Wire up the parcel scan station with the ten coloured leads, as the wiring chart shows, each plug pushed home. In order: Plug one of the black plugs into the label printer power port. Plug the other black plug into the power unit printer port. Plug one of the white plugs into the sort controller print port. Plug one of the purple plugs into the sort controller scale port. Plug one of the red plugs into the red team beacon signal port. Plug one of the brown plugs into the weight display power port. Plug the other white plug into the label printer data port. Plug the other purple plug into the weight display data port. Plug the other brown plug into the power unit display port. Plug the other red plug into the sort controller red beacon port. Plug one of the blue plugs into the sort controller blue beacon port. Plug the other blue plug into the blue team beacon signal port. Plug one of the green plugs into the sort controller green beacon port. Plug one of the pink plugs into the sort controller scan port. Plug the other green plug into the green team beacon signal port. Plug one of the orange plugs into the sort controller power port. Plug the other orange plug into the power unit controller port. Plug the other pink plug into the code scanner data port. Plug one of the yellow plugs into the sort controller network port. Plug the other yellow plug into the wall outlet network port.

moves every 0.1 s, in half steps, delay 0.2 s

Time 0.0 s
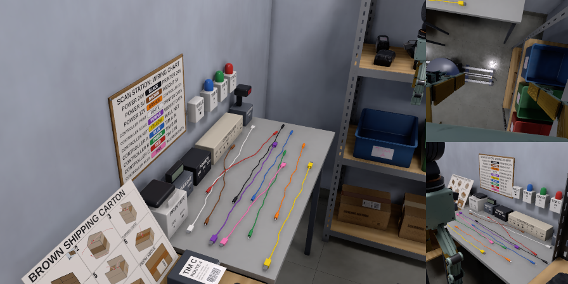C530 R703668632500600500542500591176e691516536

hold
R489500495
R473500491
R449498483
R427498477
R405496468
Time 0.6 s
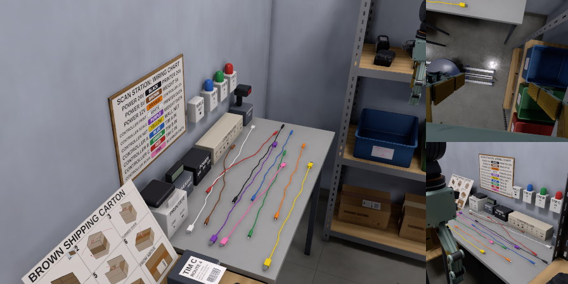C530 R698668630500600500542500591176e688515535

R392496462501500503500
R385496459
R385496459
R384496461
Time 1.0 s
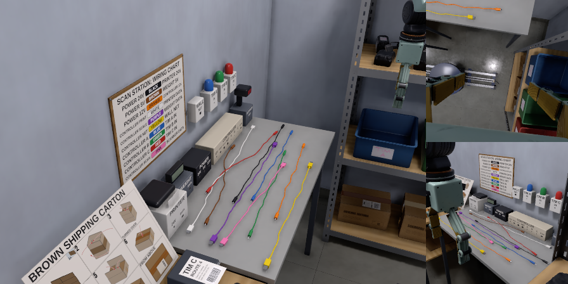C530 R677668623500600501543499590176e677510529

R384498461
R384496461498500506500
R384498461
R384498461
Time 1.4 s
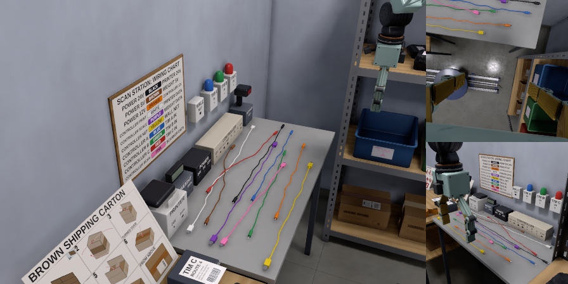C530 R652667615500600501543499590176e665507524

R382498460
R385496459500500506500
R384496461
R384496461
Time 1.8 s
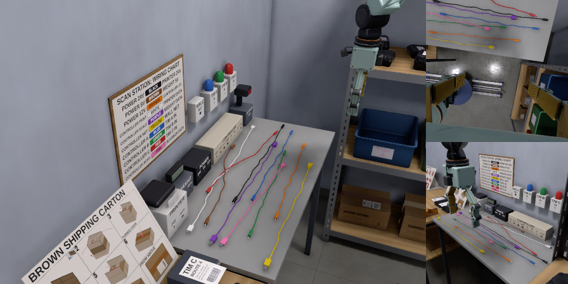C530 R628667607499600502543499590176e654505519

R381498462
R384496461
R384496461
R384496461500500506500
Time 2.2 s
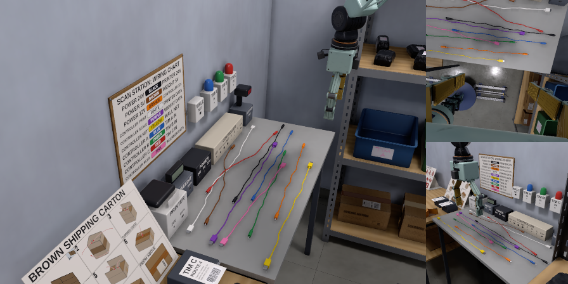C530 R604666598499600502543499590176e642505514

R384498461
R384496461
R382498460
R390498463
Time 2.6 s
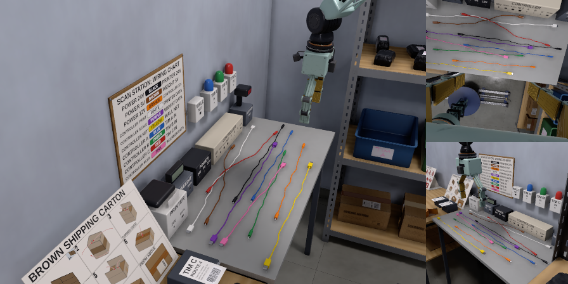C530 R580665590498600503543499590176e631506510

R403498467500500506500
R424498475
R447498482
R469500492
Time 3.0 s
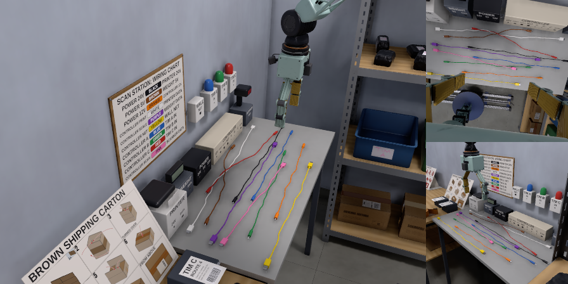C530 R560665583497600503544499590176e621508507

R488500497
hold
hold
R492512494499490502460
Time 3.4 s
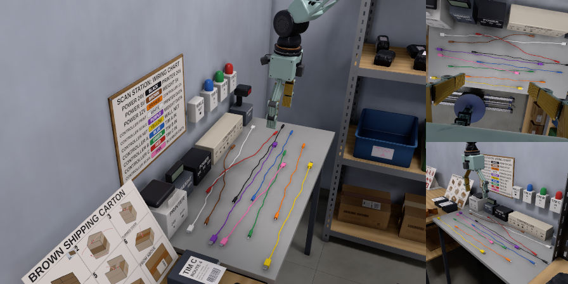C530 R556665582496600503543499590176e619509507

R480526485500478500460
R466546477500464500460
R456558471500454500460
R453564468500450500460
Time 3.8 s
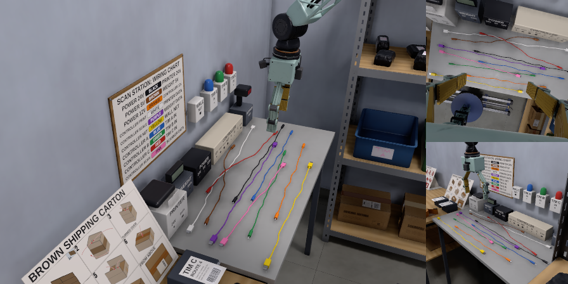C530 R552670579495600502529500596156e616511508

R450566464499448502460
R450566464501446503460
R451566462501446503460
R449566462499446502460
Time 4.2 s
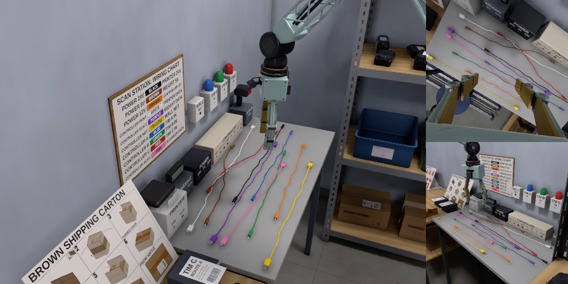C530 R542683572496600500492500600098e605518510

R451566462499446502460
R447568465499446502460
R448568464499446502464
R450568464498446504500
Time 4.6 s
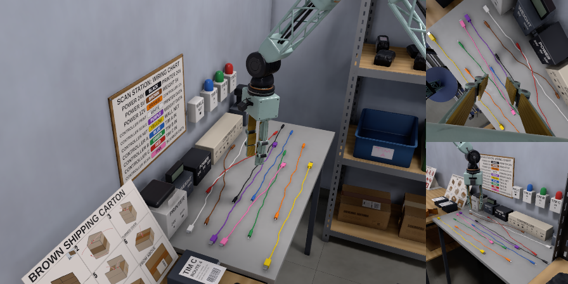C530 R531697564497600498453501588040e593527512

R451566462500446504500
R450564464500448504500
R452562465501450503500
R461552473501458503500
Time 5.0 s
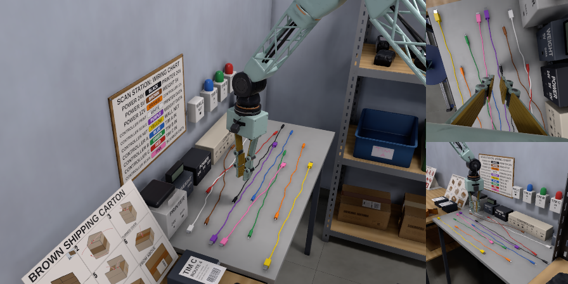C530 R521711557498600496423501564019e582537512

R473538480499470502500
R485520489499484502500
hold
hold
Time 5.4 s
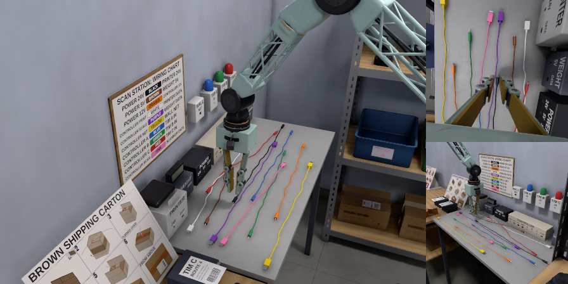C530 R514720552499600495410501544019e574544512

hold
R489506495
R476512490
R469528487
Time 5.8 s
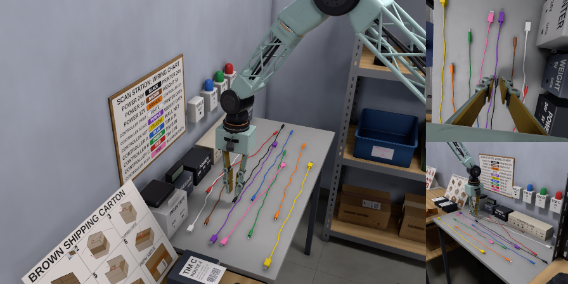C530 R514720552498600495410500544019e574544512

R470538488
R480544492
R489540495501500503500
R498532499
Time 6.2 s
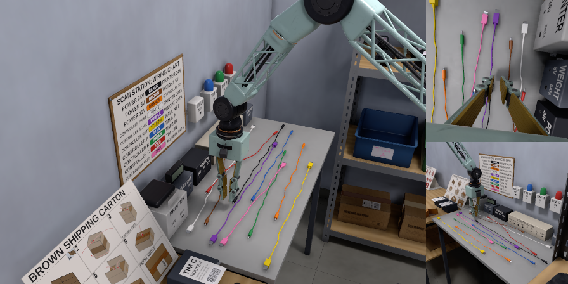C530 R508727550499600495410501544019e568550512

R500522500
R505512498
R511504494
R518500494
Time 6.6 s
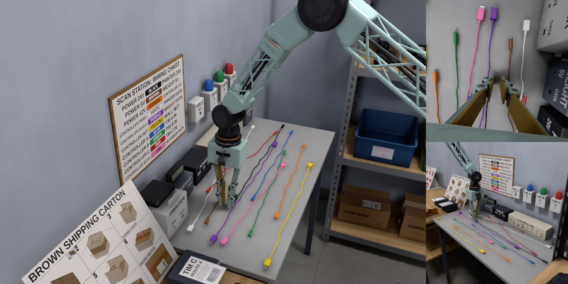C530 R508732549498600495410500544019e567553513

R521500496
R520500504
R518500514
R514500523
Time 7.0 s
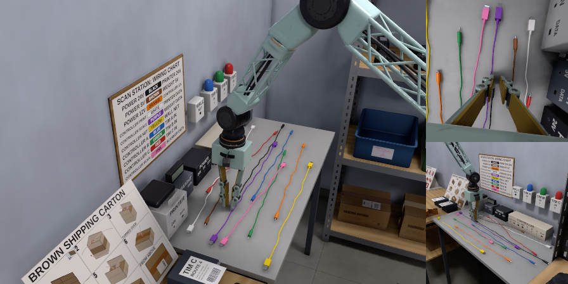C530 R512732549497600496410499544019e569551513

R514500525
R512500524
R512502524
R512500524
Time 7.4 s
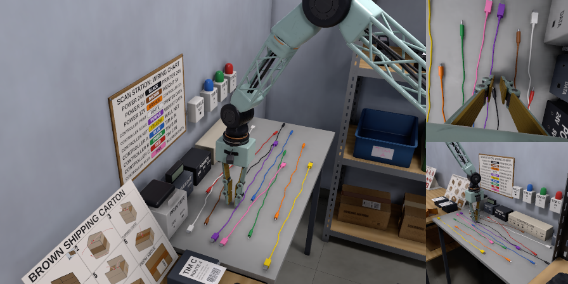C530 R514732554497600495410500544019e571551516

R511500522
R508500518
R505500513
R503500508
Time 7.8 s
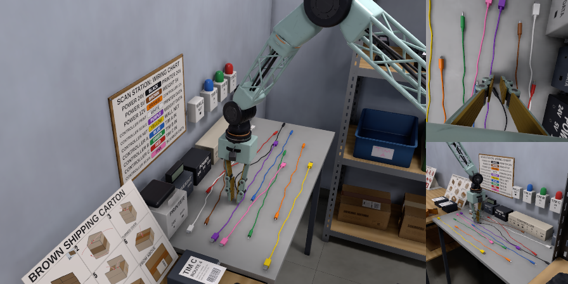C530 R517732558497600495410500544019e572552519

hold
hold
hold
R500500500500500500481
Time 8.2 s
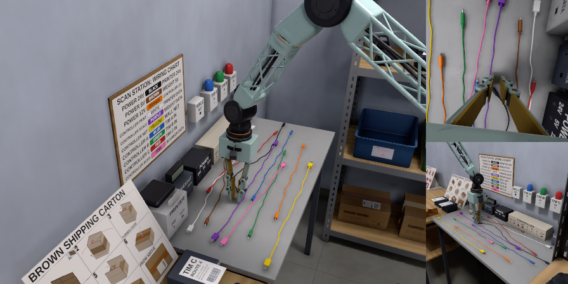C530 R517732559498600495410500544019e573552520

hold
hold
hold
hold
hold
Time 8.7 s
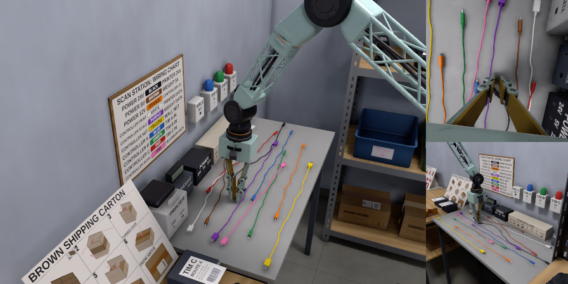C530 R517732559498600495410500544000e573552520

hold
hold
R500500500500500500519
hold
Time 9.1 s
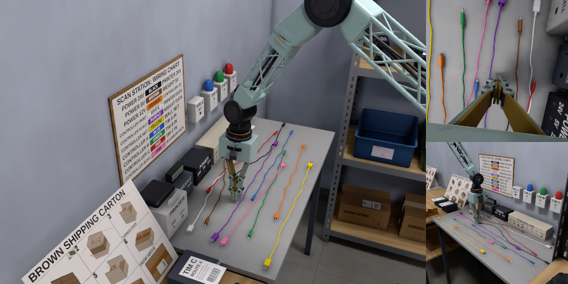C530 R517732559498600495410500544000e573552520

hold
hold
hold
hold
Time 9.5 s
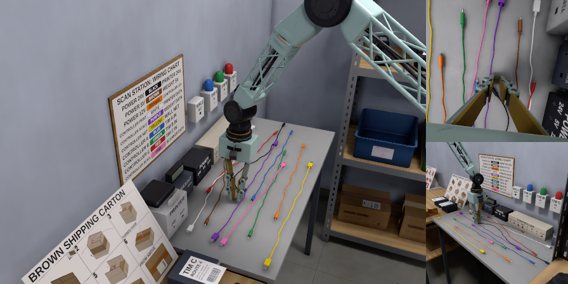C530 R517732559498600495410500544019e573552520

R500484500
R501466498
R497442492
R493438484
R487454473
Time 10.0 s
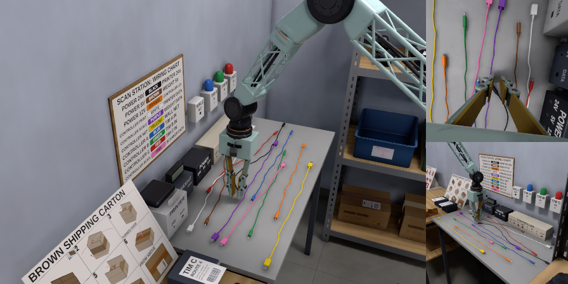C530 R517726559497600496410499544019e575548517

R484480470
R487498479
R495500491
hold
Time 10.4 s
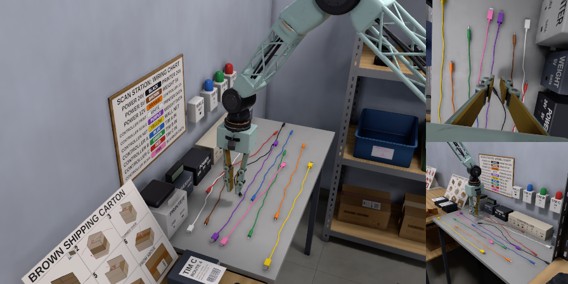C530 R514720553498600496410500544019e575543512

hold
R507500509500482500500
R515500517500464500500
R519500523500454500500
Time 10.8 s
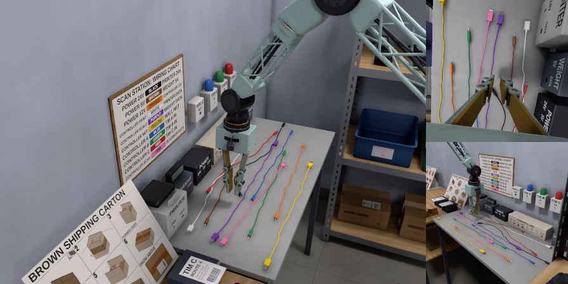C530 R515720554498600496408500540019e575543513

R519500523500454500500
R517500522500452500500
R519502523500452500500
R519502523500454500500
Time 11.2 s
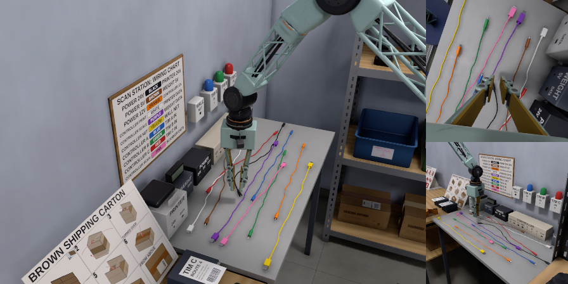C530 R518720558499600495400499507019e577544516

R518500520501458498500
R511500511501472498500
R503500503
hold
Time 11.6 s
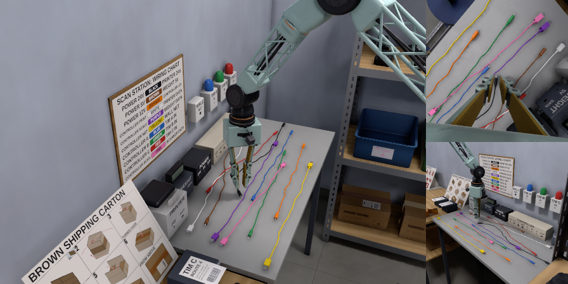C530 R522720562501600495402500478019e579544518

hold
R497506514
R493512527
R491526537
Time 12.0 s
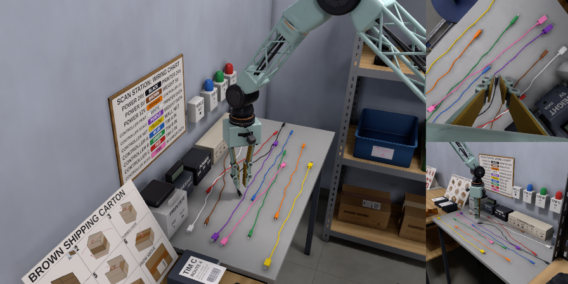C530 R522720563501600495403500478019e578545519

R493536538
R494542530
R498544514
R498534504
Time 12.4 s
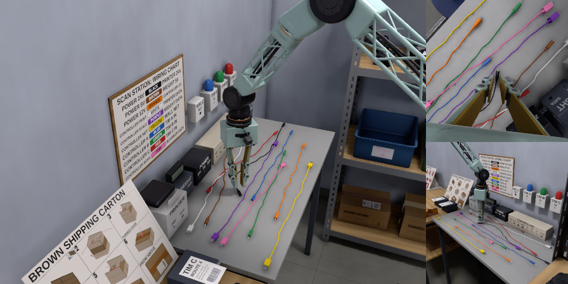C530 R520727571502600494402501478019e576553525

R500526500
R500512494
R503502488
R502500486
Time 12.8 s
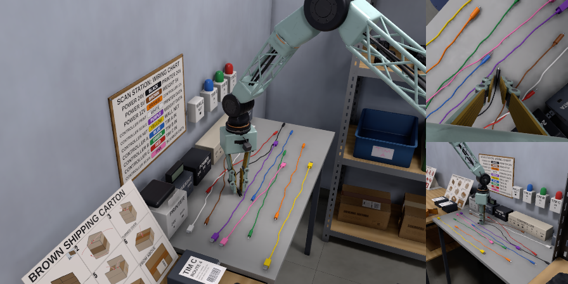C530 R520732571502600494402500478019e574556526

R503500486
hold
R502498496
R500500500
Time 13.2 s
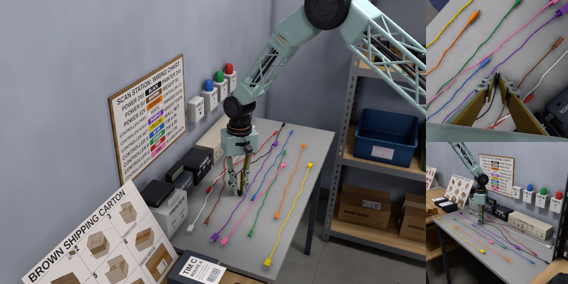C530 R520732568501600495402500478019e574555525

hold
R500500500500500500481
hold
R500500500
hold
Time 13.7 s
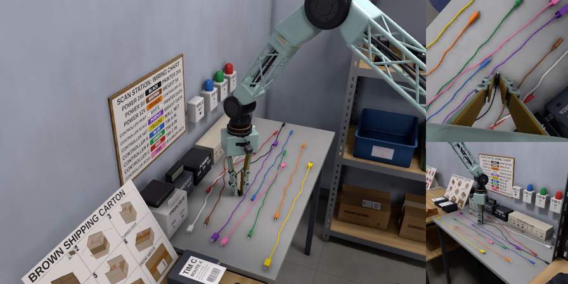C530 R520732568501600495402500478012e574555524

hold
hold
R500482494
R499464487500504500500
R496446472500524500500
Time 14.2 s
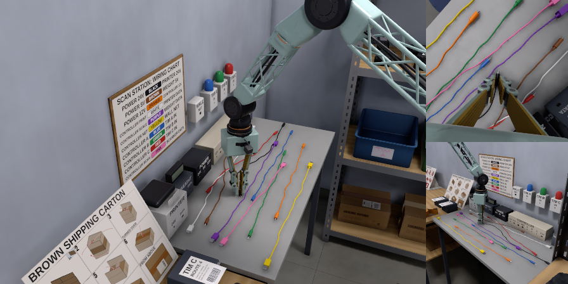C530 R520732568501600495402500478010e575554524

R490442461498544499500
R485446446498554499500
R478456437498556499500
R474472431498556499500
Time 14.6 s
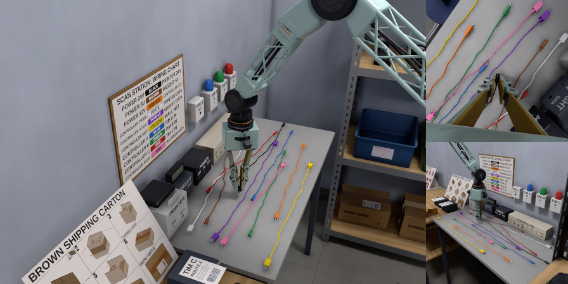C530 R519721562499600496400499499010e577544517

R472478430496558498500
R471488428496558498500
R469492427498556499500
R469492427498556499500
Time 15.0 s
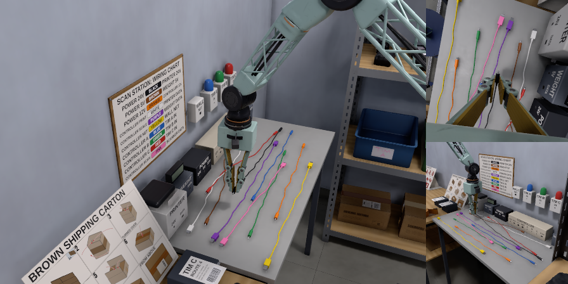C530 R514715547498600496408500540010e575539507

R470492425497558501500
R469494427497558501500
R467492428499558502500
R464494429497558501500
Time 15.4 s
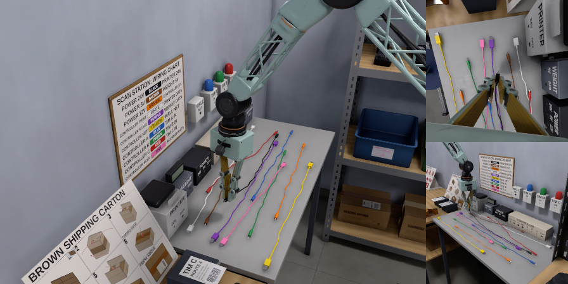C530 R508714532497600497433500574010e572536496

R459496431497556501500
R452498437498556499500
R446500443498558499500
R438504451499558502500
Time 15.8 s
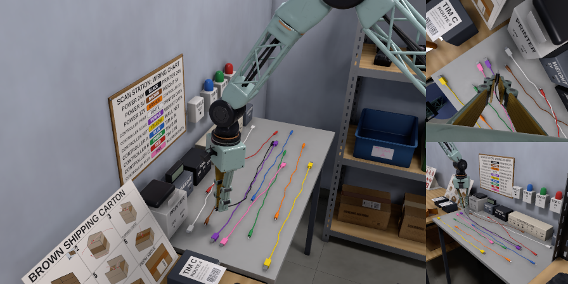C530 R500713518495600499469500595010e567535486

R432510459499558502500
R430520469499558502500
R432534481499556502500
R441548497500548504500
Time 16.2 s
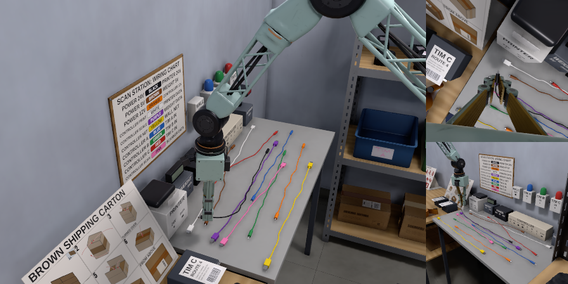C530 R487714508496600501511500599010e559540479

R451554510500538504500
R461546516500522504500
R467530517
R480512511
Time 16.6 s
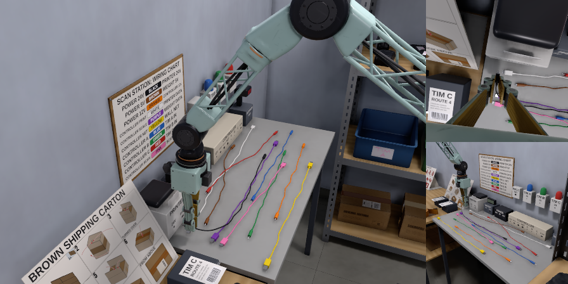C530 R475724508497600502542500591010e551552480

hold
hold
hold
hold
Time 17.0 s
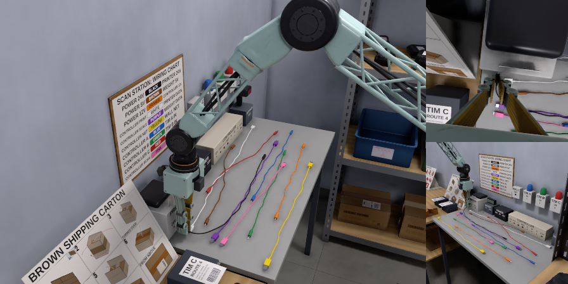C530 R471726509496600502543500590010e549554481

R497500501
R494500504
R493500506
R491500505
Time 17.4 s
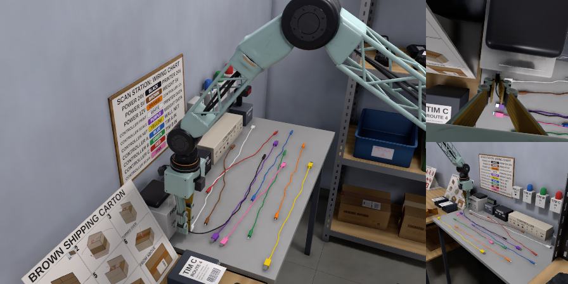C530 R471726510495600502543500590010e549554481

R490500504
R490500504
R490500504
R489500506
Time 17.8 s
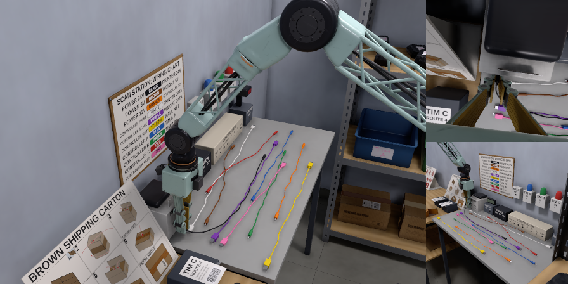C530 R469726510496600502543500590010e549556481

R488500508
R486500507
R484500508
R481500509
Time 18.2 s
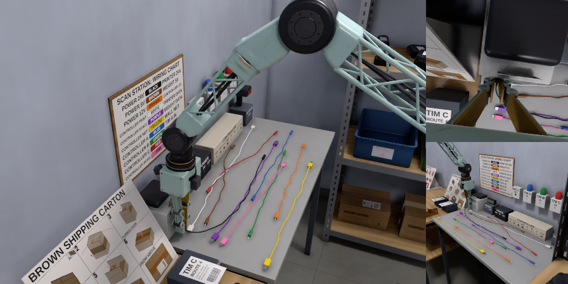C530 R468726511497600501543500590010e548557482

hold
R491500505
R494500504
hold
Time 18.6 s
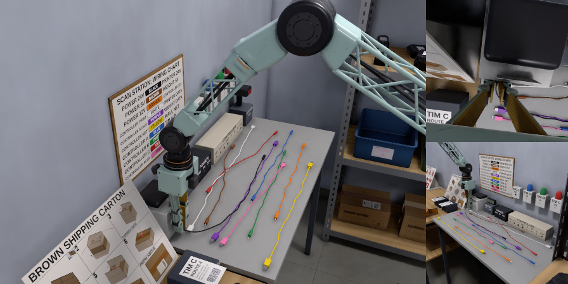C530 R467726511497600501543500590010e548557482

hold
R499500502501500503510
R502500501501500503508
hold
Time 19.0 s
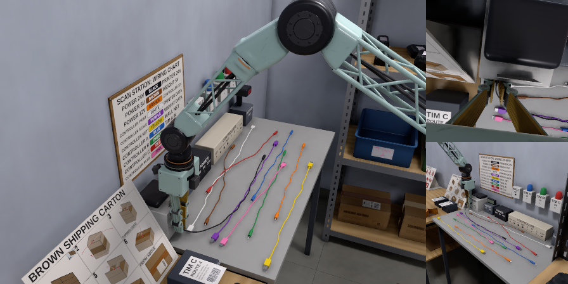C530 R467726511496600501543500590010e548557482

R502498501
hold
hold
hold
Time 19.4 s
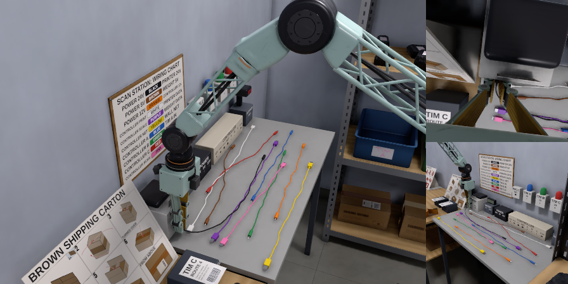C530 R467726511495600502543500590010e548556482

hold
hold
R505482498
R514464503
R528448522500502500500
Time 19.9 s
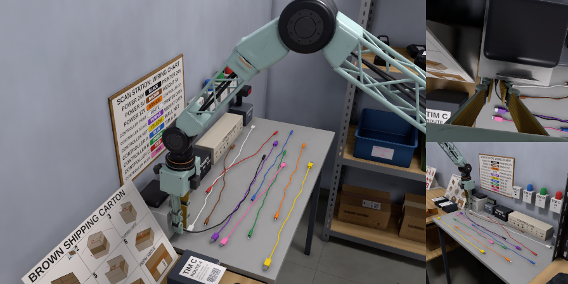C530 R468726511495600502543500590018e549555482

R541450547500506500500
R551464577500512500500
R559480600499516497500
R556498612499518497500
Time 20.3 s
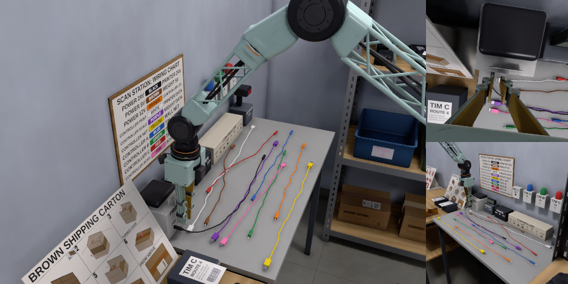C530 R474716518494600503545500589018e557547486

R556502612499518497500
R556502612501518498500
R556504612503518499500
R556502612503518499500
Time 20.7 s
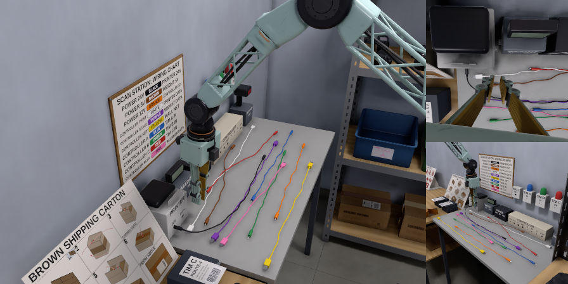C530 R486715540495600502556501583018e564547500

R556502612503518499500
R553504613503518499500
R556504612503518499500
R557504610503518499500
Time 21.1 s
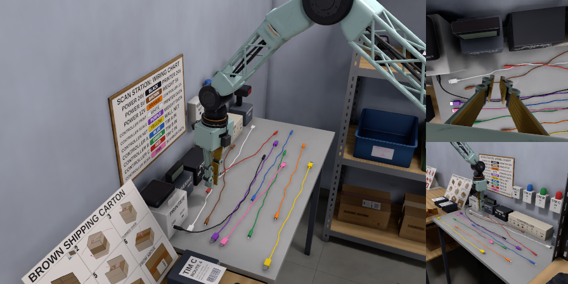C530 R498716564496600502567501575018e571549514

R556504612503518499500
R555504613503518499500
R554504611503520499500
R556504612503520499500
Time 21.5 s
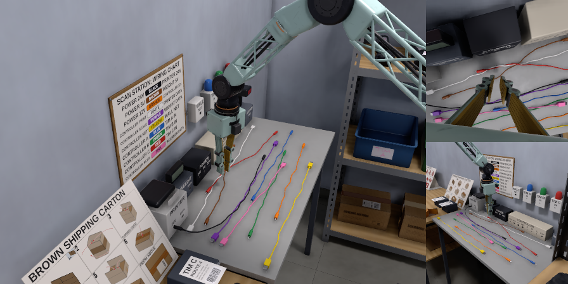C530 R509716587496600502576501565018e578553527

R556504612504518500500
R554502611504518500500
R554504611504518500500
R553506613503518499500
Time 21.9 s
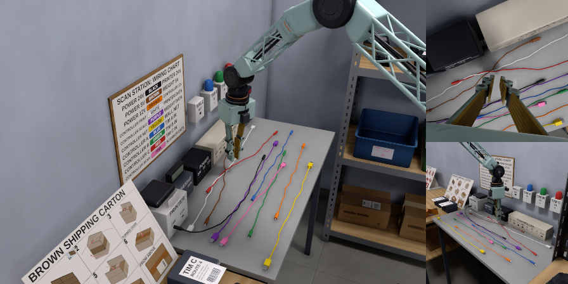C530 R521717610497600503584501555018e586560540

R556504612503518499500
R556504612504518500500
R556504612504518500500
R554504611504518502500
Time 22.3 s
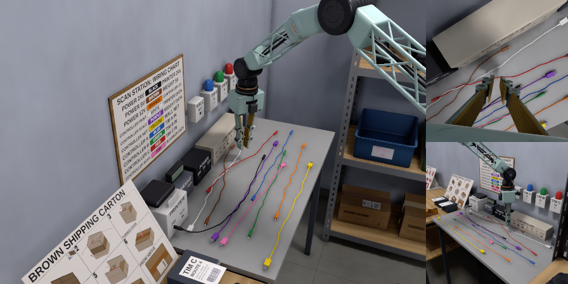C530 R532717633498600503590501543018e593569553

R553506613504518502500
R553504613504518500500
R553506613504518500500
R556508612504518500500
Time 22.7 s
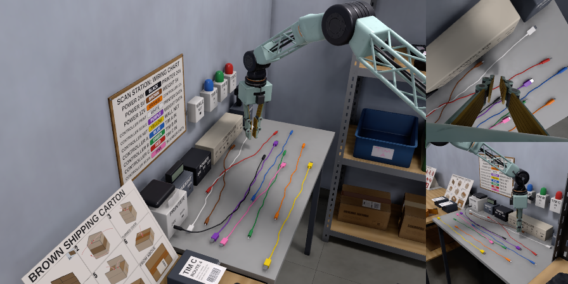C530 R544718656498600503595501531018e601583565

R555504609504518500500
R544504594504516500500
R536506580504512500500
R531506571504510500500
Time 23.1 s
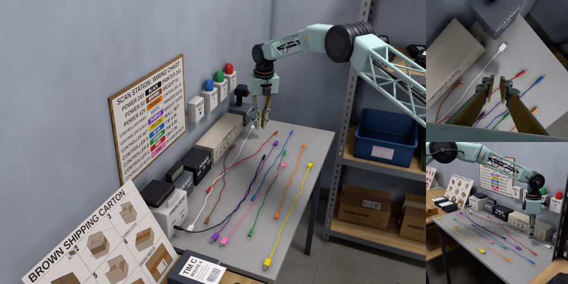C530 R555718679499600503598500518018e608603576

R525506560504510500500
R516506541
R509502530504504500500
R508502523503504499500e505592509
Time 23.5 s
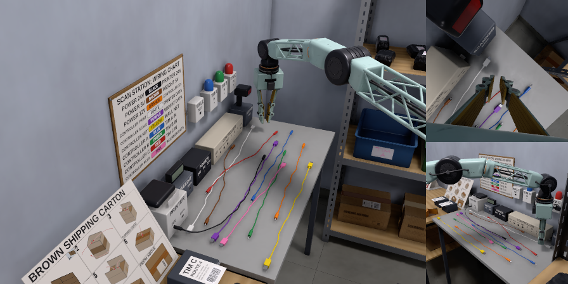C530 R562719692499600504599500511018e611624582

R505504513e502584505
Re501554503
hold
R498500499500500500500
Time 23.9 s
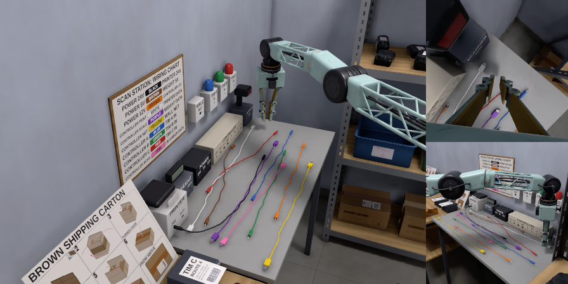C530 R564719696499600505600500509018e612638583

hold
hold
hold
hold
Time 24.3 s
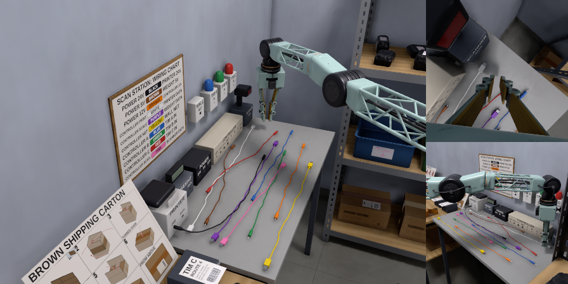C530 R564719696499600505600500509018e612639583

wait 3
R497500497500502500500
R498500488
R497500481500504500500
R499510476500504500500
R499504465500506500500
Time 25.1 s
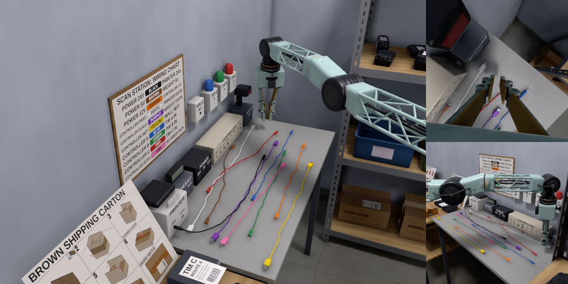C530 R563719694499600505600500507018e611650583

R493478460506510502500
R490478444507514503500
R488486424511516505500
R486478397515524506500
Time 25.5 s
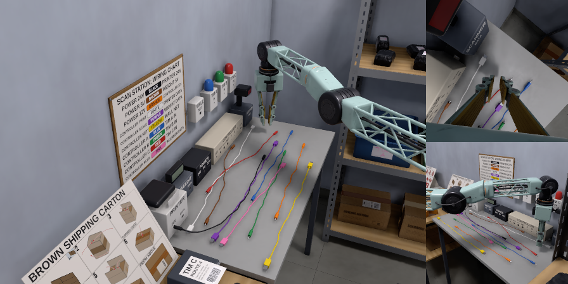C530 R562722687503600499600497502018e609657582

R482490343513534505500
R476520306513540505500
R477510287521544506500
R473476260529552510500
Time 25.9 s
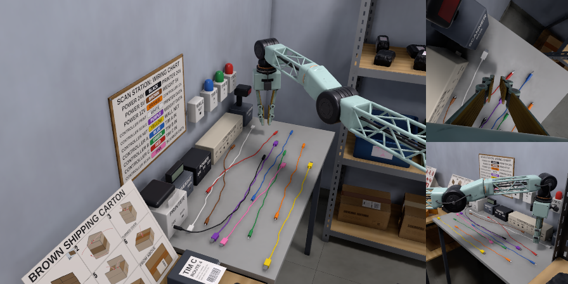C530 R560723681506600494600494496018e607657581

R471494229530556510500
R472504220534560512500
R470478215543558516500
R479476225549558518500
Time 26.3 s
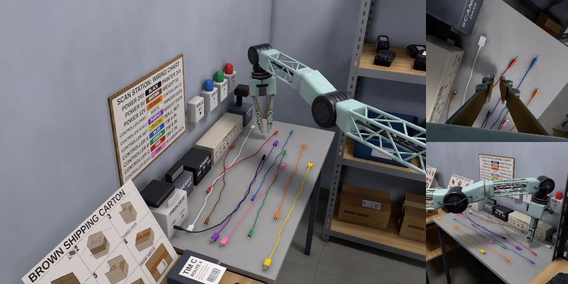C530 R557723669511598485598487487018e602658579

R478494210546560519500
R483508225
hold
hold
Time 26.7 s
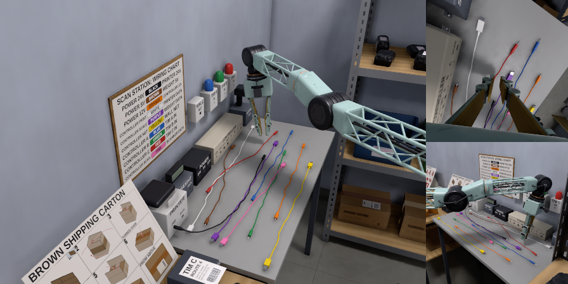C530 R555723664515597481597482482018e600658577

hold
hold
hold
hold
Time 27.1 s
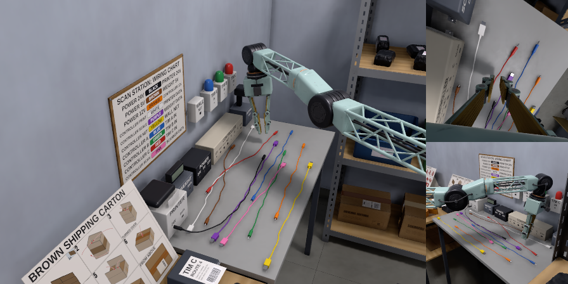C530 R556720665514597482597483481018e600654577

R500504500500500500500
hold
hold
hold
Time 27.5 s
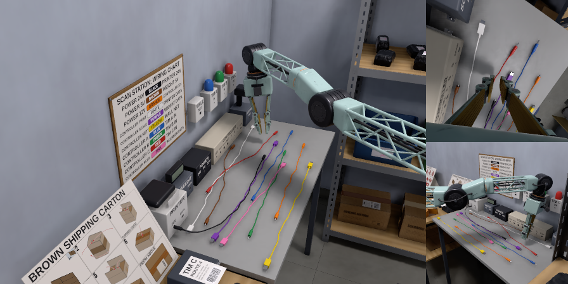C530 R555719665513597482597483481018e600654577

hold
hold
hold
R497502501
R497500503
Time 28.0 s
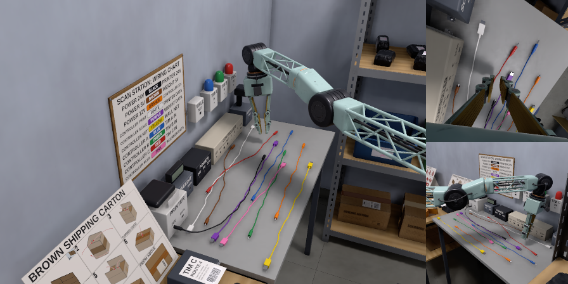C530 R555720665514597482597483481018e600655577

R494498504502502501500
R491498505
R487502510504502502500
R488498508504502500500e495468496
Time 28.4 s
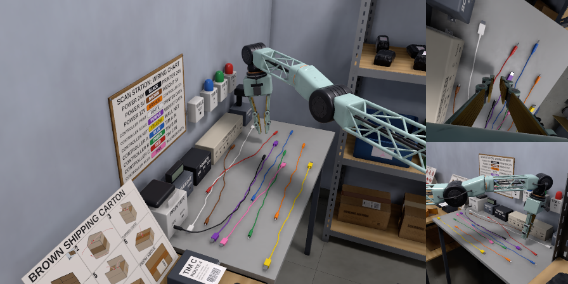C530 R554720665513598482597483481018e600650577

R485498511506502500500e495472496
R484500508506502502500e496458494
R487502505506502502500e497454492
R486502507506502502500e497442492
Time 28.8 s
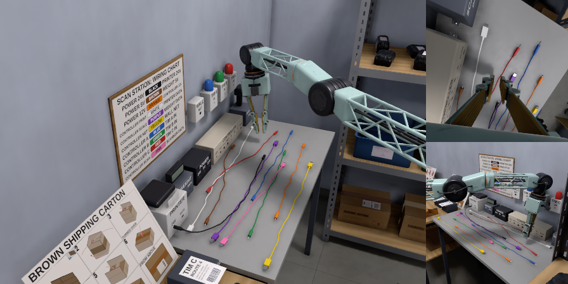C530 R552720666513598484596484479018e599642576

R485492505507504503500e497426490
R487498501507504503500e499420487
R486504497507504503500e498416484
R488496493507504503500e499410482
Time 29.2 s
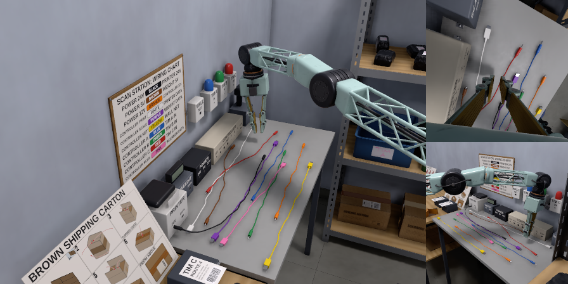C530 R549721666512598487596485476018e598632574

R489494489507502503500
R493498486507502503500
R495498481507504503500
R496496477507504503500
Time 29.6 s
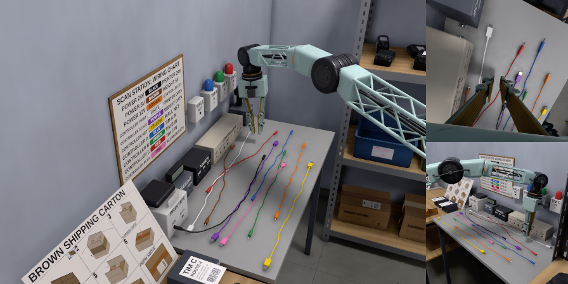C530 R547720664510599491596488473018e598617571

R498496473507504503500
R501496470507504505500
R502496468507502505500
R505496466505502504500
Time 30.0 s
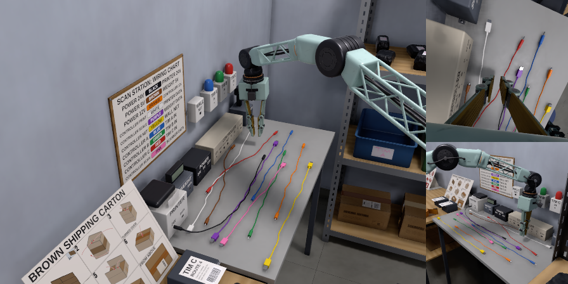C530 R547720658508600496595491470018e598600566

R507496462506504502500
R510496461506504502500
R508494460503504503500
R510496461503502503500
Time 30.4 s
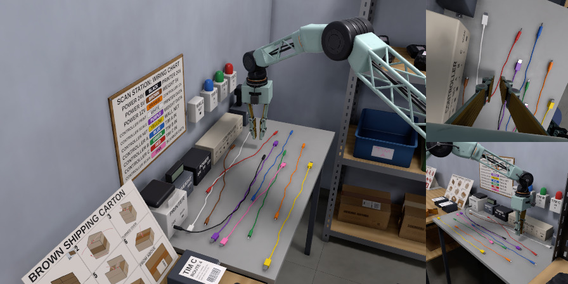C530 R549720651506600500594495467018e600585560

R510498461501502503500
R510496461502502501500
R510498465502502501500
R512498466502502501500
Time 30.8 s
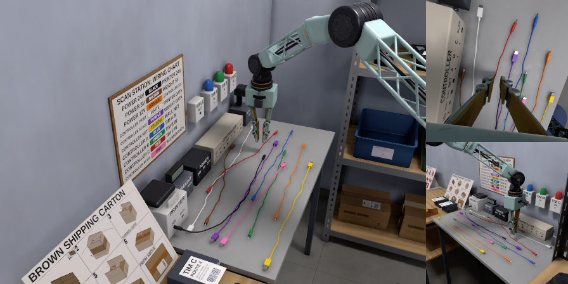C530 R550719643504600503594498466018e602575554

R510496470499502502500
R509496473499502502500
R508498480
R507498483500502500500
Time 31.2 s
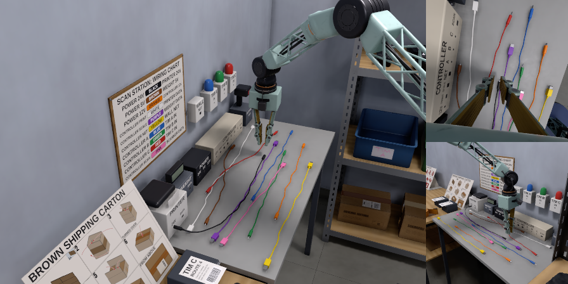C530 R552719636502600505593500464018e603568550

R503498486
hold
R502500496
hold
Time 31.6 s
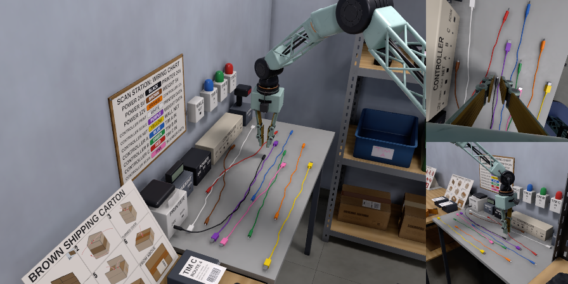C530 R553718633502600505593500464018e604565549

hold
hold
R501508513e497504514
R500518526500502500500
R501532535500504500500
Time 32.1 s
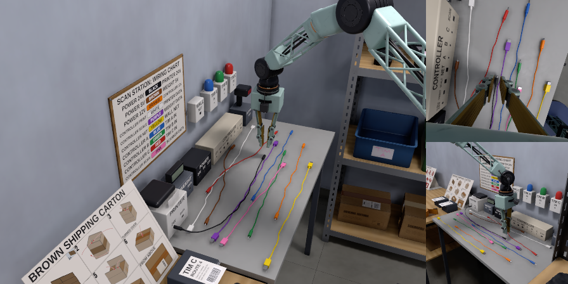C530 R554719633502600505593500464018e604565550

R502544531500506500500
R501546524
R499544513
R499536502
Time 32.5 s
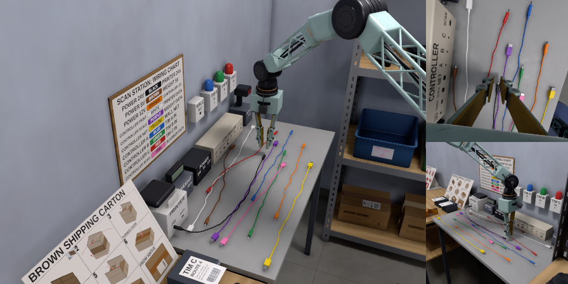C530 R554725640503600504592499461018e602574556

R500524500
R505510498
R511504494
R511500485
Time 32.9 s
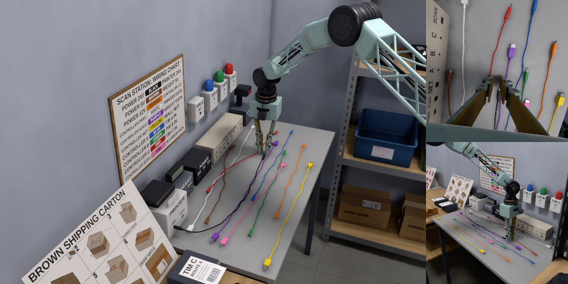C530 R554732641503600504592499461018e602577557

R505500478
R496500472
R491500470
R488500471
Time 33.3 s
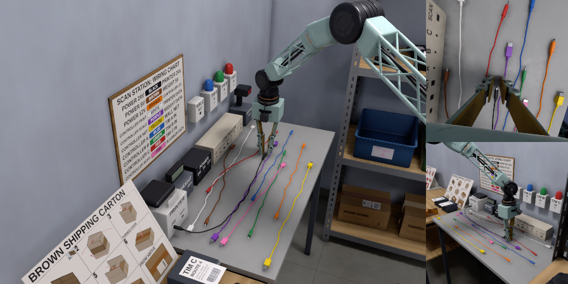C530 R556732638502600505592500461018e602573555

R488500471
R489500474
R489500474
R489500478
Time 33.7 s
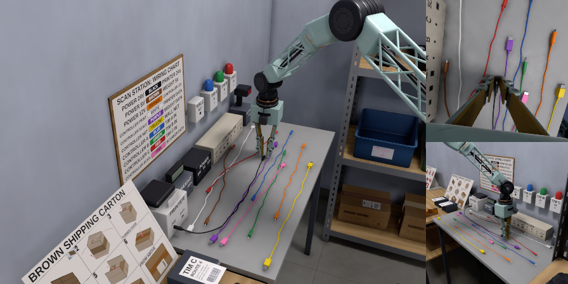C530 R553732632502600505592500461018e600571552

R492498484
R495500491
hold
hold
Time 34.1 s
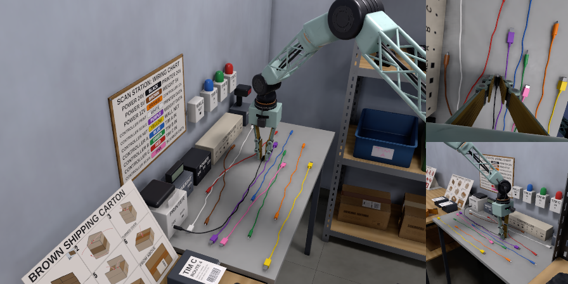C530 R551732628502600505592500461018e599569550

hold
R502500501500500500481
hold
hold
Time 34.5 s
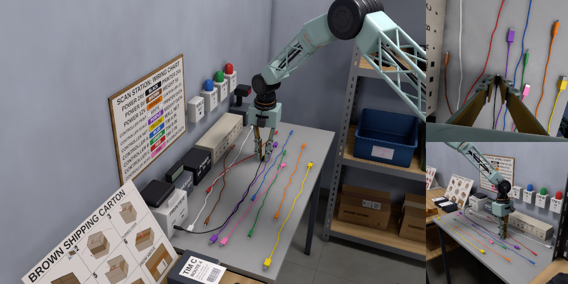C530 R551732627502600505592500461018e599570550

hold
hold
hold
R499482497
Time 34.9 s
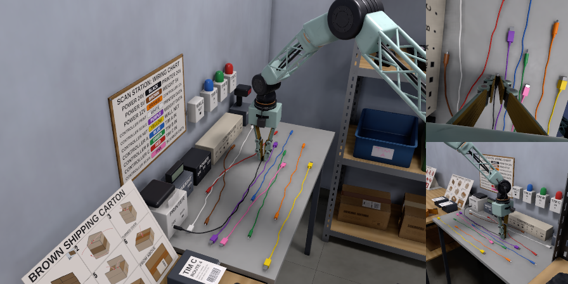C530 R551732628503600505592500461010e599570550

R497462497500498500500
R487436488500482500500
R475428477500464500500
R455434456498450499500
R441454439498446499500
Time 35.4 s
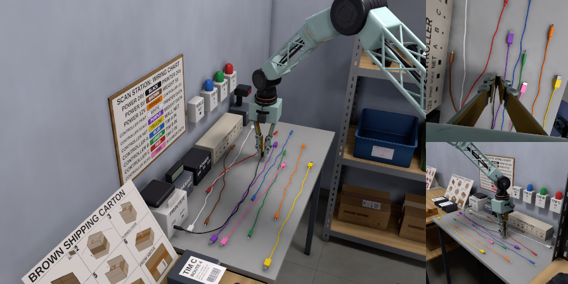C530 R550723626501600506595500469010e600562545

R428480427498444499500
R425492424498444499500
R425496424498444499500
R425500424497444501500
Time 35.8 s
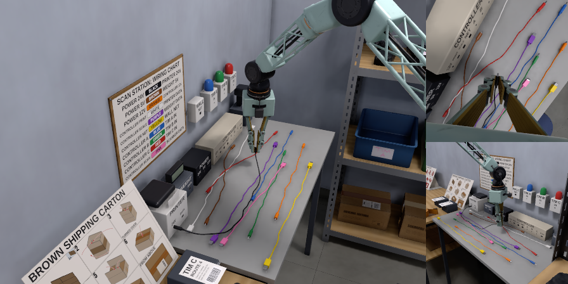C530 R537715613500600506600500508010e594556535

R425498424497442501500
R424500426497444501500
R424500426497444501500
R424502426497444501500
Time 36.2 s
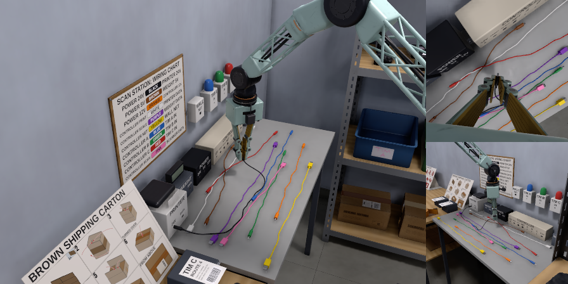C530 R521714597498600506588499548010e585555527

R423510430497444503500
R421522440497446501500
R429544467499454502500
R442558494498464504500
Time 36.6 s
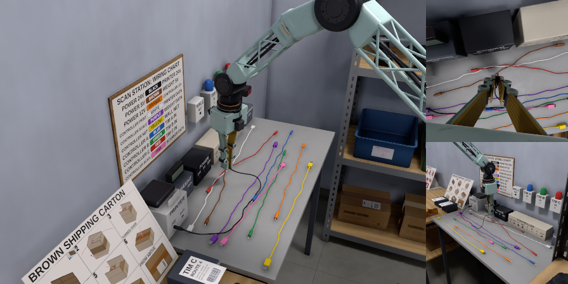C530 R505716582497600504562499579010e576558519

R456552512498480504500
R467530517
R480510511
hold
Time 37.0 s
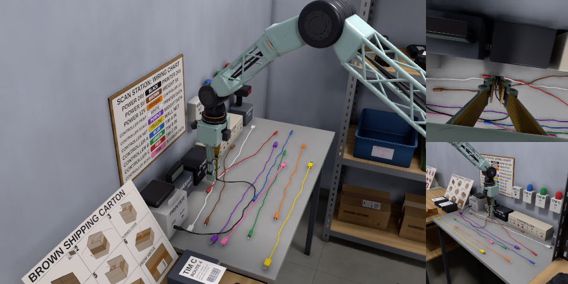C530 R494725581497600502543500590010e569569522

hold
hold
hold
hold
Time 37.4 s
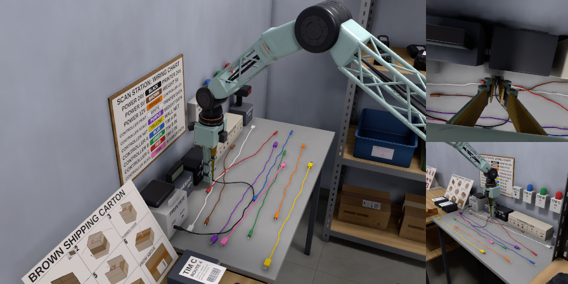C530 R492726582495600503543500590010e569569522

hold
R497500501
R494500504
R491500505
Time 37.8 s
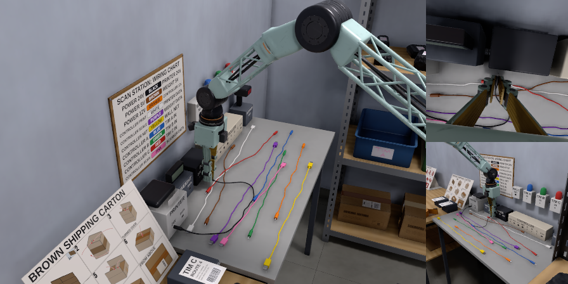C530 R492726582495600502543500590010e569569522

R491500505
R492500503
R490500504
R490500504
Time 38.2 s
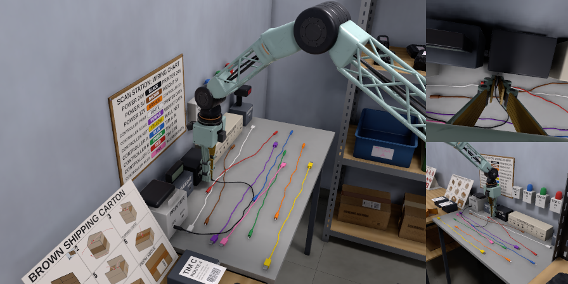C530 R491726583496600502543500590010e568571522

R491500505
R492500503
R492500503
R489500506
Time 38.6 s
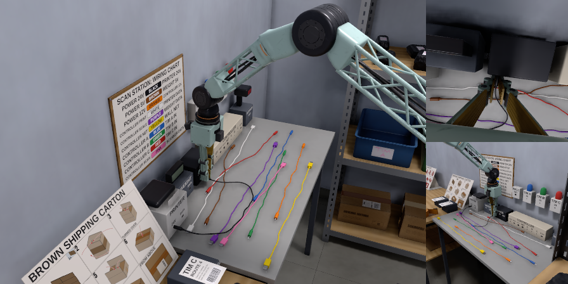C530 R489726583496600502543500590010e567572523

R489500506
R491500505
R498500504
R499500502
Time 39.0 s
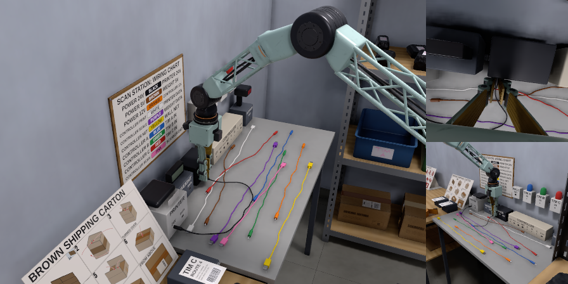C530 R488726584497600502543500590010e566574523

hold
hold
hold
R497500503
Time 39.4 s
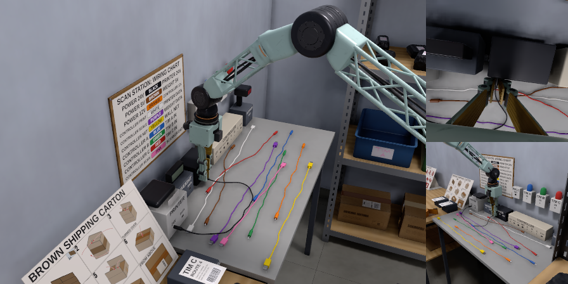C530 R488726584496600502543500590010e566573523

R493500506
R491500507
R489500506
R489500506
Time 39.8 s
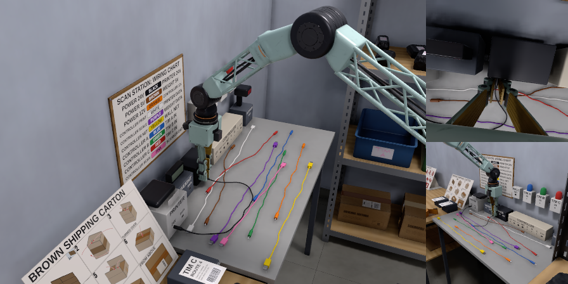C530 R488726584497600501543500590010e566574523

hold
R493500506
R498500504
hold
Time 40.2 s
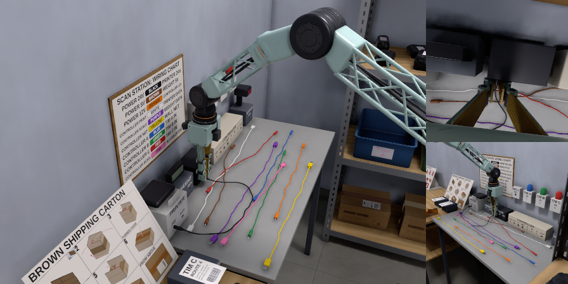C530 R487726584496600502543500590010e566574523

hold
R499500502500500500510
R502500501500500500508
hold
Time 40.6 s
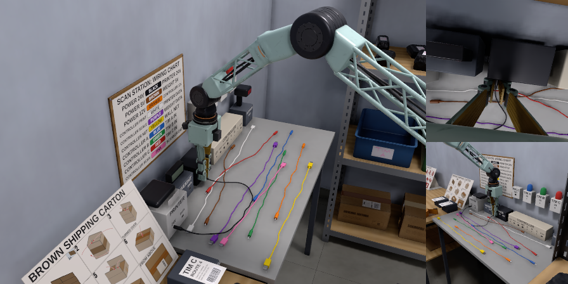C530 R487726584496600502543500590011e566574523

hold
hold
hold
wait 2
R508482497500500500505
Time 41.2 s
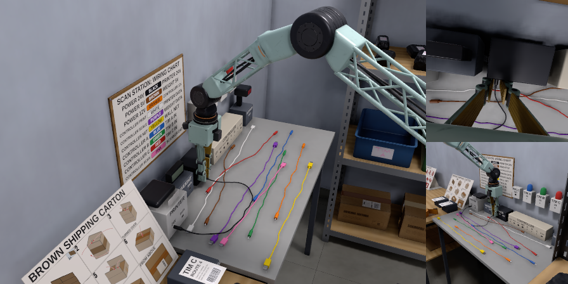C530 R487726584496600502543500590018e566574523

R518464499500502500500
R534448505500510500500
R545450516500520500500
R548460524500536500500
R545472532498550499500
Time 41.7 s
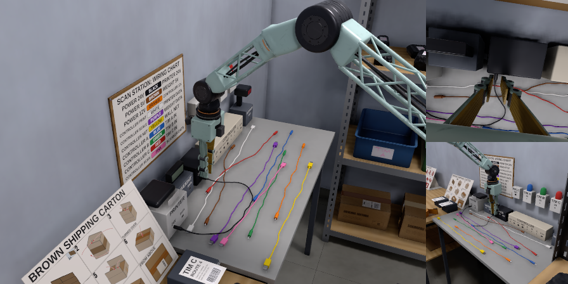C530 R492719585495600503547500588023e572565522

R543488533498558499500
R542490535499560497500
R542490535501560498500
R539496537501560498500
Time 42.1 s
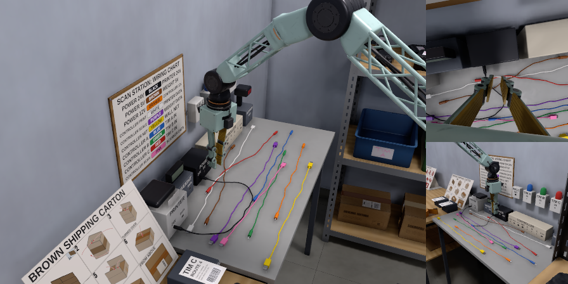C530 R502714591496600504575501566023e578561524

R541498536501560498500
R541496538501560498500
R541496536500560500500
R541496536500558500500
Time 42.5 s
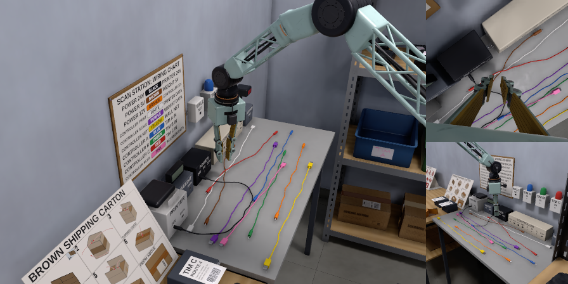C530 R510713599498600505596500527023e582560528

R543498537501558498500
R541498536501558498500
R539496536501556498500
R535496531501548498500
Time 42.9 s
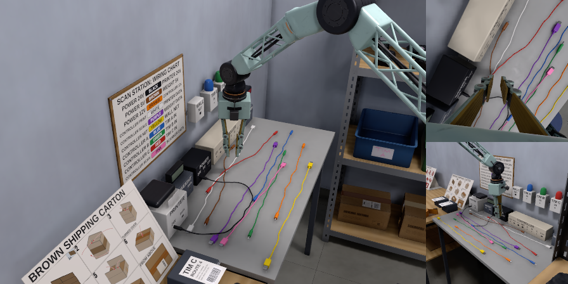C530 R519712606500600505599500484023e586560532

R519498517501530498500
hold
hold
R500500500
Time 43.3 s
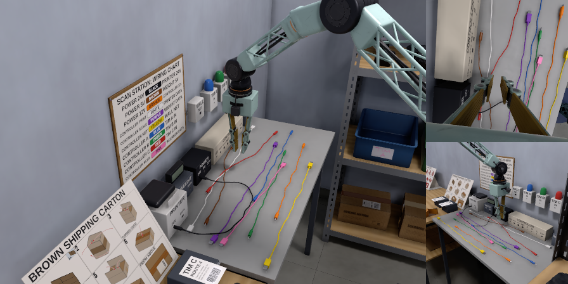C530 R524711611502600504590500456023e588561535

hold
B500495500
B500487500
B500476500
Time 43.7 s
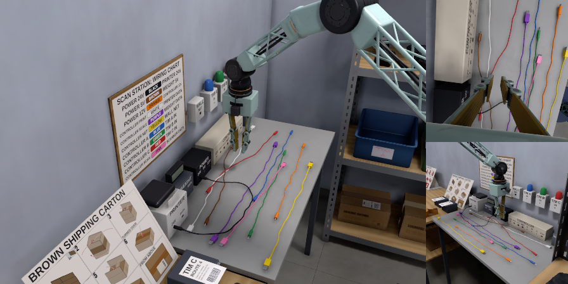C530 R524711611503600505590500457023e588561535

B500467500
B499458501
B499451500
B500444500
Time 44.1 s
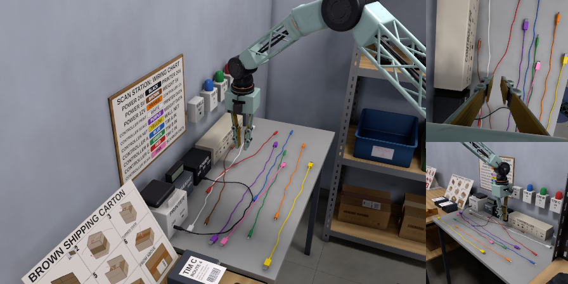C530 R529711621503600505590500457023e593561546

B500439500
B499435501
B499433501
B499432501
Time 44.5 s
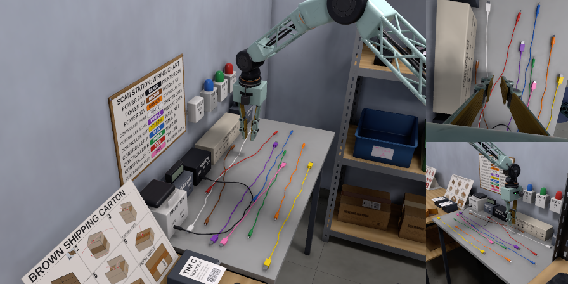C530 R539711642503600505590500457023e604561568

B499433500
B500435500
B500438500
B499443501
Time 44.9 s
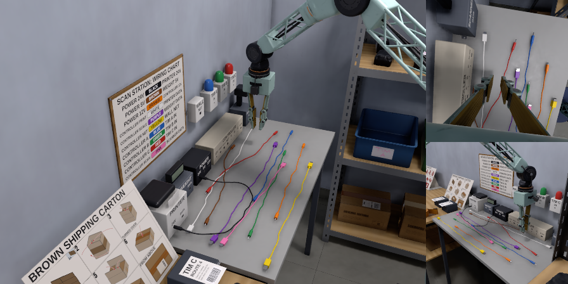C530 R551711667502600505590500457023e616561594

B499450501
R498500499500500500500 B500457500
B500466500
B499475500
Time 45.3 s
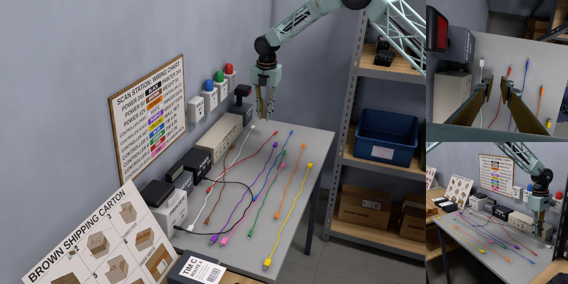C530 R560711688502600505590500457023e625561613

B499484500
hold
hold
hold
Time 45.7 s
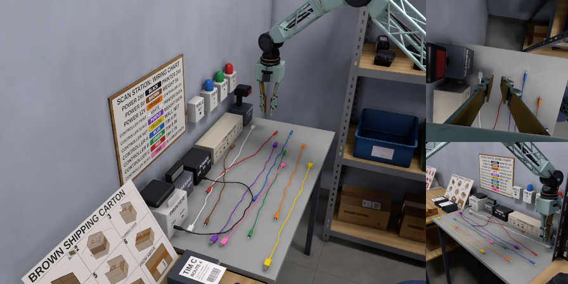C530 R565711696502600504590500457023e629561620

hold
hold
hold
R486510503501500503500e489500506
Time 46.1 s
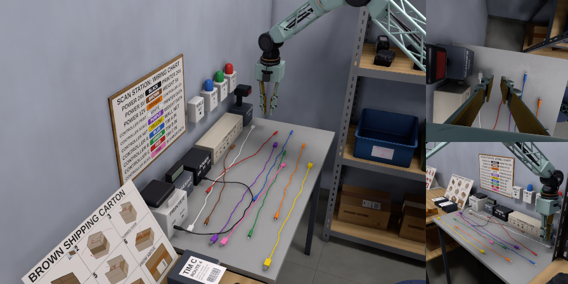C530 R565711696502600505590500457023e628561619

R472520506502498505500
R455530510504498506500
R449542507503496508500
R442548509504496510500
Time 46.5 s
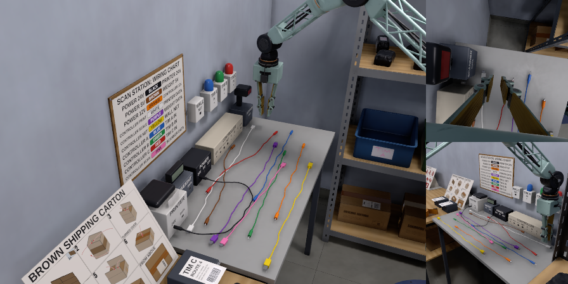C530 R560715697500600506591502458023e625563621

R449554509504496510500
R463554506505498509500
R481552503503498508500
R494538500504498506500
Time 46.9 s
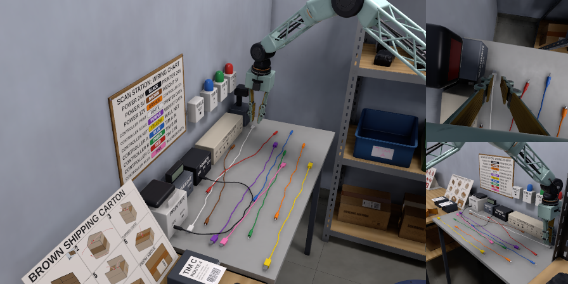C530 R549725699495600507591507460023e620573623

R500528500
R501516498
hold
hold
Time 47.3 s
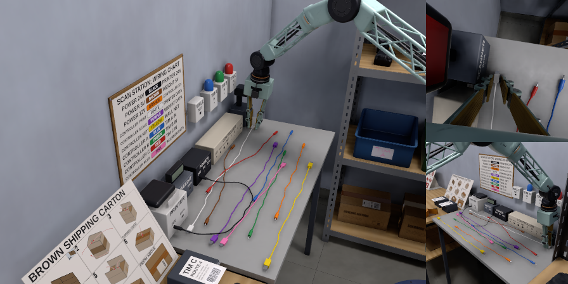C530 R549732699493599509592510461023e619575624

hold
R499500502500500500476
hold
R500500500
hold
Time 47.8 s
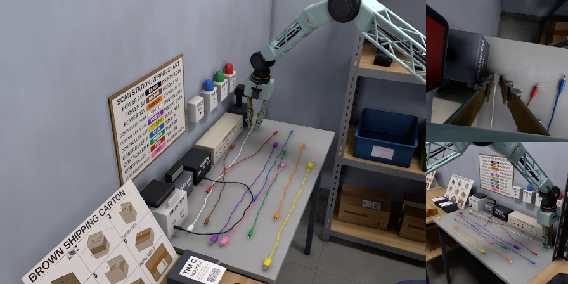C530 R549732699493599509591510461023e619575624

hold
hold
hold
hold
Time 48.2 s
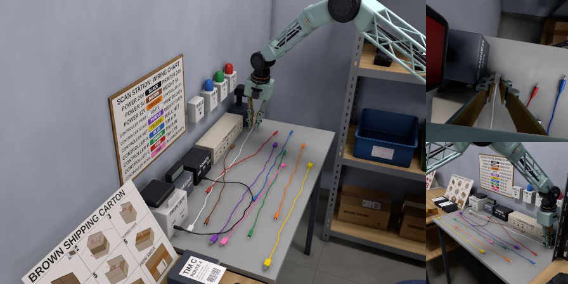C530 R549732699493599509591510461016e619575624

R505482498
R509462493500498500500
R517436479500484500500
R524424462499470497500
R531422435498458495500
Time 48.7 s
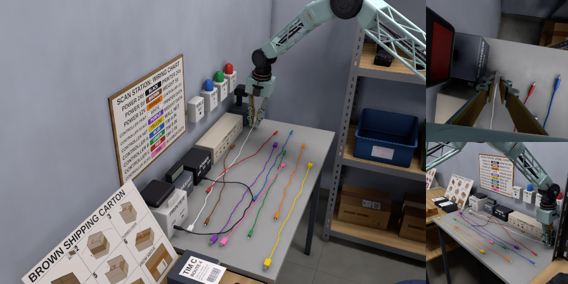C530 R550725697492599509593511465016e622568622

R534430412496452494500
R536448396494450493500
R534460386495450491500
R523472382495450491500
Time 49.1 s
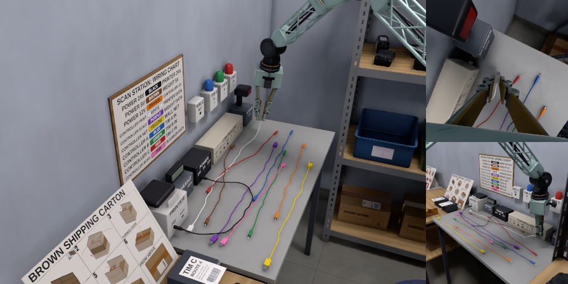C530 R557710681491599508599510497016e628550611

R506478379497448492500
R479490383497448492500
R450502389497450492500
R424514402497450492500
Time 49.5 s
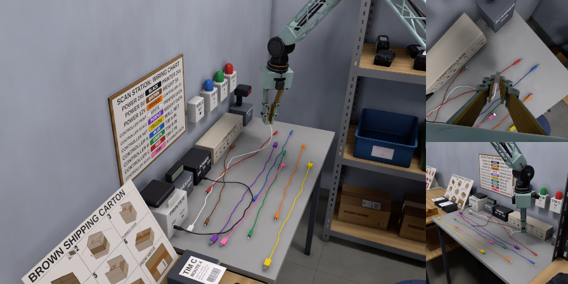C530 R559706656492600506594506533016e629538597

R408520415498448495500
R402524423499448497500
R401528425498450499500
R400534429499450502500
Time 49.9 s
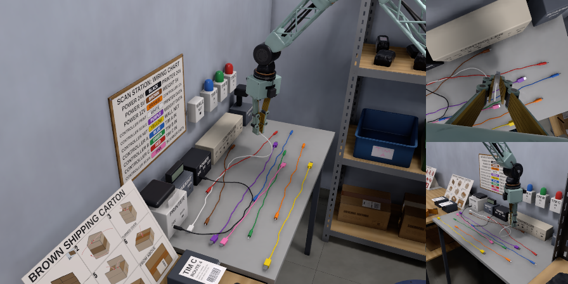C530 R542709638496600503576501565016e616544588

R402544438501450503500
R416558468501458503500
R433564494501470503500
R450556512500484504500
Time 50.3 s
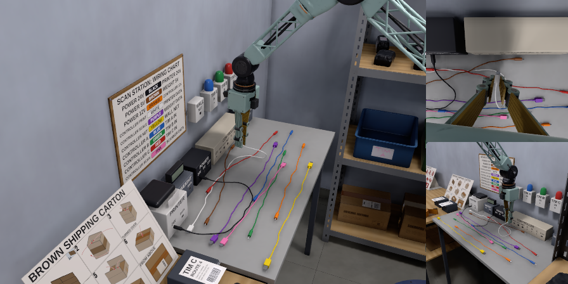C530 R522717626498600503550499587016e602555582

R463534515
R480512511
R493504506500500504500
hold
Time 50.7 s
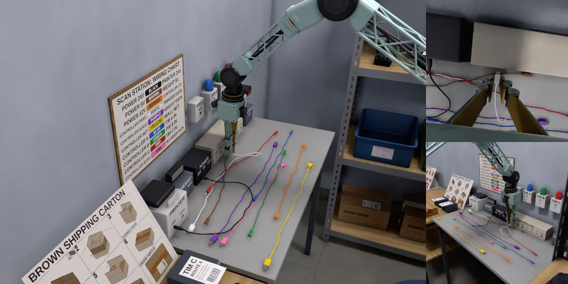C530 R514725628496600502543500590016e597564584

hold
hold
R497500501
R494500504
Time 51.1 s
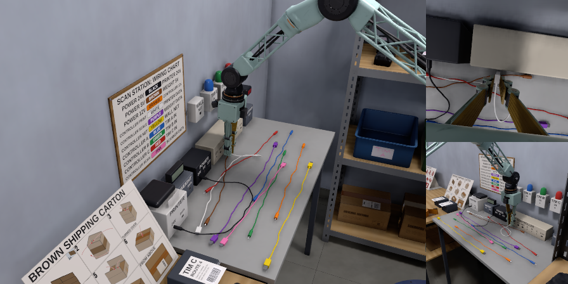C530 R514725628495600502543500590016e597564585

R491500505
R491500505
R492500503
R492500503
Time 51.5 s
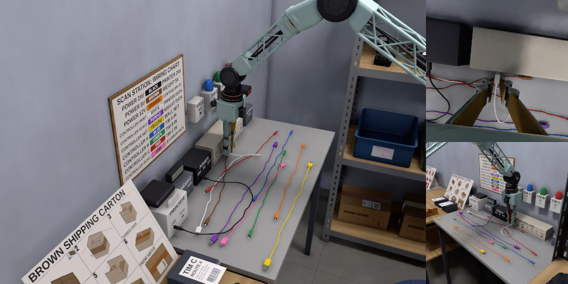C530 R513725629496600502543500590016e596565585

R490500504
R490500504
R489502506
R484502507
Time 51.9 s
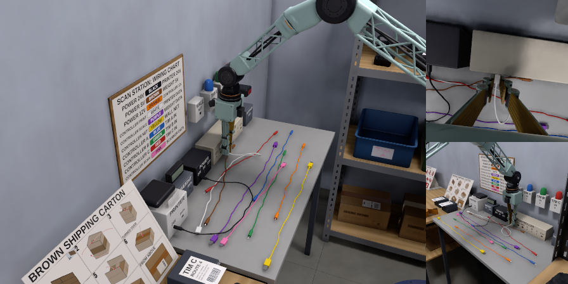C530 R512725630497600501543500590016e596567585

R481502509
R478502511
R476502512
R481502509
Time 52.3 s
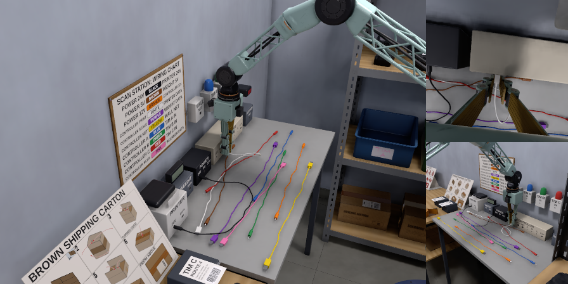C530 R512725630498600501544500590016e595568586

R484502507
R486500507
hold
hold
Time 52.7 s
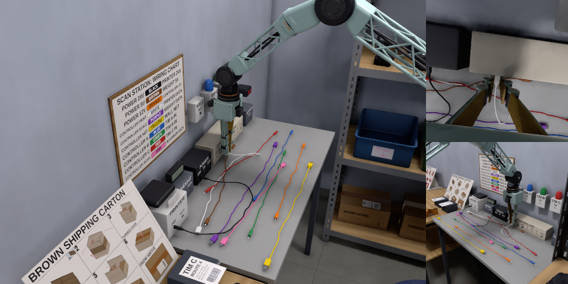C530 R511725630497600501544500590016e595567586

R487500505
R491500505498500510500
R495500502492500510500
R499498502491498507500
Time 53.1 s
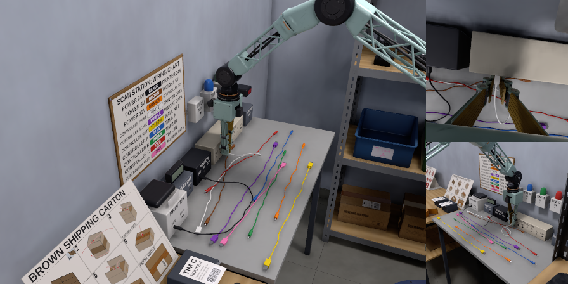C530 R511725630496600501544501590016e596567586

R505496498
R508498497
hold
R500498500
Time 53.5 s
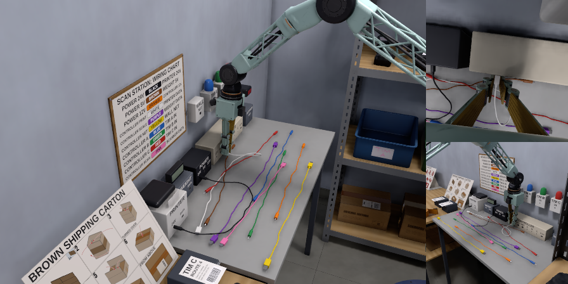C530 R512725630493600497543506590016e598566588

R492500503
R490500504
R490502504
R487502505
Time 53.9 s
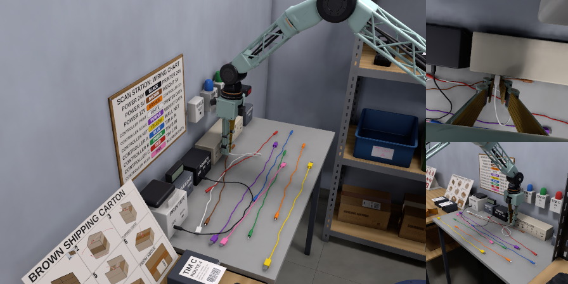C530 R511725630494600496543506590016e597567588

R484498508
R486498507
R486498507
R489498506
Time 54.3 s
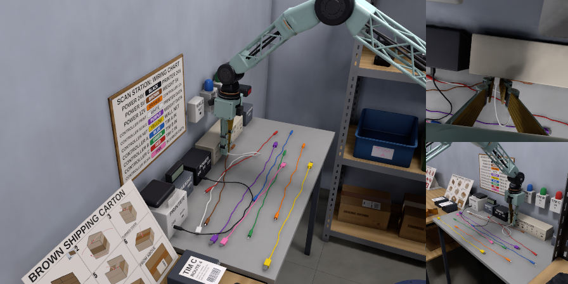C530 R510725631494600496543506590016e596569589

R497498503
R500498500
hold
hold
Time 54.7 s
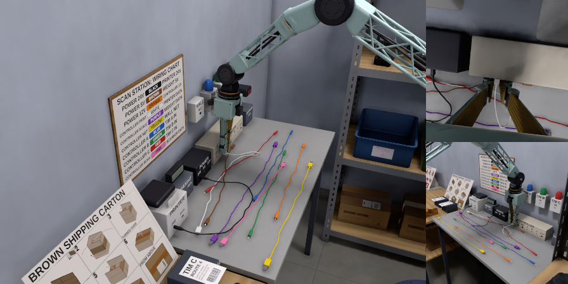C530 R509725631492600497543506590016e596568589

R500496500500500500510
R500496500501500503508
hold
hold
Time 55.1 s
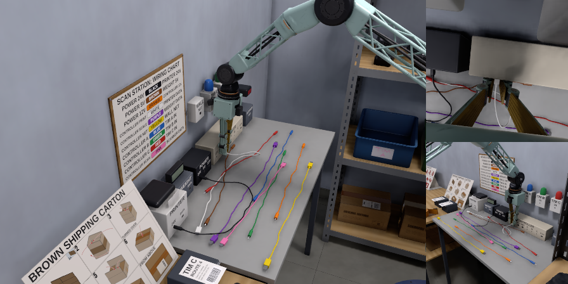C530 R509725631493600497543506590021e596568588

hold
hold
hold
R507486499
R513470499
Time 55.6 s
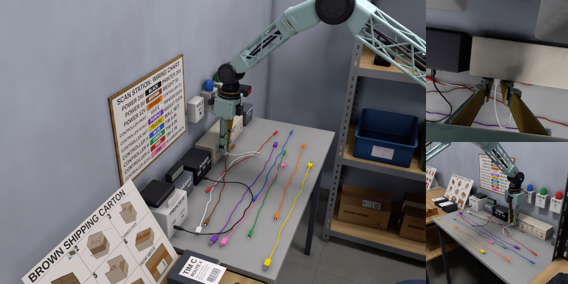C530 R509725631492600497543506590024e597567588

R533454505500504500500
R549454512499512497500
R562464523499528497500
R566480529501544498500
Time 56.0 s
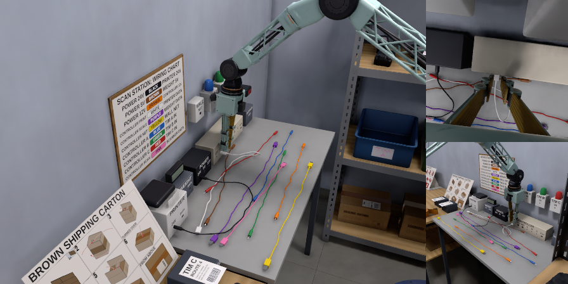C530 R514719631492600498545506589024e602559588

R568498534502552496500
R568502534502554496500
R569506537500554496500
R567508536500554496500
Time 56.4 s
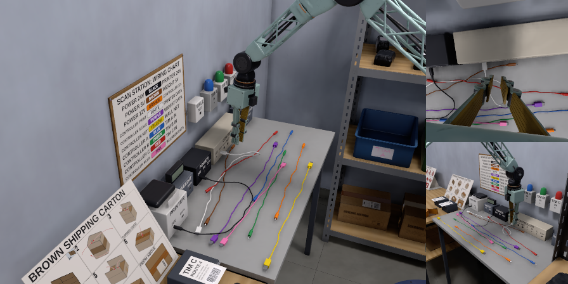C530 R528715638492600501570505571024e610552590

R567506538502554496500
R565506535502554494500
R568508534502554494500
R565510535500552494500
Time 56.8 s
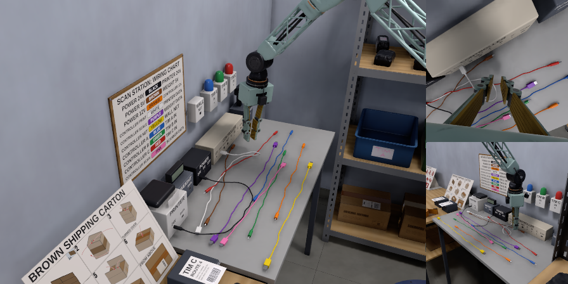C530 R542716645494600503592505538024e616548594

R567508536500552496500
R567506538500554496500
R568506534502554496500
R564508535502552494500
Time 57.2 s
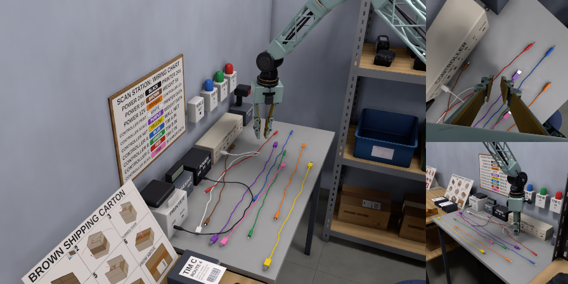C530 R556718653497600505600503500024e621547599

R553506528500544496500
R543506522500534496500
R525502512500518496500
hold
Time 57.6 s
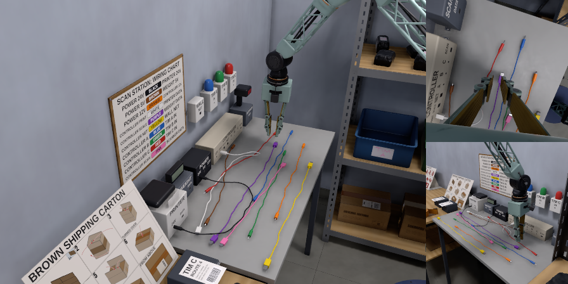C530 R568720659501600504594501465024e626546604

R499500502501500498500
hold
hold
R496508488e487494499
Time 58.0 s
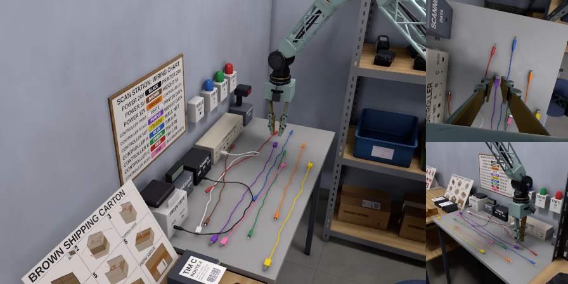C530 R570720660502600504592500460024e626546604

R494516478500498500500
R490528472502496501500
R492540473500496500500
R492542482
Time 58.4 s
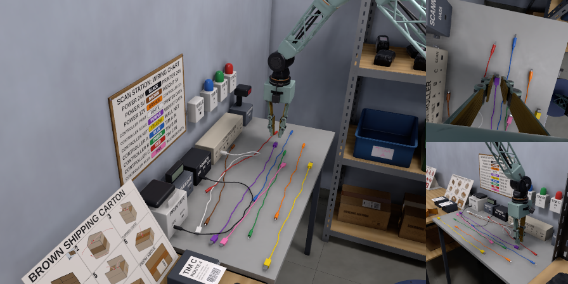C530 R569722658502600505592500461024e623547604

R499540491500498500500
R501530498
R501522498
R500512500
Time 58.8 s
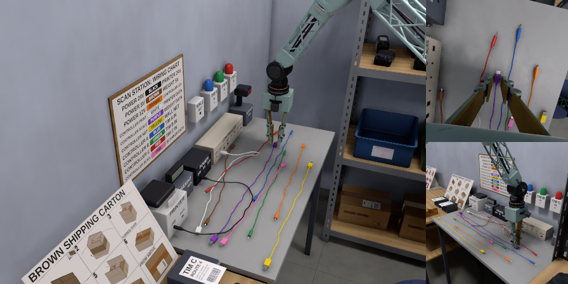C530 R568730654502600505593500463024e619551605

hold
hold
R500500500500500500476
hold
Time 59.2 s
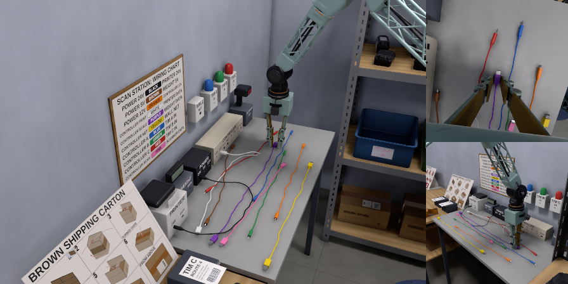C530 R568732654502600505593500463024e619552605

hold
hold
hold
hold
hold
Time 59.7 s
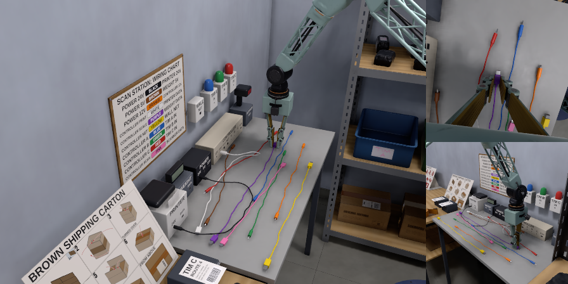C530 R568732654502600505593500463016e619552605

hold
R500482504
R501462509
R501438520
R501428535
R498426562498492499500
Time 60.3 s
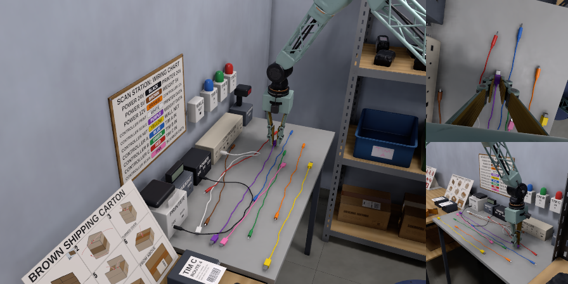C530 R568727655502600505593500463015e622548604

R497436581498482499500
R487448579498466499500
R475456555502452501500
R456476501504446502500
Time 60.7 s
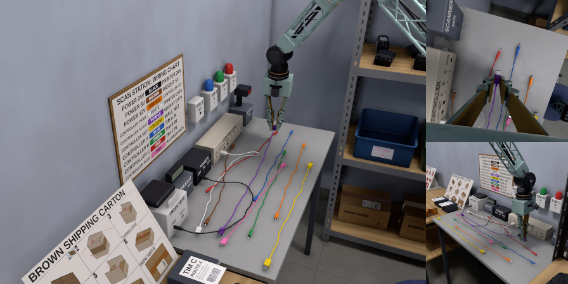C530 R568713669502600504596499472015e628546608

R444496453504444500500
R435508426504444500500
R436508420502444501500
R438508420497444501500
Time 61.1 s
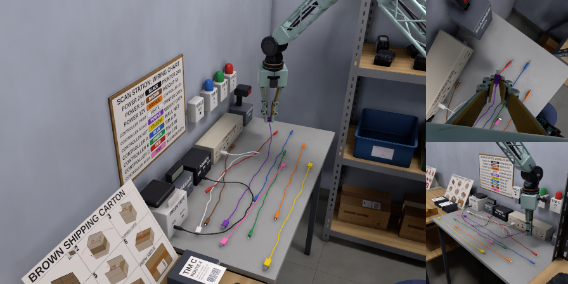C530 R558709667500600505599500510015e623545602

R438508420497444501500
R437508422497444501500
R437508422497444501500
R436508424497444501500
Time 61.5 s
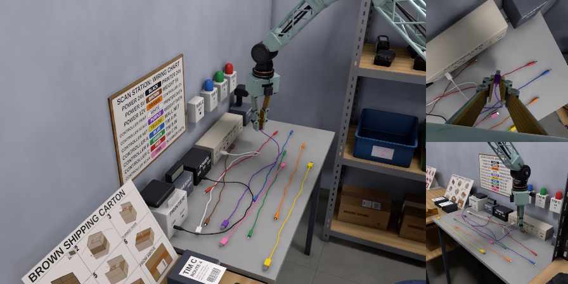C530 R545710650498600506587499549015e616546593

R433510431497444501500
R423512462497444501500
R418520494497448503500
R434546514497468503500
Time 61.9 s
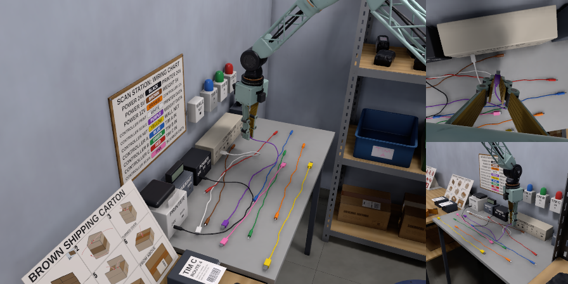C530 R532712635497600504560498580015e607550586

R459568516
R481568509
R494548504
R502524501
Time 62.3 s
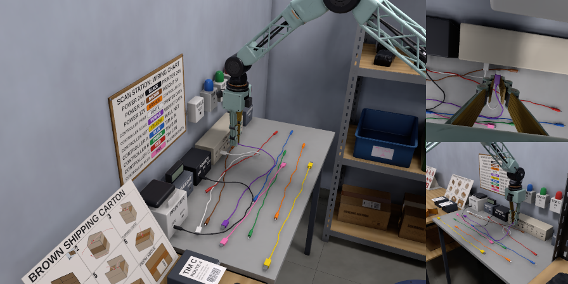C530 R520722637498600501543500590015e599563590

hold
hold
hold
hold
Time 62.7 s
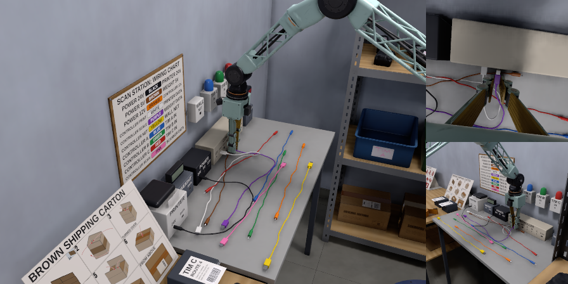C530 R520726637495600502544500590015e599563591

R497500501
R493500501
R490500503
R490500504
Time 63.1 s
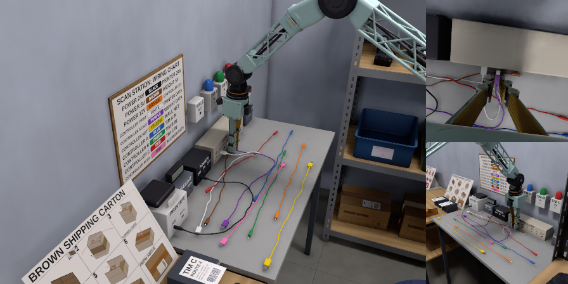C530 R519726638495600502544500590015e599564591

R489500506
R490500504
R490500504
R489500506
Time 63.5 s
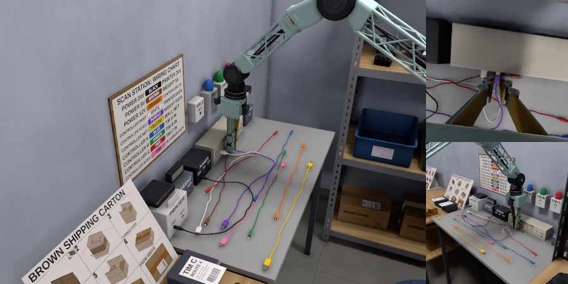C530 R517727638496600502544500590015e598566591

R488500508
R486500507
R486500507
R484500508
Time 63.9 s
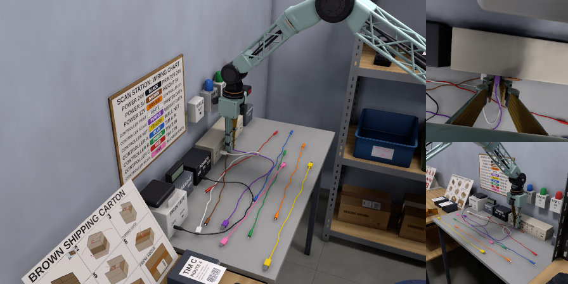C530 R516726639496600501544500590015e597567592

hold
R495500502
R497500503
R497500503
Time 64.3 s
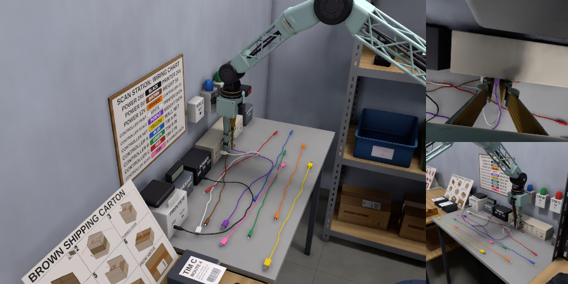C530 R514726640497600502544500590015e597568592

R497500503
hold
R497500503501500503510
R497500501502500501508
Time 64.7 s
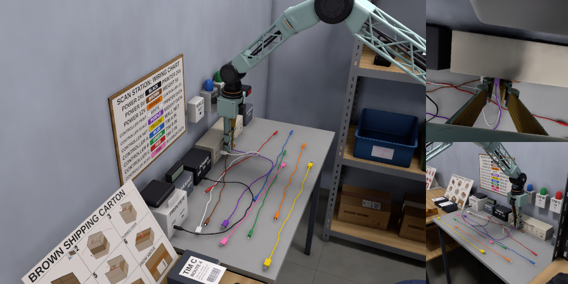C530 R514726640496600502544500590015e597568591

R499500502
R502500501500500500500
hold
hold
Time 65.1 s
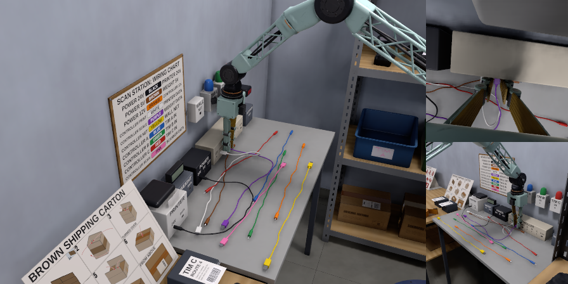C530 R514726640496600503544500590024e597567591

hold
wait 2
R505484498500500500494
R513468499
R530452510500504500500
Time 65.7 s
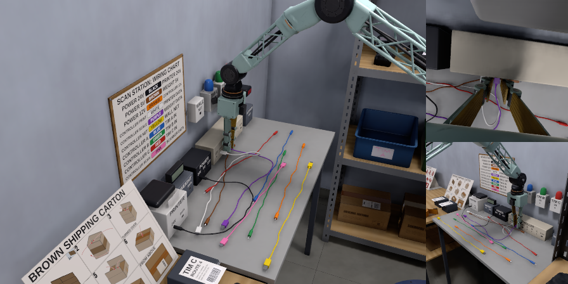C530 R515726640495600502544500590024e598566591

R547452523500512500500
R557464534500530500500
R562478543498546499500
R562496549498554499500
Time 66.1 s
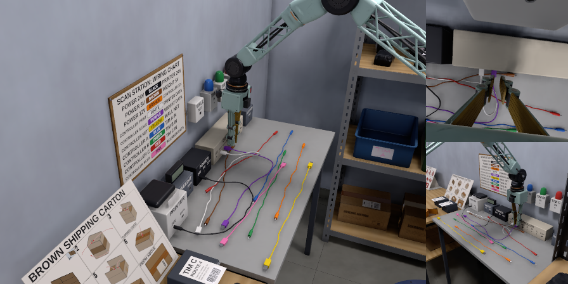C530 R522717643495600503549500587018e605557592

R561502551501556498500
R561504551501556498500
R560506553501554498500
R562504554501554498500
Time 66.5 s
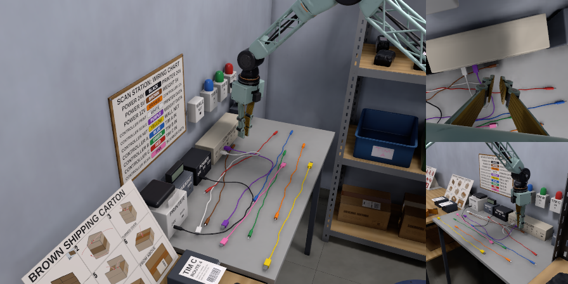C530 R535716652495600505578501562018e611554598

R561504551501554498500
R559506550501554498500
R560504553503554499500
R559506552503556497500
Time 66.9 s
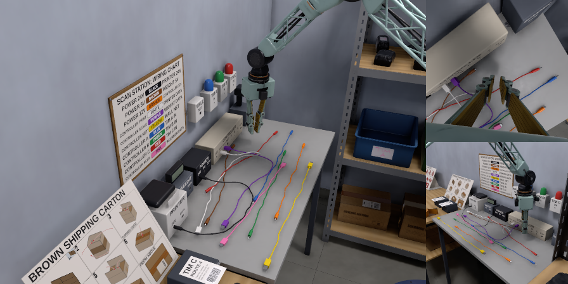C530 R547717663498600506596501527018e617553604

R561504551502556496500
R559506550501554498500
R560506553503554499500
R561504551503554499500
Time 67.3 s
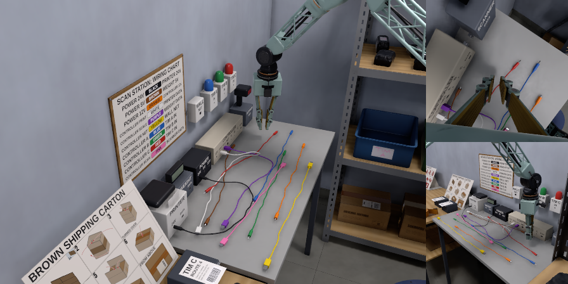C530 R560718674501600506599500486018e623553611

R559506550502552496500
R552504543501544498500
R536504532501534498500
R521502517503520499500
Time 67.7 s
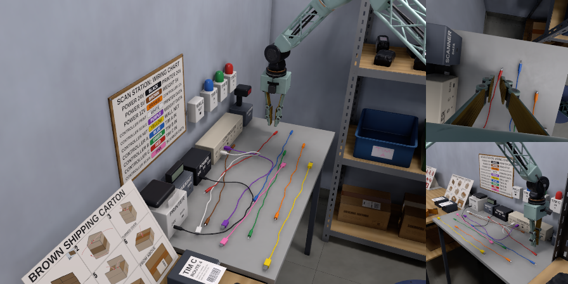C530 R572719685503600506587500450018e629554618

hold
hold
hold
hold
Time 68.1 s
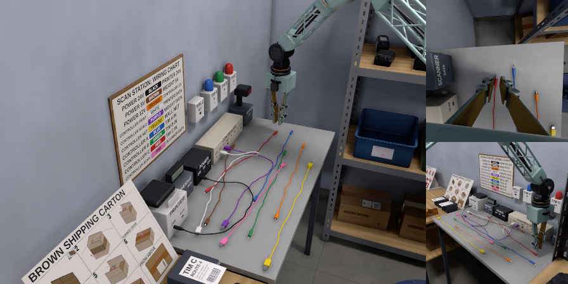C530 R576720688504600506580500440018e630554619

R493506491e487498501
R486516481500498500500
R484530476
R488542476501496498500
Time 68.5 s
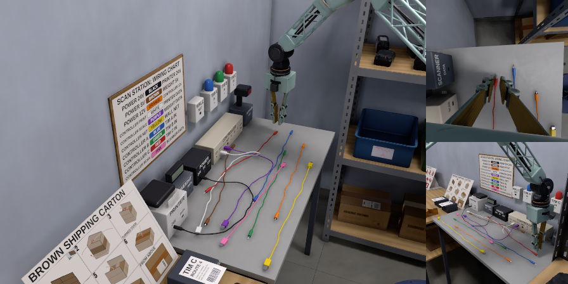C530 R575720687504600506580500440018e628554619

R489542485
R494536493
R501530498
R500522500499500502500
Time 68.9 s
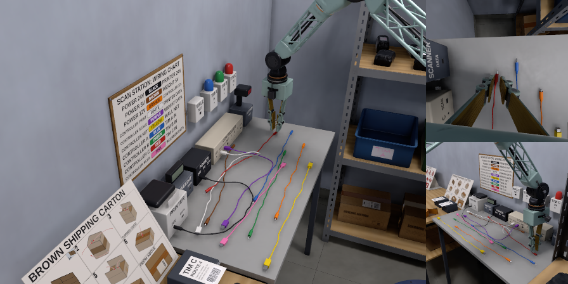C530 R572728683505600507581500442018e624559619

R500510500
hold
hold
hold
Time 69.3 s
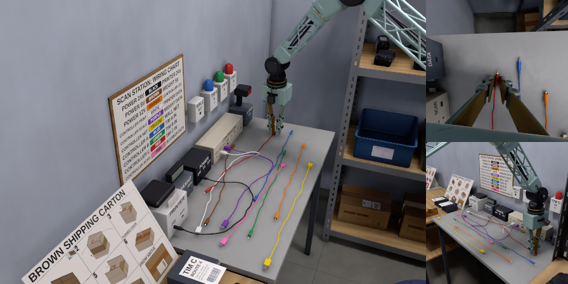C530 R573732683505600506581500442018e623560620

R500500500500500500482
hold
hold
hold
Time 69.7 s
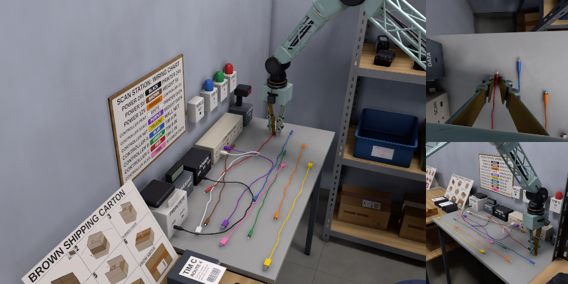C530 R573732683505600507581500442015e623560620

hold
hold
hold
hold
R502484505e501486503
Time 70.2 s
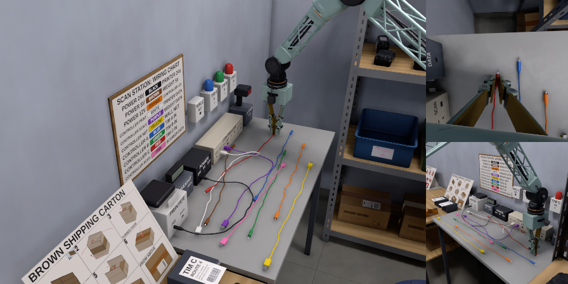C530 R573732683505600506581500442009e623560620

R506468511
R517450527
R529450540
R540450555498496499500
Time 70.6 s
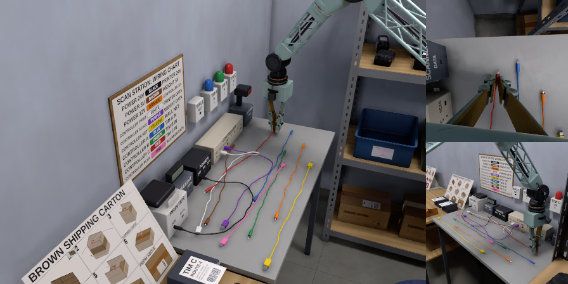C530 R574726685505600507581500442009e625556620

R546460567498494499500
R548474572500492500500
R550480572501492498500
R550480572503492499500
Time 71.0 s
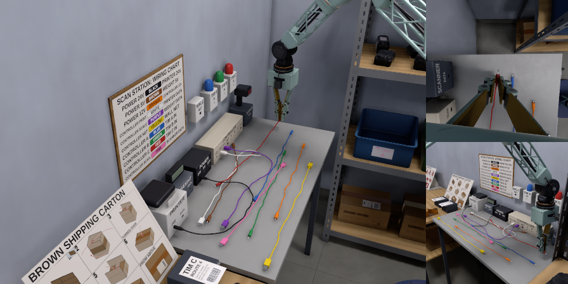C530 R583718698504600506583500445009e634554625

R548476572503490499500
R547464569503490499500
R543452563503490499500
R536440554503492499500
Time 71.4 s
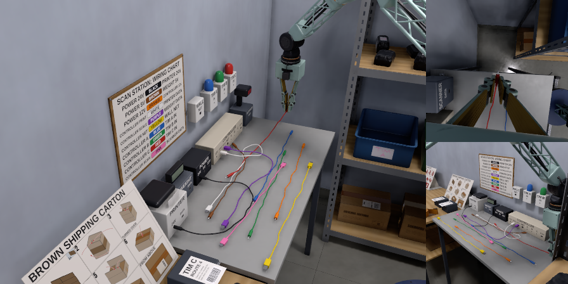C530 R593712713504600506587500451009e642554632

R532430543501492498500
R525420534501492498500
R519418527501490498500
R515414521501490498500
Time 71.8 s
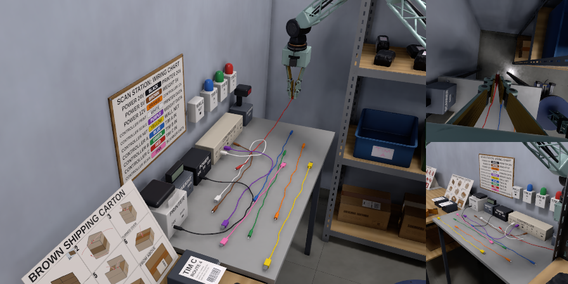C530 R600698723503600507590500457009e649549633

R513412516500490500500
R511412515500492500500
R509410515498492499500
R509412515499490497500
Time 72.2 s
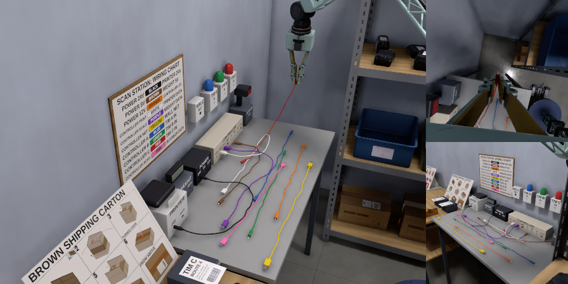C530 R603680726502600508593501463009e654542629

R509414515499490497500
R512414513500492500500
R510422513498492499500
R508436512498494499500
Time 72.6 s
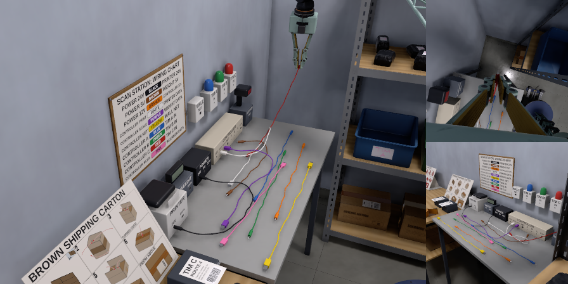C530 R605661729502600508595500469009e658537626

R505454509498496499500
R503478503
R499494502500498500500
hold
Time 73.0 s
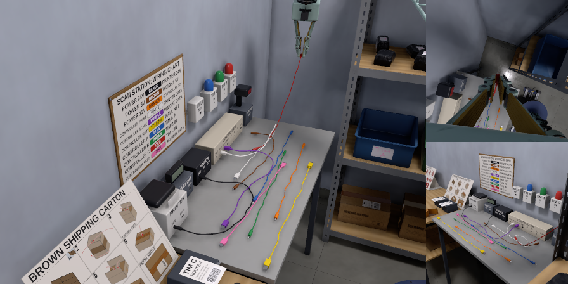C530 R607651731502600507596500473009e660535626

R500502500
hold
hold
hold
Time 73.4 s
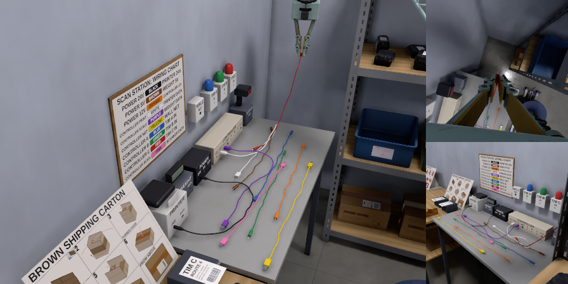C530 R606651731502600507596500473009e660535626

hold
R488506487500492500500
R475514472500482500500
R458522455503468499500
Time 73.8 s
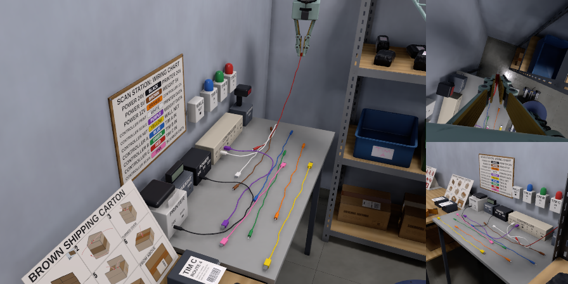C530 R606651730502600507597500475009e660535625

R445528439501458498500
R432534424500452500500
R423536419500446500500
R419538419499444502500
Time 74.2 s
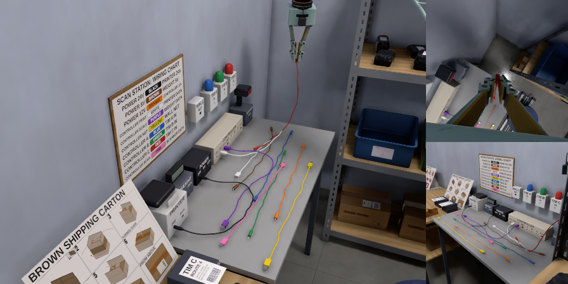C530 R595657718501600508600499503009e655532619

R414540424497444501500
R411540431497444501500
R407540436497442501500
R402538445497442503500
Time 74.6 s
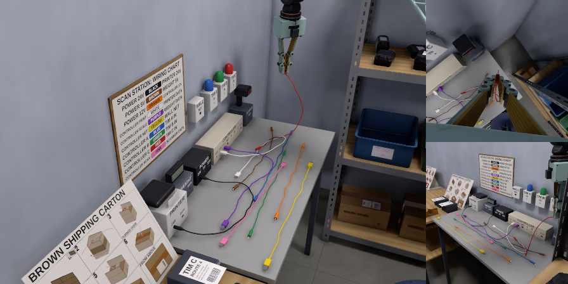C530 R577666702498600508590498543009e646531612

R393538454497444503500
R389532470497444503500
R387528486498446504500
R392520505500454504500
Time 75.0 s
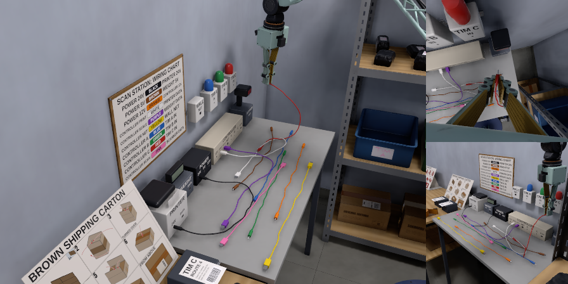C530 R556673693496600505565499576009e633540610

R405512520500466504500
R430506523500482504500
R452502522
R477500514502500505500
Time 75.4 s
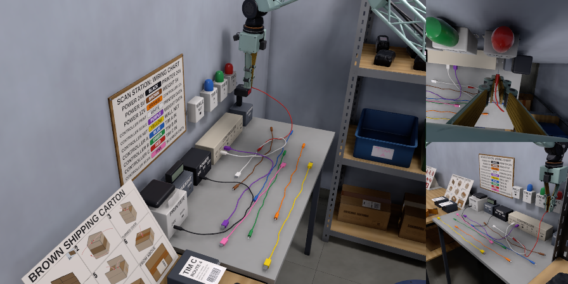C530 R536676695495600503543500590009e621555614

hold
hold
hold
hold
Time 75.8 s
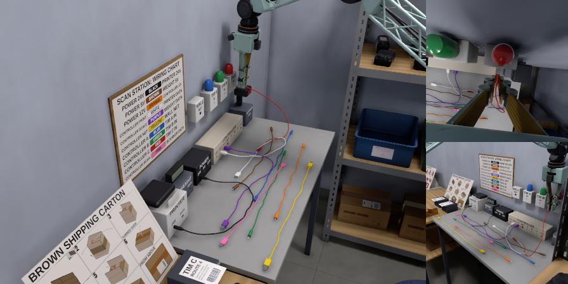C530 R533676696493600504543500590009e620556615

R500500500
R495500502
R491500505
R489500506
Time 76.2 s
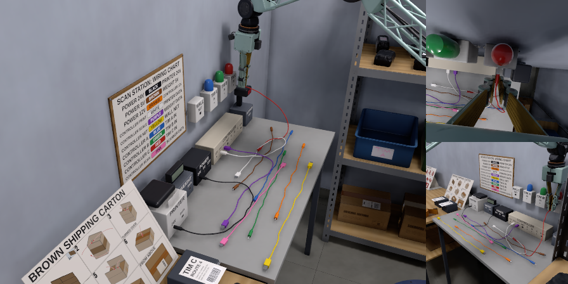C530 R533676696493600504543500590009e620556615

R489500506
R490500504
R490502504
R489500506
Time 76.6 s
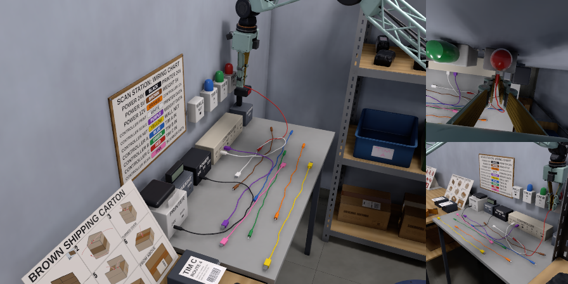C530 R531676697493600503543500590009e618559616

R488500508
R488500508
R486500507
R484500508
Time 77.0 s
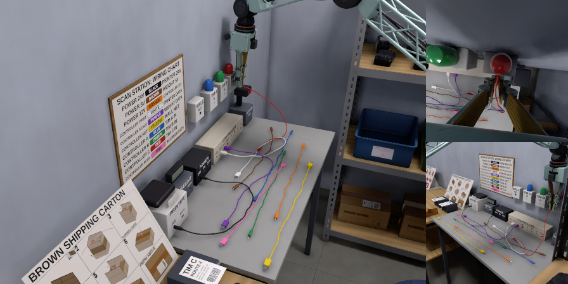C530 R529676698494600503543500590009e617562617

R483500510
R491500507
R497500503
hold
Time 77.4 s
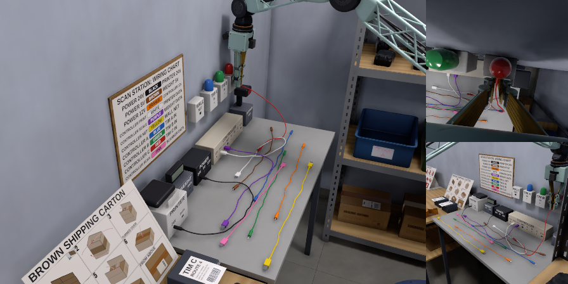C530 R528676699494600502543500590009e616565618

R497500503
hold
hold
R499500502502500501510
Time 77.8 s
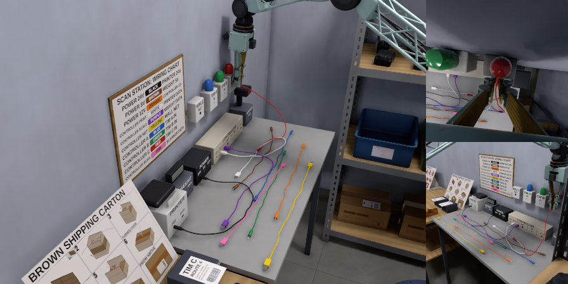C530 R528676699494600503543500590009e616563617

R501500503502500501508
R502500501
hold
hold
hold
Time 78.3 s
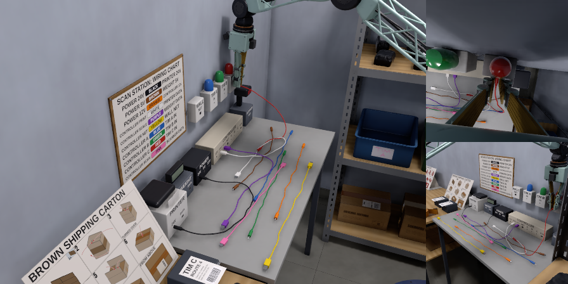C530 R528676699493600504543500590017e617562617

hold
hold
R509488495
R523476490
R548470478
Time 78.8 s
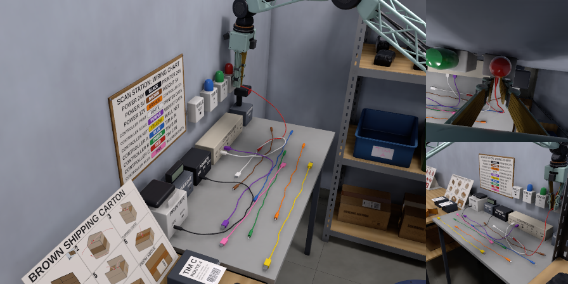C530 R529676698493600504543500590017e617561616

R570480466500498500500
R588494449498490499500
R590506438498482499500
R565524416497474497500
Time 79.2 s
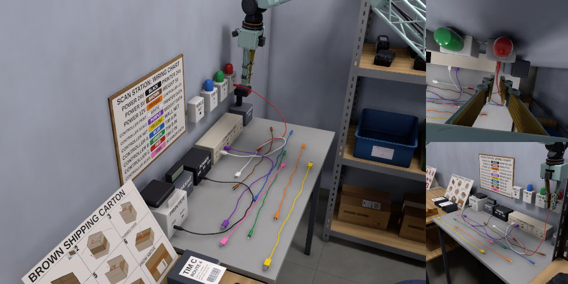C530 R542672692492600504541499591017e627545611

R529536397497468497500
R493542391498466495500
R475544392498466495500
R462546393497466497500
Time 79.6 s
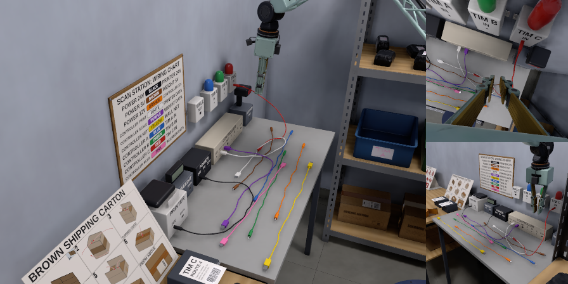C530 R550678672491600503521499598017e631533601

R462544393497468497500
R463542396497468497500
R461544395496468498500
R462546393498466499500
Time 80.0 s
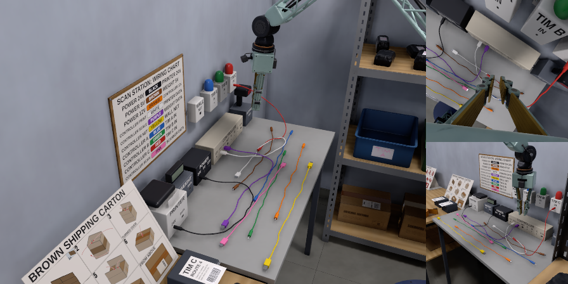C530 R542687651493600501497499600017e624533592

R462544393498466499500
R463544394498468499500
R463546396497468501500
R463544394497466501500
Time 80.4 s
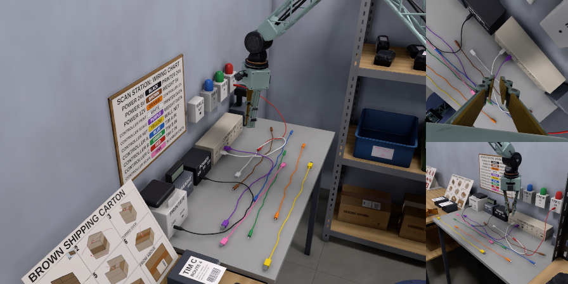C530 R534697629495600500473499596017e615535582

R461544395497466501500
R462544393498468499500
R463544394498468499500
R463544394497468501500
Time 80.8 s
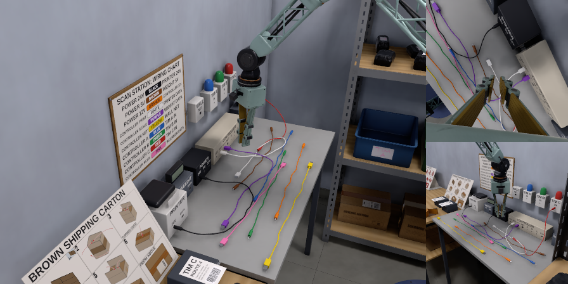C530 R526706607495600498451499587017e606539572

R464544397497468501500
R466540404497470501500
R468536414497474501500
R475528434497480501500
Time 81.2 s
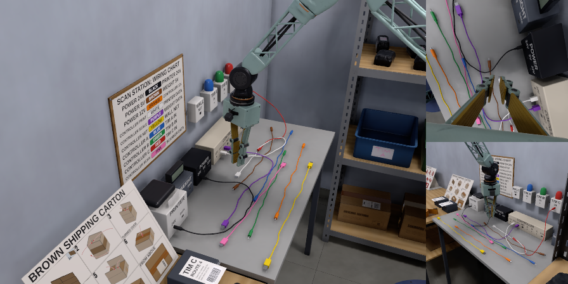C530 R519715585497600498432500573017e597544561

R483518452497484501500
R490510477
R497506492
hold
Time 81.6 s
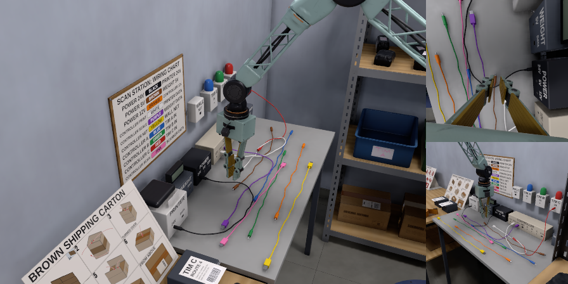C530 R515720574498600497424500565017e593547555

R502500501
R502500501
R510506506499498502500
R516516513500494500500
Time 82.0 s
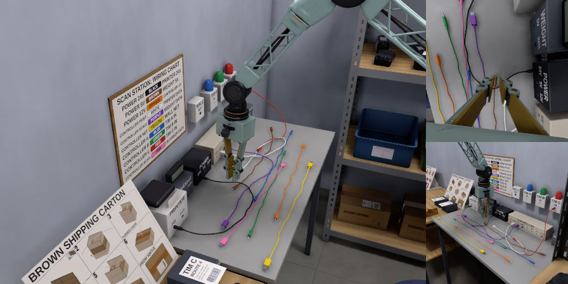C530 R515720574497600496424500565017e593547556

R522528515500492500500
R518538514500492500500
R513542510
R505538504500498500500
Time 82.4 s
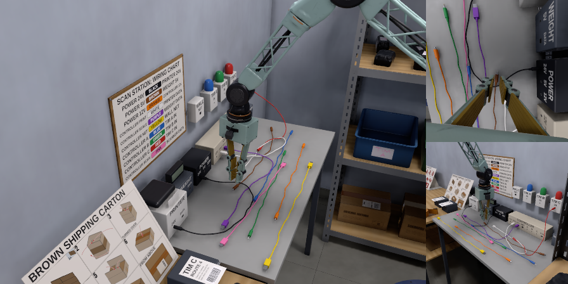C530 R519725577497600496421500561017e592549559

R502530501
R500520500
R500510500
hold
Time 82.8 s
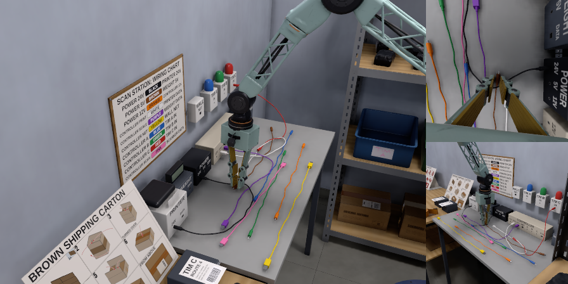C530 R520732578497600496420500561017e590553560

hold
R499492497
R492482493
R482480480
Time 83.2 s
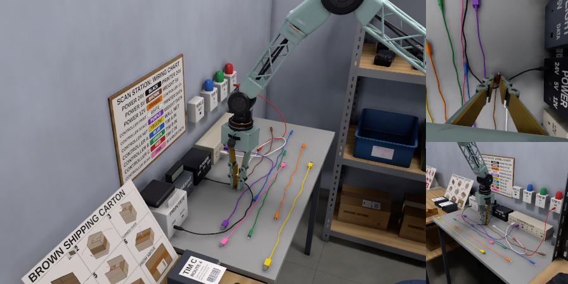C530 R519731578497600496420500561017e590553560

R472488469
R472504467
R478514474
R488518487
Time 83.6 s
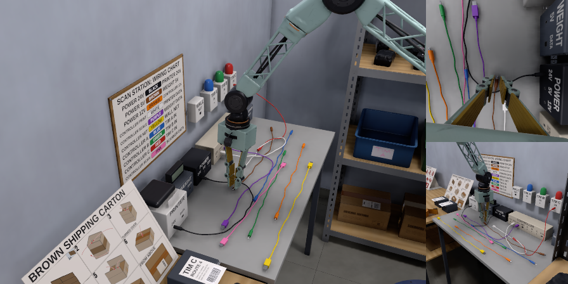C530 R515729572497600496421500561017e589553556

R497518497
R505510504
R509504510
R515500517
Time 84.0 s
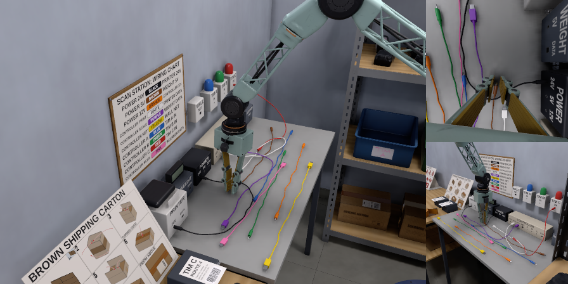C530 R514732571497600496421500561017e587556555

R517500522
R516500524
R517498522
R514500519
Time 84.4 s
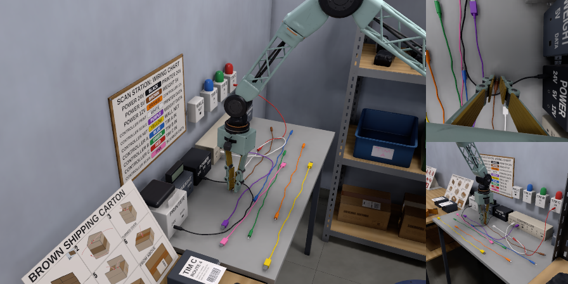C530 R517732575497600496421500561017e589554558

R511500515
R505500509
hold
hold
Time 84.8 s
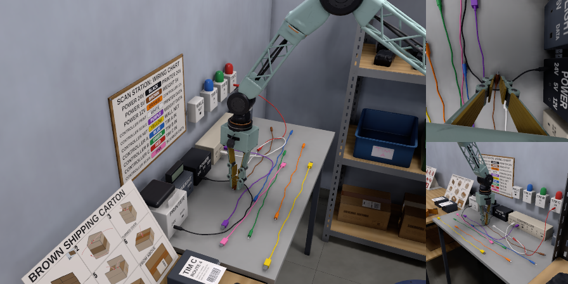C530 R519732578497600496421500561017e590554560

hold
hold
R500500500500500500482
hold
hold
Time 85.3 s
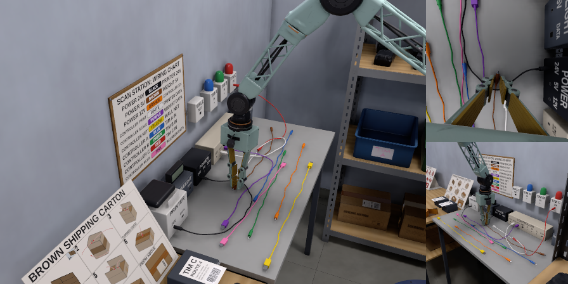C530 R519732578497600496420500561017e590554560

hold
hold
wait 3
R498484495
R494466489
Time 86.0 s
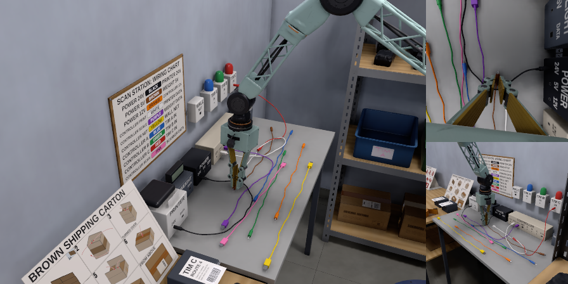C530 R519732578497600496420500561010e590554560

R486450471
R478448452
R473458433
R469466422
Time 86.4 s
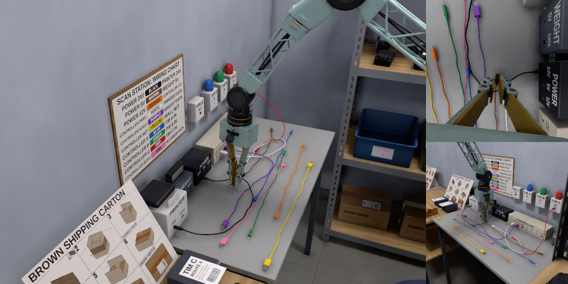C530 R517724572497600496421500561010e592548555

R469482418
R468488415
R468494414
R468494414
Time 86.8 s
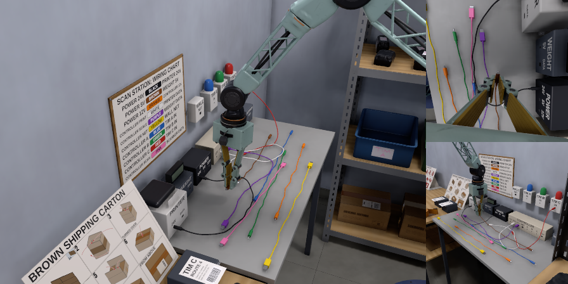C530 R510718556497600497421500561010e591547544

R468494415499502502500
R468494414497506501500
R468494414497510501500
R468494415497512501500
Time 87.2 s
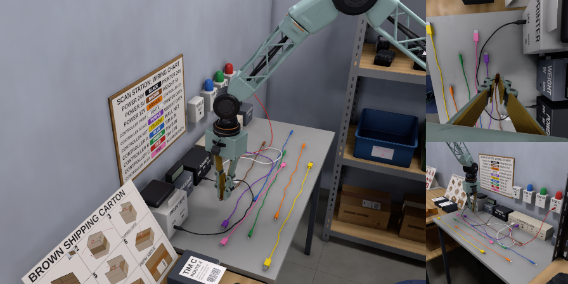C530 R504717538497600497422500562010e588548532

R468490414499512502500
R468488414499512502500
R472480415499512502500
R472472420497512501500
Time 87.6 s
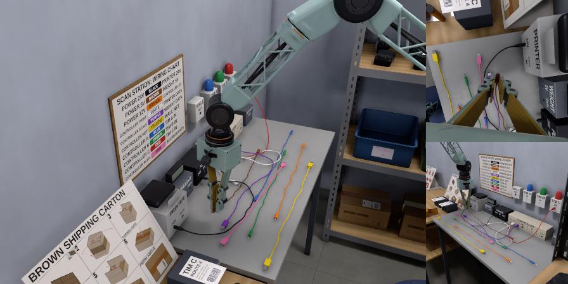C530 R497715520497600497428500569010e586550521

R476460421497512501500
R478452426497512501500
R482442432497512501500
R485436437497512501500
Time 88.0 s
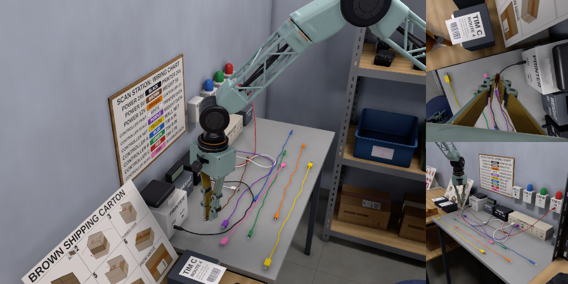C530 R492708504496600497434500575010e587549511

R489432443498512499500
R490434451498512499500e512474475
R493446460498510499500
R494460472498506499500
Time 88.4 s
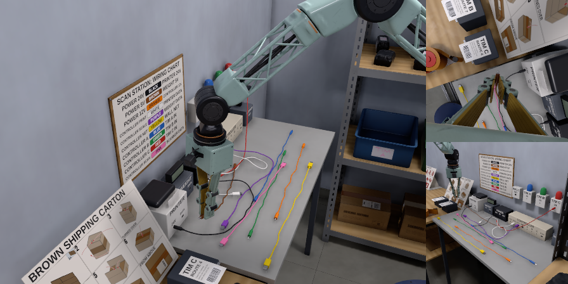C530 R489694492496600497441500581010e591544505

R497484486
R498496495
hold
R500500500
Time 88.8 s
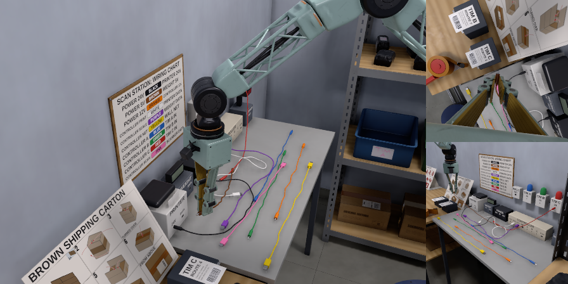C530 R488689488496600497443500582010e592543503

hold
hold
R518498499
R538494498500498500500
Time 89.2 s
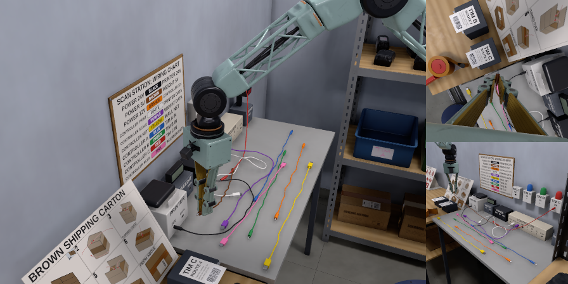C530 R488689488496600497443500582010e592542503

R564490496502494501500
R583488497502492501500
R597486496501492498500
R603482497499492497500
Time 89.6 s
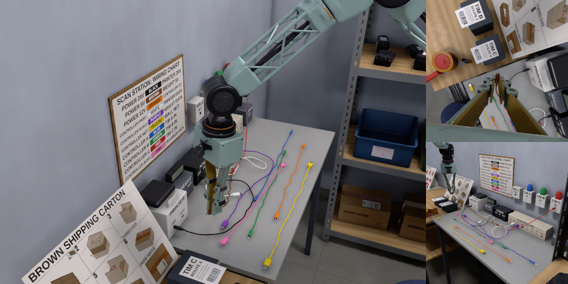C530 R500688487494600497440499580010e599533503

R604484499500490496500
R606486505500490494500
R604486510500490494500
R604486515500490494500
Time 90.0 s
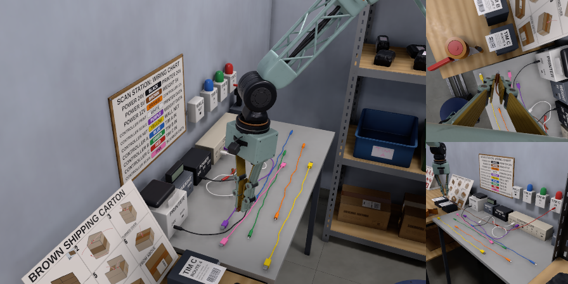C530 R522684487493600497435498576010e613520503

R602486520500490494500
R602486526500490494500
R601488528500492494500
R601488528500492494500
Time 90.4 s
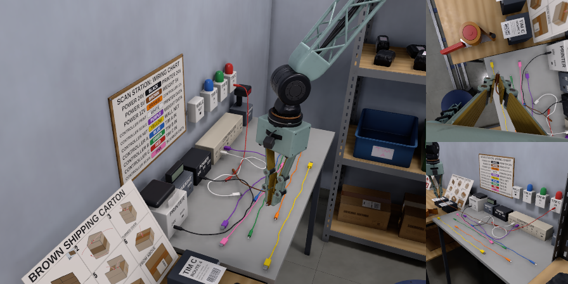C530 R543682491494600496430498571010e626509506

R596488524502492496500
R589490519502492494500
R571492512502492494500
R549496507
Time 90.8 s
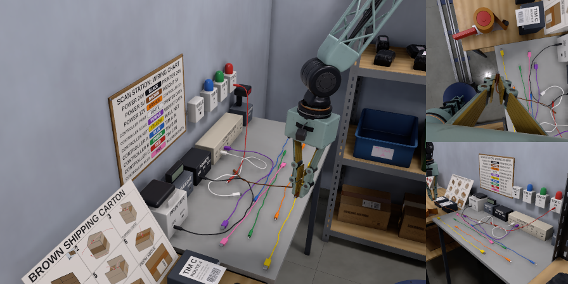C530 R563679496494600496426498567010e639501509

R525498502500498496500
hold
hold
hold
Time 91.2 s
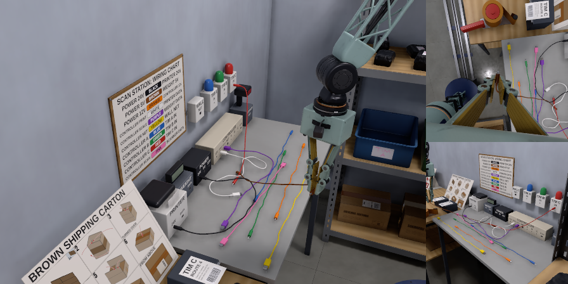C530 R570679497496600496424499565010e643499510

hold
R502500501
hold
hold
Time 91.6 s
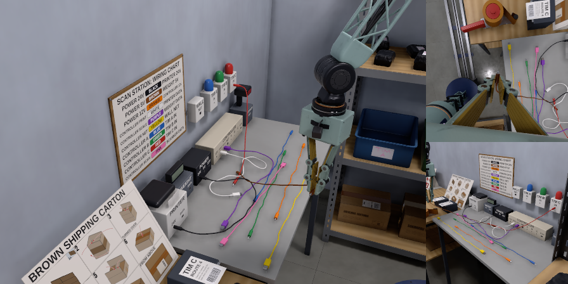C530 R570679497496600496424500565010e642499510

R484506508500506500500
R466514519500512500500
R444524531501522498500
R428530539500530500500
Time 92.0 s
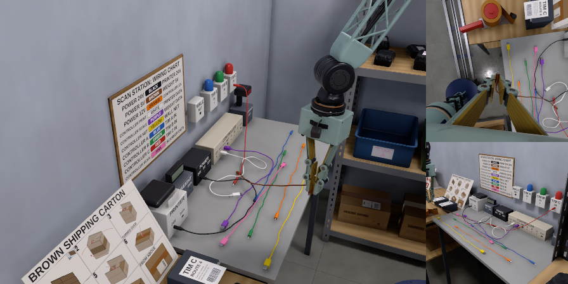C530 R567680499496600496427500568010e640501510

R411538548501536503500
R403544553501540503500
R399544556503542503500
R397544557502542505500
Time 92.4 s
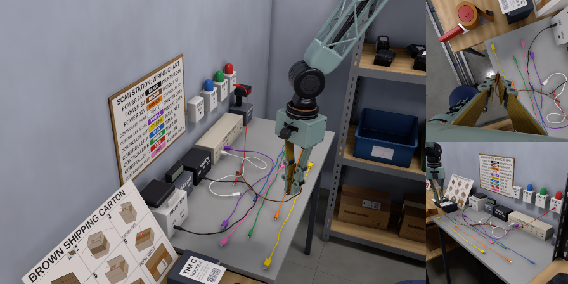C530 R550687508498600496446502584010e625510515

R398544558502542505500
R398544560502542505500
R398544560504540506500
R400542560504540506500
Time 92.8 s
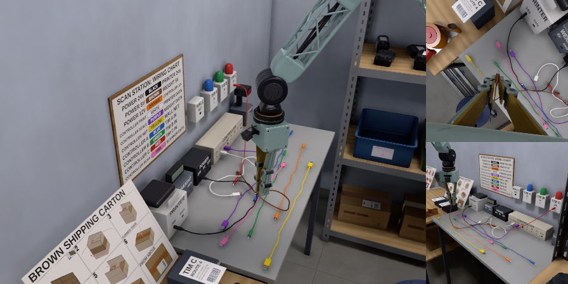C530 R529697520498600497474502596010e608523521

R401544563504542506500
R401544563502542505500
R401542563501542507500
R399542562503542508500
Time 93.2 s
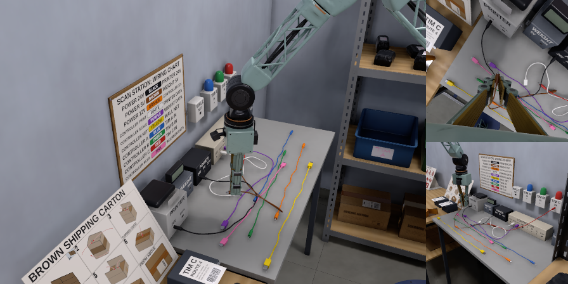C530 R509705533498600499503501600010e594538528

R400546559504542506500
R404554554504540506500
R420566543504534506500
R438568531503524508500
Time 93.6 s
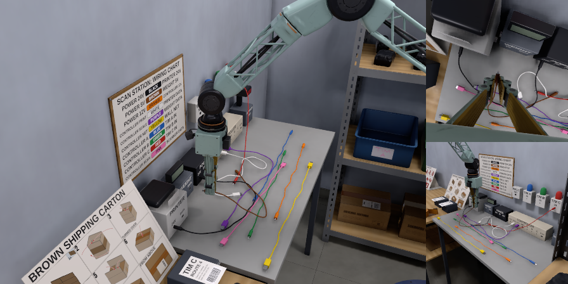C530 R488715545498600501532500595010e582556534

R452554522503514508500
R465532516
R481512509
hold
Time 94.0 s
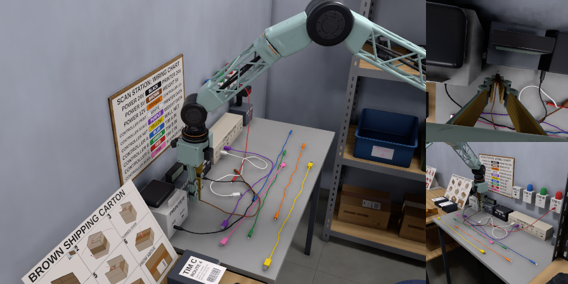C530 R478726550497600502544499590010e574570537

R498498499
hold
hold
R496500500
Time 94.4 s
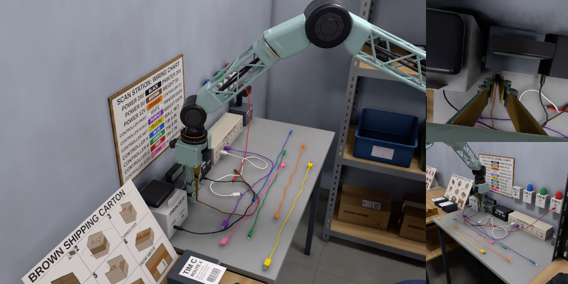C530 R477726551495600503543500590010e574570537

R491500501
R490500503
R492500503
R491500505
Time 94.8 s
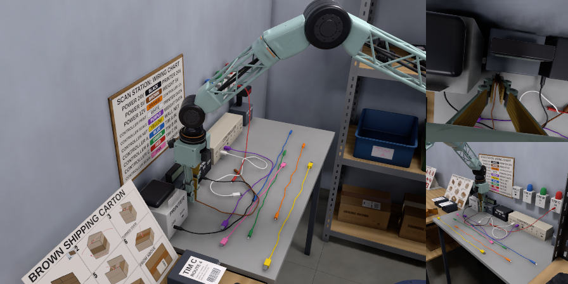C530 R476726551496600503543500590010e574572537

R490500504
R488500504
R488500504
R487500505
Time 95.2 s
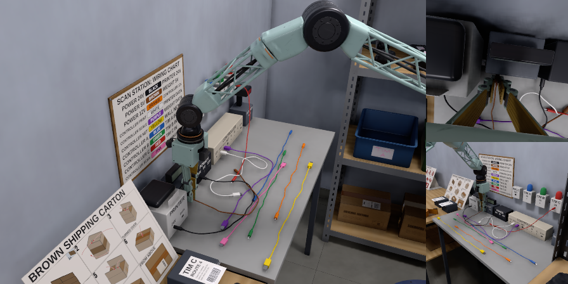C530 R474726552496600502544499590010e573573538

R484500507
R482500508
R482500506
R490500504
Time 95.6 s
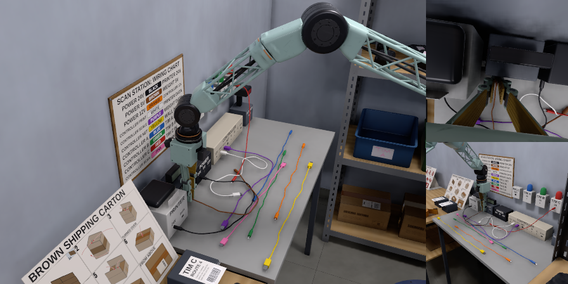C530 R473726552497600502543499590010e572575538

R493500501
hold
hold
R496500500499500502510
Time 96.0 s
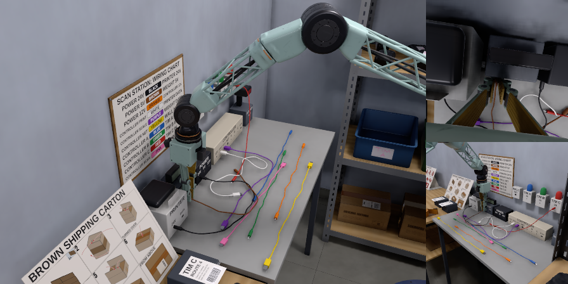C530 R473726552496600502543500590010e572574538

R500500500499500502508
hold
hold
hold
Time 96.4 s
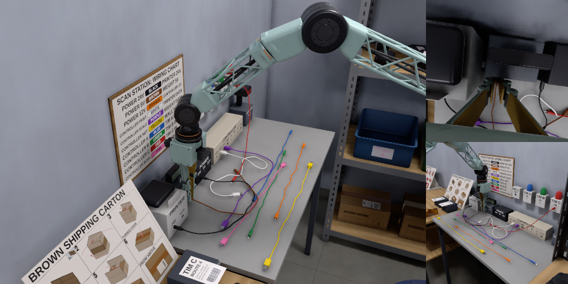C530 R473726552496600502543500590018e572574538

R501500498
hold
hold
hold
R505482498500500500505
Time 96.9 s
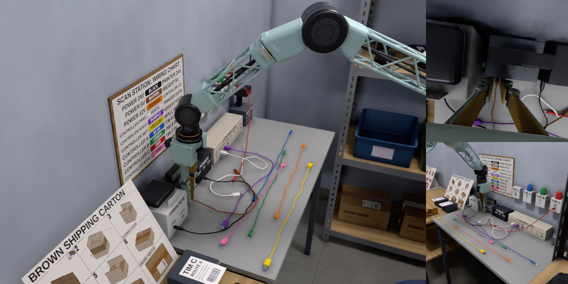C530 R473726552495600502543500590018e573574538

R514466497
R532452500500506500500
R546458504500516500500
R546470508500534500500
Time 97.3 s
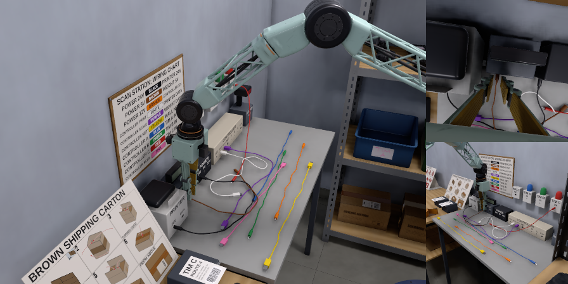C530 R476721552495600502545500589023e576567538

R540482508501548498500
R533496509500556496500
R533496509499558497500
R532498511499558497500
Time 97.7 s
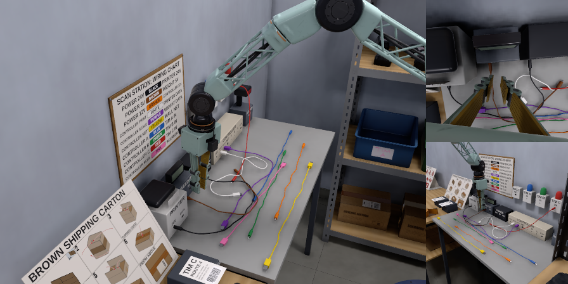C530 R485716553495600504570501572023e581559538

R535502510499556497500
R533502509501556498500
R535502510501558498500
R532502511501558498500
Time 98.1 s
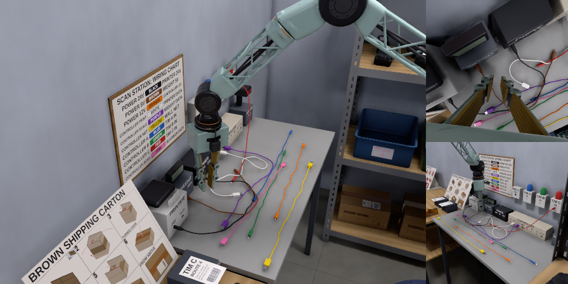C530 R492716555497600505593501537023e583555539

R534506512499556497500
R532504511499556497500
R533504509501556498500
R533504509501556498500
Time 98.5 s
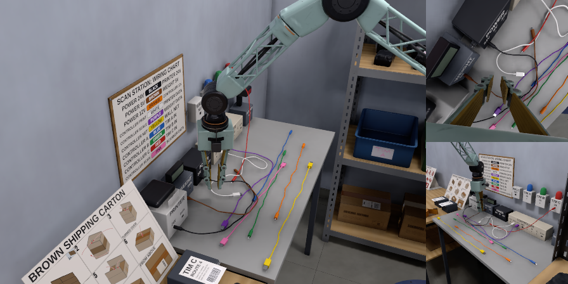C530 R499717558500600505600501496024e585553540

R535504510501558498500
R534504512498558499500
R532504511498556499500
R532502511501556498500
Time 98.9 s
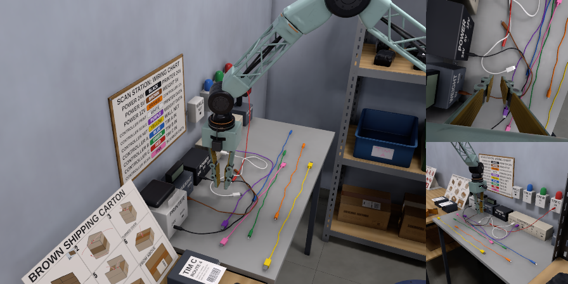C530 R506718560502600505589501455023e587550542

R532504511501556498500
R535506510499556497500
R532504511498556499500
R531502508501556498500
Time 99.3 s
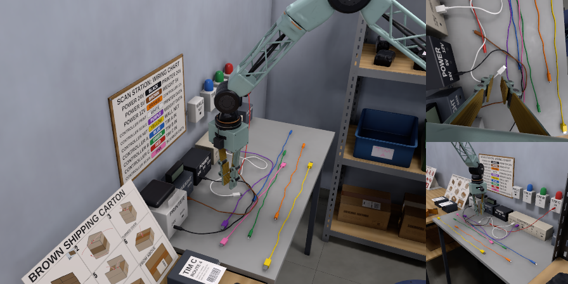C530 R513719562503600503564500423023e589548544

R533502509501556498500
R532504511501556498500
R530504510498552499500
R519502506498532499500
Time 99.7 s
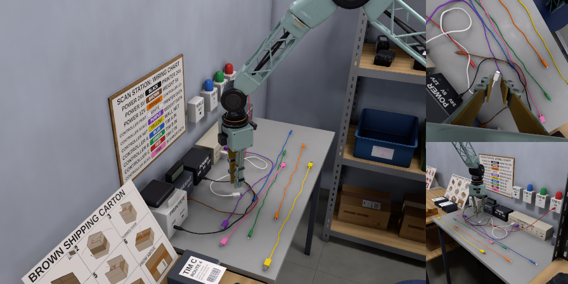C530 R519719564505600502528500404023e591546547

hold
R500500500501500498500
hold
hold
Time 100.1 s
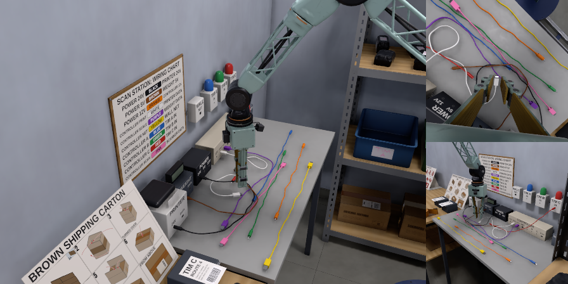C530 R522720565505600500513500401023e592545548

R490508498
R479518498500498500500
R473532498500496500500
R474540500500496500500
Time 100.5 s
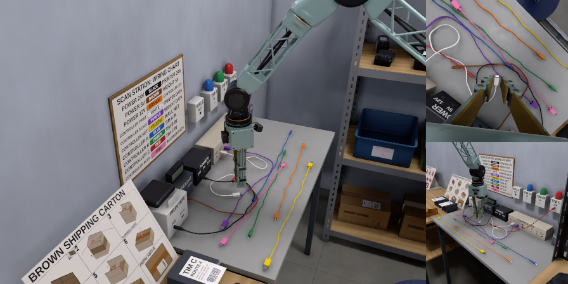C530 R520721565505600501514500401024e590547548

R485542500
R493540501501498503500
R498528499
R500520500
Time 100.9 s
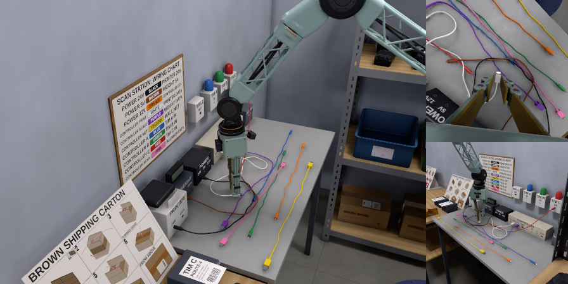C530 R516729565506600501516500401023e585555548

R500510500
hold
R500500500500500500500
hold
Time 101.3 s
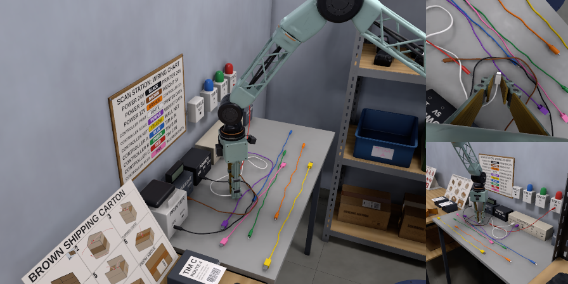C530 R516732565505600501516500401023e584556548

hold
R500500500500500500476
hold
hold
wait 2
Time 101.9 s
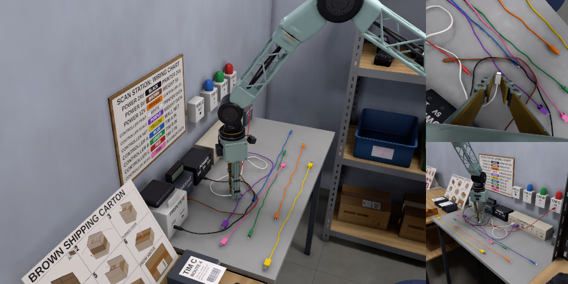C530 R516732565505600501516500401016e584556548

hold
hold
hold
R500482500
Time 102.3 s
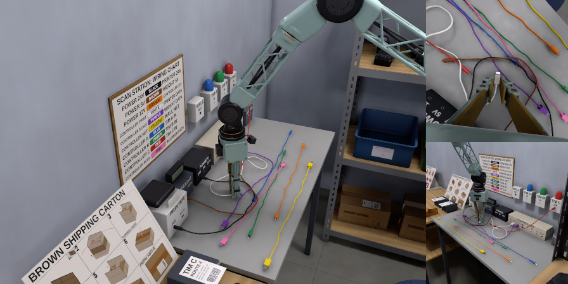C530 R516732565505600501516500401016e584556548

R498462499500496500500
R496448494500476500500
R492450488500454500500
R487454479501444498500
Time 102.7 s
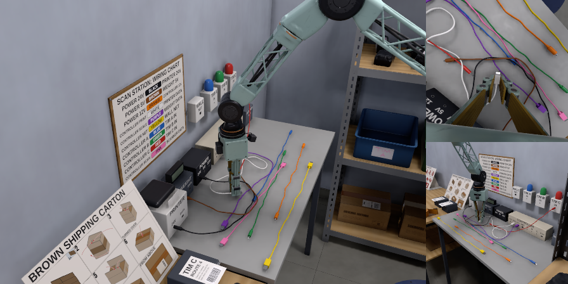C530 R516727564505600501519500402016e587551547

R481458473501442498500
R478470465501440498500
R475476460499440497500
R472482458500442500500
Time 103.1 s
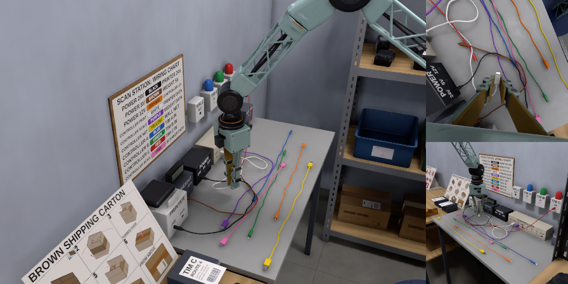C530 R513718560504600503557500418016e589547542

R469490455499442502500
R471496454499440502500
R471498456499440502500
R471500456497442501500
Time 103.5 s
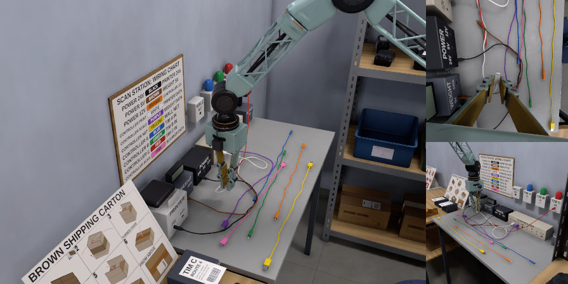C530 R507715551503600505586500449016e588548535

R471500456497442501500
R471500454499442502500
R470498453499442502500
R469498455499442502500
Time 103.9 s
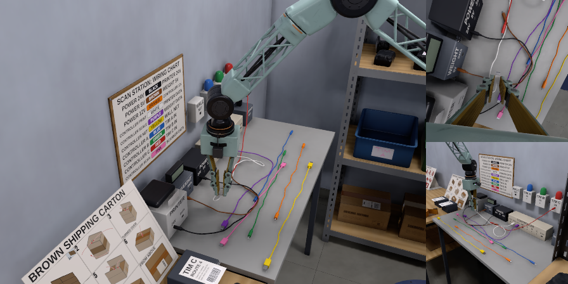C530 R501714542501600505600499490016e586549529

R471500456499442502500
R471502456499442502500
R469502455499440502500
R468504457497440501500
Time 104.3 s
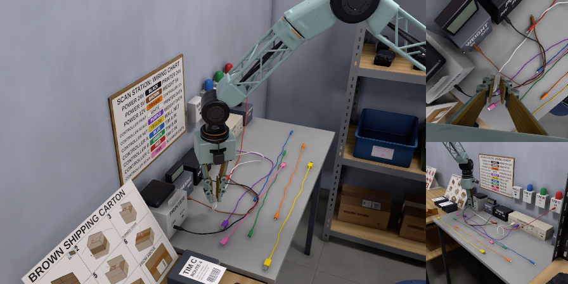C530 R495714532498600505595500532016e584552524

R467508458497442501500
R465516464499442502500
R465526470499442502500
R466536488499448502500
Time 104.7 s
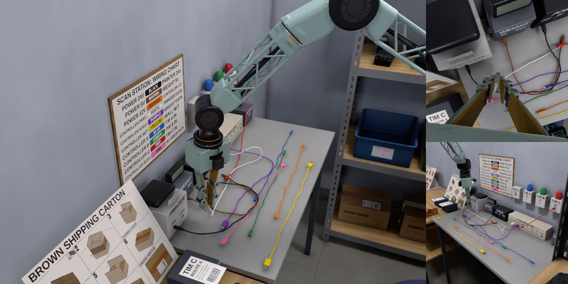C530 R488715523497600504572500569016e581556519

R468546504499460502500
R466542514498478504500
R468528515498492504500
R478512511
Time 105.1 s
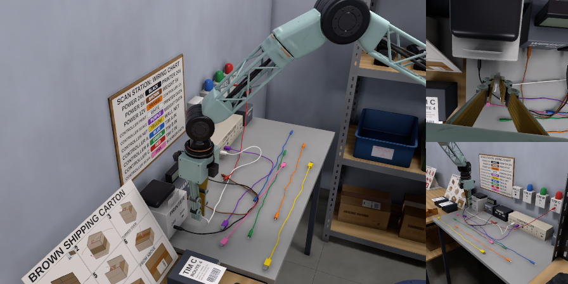C530 R481723521497600503545499589016e575566520

hold
hold
hold
hold
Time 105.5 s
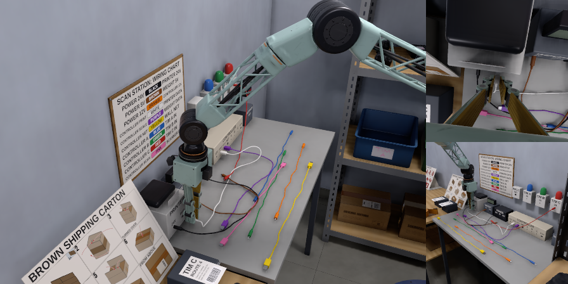C530 R477726523495600502544500590016e574568521

hold
R497500501
R494500504
R491500505
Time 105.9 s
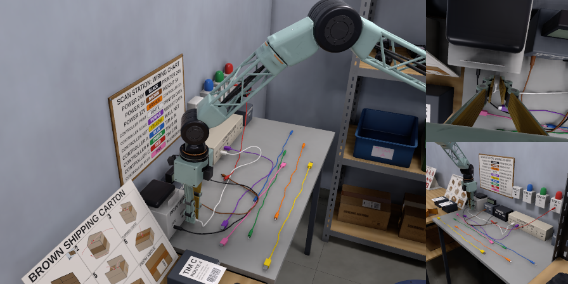C530 R477726523495600502544500590016e574568521

R489500506
R489500506
R489500506
R490500504
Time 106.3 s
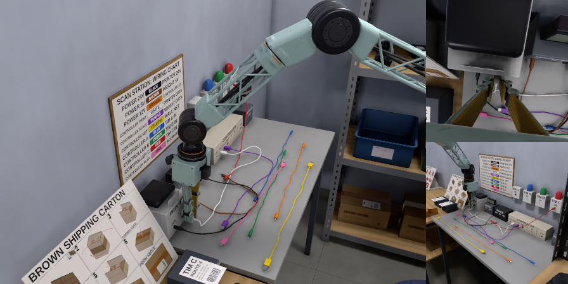C530 R475726524495600502544500590016e573570521

R489502506
R489502506
R485502509
hold
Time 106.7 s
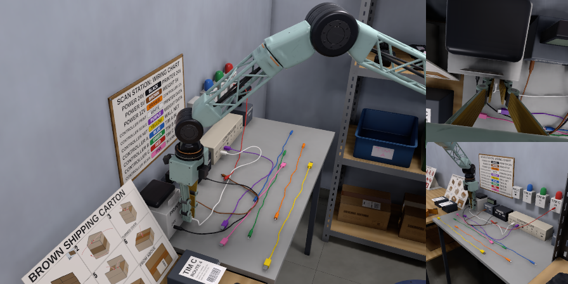C530 R474726525496600502544500590016e573572522

R492502503501498503500
R500502500
hold
hold
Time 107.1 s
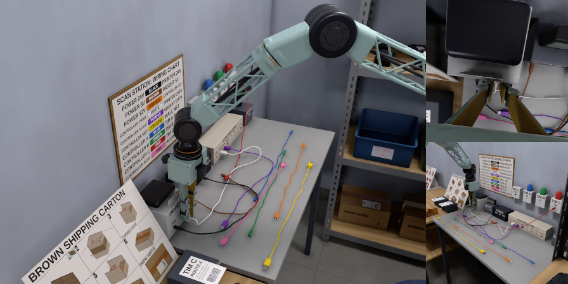C530 R473726525495600502543500590016e573572522

R500500500501500498510
R502502501500500500508
hold
hold
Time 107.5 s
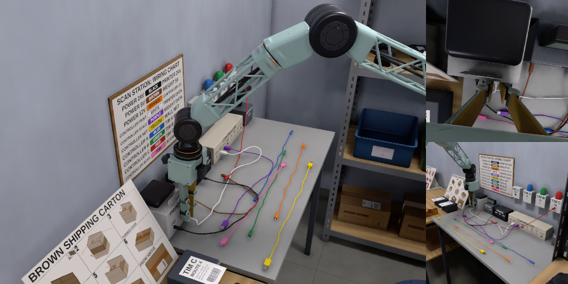C530 R473726525496600502543500590026e572572522

hold
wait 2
R506482496
R516466493
R533454492500494500500
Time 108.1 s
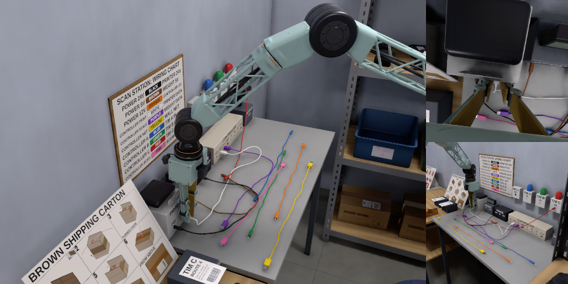C530 R473726525495600502543500590024e573571522

R545460490500484500500
R545474490501466498500
R536486491501450498500
R530498495501444498500
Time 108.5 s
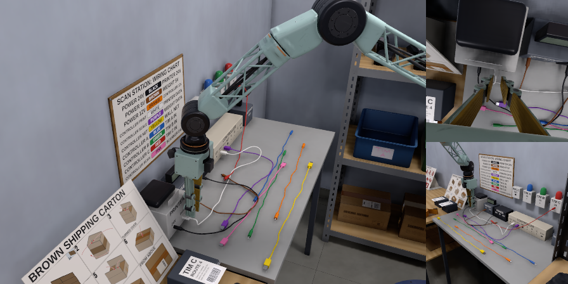C530 R480718524494600502536501593024e579559521

R530500495499442497500
R530500495499442497500
R528502496499442497500
R530504495501444498500
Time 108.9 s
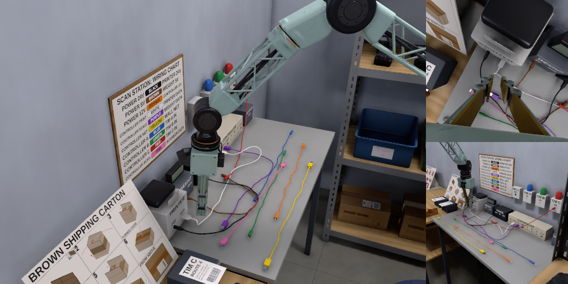C530 R487717522494600500495500600024e582555521

R529506497501442498500
R530508495501442498500
R528506496499444497500
R530506495499444497500
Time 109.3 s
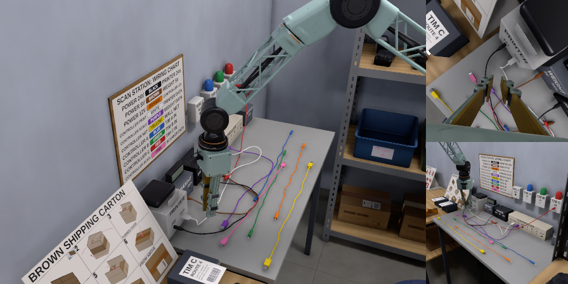C530 R493718521494600498455499589024e584552522

R529506497501442498500
R530506495500442500500
R526506495498448499500
R518504499499468497500
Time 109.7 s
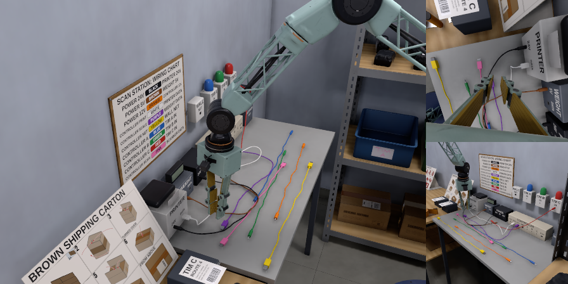C530 R499719520496600496422499563024e585550522

hold
hold
hold
R507504514500498500500
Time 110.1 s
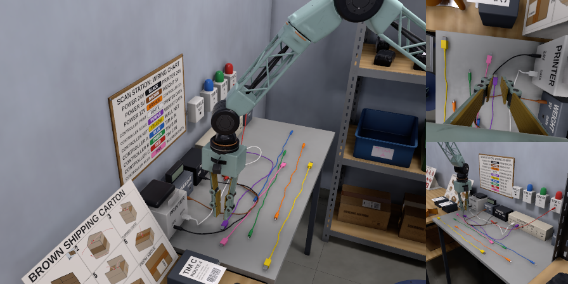C530 R502720520497600495411500546024e585550522

R515510528
R522522541500496500500
R524532542500496500500
R519542532500496500500
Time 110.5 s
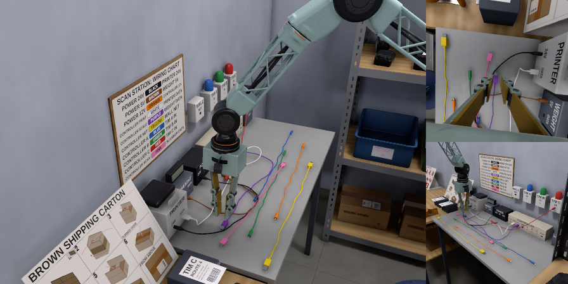C530 R504721524497600495411500545024e585550525

R510544517
R502540505
R500528500
R500512494
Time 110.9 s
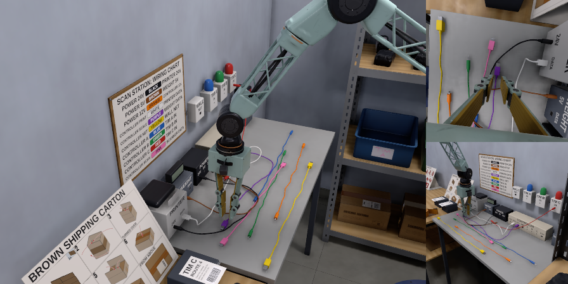C530 R507730529498600495410500543024e583554529

R501504487
R497500481
R491500479
R491500481
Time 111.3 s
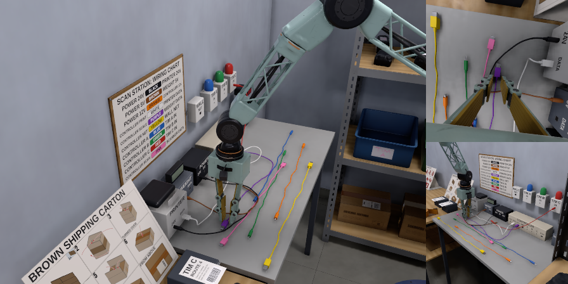C530 R507732528498600495410500543024e582555527

R493500486
R495500491
R497500497
hold
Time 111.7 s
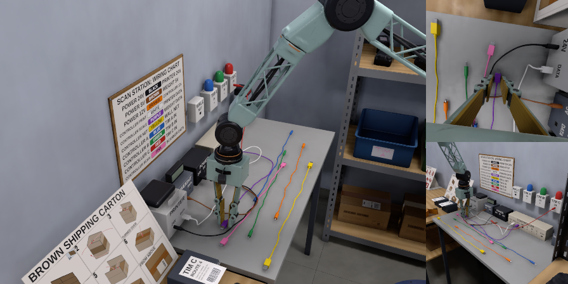C530 R506732524498600495410500543024e581556525

hold
R500500500500498500476
hold
R500500500500500500500
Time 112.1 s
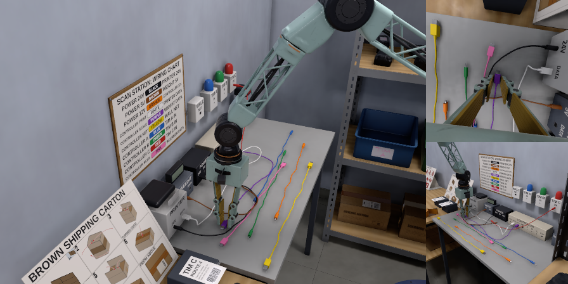C530 R506732524498600495410500543024e581556525

hold
hold
hold
hold
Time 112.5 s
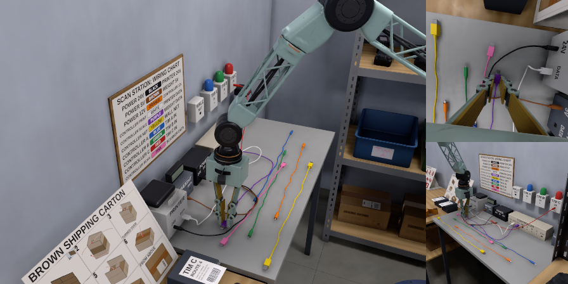C530 R506732524498600495410500543015e581556525

hold
R499482502
R498464504500504500500
R497450512500522500500
R491452522500542500500
R486456535499554497500
R484464543499556497500
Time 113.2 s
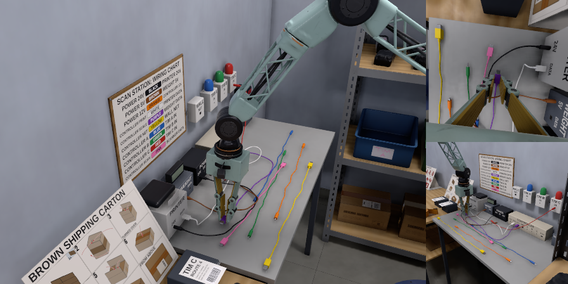C530 R505725526497600496415499552015e585550526

R482476549501556498500
R481482551502556501500
R480486554502556501500
R479492556502556501500
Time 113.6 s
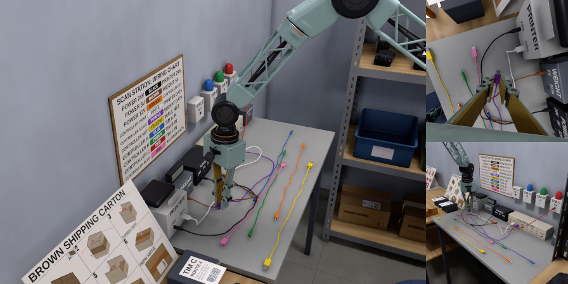C530 R502718535496600497443501582015e587549532

R479496556502556501500
R479498556502558501500
R478500554502556501500
R474502552502556501500
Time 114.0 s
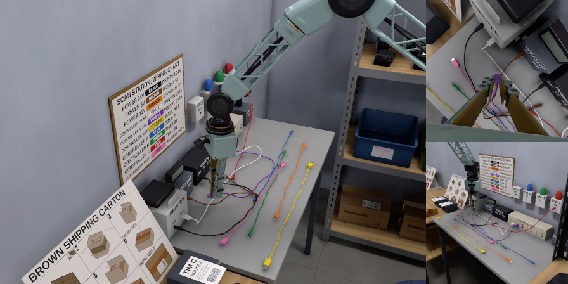C530 R497716547496600499480501598015e586551538

R473512550502556501500
R473522545502556501500
R469538533501548503500
R467544523503538503500
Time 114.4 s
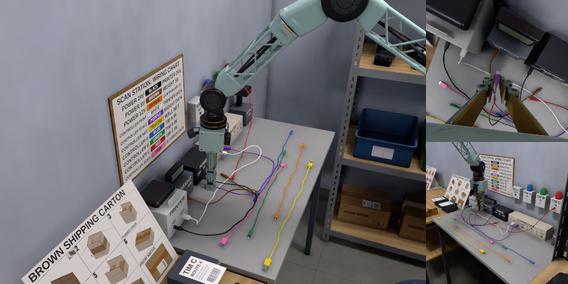C530 R492717557496600500522501598015e583557543

R465540518503520503500
R468526515
R481512509501500503500
hold
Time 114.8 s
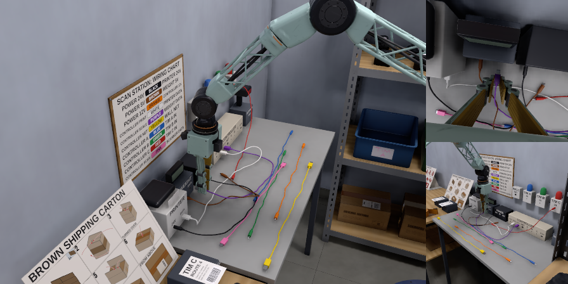C530 R485725562497600502543500590016e577566545

R500500500
hold
hold
hold
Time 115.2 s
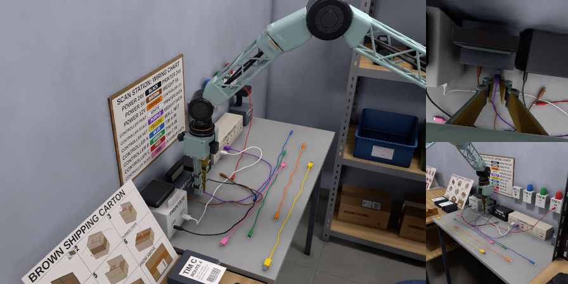C530 R484726563495600502543500590015e577567545

hold
R497500501
R492500503
R490500504
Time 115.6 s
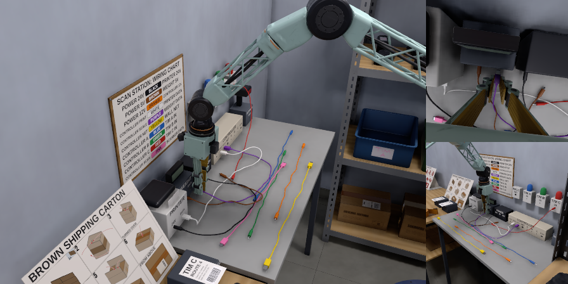C530 R484726563496600502543500590015e577567545

R490500504
R491500505
R490500504
R490500504
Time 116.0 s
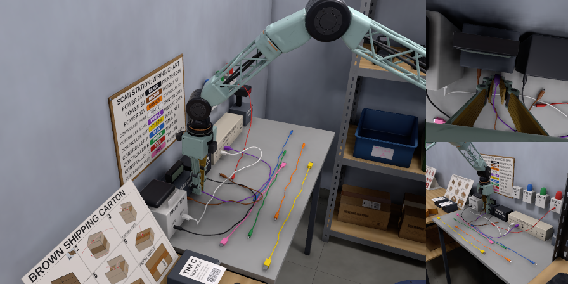C530 R482726564496600502543500590015e576569545

R487500505
R486500507
R486500507
R484500508
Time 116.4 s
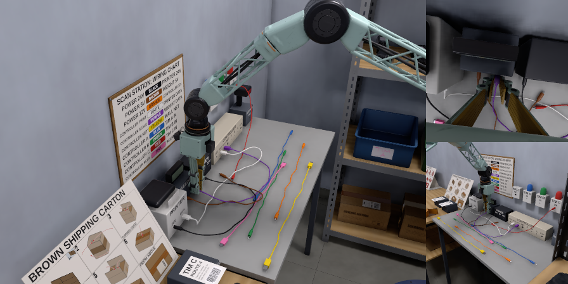C530 R480726564496600502543500590015e575571546

R482500508
R490500504
R492500503
R495500502
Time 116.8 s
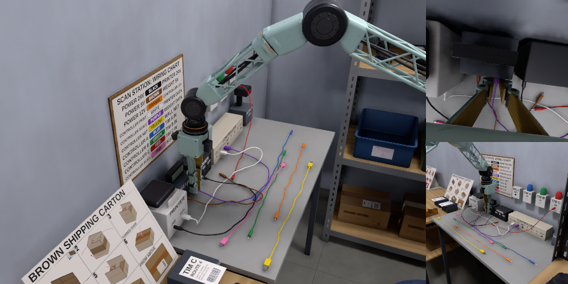C530 R479726565497600501543500590015e575572546

R495500502501500503500
hold
hold
R497500501501500503510
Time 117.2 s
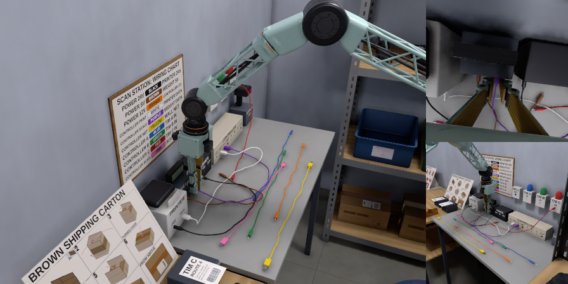C530 R479726565496600502543500590015e575571546

R500500500501500503508
hold
R502500501500500500500
hold
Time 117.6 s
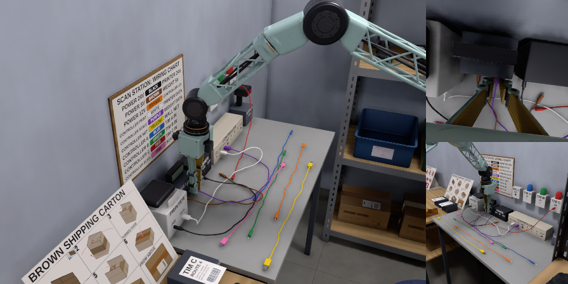C530 R479726565495600502543500590023e575570546

R500500500
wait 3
R504484500500500500495
R511470500
R525454512
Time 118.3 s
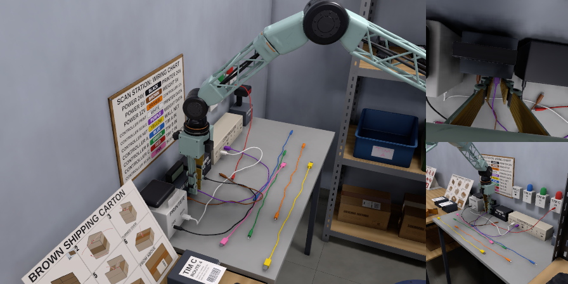C530 R479726565495600502543500590024e576570546

R536454532500504500500
R549466559498516499500
R558484580499526497500
R560504592499532497500
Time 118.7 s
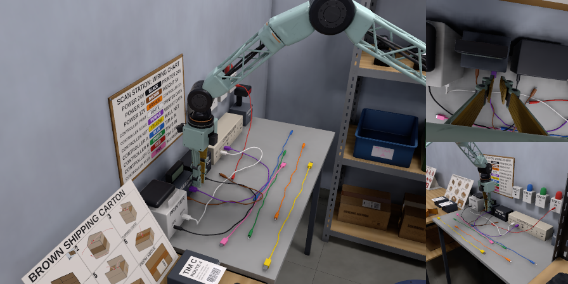C530 R485718569494600503545500589019e582560549

R557510593499532497500
R551512586501530498500
R547512575501526498500
R535508557501520498500
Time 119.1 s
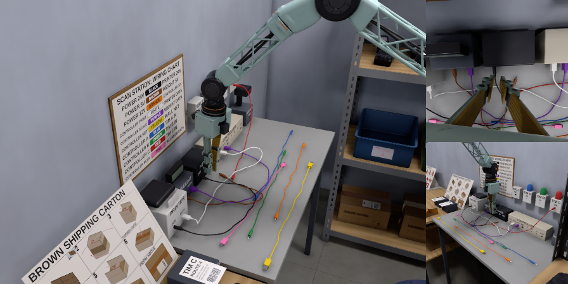C530 R497718588495600503564501577019e587556561

R525506540502514496500
R513504521503508497500
R504500506
hold
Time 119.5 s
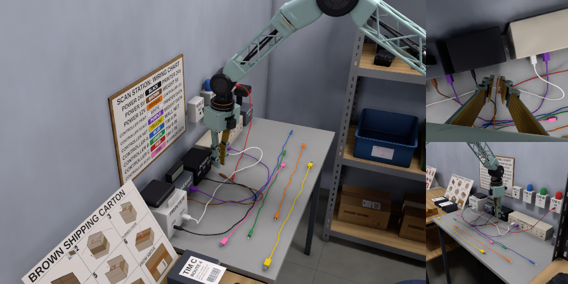C530 R504720599496600503574501568019e589556567

hold
R500500500500500500500
hold
R503504497
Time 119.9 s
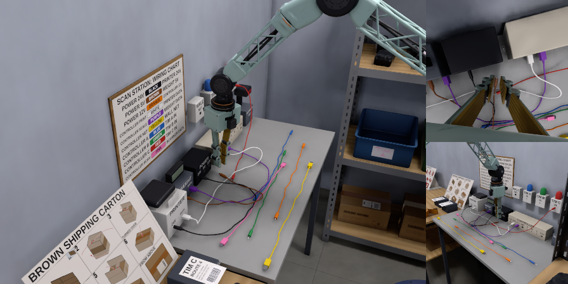C530 R504720599497600504574500567019e589556566

R508514490500502500500
R512526486
R512536487500502500500
R508540490500502500500
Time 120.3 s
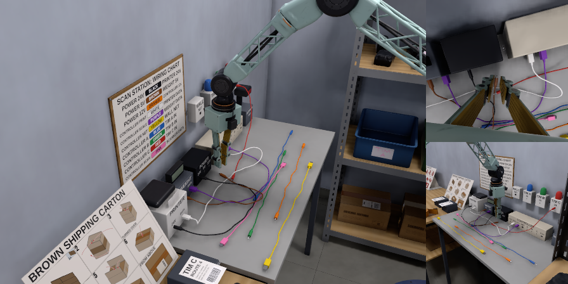C530 R505722598496600504575500567019e589556566

R504540495
R501534498
R500524500
R503514499
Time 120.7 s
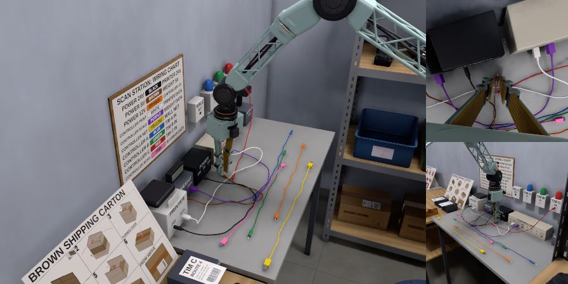C530 R506730596497600504575500566019e586561566

R507506494
R511502489
R512498487
R508498490
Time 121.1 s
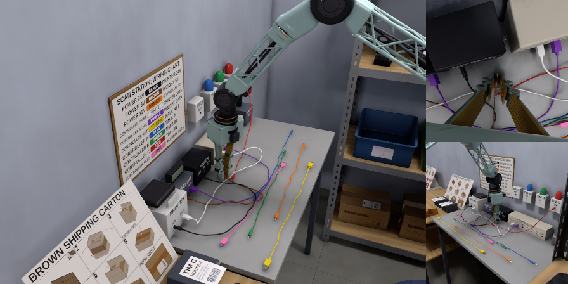C530 R507732595496600504575500566019e586561566

hold
R501500498
hold
hold
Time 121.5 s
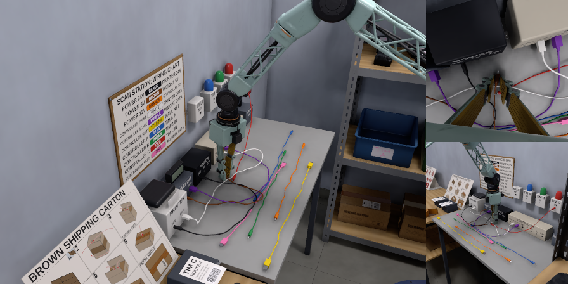C530 R508732594496600504575500566019e586560565

hold
R500500500500500500491
R500500500500500500491
R500500500500500500491
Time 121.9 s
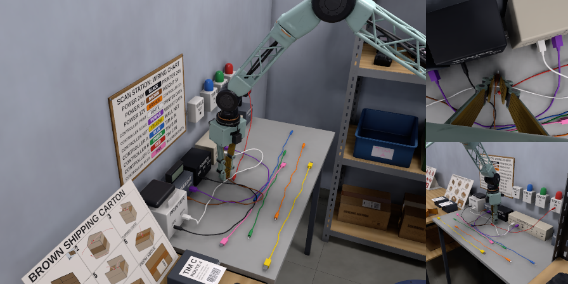C530 R508732594496600504575500566019e586560565

R500500500500500500493
R500500500500500500494
R500500500500500500494
R500500500500500500495
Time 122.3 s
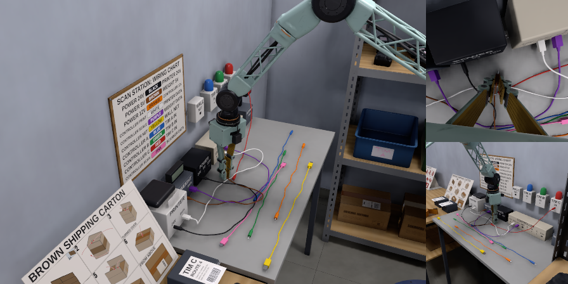C530 R508732594496600504575500566010e586560565

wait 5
R503488497500494500500
R505478493500484500500
R491472490500472500500
R470478488501462498500
R455486488499456497500
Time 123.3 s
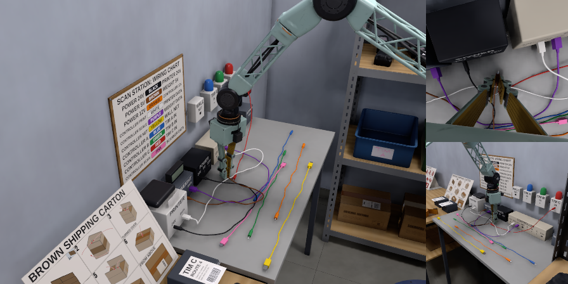C530 R509729593495600504570500571010e588557564

R451492493498458499500
R457498500499472502500
R468498504501488503500
R483498504501496503500
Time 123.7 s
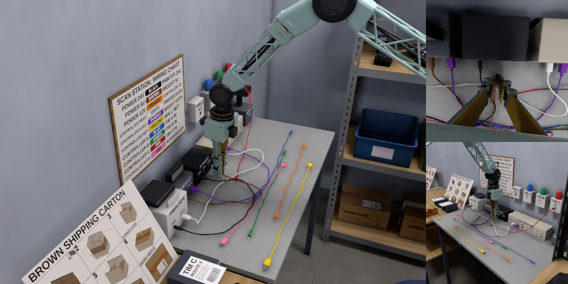C530 R500726591497600502546500589010e584562563

hold
hold
hold
R500500500
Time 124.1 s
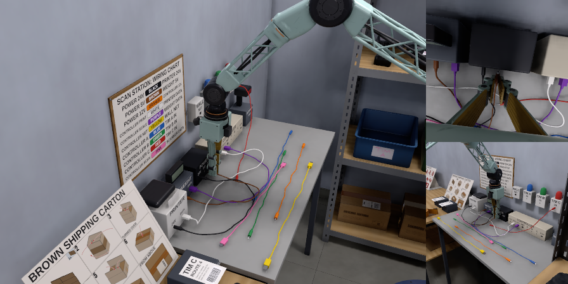C530 R497726592496600502543500590010e584562563

R497500503
R492500503
R491500505
R490500504
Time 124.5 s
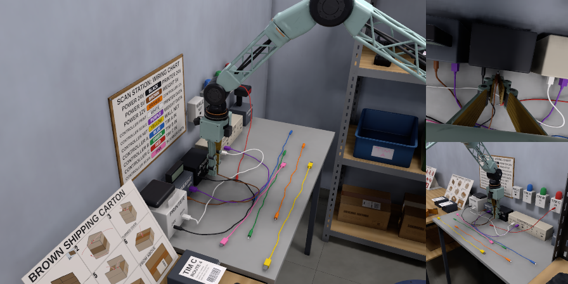C530 R497726592496600502543500590010e584563563

R490500504
R490500504
R491500505
R489500506
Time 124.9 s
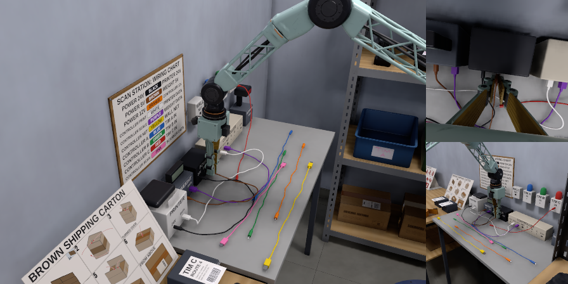C530 R495726593496600502543500590010e583564563

R488500508
R485500509
R484500508
R484500508
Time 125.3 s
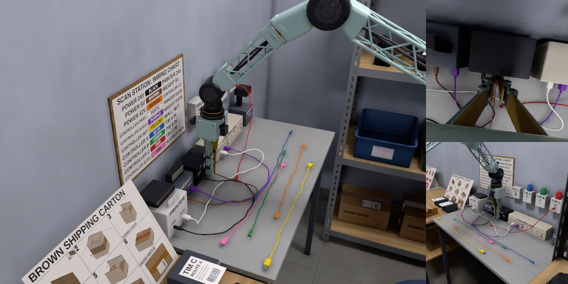C530 R494726593497600502543500590010e582566564

R491500505
R496500505
hold
hold
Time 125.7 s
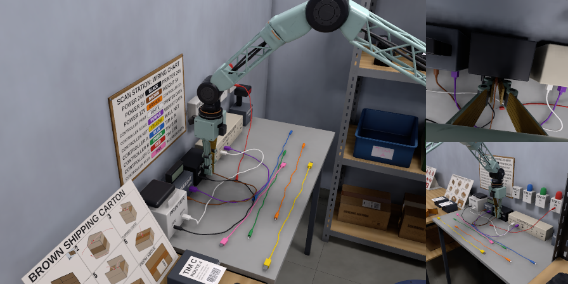C530 R493726593496600502543500590010e582566564

R499500502502500501510
R499500502501500503508
R502500501
hold
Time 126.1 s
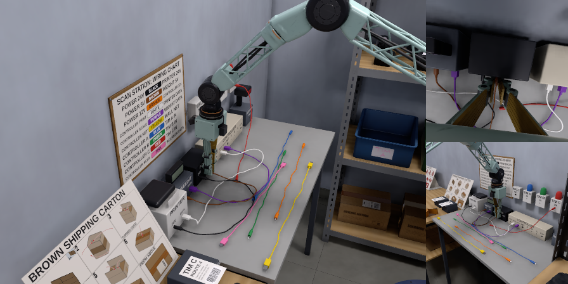C530 R493726594496600502543500590014e582566564

hold
hold
hold
hold
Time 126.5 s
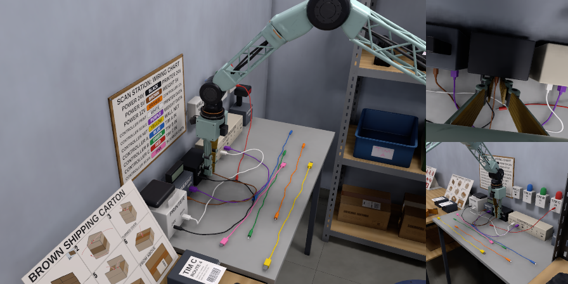C530 R493726594495600502543500590018e583565564

hold
R504482500500500500505
R514464502
R529450514500492500500
R542454530500482500500
R545470542499466497500
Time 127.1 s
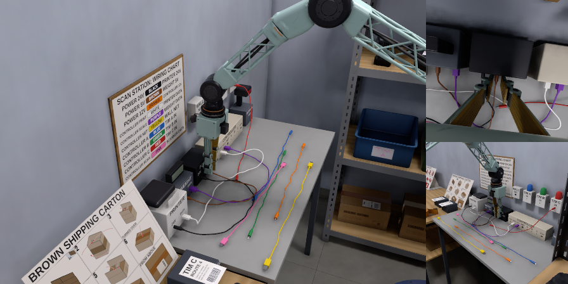C530 R495721594495600502543500591023e586559564

R544482546499450497500
R539498548499442497500
R540502549501440498500
R539506548501442498500
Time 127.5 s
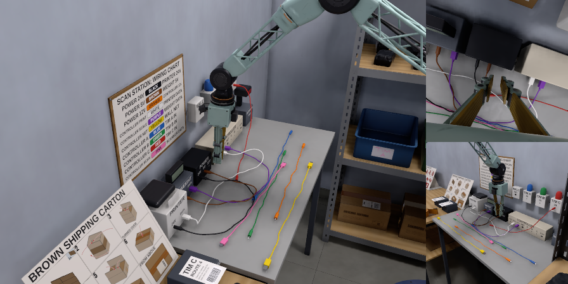C530 R504716602494600501515500599023e592553570

R537506547501442498500
R539506548501442498500
R539506548500442500500
R539506548498442499500
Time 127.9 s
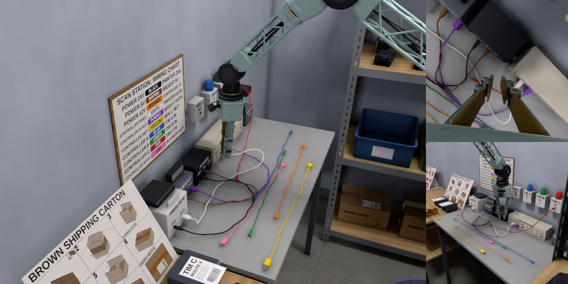C530 R512717612495600499473500596023e596553578

R538506550501442498500
R536506549501442498500
R537506547501440498500
R539506548500440500500
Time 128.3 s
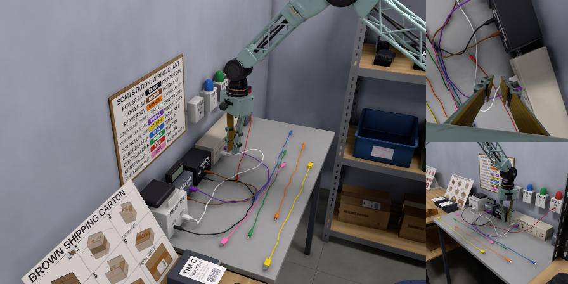C530 R520718623496600496435500576023e600553585

R539506548500442500500
R536506545500448500500
R528506537503456499500
R517504522503472499500
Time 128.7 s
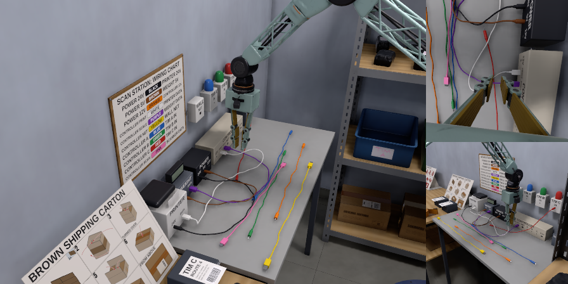C530 R528719633497600495409500542023e603554593

hold
hold
R500500500
R501502503
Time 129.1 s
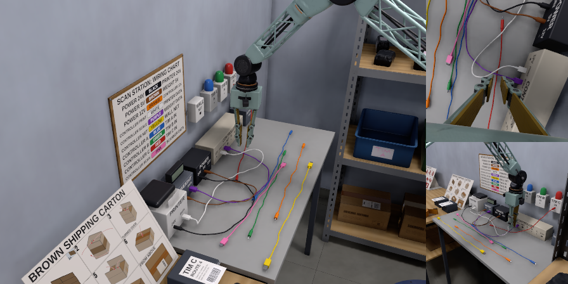C530 R531720636498600495404500526023e604554594

R505510513500504500500
R508522523500506500500
R509538525500508500500
R505546519500506500500
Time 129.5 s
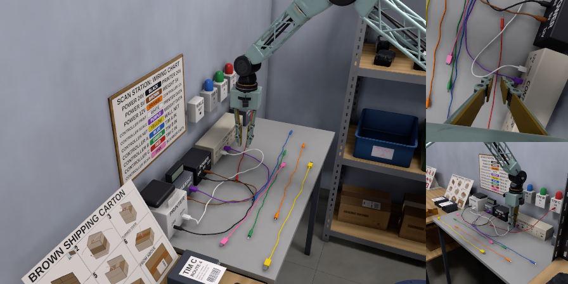C530 R531721638498600495404500528023e604556596

R504542510500504500500
R501530503
R500514500
hold
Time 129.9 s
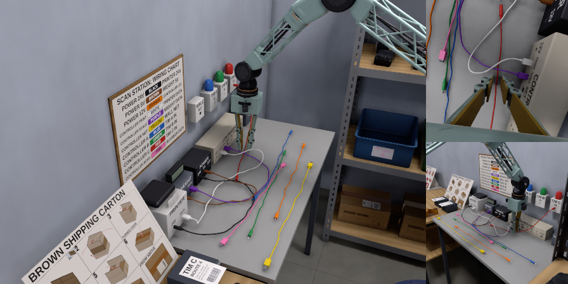C530 R533730642499600494405501532023e602562599

hold
hold
R500500500500500500476
hold
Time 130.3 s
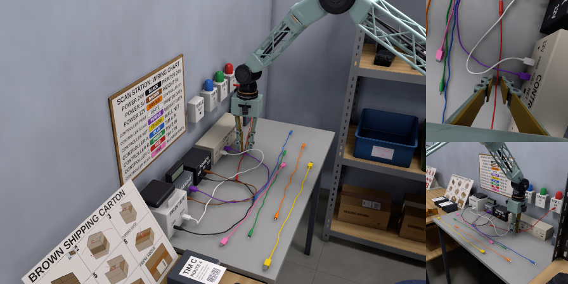C530 R532731642498600495405500532023e602562599

hold
hold
hold
hold
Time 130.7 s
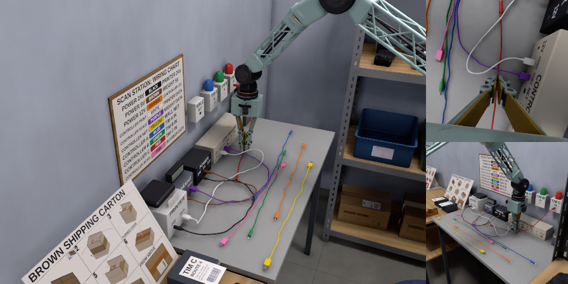C530 R532731642498600495405500532002e602562599

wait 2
R510500508
R520498521500498500500
R532496533
R541494543500496500500
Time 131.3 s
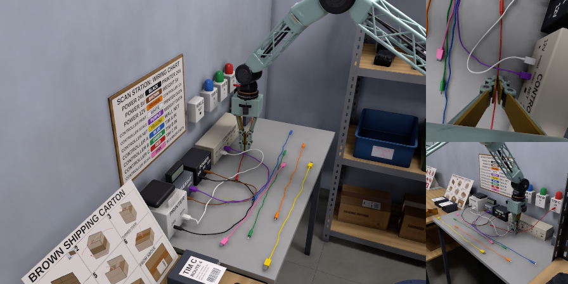C530 R534730643499600495405500531002e603561600

R548496548500496500500
R551496549500496500500
R553498550501496498500
R556496549501496498500
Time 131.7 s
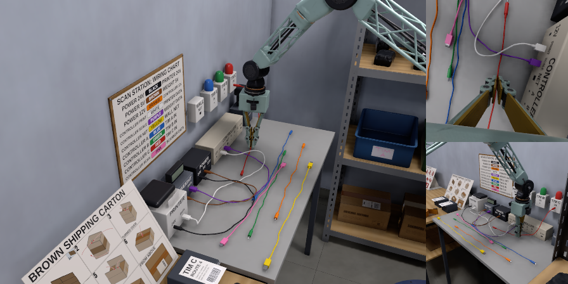C530 R544730653498600495404500529002e609560607

R556498549501496498500
R556500549501496498500
R554502548501496498500
R556502547501496498500
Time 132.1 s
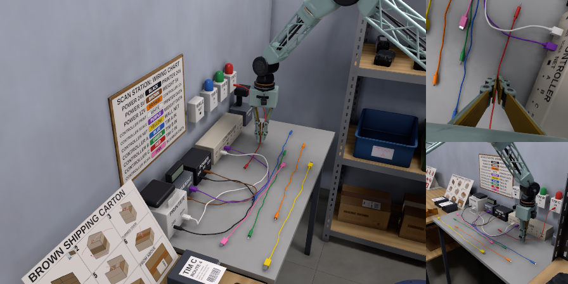C530 R555729663498600495403500526002e616558614

R556500547501494498500
R556500547
R556502547501496498500
R555504546503496499500
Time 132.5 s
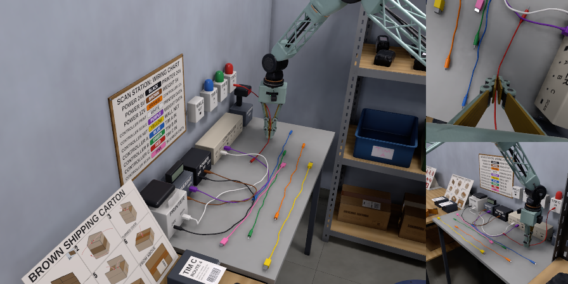C530 R567729673499600494403500522002e623558620

R551506545503494499500
R544506540501496498500
R535506531
R525504523501498498500
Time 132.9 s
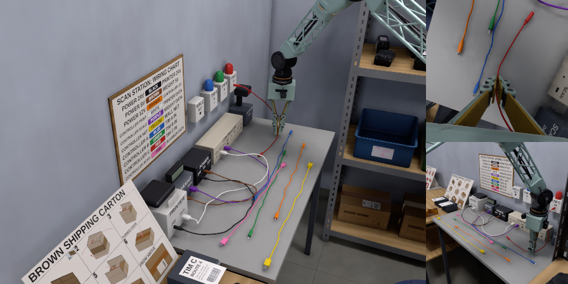C530 R577730682499600495402500519002e629558626

R513502512
hold
hold
R501500498
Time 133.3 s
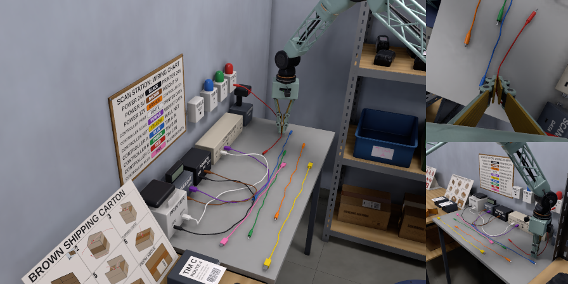C530 R581731685499600495402500518002e631559628

hold
R500500500499500502515
hold
hold
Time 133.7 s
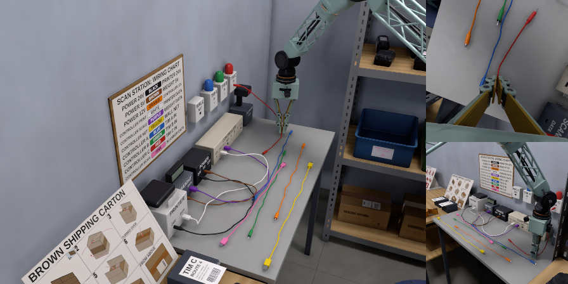C530 R581731685499600495402500518002e631558628

hold
hold
hold
hold
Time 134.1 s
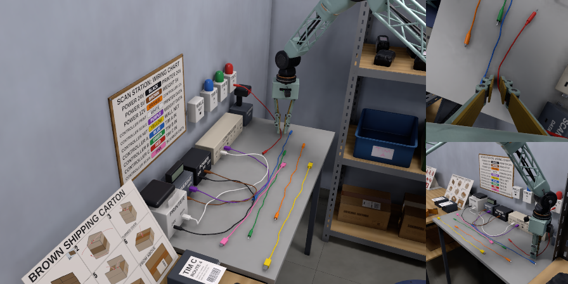C530 R581731685499600495402500518018e631558628

hold
hold
R500482500
R503462499500502500500
R513434495500508500500
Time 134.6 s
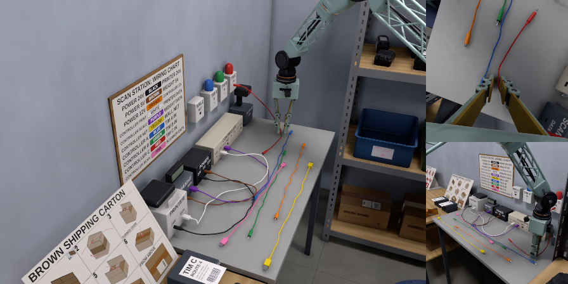C530 R581731685499600495402500518018e631558628

R522424483498514499500
R527438450498520499500
R522466416496524500500
R495488392496526500500
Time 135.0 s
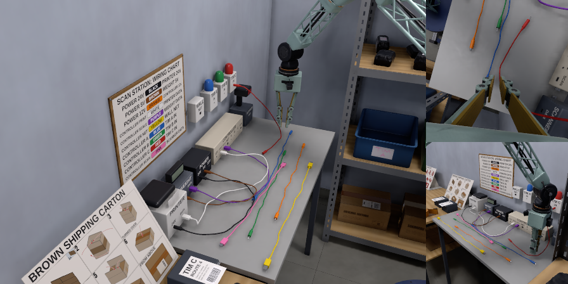C530 R584717682498600495403499525018e637546622

R466494387494528500500
R448500384494526498500
R442502388494526500500
R434504393494526500500
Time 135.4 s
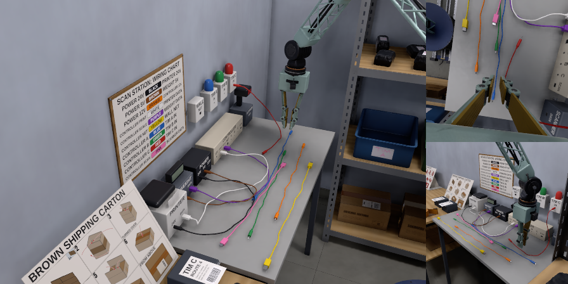C530 R581715661496600494410499544018e633537610

R423510408493526501500
R411516438495524502500
R408518467495522502500
R421520492495518502500
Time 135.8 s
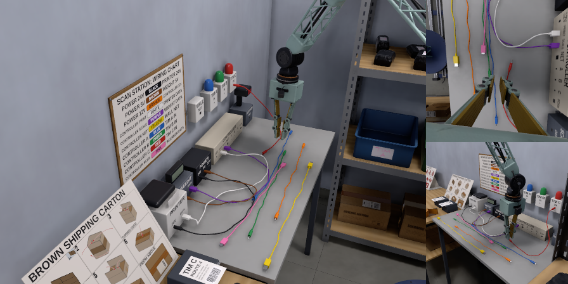C530 R567716640495600493420500560018e623537600

R443516502496512505500
R469508507498506506500
hold
R498500499
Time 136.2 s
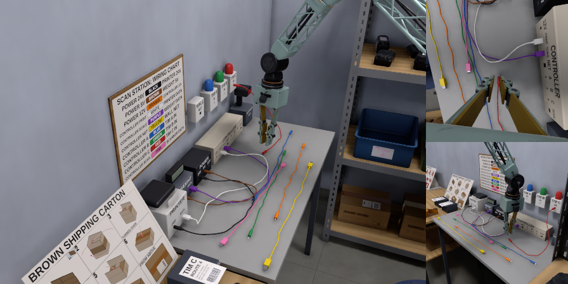C530 R553719638494599492427501569018e617544599

hold
hold
hold
R507506509500498500500
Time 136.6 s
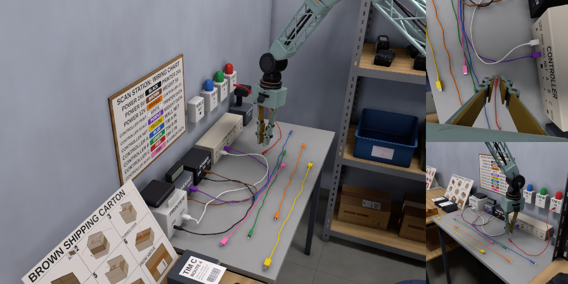C530 R552720638492599492427500569018e617544599

R515516517500496500500
R518530520500494500500
R517540518500492500500
R510544513
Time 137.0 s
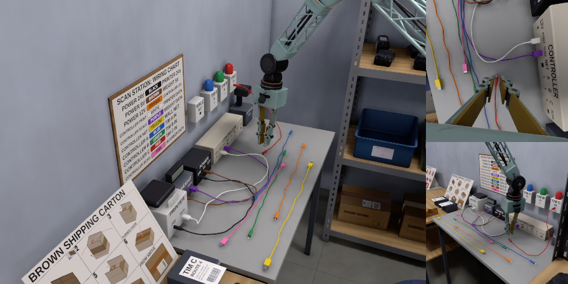C530 R554722640492599492426500567018e617546602

R506538507
R502528501
R501522498
hold
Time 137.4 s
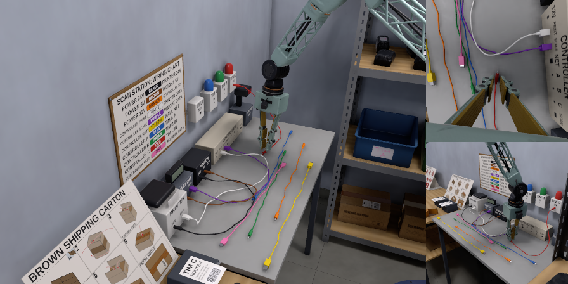C530 R556730643493599491424501565018e615551606

R500502500
hold
hold
R500500500500498500482
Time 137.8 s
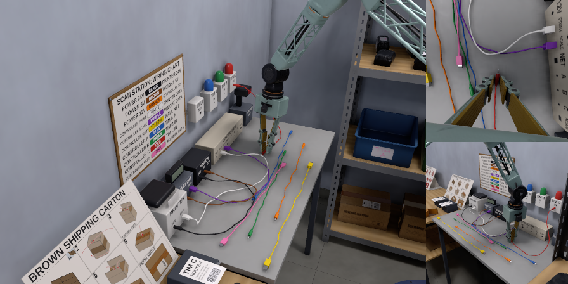C530 R556732643493599491424500565018e615552606

hold
R500500500500500500500
hold
hold
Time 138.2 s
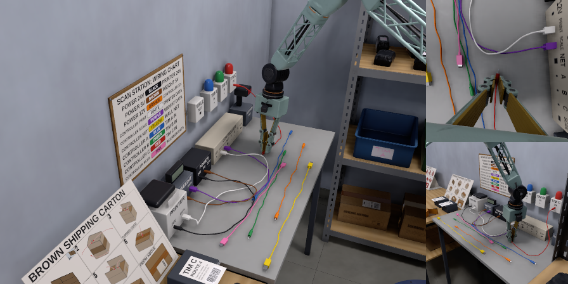C530 R556732643493599491424500565009e615552606

hold
R500482500
R500462500500502500500
R500432500500516500500
R500414500500532500500
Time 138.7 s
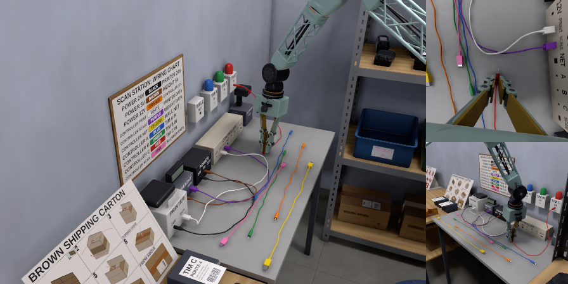C530 R556730643493599491424500565009e616549605

R500394500498544499500
R500384500498550499500
R499380508499552497500
R500384522499554497500
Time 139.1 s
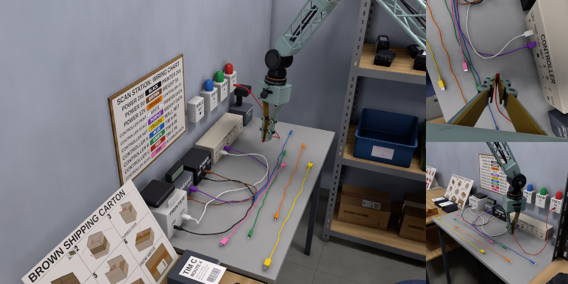C530 R556711643490599494442499582009e625535598

R503410555497554497500
R505440588496554498500
R493470607498554499500
R477490603500554500500
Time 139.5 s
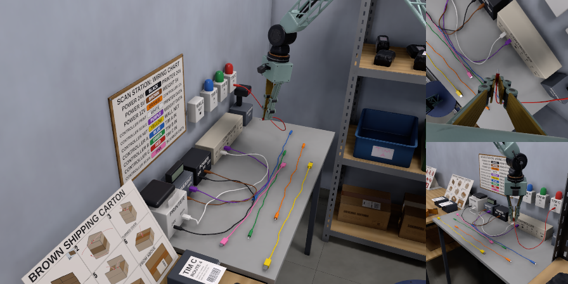C530 R556689650489599498478499597009e633527595

R442508584503554499500
R413524564504554500500
R411556543506552500500
R433590531506548502500
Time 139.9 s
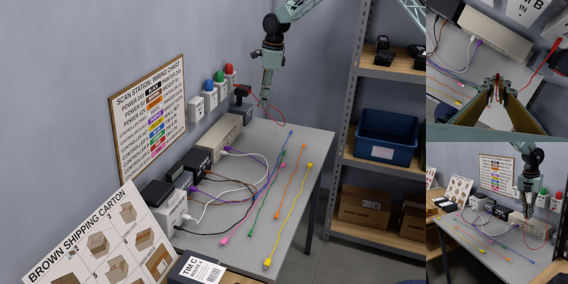C530 R549687669490599499517503599009e627538604

R465614518507530505500
R487622505505512504500
R500614500
R502600501
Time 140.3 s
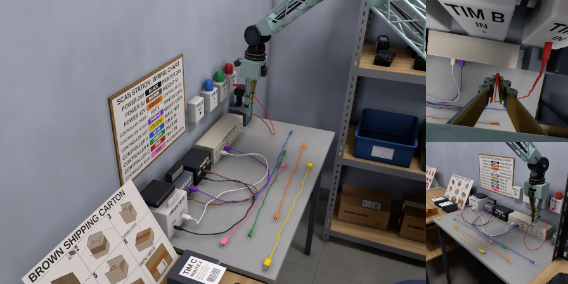C530 R537705674492600503543500590009e616553609

R502578501501500503500
R502554501
R500526500
hold
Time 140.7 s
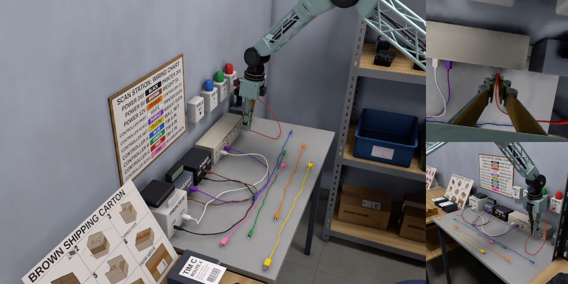C530 R537724674490599504543500590009e612562613

hold
R503502499
R500502500
R497502503
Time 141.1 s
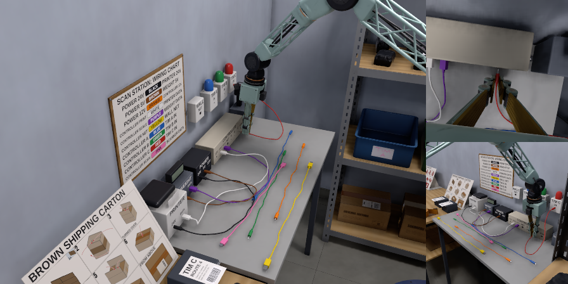C530 R537725674490599505543500590009e612562613

R494500504
R491500505
R490500504
R490500504
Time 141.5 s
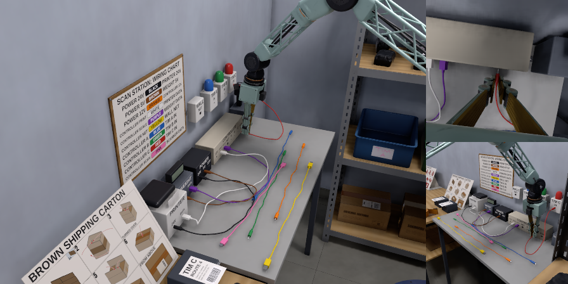C530 R537726675490599505543500590009e611563613

R489500506
R489500506
R486500507
R488500508
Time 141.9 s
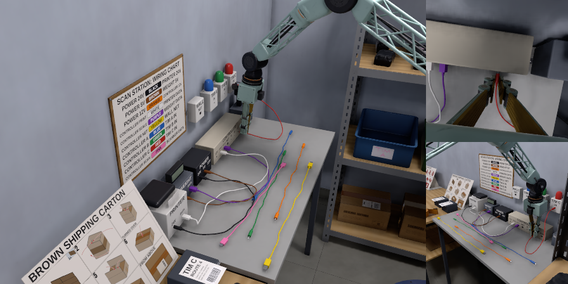C530 R535726675490599504543500590009e610565613

R485500509
R484500508
R484500508
R491500505
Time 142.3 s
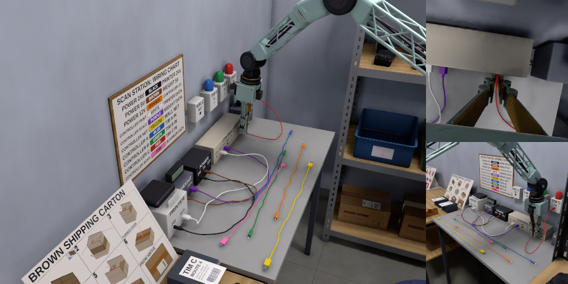C530 R533726676491600504543500590009e610567614

R494500504
hold
hold
R497500503501500503510
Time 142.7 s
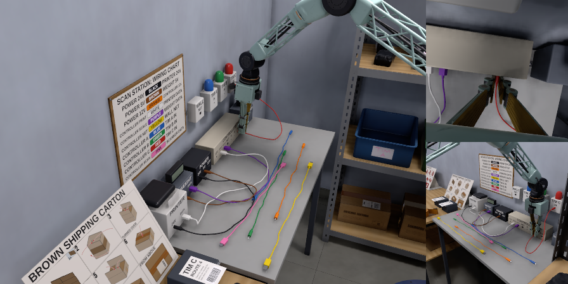C530 R533726676490599504543500590009e610566613

R500500500503500503508
hold
R503500499
R502500501
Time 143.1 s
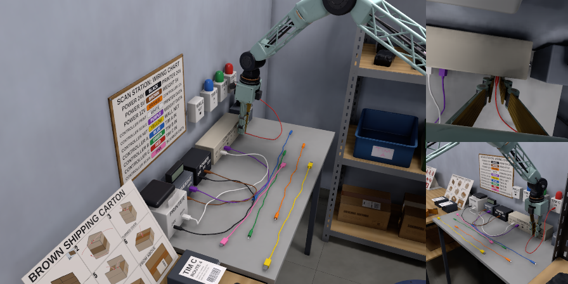C530 R533726676490599505543500590019e610566613

hold
hold
hold
R503480499
R508458497
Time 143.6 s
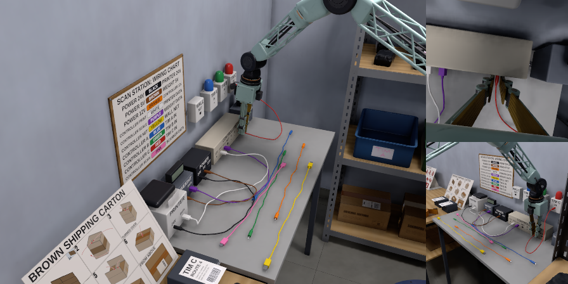C530 R533726676490599505543500590017e610565613

R510428496
R513410495
R516390493498502499500
R522380489496508498500
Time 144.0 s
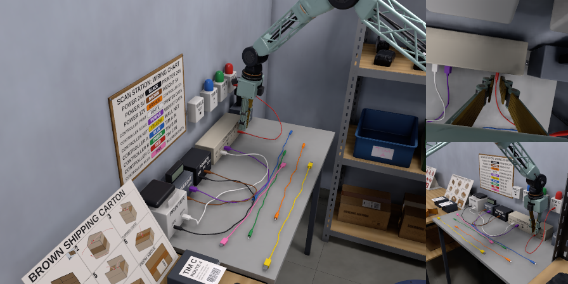C530 R535716676489599506543500590017e614556610

R535390482497528497500
R554408473497548497500
R579442461497558497500
R597472460495558496500
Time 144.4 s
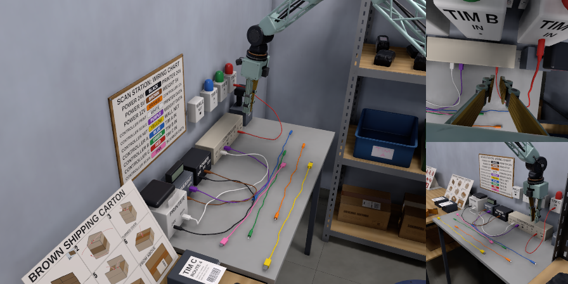C530 R541693673490599507555500584017e624539602

R605498491496558494500
R607504529496560494500
R605508554493560495500
R602512561493560495500
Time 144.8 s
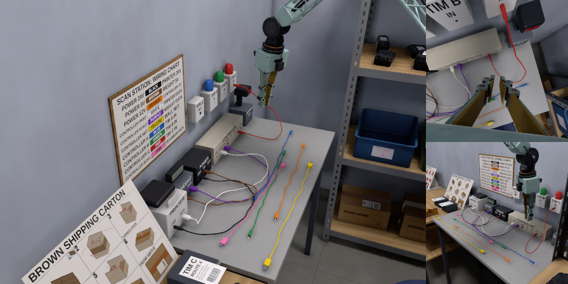C530 R560687668493599510584501554017e635528599

R599524560495560496500
R592546555497560497500
R575572544497560497500
R558592532497558497500
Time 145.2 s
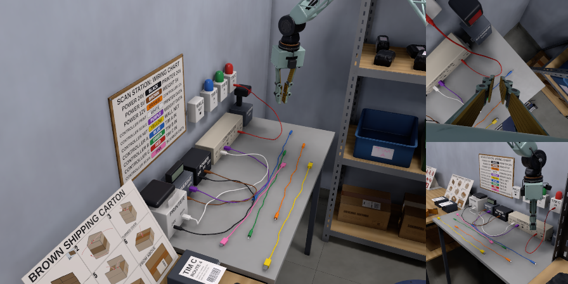C530 R581691681497600507599502513017e643530609

R538604522499556497500
R527602513501552498500
R517582507501542498500
R509560504501530498500
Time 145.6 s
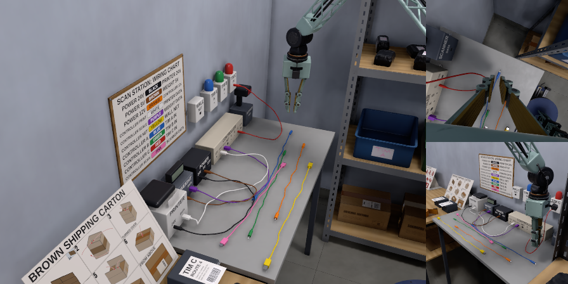C530 R592709687501600504596500472017e641541620

R506532502503516499500
hold
hold
hold
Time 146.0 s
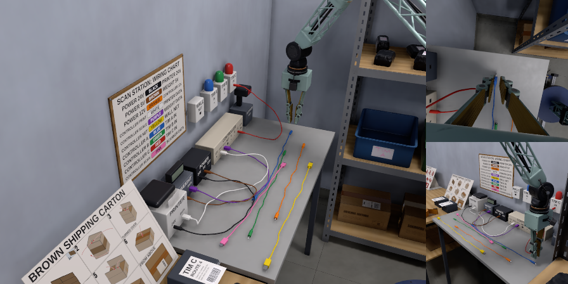C530 R594720688503600504589500454017e639546623

R500500500500500500500
hold
R495504496
R490514487500498500500
R488526482500494500500
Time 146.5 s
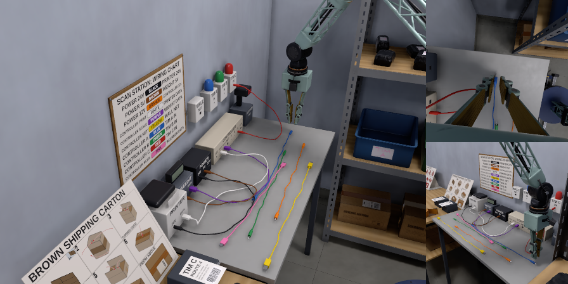C530 R594720688502600505589500454017e639546623

R488536482500494500500
R492540488500494500500
R496540494
R499532497
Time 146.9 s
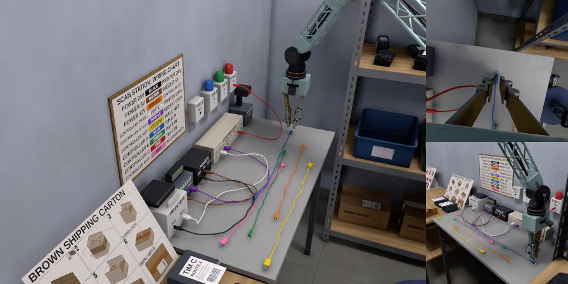C530 R592726684503600505590500457017e635549624

R498524499
R500514500
hold
hold
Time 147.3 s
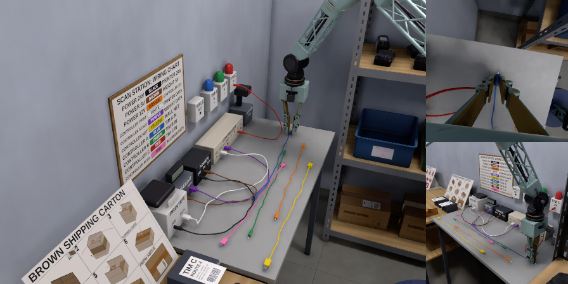C530 R591732684503600505591499458017e633553625

hold
hold
R500500500500500500483
hold
hold
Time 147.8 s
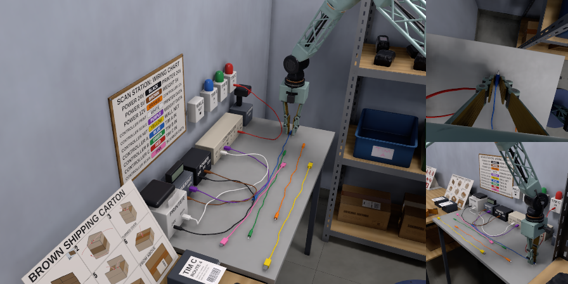C530 R591732684502600505591500458017e633553626

hold
hold
hold
hold
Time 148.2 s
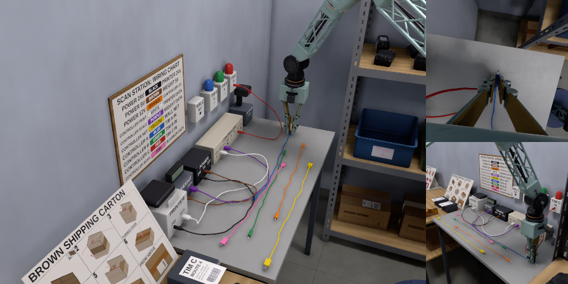C530 R591732684502600505591500458009e633553626

hold
R501482503
R502460505
R504428510
R505408513500498500500
R508390516498488499500
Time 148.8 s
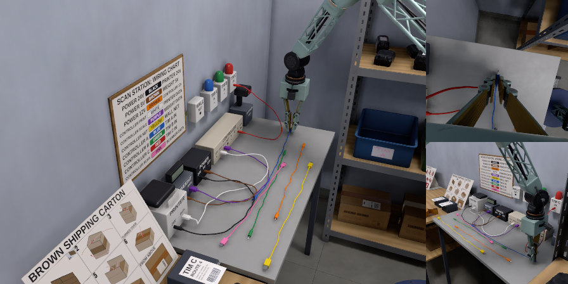C530 R592725685502600505591500459009e636548623

R508380516498476499500
R508376516498470499500
R508374516499470497500
R508374518499470497500
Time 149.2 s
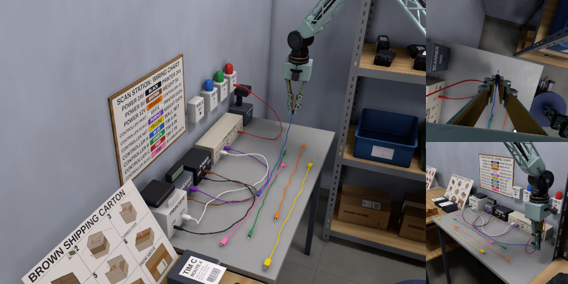C530 R594700688500600506596501472009e645534616

R508374518499470497500
R508376516498470499500
R508376516498470499500
R509376519499468497500
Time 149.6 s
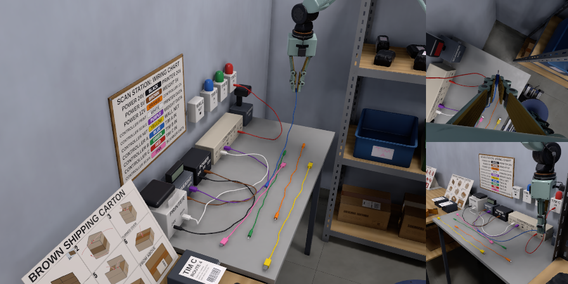C530 R595674692499600506600501493009e653523609

R507376516499468497500
R496382505499470497500
R480402490499470497500
R455466462499470497500
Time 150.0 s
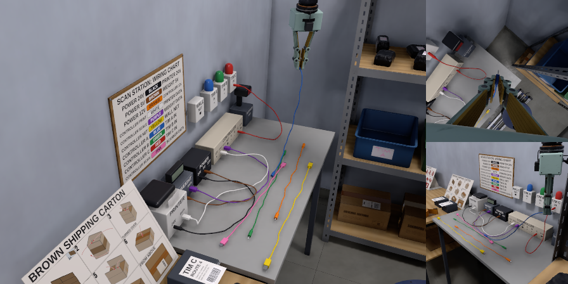C530 R596648694498600506599501515009e660515602

R434532439498470499500
R424572426500470500500
R423576423500468500500
R425572424499468502500
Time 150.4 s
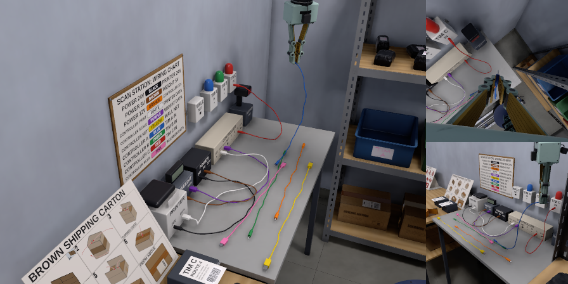C530 R585650684499600505593499536009e654515597

R427574425499470502500
R428574423497470503500
R428572423498470504500
R427574425498470504500
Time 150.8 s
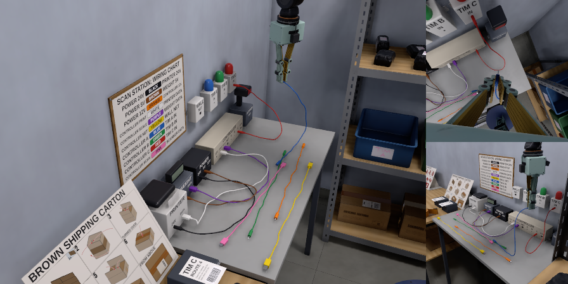C530 R570665668498600505583499556009e643519594

R424574426499468502500
R420570432499468502500
R412568447498470504500
R399554482498470504500
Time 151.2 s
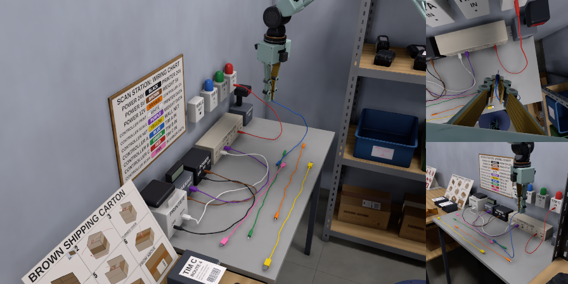C530 R554680653498600504568498573009e631525590

R393544514498470504500
R403558531498470504500
R424584534500472504500
R456610523501482507500
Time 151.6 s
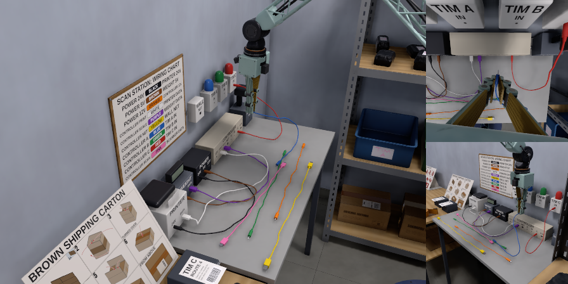C530 R534690653498600502551499586009e615541594

R485620509501492507500
R499616502
R501602503
R502578501
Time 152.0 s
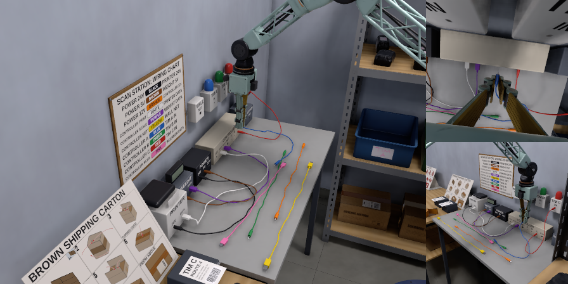C530 R528714656496600501543501590009e607557600

R502554501
R502524501
R502508501
hold
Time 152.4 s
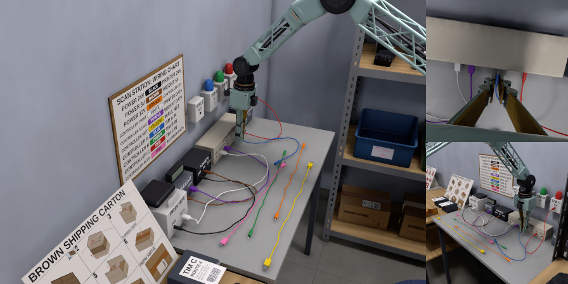C530 R528726656495600502543500590009e604563603

R500500500
hold
hold
R497500501
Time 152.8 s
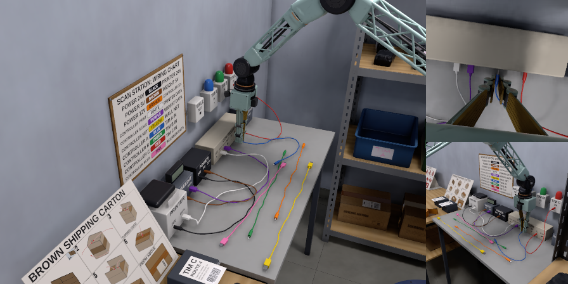C530 R528726656495600502543500590009e604563603

R494500504
R491500505
R490500504
R490500504
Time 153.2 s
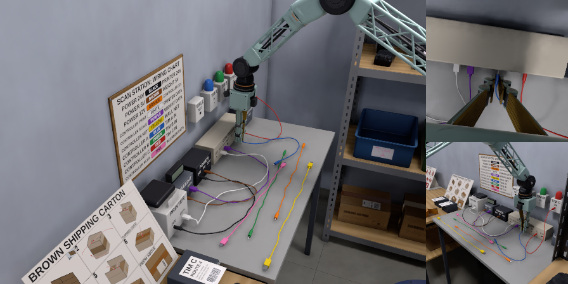C530 R527726656495600502543500590009e603564603

R490500504
R491500505
R489500506502500501500
R488500508
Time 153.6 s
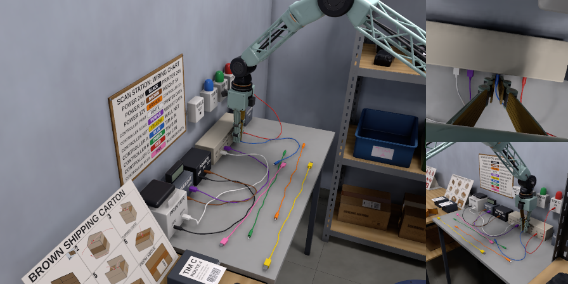C530 R525726657496600502543500590009e602565603

R488500508
R486500507
R484500508
hold
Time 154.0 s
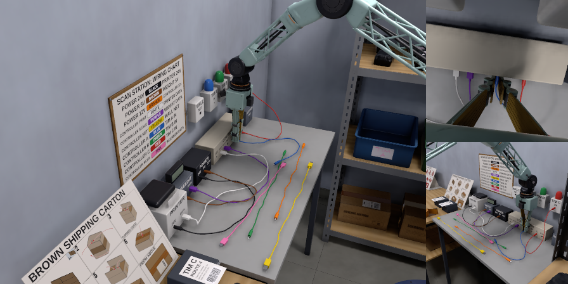C530 R524726658496600502543500590009e601567603

R496500505
R498500504
hold
hold
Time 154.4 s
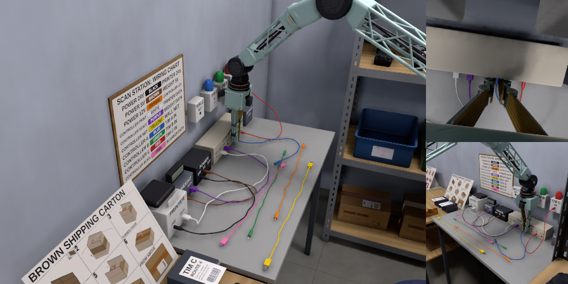C530 R523726658495600502543500590009e601567603

R499500502500500500510
R502500501501500503508
hold
hold
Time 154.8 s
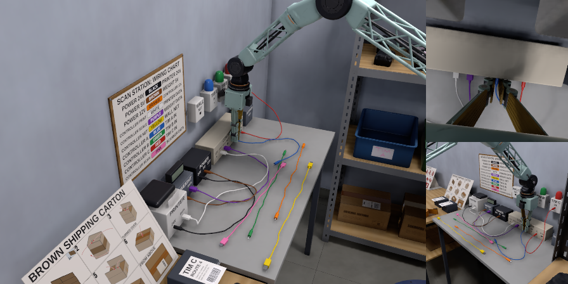C530 R523726658496600502543500590010e601567603

hold
hold
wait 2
R503484497
R506464496
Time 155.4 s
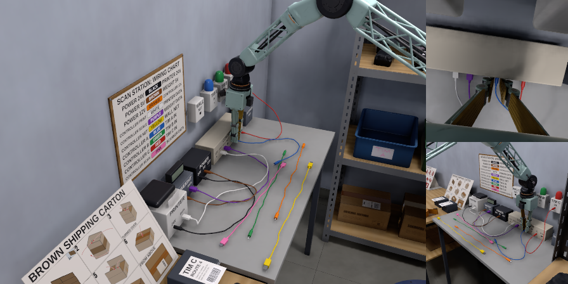C530 R523726658495600502543500590018e602566603

R511436494
R516418493
R524404488
R535398484499496497500
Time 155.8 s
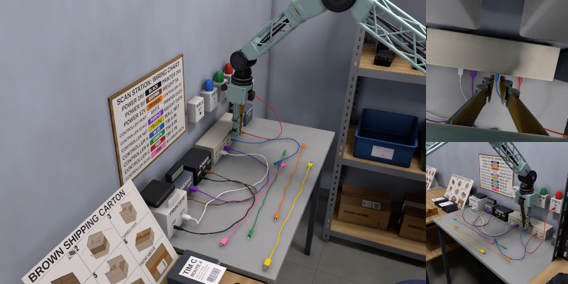C530 R526715657494600503543500590018e606557601

R556422473499480497500
R575456464499462497500
R580494448498450499500
R573520437498446499500
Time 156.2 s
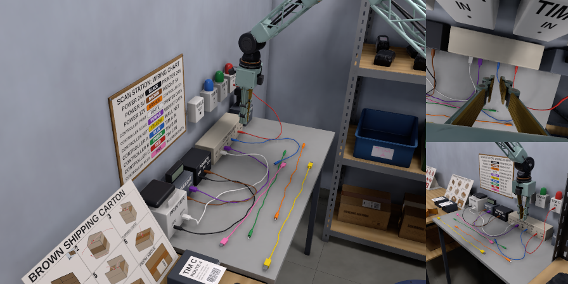C530 R536699652494600503530499595018e616541595

R562538428497446497500
R554548425497446497500
R547552422497444497500
R545554421498444499500
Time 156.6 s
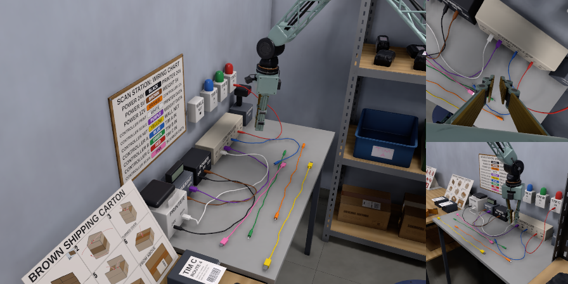C530 R550705638492600500492499600018e621534591

R541552426498448499500
R541546432496452498500
R531536446496462498500
R522528462496472498500
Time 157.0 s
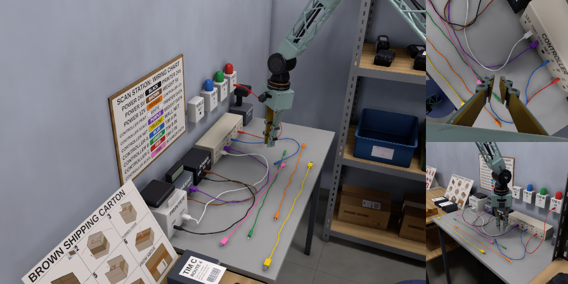C530 R559716623492600498455499589018e619533588

R511514479498484499500
R505506493
hold
hold
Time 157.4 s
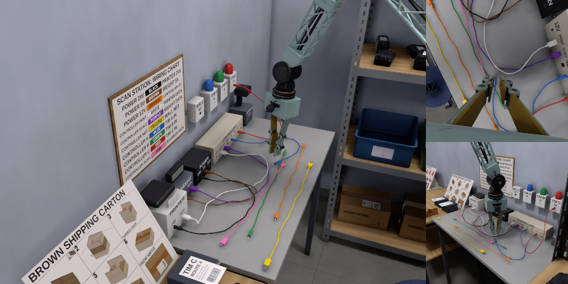C530 R562720617493600496443499582018e618534587

R495518496498496499500
R494534493498490499500
R494550493500490500500
R497548497500492500500
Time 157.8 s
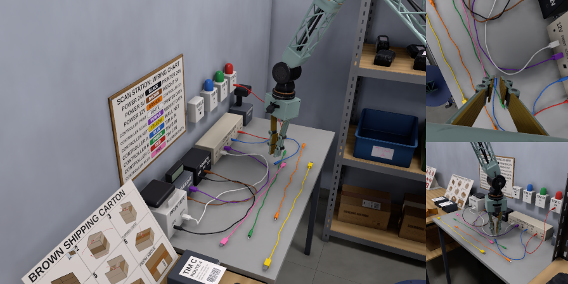C530 R561723617494600495440500580018e616537588

R499540497500494500500
R499530502
R506514500
R509504504
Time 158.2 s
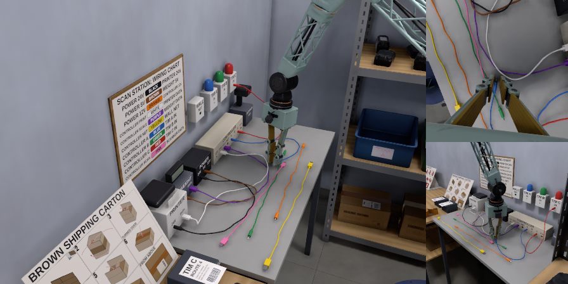C530 R561731616494600494437501577018e611543590

R516502509
R519502512
R520502515
R518502514
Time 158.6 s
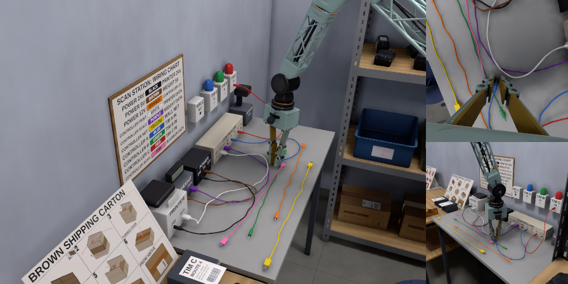C530 R563732617494600495437500578018e613542592

R514502512
R513502510
hold
R503502503
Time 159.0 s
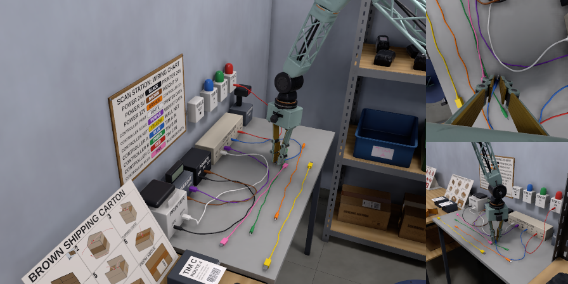C530 R566732620494600494437500578018e615542594

hold
hold
hold
R507502505
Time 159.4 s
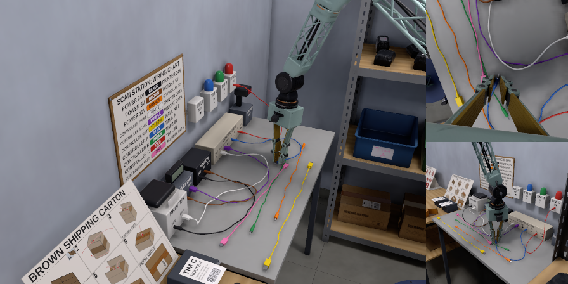C530 R567732620494600494437500578018e615542594

R513502512
R515502515
R514502512
R510502506
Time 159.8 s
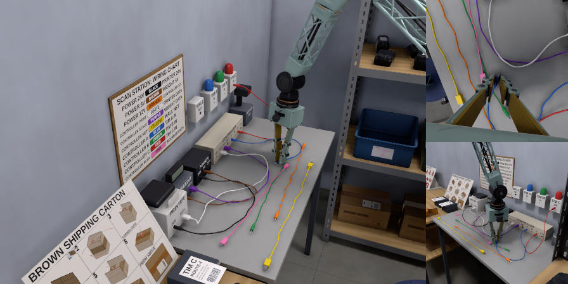C530 R569732622494600495437500578018e616542596

hold
hold
hold
R500502500500500500482
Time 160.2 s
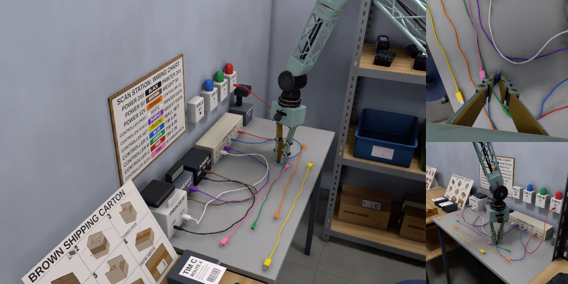C530 R570732623494600495437500578017e617541596

hold
hold
hold
hold
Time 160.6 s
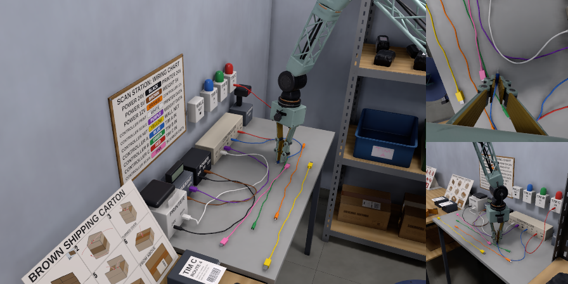C530 R570732623494600494437500578009e617542596

hold
R500484500
R500462500500502500500
R497430501500516500500
R491410505501530498500
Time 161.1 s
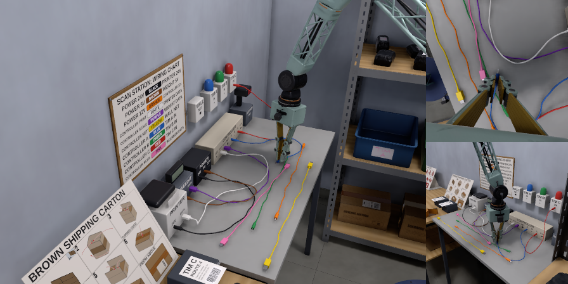C530 R570728623494600495437500578009e618539595

R477394508499540497500
R457392515499546497500
R434400523499548497500
R416410530498550499500
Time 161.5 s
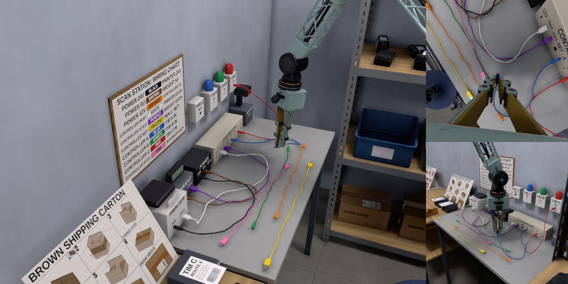C530 R566708625492600497460500592009e626527587

R406424535500548500500
R401428537500548500500
R397432536501550503500
R396436537501550503500
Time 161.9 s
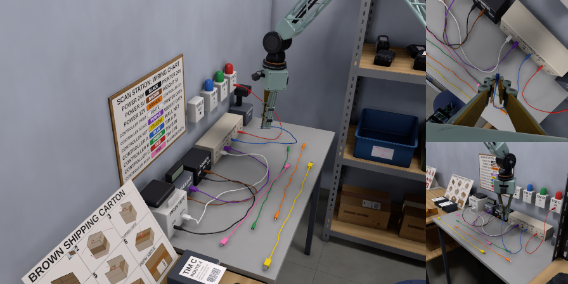C530 R548690631494600499495501600009e625526584

R393444540503550503500
R391454544503548503500
R396470542503540503500
R406482539503530503500
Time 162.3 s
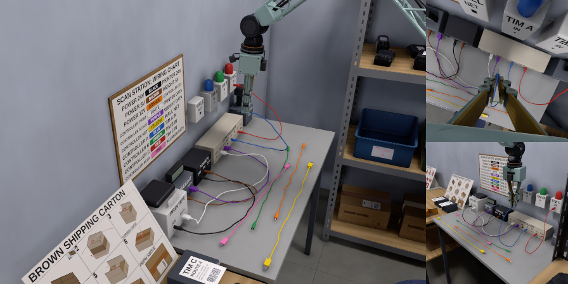C530 R526678639494600501530500595009e617533584

R426494532502516505500
R449502524
R475502514
hold
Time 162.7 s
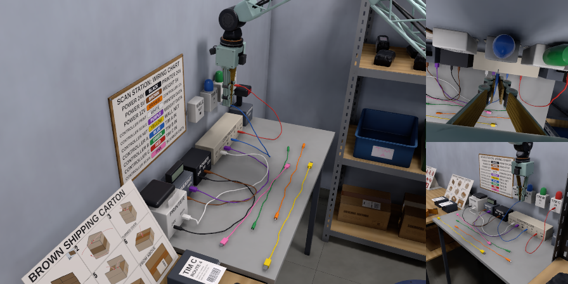C530 R511676646495600502543500590009e608544587

hold
hold
hold
R496500500
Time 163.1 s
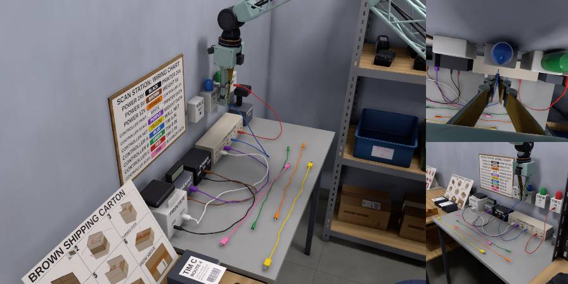C530 R510676647492600503543500590009e608544587

R492500503
R490502504
R489502506
R490500504
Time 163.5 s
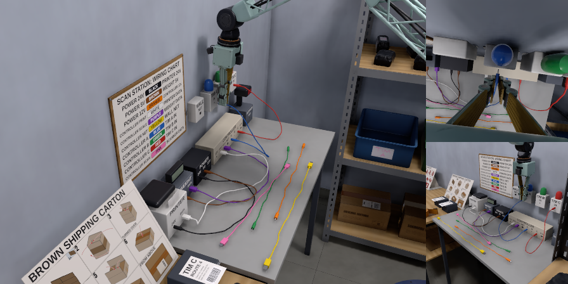C530 R509676647493600503543500590009e607545588

R490500504
R489500506
R489500506
R486500507
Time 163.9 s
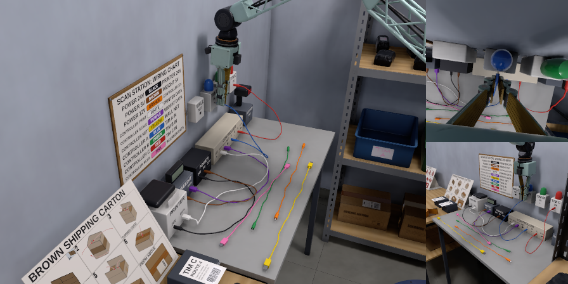C530 R507676648493600503543500590009e606547588

R486502507
R485502509
R484502508
hold
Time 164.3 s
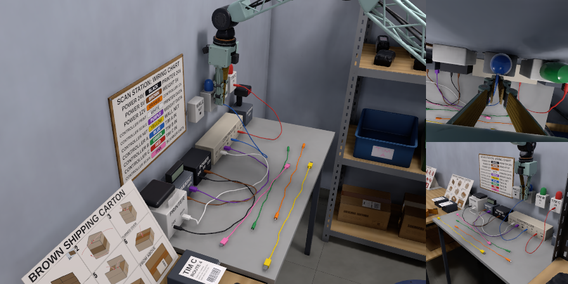C530 R505676649494600502543501590009e605550589

R495502502
R497502503
hold
hold
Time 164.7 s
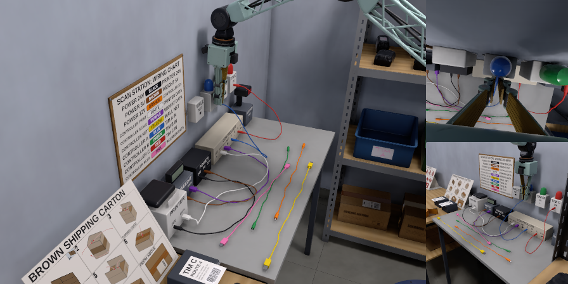C530 R505676649493600503543500590009e605550589

R499502502502500501510
R502502501502500501509
hold
hold
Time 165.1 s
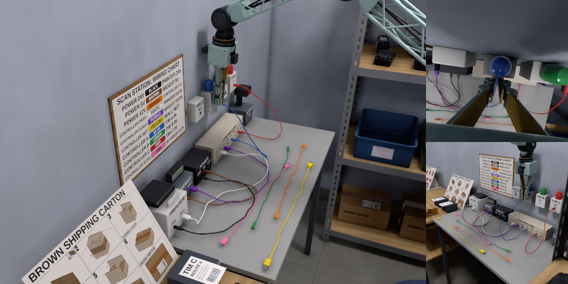C530 R505676649493600503543500590018e605549589

hold
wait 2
R509486495
R522476489
R546470478
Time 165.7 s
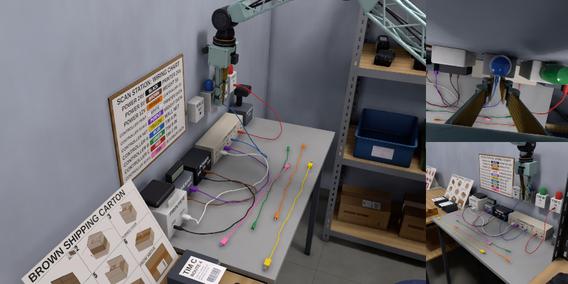C530 R505676649493600503543500590018e605548589

R568480467500504500500
R588496458498516499500
R601508459499528497500
R605530472497540497500
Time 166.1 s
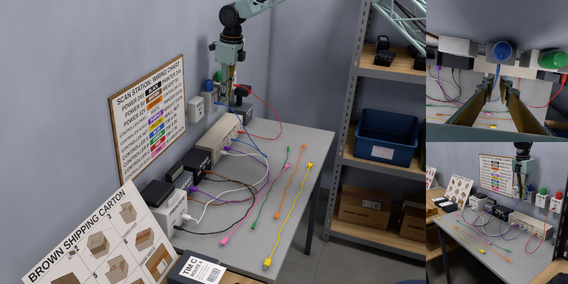C530 R516671644492600504545500589018e615535584

R604546484497548497500
R599562502497552497500
R592570514498552495500
R588574523496554494500
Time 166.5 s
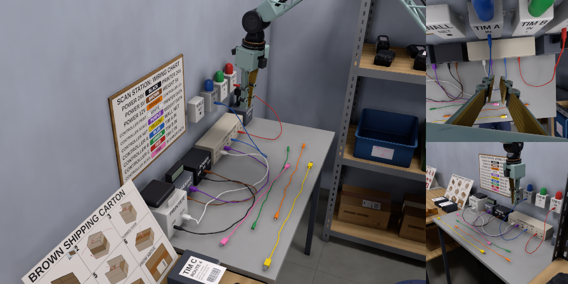C530 R537679639493600506569501572018e624525582

R585578524495554496500
R585576524497552497500
R585578524499552497500
R585578524500552496500
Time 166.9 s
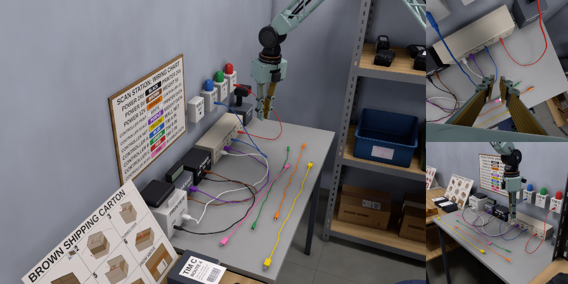C530 R555694643496600505592501540018e627528589

R583574523499550497500
R577570523501546498500
R568560519501542498500
R553548513501534498500
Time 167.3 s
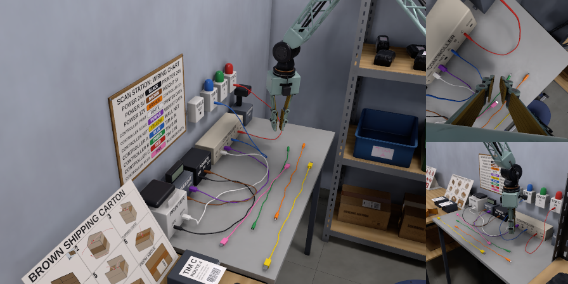C530 R573710648499600505600501504018e628533599

R539534510501522498500
R521516506501512498500
hold
hold
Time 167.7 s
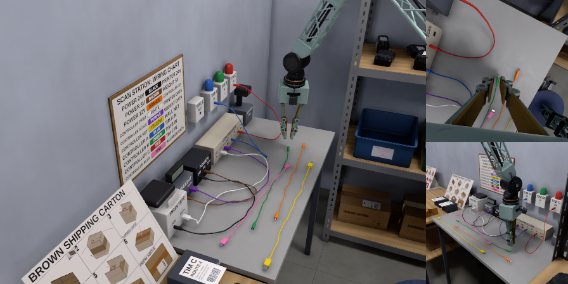C530 R583720651500600505598501482018e629536604

hold
hold
hold
R496508488
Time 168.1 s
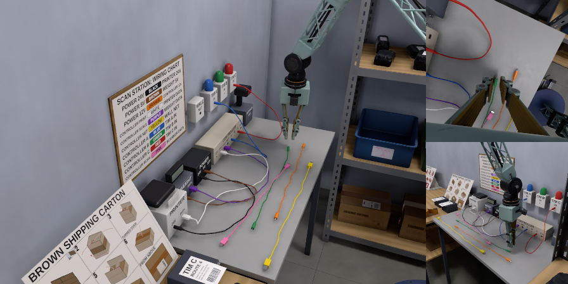C530 R583720651501600505598500482018e629536604

R494518478500502500500
R494530472500504500500
R495538474500504500500
R496542483
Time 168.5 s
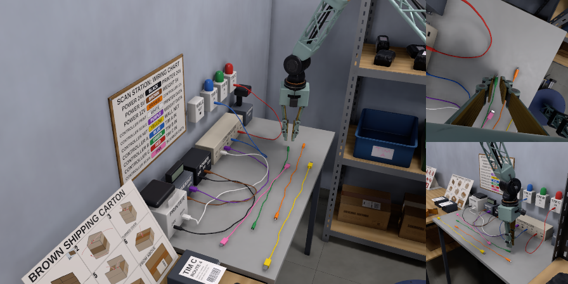C530 R582722648501600505598500481018e627537603

R497540492
R499530497500500500500
R501520498
R500510500
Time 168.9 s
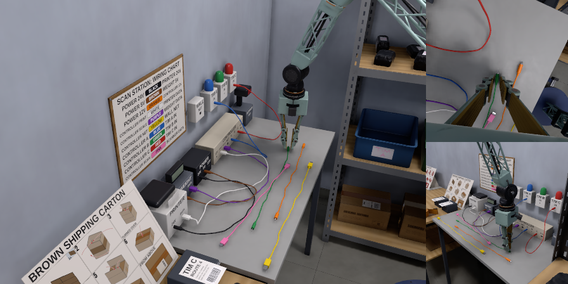C530 R582730645501600505598500479018e622542604

hold
R500500500
hold
hold
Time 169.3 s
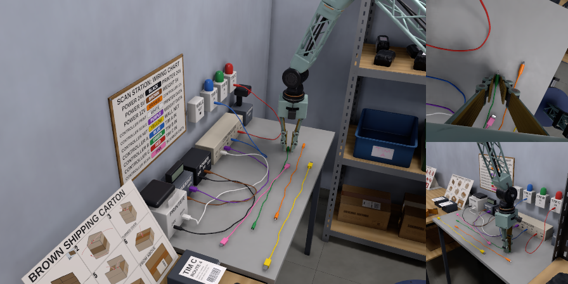C530 R582732645501600505598500479018e622543605

hold
R500500500500500500482
hold
hold
hold
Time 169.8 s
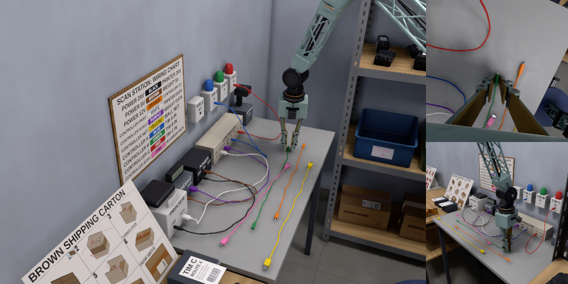C530 R582732645501600505598500479011e622543605

hold
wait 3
R500482500
R497462501500498500500
R496436500500484500500
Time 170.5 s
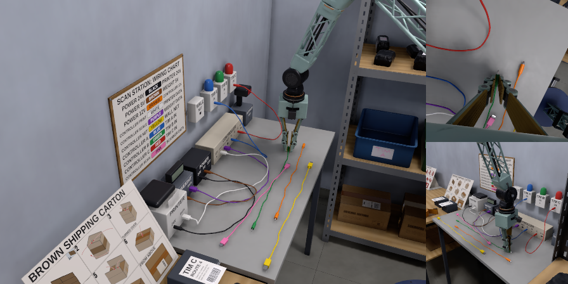C530 R582731645501600505598500479009e622542604

R490420504500468500500
R472408510498454499500
R452404517499448497500
R432412524499446497500
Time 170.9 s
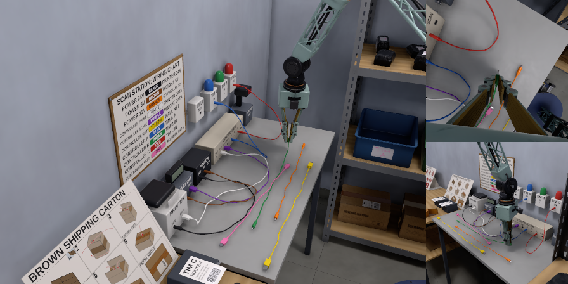C530 R579715646499600506600501500009e629532599

R422418526500444500500
R419422529500444500500
R414426530499444502500
R408438536499444502500
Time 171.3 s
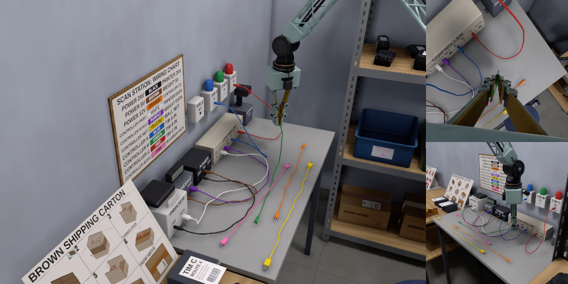C530 R564697651499600505592499539009e629529594

R403458542499444502500
R399488547501446503500
R400516548501446503500
R419560540502448505500
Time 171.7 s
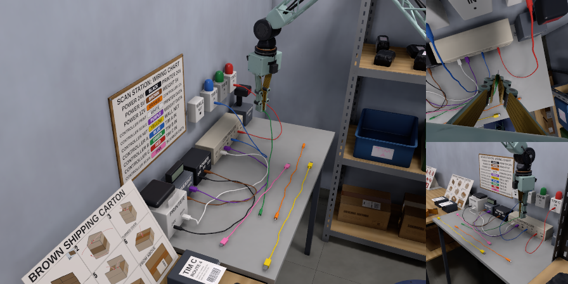C530 R545687659498600502570500572009e623536596

R445594529502452505500
R472614515504470506500
R490618504
R500610500
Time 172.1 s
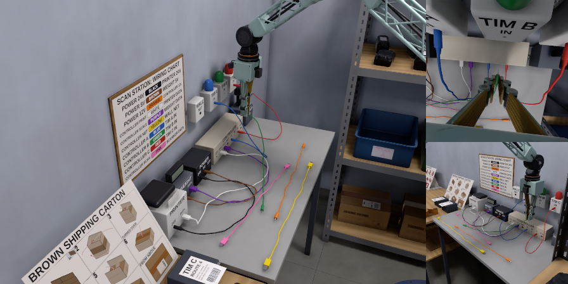C530 R533703665497600501544500590009e612553604

R502596501
R503574499501500503500
R500552500
R500524500
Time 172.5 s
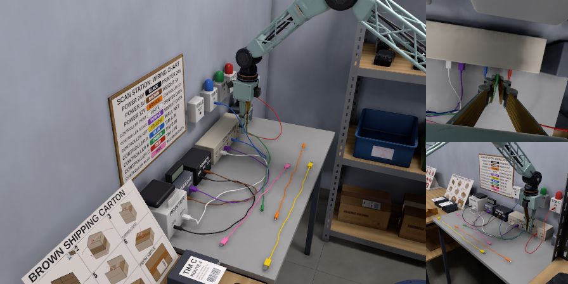C530 R532723665496600502543500590009e607563607

R500508500
hold
hold
R500502500
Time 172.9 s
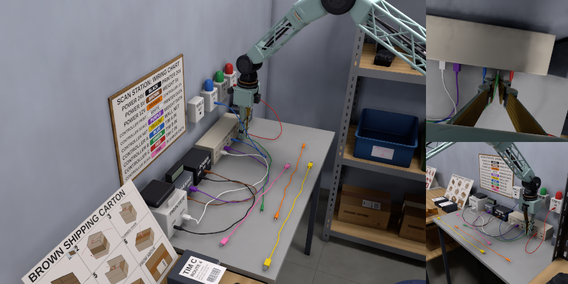C530 R532726665495600502543500590009e607564608

R497502503
R492500503
R490500504
R490498504
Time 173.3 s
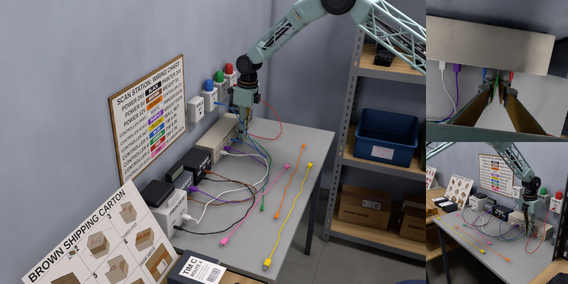C530 R532726665495600502543500590009e606565608

R491500505
R491500505
R489500506
R489500506
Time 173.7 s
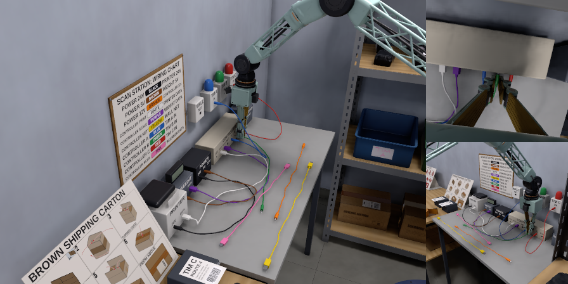C530 R530726666496600502543500590009e605567608

R487500505
R487500505
R484500508
R484500508
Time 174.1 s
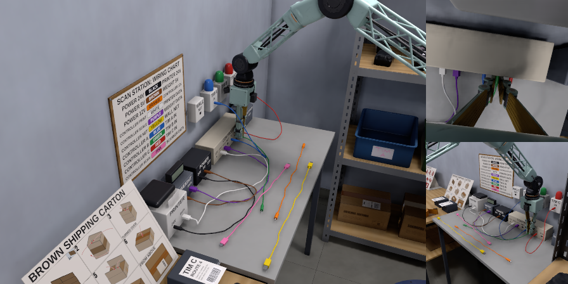C530 R529726667496600502543500590009e605568609

R489500506
R497500503
R497500501
hold
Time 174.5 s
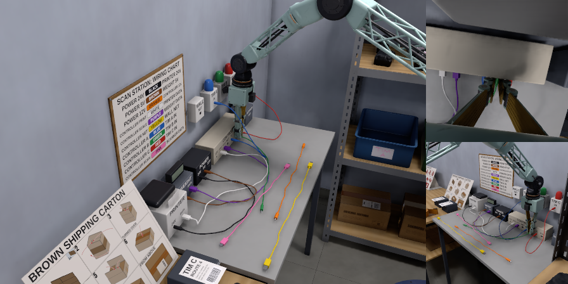C530 R528726667496600502543500590009e604569609

hold
R499500502500500500510
R502500501499500502508
hold
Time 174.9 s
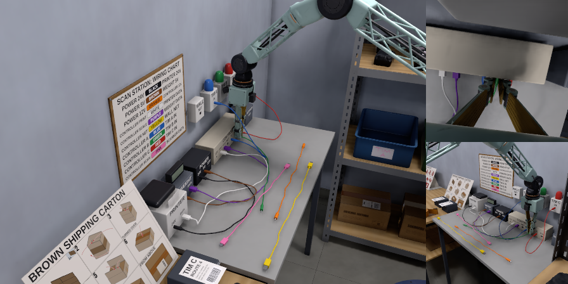C530 R528726667496600502543500590010e604569609

hold
hold
hold
hold
hold
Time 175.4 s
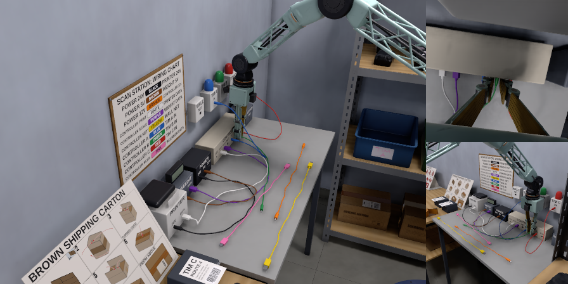C530 R528726667495600502543501590018e605568609

R503482497500500500506
R506460496
R513428495
R519412491
R532396485
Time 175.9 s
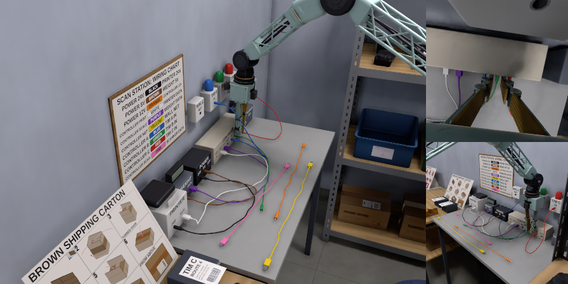C530 R529719667495600502543500590024e607562607

R546394478501496498500
R574420468499486497500
R593446454498478499500
R574454440498472499500
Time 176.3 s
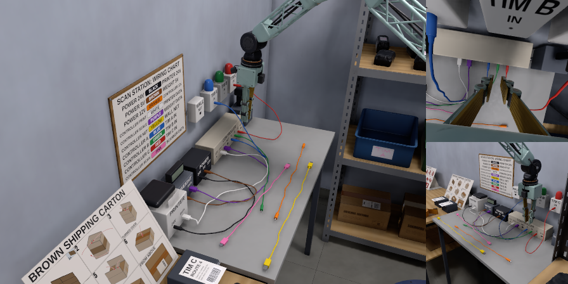C530 R539699662494600503539499592024e618543600

R536446424498472499500
R492460404499472497500
R470482388497472497500
R456500380497470497500
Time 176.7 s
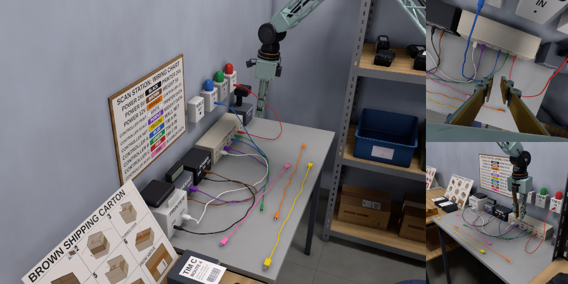C530 R548689647491600503521499598024e627528590

R454500380498470499500
R454504380497472501500
R455508378497472501500
R459514379495472502500
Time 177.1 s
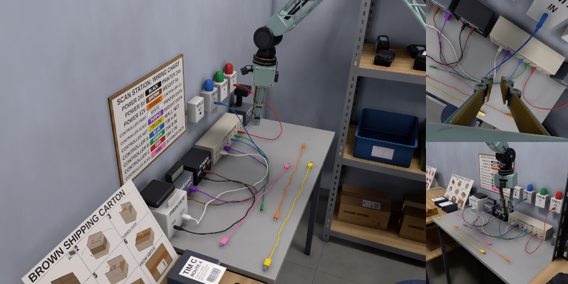C530 R539689622491600502500498600024e622525577

R461518380495470502500
R462526381497472503500
R463530379497472503500
R465532380497472503500
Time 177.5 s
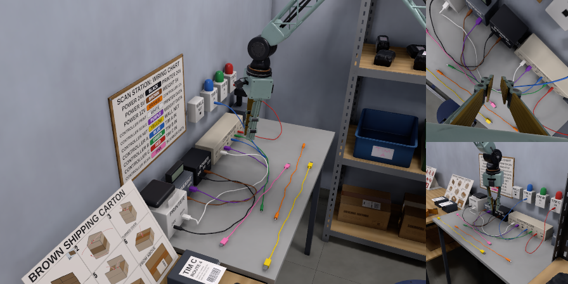C530 R531693597490600499480499598024e616525565

R466532382495470502500
R466534382494470504500
R465532380496472505500
R467532380496472505500
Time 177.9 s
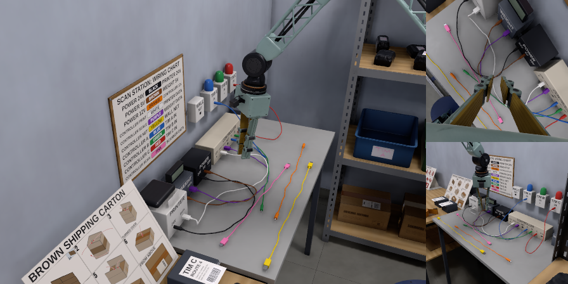C530 R523699573490599496460499592024e608528553

R464532382497472503500
R465534384495472502500
R464532382495472502500
R465532380494472504500
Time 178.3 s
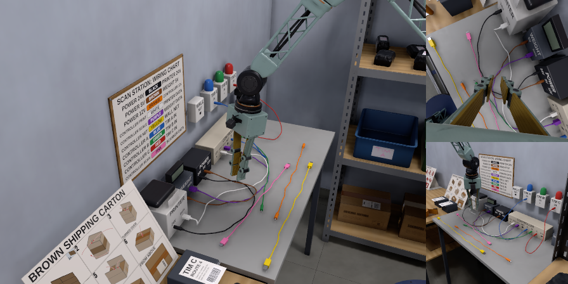C530 R516706548489599493442499582024e601532540

R465534380494472504500
R465534380494472504500
R466530382494472504500
R468530388494474504500
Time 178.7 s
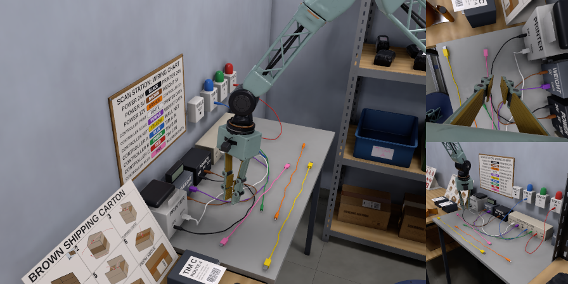C530 R509712523490599490427500568024e594539527

R470528399497476503500
R476522421497480503500
R483514446495486502500
R492508473
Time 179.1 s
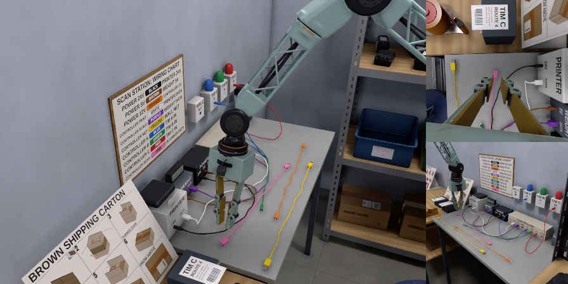C530 R503718502492599487416500555023e588546516

R497504490497498503500
R500500500
hold
hold
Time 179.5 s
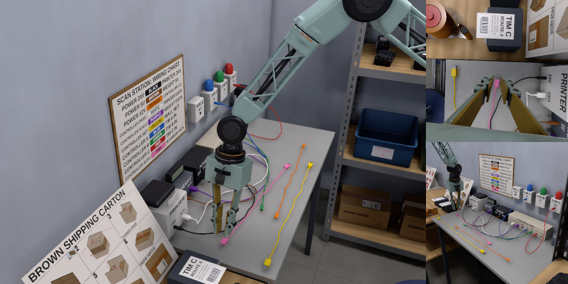C530 R502719499491599486415500552023e587547514

hold
R504506510500502500500
R509516519500504500500
R514530525498506499500
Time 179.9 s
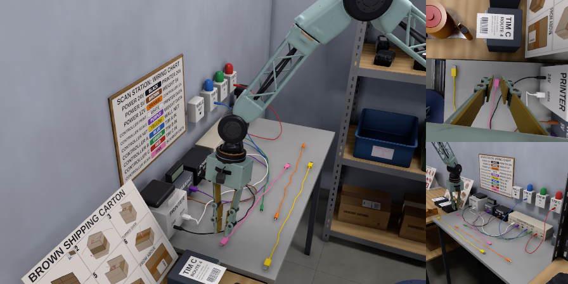C530 R502719500491599486415500552024e587547515

R512538522500508500500
R509542515500506500500
R506540507
R501532503
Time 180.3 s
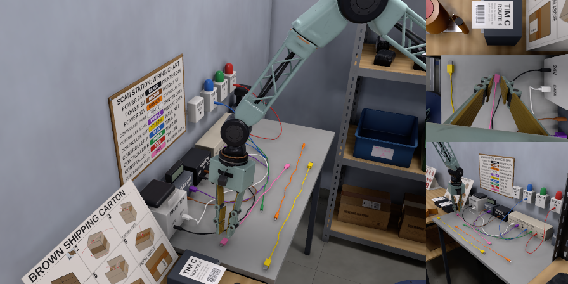C530 R505727504490598485417500556024e585550517

R500522500
R500508500
hold
hold
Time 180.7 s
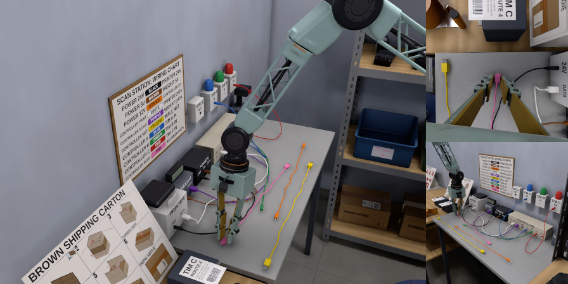C530 R505731504490598485417500556024e583553518

R500500500
R500502500500500500476
hold
hold
hold
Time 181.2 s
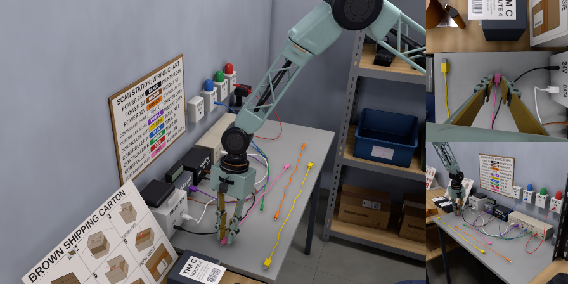C530 R505732504490598485417500556017e583553518

hold
hold
R499482502
R498460506500502500500
R498430510500508500500
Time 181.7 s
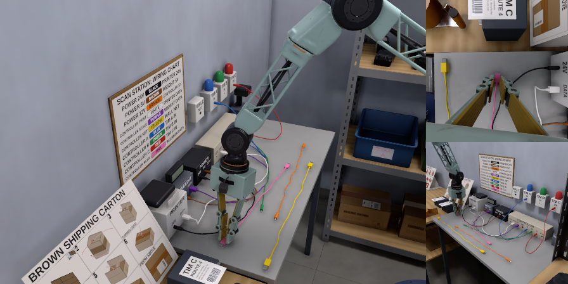C530 R505731504490598485417500556015e583553518

R499414517500514500500
R512414544501518498500
R525424575501522498500
R538448598499522497500
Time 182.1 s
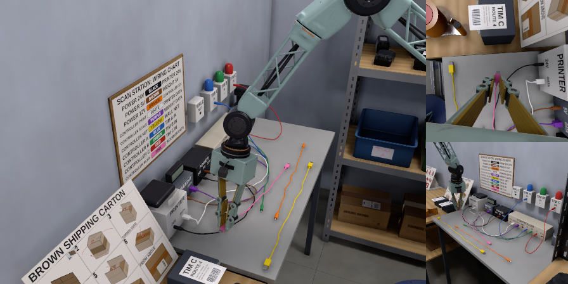C530 R505715509488598487423499564015e592541520

R544466609499522497500
R547478612501524498500
R549480613502524496500
R549478613502524496500
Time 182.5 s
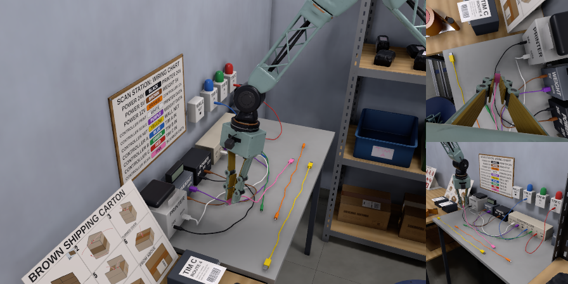C530 R514706530485598487435500576015e600532533

R548478615502522496500
R548478615503522497500
R548478615503524497500
R545482616503524497500
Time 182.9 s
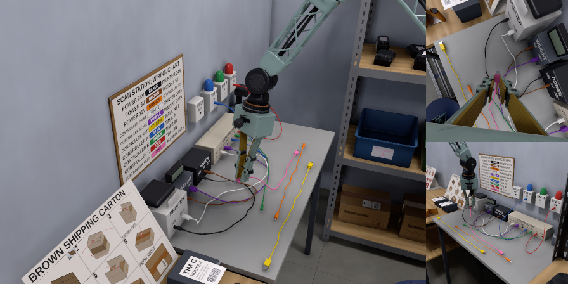C530 R524701554484598489448501585015e609526546

R543484617503524497500
R538484617503524497500
R538486619503524497500
R535488620503522497500
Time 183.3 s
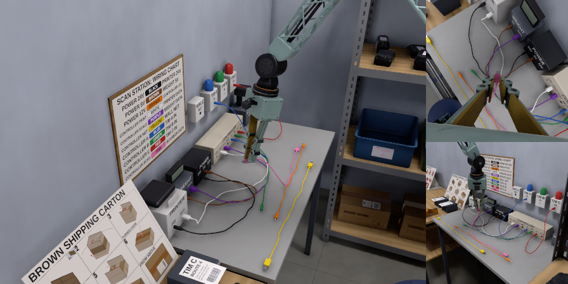C530 R533697578483598492464501593015e616522558

R535488620503524499500
R535488620503524499500
R535486620503524499500
R535486620503524497500
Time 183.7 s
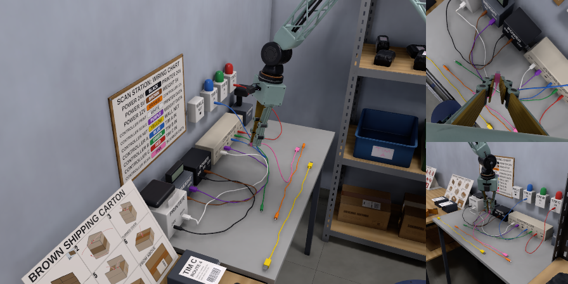C530 R540694603482598495479501598015e623521571

R537488621503524497500
R535486620503524499500
R535488620503524499500
R535486620504524500500
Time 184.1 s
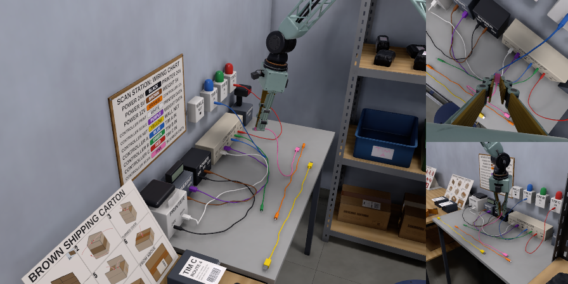C530 R548691627482598497496502600015e629522583

R535488620504522500500
R533486620504522500500
R531488621503524499500
R521490619503524499500
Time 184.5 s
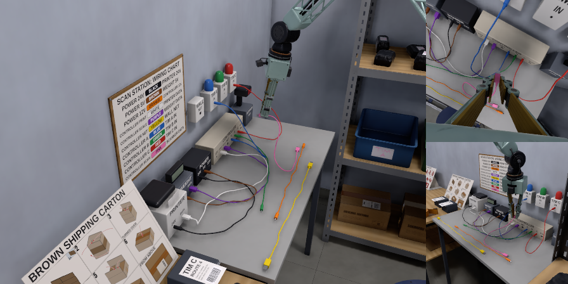C530 R555688652482598501512501599015e635525594

R502494617503524499500
R459504600504524500500
R422518578504524500500
R415552554507524499500
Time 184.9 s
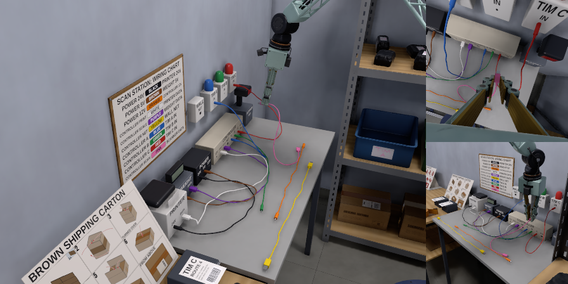C530 R555686676483599502529503596015e635533606

R432586535506522500500
R458612517507514505500
R482620506
R496614498
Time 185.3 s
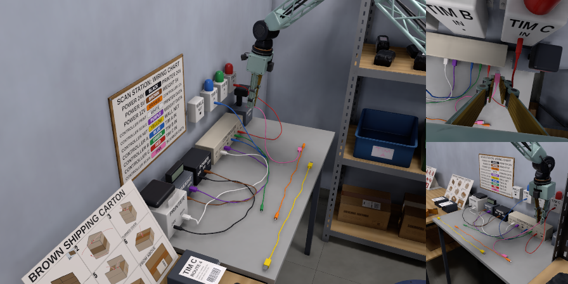C530 R541701684487599505543501590015e622550613

R500600496
R499576497
R499554497
R499528497
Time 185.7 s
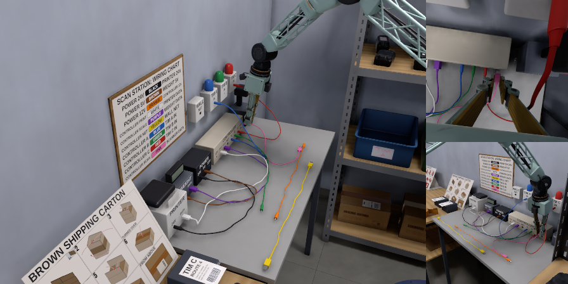C530 R541722684485599507543500590015e618560617

hold
hold
hold
hold
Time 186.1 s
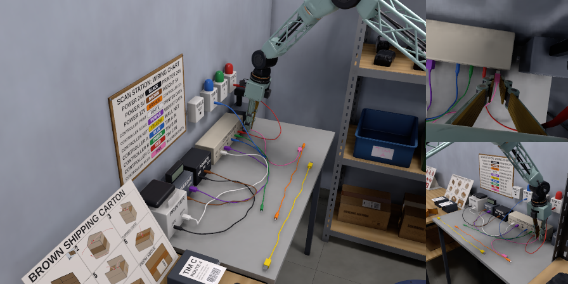C530 R541725684484598507543500590015e617562618

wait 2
R497500503
R493500506
R491500505
R490502504
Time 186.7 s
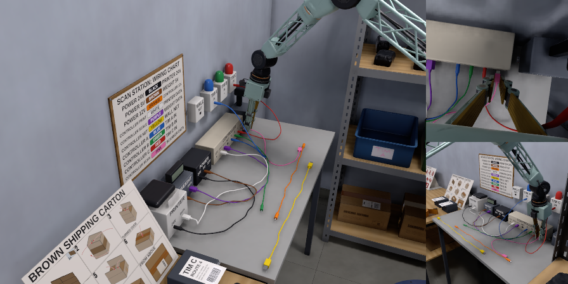C530 R540725684484598507543500590015e616563618

R490500504
R488502508
R488502508
R484502508
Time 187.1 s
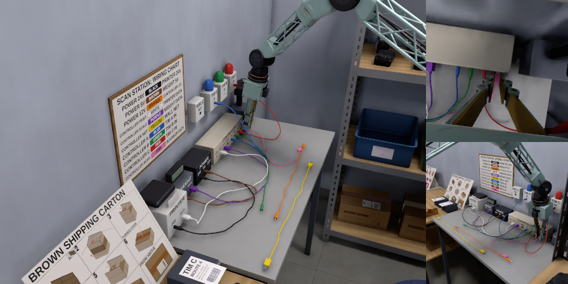C530 R539725685485599506543501590015e616564618

R483500510
R483502510
R491502507
R494502504
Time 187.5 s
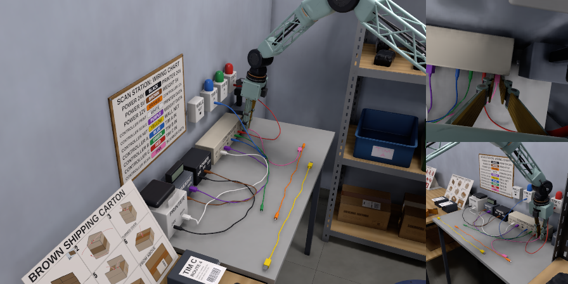C530 R538725685486599506543501590015e615566619

hold
hold
R496500505502500501510
R498502504501500503508
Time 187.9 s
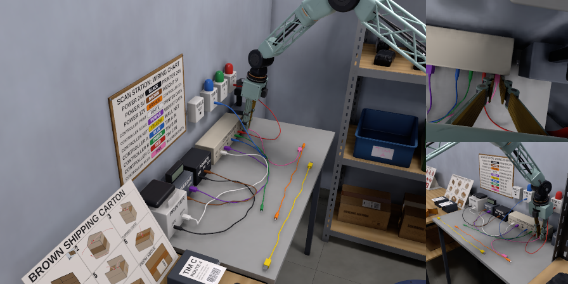C530 R538725685485599507543500590015e615565618

R499500502
R502500501
hold
hold
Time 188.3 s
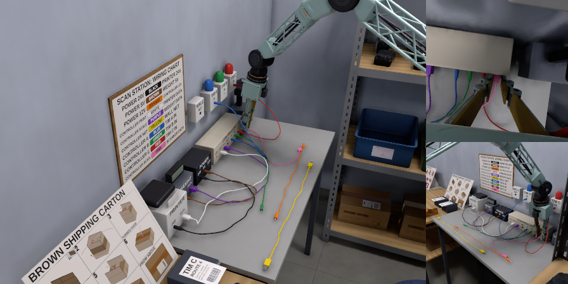C530 R538725686484598507543501590024e615565618

hold
hold
hold
R503482499500500500494
R506460496
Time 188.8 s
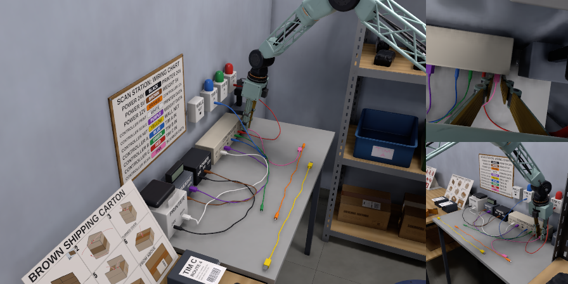C530 R538725686484598507543500590024e616564618

R513430495
R518414492
R529398486
R546396478499496497500
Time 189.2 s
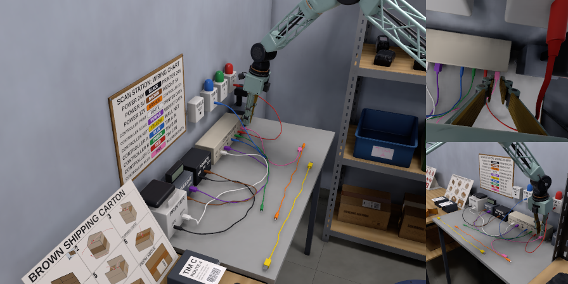C530 R540713684483598508543500590018e620555615

R574420468499482497500
R591446453497468497500
R571456436496462494500
R533450419496460494500
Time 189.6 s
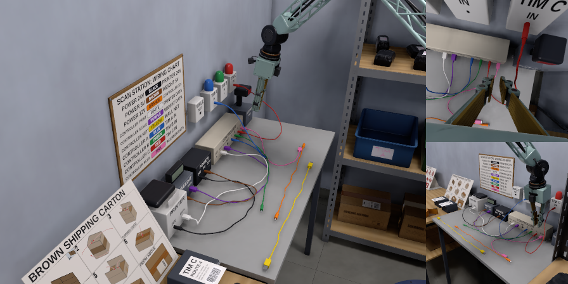C530 R554696678483598507532499595018e632537608

R501464397496460494500
R486484382496460494500
R477498376497460492500
R476500374498460495500
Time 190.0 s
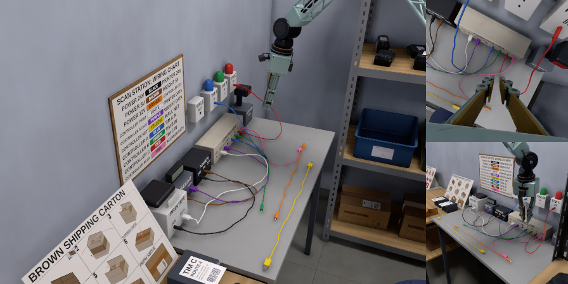C530 R557689658483599502505499600018e635526597

R476500374497460497500
R476500374497460497500
R476504374496460494500
R476504374495460496500
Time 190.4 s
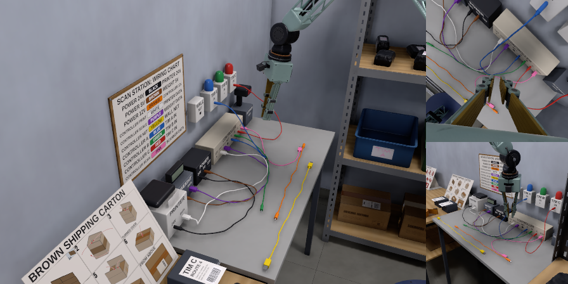C530 R552688632486599499477498597018e631521584

R476510374497460497500
R478518374497460497500
R479532377497460497500
R482540380496460498500
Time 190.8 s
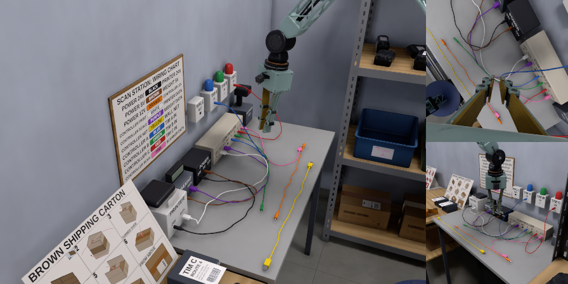C530 R548690606490599496450498587018e626519571

R483548383498460499500
R482552385498460499500
R484556385498460499500
R484556387498462499500
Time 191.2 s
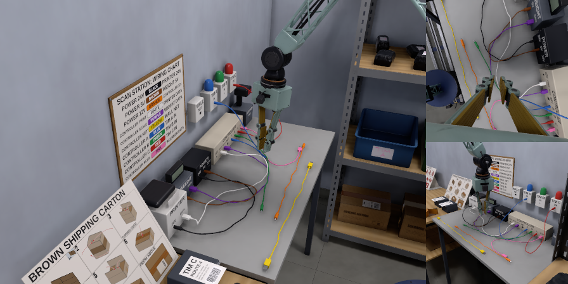C530 R544699582493600494428499569018e617522560

R485556388498462499500
R484554387498460499500
R486552393498462499500
R486546403500468500500
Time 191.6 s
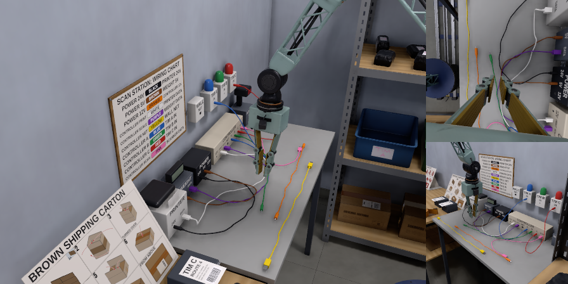C530 R541711559496600493411500546018e607528548

R490536425499474502500
R492526447497482501500
R496514472497490501500
hold
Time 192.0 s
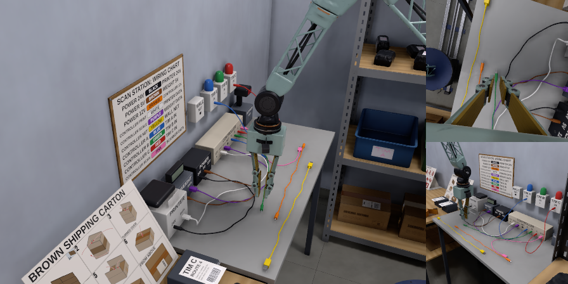C530 R539719542498600494404500528018e600533538

hold
hold
R504508512498498499500
R507516520498496499500
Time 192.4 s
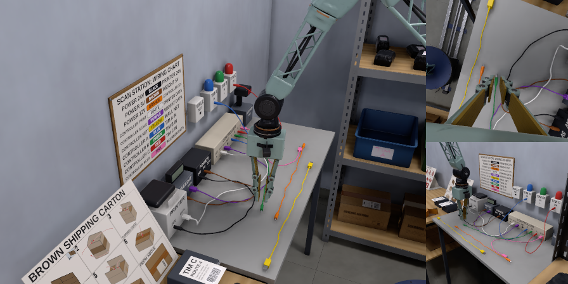C530 R538720541498600493404500526018e599534538

R507530525500494500500
R504538521500494500500
R502542516
R501540509500498500500
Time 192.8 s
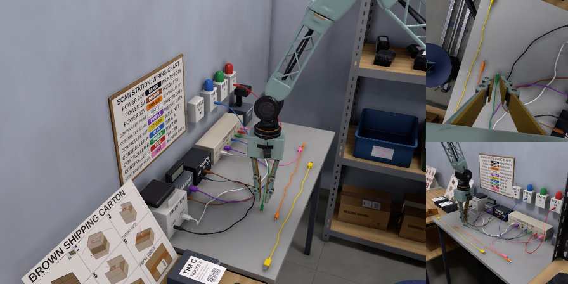C530 R540725545499600492403500523018e597537542

R502528501
R500520500
hold
R500504500
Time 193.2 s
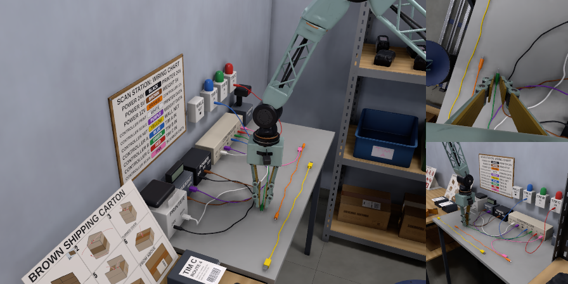C530 R540732546499600492402501522018e593542543

hold
hold
R500500500499500502482
hold
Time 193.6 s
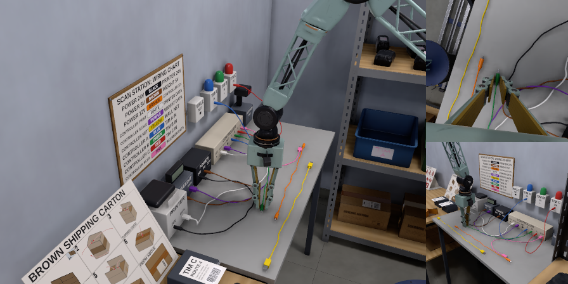C530 R540732546499600492402500522018e593542543

R500500500500500500500
hold
hold
hold
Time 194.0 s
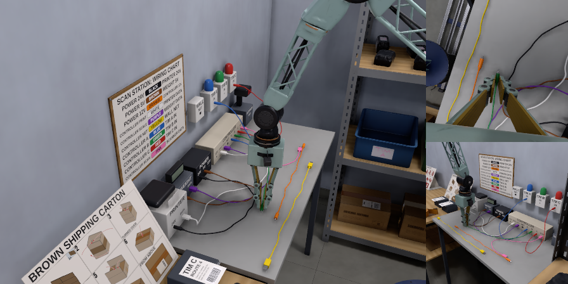C530 R540732546498600492402500522009e593542543

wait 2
R500482500
R500460500500502500500
R501432503500512500500
R500416511500526500500
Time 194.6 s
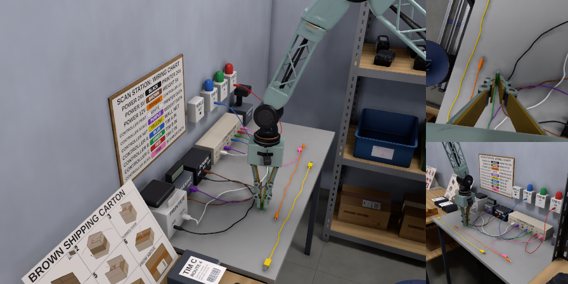C530 R540728546498600492403500522009e595539543

R500404532499536497500
R499404556499542497500
R498422584499544497500
R498442605501544498500
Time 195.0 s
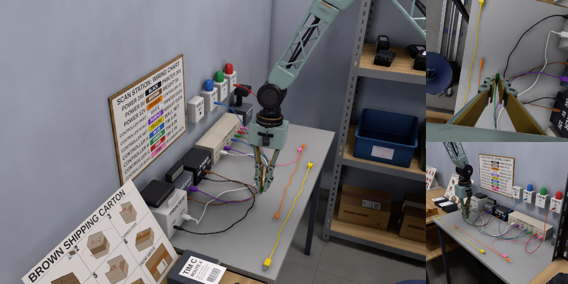C530 R540710552496600493410499545009e607527544

R497460618501544498500
R498468620501544498500
R498470620503544499500
R498470620503544499500
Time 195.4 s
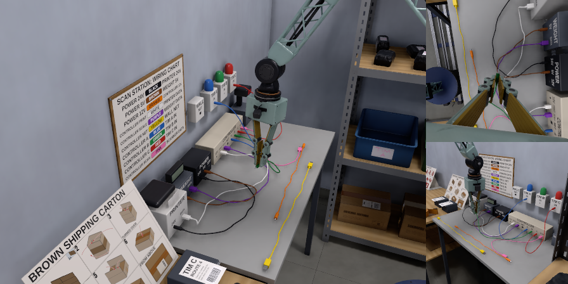C530 R539699575494600493429501570009e614523556

R498470620504544500500
R497470622504544500500
R498470620504544500500
R499470618504544500500
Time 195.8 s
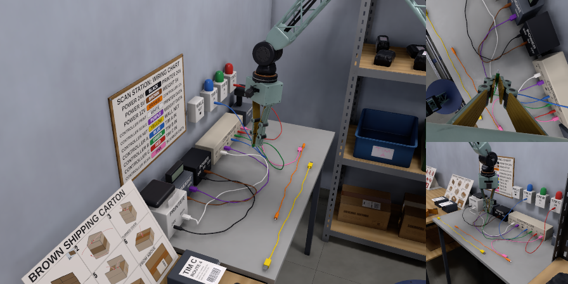C530 R539693600493600495455501589009e619524568

R499470618504544502500
R498470620504544502500
R497470622503544499500
R496470620503544499500
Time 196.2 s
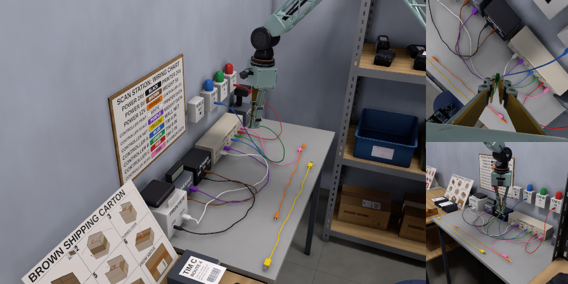C530 R539686625492600497485501599009e622526579

R496472620503544499500
R493472618504542502500
R476474616504544502500
R456480607504542500500
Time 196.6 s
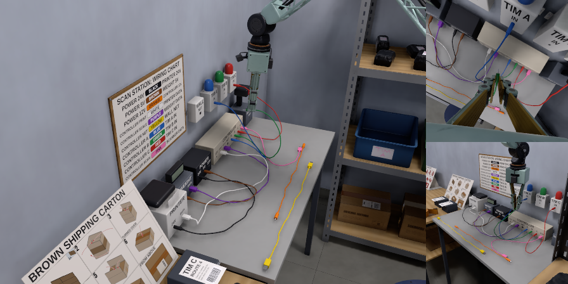C530 R538679649492600499517502599009e624531591

R439488590504536500500
R431496567506526500500
R441500543506514502500
R453500524
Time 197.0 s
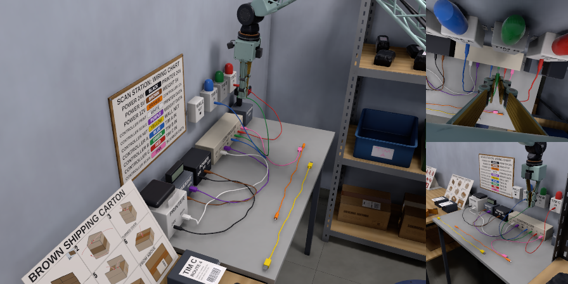C530 R528676668494600501542501591009e617544600

R474502511
hold
hold
hold
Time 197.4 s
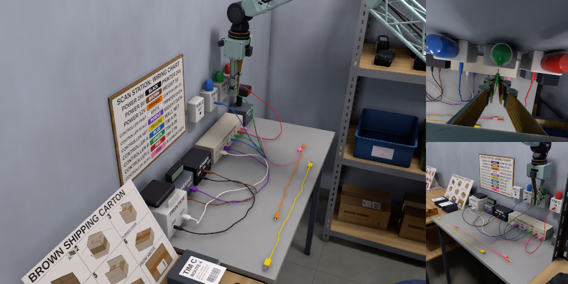C530 R521676672494600503544500590009e614549602

hold
hold
R498500499
hold
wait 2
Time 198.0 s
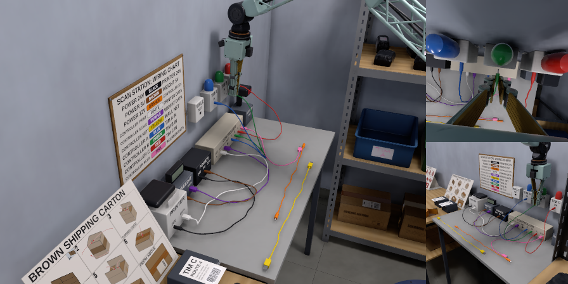C530 R521676671493600503543500590009e614548601

R497500501
R493500501
R490500504
R490500504
R491502505
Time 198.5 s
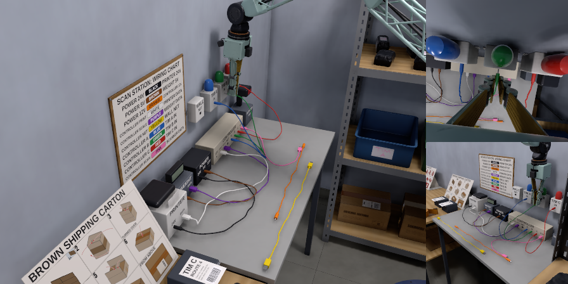C530 R520676672493600503543500590009e613549602

R490502504
R487502505
R486502507
R487502505
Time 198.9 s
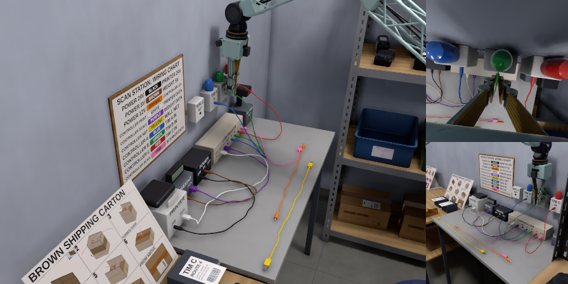C530 R518676673493600503543500590009e612552602

R486502507
R484502508
R481502509
hold
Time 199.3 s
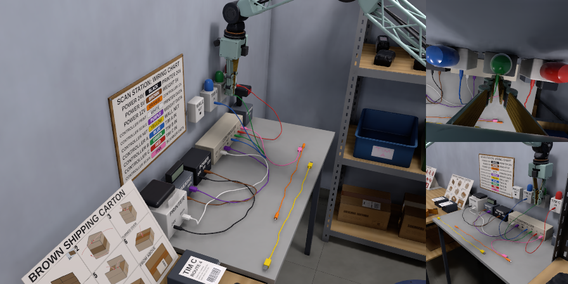C530 R517676674494600503543500590009e610554603

R490502504
R492502503
hold
hold
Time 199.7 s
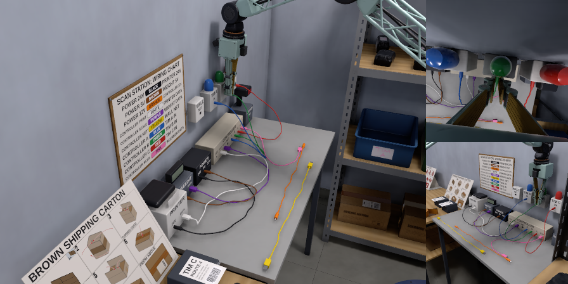C530 R517676674494600503543500590009e610554603

R497500503501500503510
R499500502501500503508
R503502499
hold
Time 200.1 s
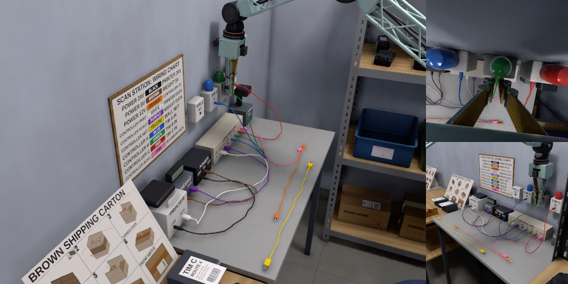C530 R516676674494600503543500590019e611554603

hold
hold
hold
hold
R510486496
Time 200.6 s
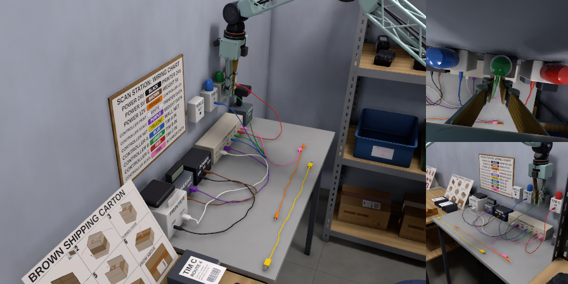C530 R517676674493600503543500590017e611553603

R524474488
R552468474
R576480462500502500500
R596498455500518500500
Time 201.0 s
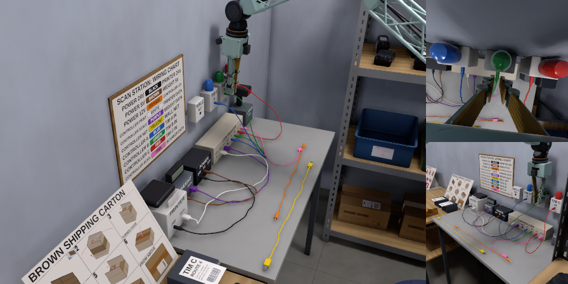C530 R522672671493600504543500590017e615546600

R604512456499538497500
R606532463497550497500
R605548472495556496500
R603560482495558496500
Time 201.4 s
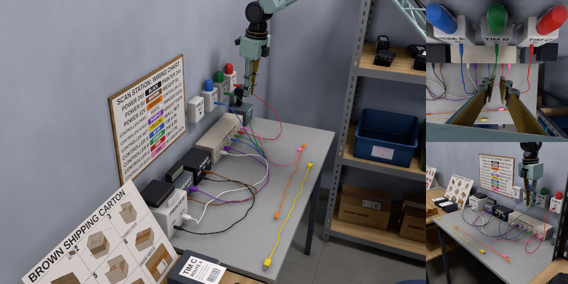C530 R542675662492600506562500578017e628530594

R595568489495558496500
R594572493498558495500
R593576495498558495500
R594574493497558497500
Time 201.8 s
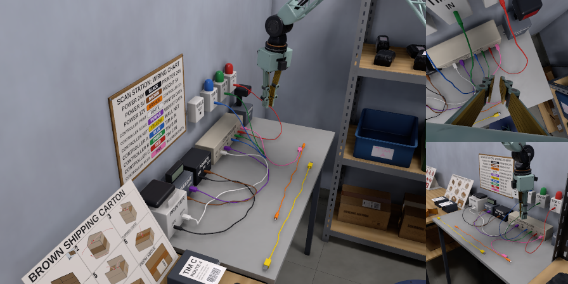C530 R563688659495600506589501546017e633526595

R593574495497558497500
R593574495499558497500
R592572492499556497500
R589568493499554497500
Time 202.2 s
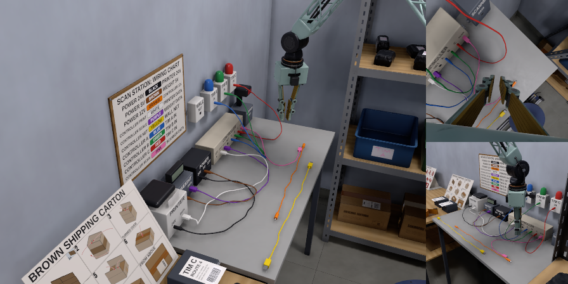C530 R582704658498600506600501505017e636528601

R580564494499550497500
R562552495499540497500
R545536495499528497500
R524516499499514497500
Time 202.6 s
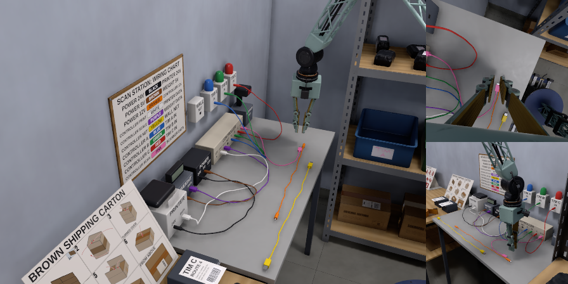C530 R599718657500600505595501469017e639531608

R509506499
R500500500
hold
hold
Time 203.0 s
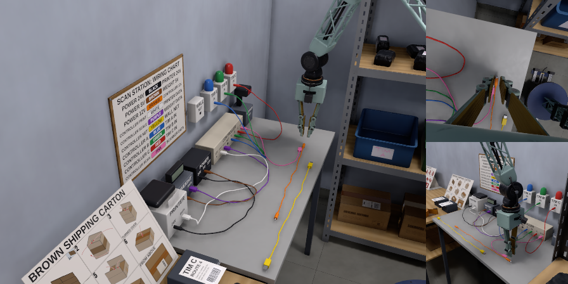C530 R602720657501600505593500463017e639532610

hold
R496516494
R494532489500498500500
R496548490500496500500
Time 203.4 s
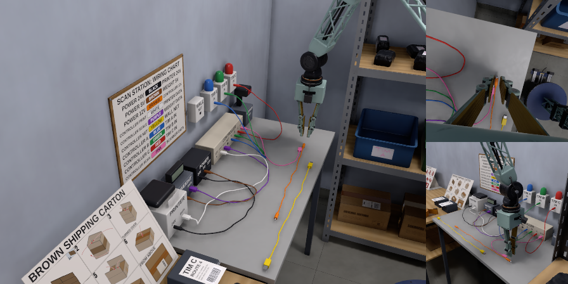C530 R602721656502600505593500463017e638533610

R499550493
R501542498
R501530498
R500512496
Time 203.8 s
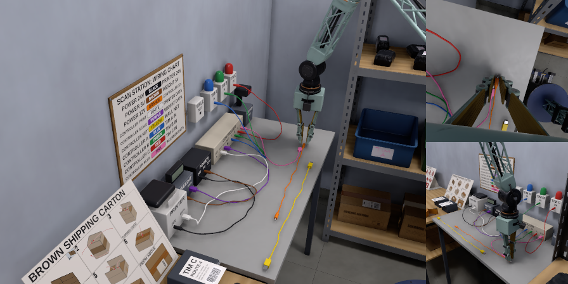C530 R601731655502600504594500465017e634540613

R497504492
R495500487
R495500485
R495500485
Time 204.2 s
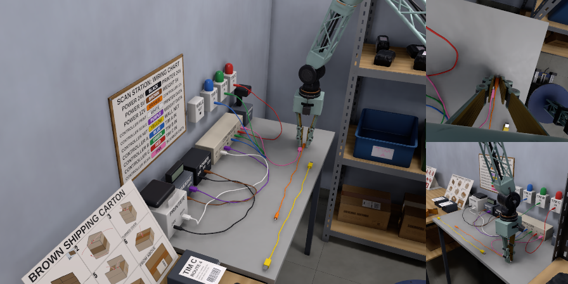C530 R601732653502600505594500465017e633541613

R496500488
R497500492
hold
hold
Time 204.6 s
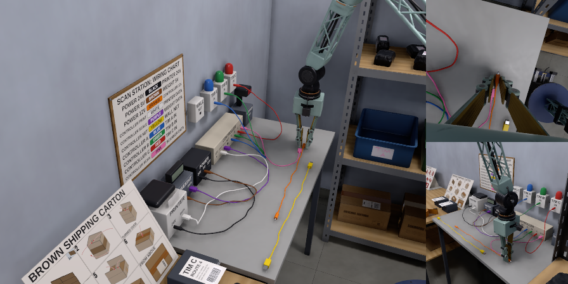C530 R600732651502600505594500465017e632540612

hold
R500500500500500500482
hold
hold
hold
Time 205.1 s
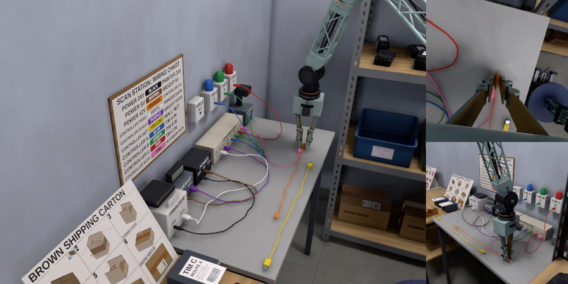C530 R600732651502600505594500465011e632540612

hold
hold
R500480500
R498458499500496500500
R493428491500484500500
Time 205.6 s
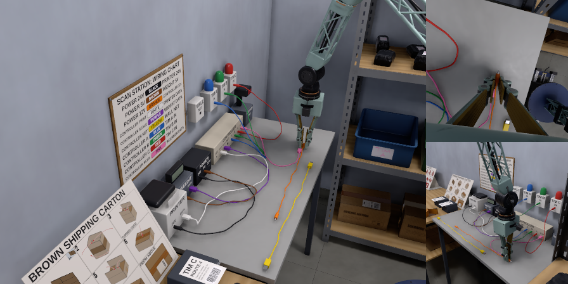C530 R600732651502600505594500465010e632539611

R482416482500472500500
R457420457499462497500
R435438432499456497500
R418458415499454497500
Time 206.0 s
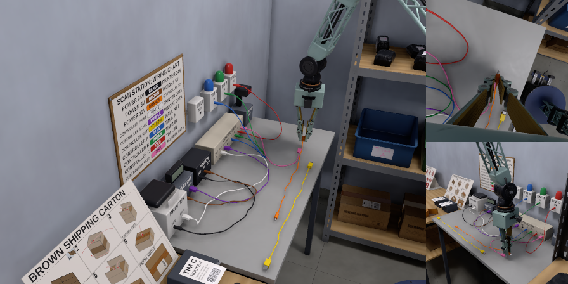C530 R597717648500600506598501479010e637528601

R414466409498454499500
R412470408497454501500
R412472408495454502500
R412470408495454502500
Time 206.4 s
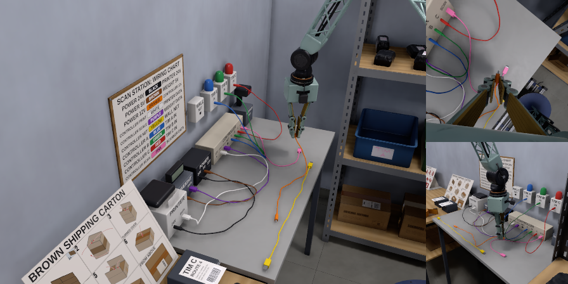C530 R581708631500600507599499511010e629523585

R412472410497454503500
R408472413497454501500
R403474426497456503500
R389482459495454502500
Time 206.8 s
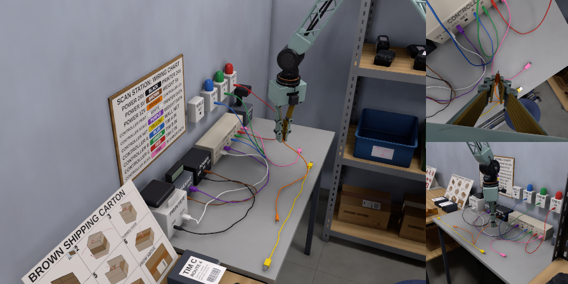C530 R563702612499600506590499543010e623521571

R380488496495454502500
R376498529497454503500
R378504545498454504500
R380512555500454506500
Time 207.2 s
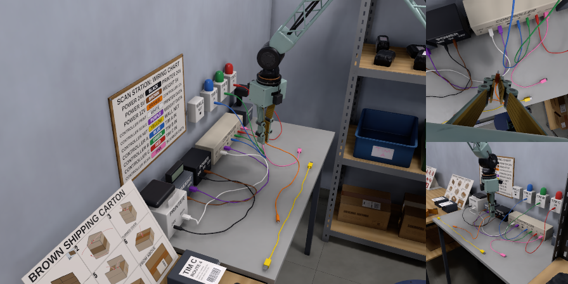C530 R540697606498600504571498570010e613529569

R385526554500458506500
R406558546501472507500
R432590533
R465608518503498508500
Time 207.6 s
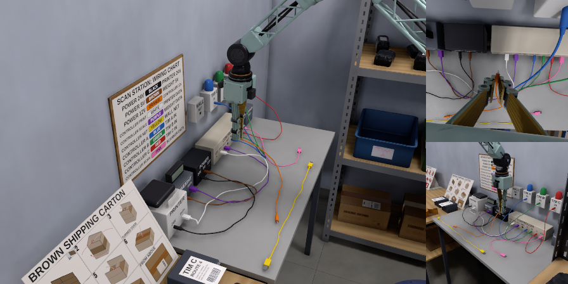C530 R516700616498600501546500589010e600546576

R488604508
R501582503
R502558501
R502528501501500503500
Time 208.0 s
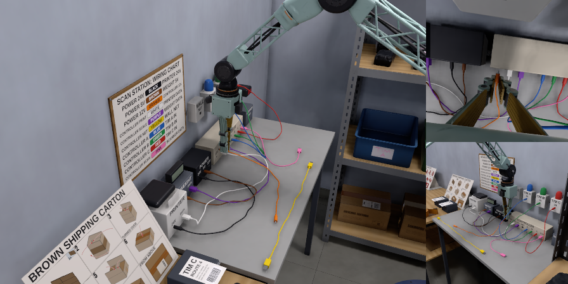C530 R509721619497600502543500590010e592559580

hold
R502500501
hold
hold
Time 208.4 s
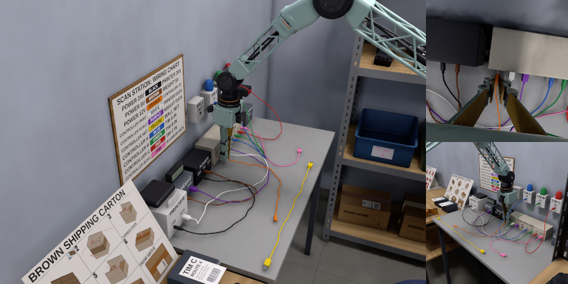C530 R510726619495600502543500590010e592561580

hold
R497500501
R494502504
R491502507
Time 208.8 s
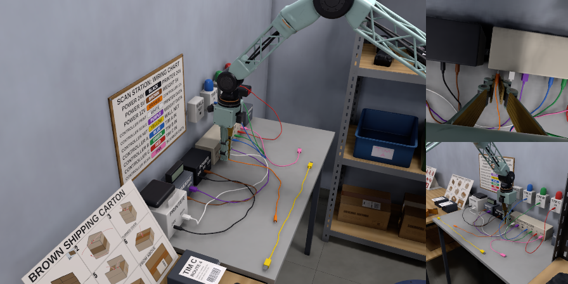C530 R510726619495600502543500590010e592561580

R491500507
R491500505
R489500506
R488500508
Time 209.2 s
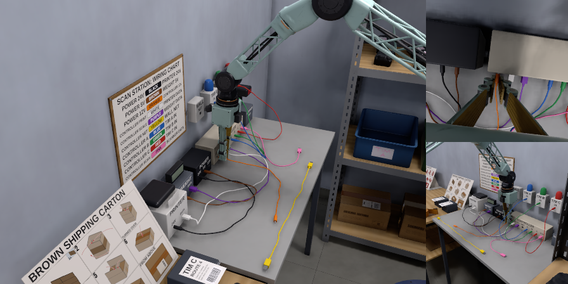C530 R508726620495600502543500590010e591563581

R486500507
R485500509
R483500510
hold
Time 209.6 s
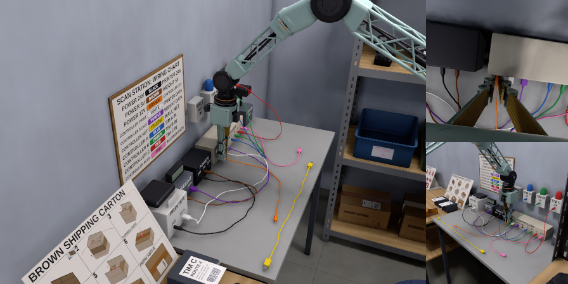C530 R506726621496600501543500590010e590564581

R494500504
R496500505
R496500505
hold
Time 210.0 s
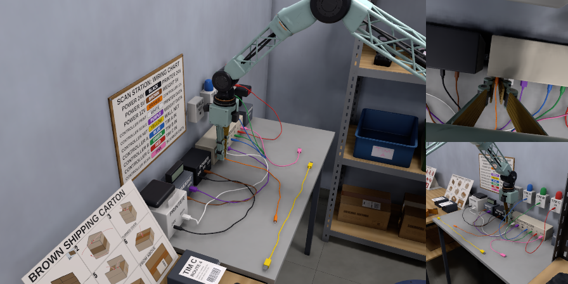C530 R506726621495600502543500590010e590564581

hold
R498500504502500501510
R501500503502500501508
hold
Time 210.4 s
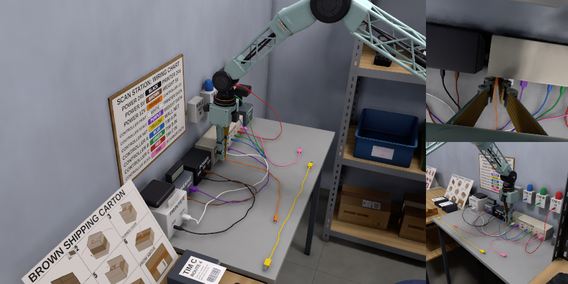C530 R506726621496600502543500590010e590564581

hold
hold
hold
hold
hold
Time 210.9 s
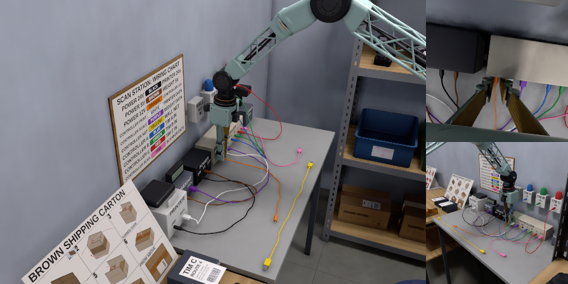C530 R506726621495600502543500590018e590564581

R503482497
R506462496
R511432494
R516416492
R529398486
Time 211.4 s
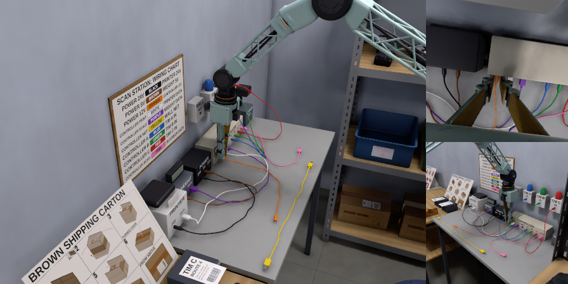C530 R507721621495600503543500590018e593558580

R543396479498496499500
R565426464499478497500
R583462445499458497500
R579498418500448496500
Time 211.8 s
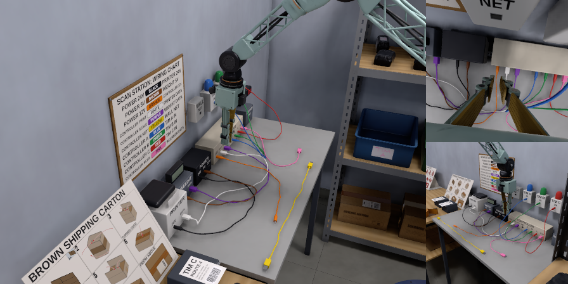C530 R514701617493600503541500591019e604541574

R565514399498446495500
R544524386498446495500
R534530384498444495500
R531528383497444497500
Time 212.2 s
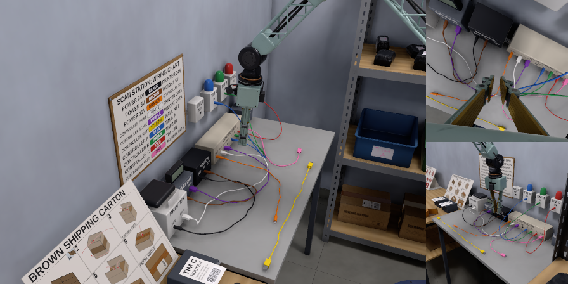C530 R529701600493600501505499600018e610530565

R529532382497446497500
R529532382497446497500
R527530381497446497500
R528530384497446497500
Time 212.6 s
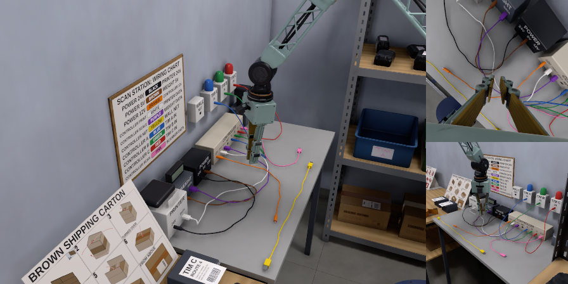C530 R535707576494600500466498594018e608528553

R529530382496446498500
R529530382496446498500
R528528384496446498500
R527528392496448498500
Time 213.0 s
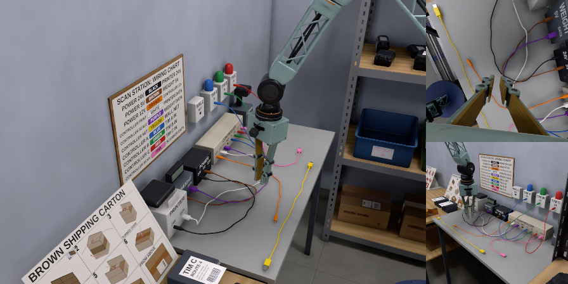C530 R541713551496600498433499574018e605528540

R524524404496454498500
R518520423496464498500
R512514444496476498500
R505508472496488498500
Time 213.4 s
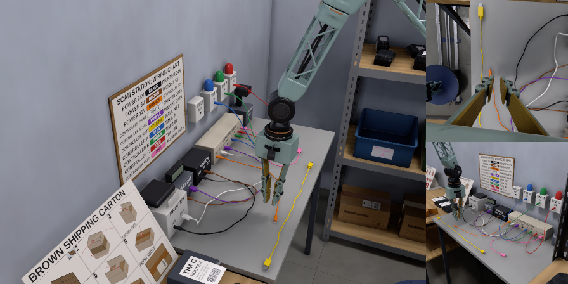C530 R546718530497600497411499546018e602529527

hold
hold
hold
R504506510497494501500
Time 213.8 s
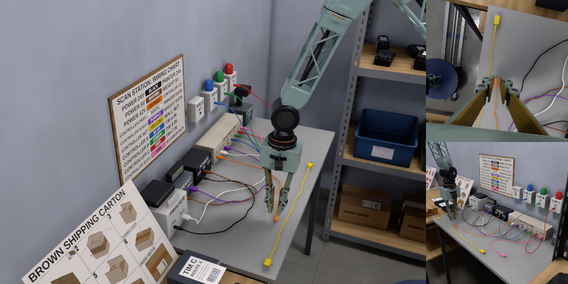C530 R548720524498600496408500538018e602530525

R508516523499488502500
R512530529500484500500
R512538524500482500500
R506542518500486500500
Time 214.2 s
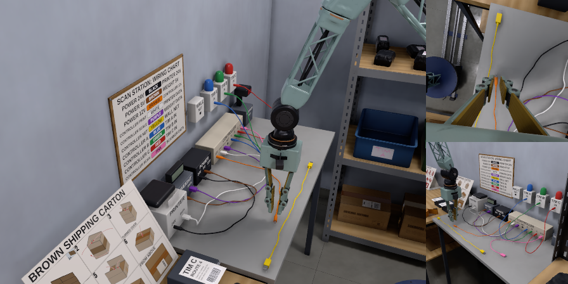C530 R549722527498600495406500533018e600532529

R503538510500492500500
R501532503
R500520500502498501500
R500510500
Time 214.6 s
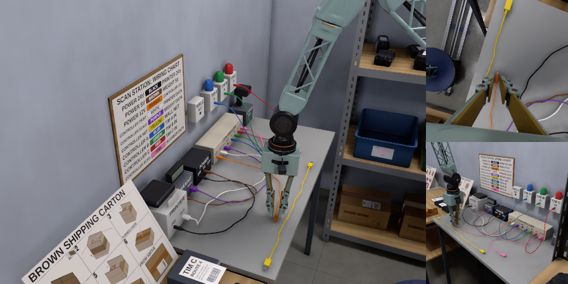C530 R550730530499600494403501525018e595537531

hold
hold
hold
R500500500500500500481
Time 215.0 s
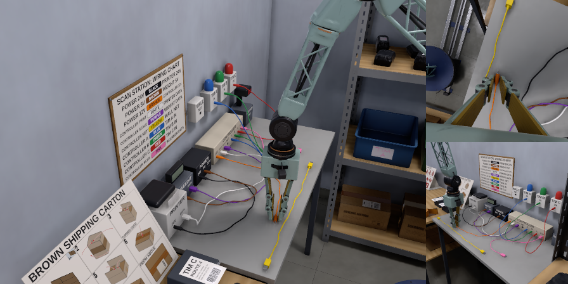C530 R550732530499600495403500524018e594538531

hold
hold
hold
hold
hold
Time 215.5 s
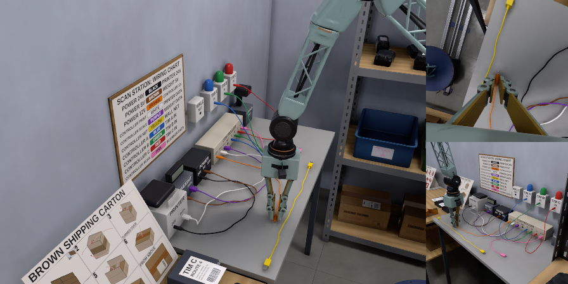C530 R550732530499600495403500524011e595538531

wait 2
R500484500
R500462500500504500500
R498436506500518500500
R491424516500536500500
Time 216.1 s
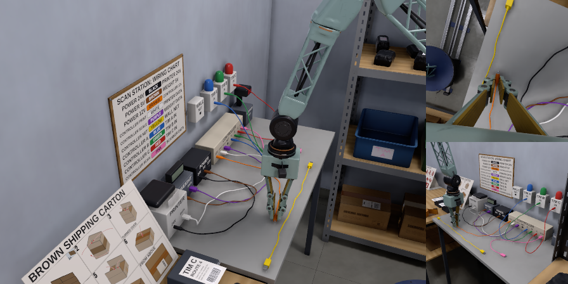C530 R550729530498600495403500525010e597535531

R481424540499548497500
R470436563499554497500
R461456584499556497500
R458468591500556500500
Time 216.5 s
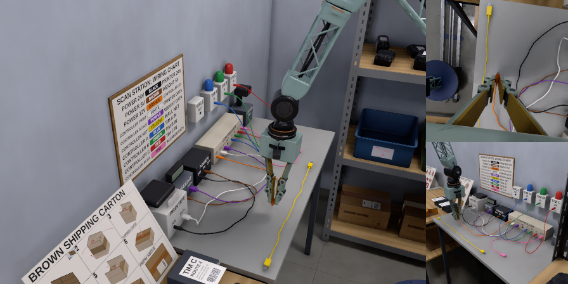C530 R546714538497600495416500554010e606526534

R454476596502556501500
R454476596502556501500
R457476595504556502500
R458476593504556502500
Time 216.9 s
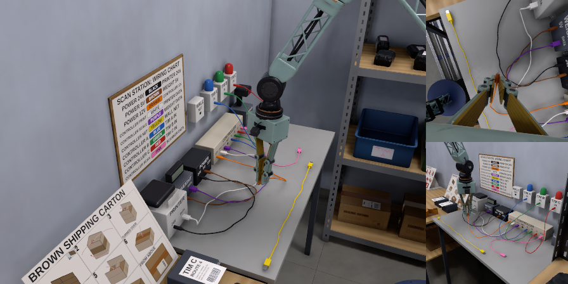C530 R537707557496600495444502583010e607527545

R457474595504556502500
R455476594504554500500
R454476591504554500500
R450480590504556502500
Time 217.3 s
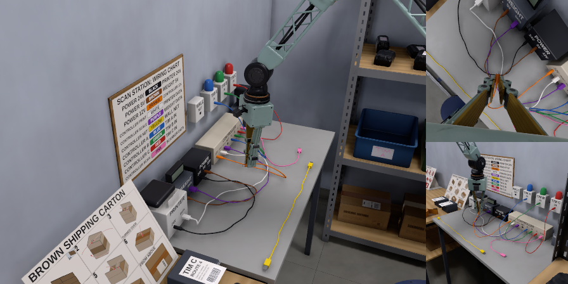C530 R528702576496600498481502598010e607529555

R440486583504556502500
R427494574504554502500
R415510560504552502500
R413528549503548503500
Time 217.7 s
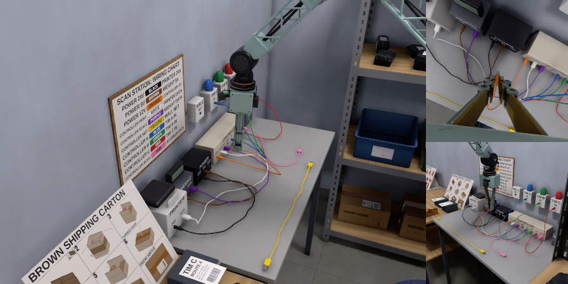C530 R516698594496600500521501598010e603537563

R430562534503530503500
R450594521
R475606509
R491596501
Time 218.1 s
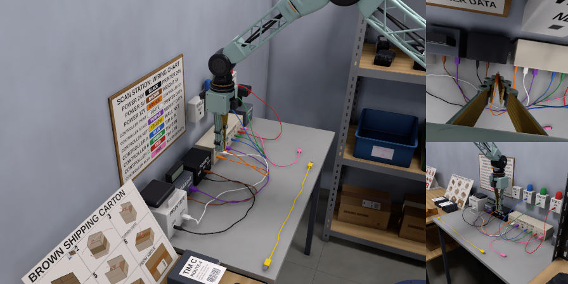C530 R502709601498600501544500590010e591553568

R501572498
R503552499
R501524498501500503500
R501508498
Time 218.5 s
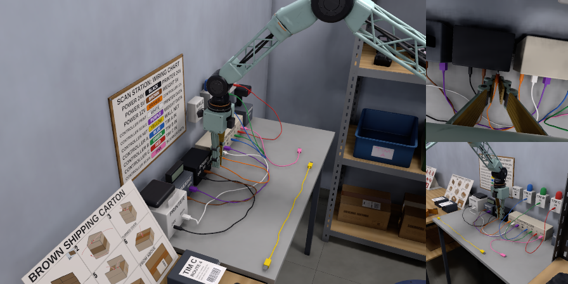C530 R501725602496600502543500590010e587562569

hold
hold
hold
R495500502
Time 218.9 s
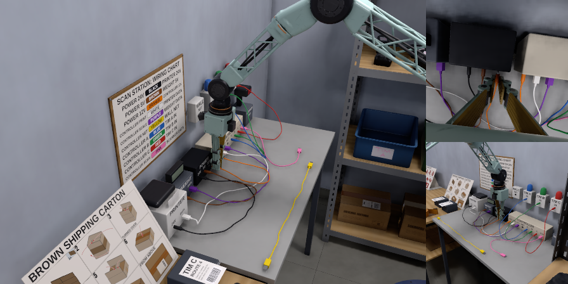C530 R501726602495600502544500590010e586562569

R492500503
R490502504
R490502504
R489500506
R489500506
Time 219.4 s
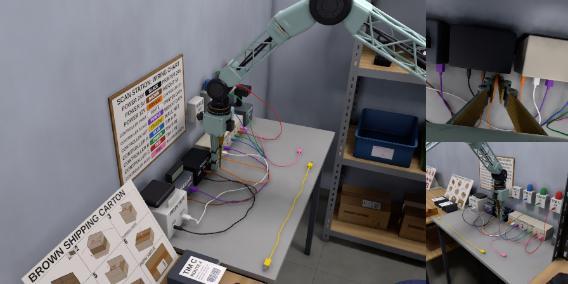C530 R500726602496600502544500590010e586564570

R487500505
R484500507
R482502508
R481502509
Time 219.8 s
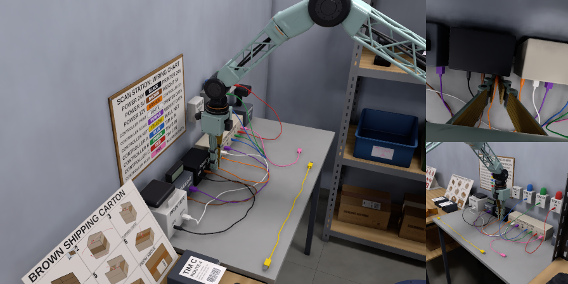C530 R498726603497600502544500590010e585565570

R490500504
R492502503
hold
hold
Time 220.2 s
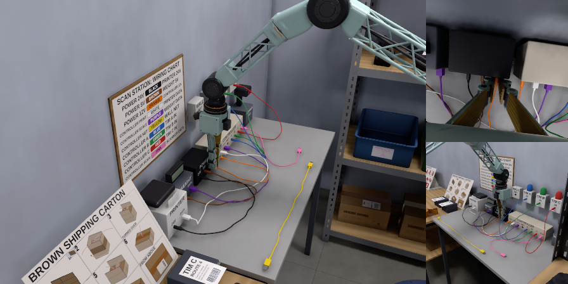C530 R497726603497600502543500590010e585566570

R497500501501500503510
R500500500501500503508
hold
hold
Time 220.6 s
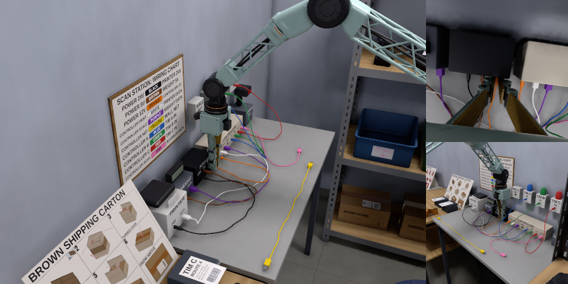C530 R497726604496600502543500590018e585565570

hold
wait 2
R503482497500500500505
R508460497
R513430495
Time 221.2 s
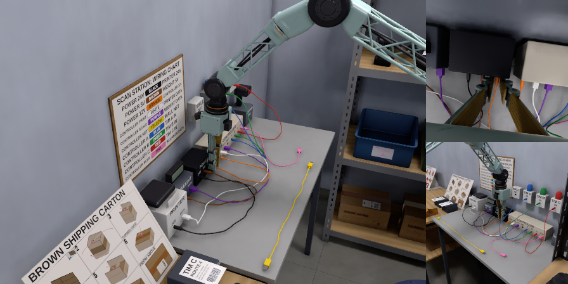C530 R498726603495600502543500590019e586564570

R519412491
R530396484
R548396478499506497500
R577430475499524497500
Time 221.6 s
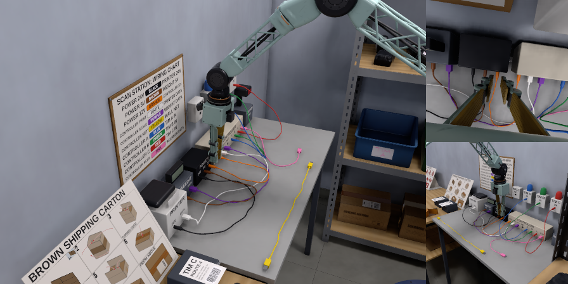C530 R501711602494600503543500590024e593550567

R602470477499540497500
R615502504499548497500
R616518534498550495500
R612526559498550495500
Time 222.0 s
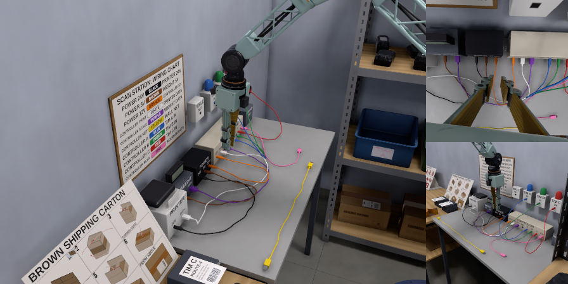C530 R517699597494600504560501580024e606534563

R606530567498550495500
R606530569497550497500
R605530571499550497500
R605530571500550496500
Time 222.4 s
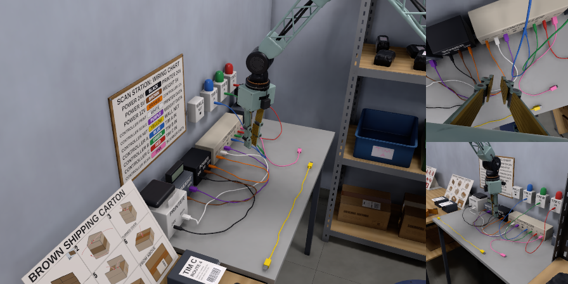C530 R540704609496600505584501554024e614530573

R603530570500550496500
R603532570500550496500
R603530570502550496500
R605528571502550496500
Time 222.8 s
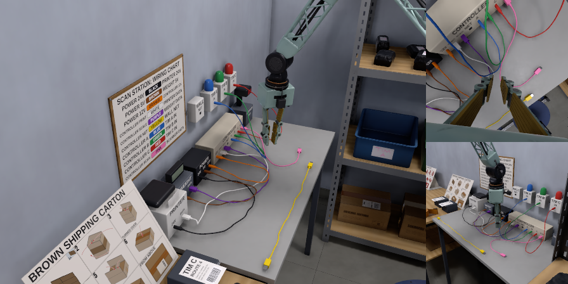C530 R561710624497600504598502520024e622529585

R603528570502548496500
R596528565502546496500
R587526557502542496500
R570520546502534496500
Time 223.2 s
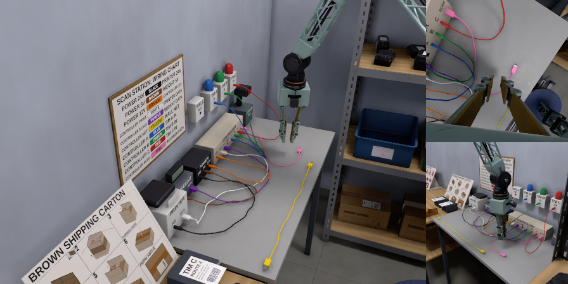C530 R583716638499600504599501485024e630530597

R549514533503524497500
R524506516503512497500
R508502506
hold
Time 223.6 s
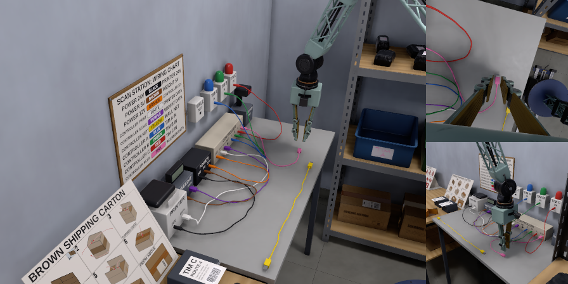C530 R596720647500600504593501463024e635531604

hold
R494506489501496498500
R489516478501492498500
R486528471501488498500
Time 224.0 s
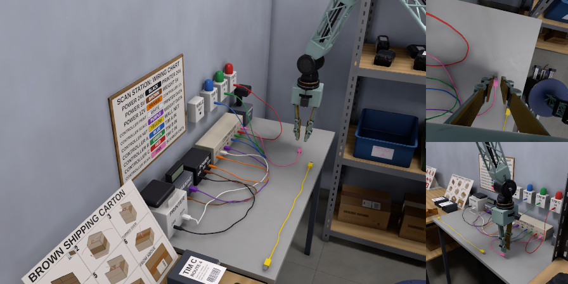C530 R596720647501600505593500463024e634531603

R487538473500488500500
R492542482500490500500
R497542490
R499530497499498502500
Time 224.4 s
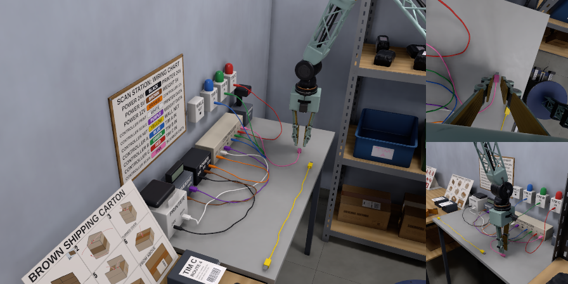C530 R594726642502600505596500471024e628536603

R500522500
hold
R500504500
hold
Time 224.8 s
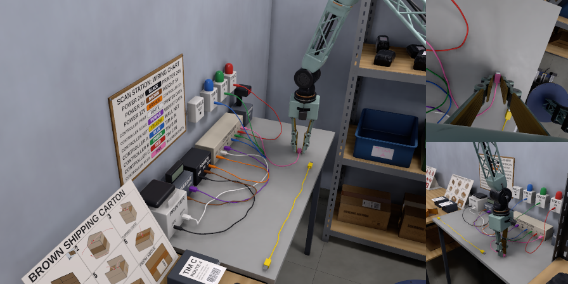C530 R593732641502600505596500472024e626539605

hold
R500500500500500500476
hold
hold
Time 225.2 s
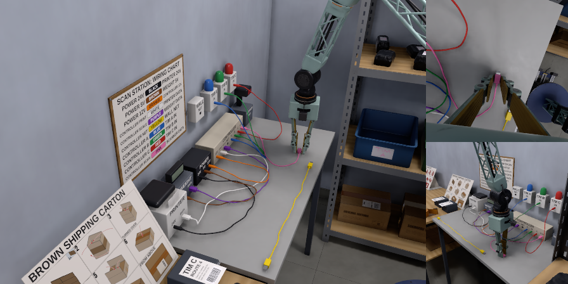C530 R593732641501600505596500472023e626539605

hold
hold
hold
R500480500
R499458502500498500500
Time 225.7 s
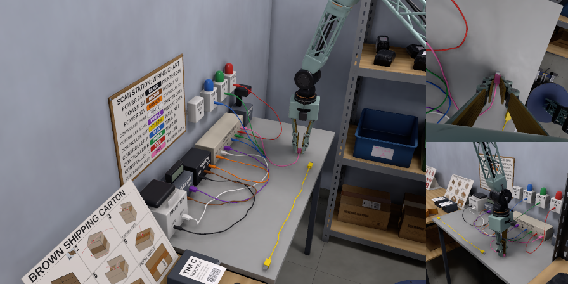C530 R593732641501600505596500472016e626539605

R496430509500482500500
R493418523500464500500
R482420555499452497500
R470432589499446497500
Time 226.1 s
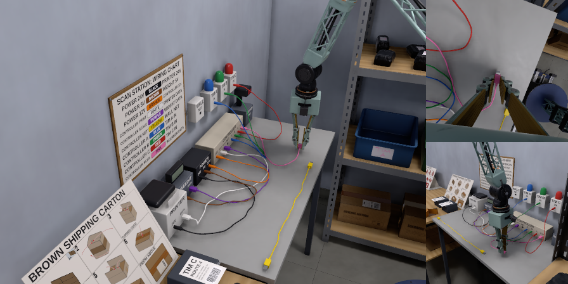C530 R593722642500600506598501481016e632531601

R461454611499444497500
R460464618500444500500
R460468620503446503500
R459470621503444503500
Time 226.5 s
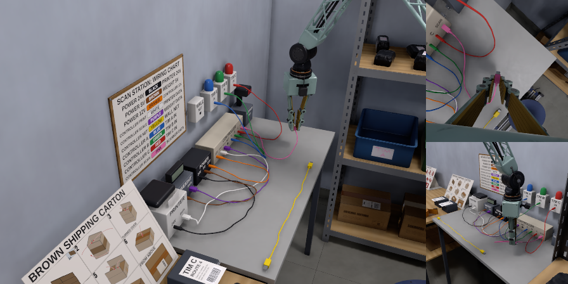C530 R587709660500600504598499520016e637532606

R461468620503444503500
R458470619504444502500
R451474614506446502500
R436482610505446504500
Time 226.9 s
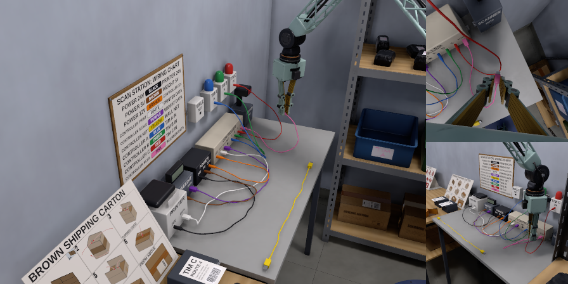C530 R578702685498600502582500557016e637540617

R416498593505444504500
R404518575504446502500
R412558552506464502500
R434594535505484504500
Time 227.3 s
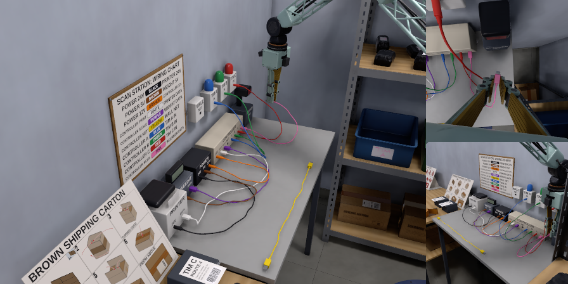C530 R564698705497600500553502585016e630558627

R465610518
R489604506
R499580502
R500558500
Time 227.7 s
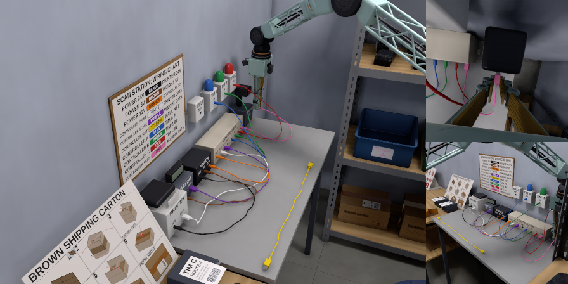C530 R553716712497600500543501590016e622576633

R501530498
hold
hold
hold
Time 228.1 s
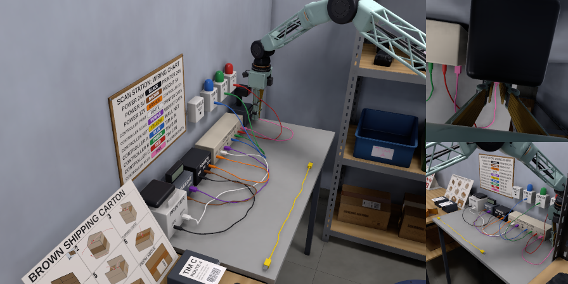C530 R553726712495600502543500590016e622579634

hold
R499502502
R495502502
R492502503
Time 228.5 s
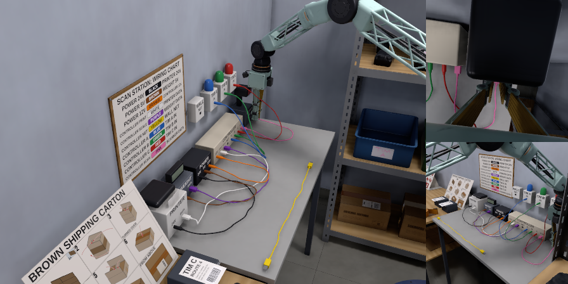C530 R553726712495600502543500590016e622579634

R490500504
R491500505
R489500506502500501500
R487500505
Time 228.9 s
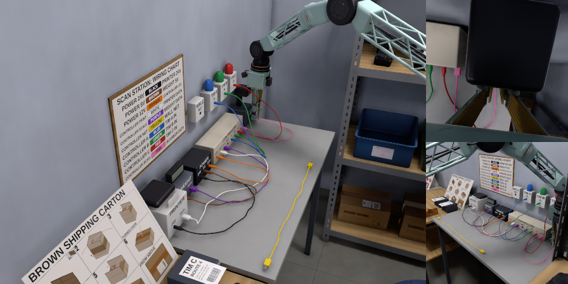C530 R551726712496600501543501590016e621581634

R484502508
R484502508
R483502510
hold
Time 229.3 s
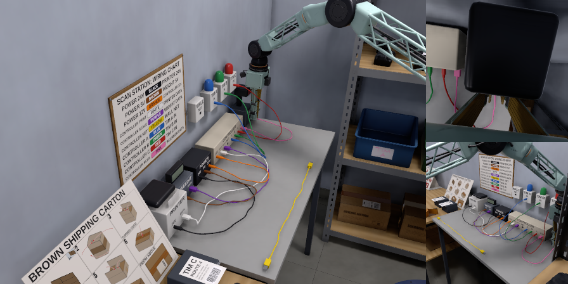C530 R550726713496600501543500590016e620583634

R491502505
R492502503
hold
hold
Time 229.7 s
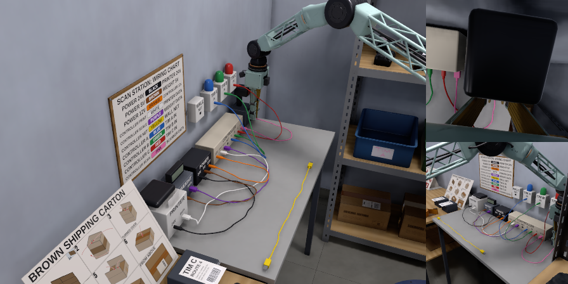C530 R550726713496600502543500590016e620582634

R497500503501500503510
R500502500501500503508
hold
hold
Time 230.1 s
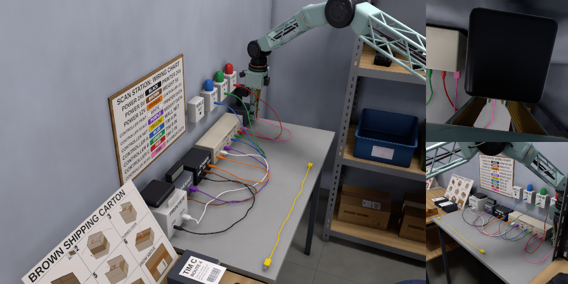C530 R550726713496600502543500590017e620582634

hold
hold
hold
hold
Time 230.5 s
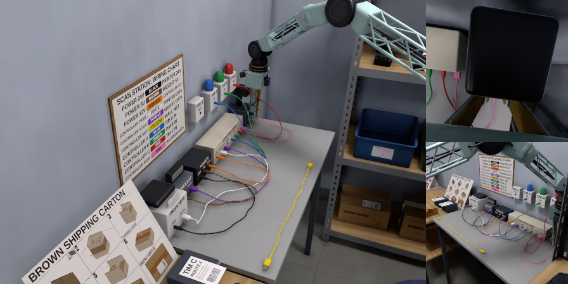C530 R550726713495600502543500590024e620582634

R503480499
R508460497
R513428495
R518412492
R530396484498502499500
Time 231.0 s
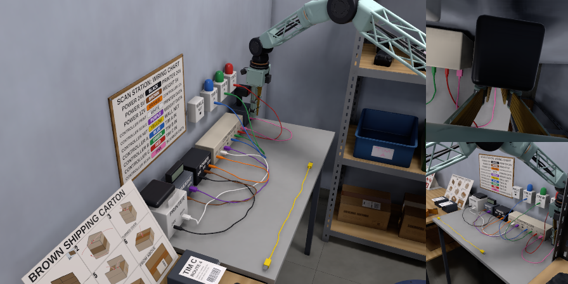C530 R551718713495600503543500590024e622575632

R545396475498506499500
R567428454500522500500
R584466433500540500500
R580500410499550502500
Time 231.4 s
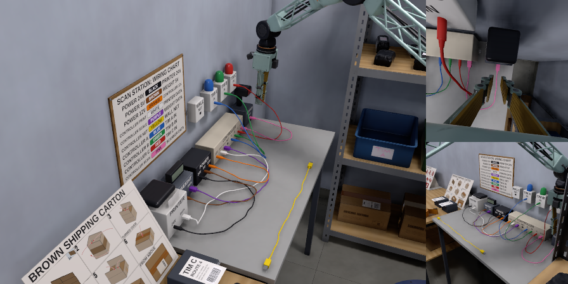C530 R560699707494600504549500587024e631555625

R566514397500552500500
R551524385498552499500
R544528382499552497500
R541528383499552497500
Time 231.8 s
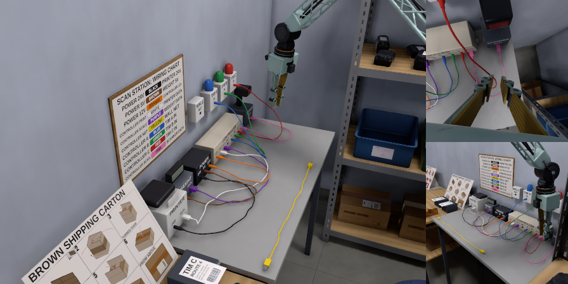C530 R575701687493599508577500563024e638537614

R540528382501552498500
R540528387499550497500
R538528392499548497500
R535526400499544497500
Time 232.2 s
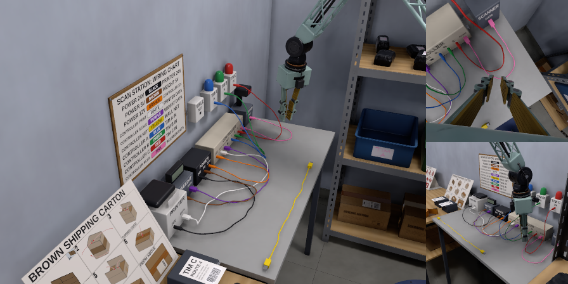C530 R583707663495599513595501530024e637529602

R532524405499542497500
R531522409499540497500
R531524413499538497500
R529522413501538498500
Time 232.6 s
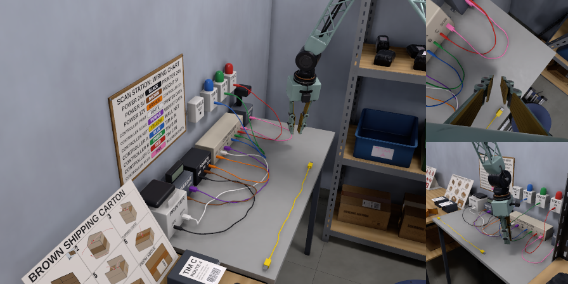C530 R590712643499599515600501499024e634525593

R530522415501538498500
R530522415499538497500
R529520419499536497500
R524518432499530497500
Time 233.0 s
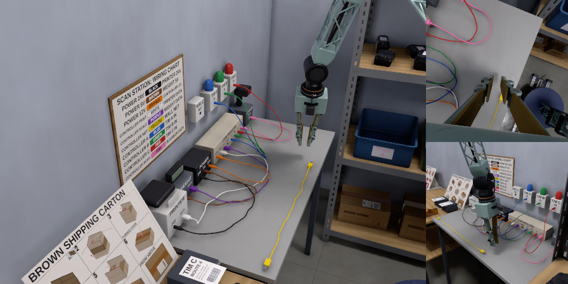C530 R596716625503599517596501473024e629524585

R517514453499522497500
R510510476
hold
hold
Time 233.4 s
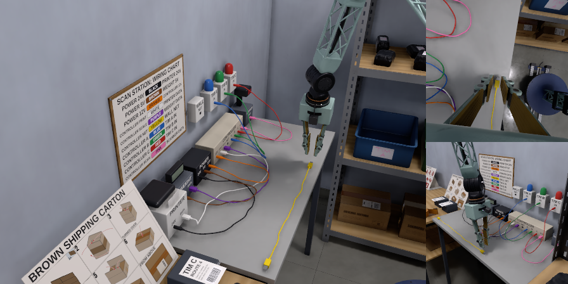C530 R600719615507598517591501458024e625524580

R502500501498502499500
hold
hold
R495508491
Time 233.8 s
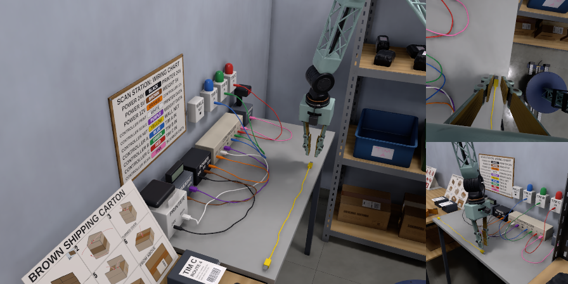C530 R600719614507598516590500457024e625524581

R489518480
R486530475
R488538478
R493542486
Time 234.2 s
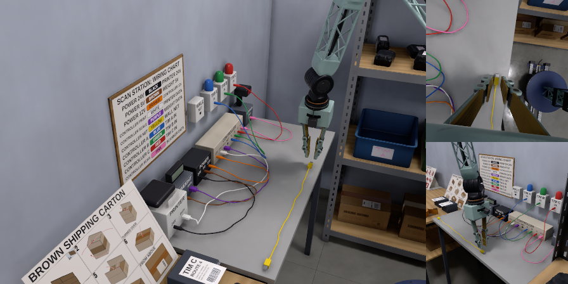C530 R598722611508598516590500457024e622526580

R497540492
R501530498
R500520500
R500510500
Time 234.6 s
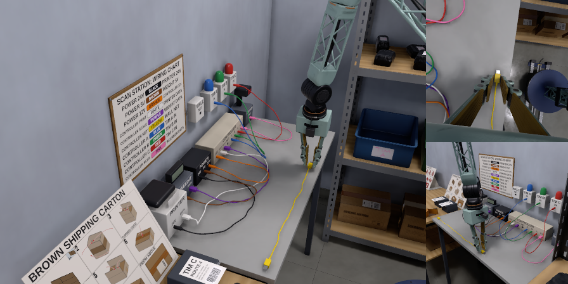C530 R597731609508598516590500457024e615533581

hold
hold
hold
hold
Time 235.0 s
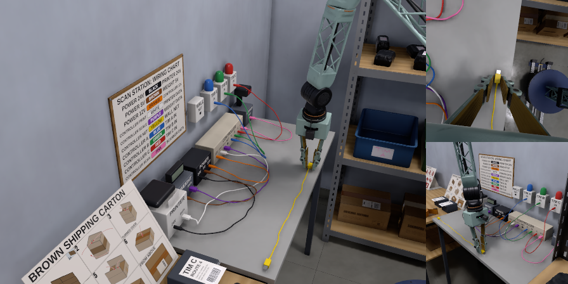C530 R597732609508598516590500457024e615534582

R500500500500500500476
hold
hold
hold
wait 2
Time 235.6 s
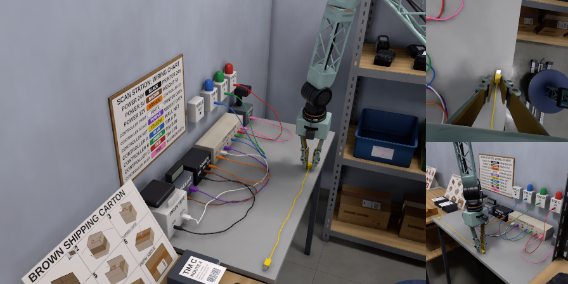C530 R597732609508598516590500457016e615534582

hold
hold
R499482502
R498462506500498500500
R489438511500484500500
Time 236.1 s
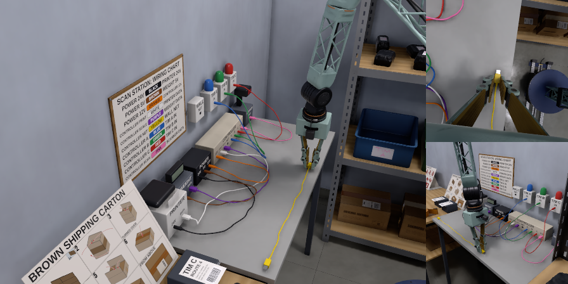C530 R597731610507598516590500457015e615533581

R476426516500468500500
R462422519499460497500
R449426524500458500500
R437432526500456500500
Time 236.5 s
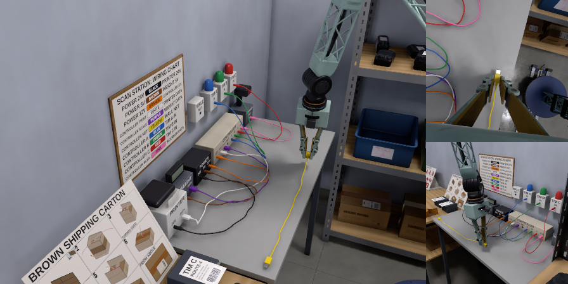C530 R593716612504598517597500475015e625522577

R430432529500454500500
R425430530500452500500
R422428533500450500500
R419426534501448503500
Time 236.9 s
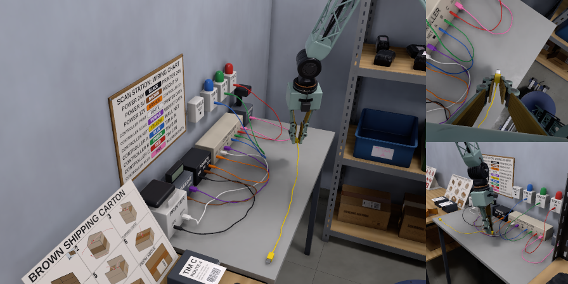C530 R579702618500599517600499508015e630517573

R413434538501446503500
R407444542501444503500
R400464550501444503500
R395484556500446504500
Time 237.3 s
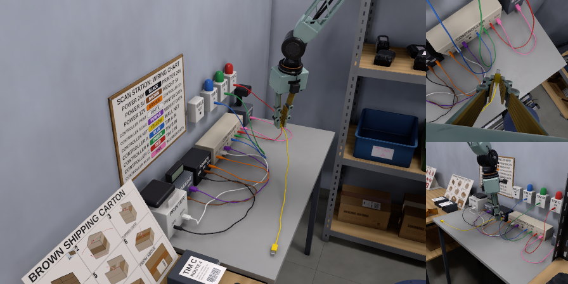C530 R561687625494599515589499545015e632515572

R393500560500446504500
R393506560500444504500
R396516559502444505500
R404534556501450507500
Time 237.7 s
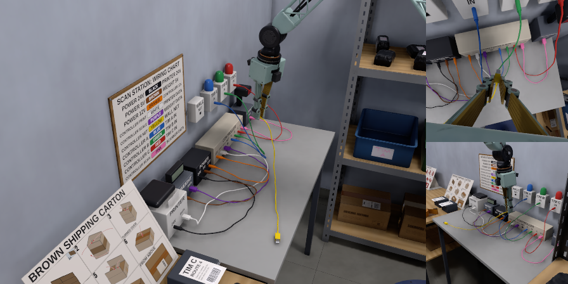C530 R539685637489599510565499576016e624525580

R431568541501466507500
R461600527
R486620514506496507500
R499620508
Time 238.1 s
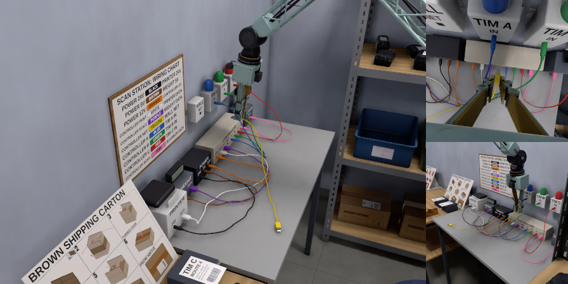C530 R524697645487599505543501590016e613541589

R505612504
R506596502501502503500
R504570502
R504548502
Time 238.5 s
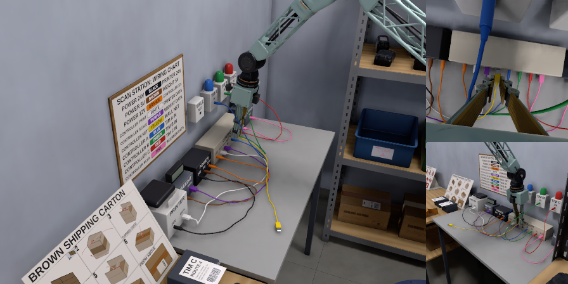C530 R524719646485599507543500590016e606552594

R504524500
R502510501
R500500500
hold
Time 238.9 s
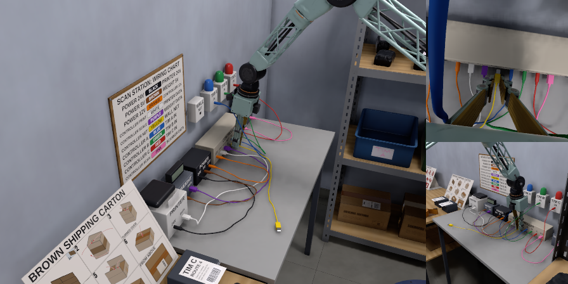C530 R524726646484598508543500590016e604556596

hold
R497500503
R491500505
R491500505
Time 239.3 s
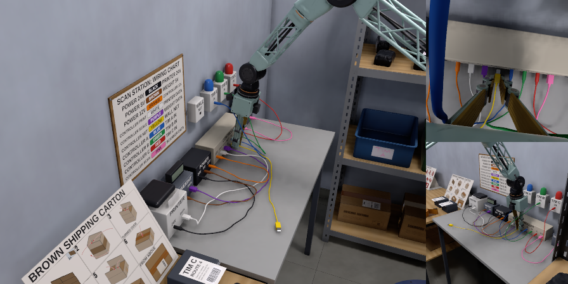C530 R524726647484598508543500590016e604556596

R491500505
R490500504
R489500506
R489500506
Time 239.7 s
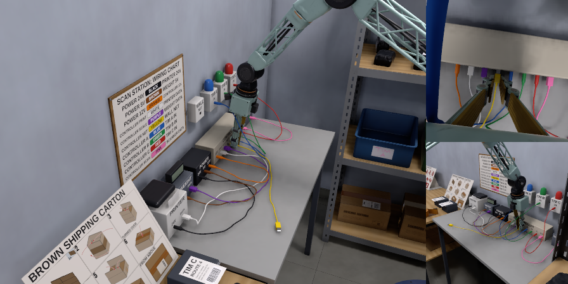C530 R522726647485599507543500590016e603557596

R489502506
R488500508
R485500509
R483502510
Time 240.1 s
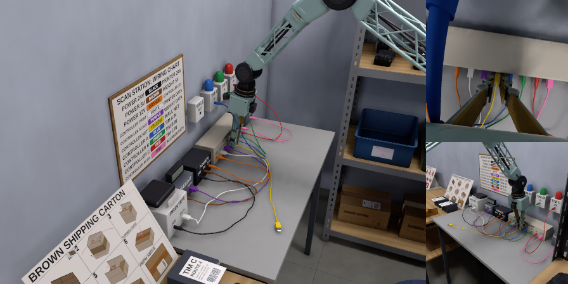C530 R521726648485599507543500590015e602559597

R484502508
R491502505
R494502504
hold
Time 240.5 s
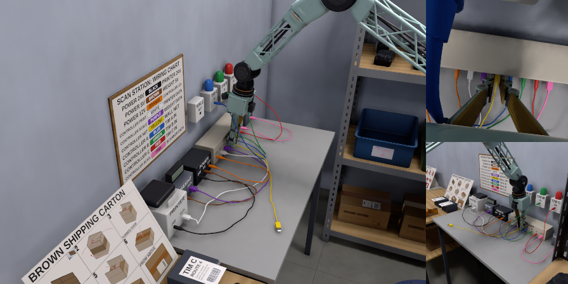C530 R520726648485599507543500590015e602559596

hold
R497500503502500501510
R499500502502500501508
hold
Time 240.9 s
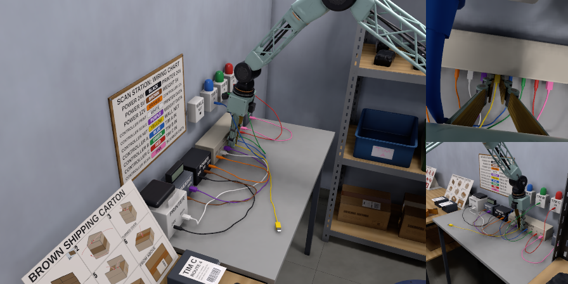C530 R520726648485599507543500590015e602559597

hold
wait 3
R505482498
R508462497
R510430496
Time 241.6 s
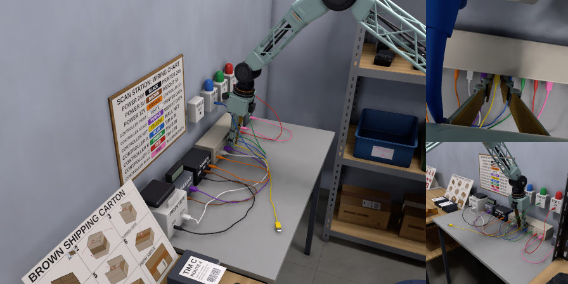C530 R520726649484598508543500590024e603558596

R510412496
R514392493
R519382491498496499500
R534388479497480497500
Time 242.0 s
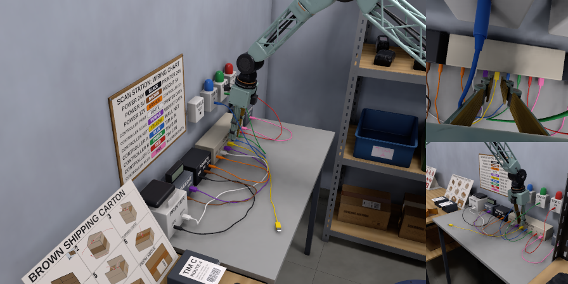C530 R522711648484598508543500590024e610546592

R556400469497464497500
R577430454498456495500
R595460442498456495500
R597486427498456495500
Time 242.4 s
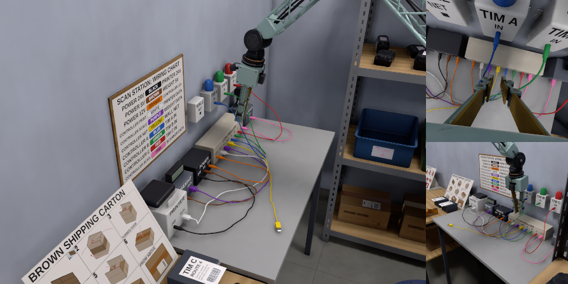C530 R531689643483598506528499596024e623529586

R592500417496456494500
R571514401496454494500
R547524390497454492500
R523532380497454492500
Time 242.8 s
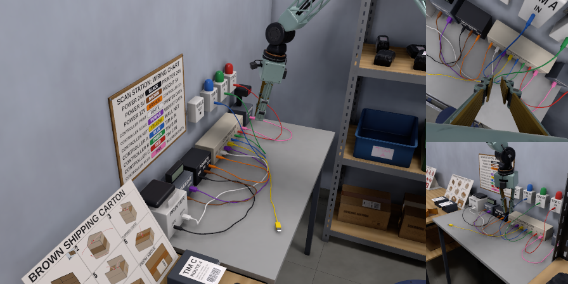C530 R550686627483599501496498600024e633517579

R505534377497454492500
R496538377499454493500
R493540376498454495500
R494538377497456497500
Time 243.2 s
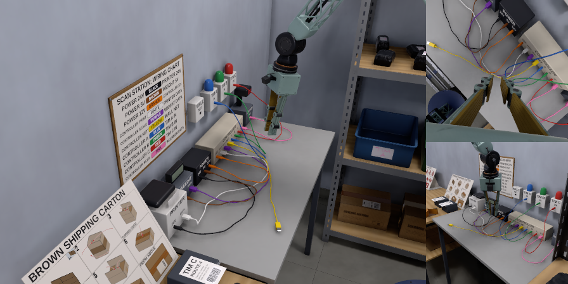C530 R554692603486599497464498593024e629516569

R493538380497456497500
R494536378497454497500
R494536378497454497500
R494536378498456499500
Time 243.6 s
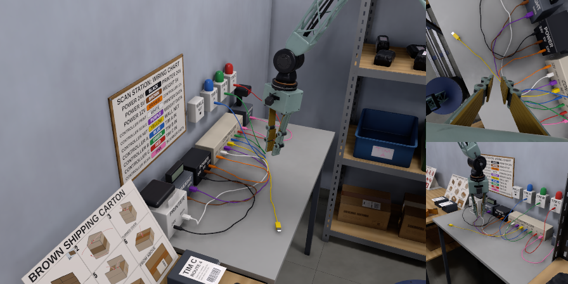C530 R553700578491599494437499577024e621518557

R493538380498456499500
R493538380498456499500
R494538378498454499500
R494536377498456499500
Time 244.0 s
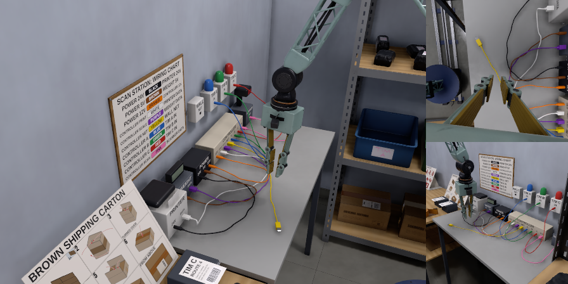C530 R551707554495600493415499553024e612522544

R495536381498456499500
R494534387498458499500
R494530398498462499500
R496524420497472501500
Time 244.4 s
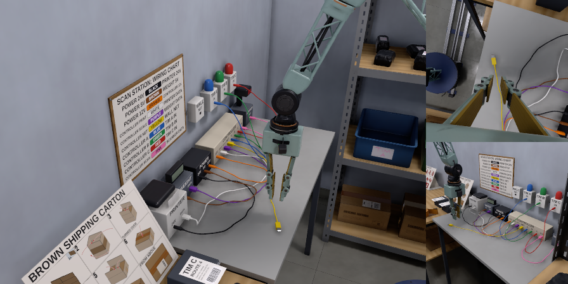C530 R550715529498600493403500524024e605526528

R498518443497480501500
R499508471497488501500
R498504488
hold
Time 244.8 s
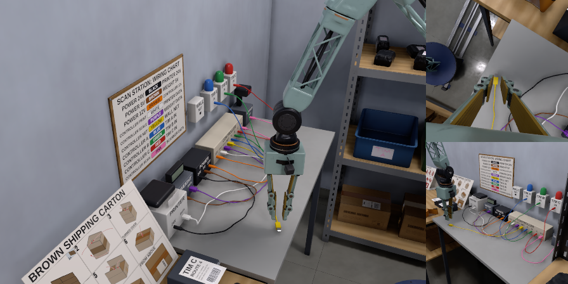C530 R549719514500600494400500505024e602529519

hold
R501506513
R504514528498498499500
R505526535
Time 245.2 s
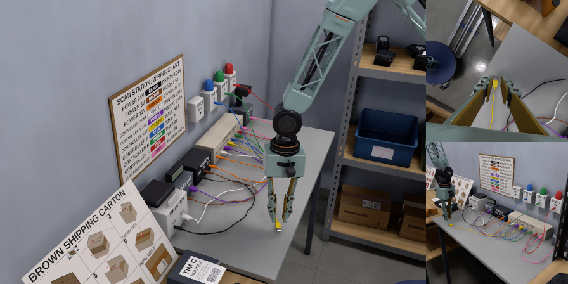C530 R549720514500600493400500504024e602530520

R503536534500498500500
R502542522500498500500
R502542512
R501534503
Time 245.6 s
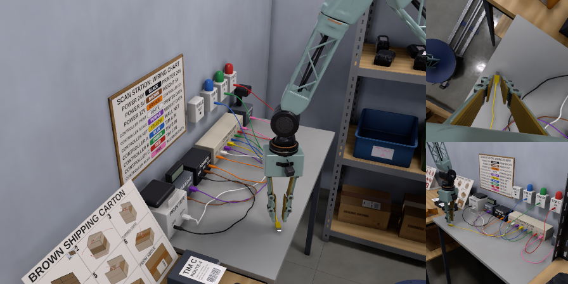C530 R550725520500600492400500503024e597534525

R501522503
R500512500
hold
hold
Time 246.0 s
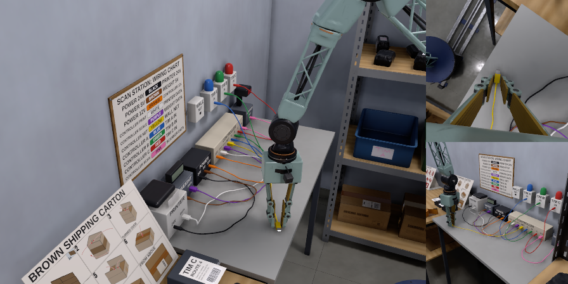C530 R550732521501600492400501502024e594539526

hold
R500500500500500500476
hold
hold
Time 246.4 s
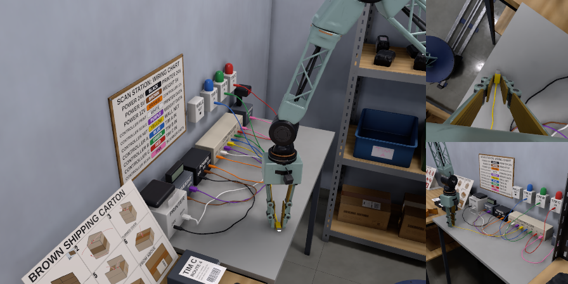C530 R550732521500600492400500502024e594538526

hold
hold
hold
hold
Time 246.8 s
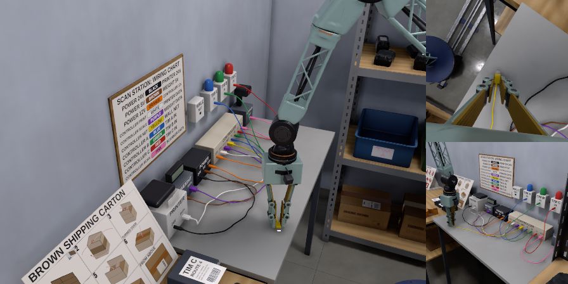C530 R550732521500600492400500502015e594538526

hold
R500482500
R499462502500502500500
R500434504500516500500
R496416509500532500500
R489402526500544500500
R478402549501550498500
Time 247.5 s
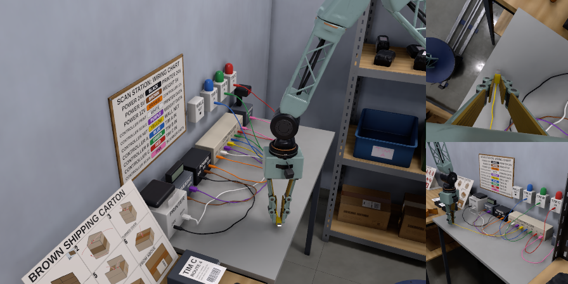C530 R550723522499600492400500510015e602529526

R467422575499552497500
R459438594499552497500
R456456603501554498500
R454462607503554499500
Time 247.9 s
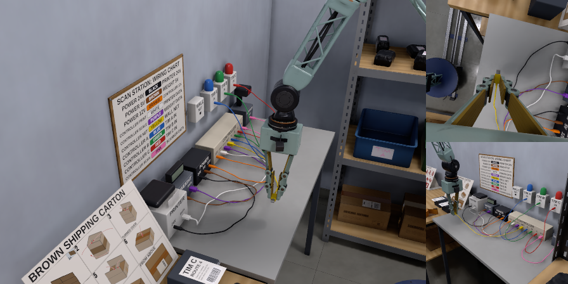C530 R545704533496600492410500544015e612520534

R453466608504554502500
R453466610504554502500
R453466610504554502500
R453466610504554502500
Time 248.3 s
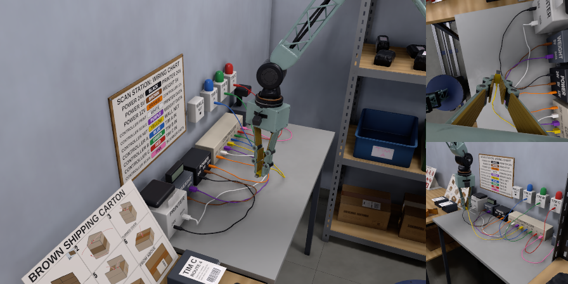C530 R536696555495600493434501575016e614521545

R453466608504554502500
R455466609504554502500
R453468610504554502500
R453468610504554502500
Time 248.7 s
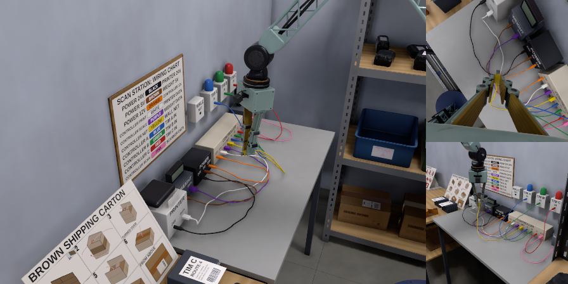C530 R526688577493600496468501595016e614523555

R451466610504554502500
R447468608504554502500
R437474600504554502500
R425480593504552502500
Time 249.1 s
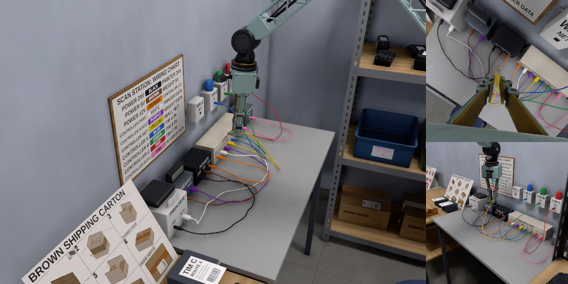C530 R517680600493600499506501600016e611529565

R421488578504542502500
R424496560504530502500
R438500540505518504500
R453504524
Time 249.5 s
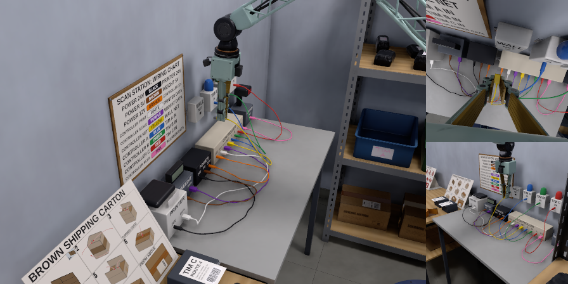C530 R502676617495600501539501592016e603542573

R474502511
hold
hold
hold
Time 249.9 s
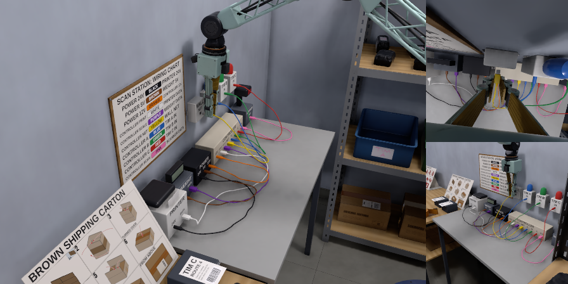C530 R494676622493600503544500590016e599546574

R497502501
R494502504
R491502505
R490502504
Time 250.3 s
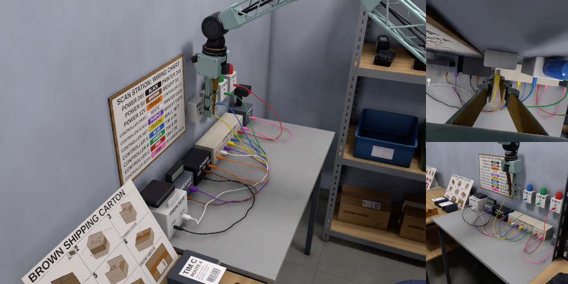C530 R494676622492600504543500590016e599546574

R490500504
R490500504
R489500506
R487500505
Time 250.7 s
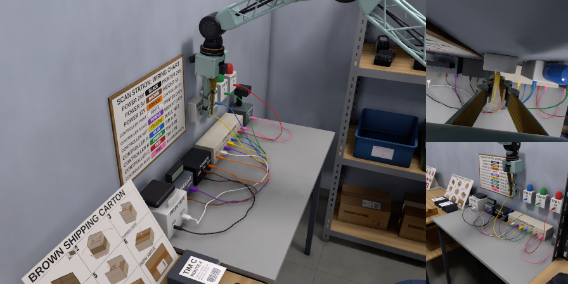C530 R492676623493600503543500590016e598549575

R487500505
R487500505
R484502508
R481502509
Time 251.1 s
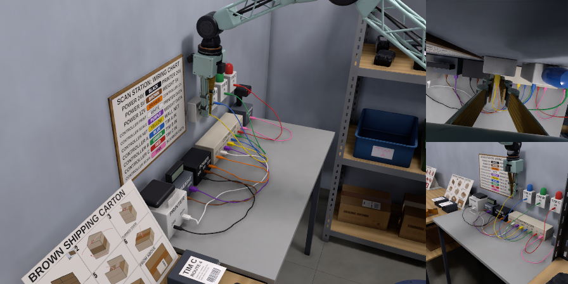C530 R491676624494600503544500590015e596551575

hold
R492502503
hold
hold
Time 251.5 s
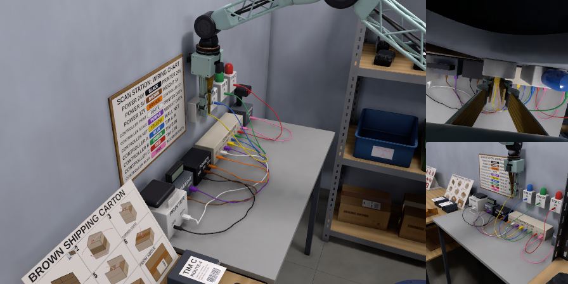C530 R490676624494600503543500590015e596552576

R497500503500500500510
R500500500502500501508
hold
hold
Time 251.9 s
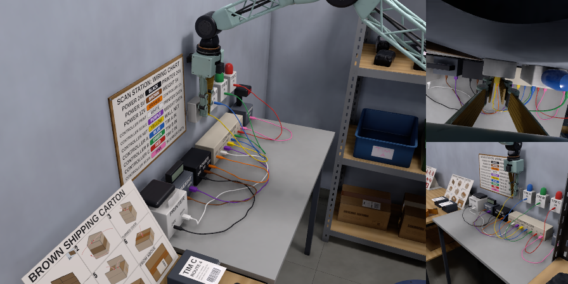C530 R490676624494600503543500590019e596551575

R500500500499500502500
hold
hold
hold
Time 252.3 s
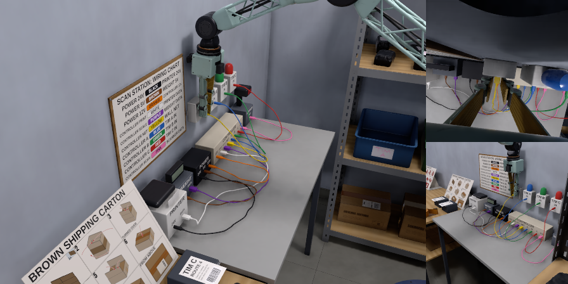C530 R490676624493600503543500590024e597551575

hold
R508488497500500500526
R518476492
R538464481
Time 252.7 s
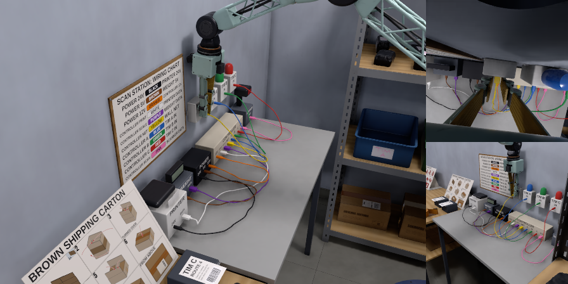C530 R490676624493600503543500590024e597550575

R556462473
R575462464500500500500
R588464458502500501500
R597470453501500503500
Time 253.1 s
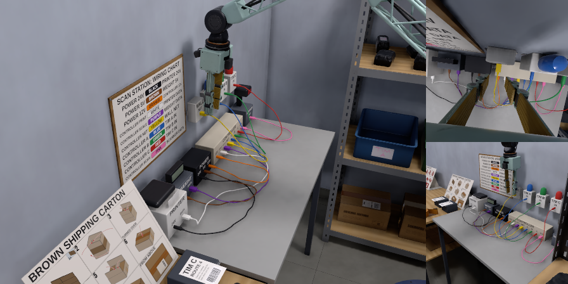C530 R501668619491600504543500590050e607536571

R598470451501500503500
R599470454501500503500
R594472454501500503500
R586476460500500500500
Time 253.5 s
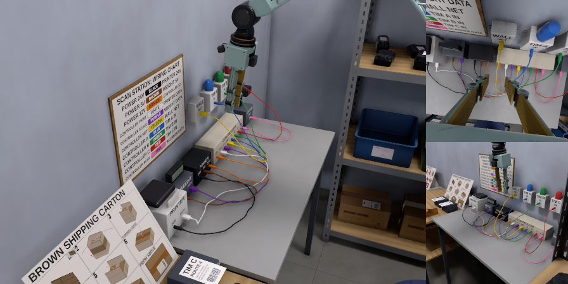C530 R521662609486599507544500590050e624517562

R570480466500500500500
R548488477
R535490484499500497500
R516496492
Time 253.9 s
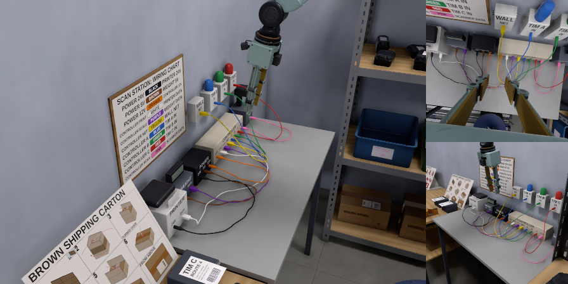C530 R536658602483598508544500590050e638506556

hold
hold
hold
hold
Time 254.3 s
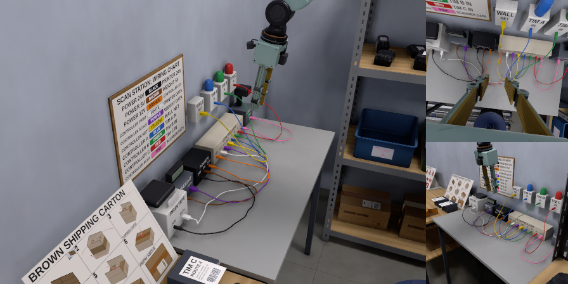C530 R538658601484598508544500590050e639505555

hold
hold
hold
hold
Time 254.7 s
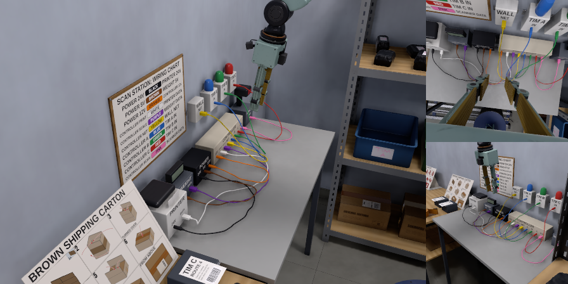C530 R538658601485599508544500590050e639505555

hold
hold
hold
hold
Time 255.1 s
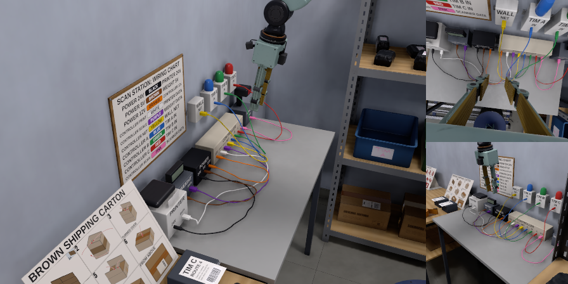C530 R538658601485599508544500590050e639505555

hold
hold
hold
hold
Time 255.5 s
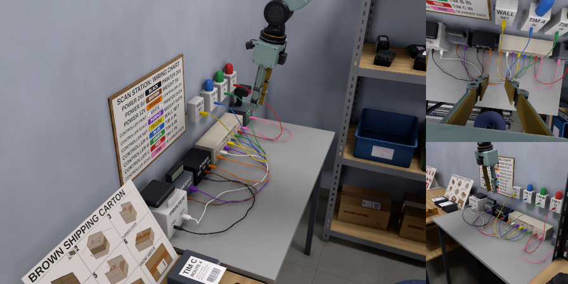C530 R538658601485599508544500590050e639505555

done
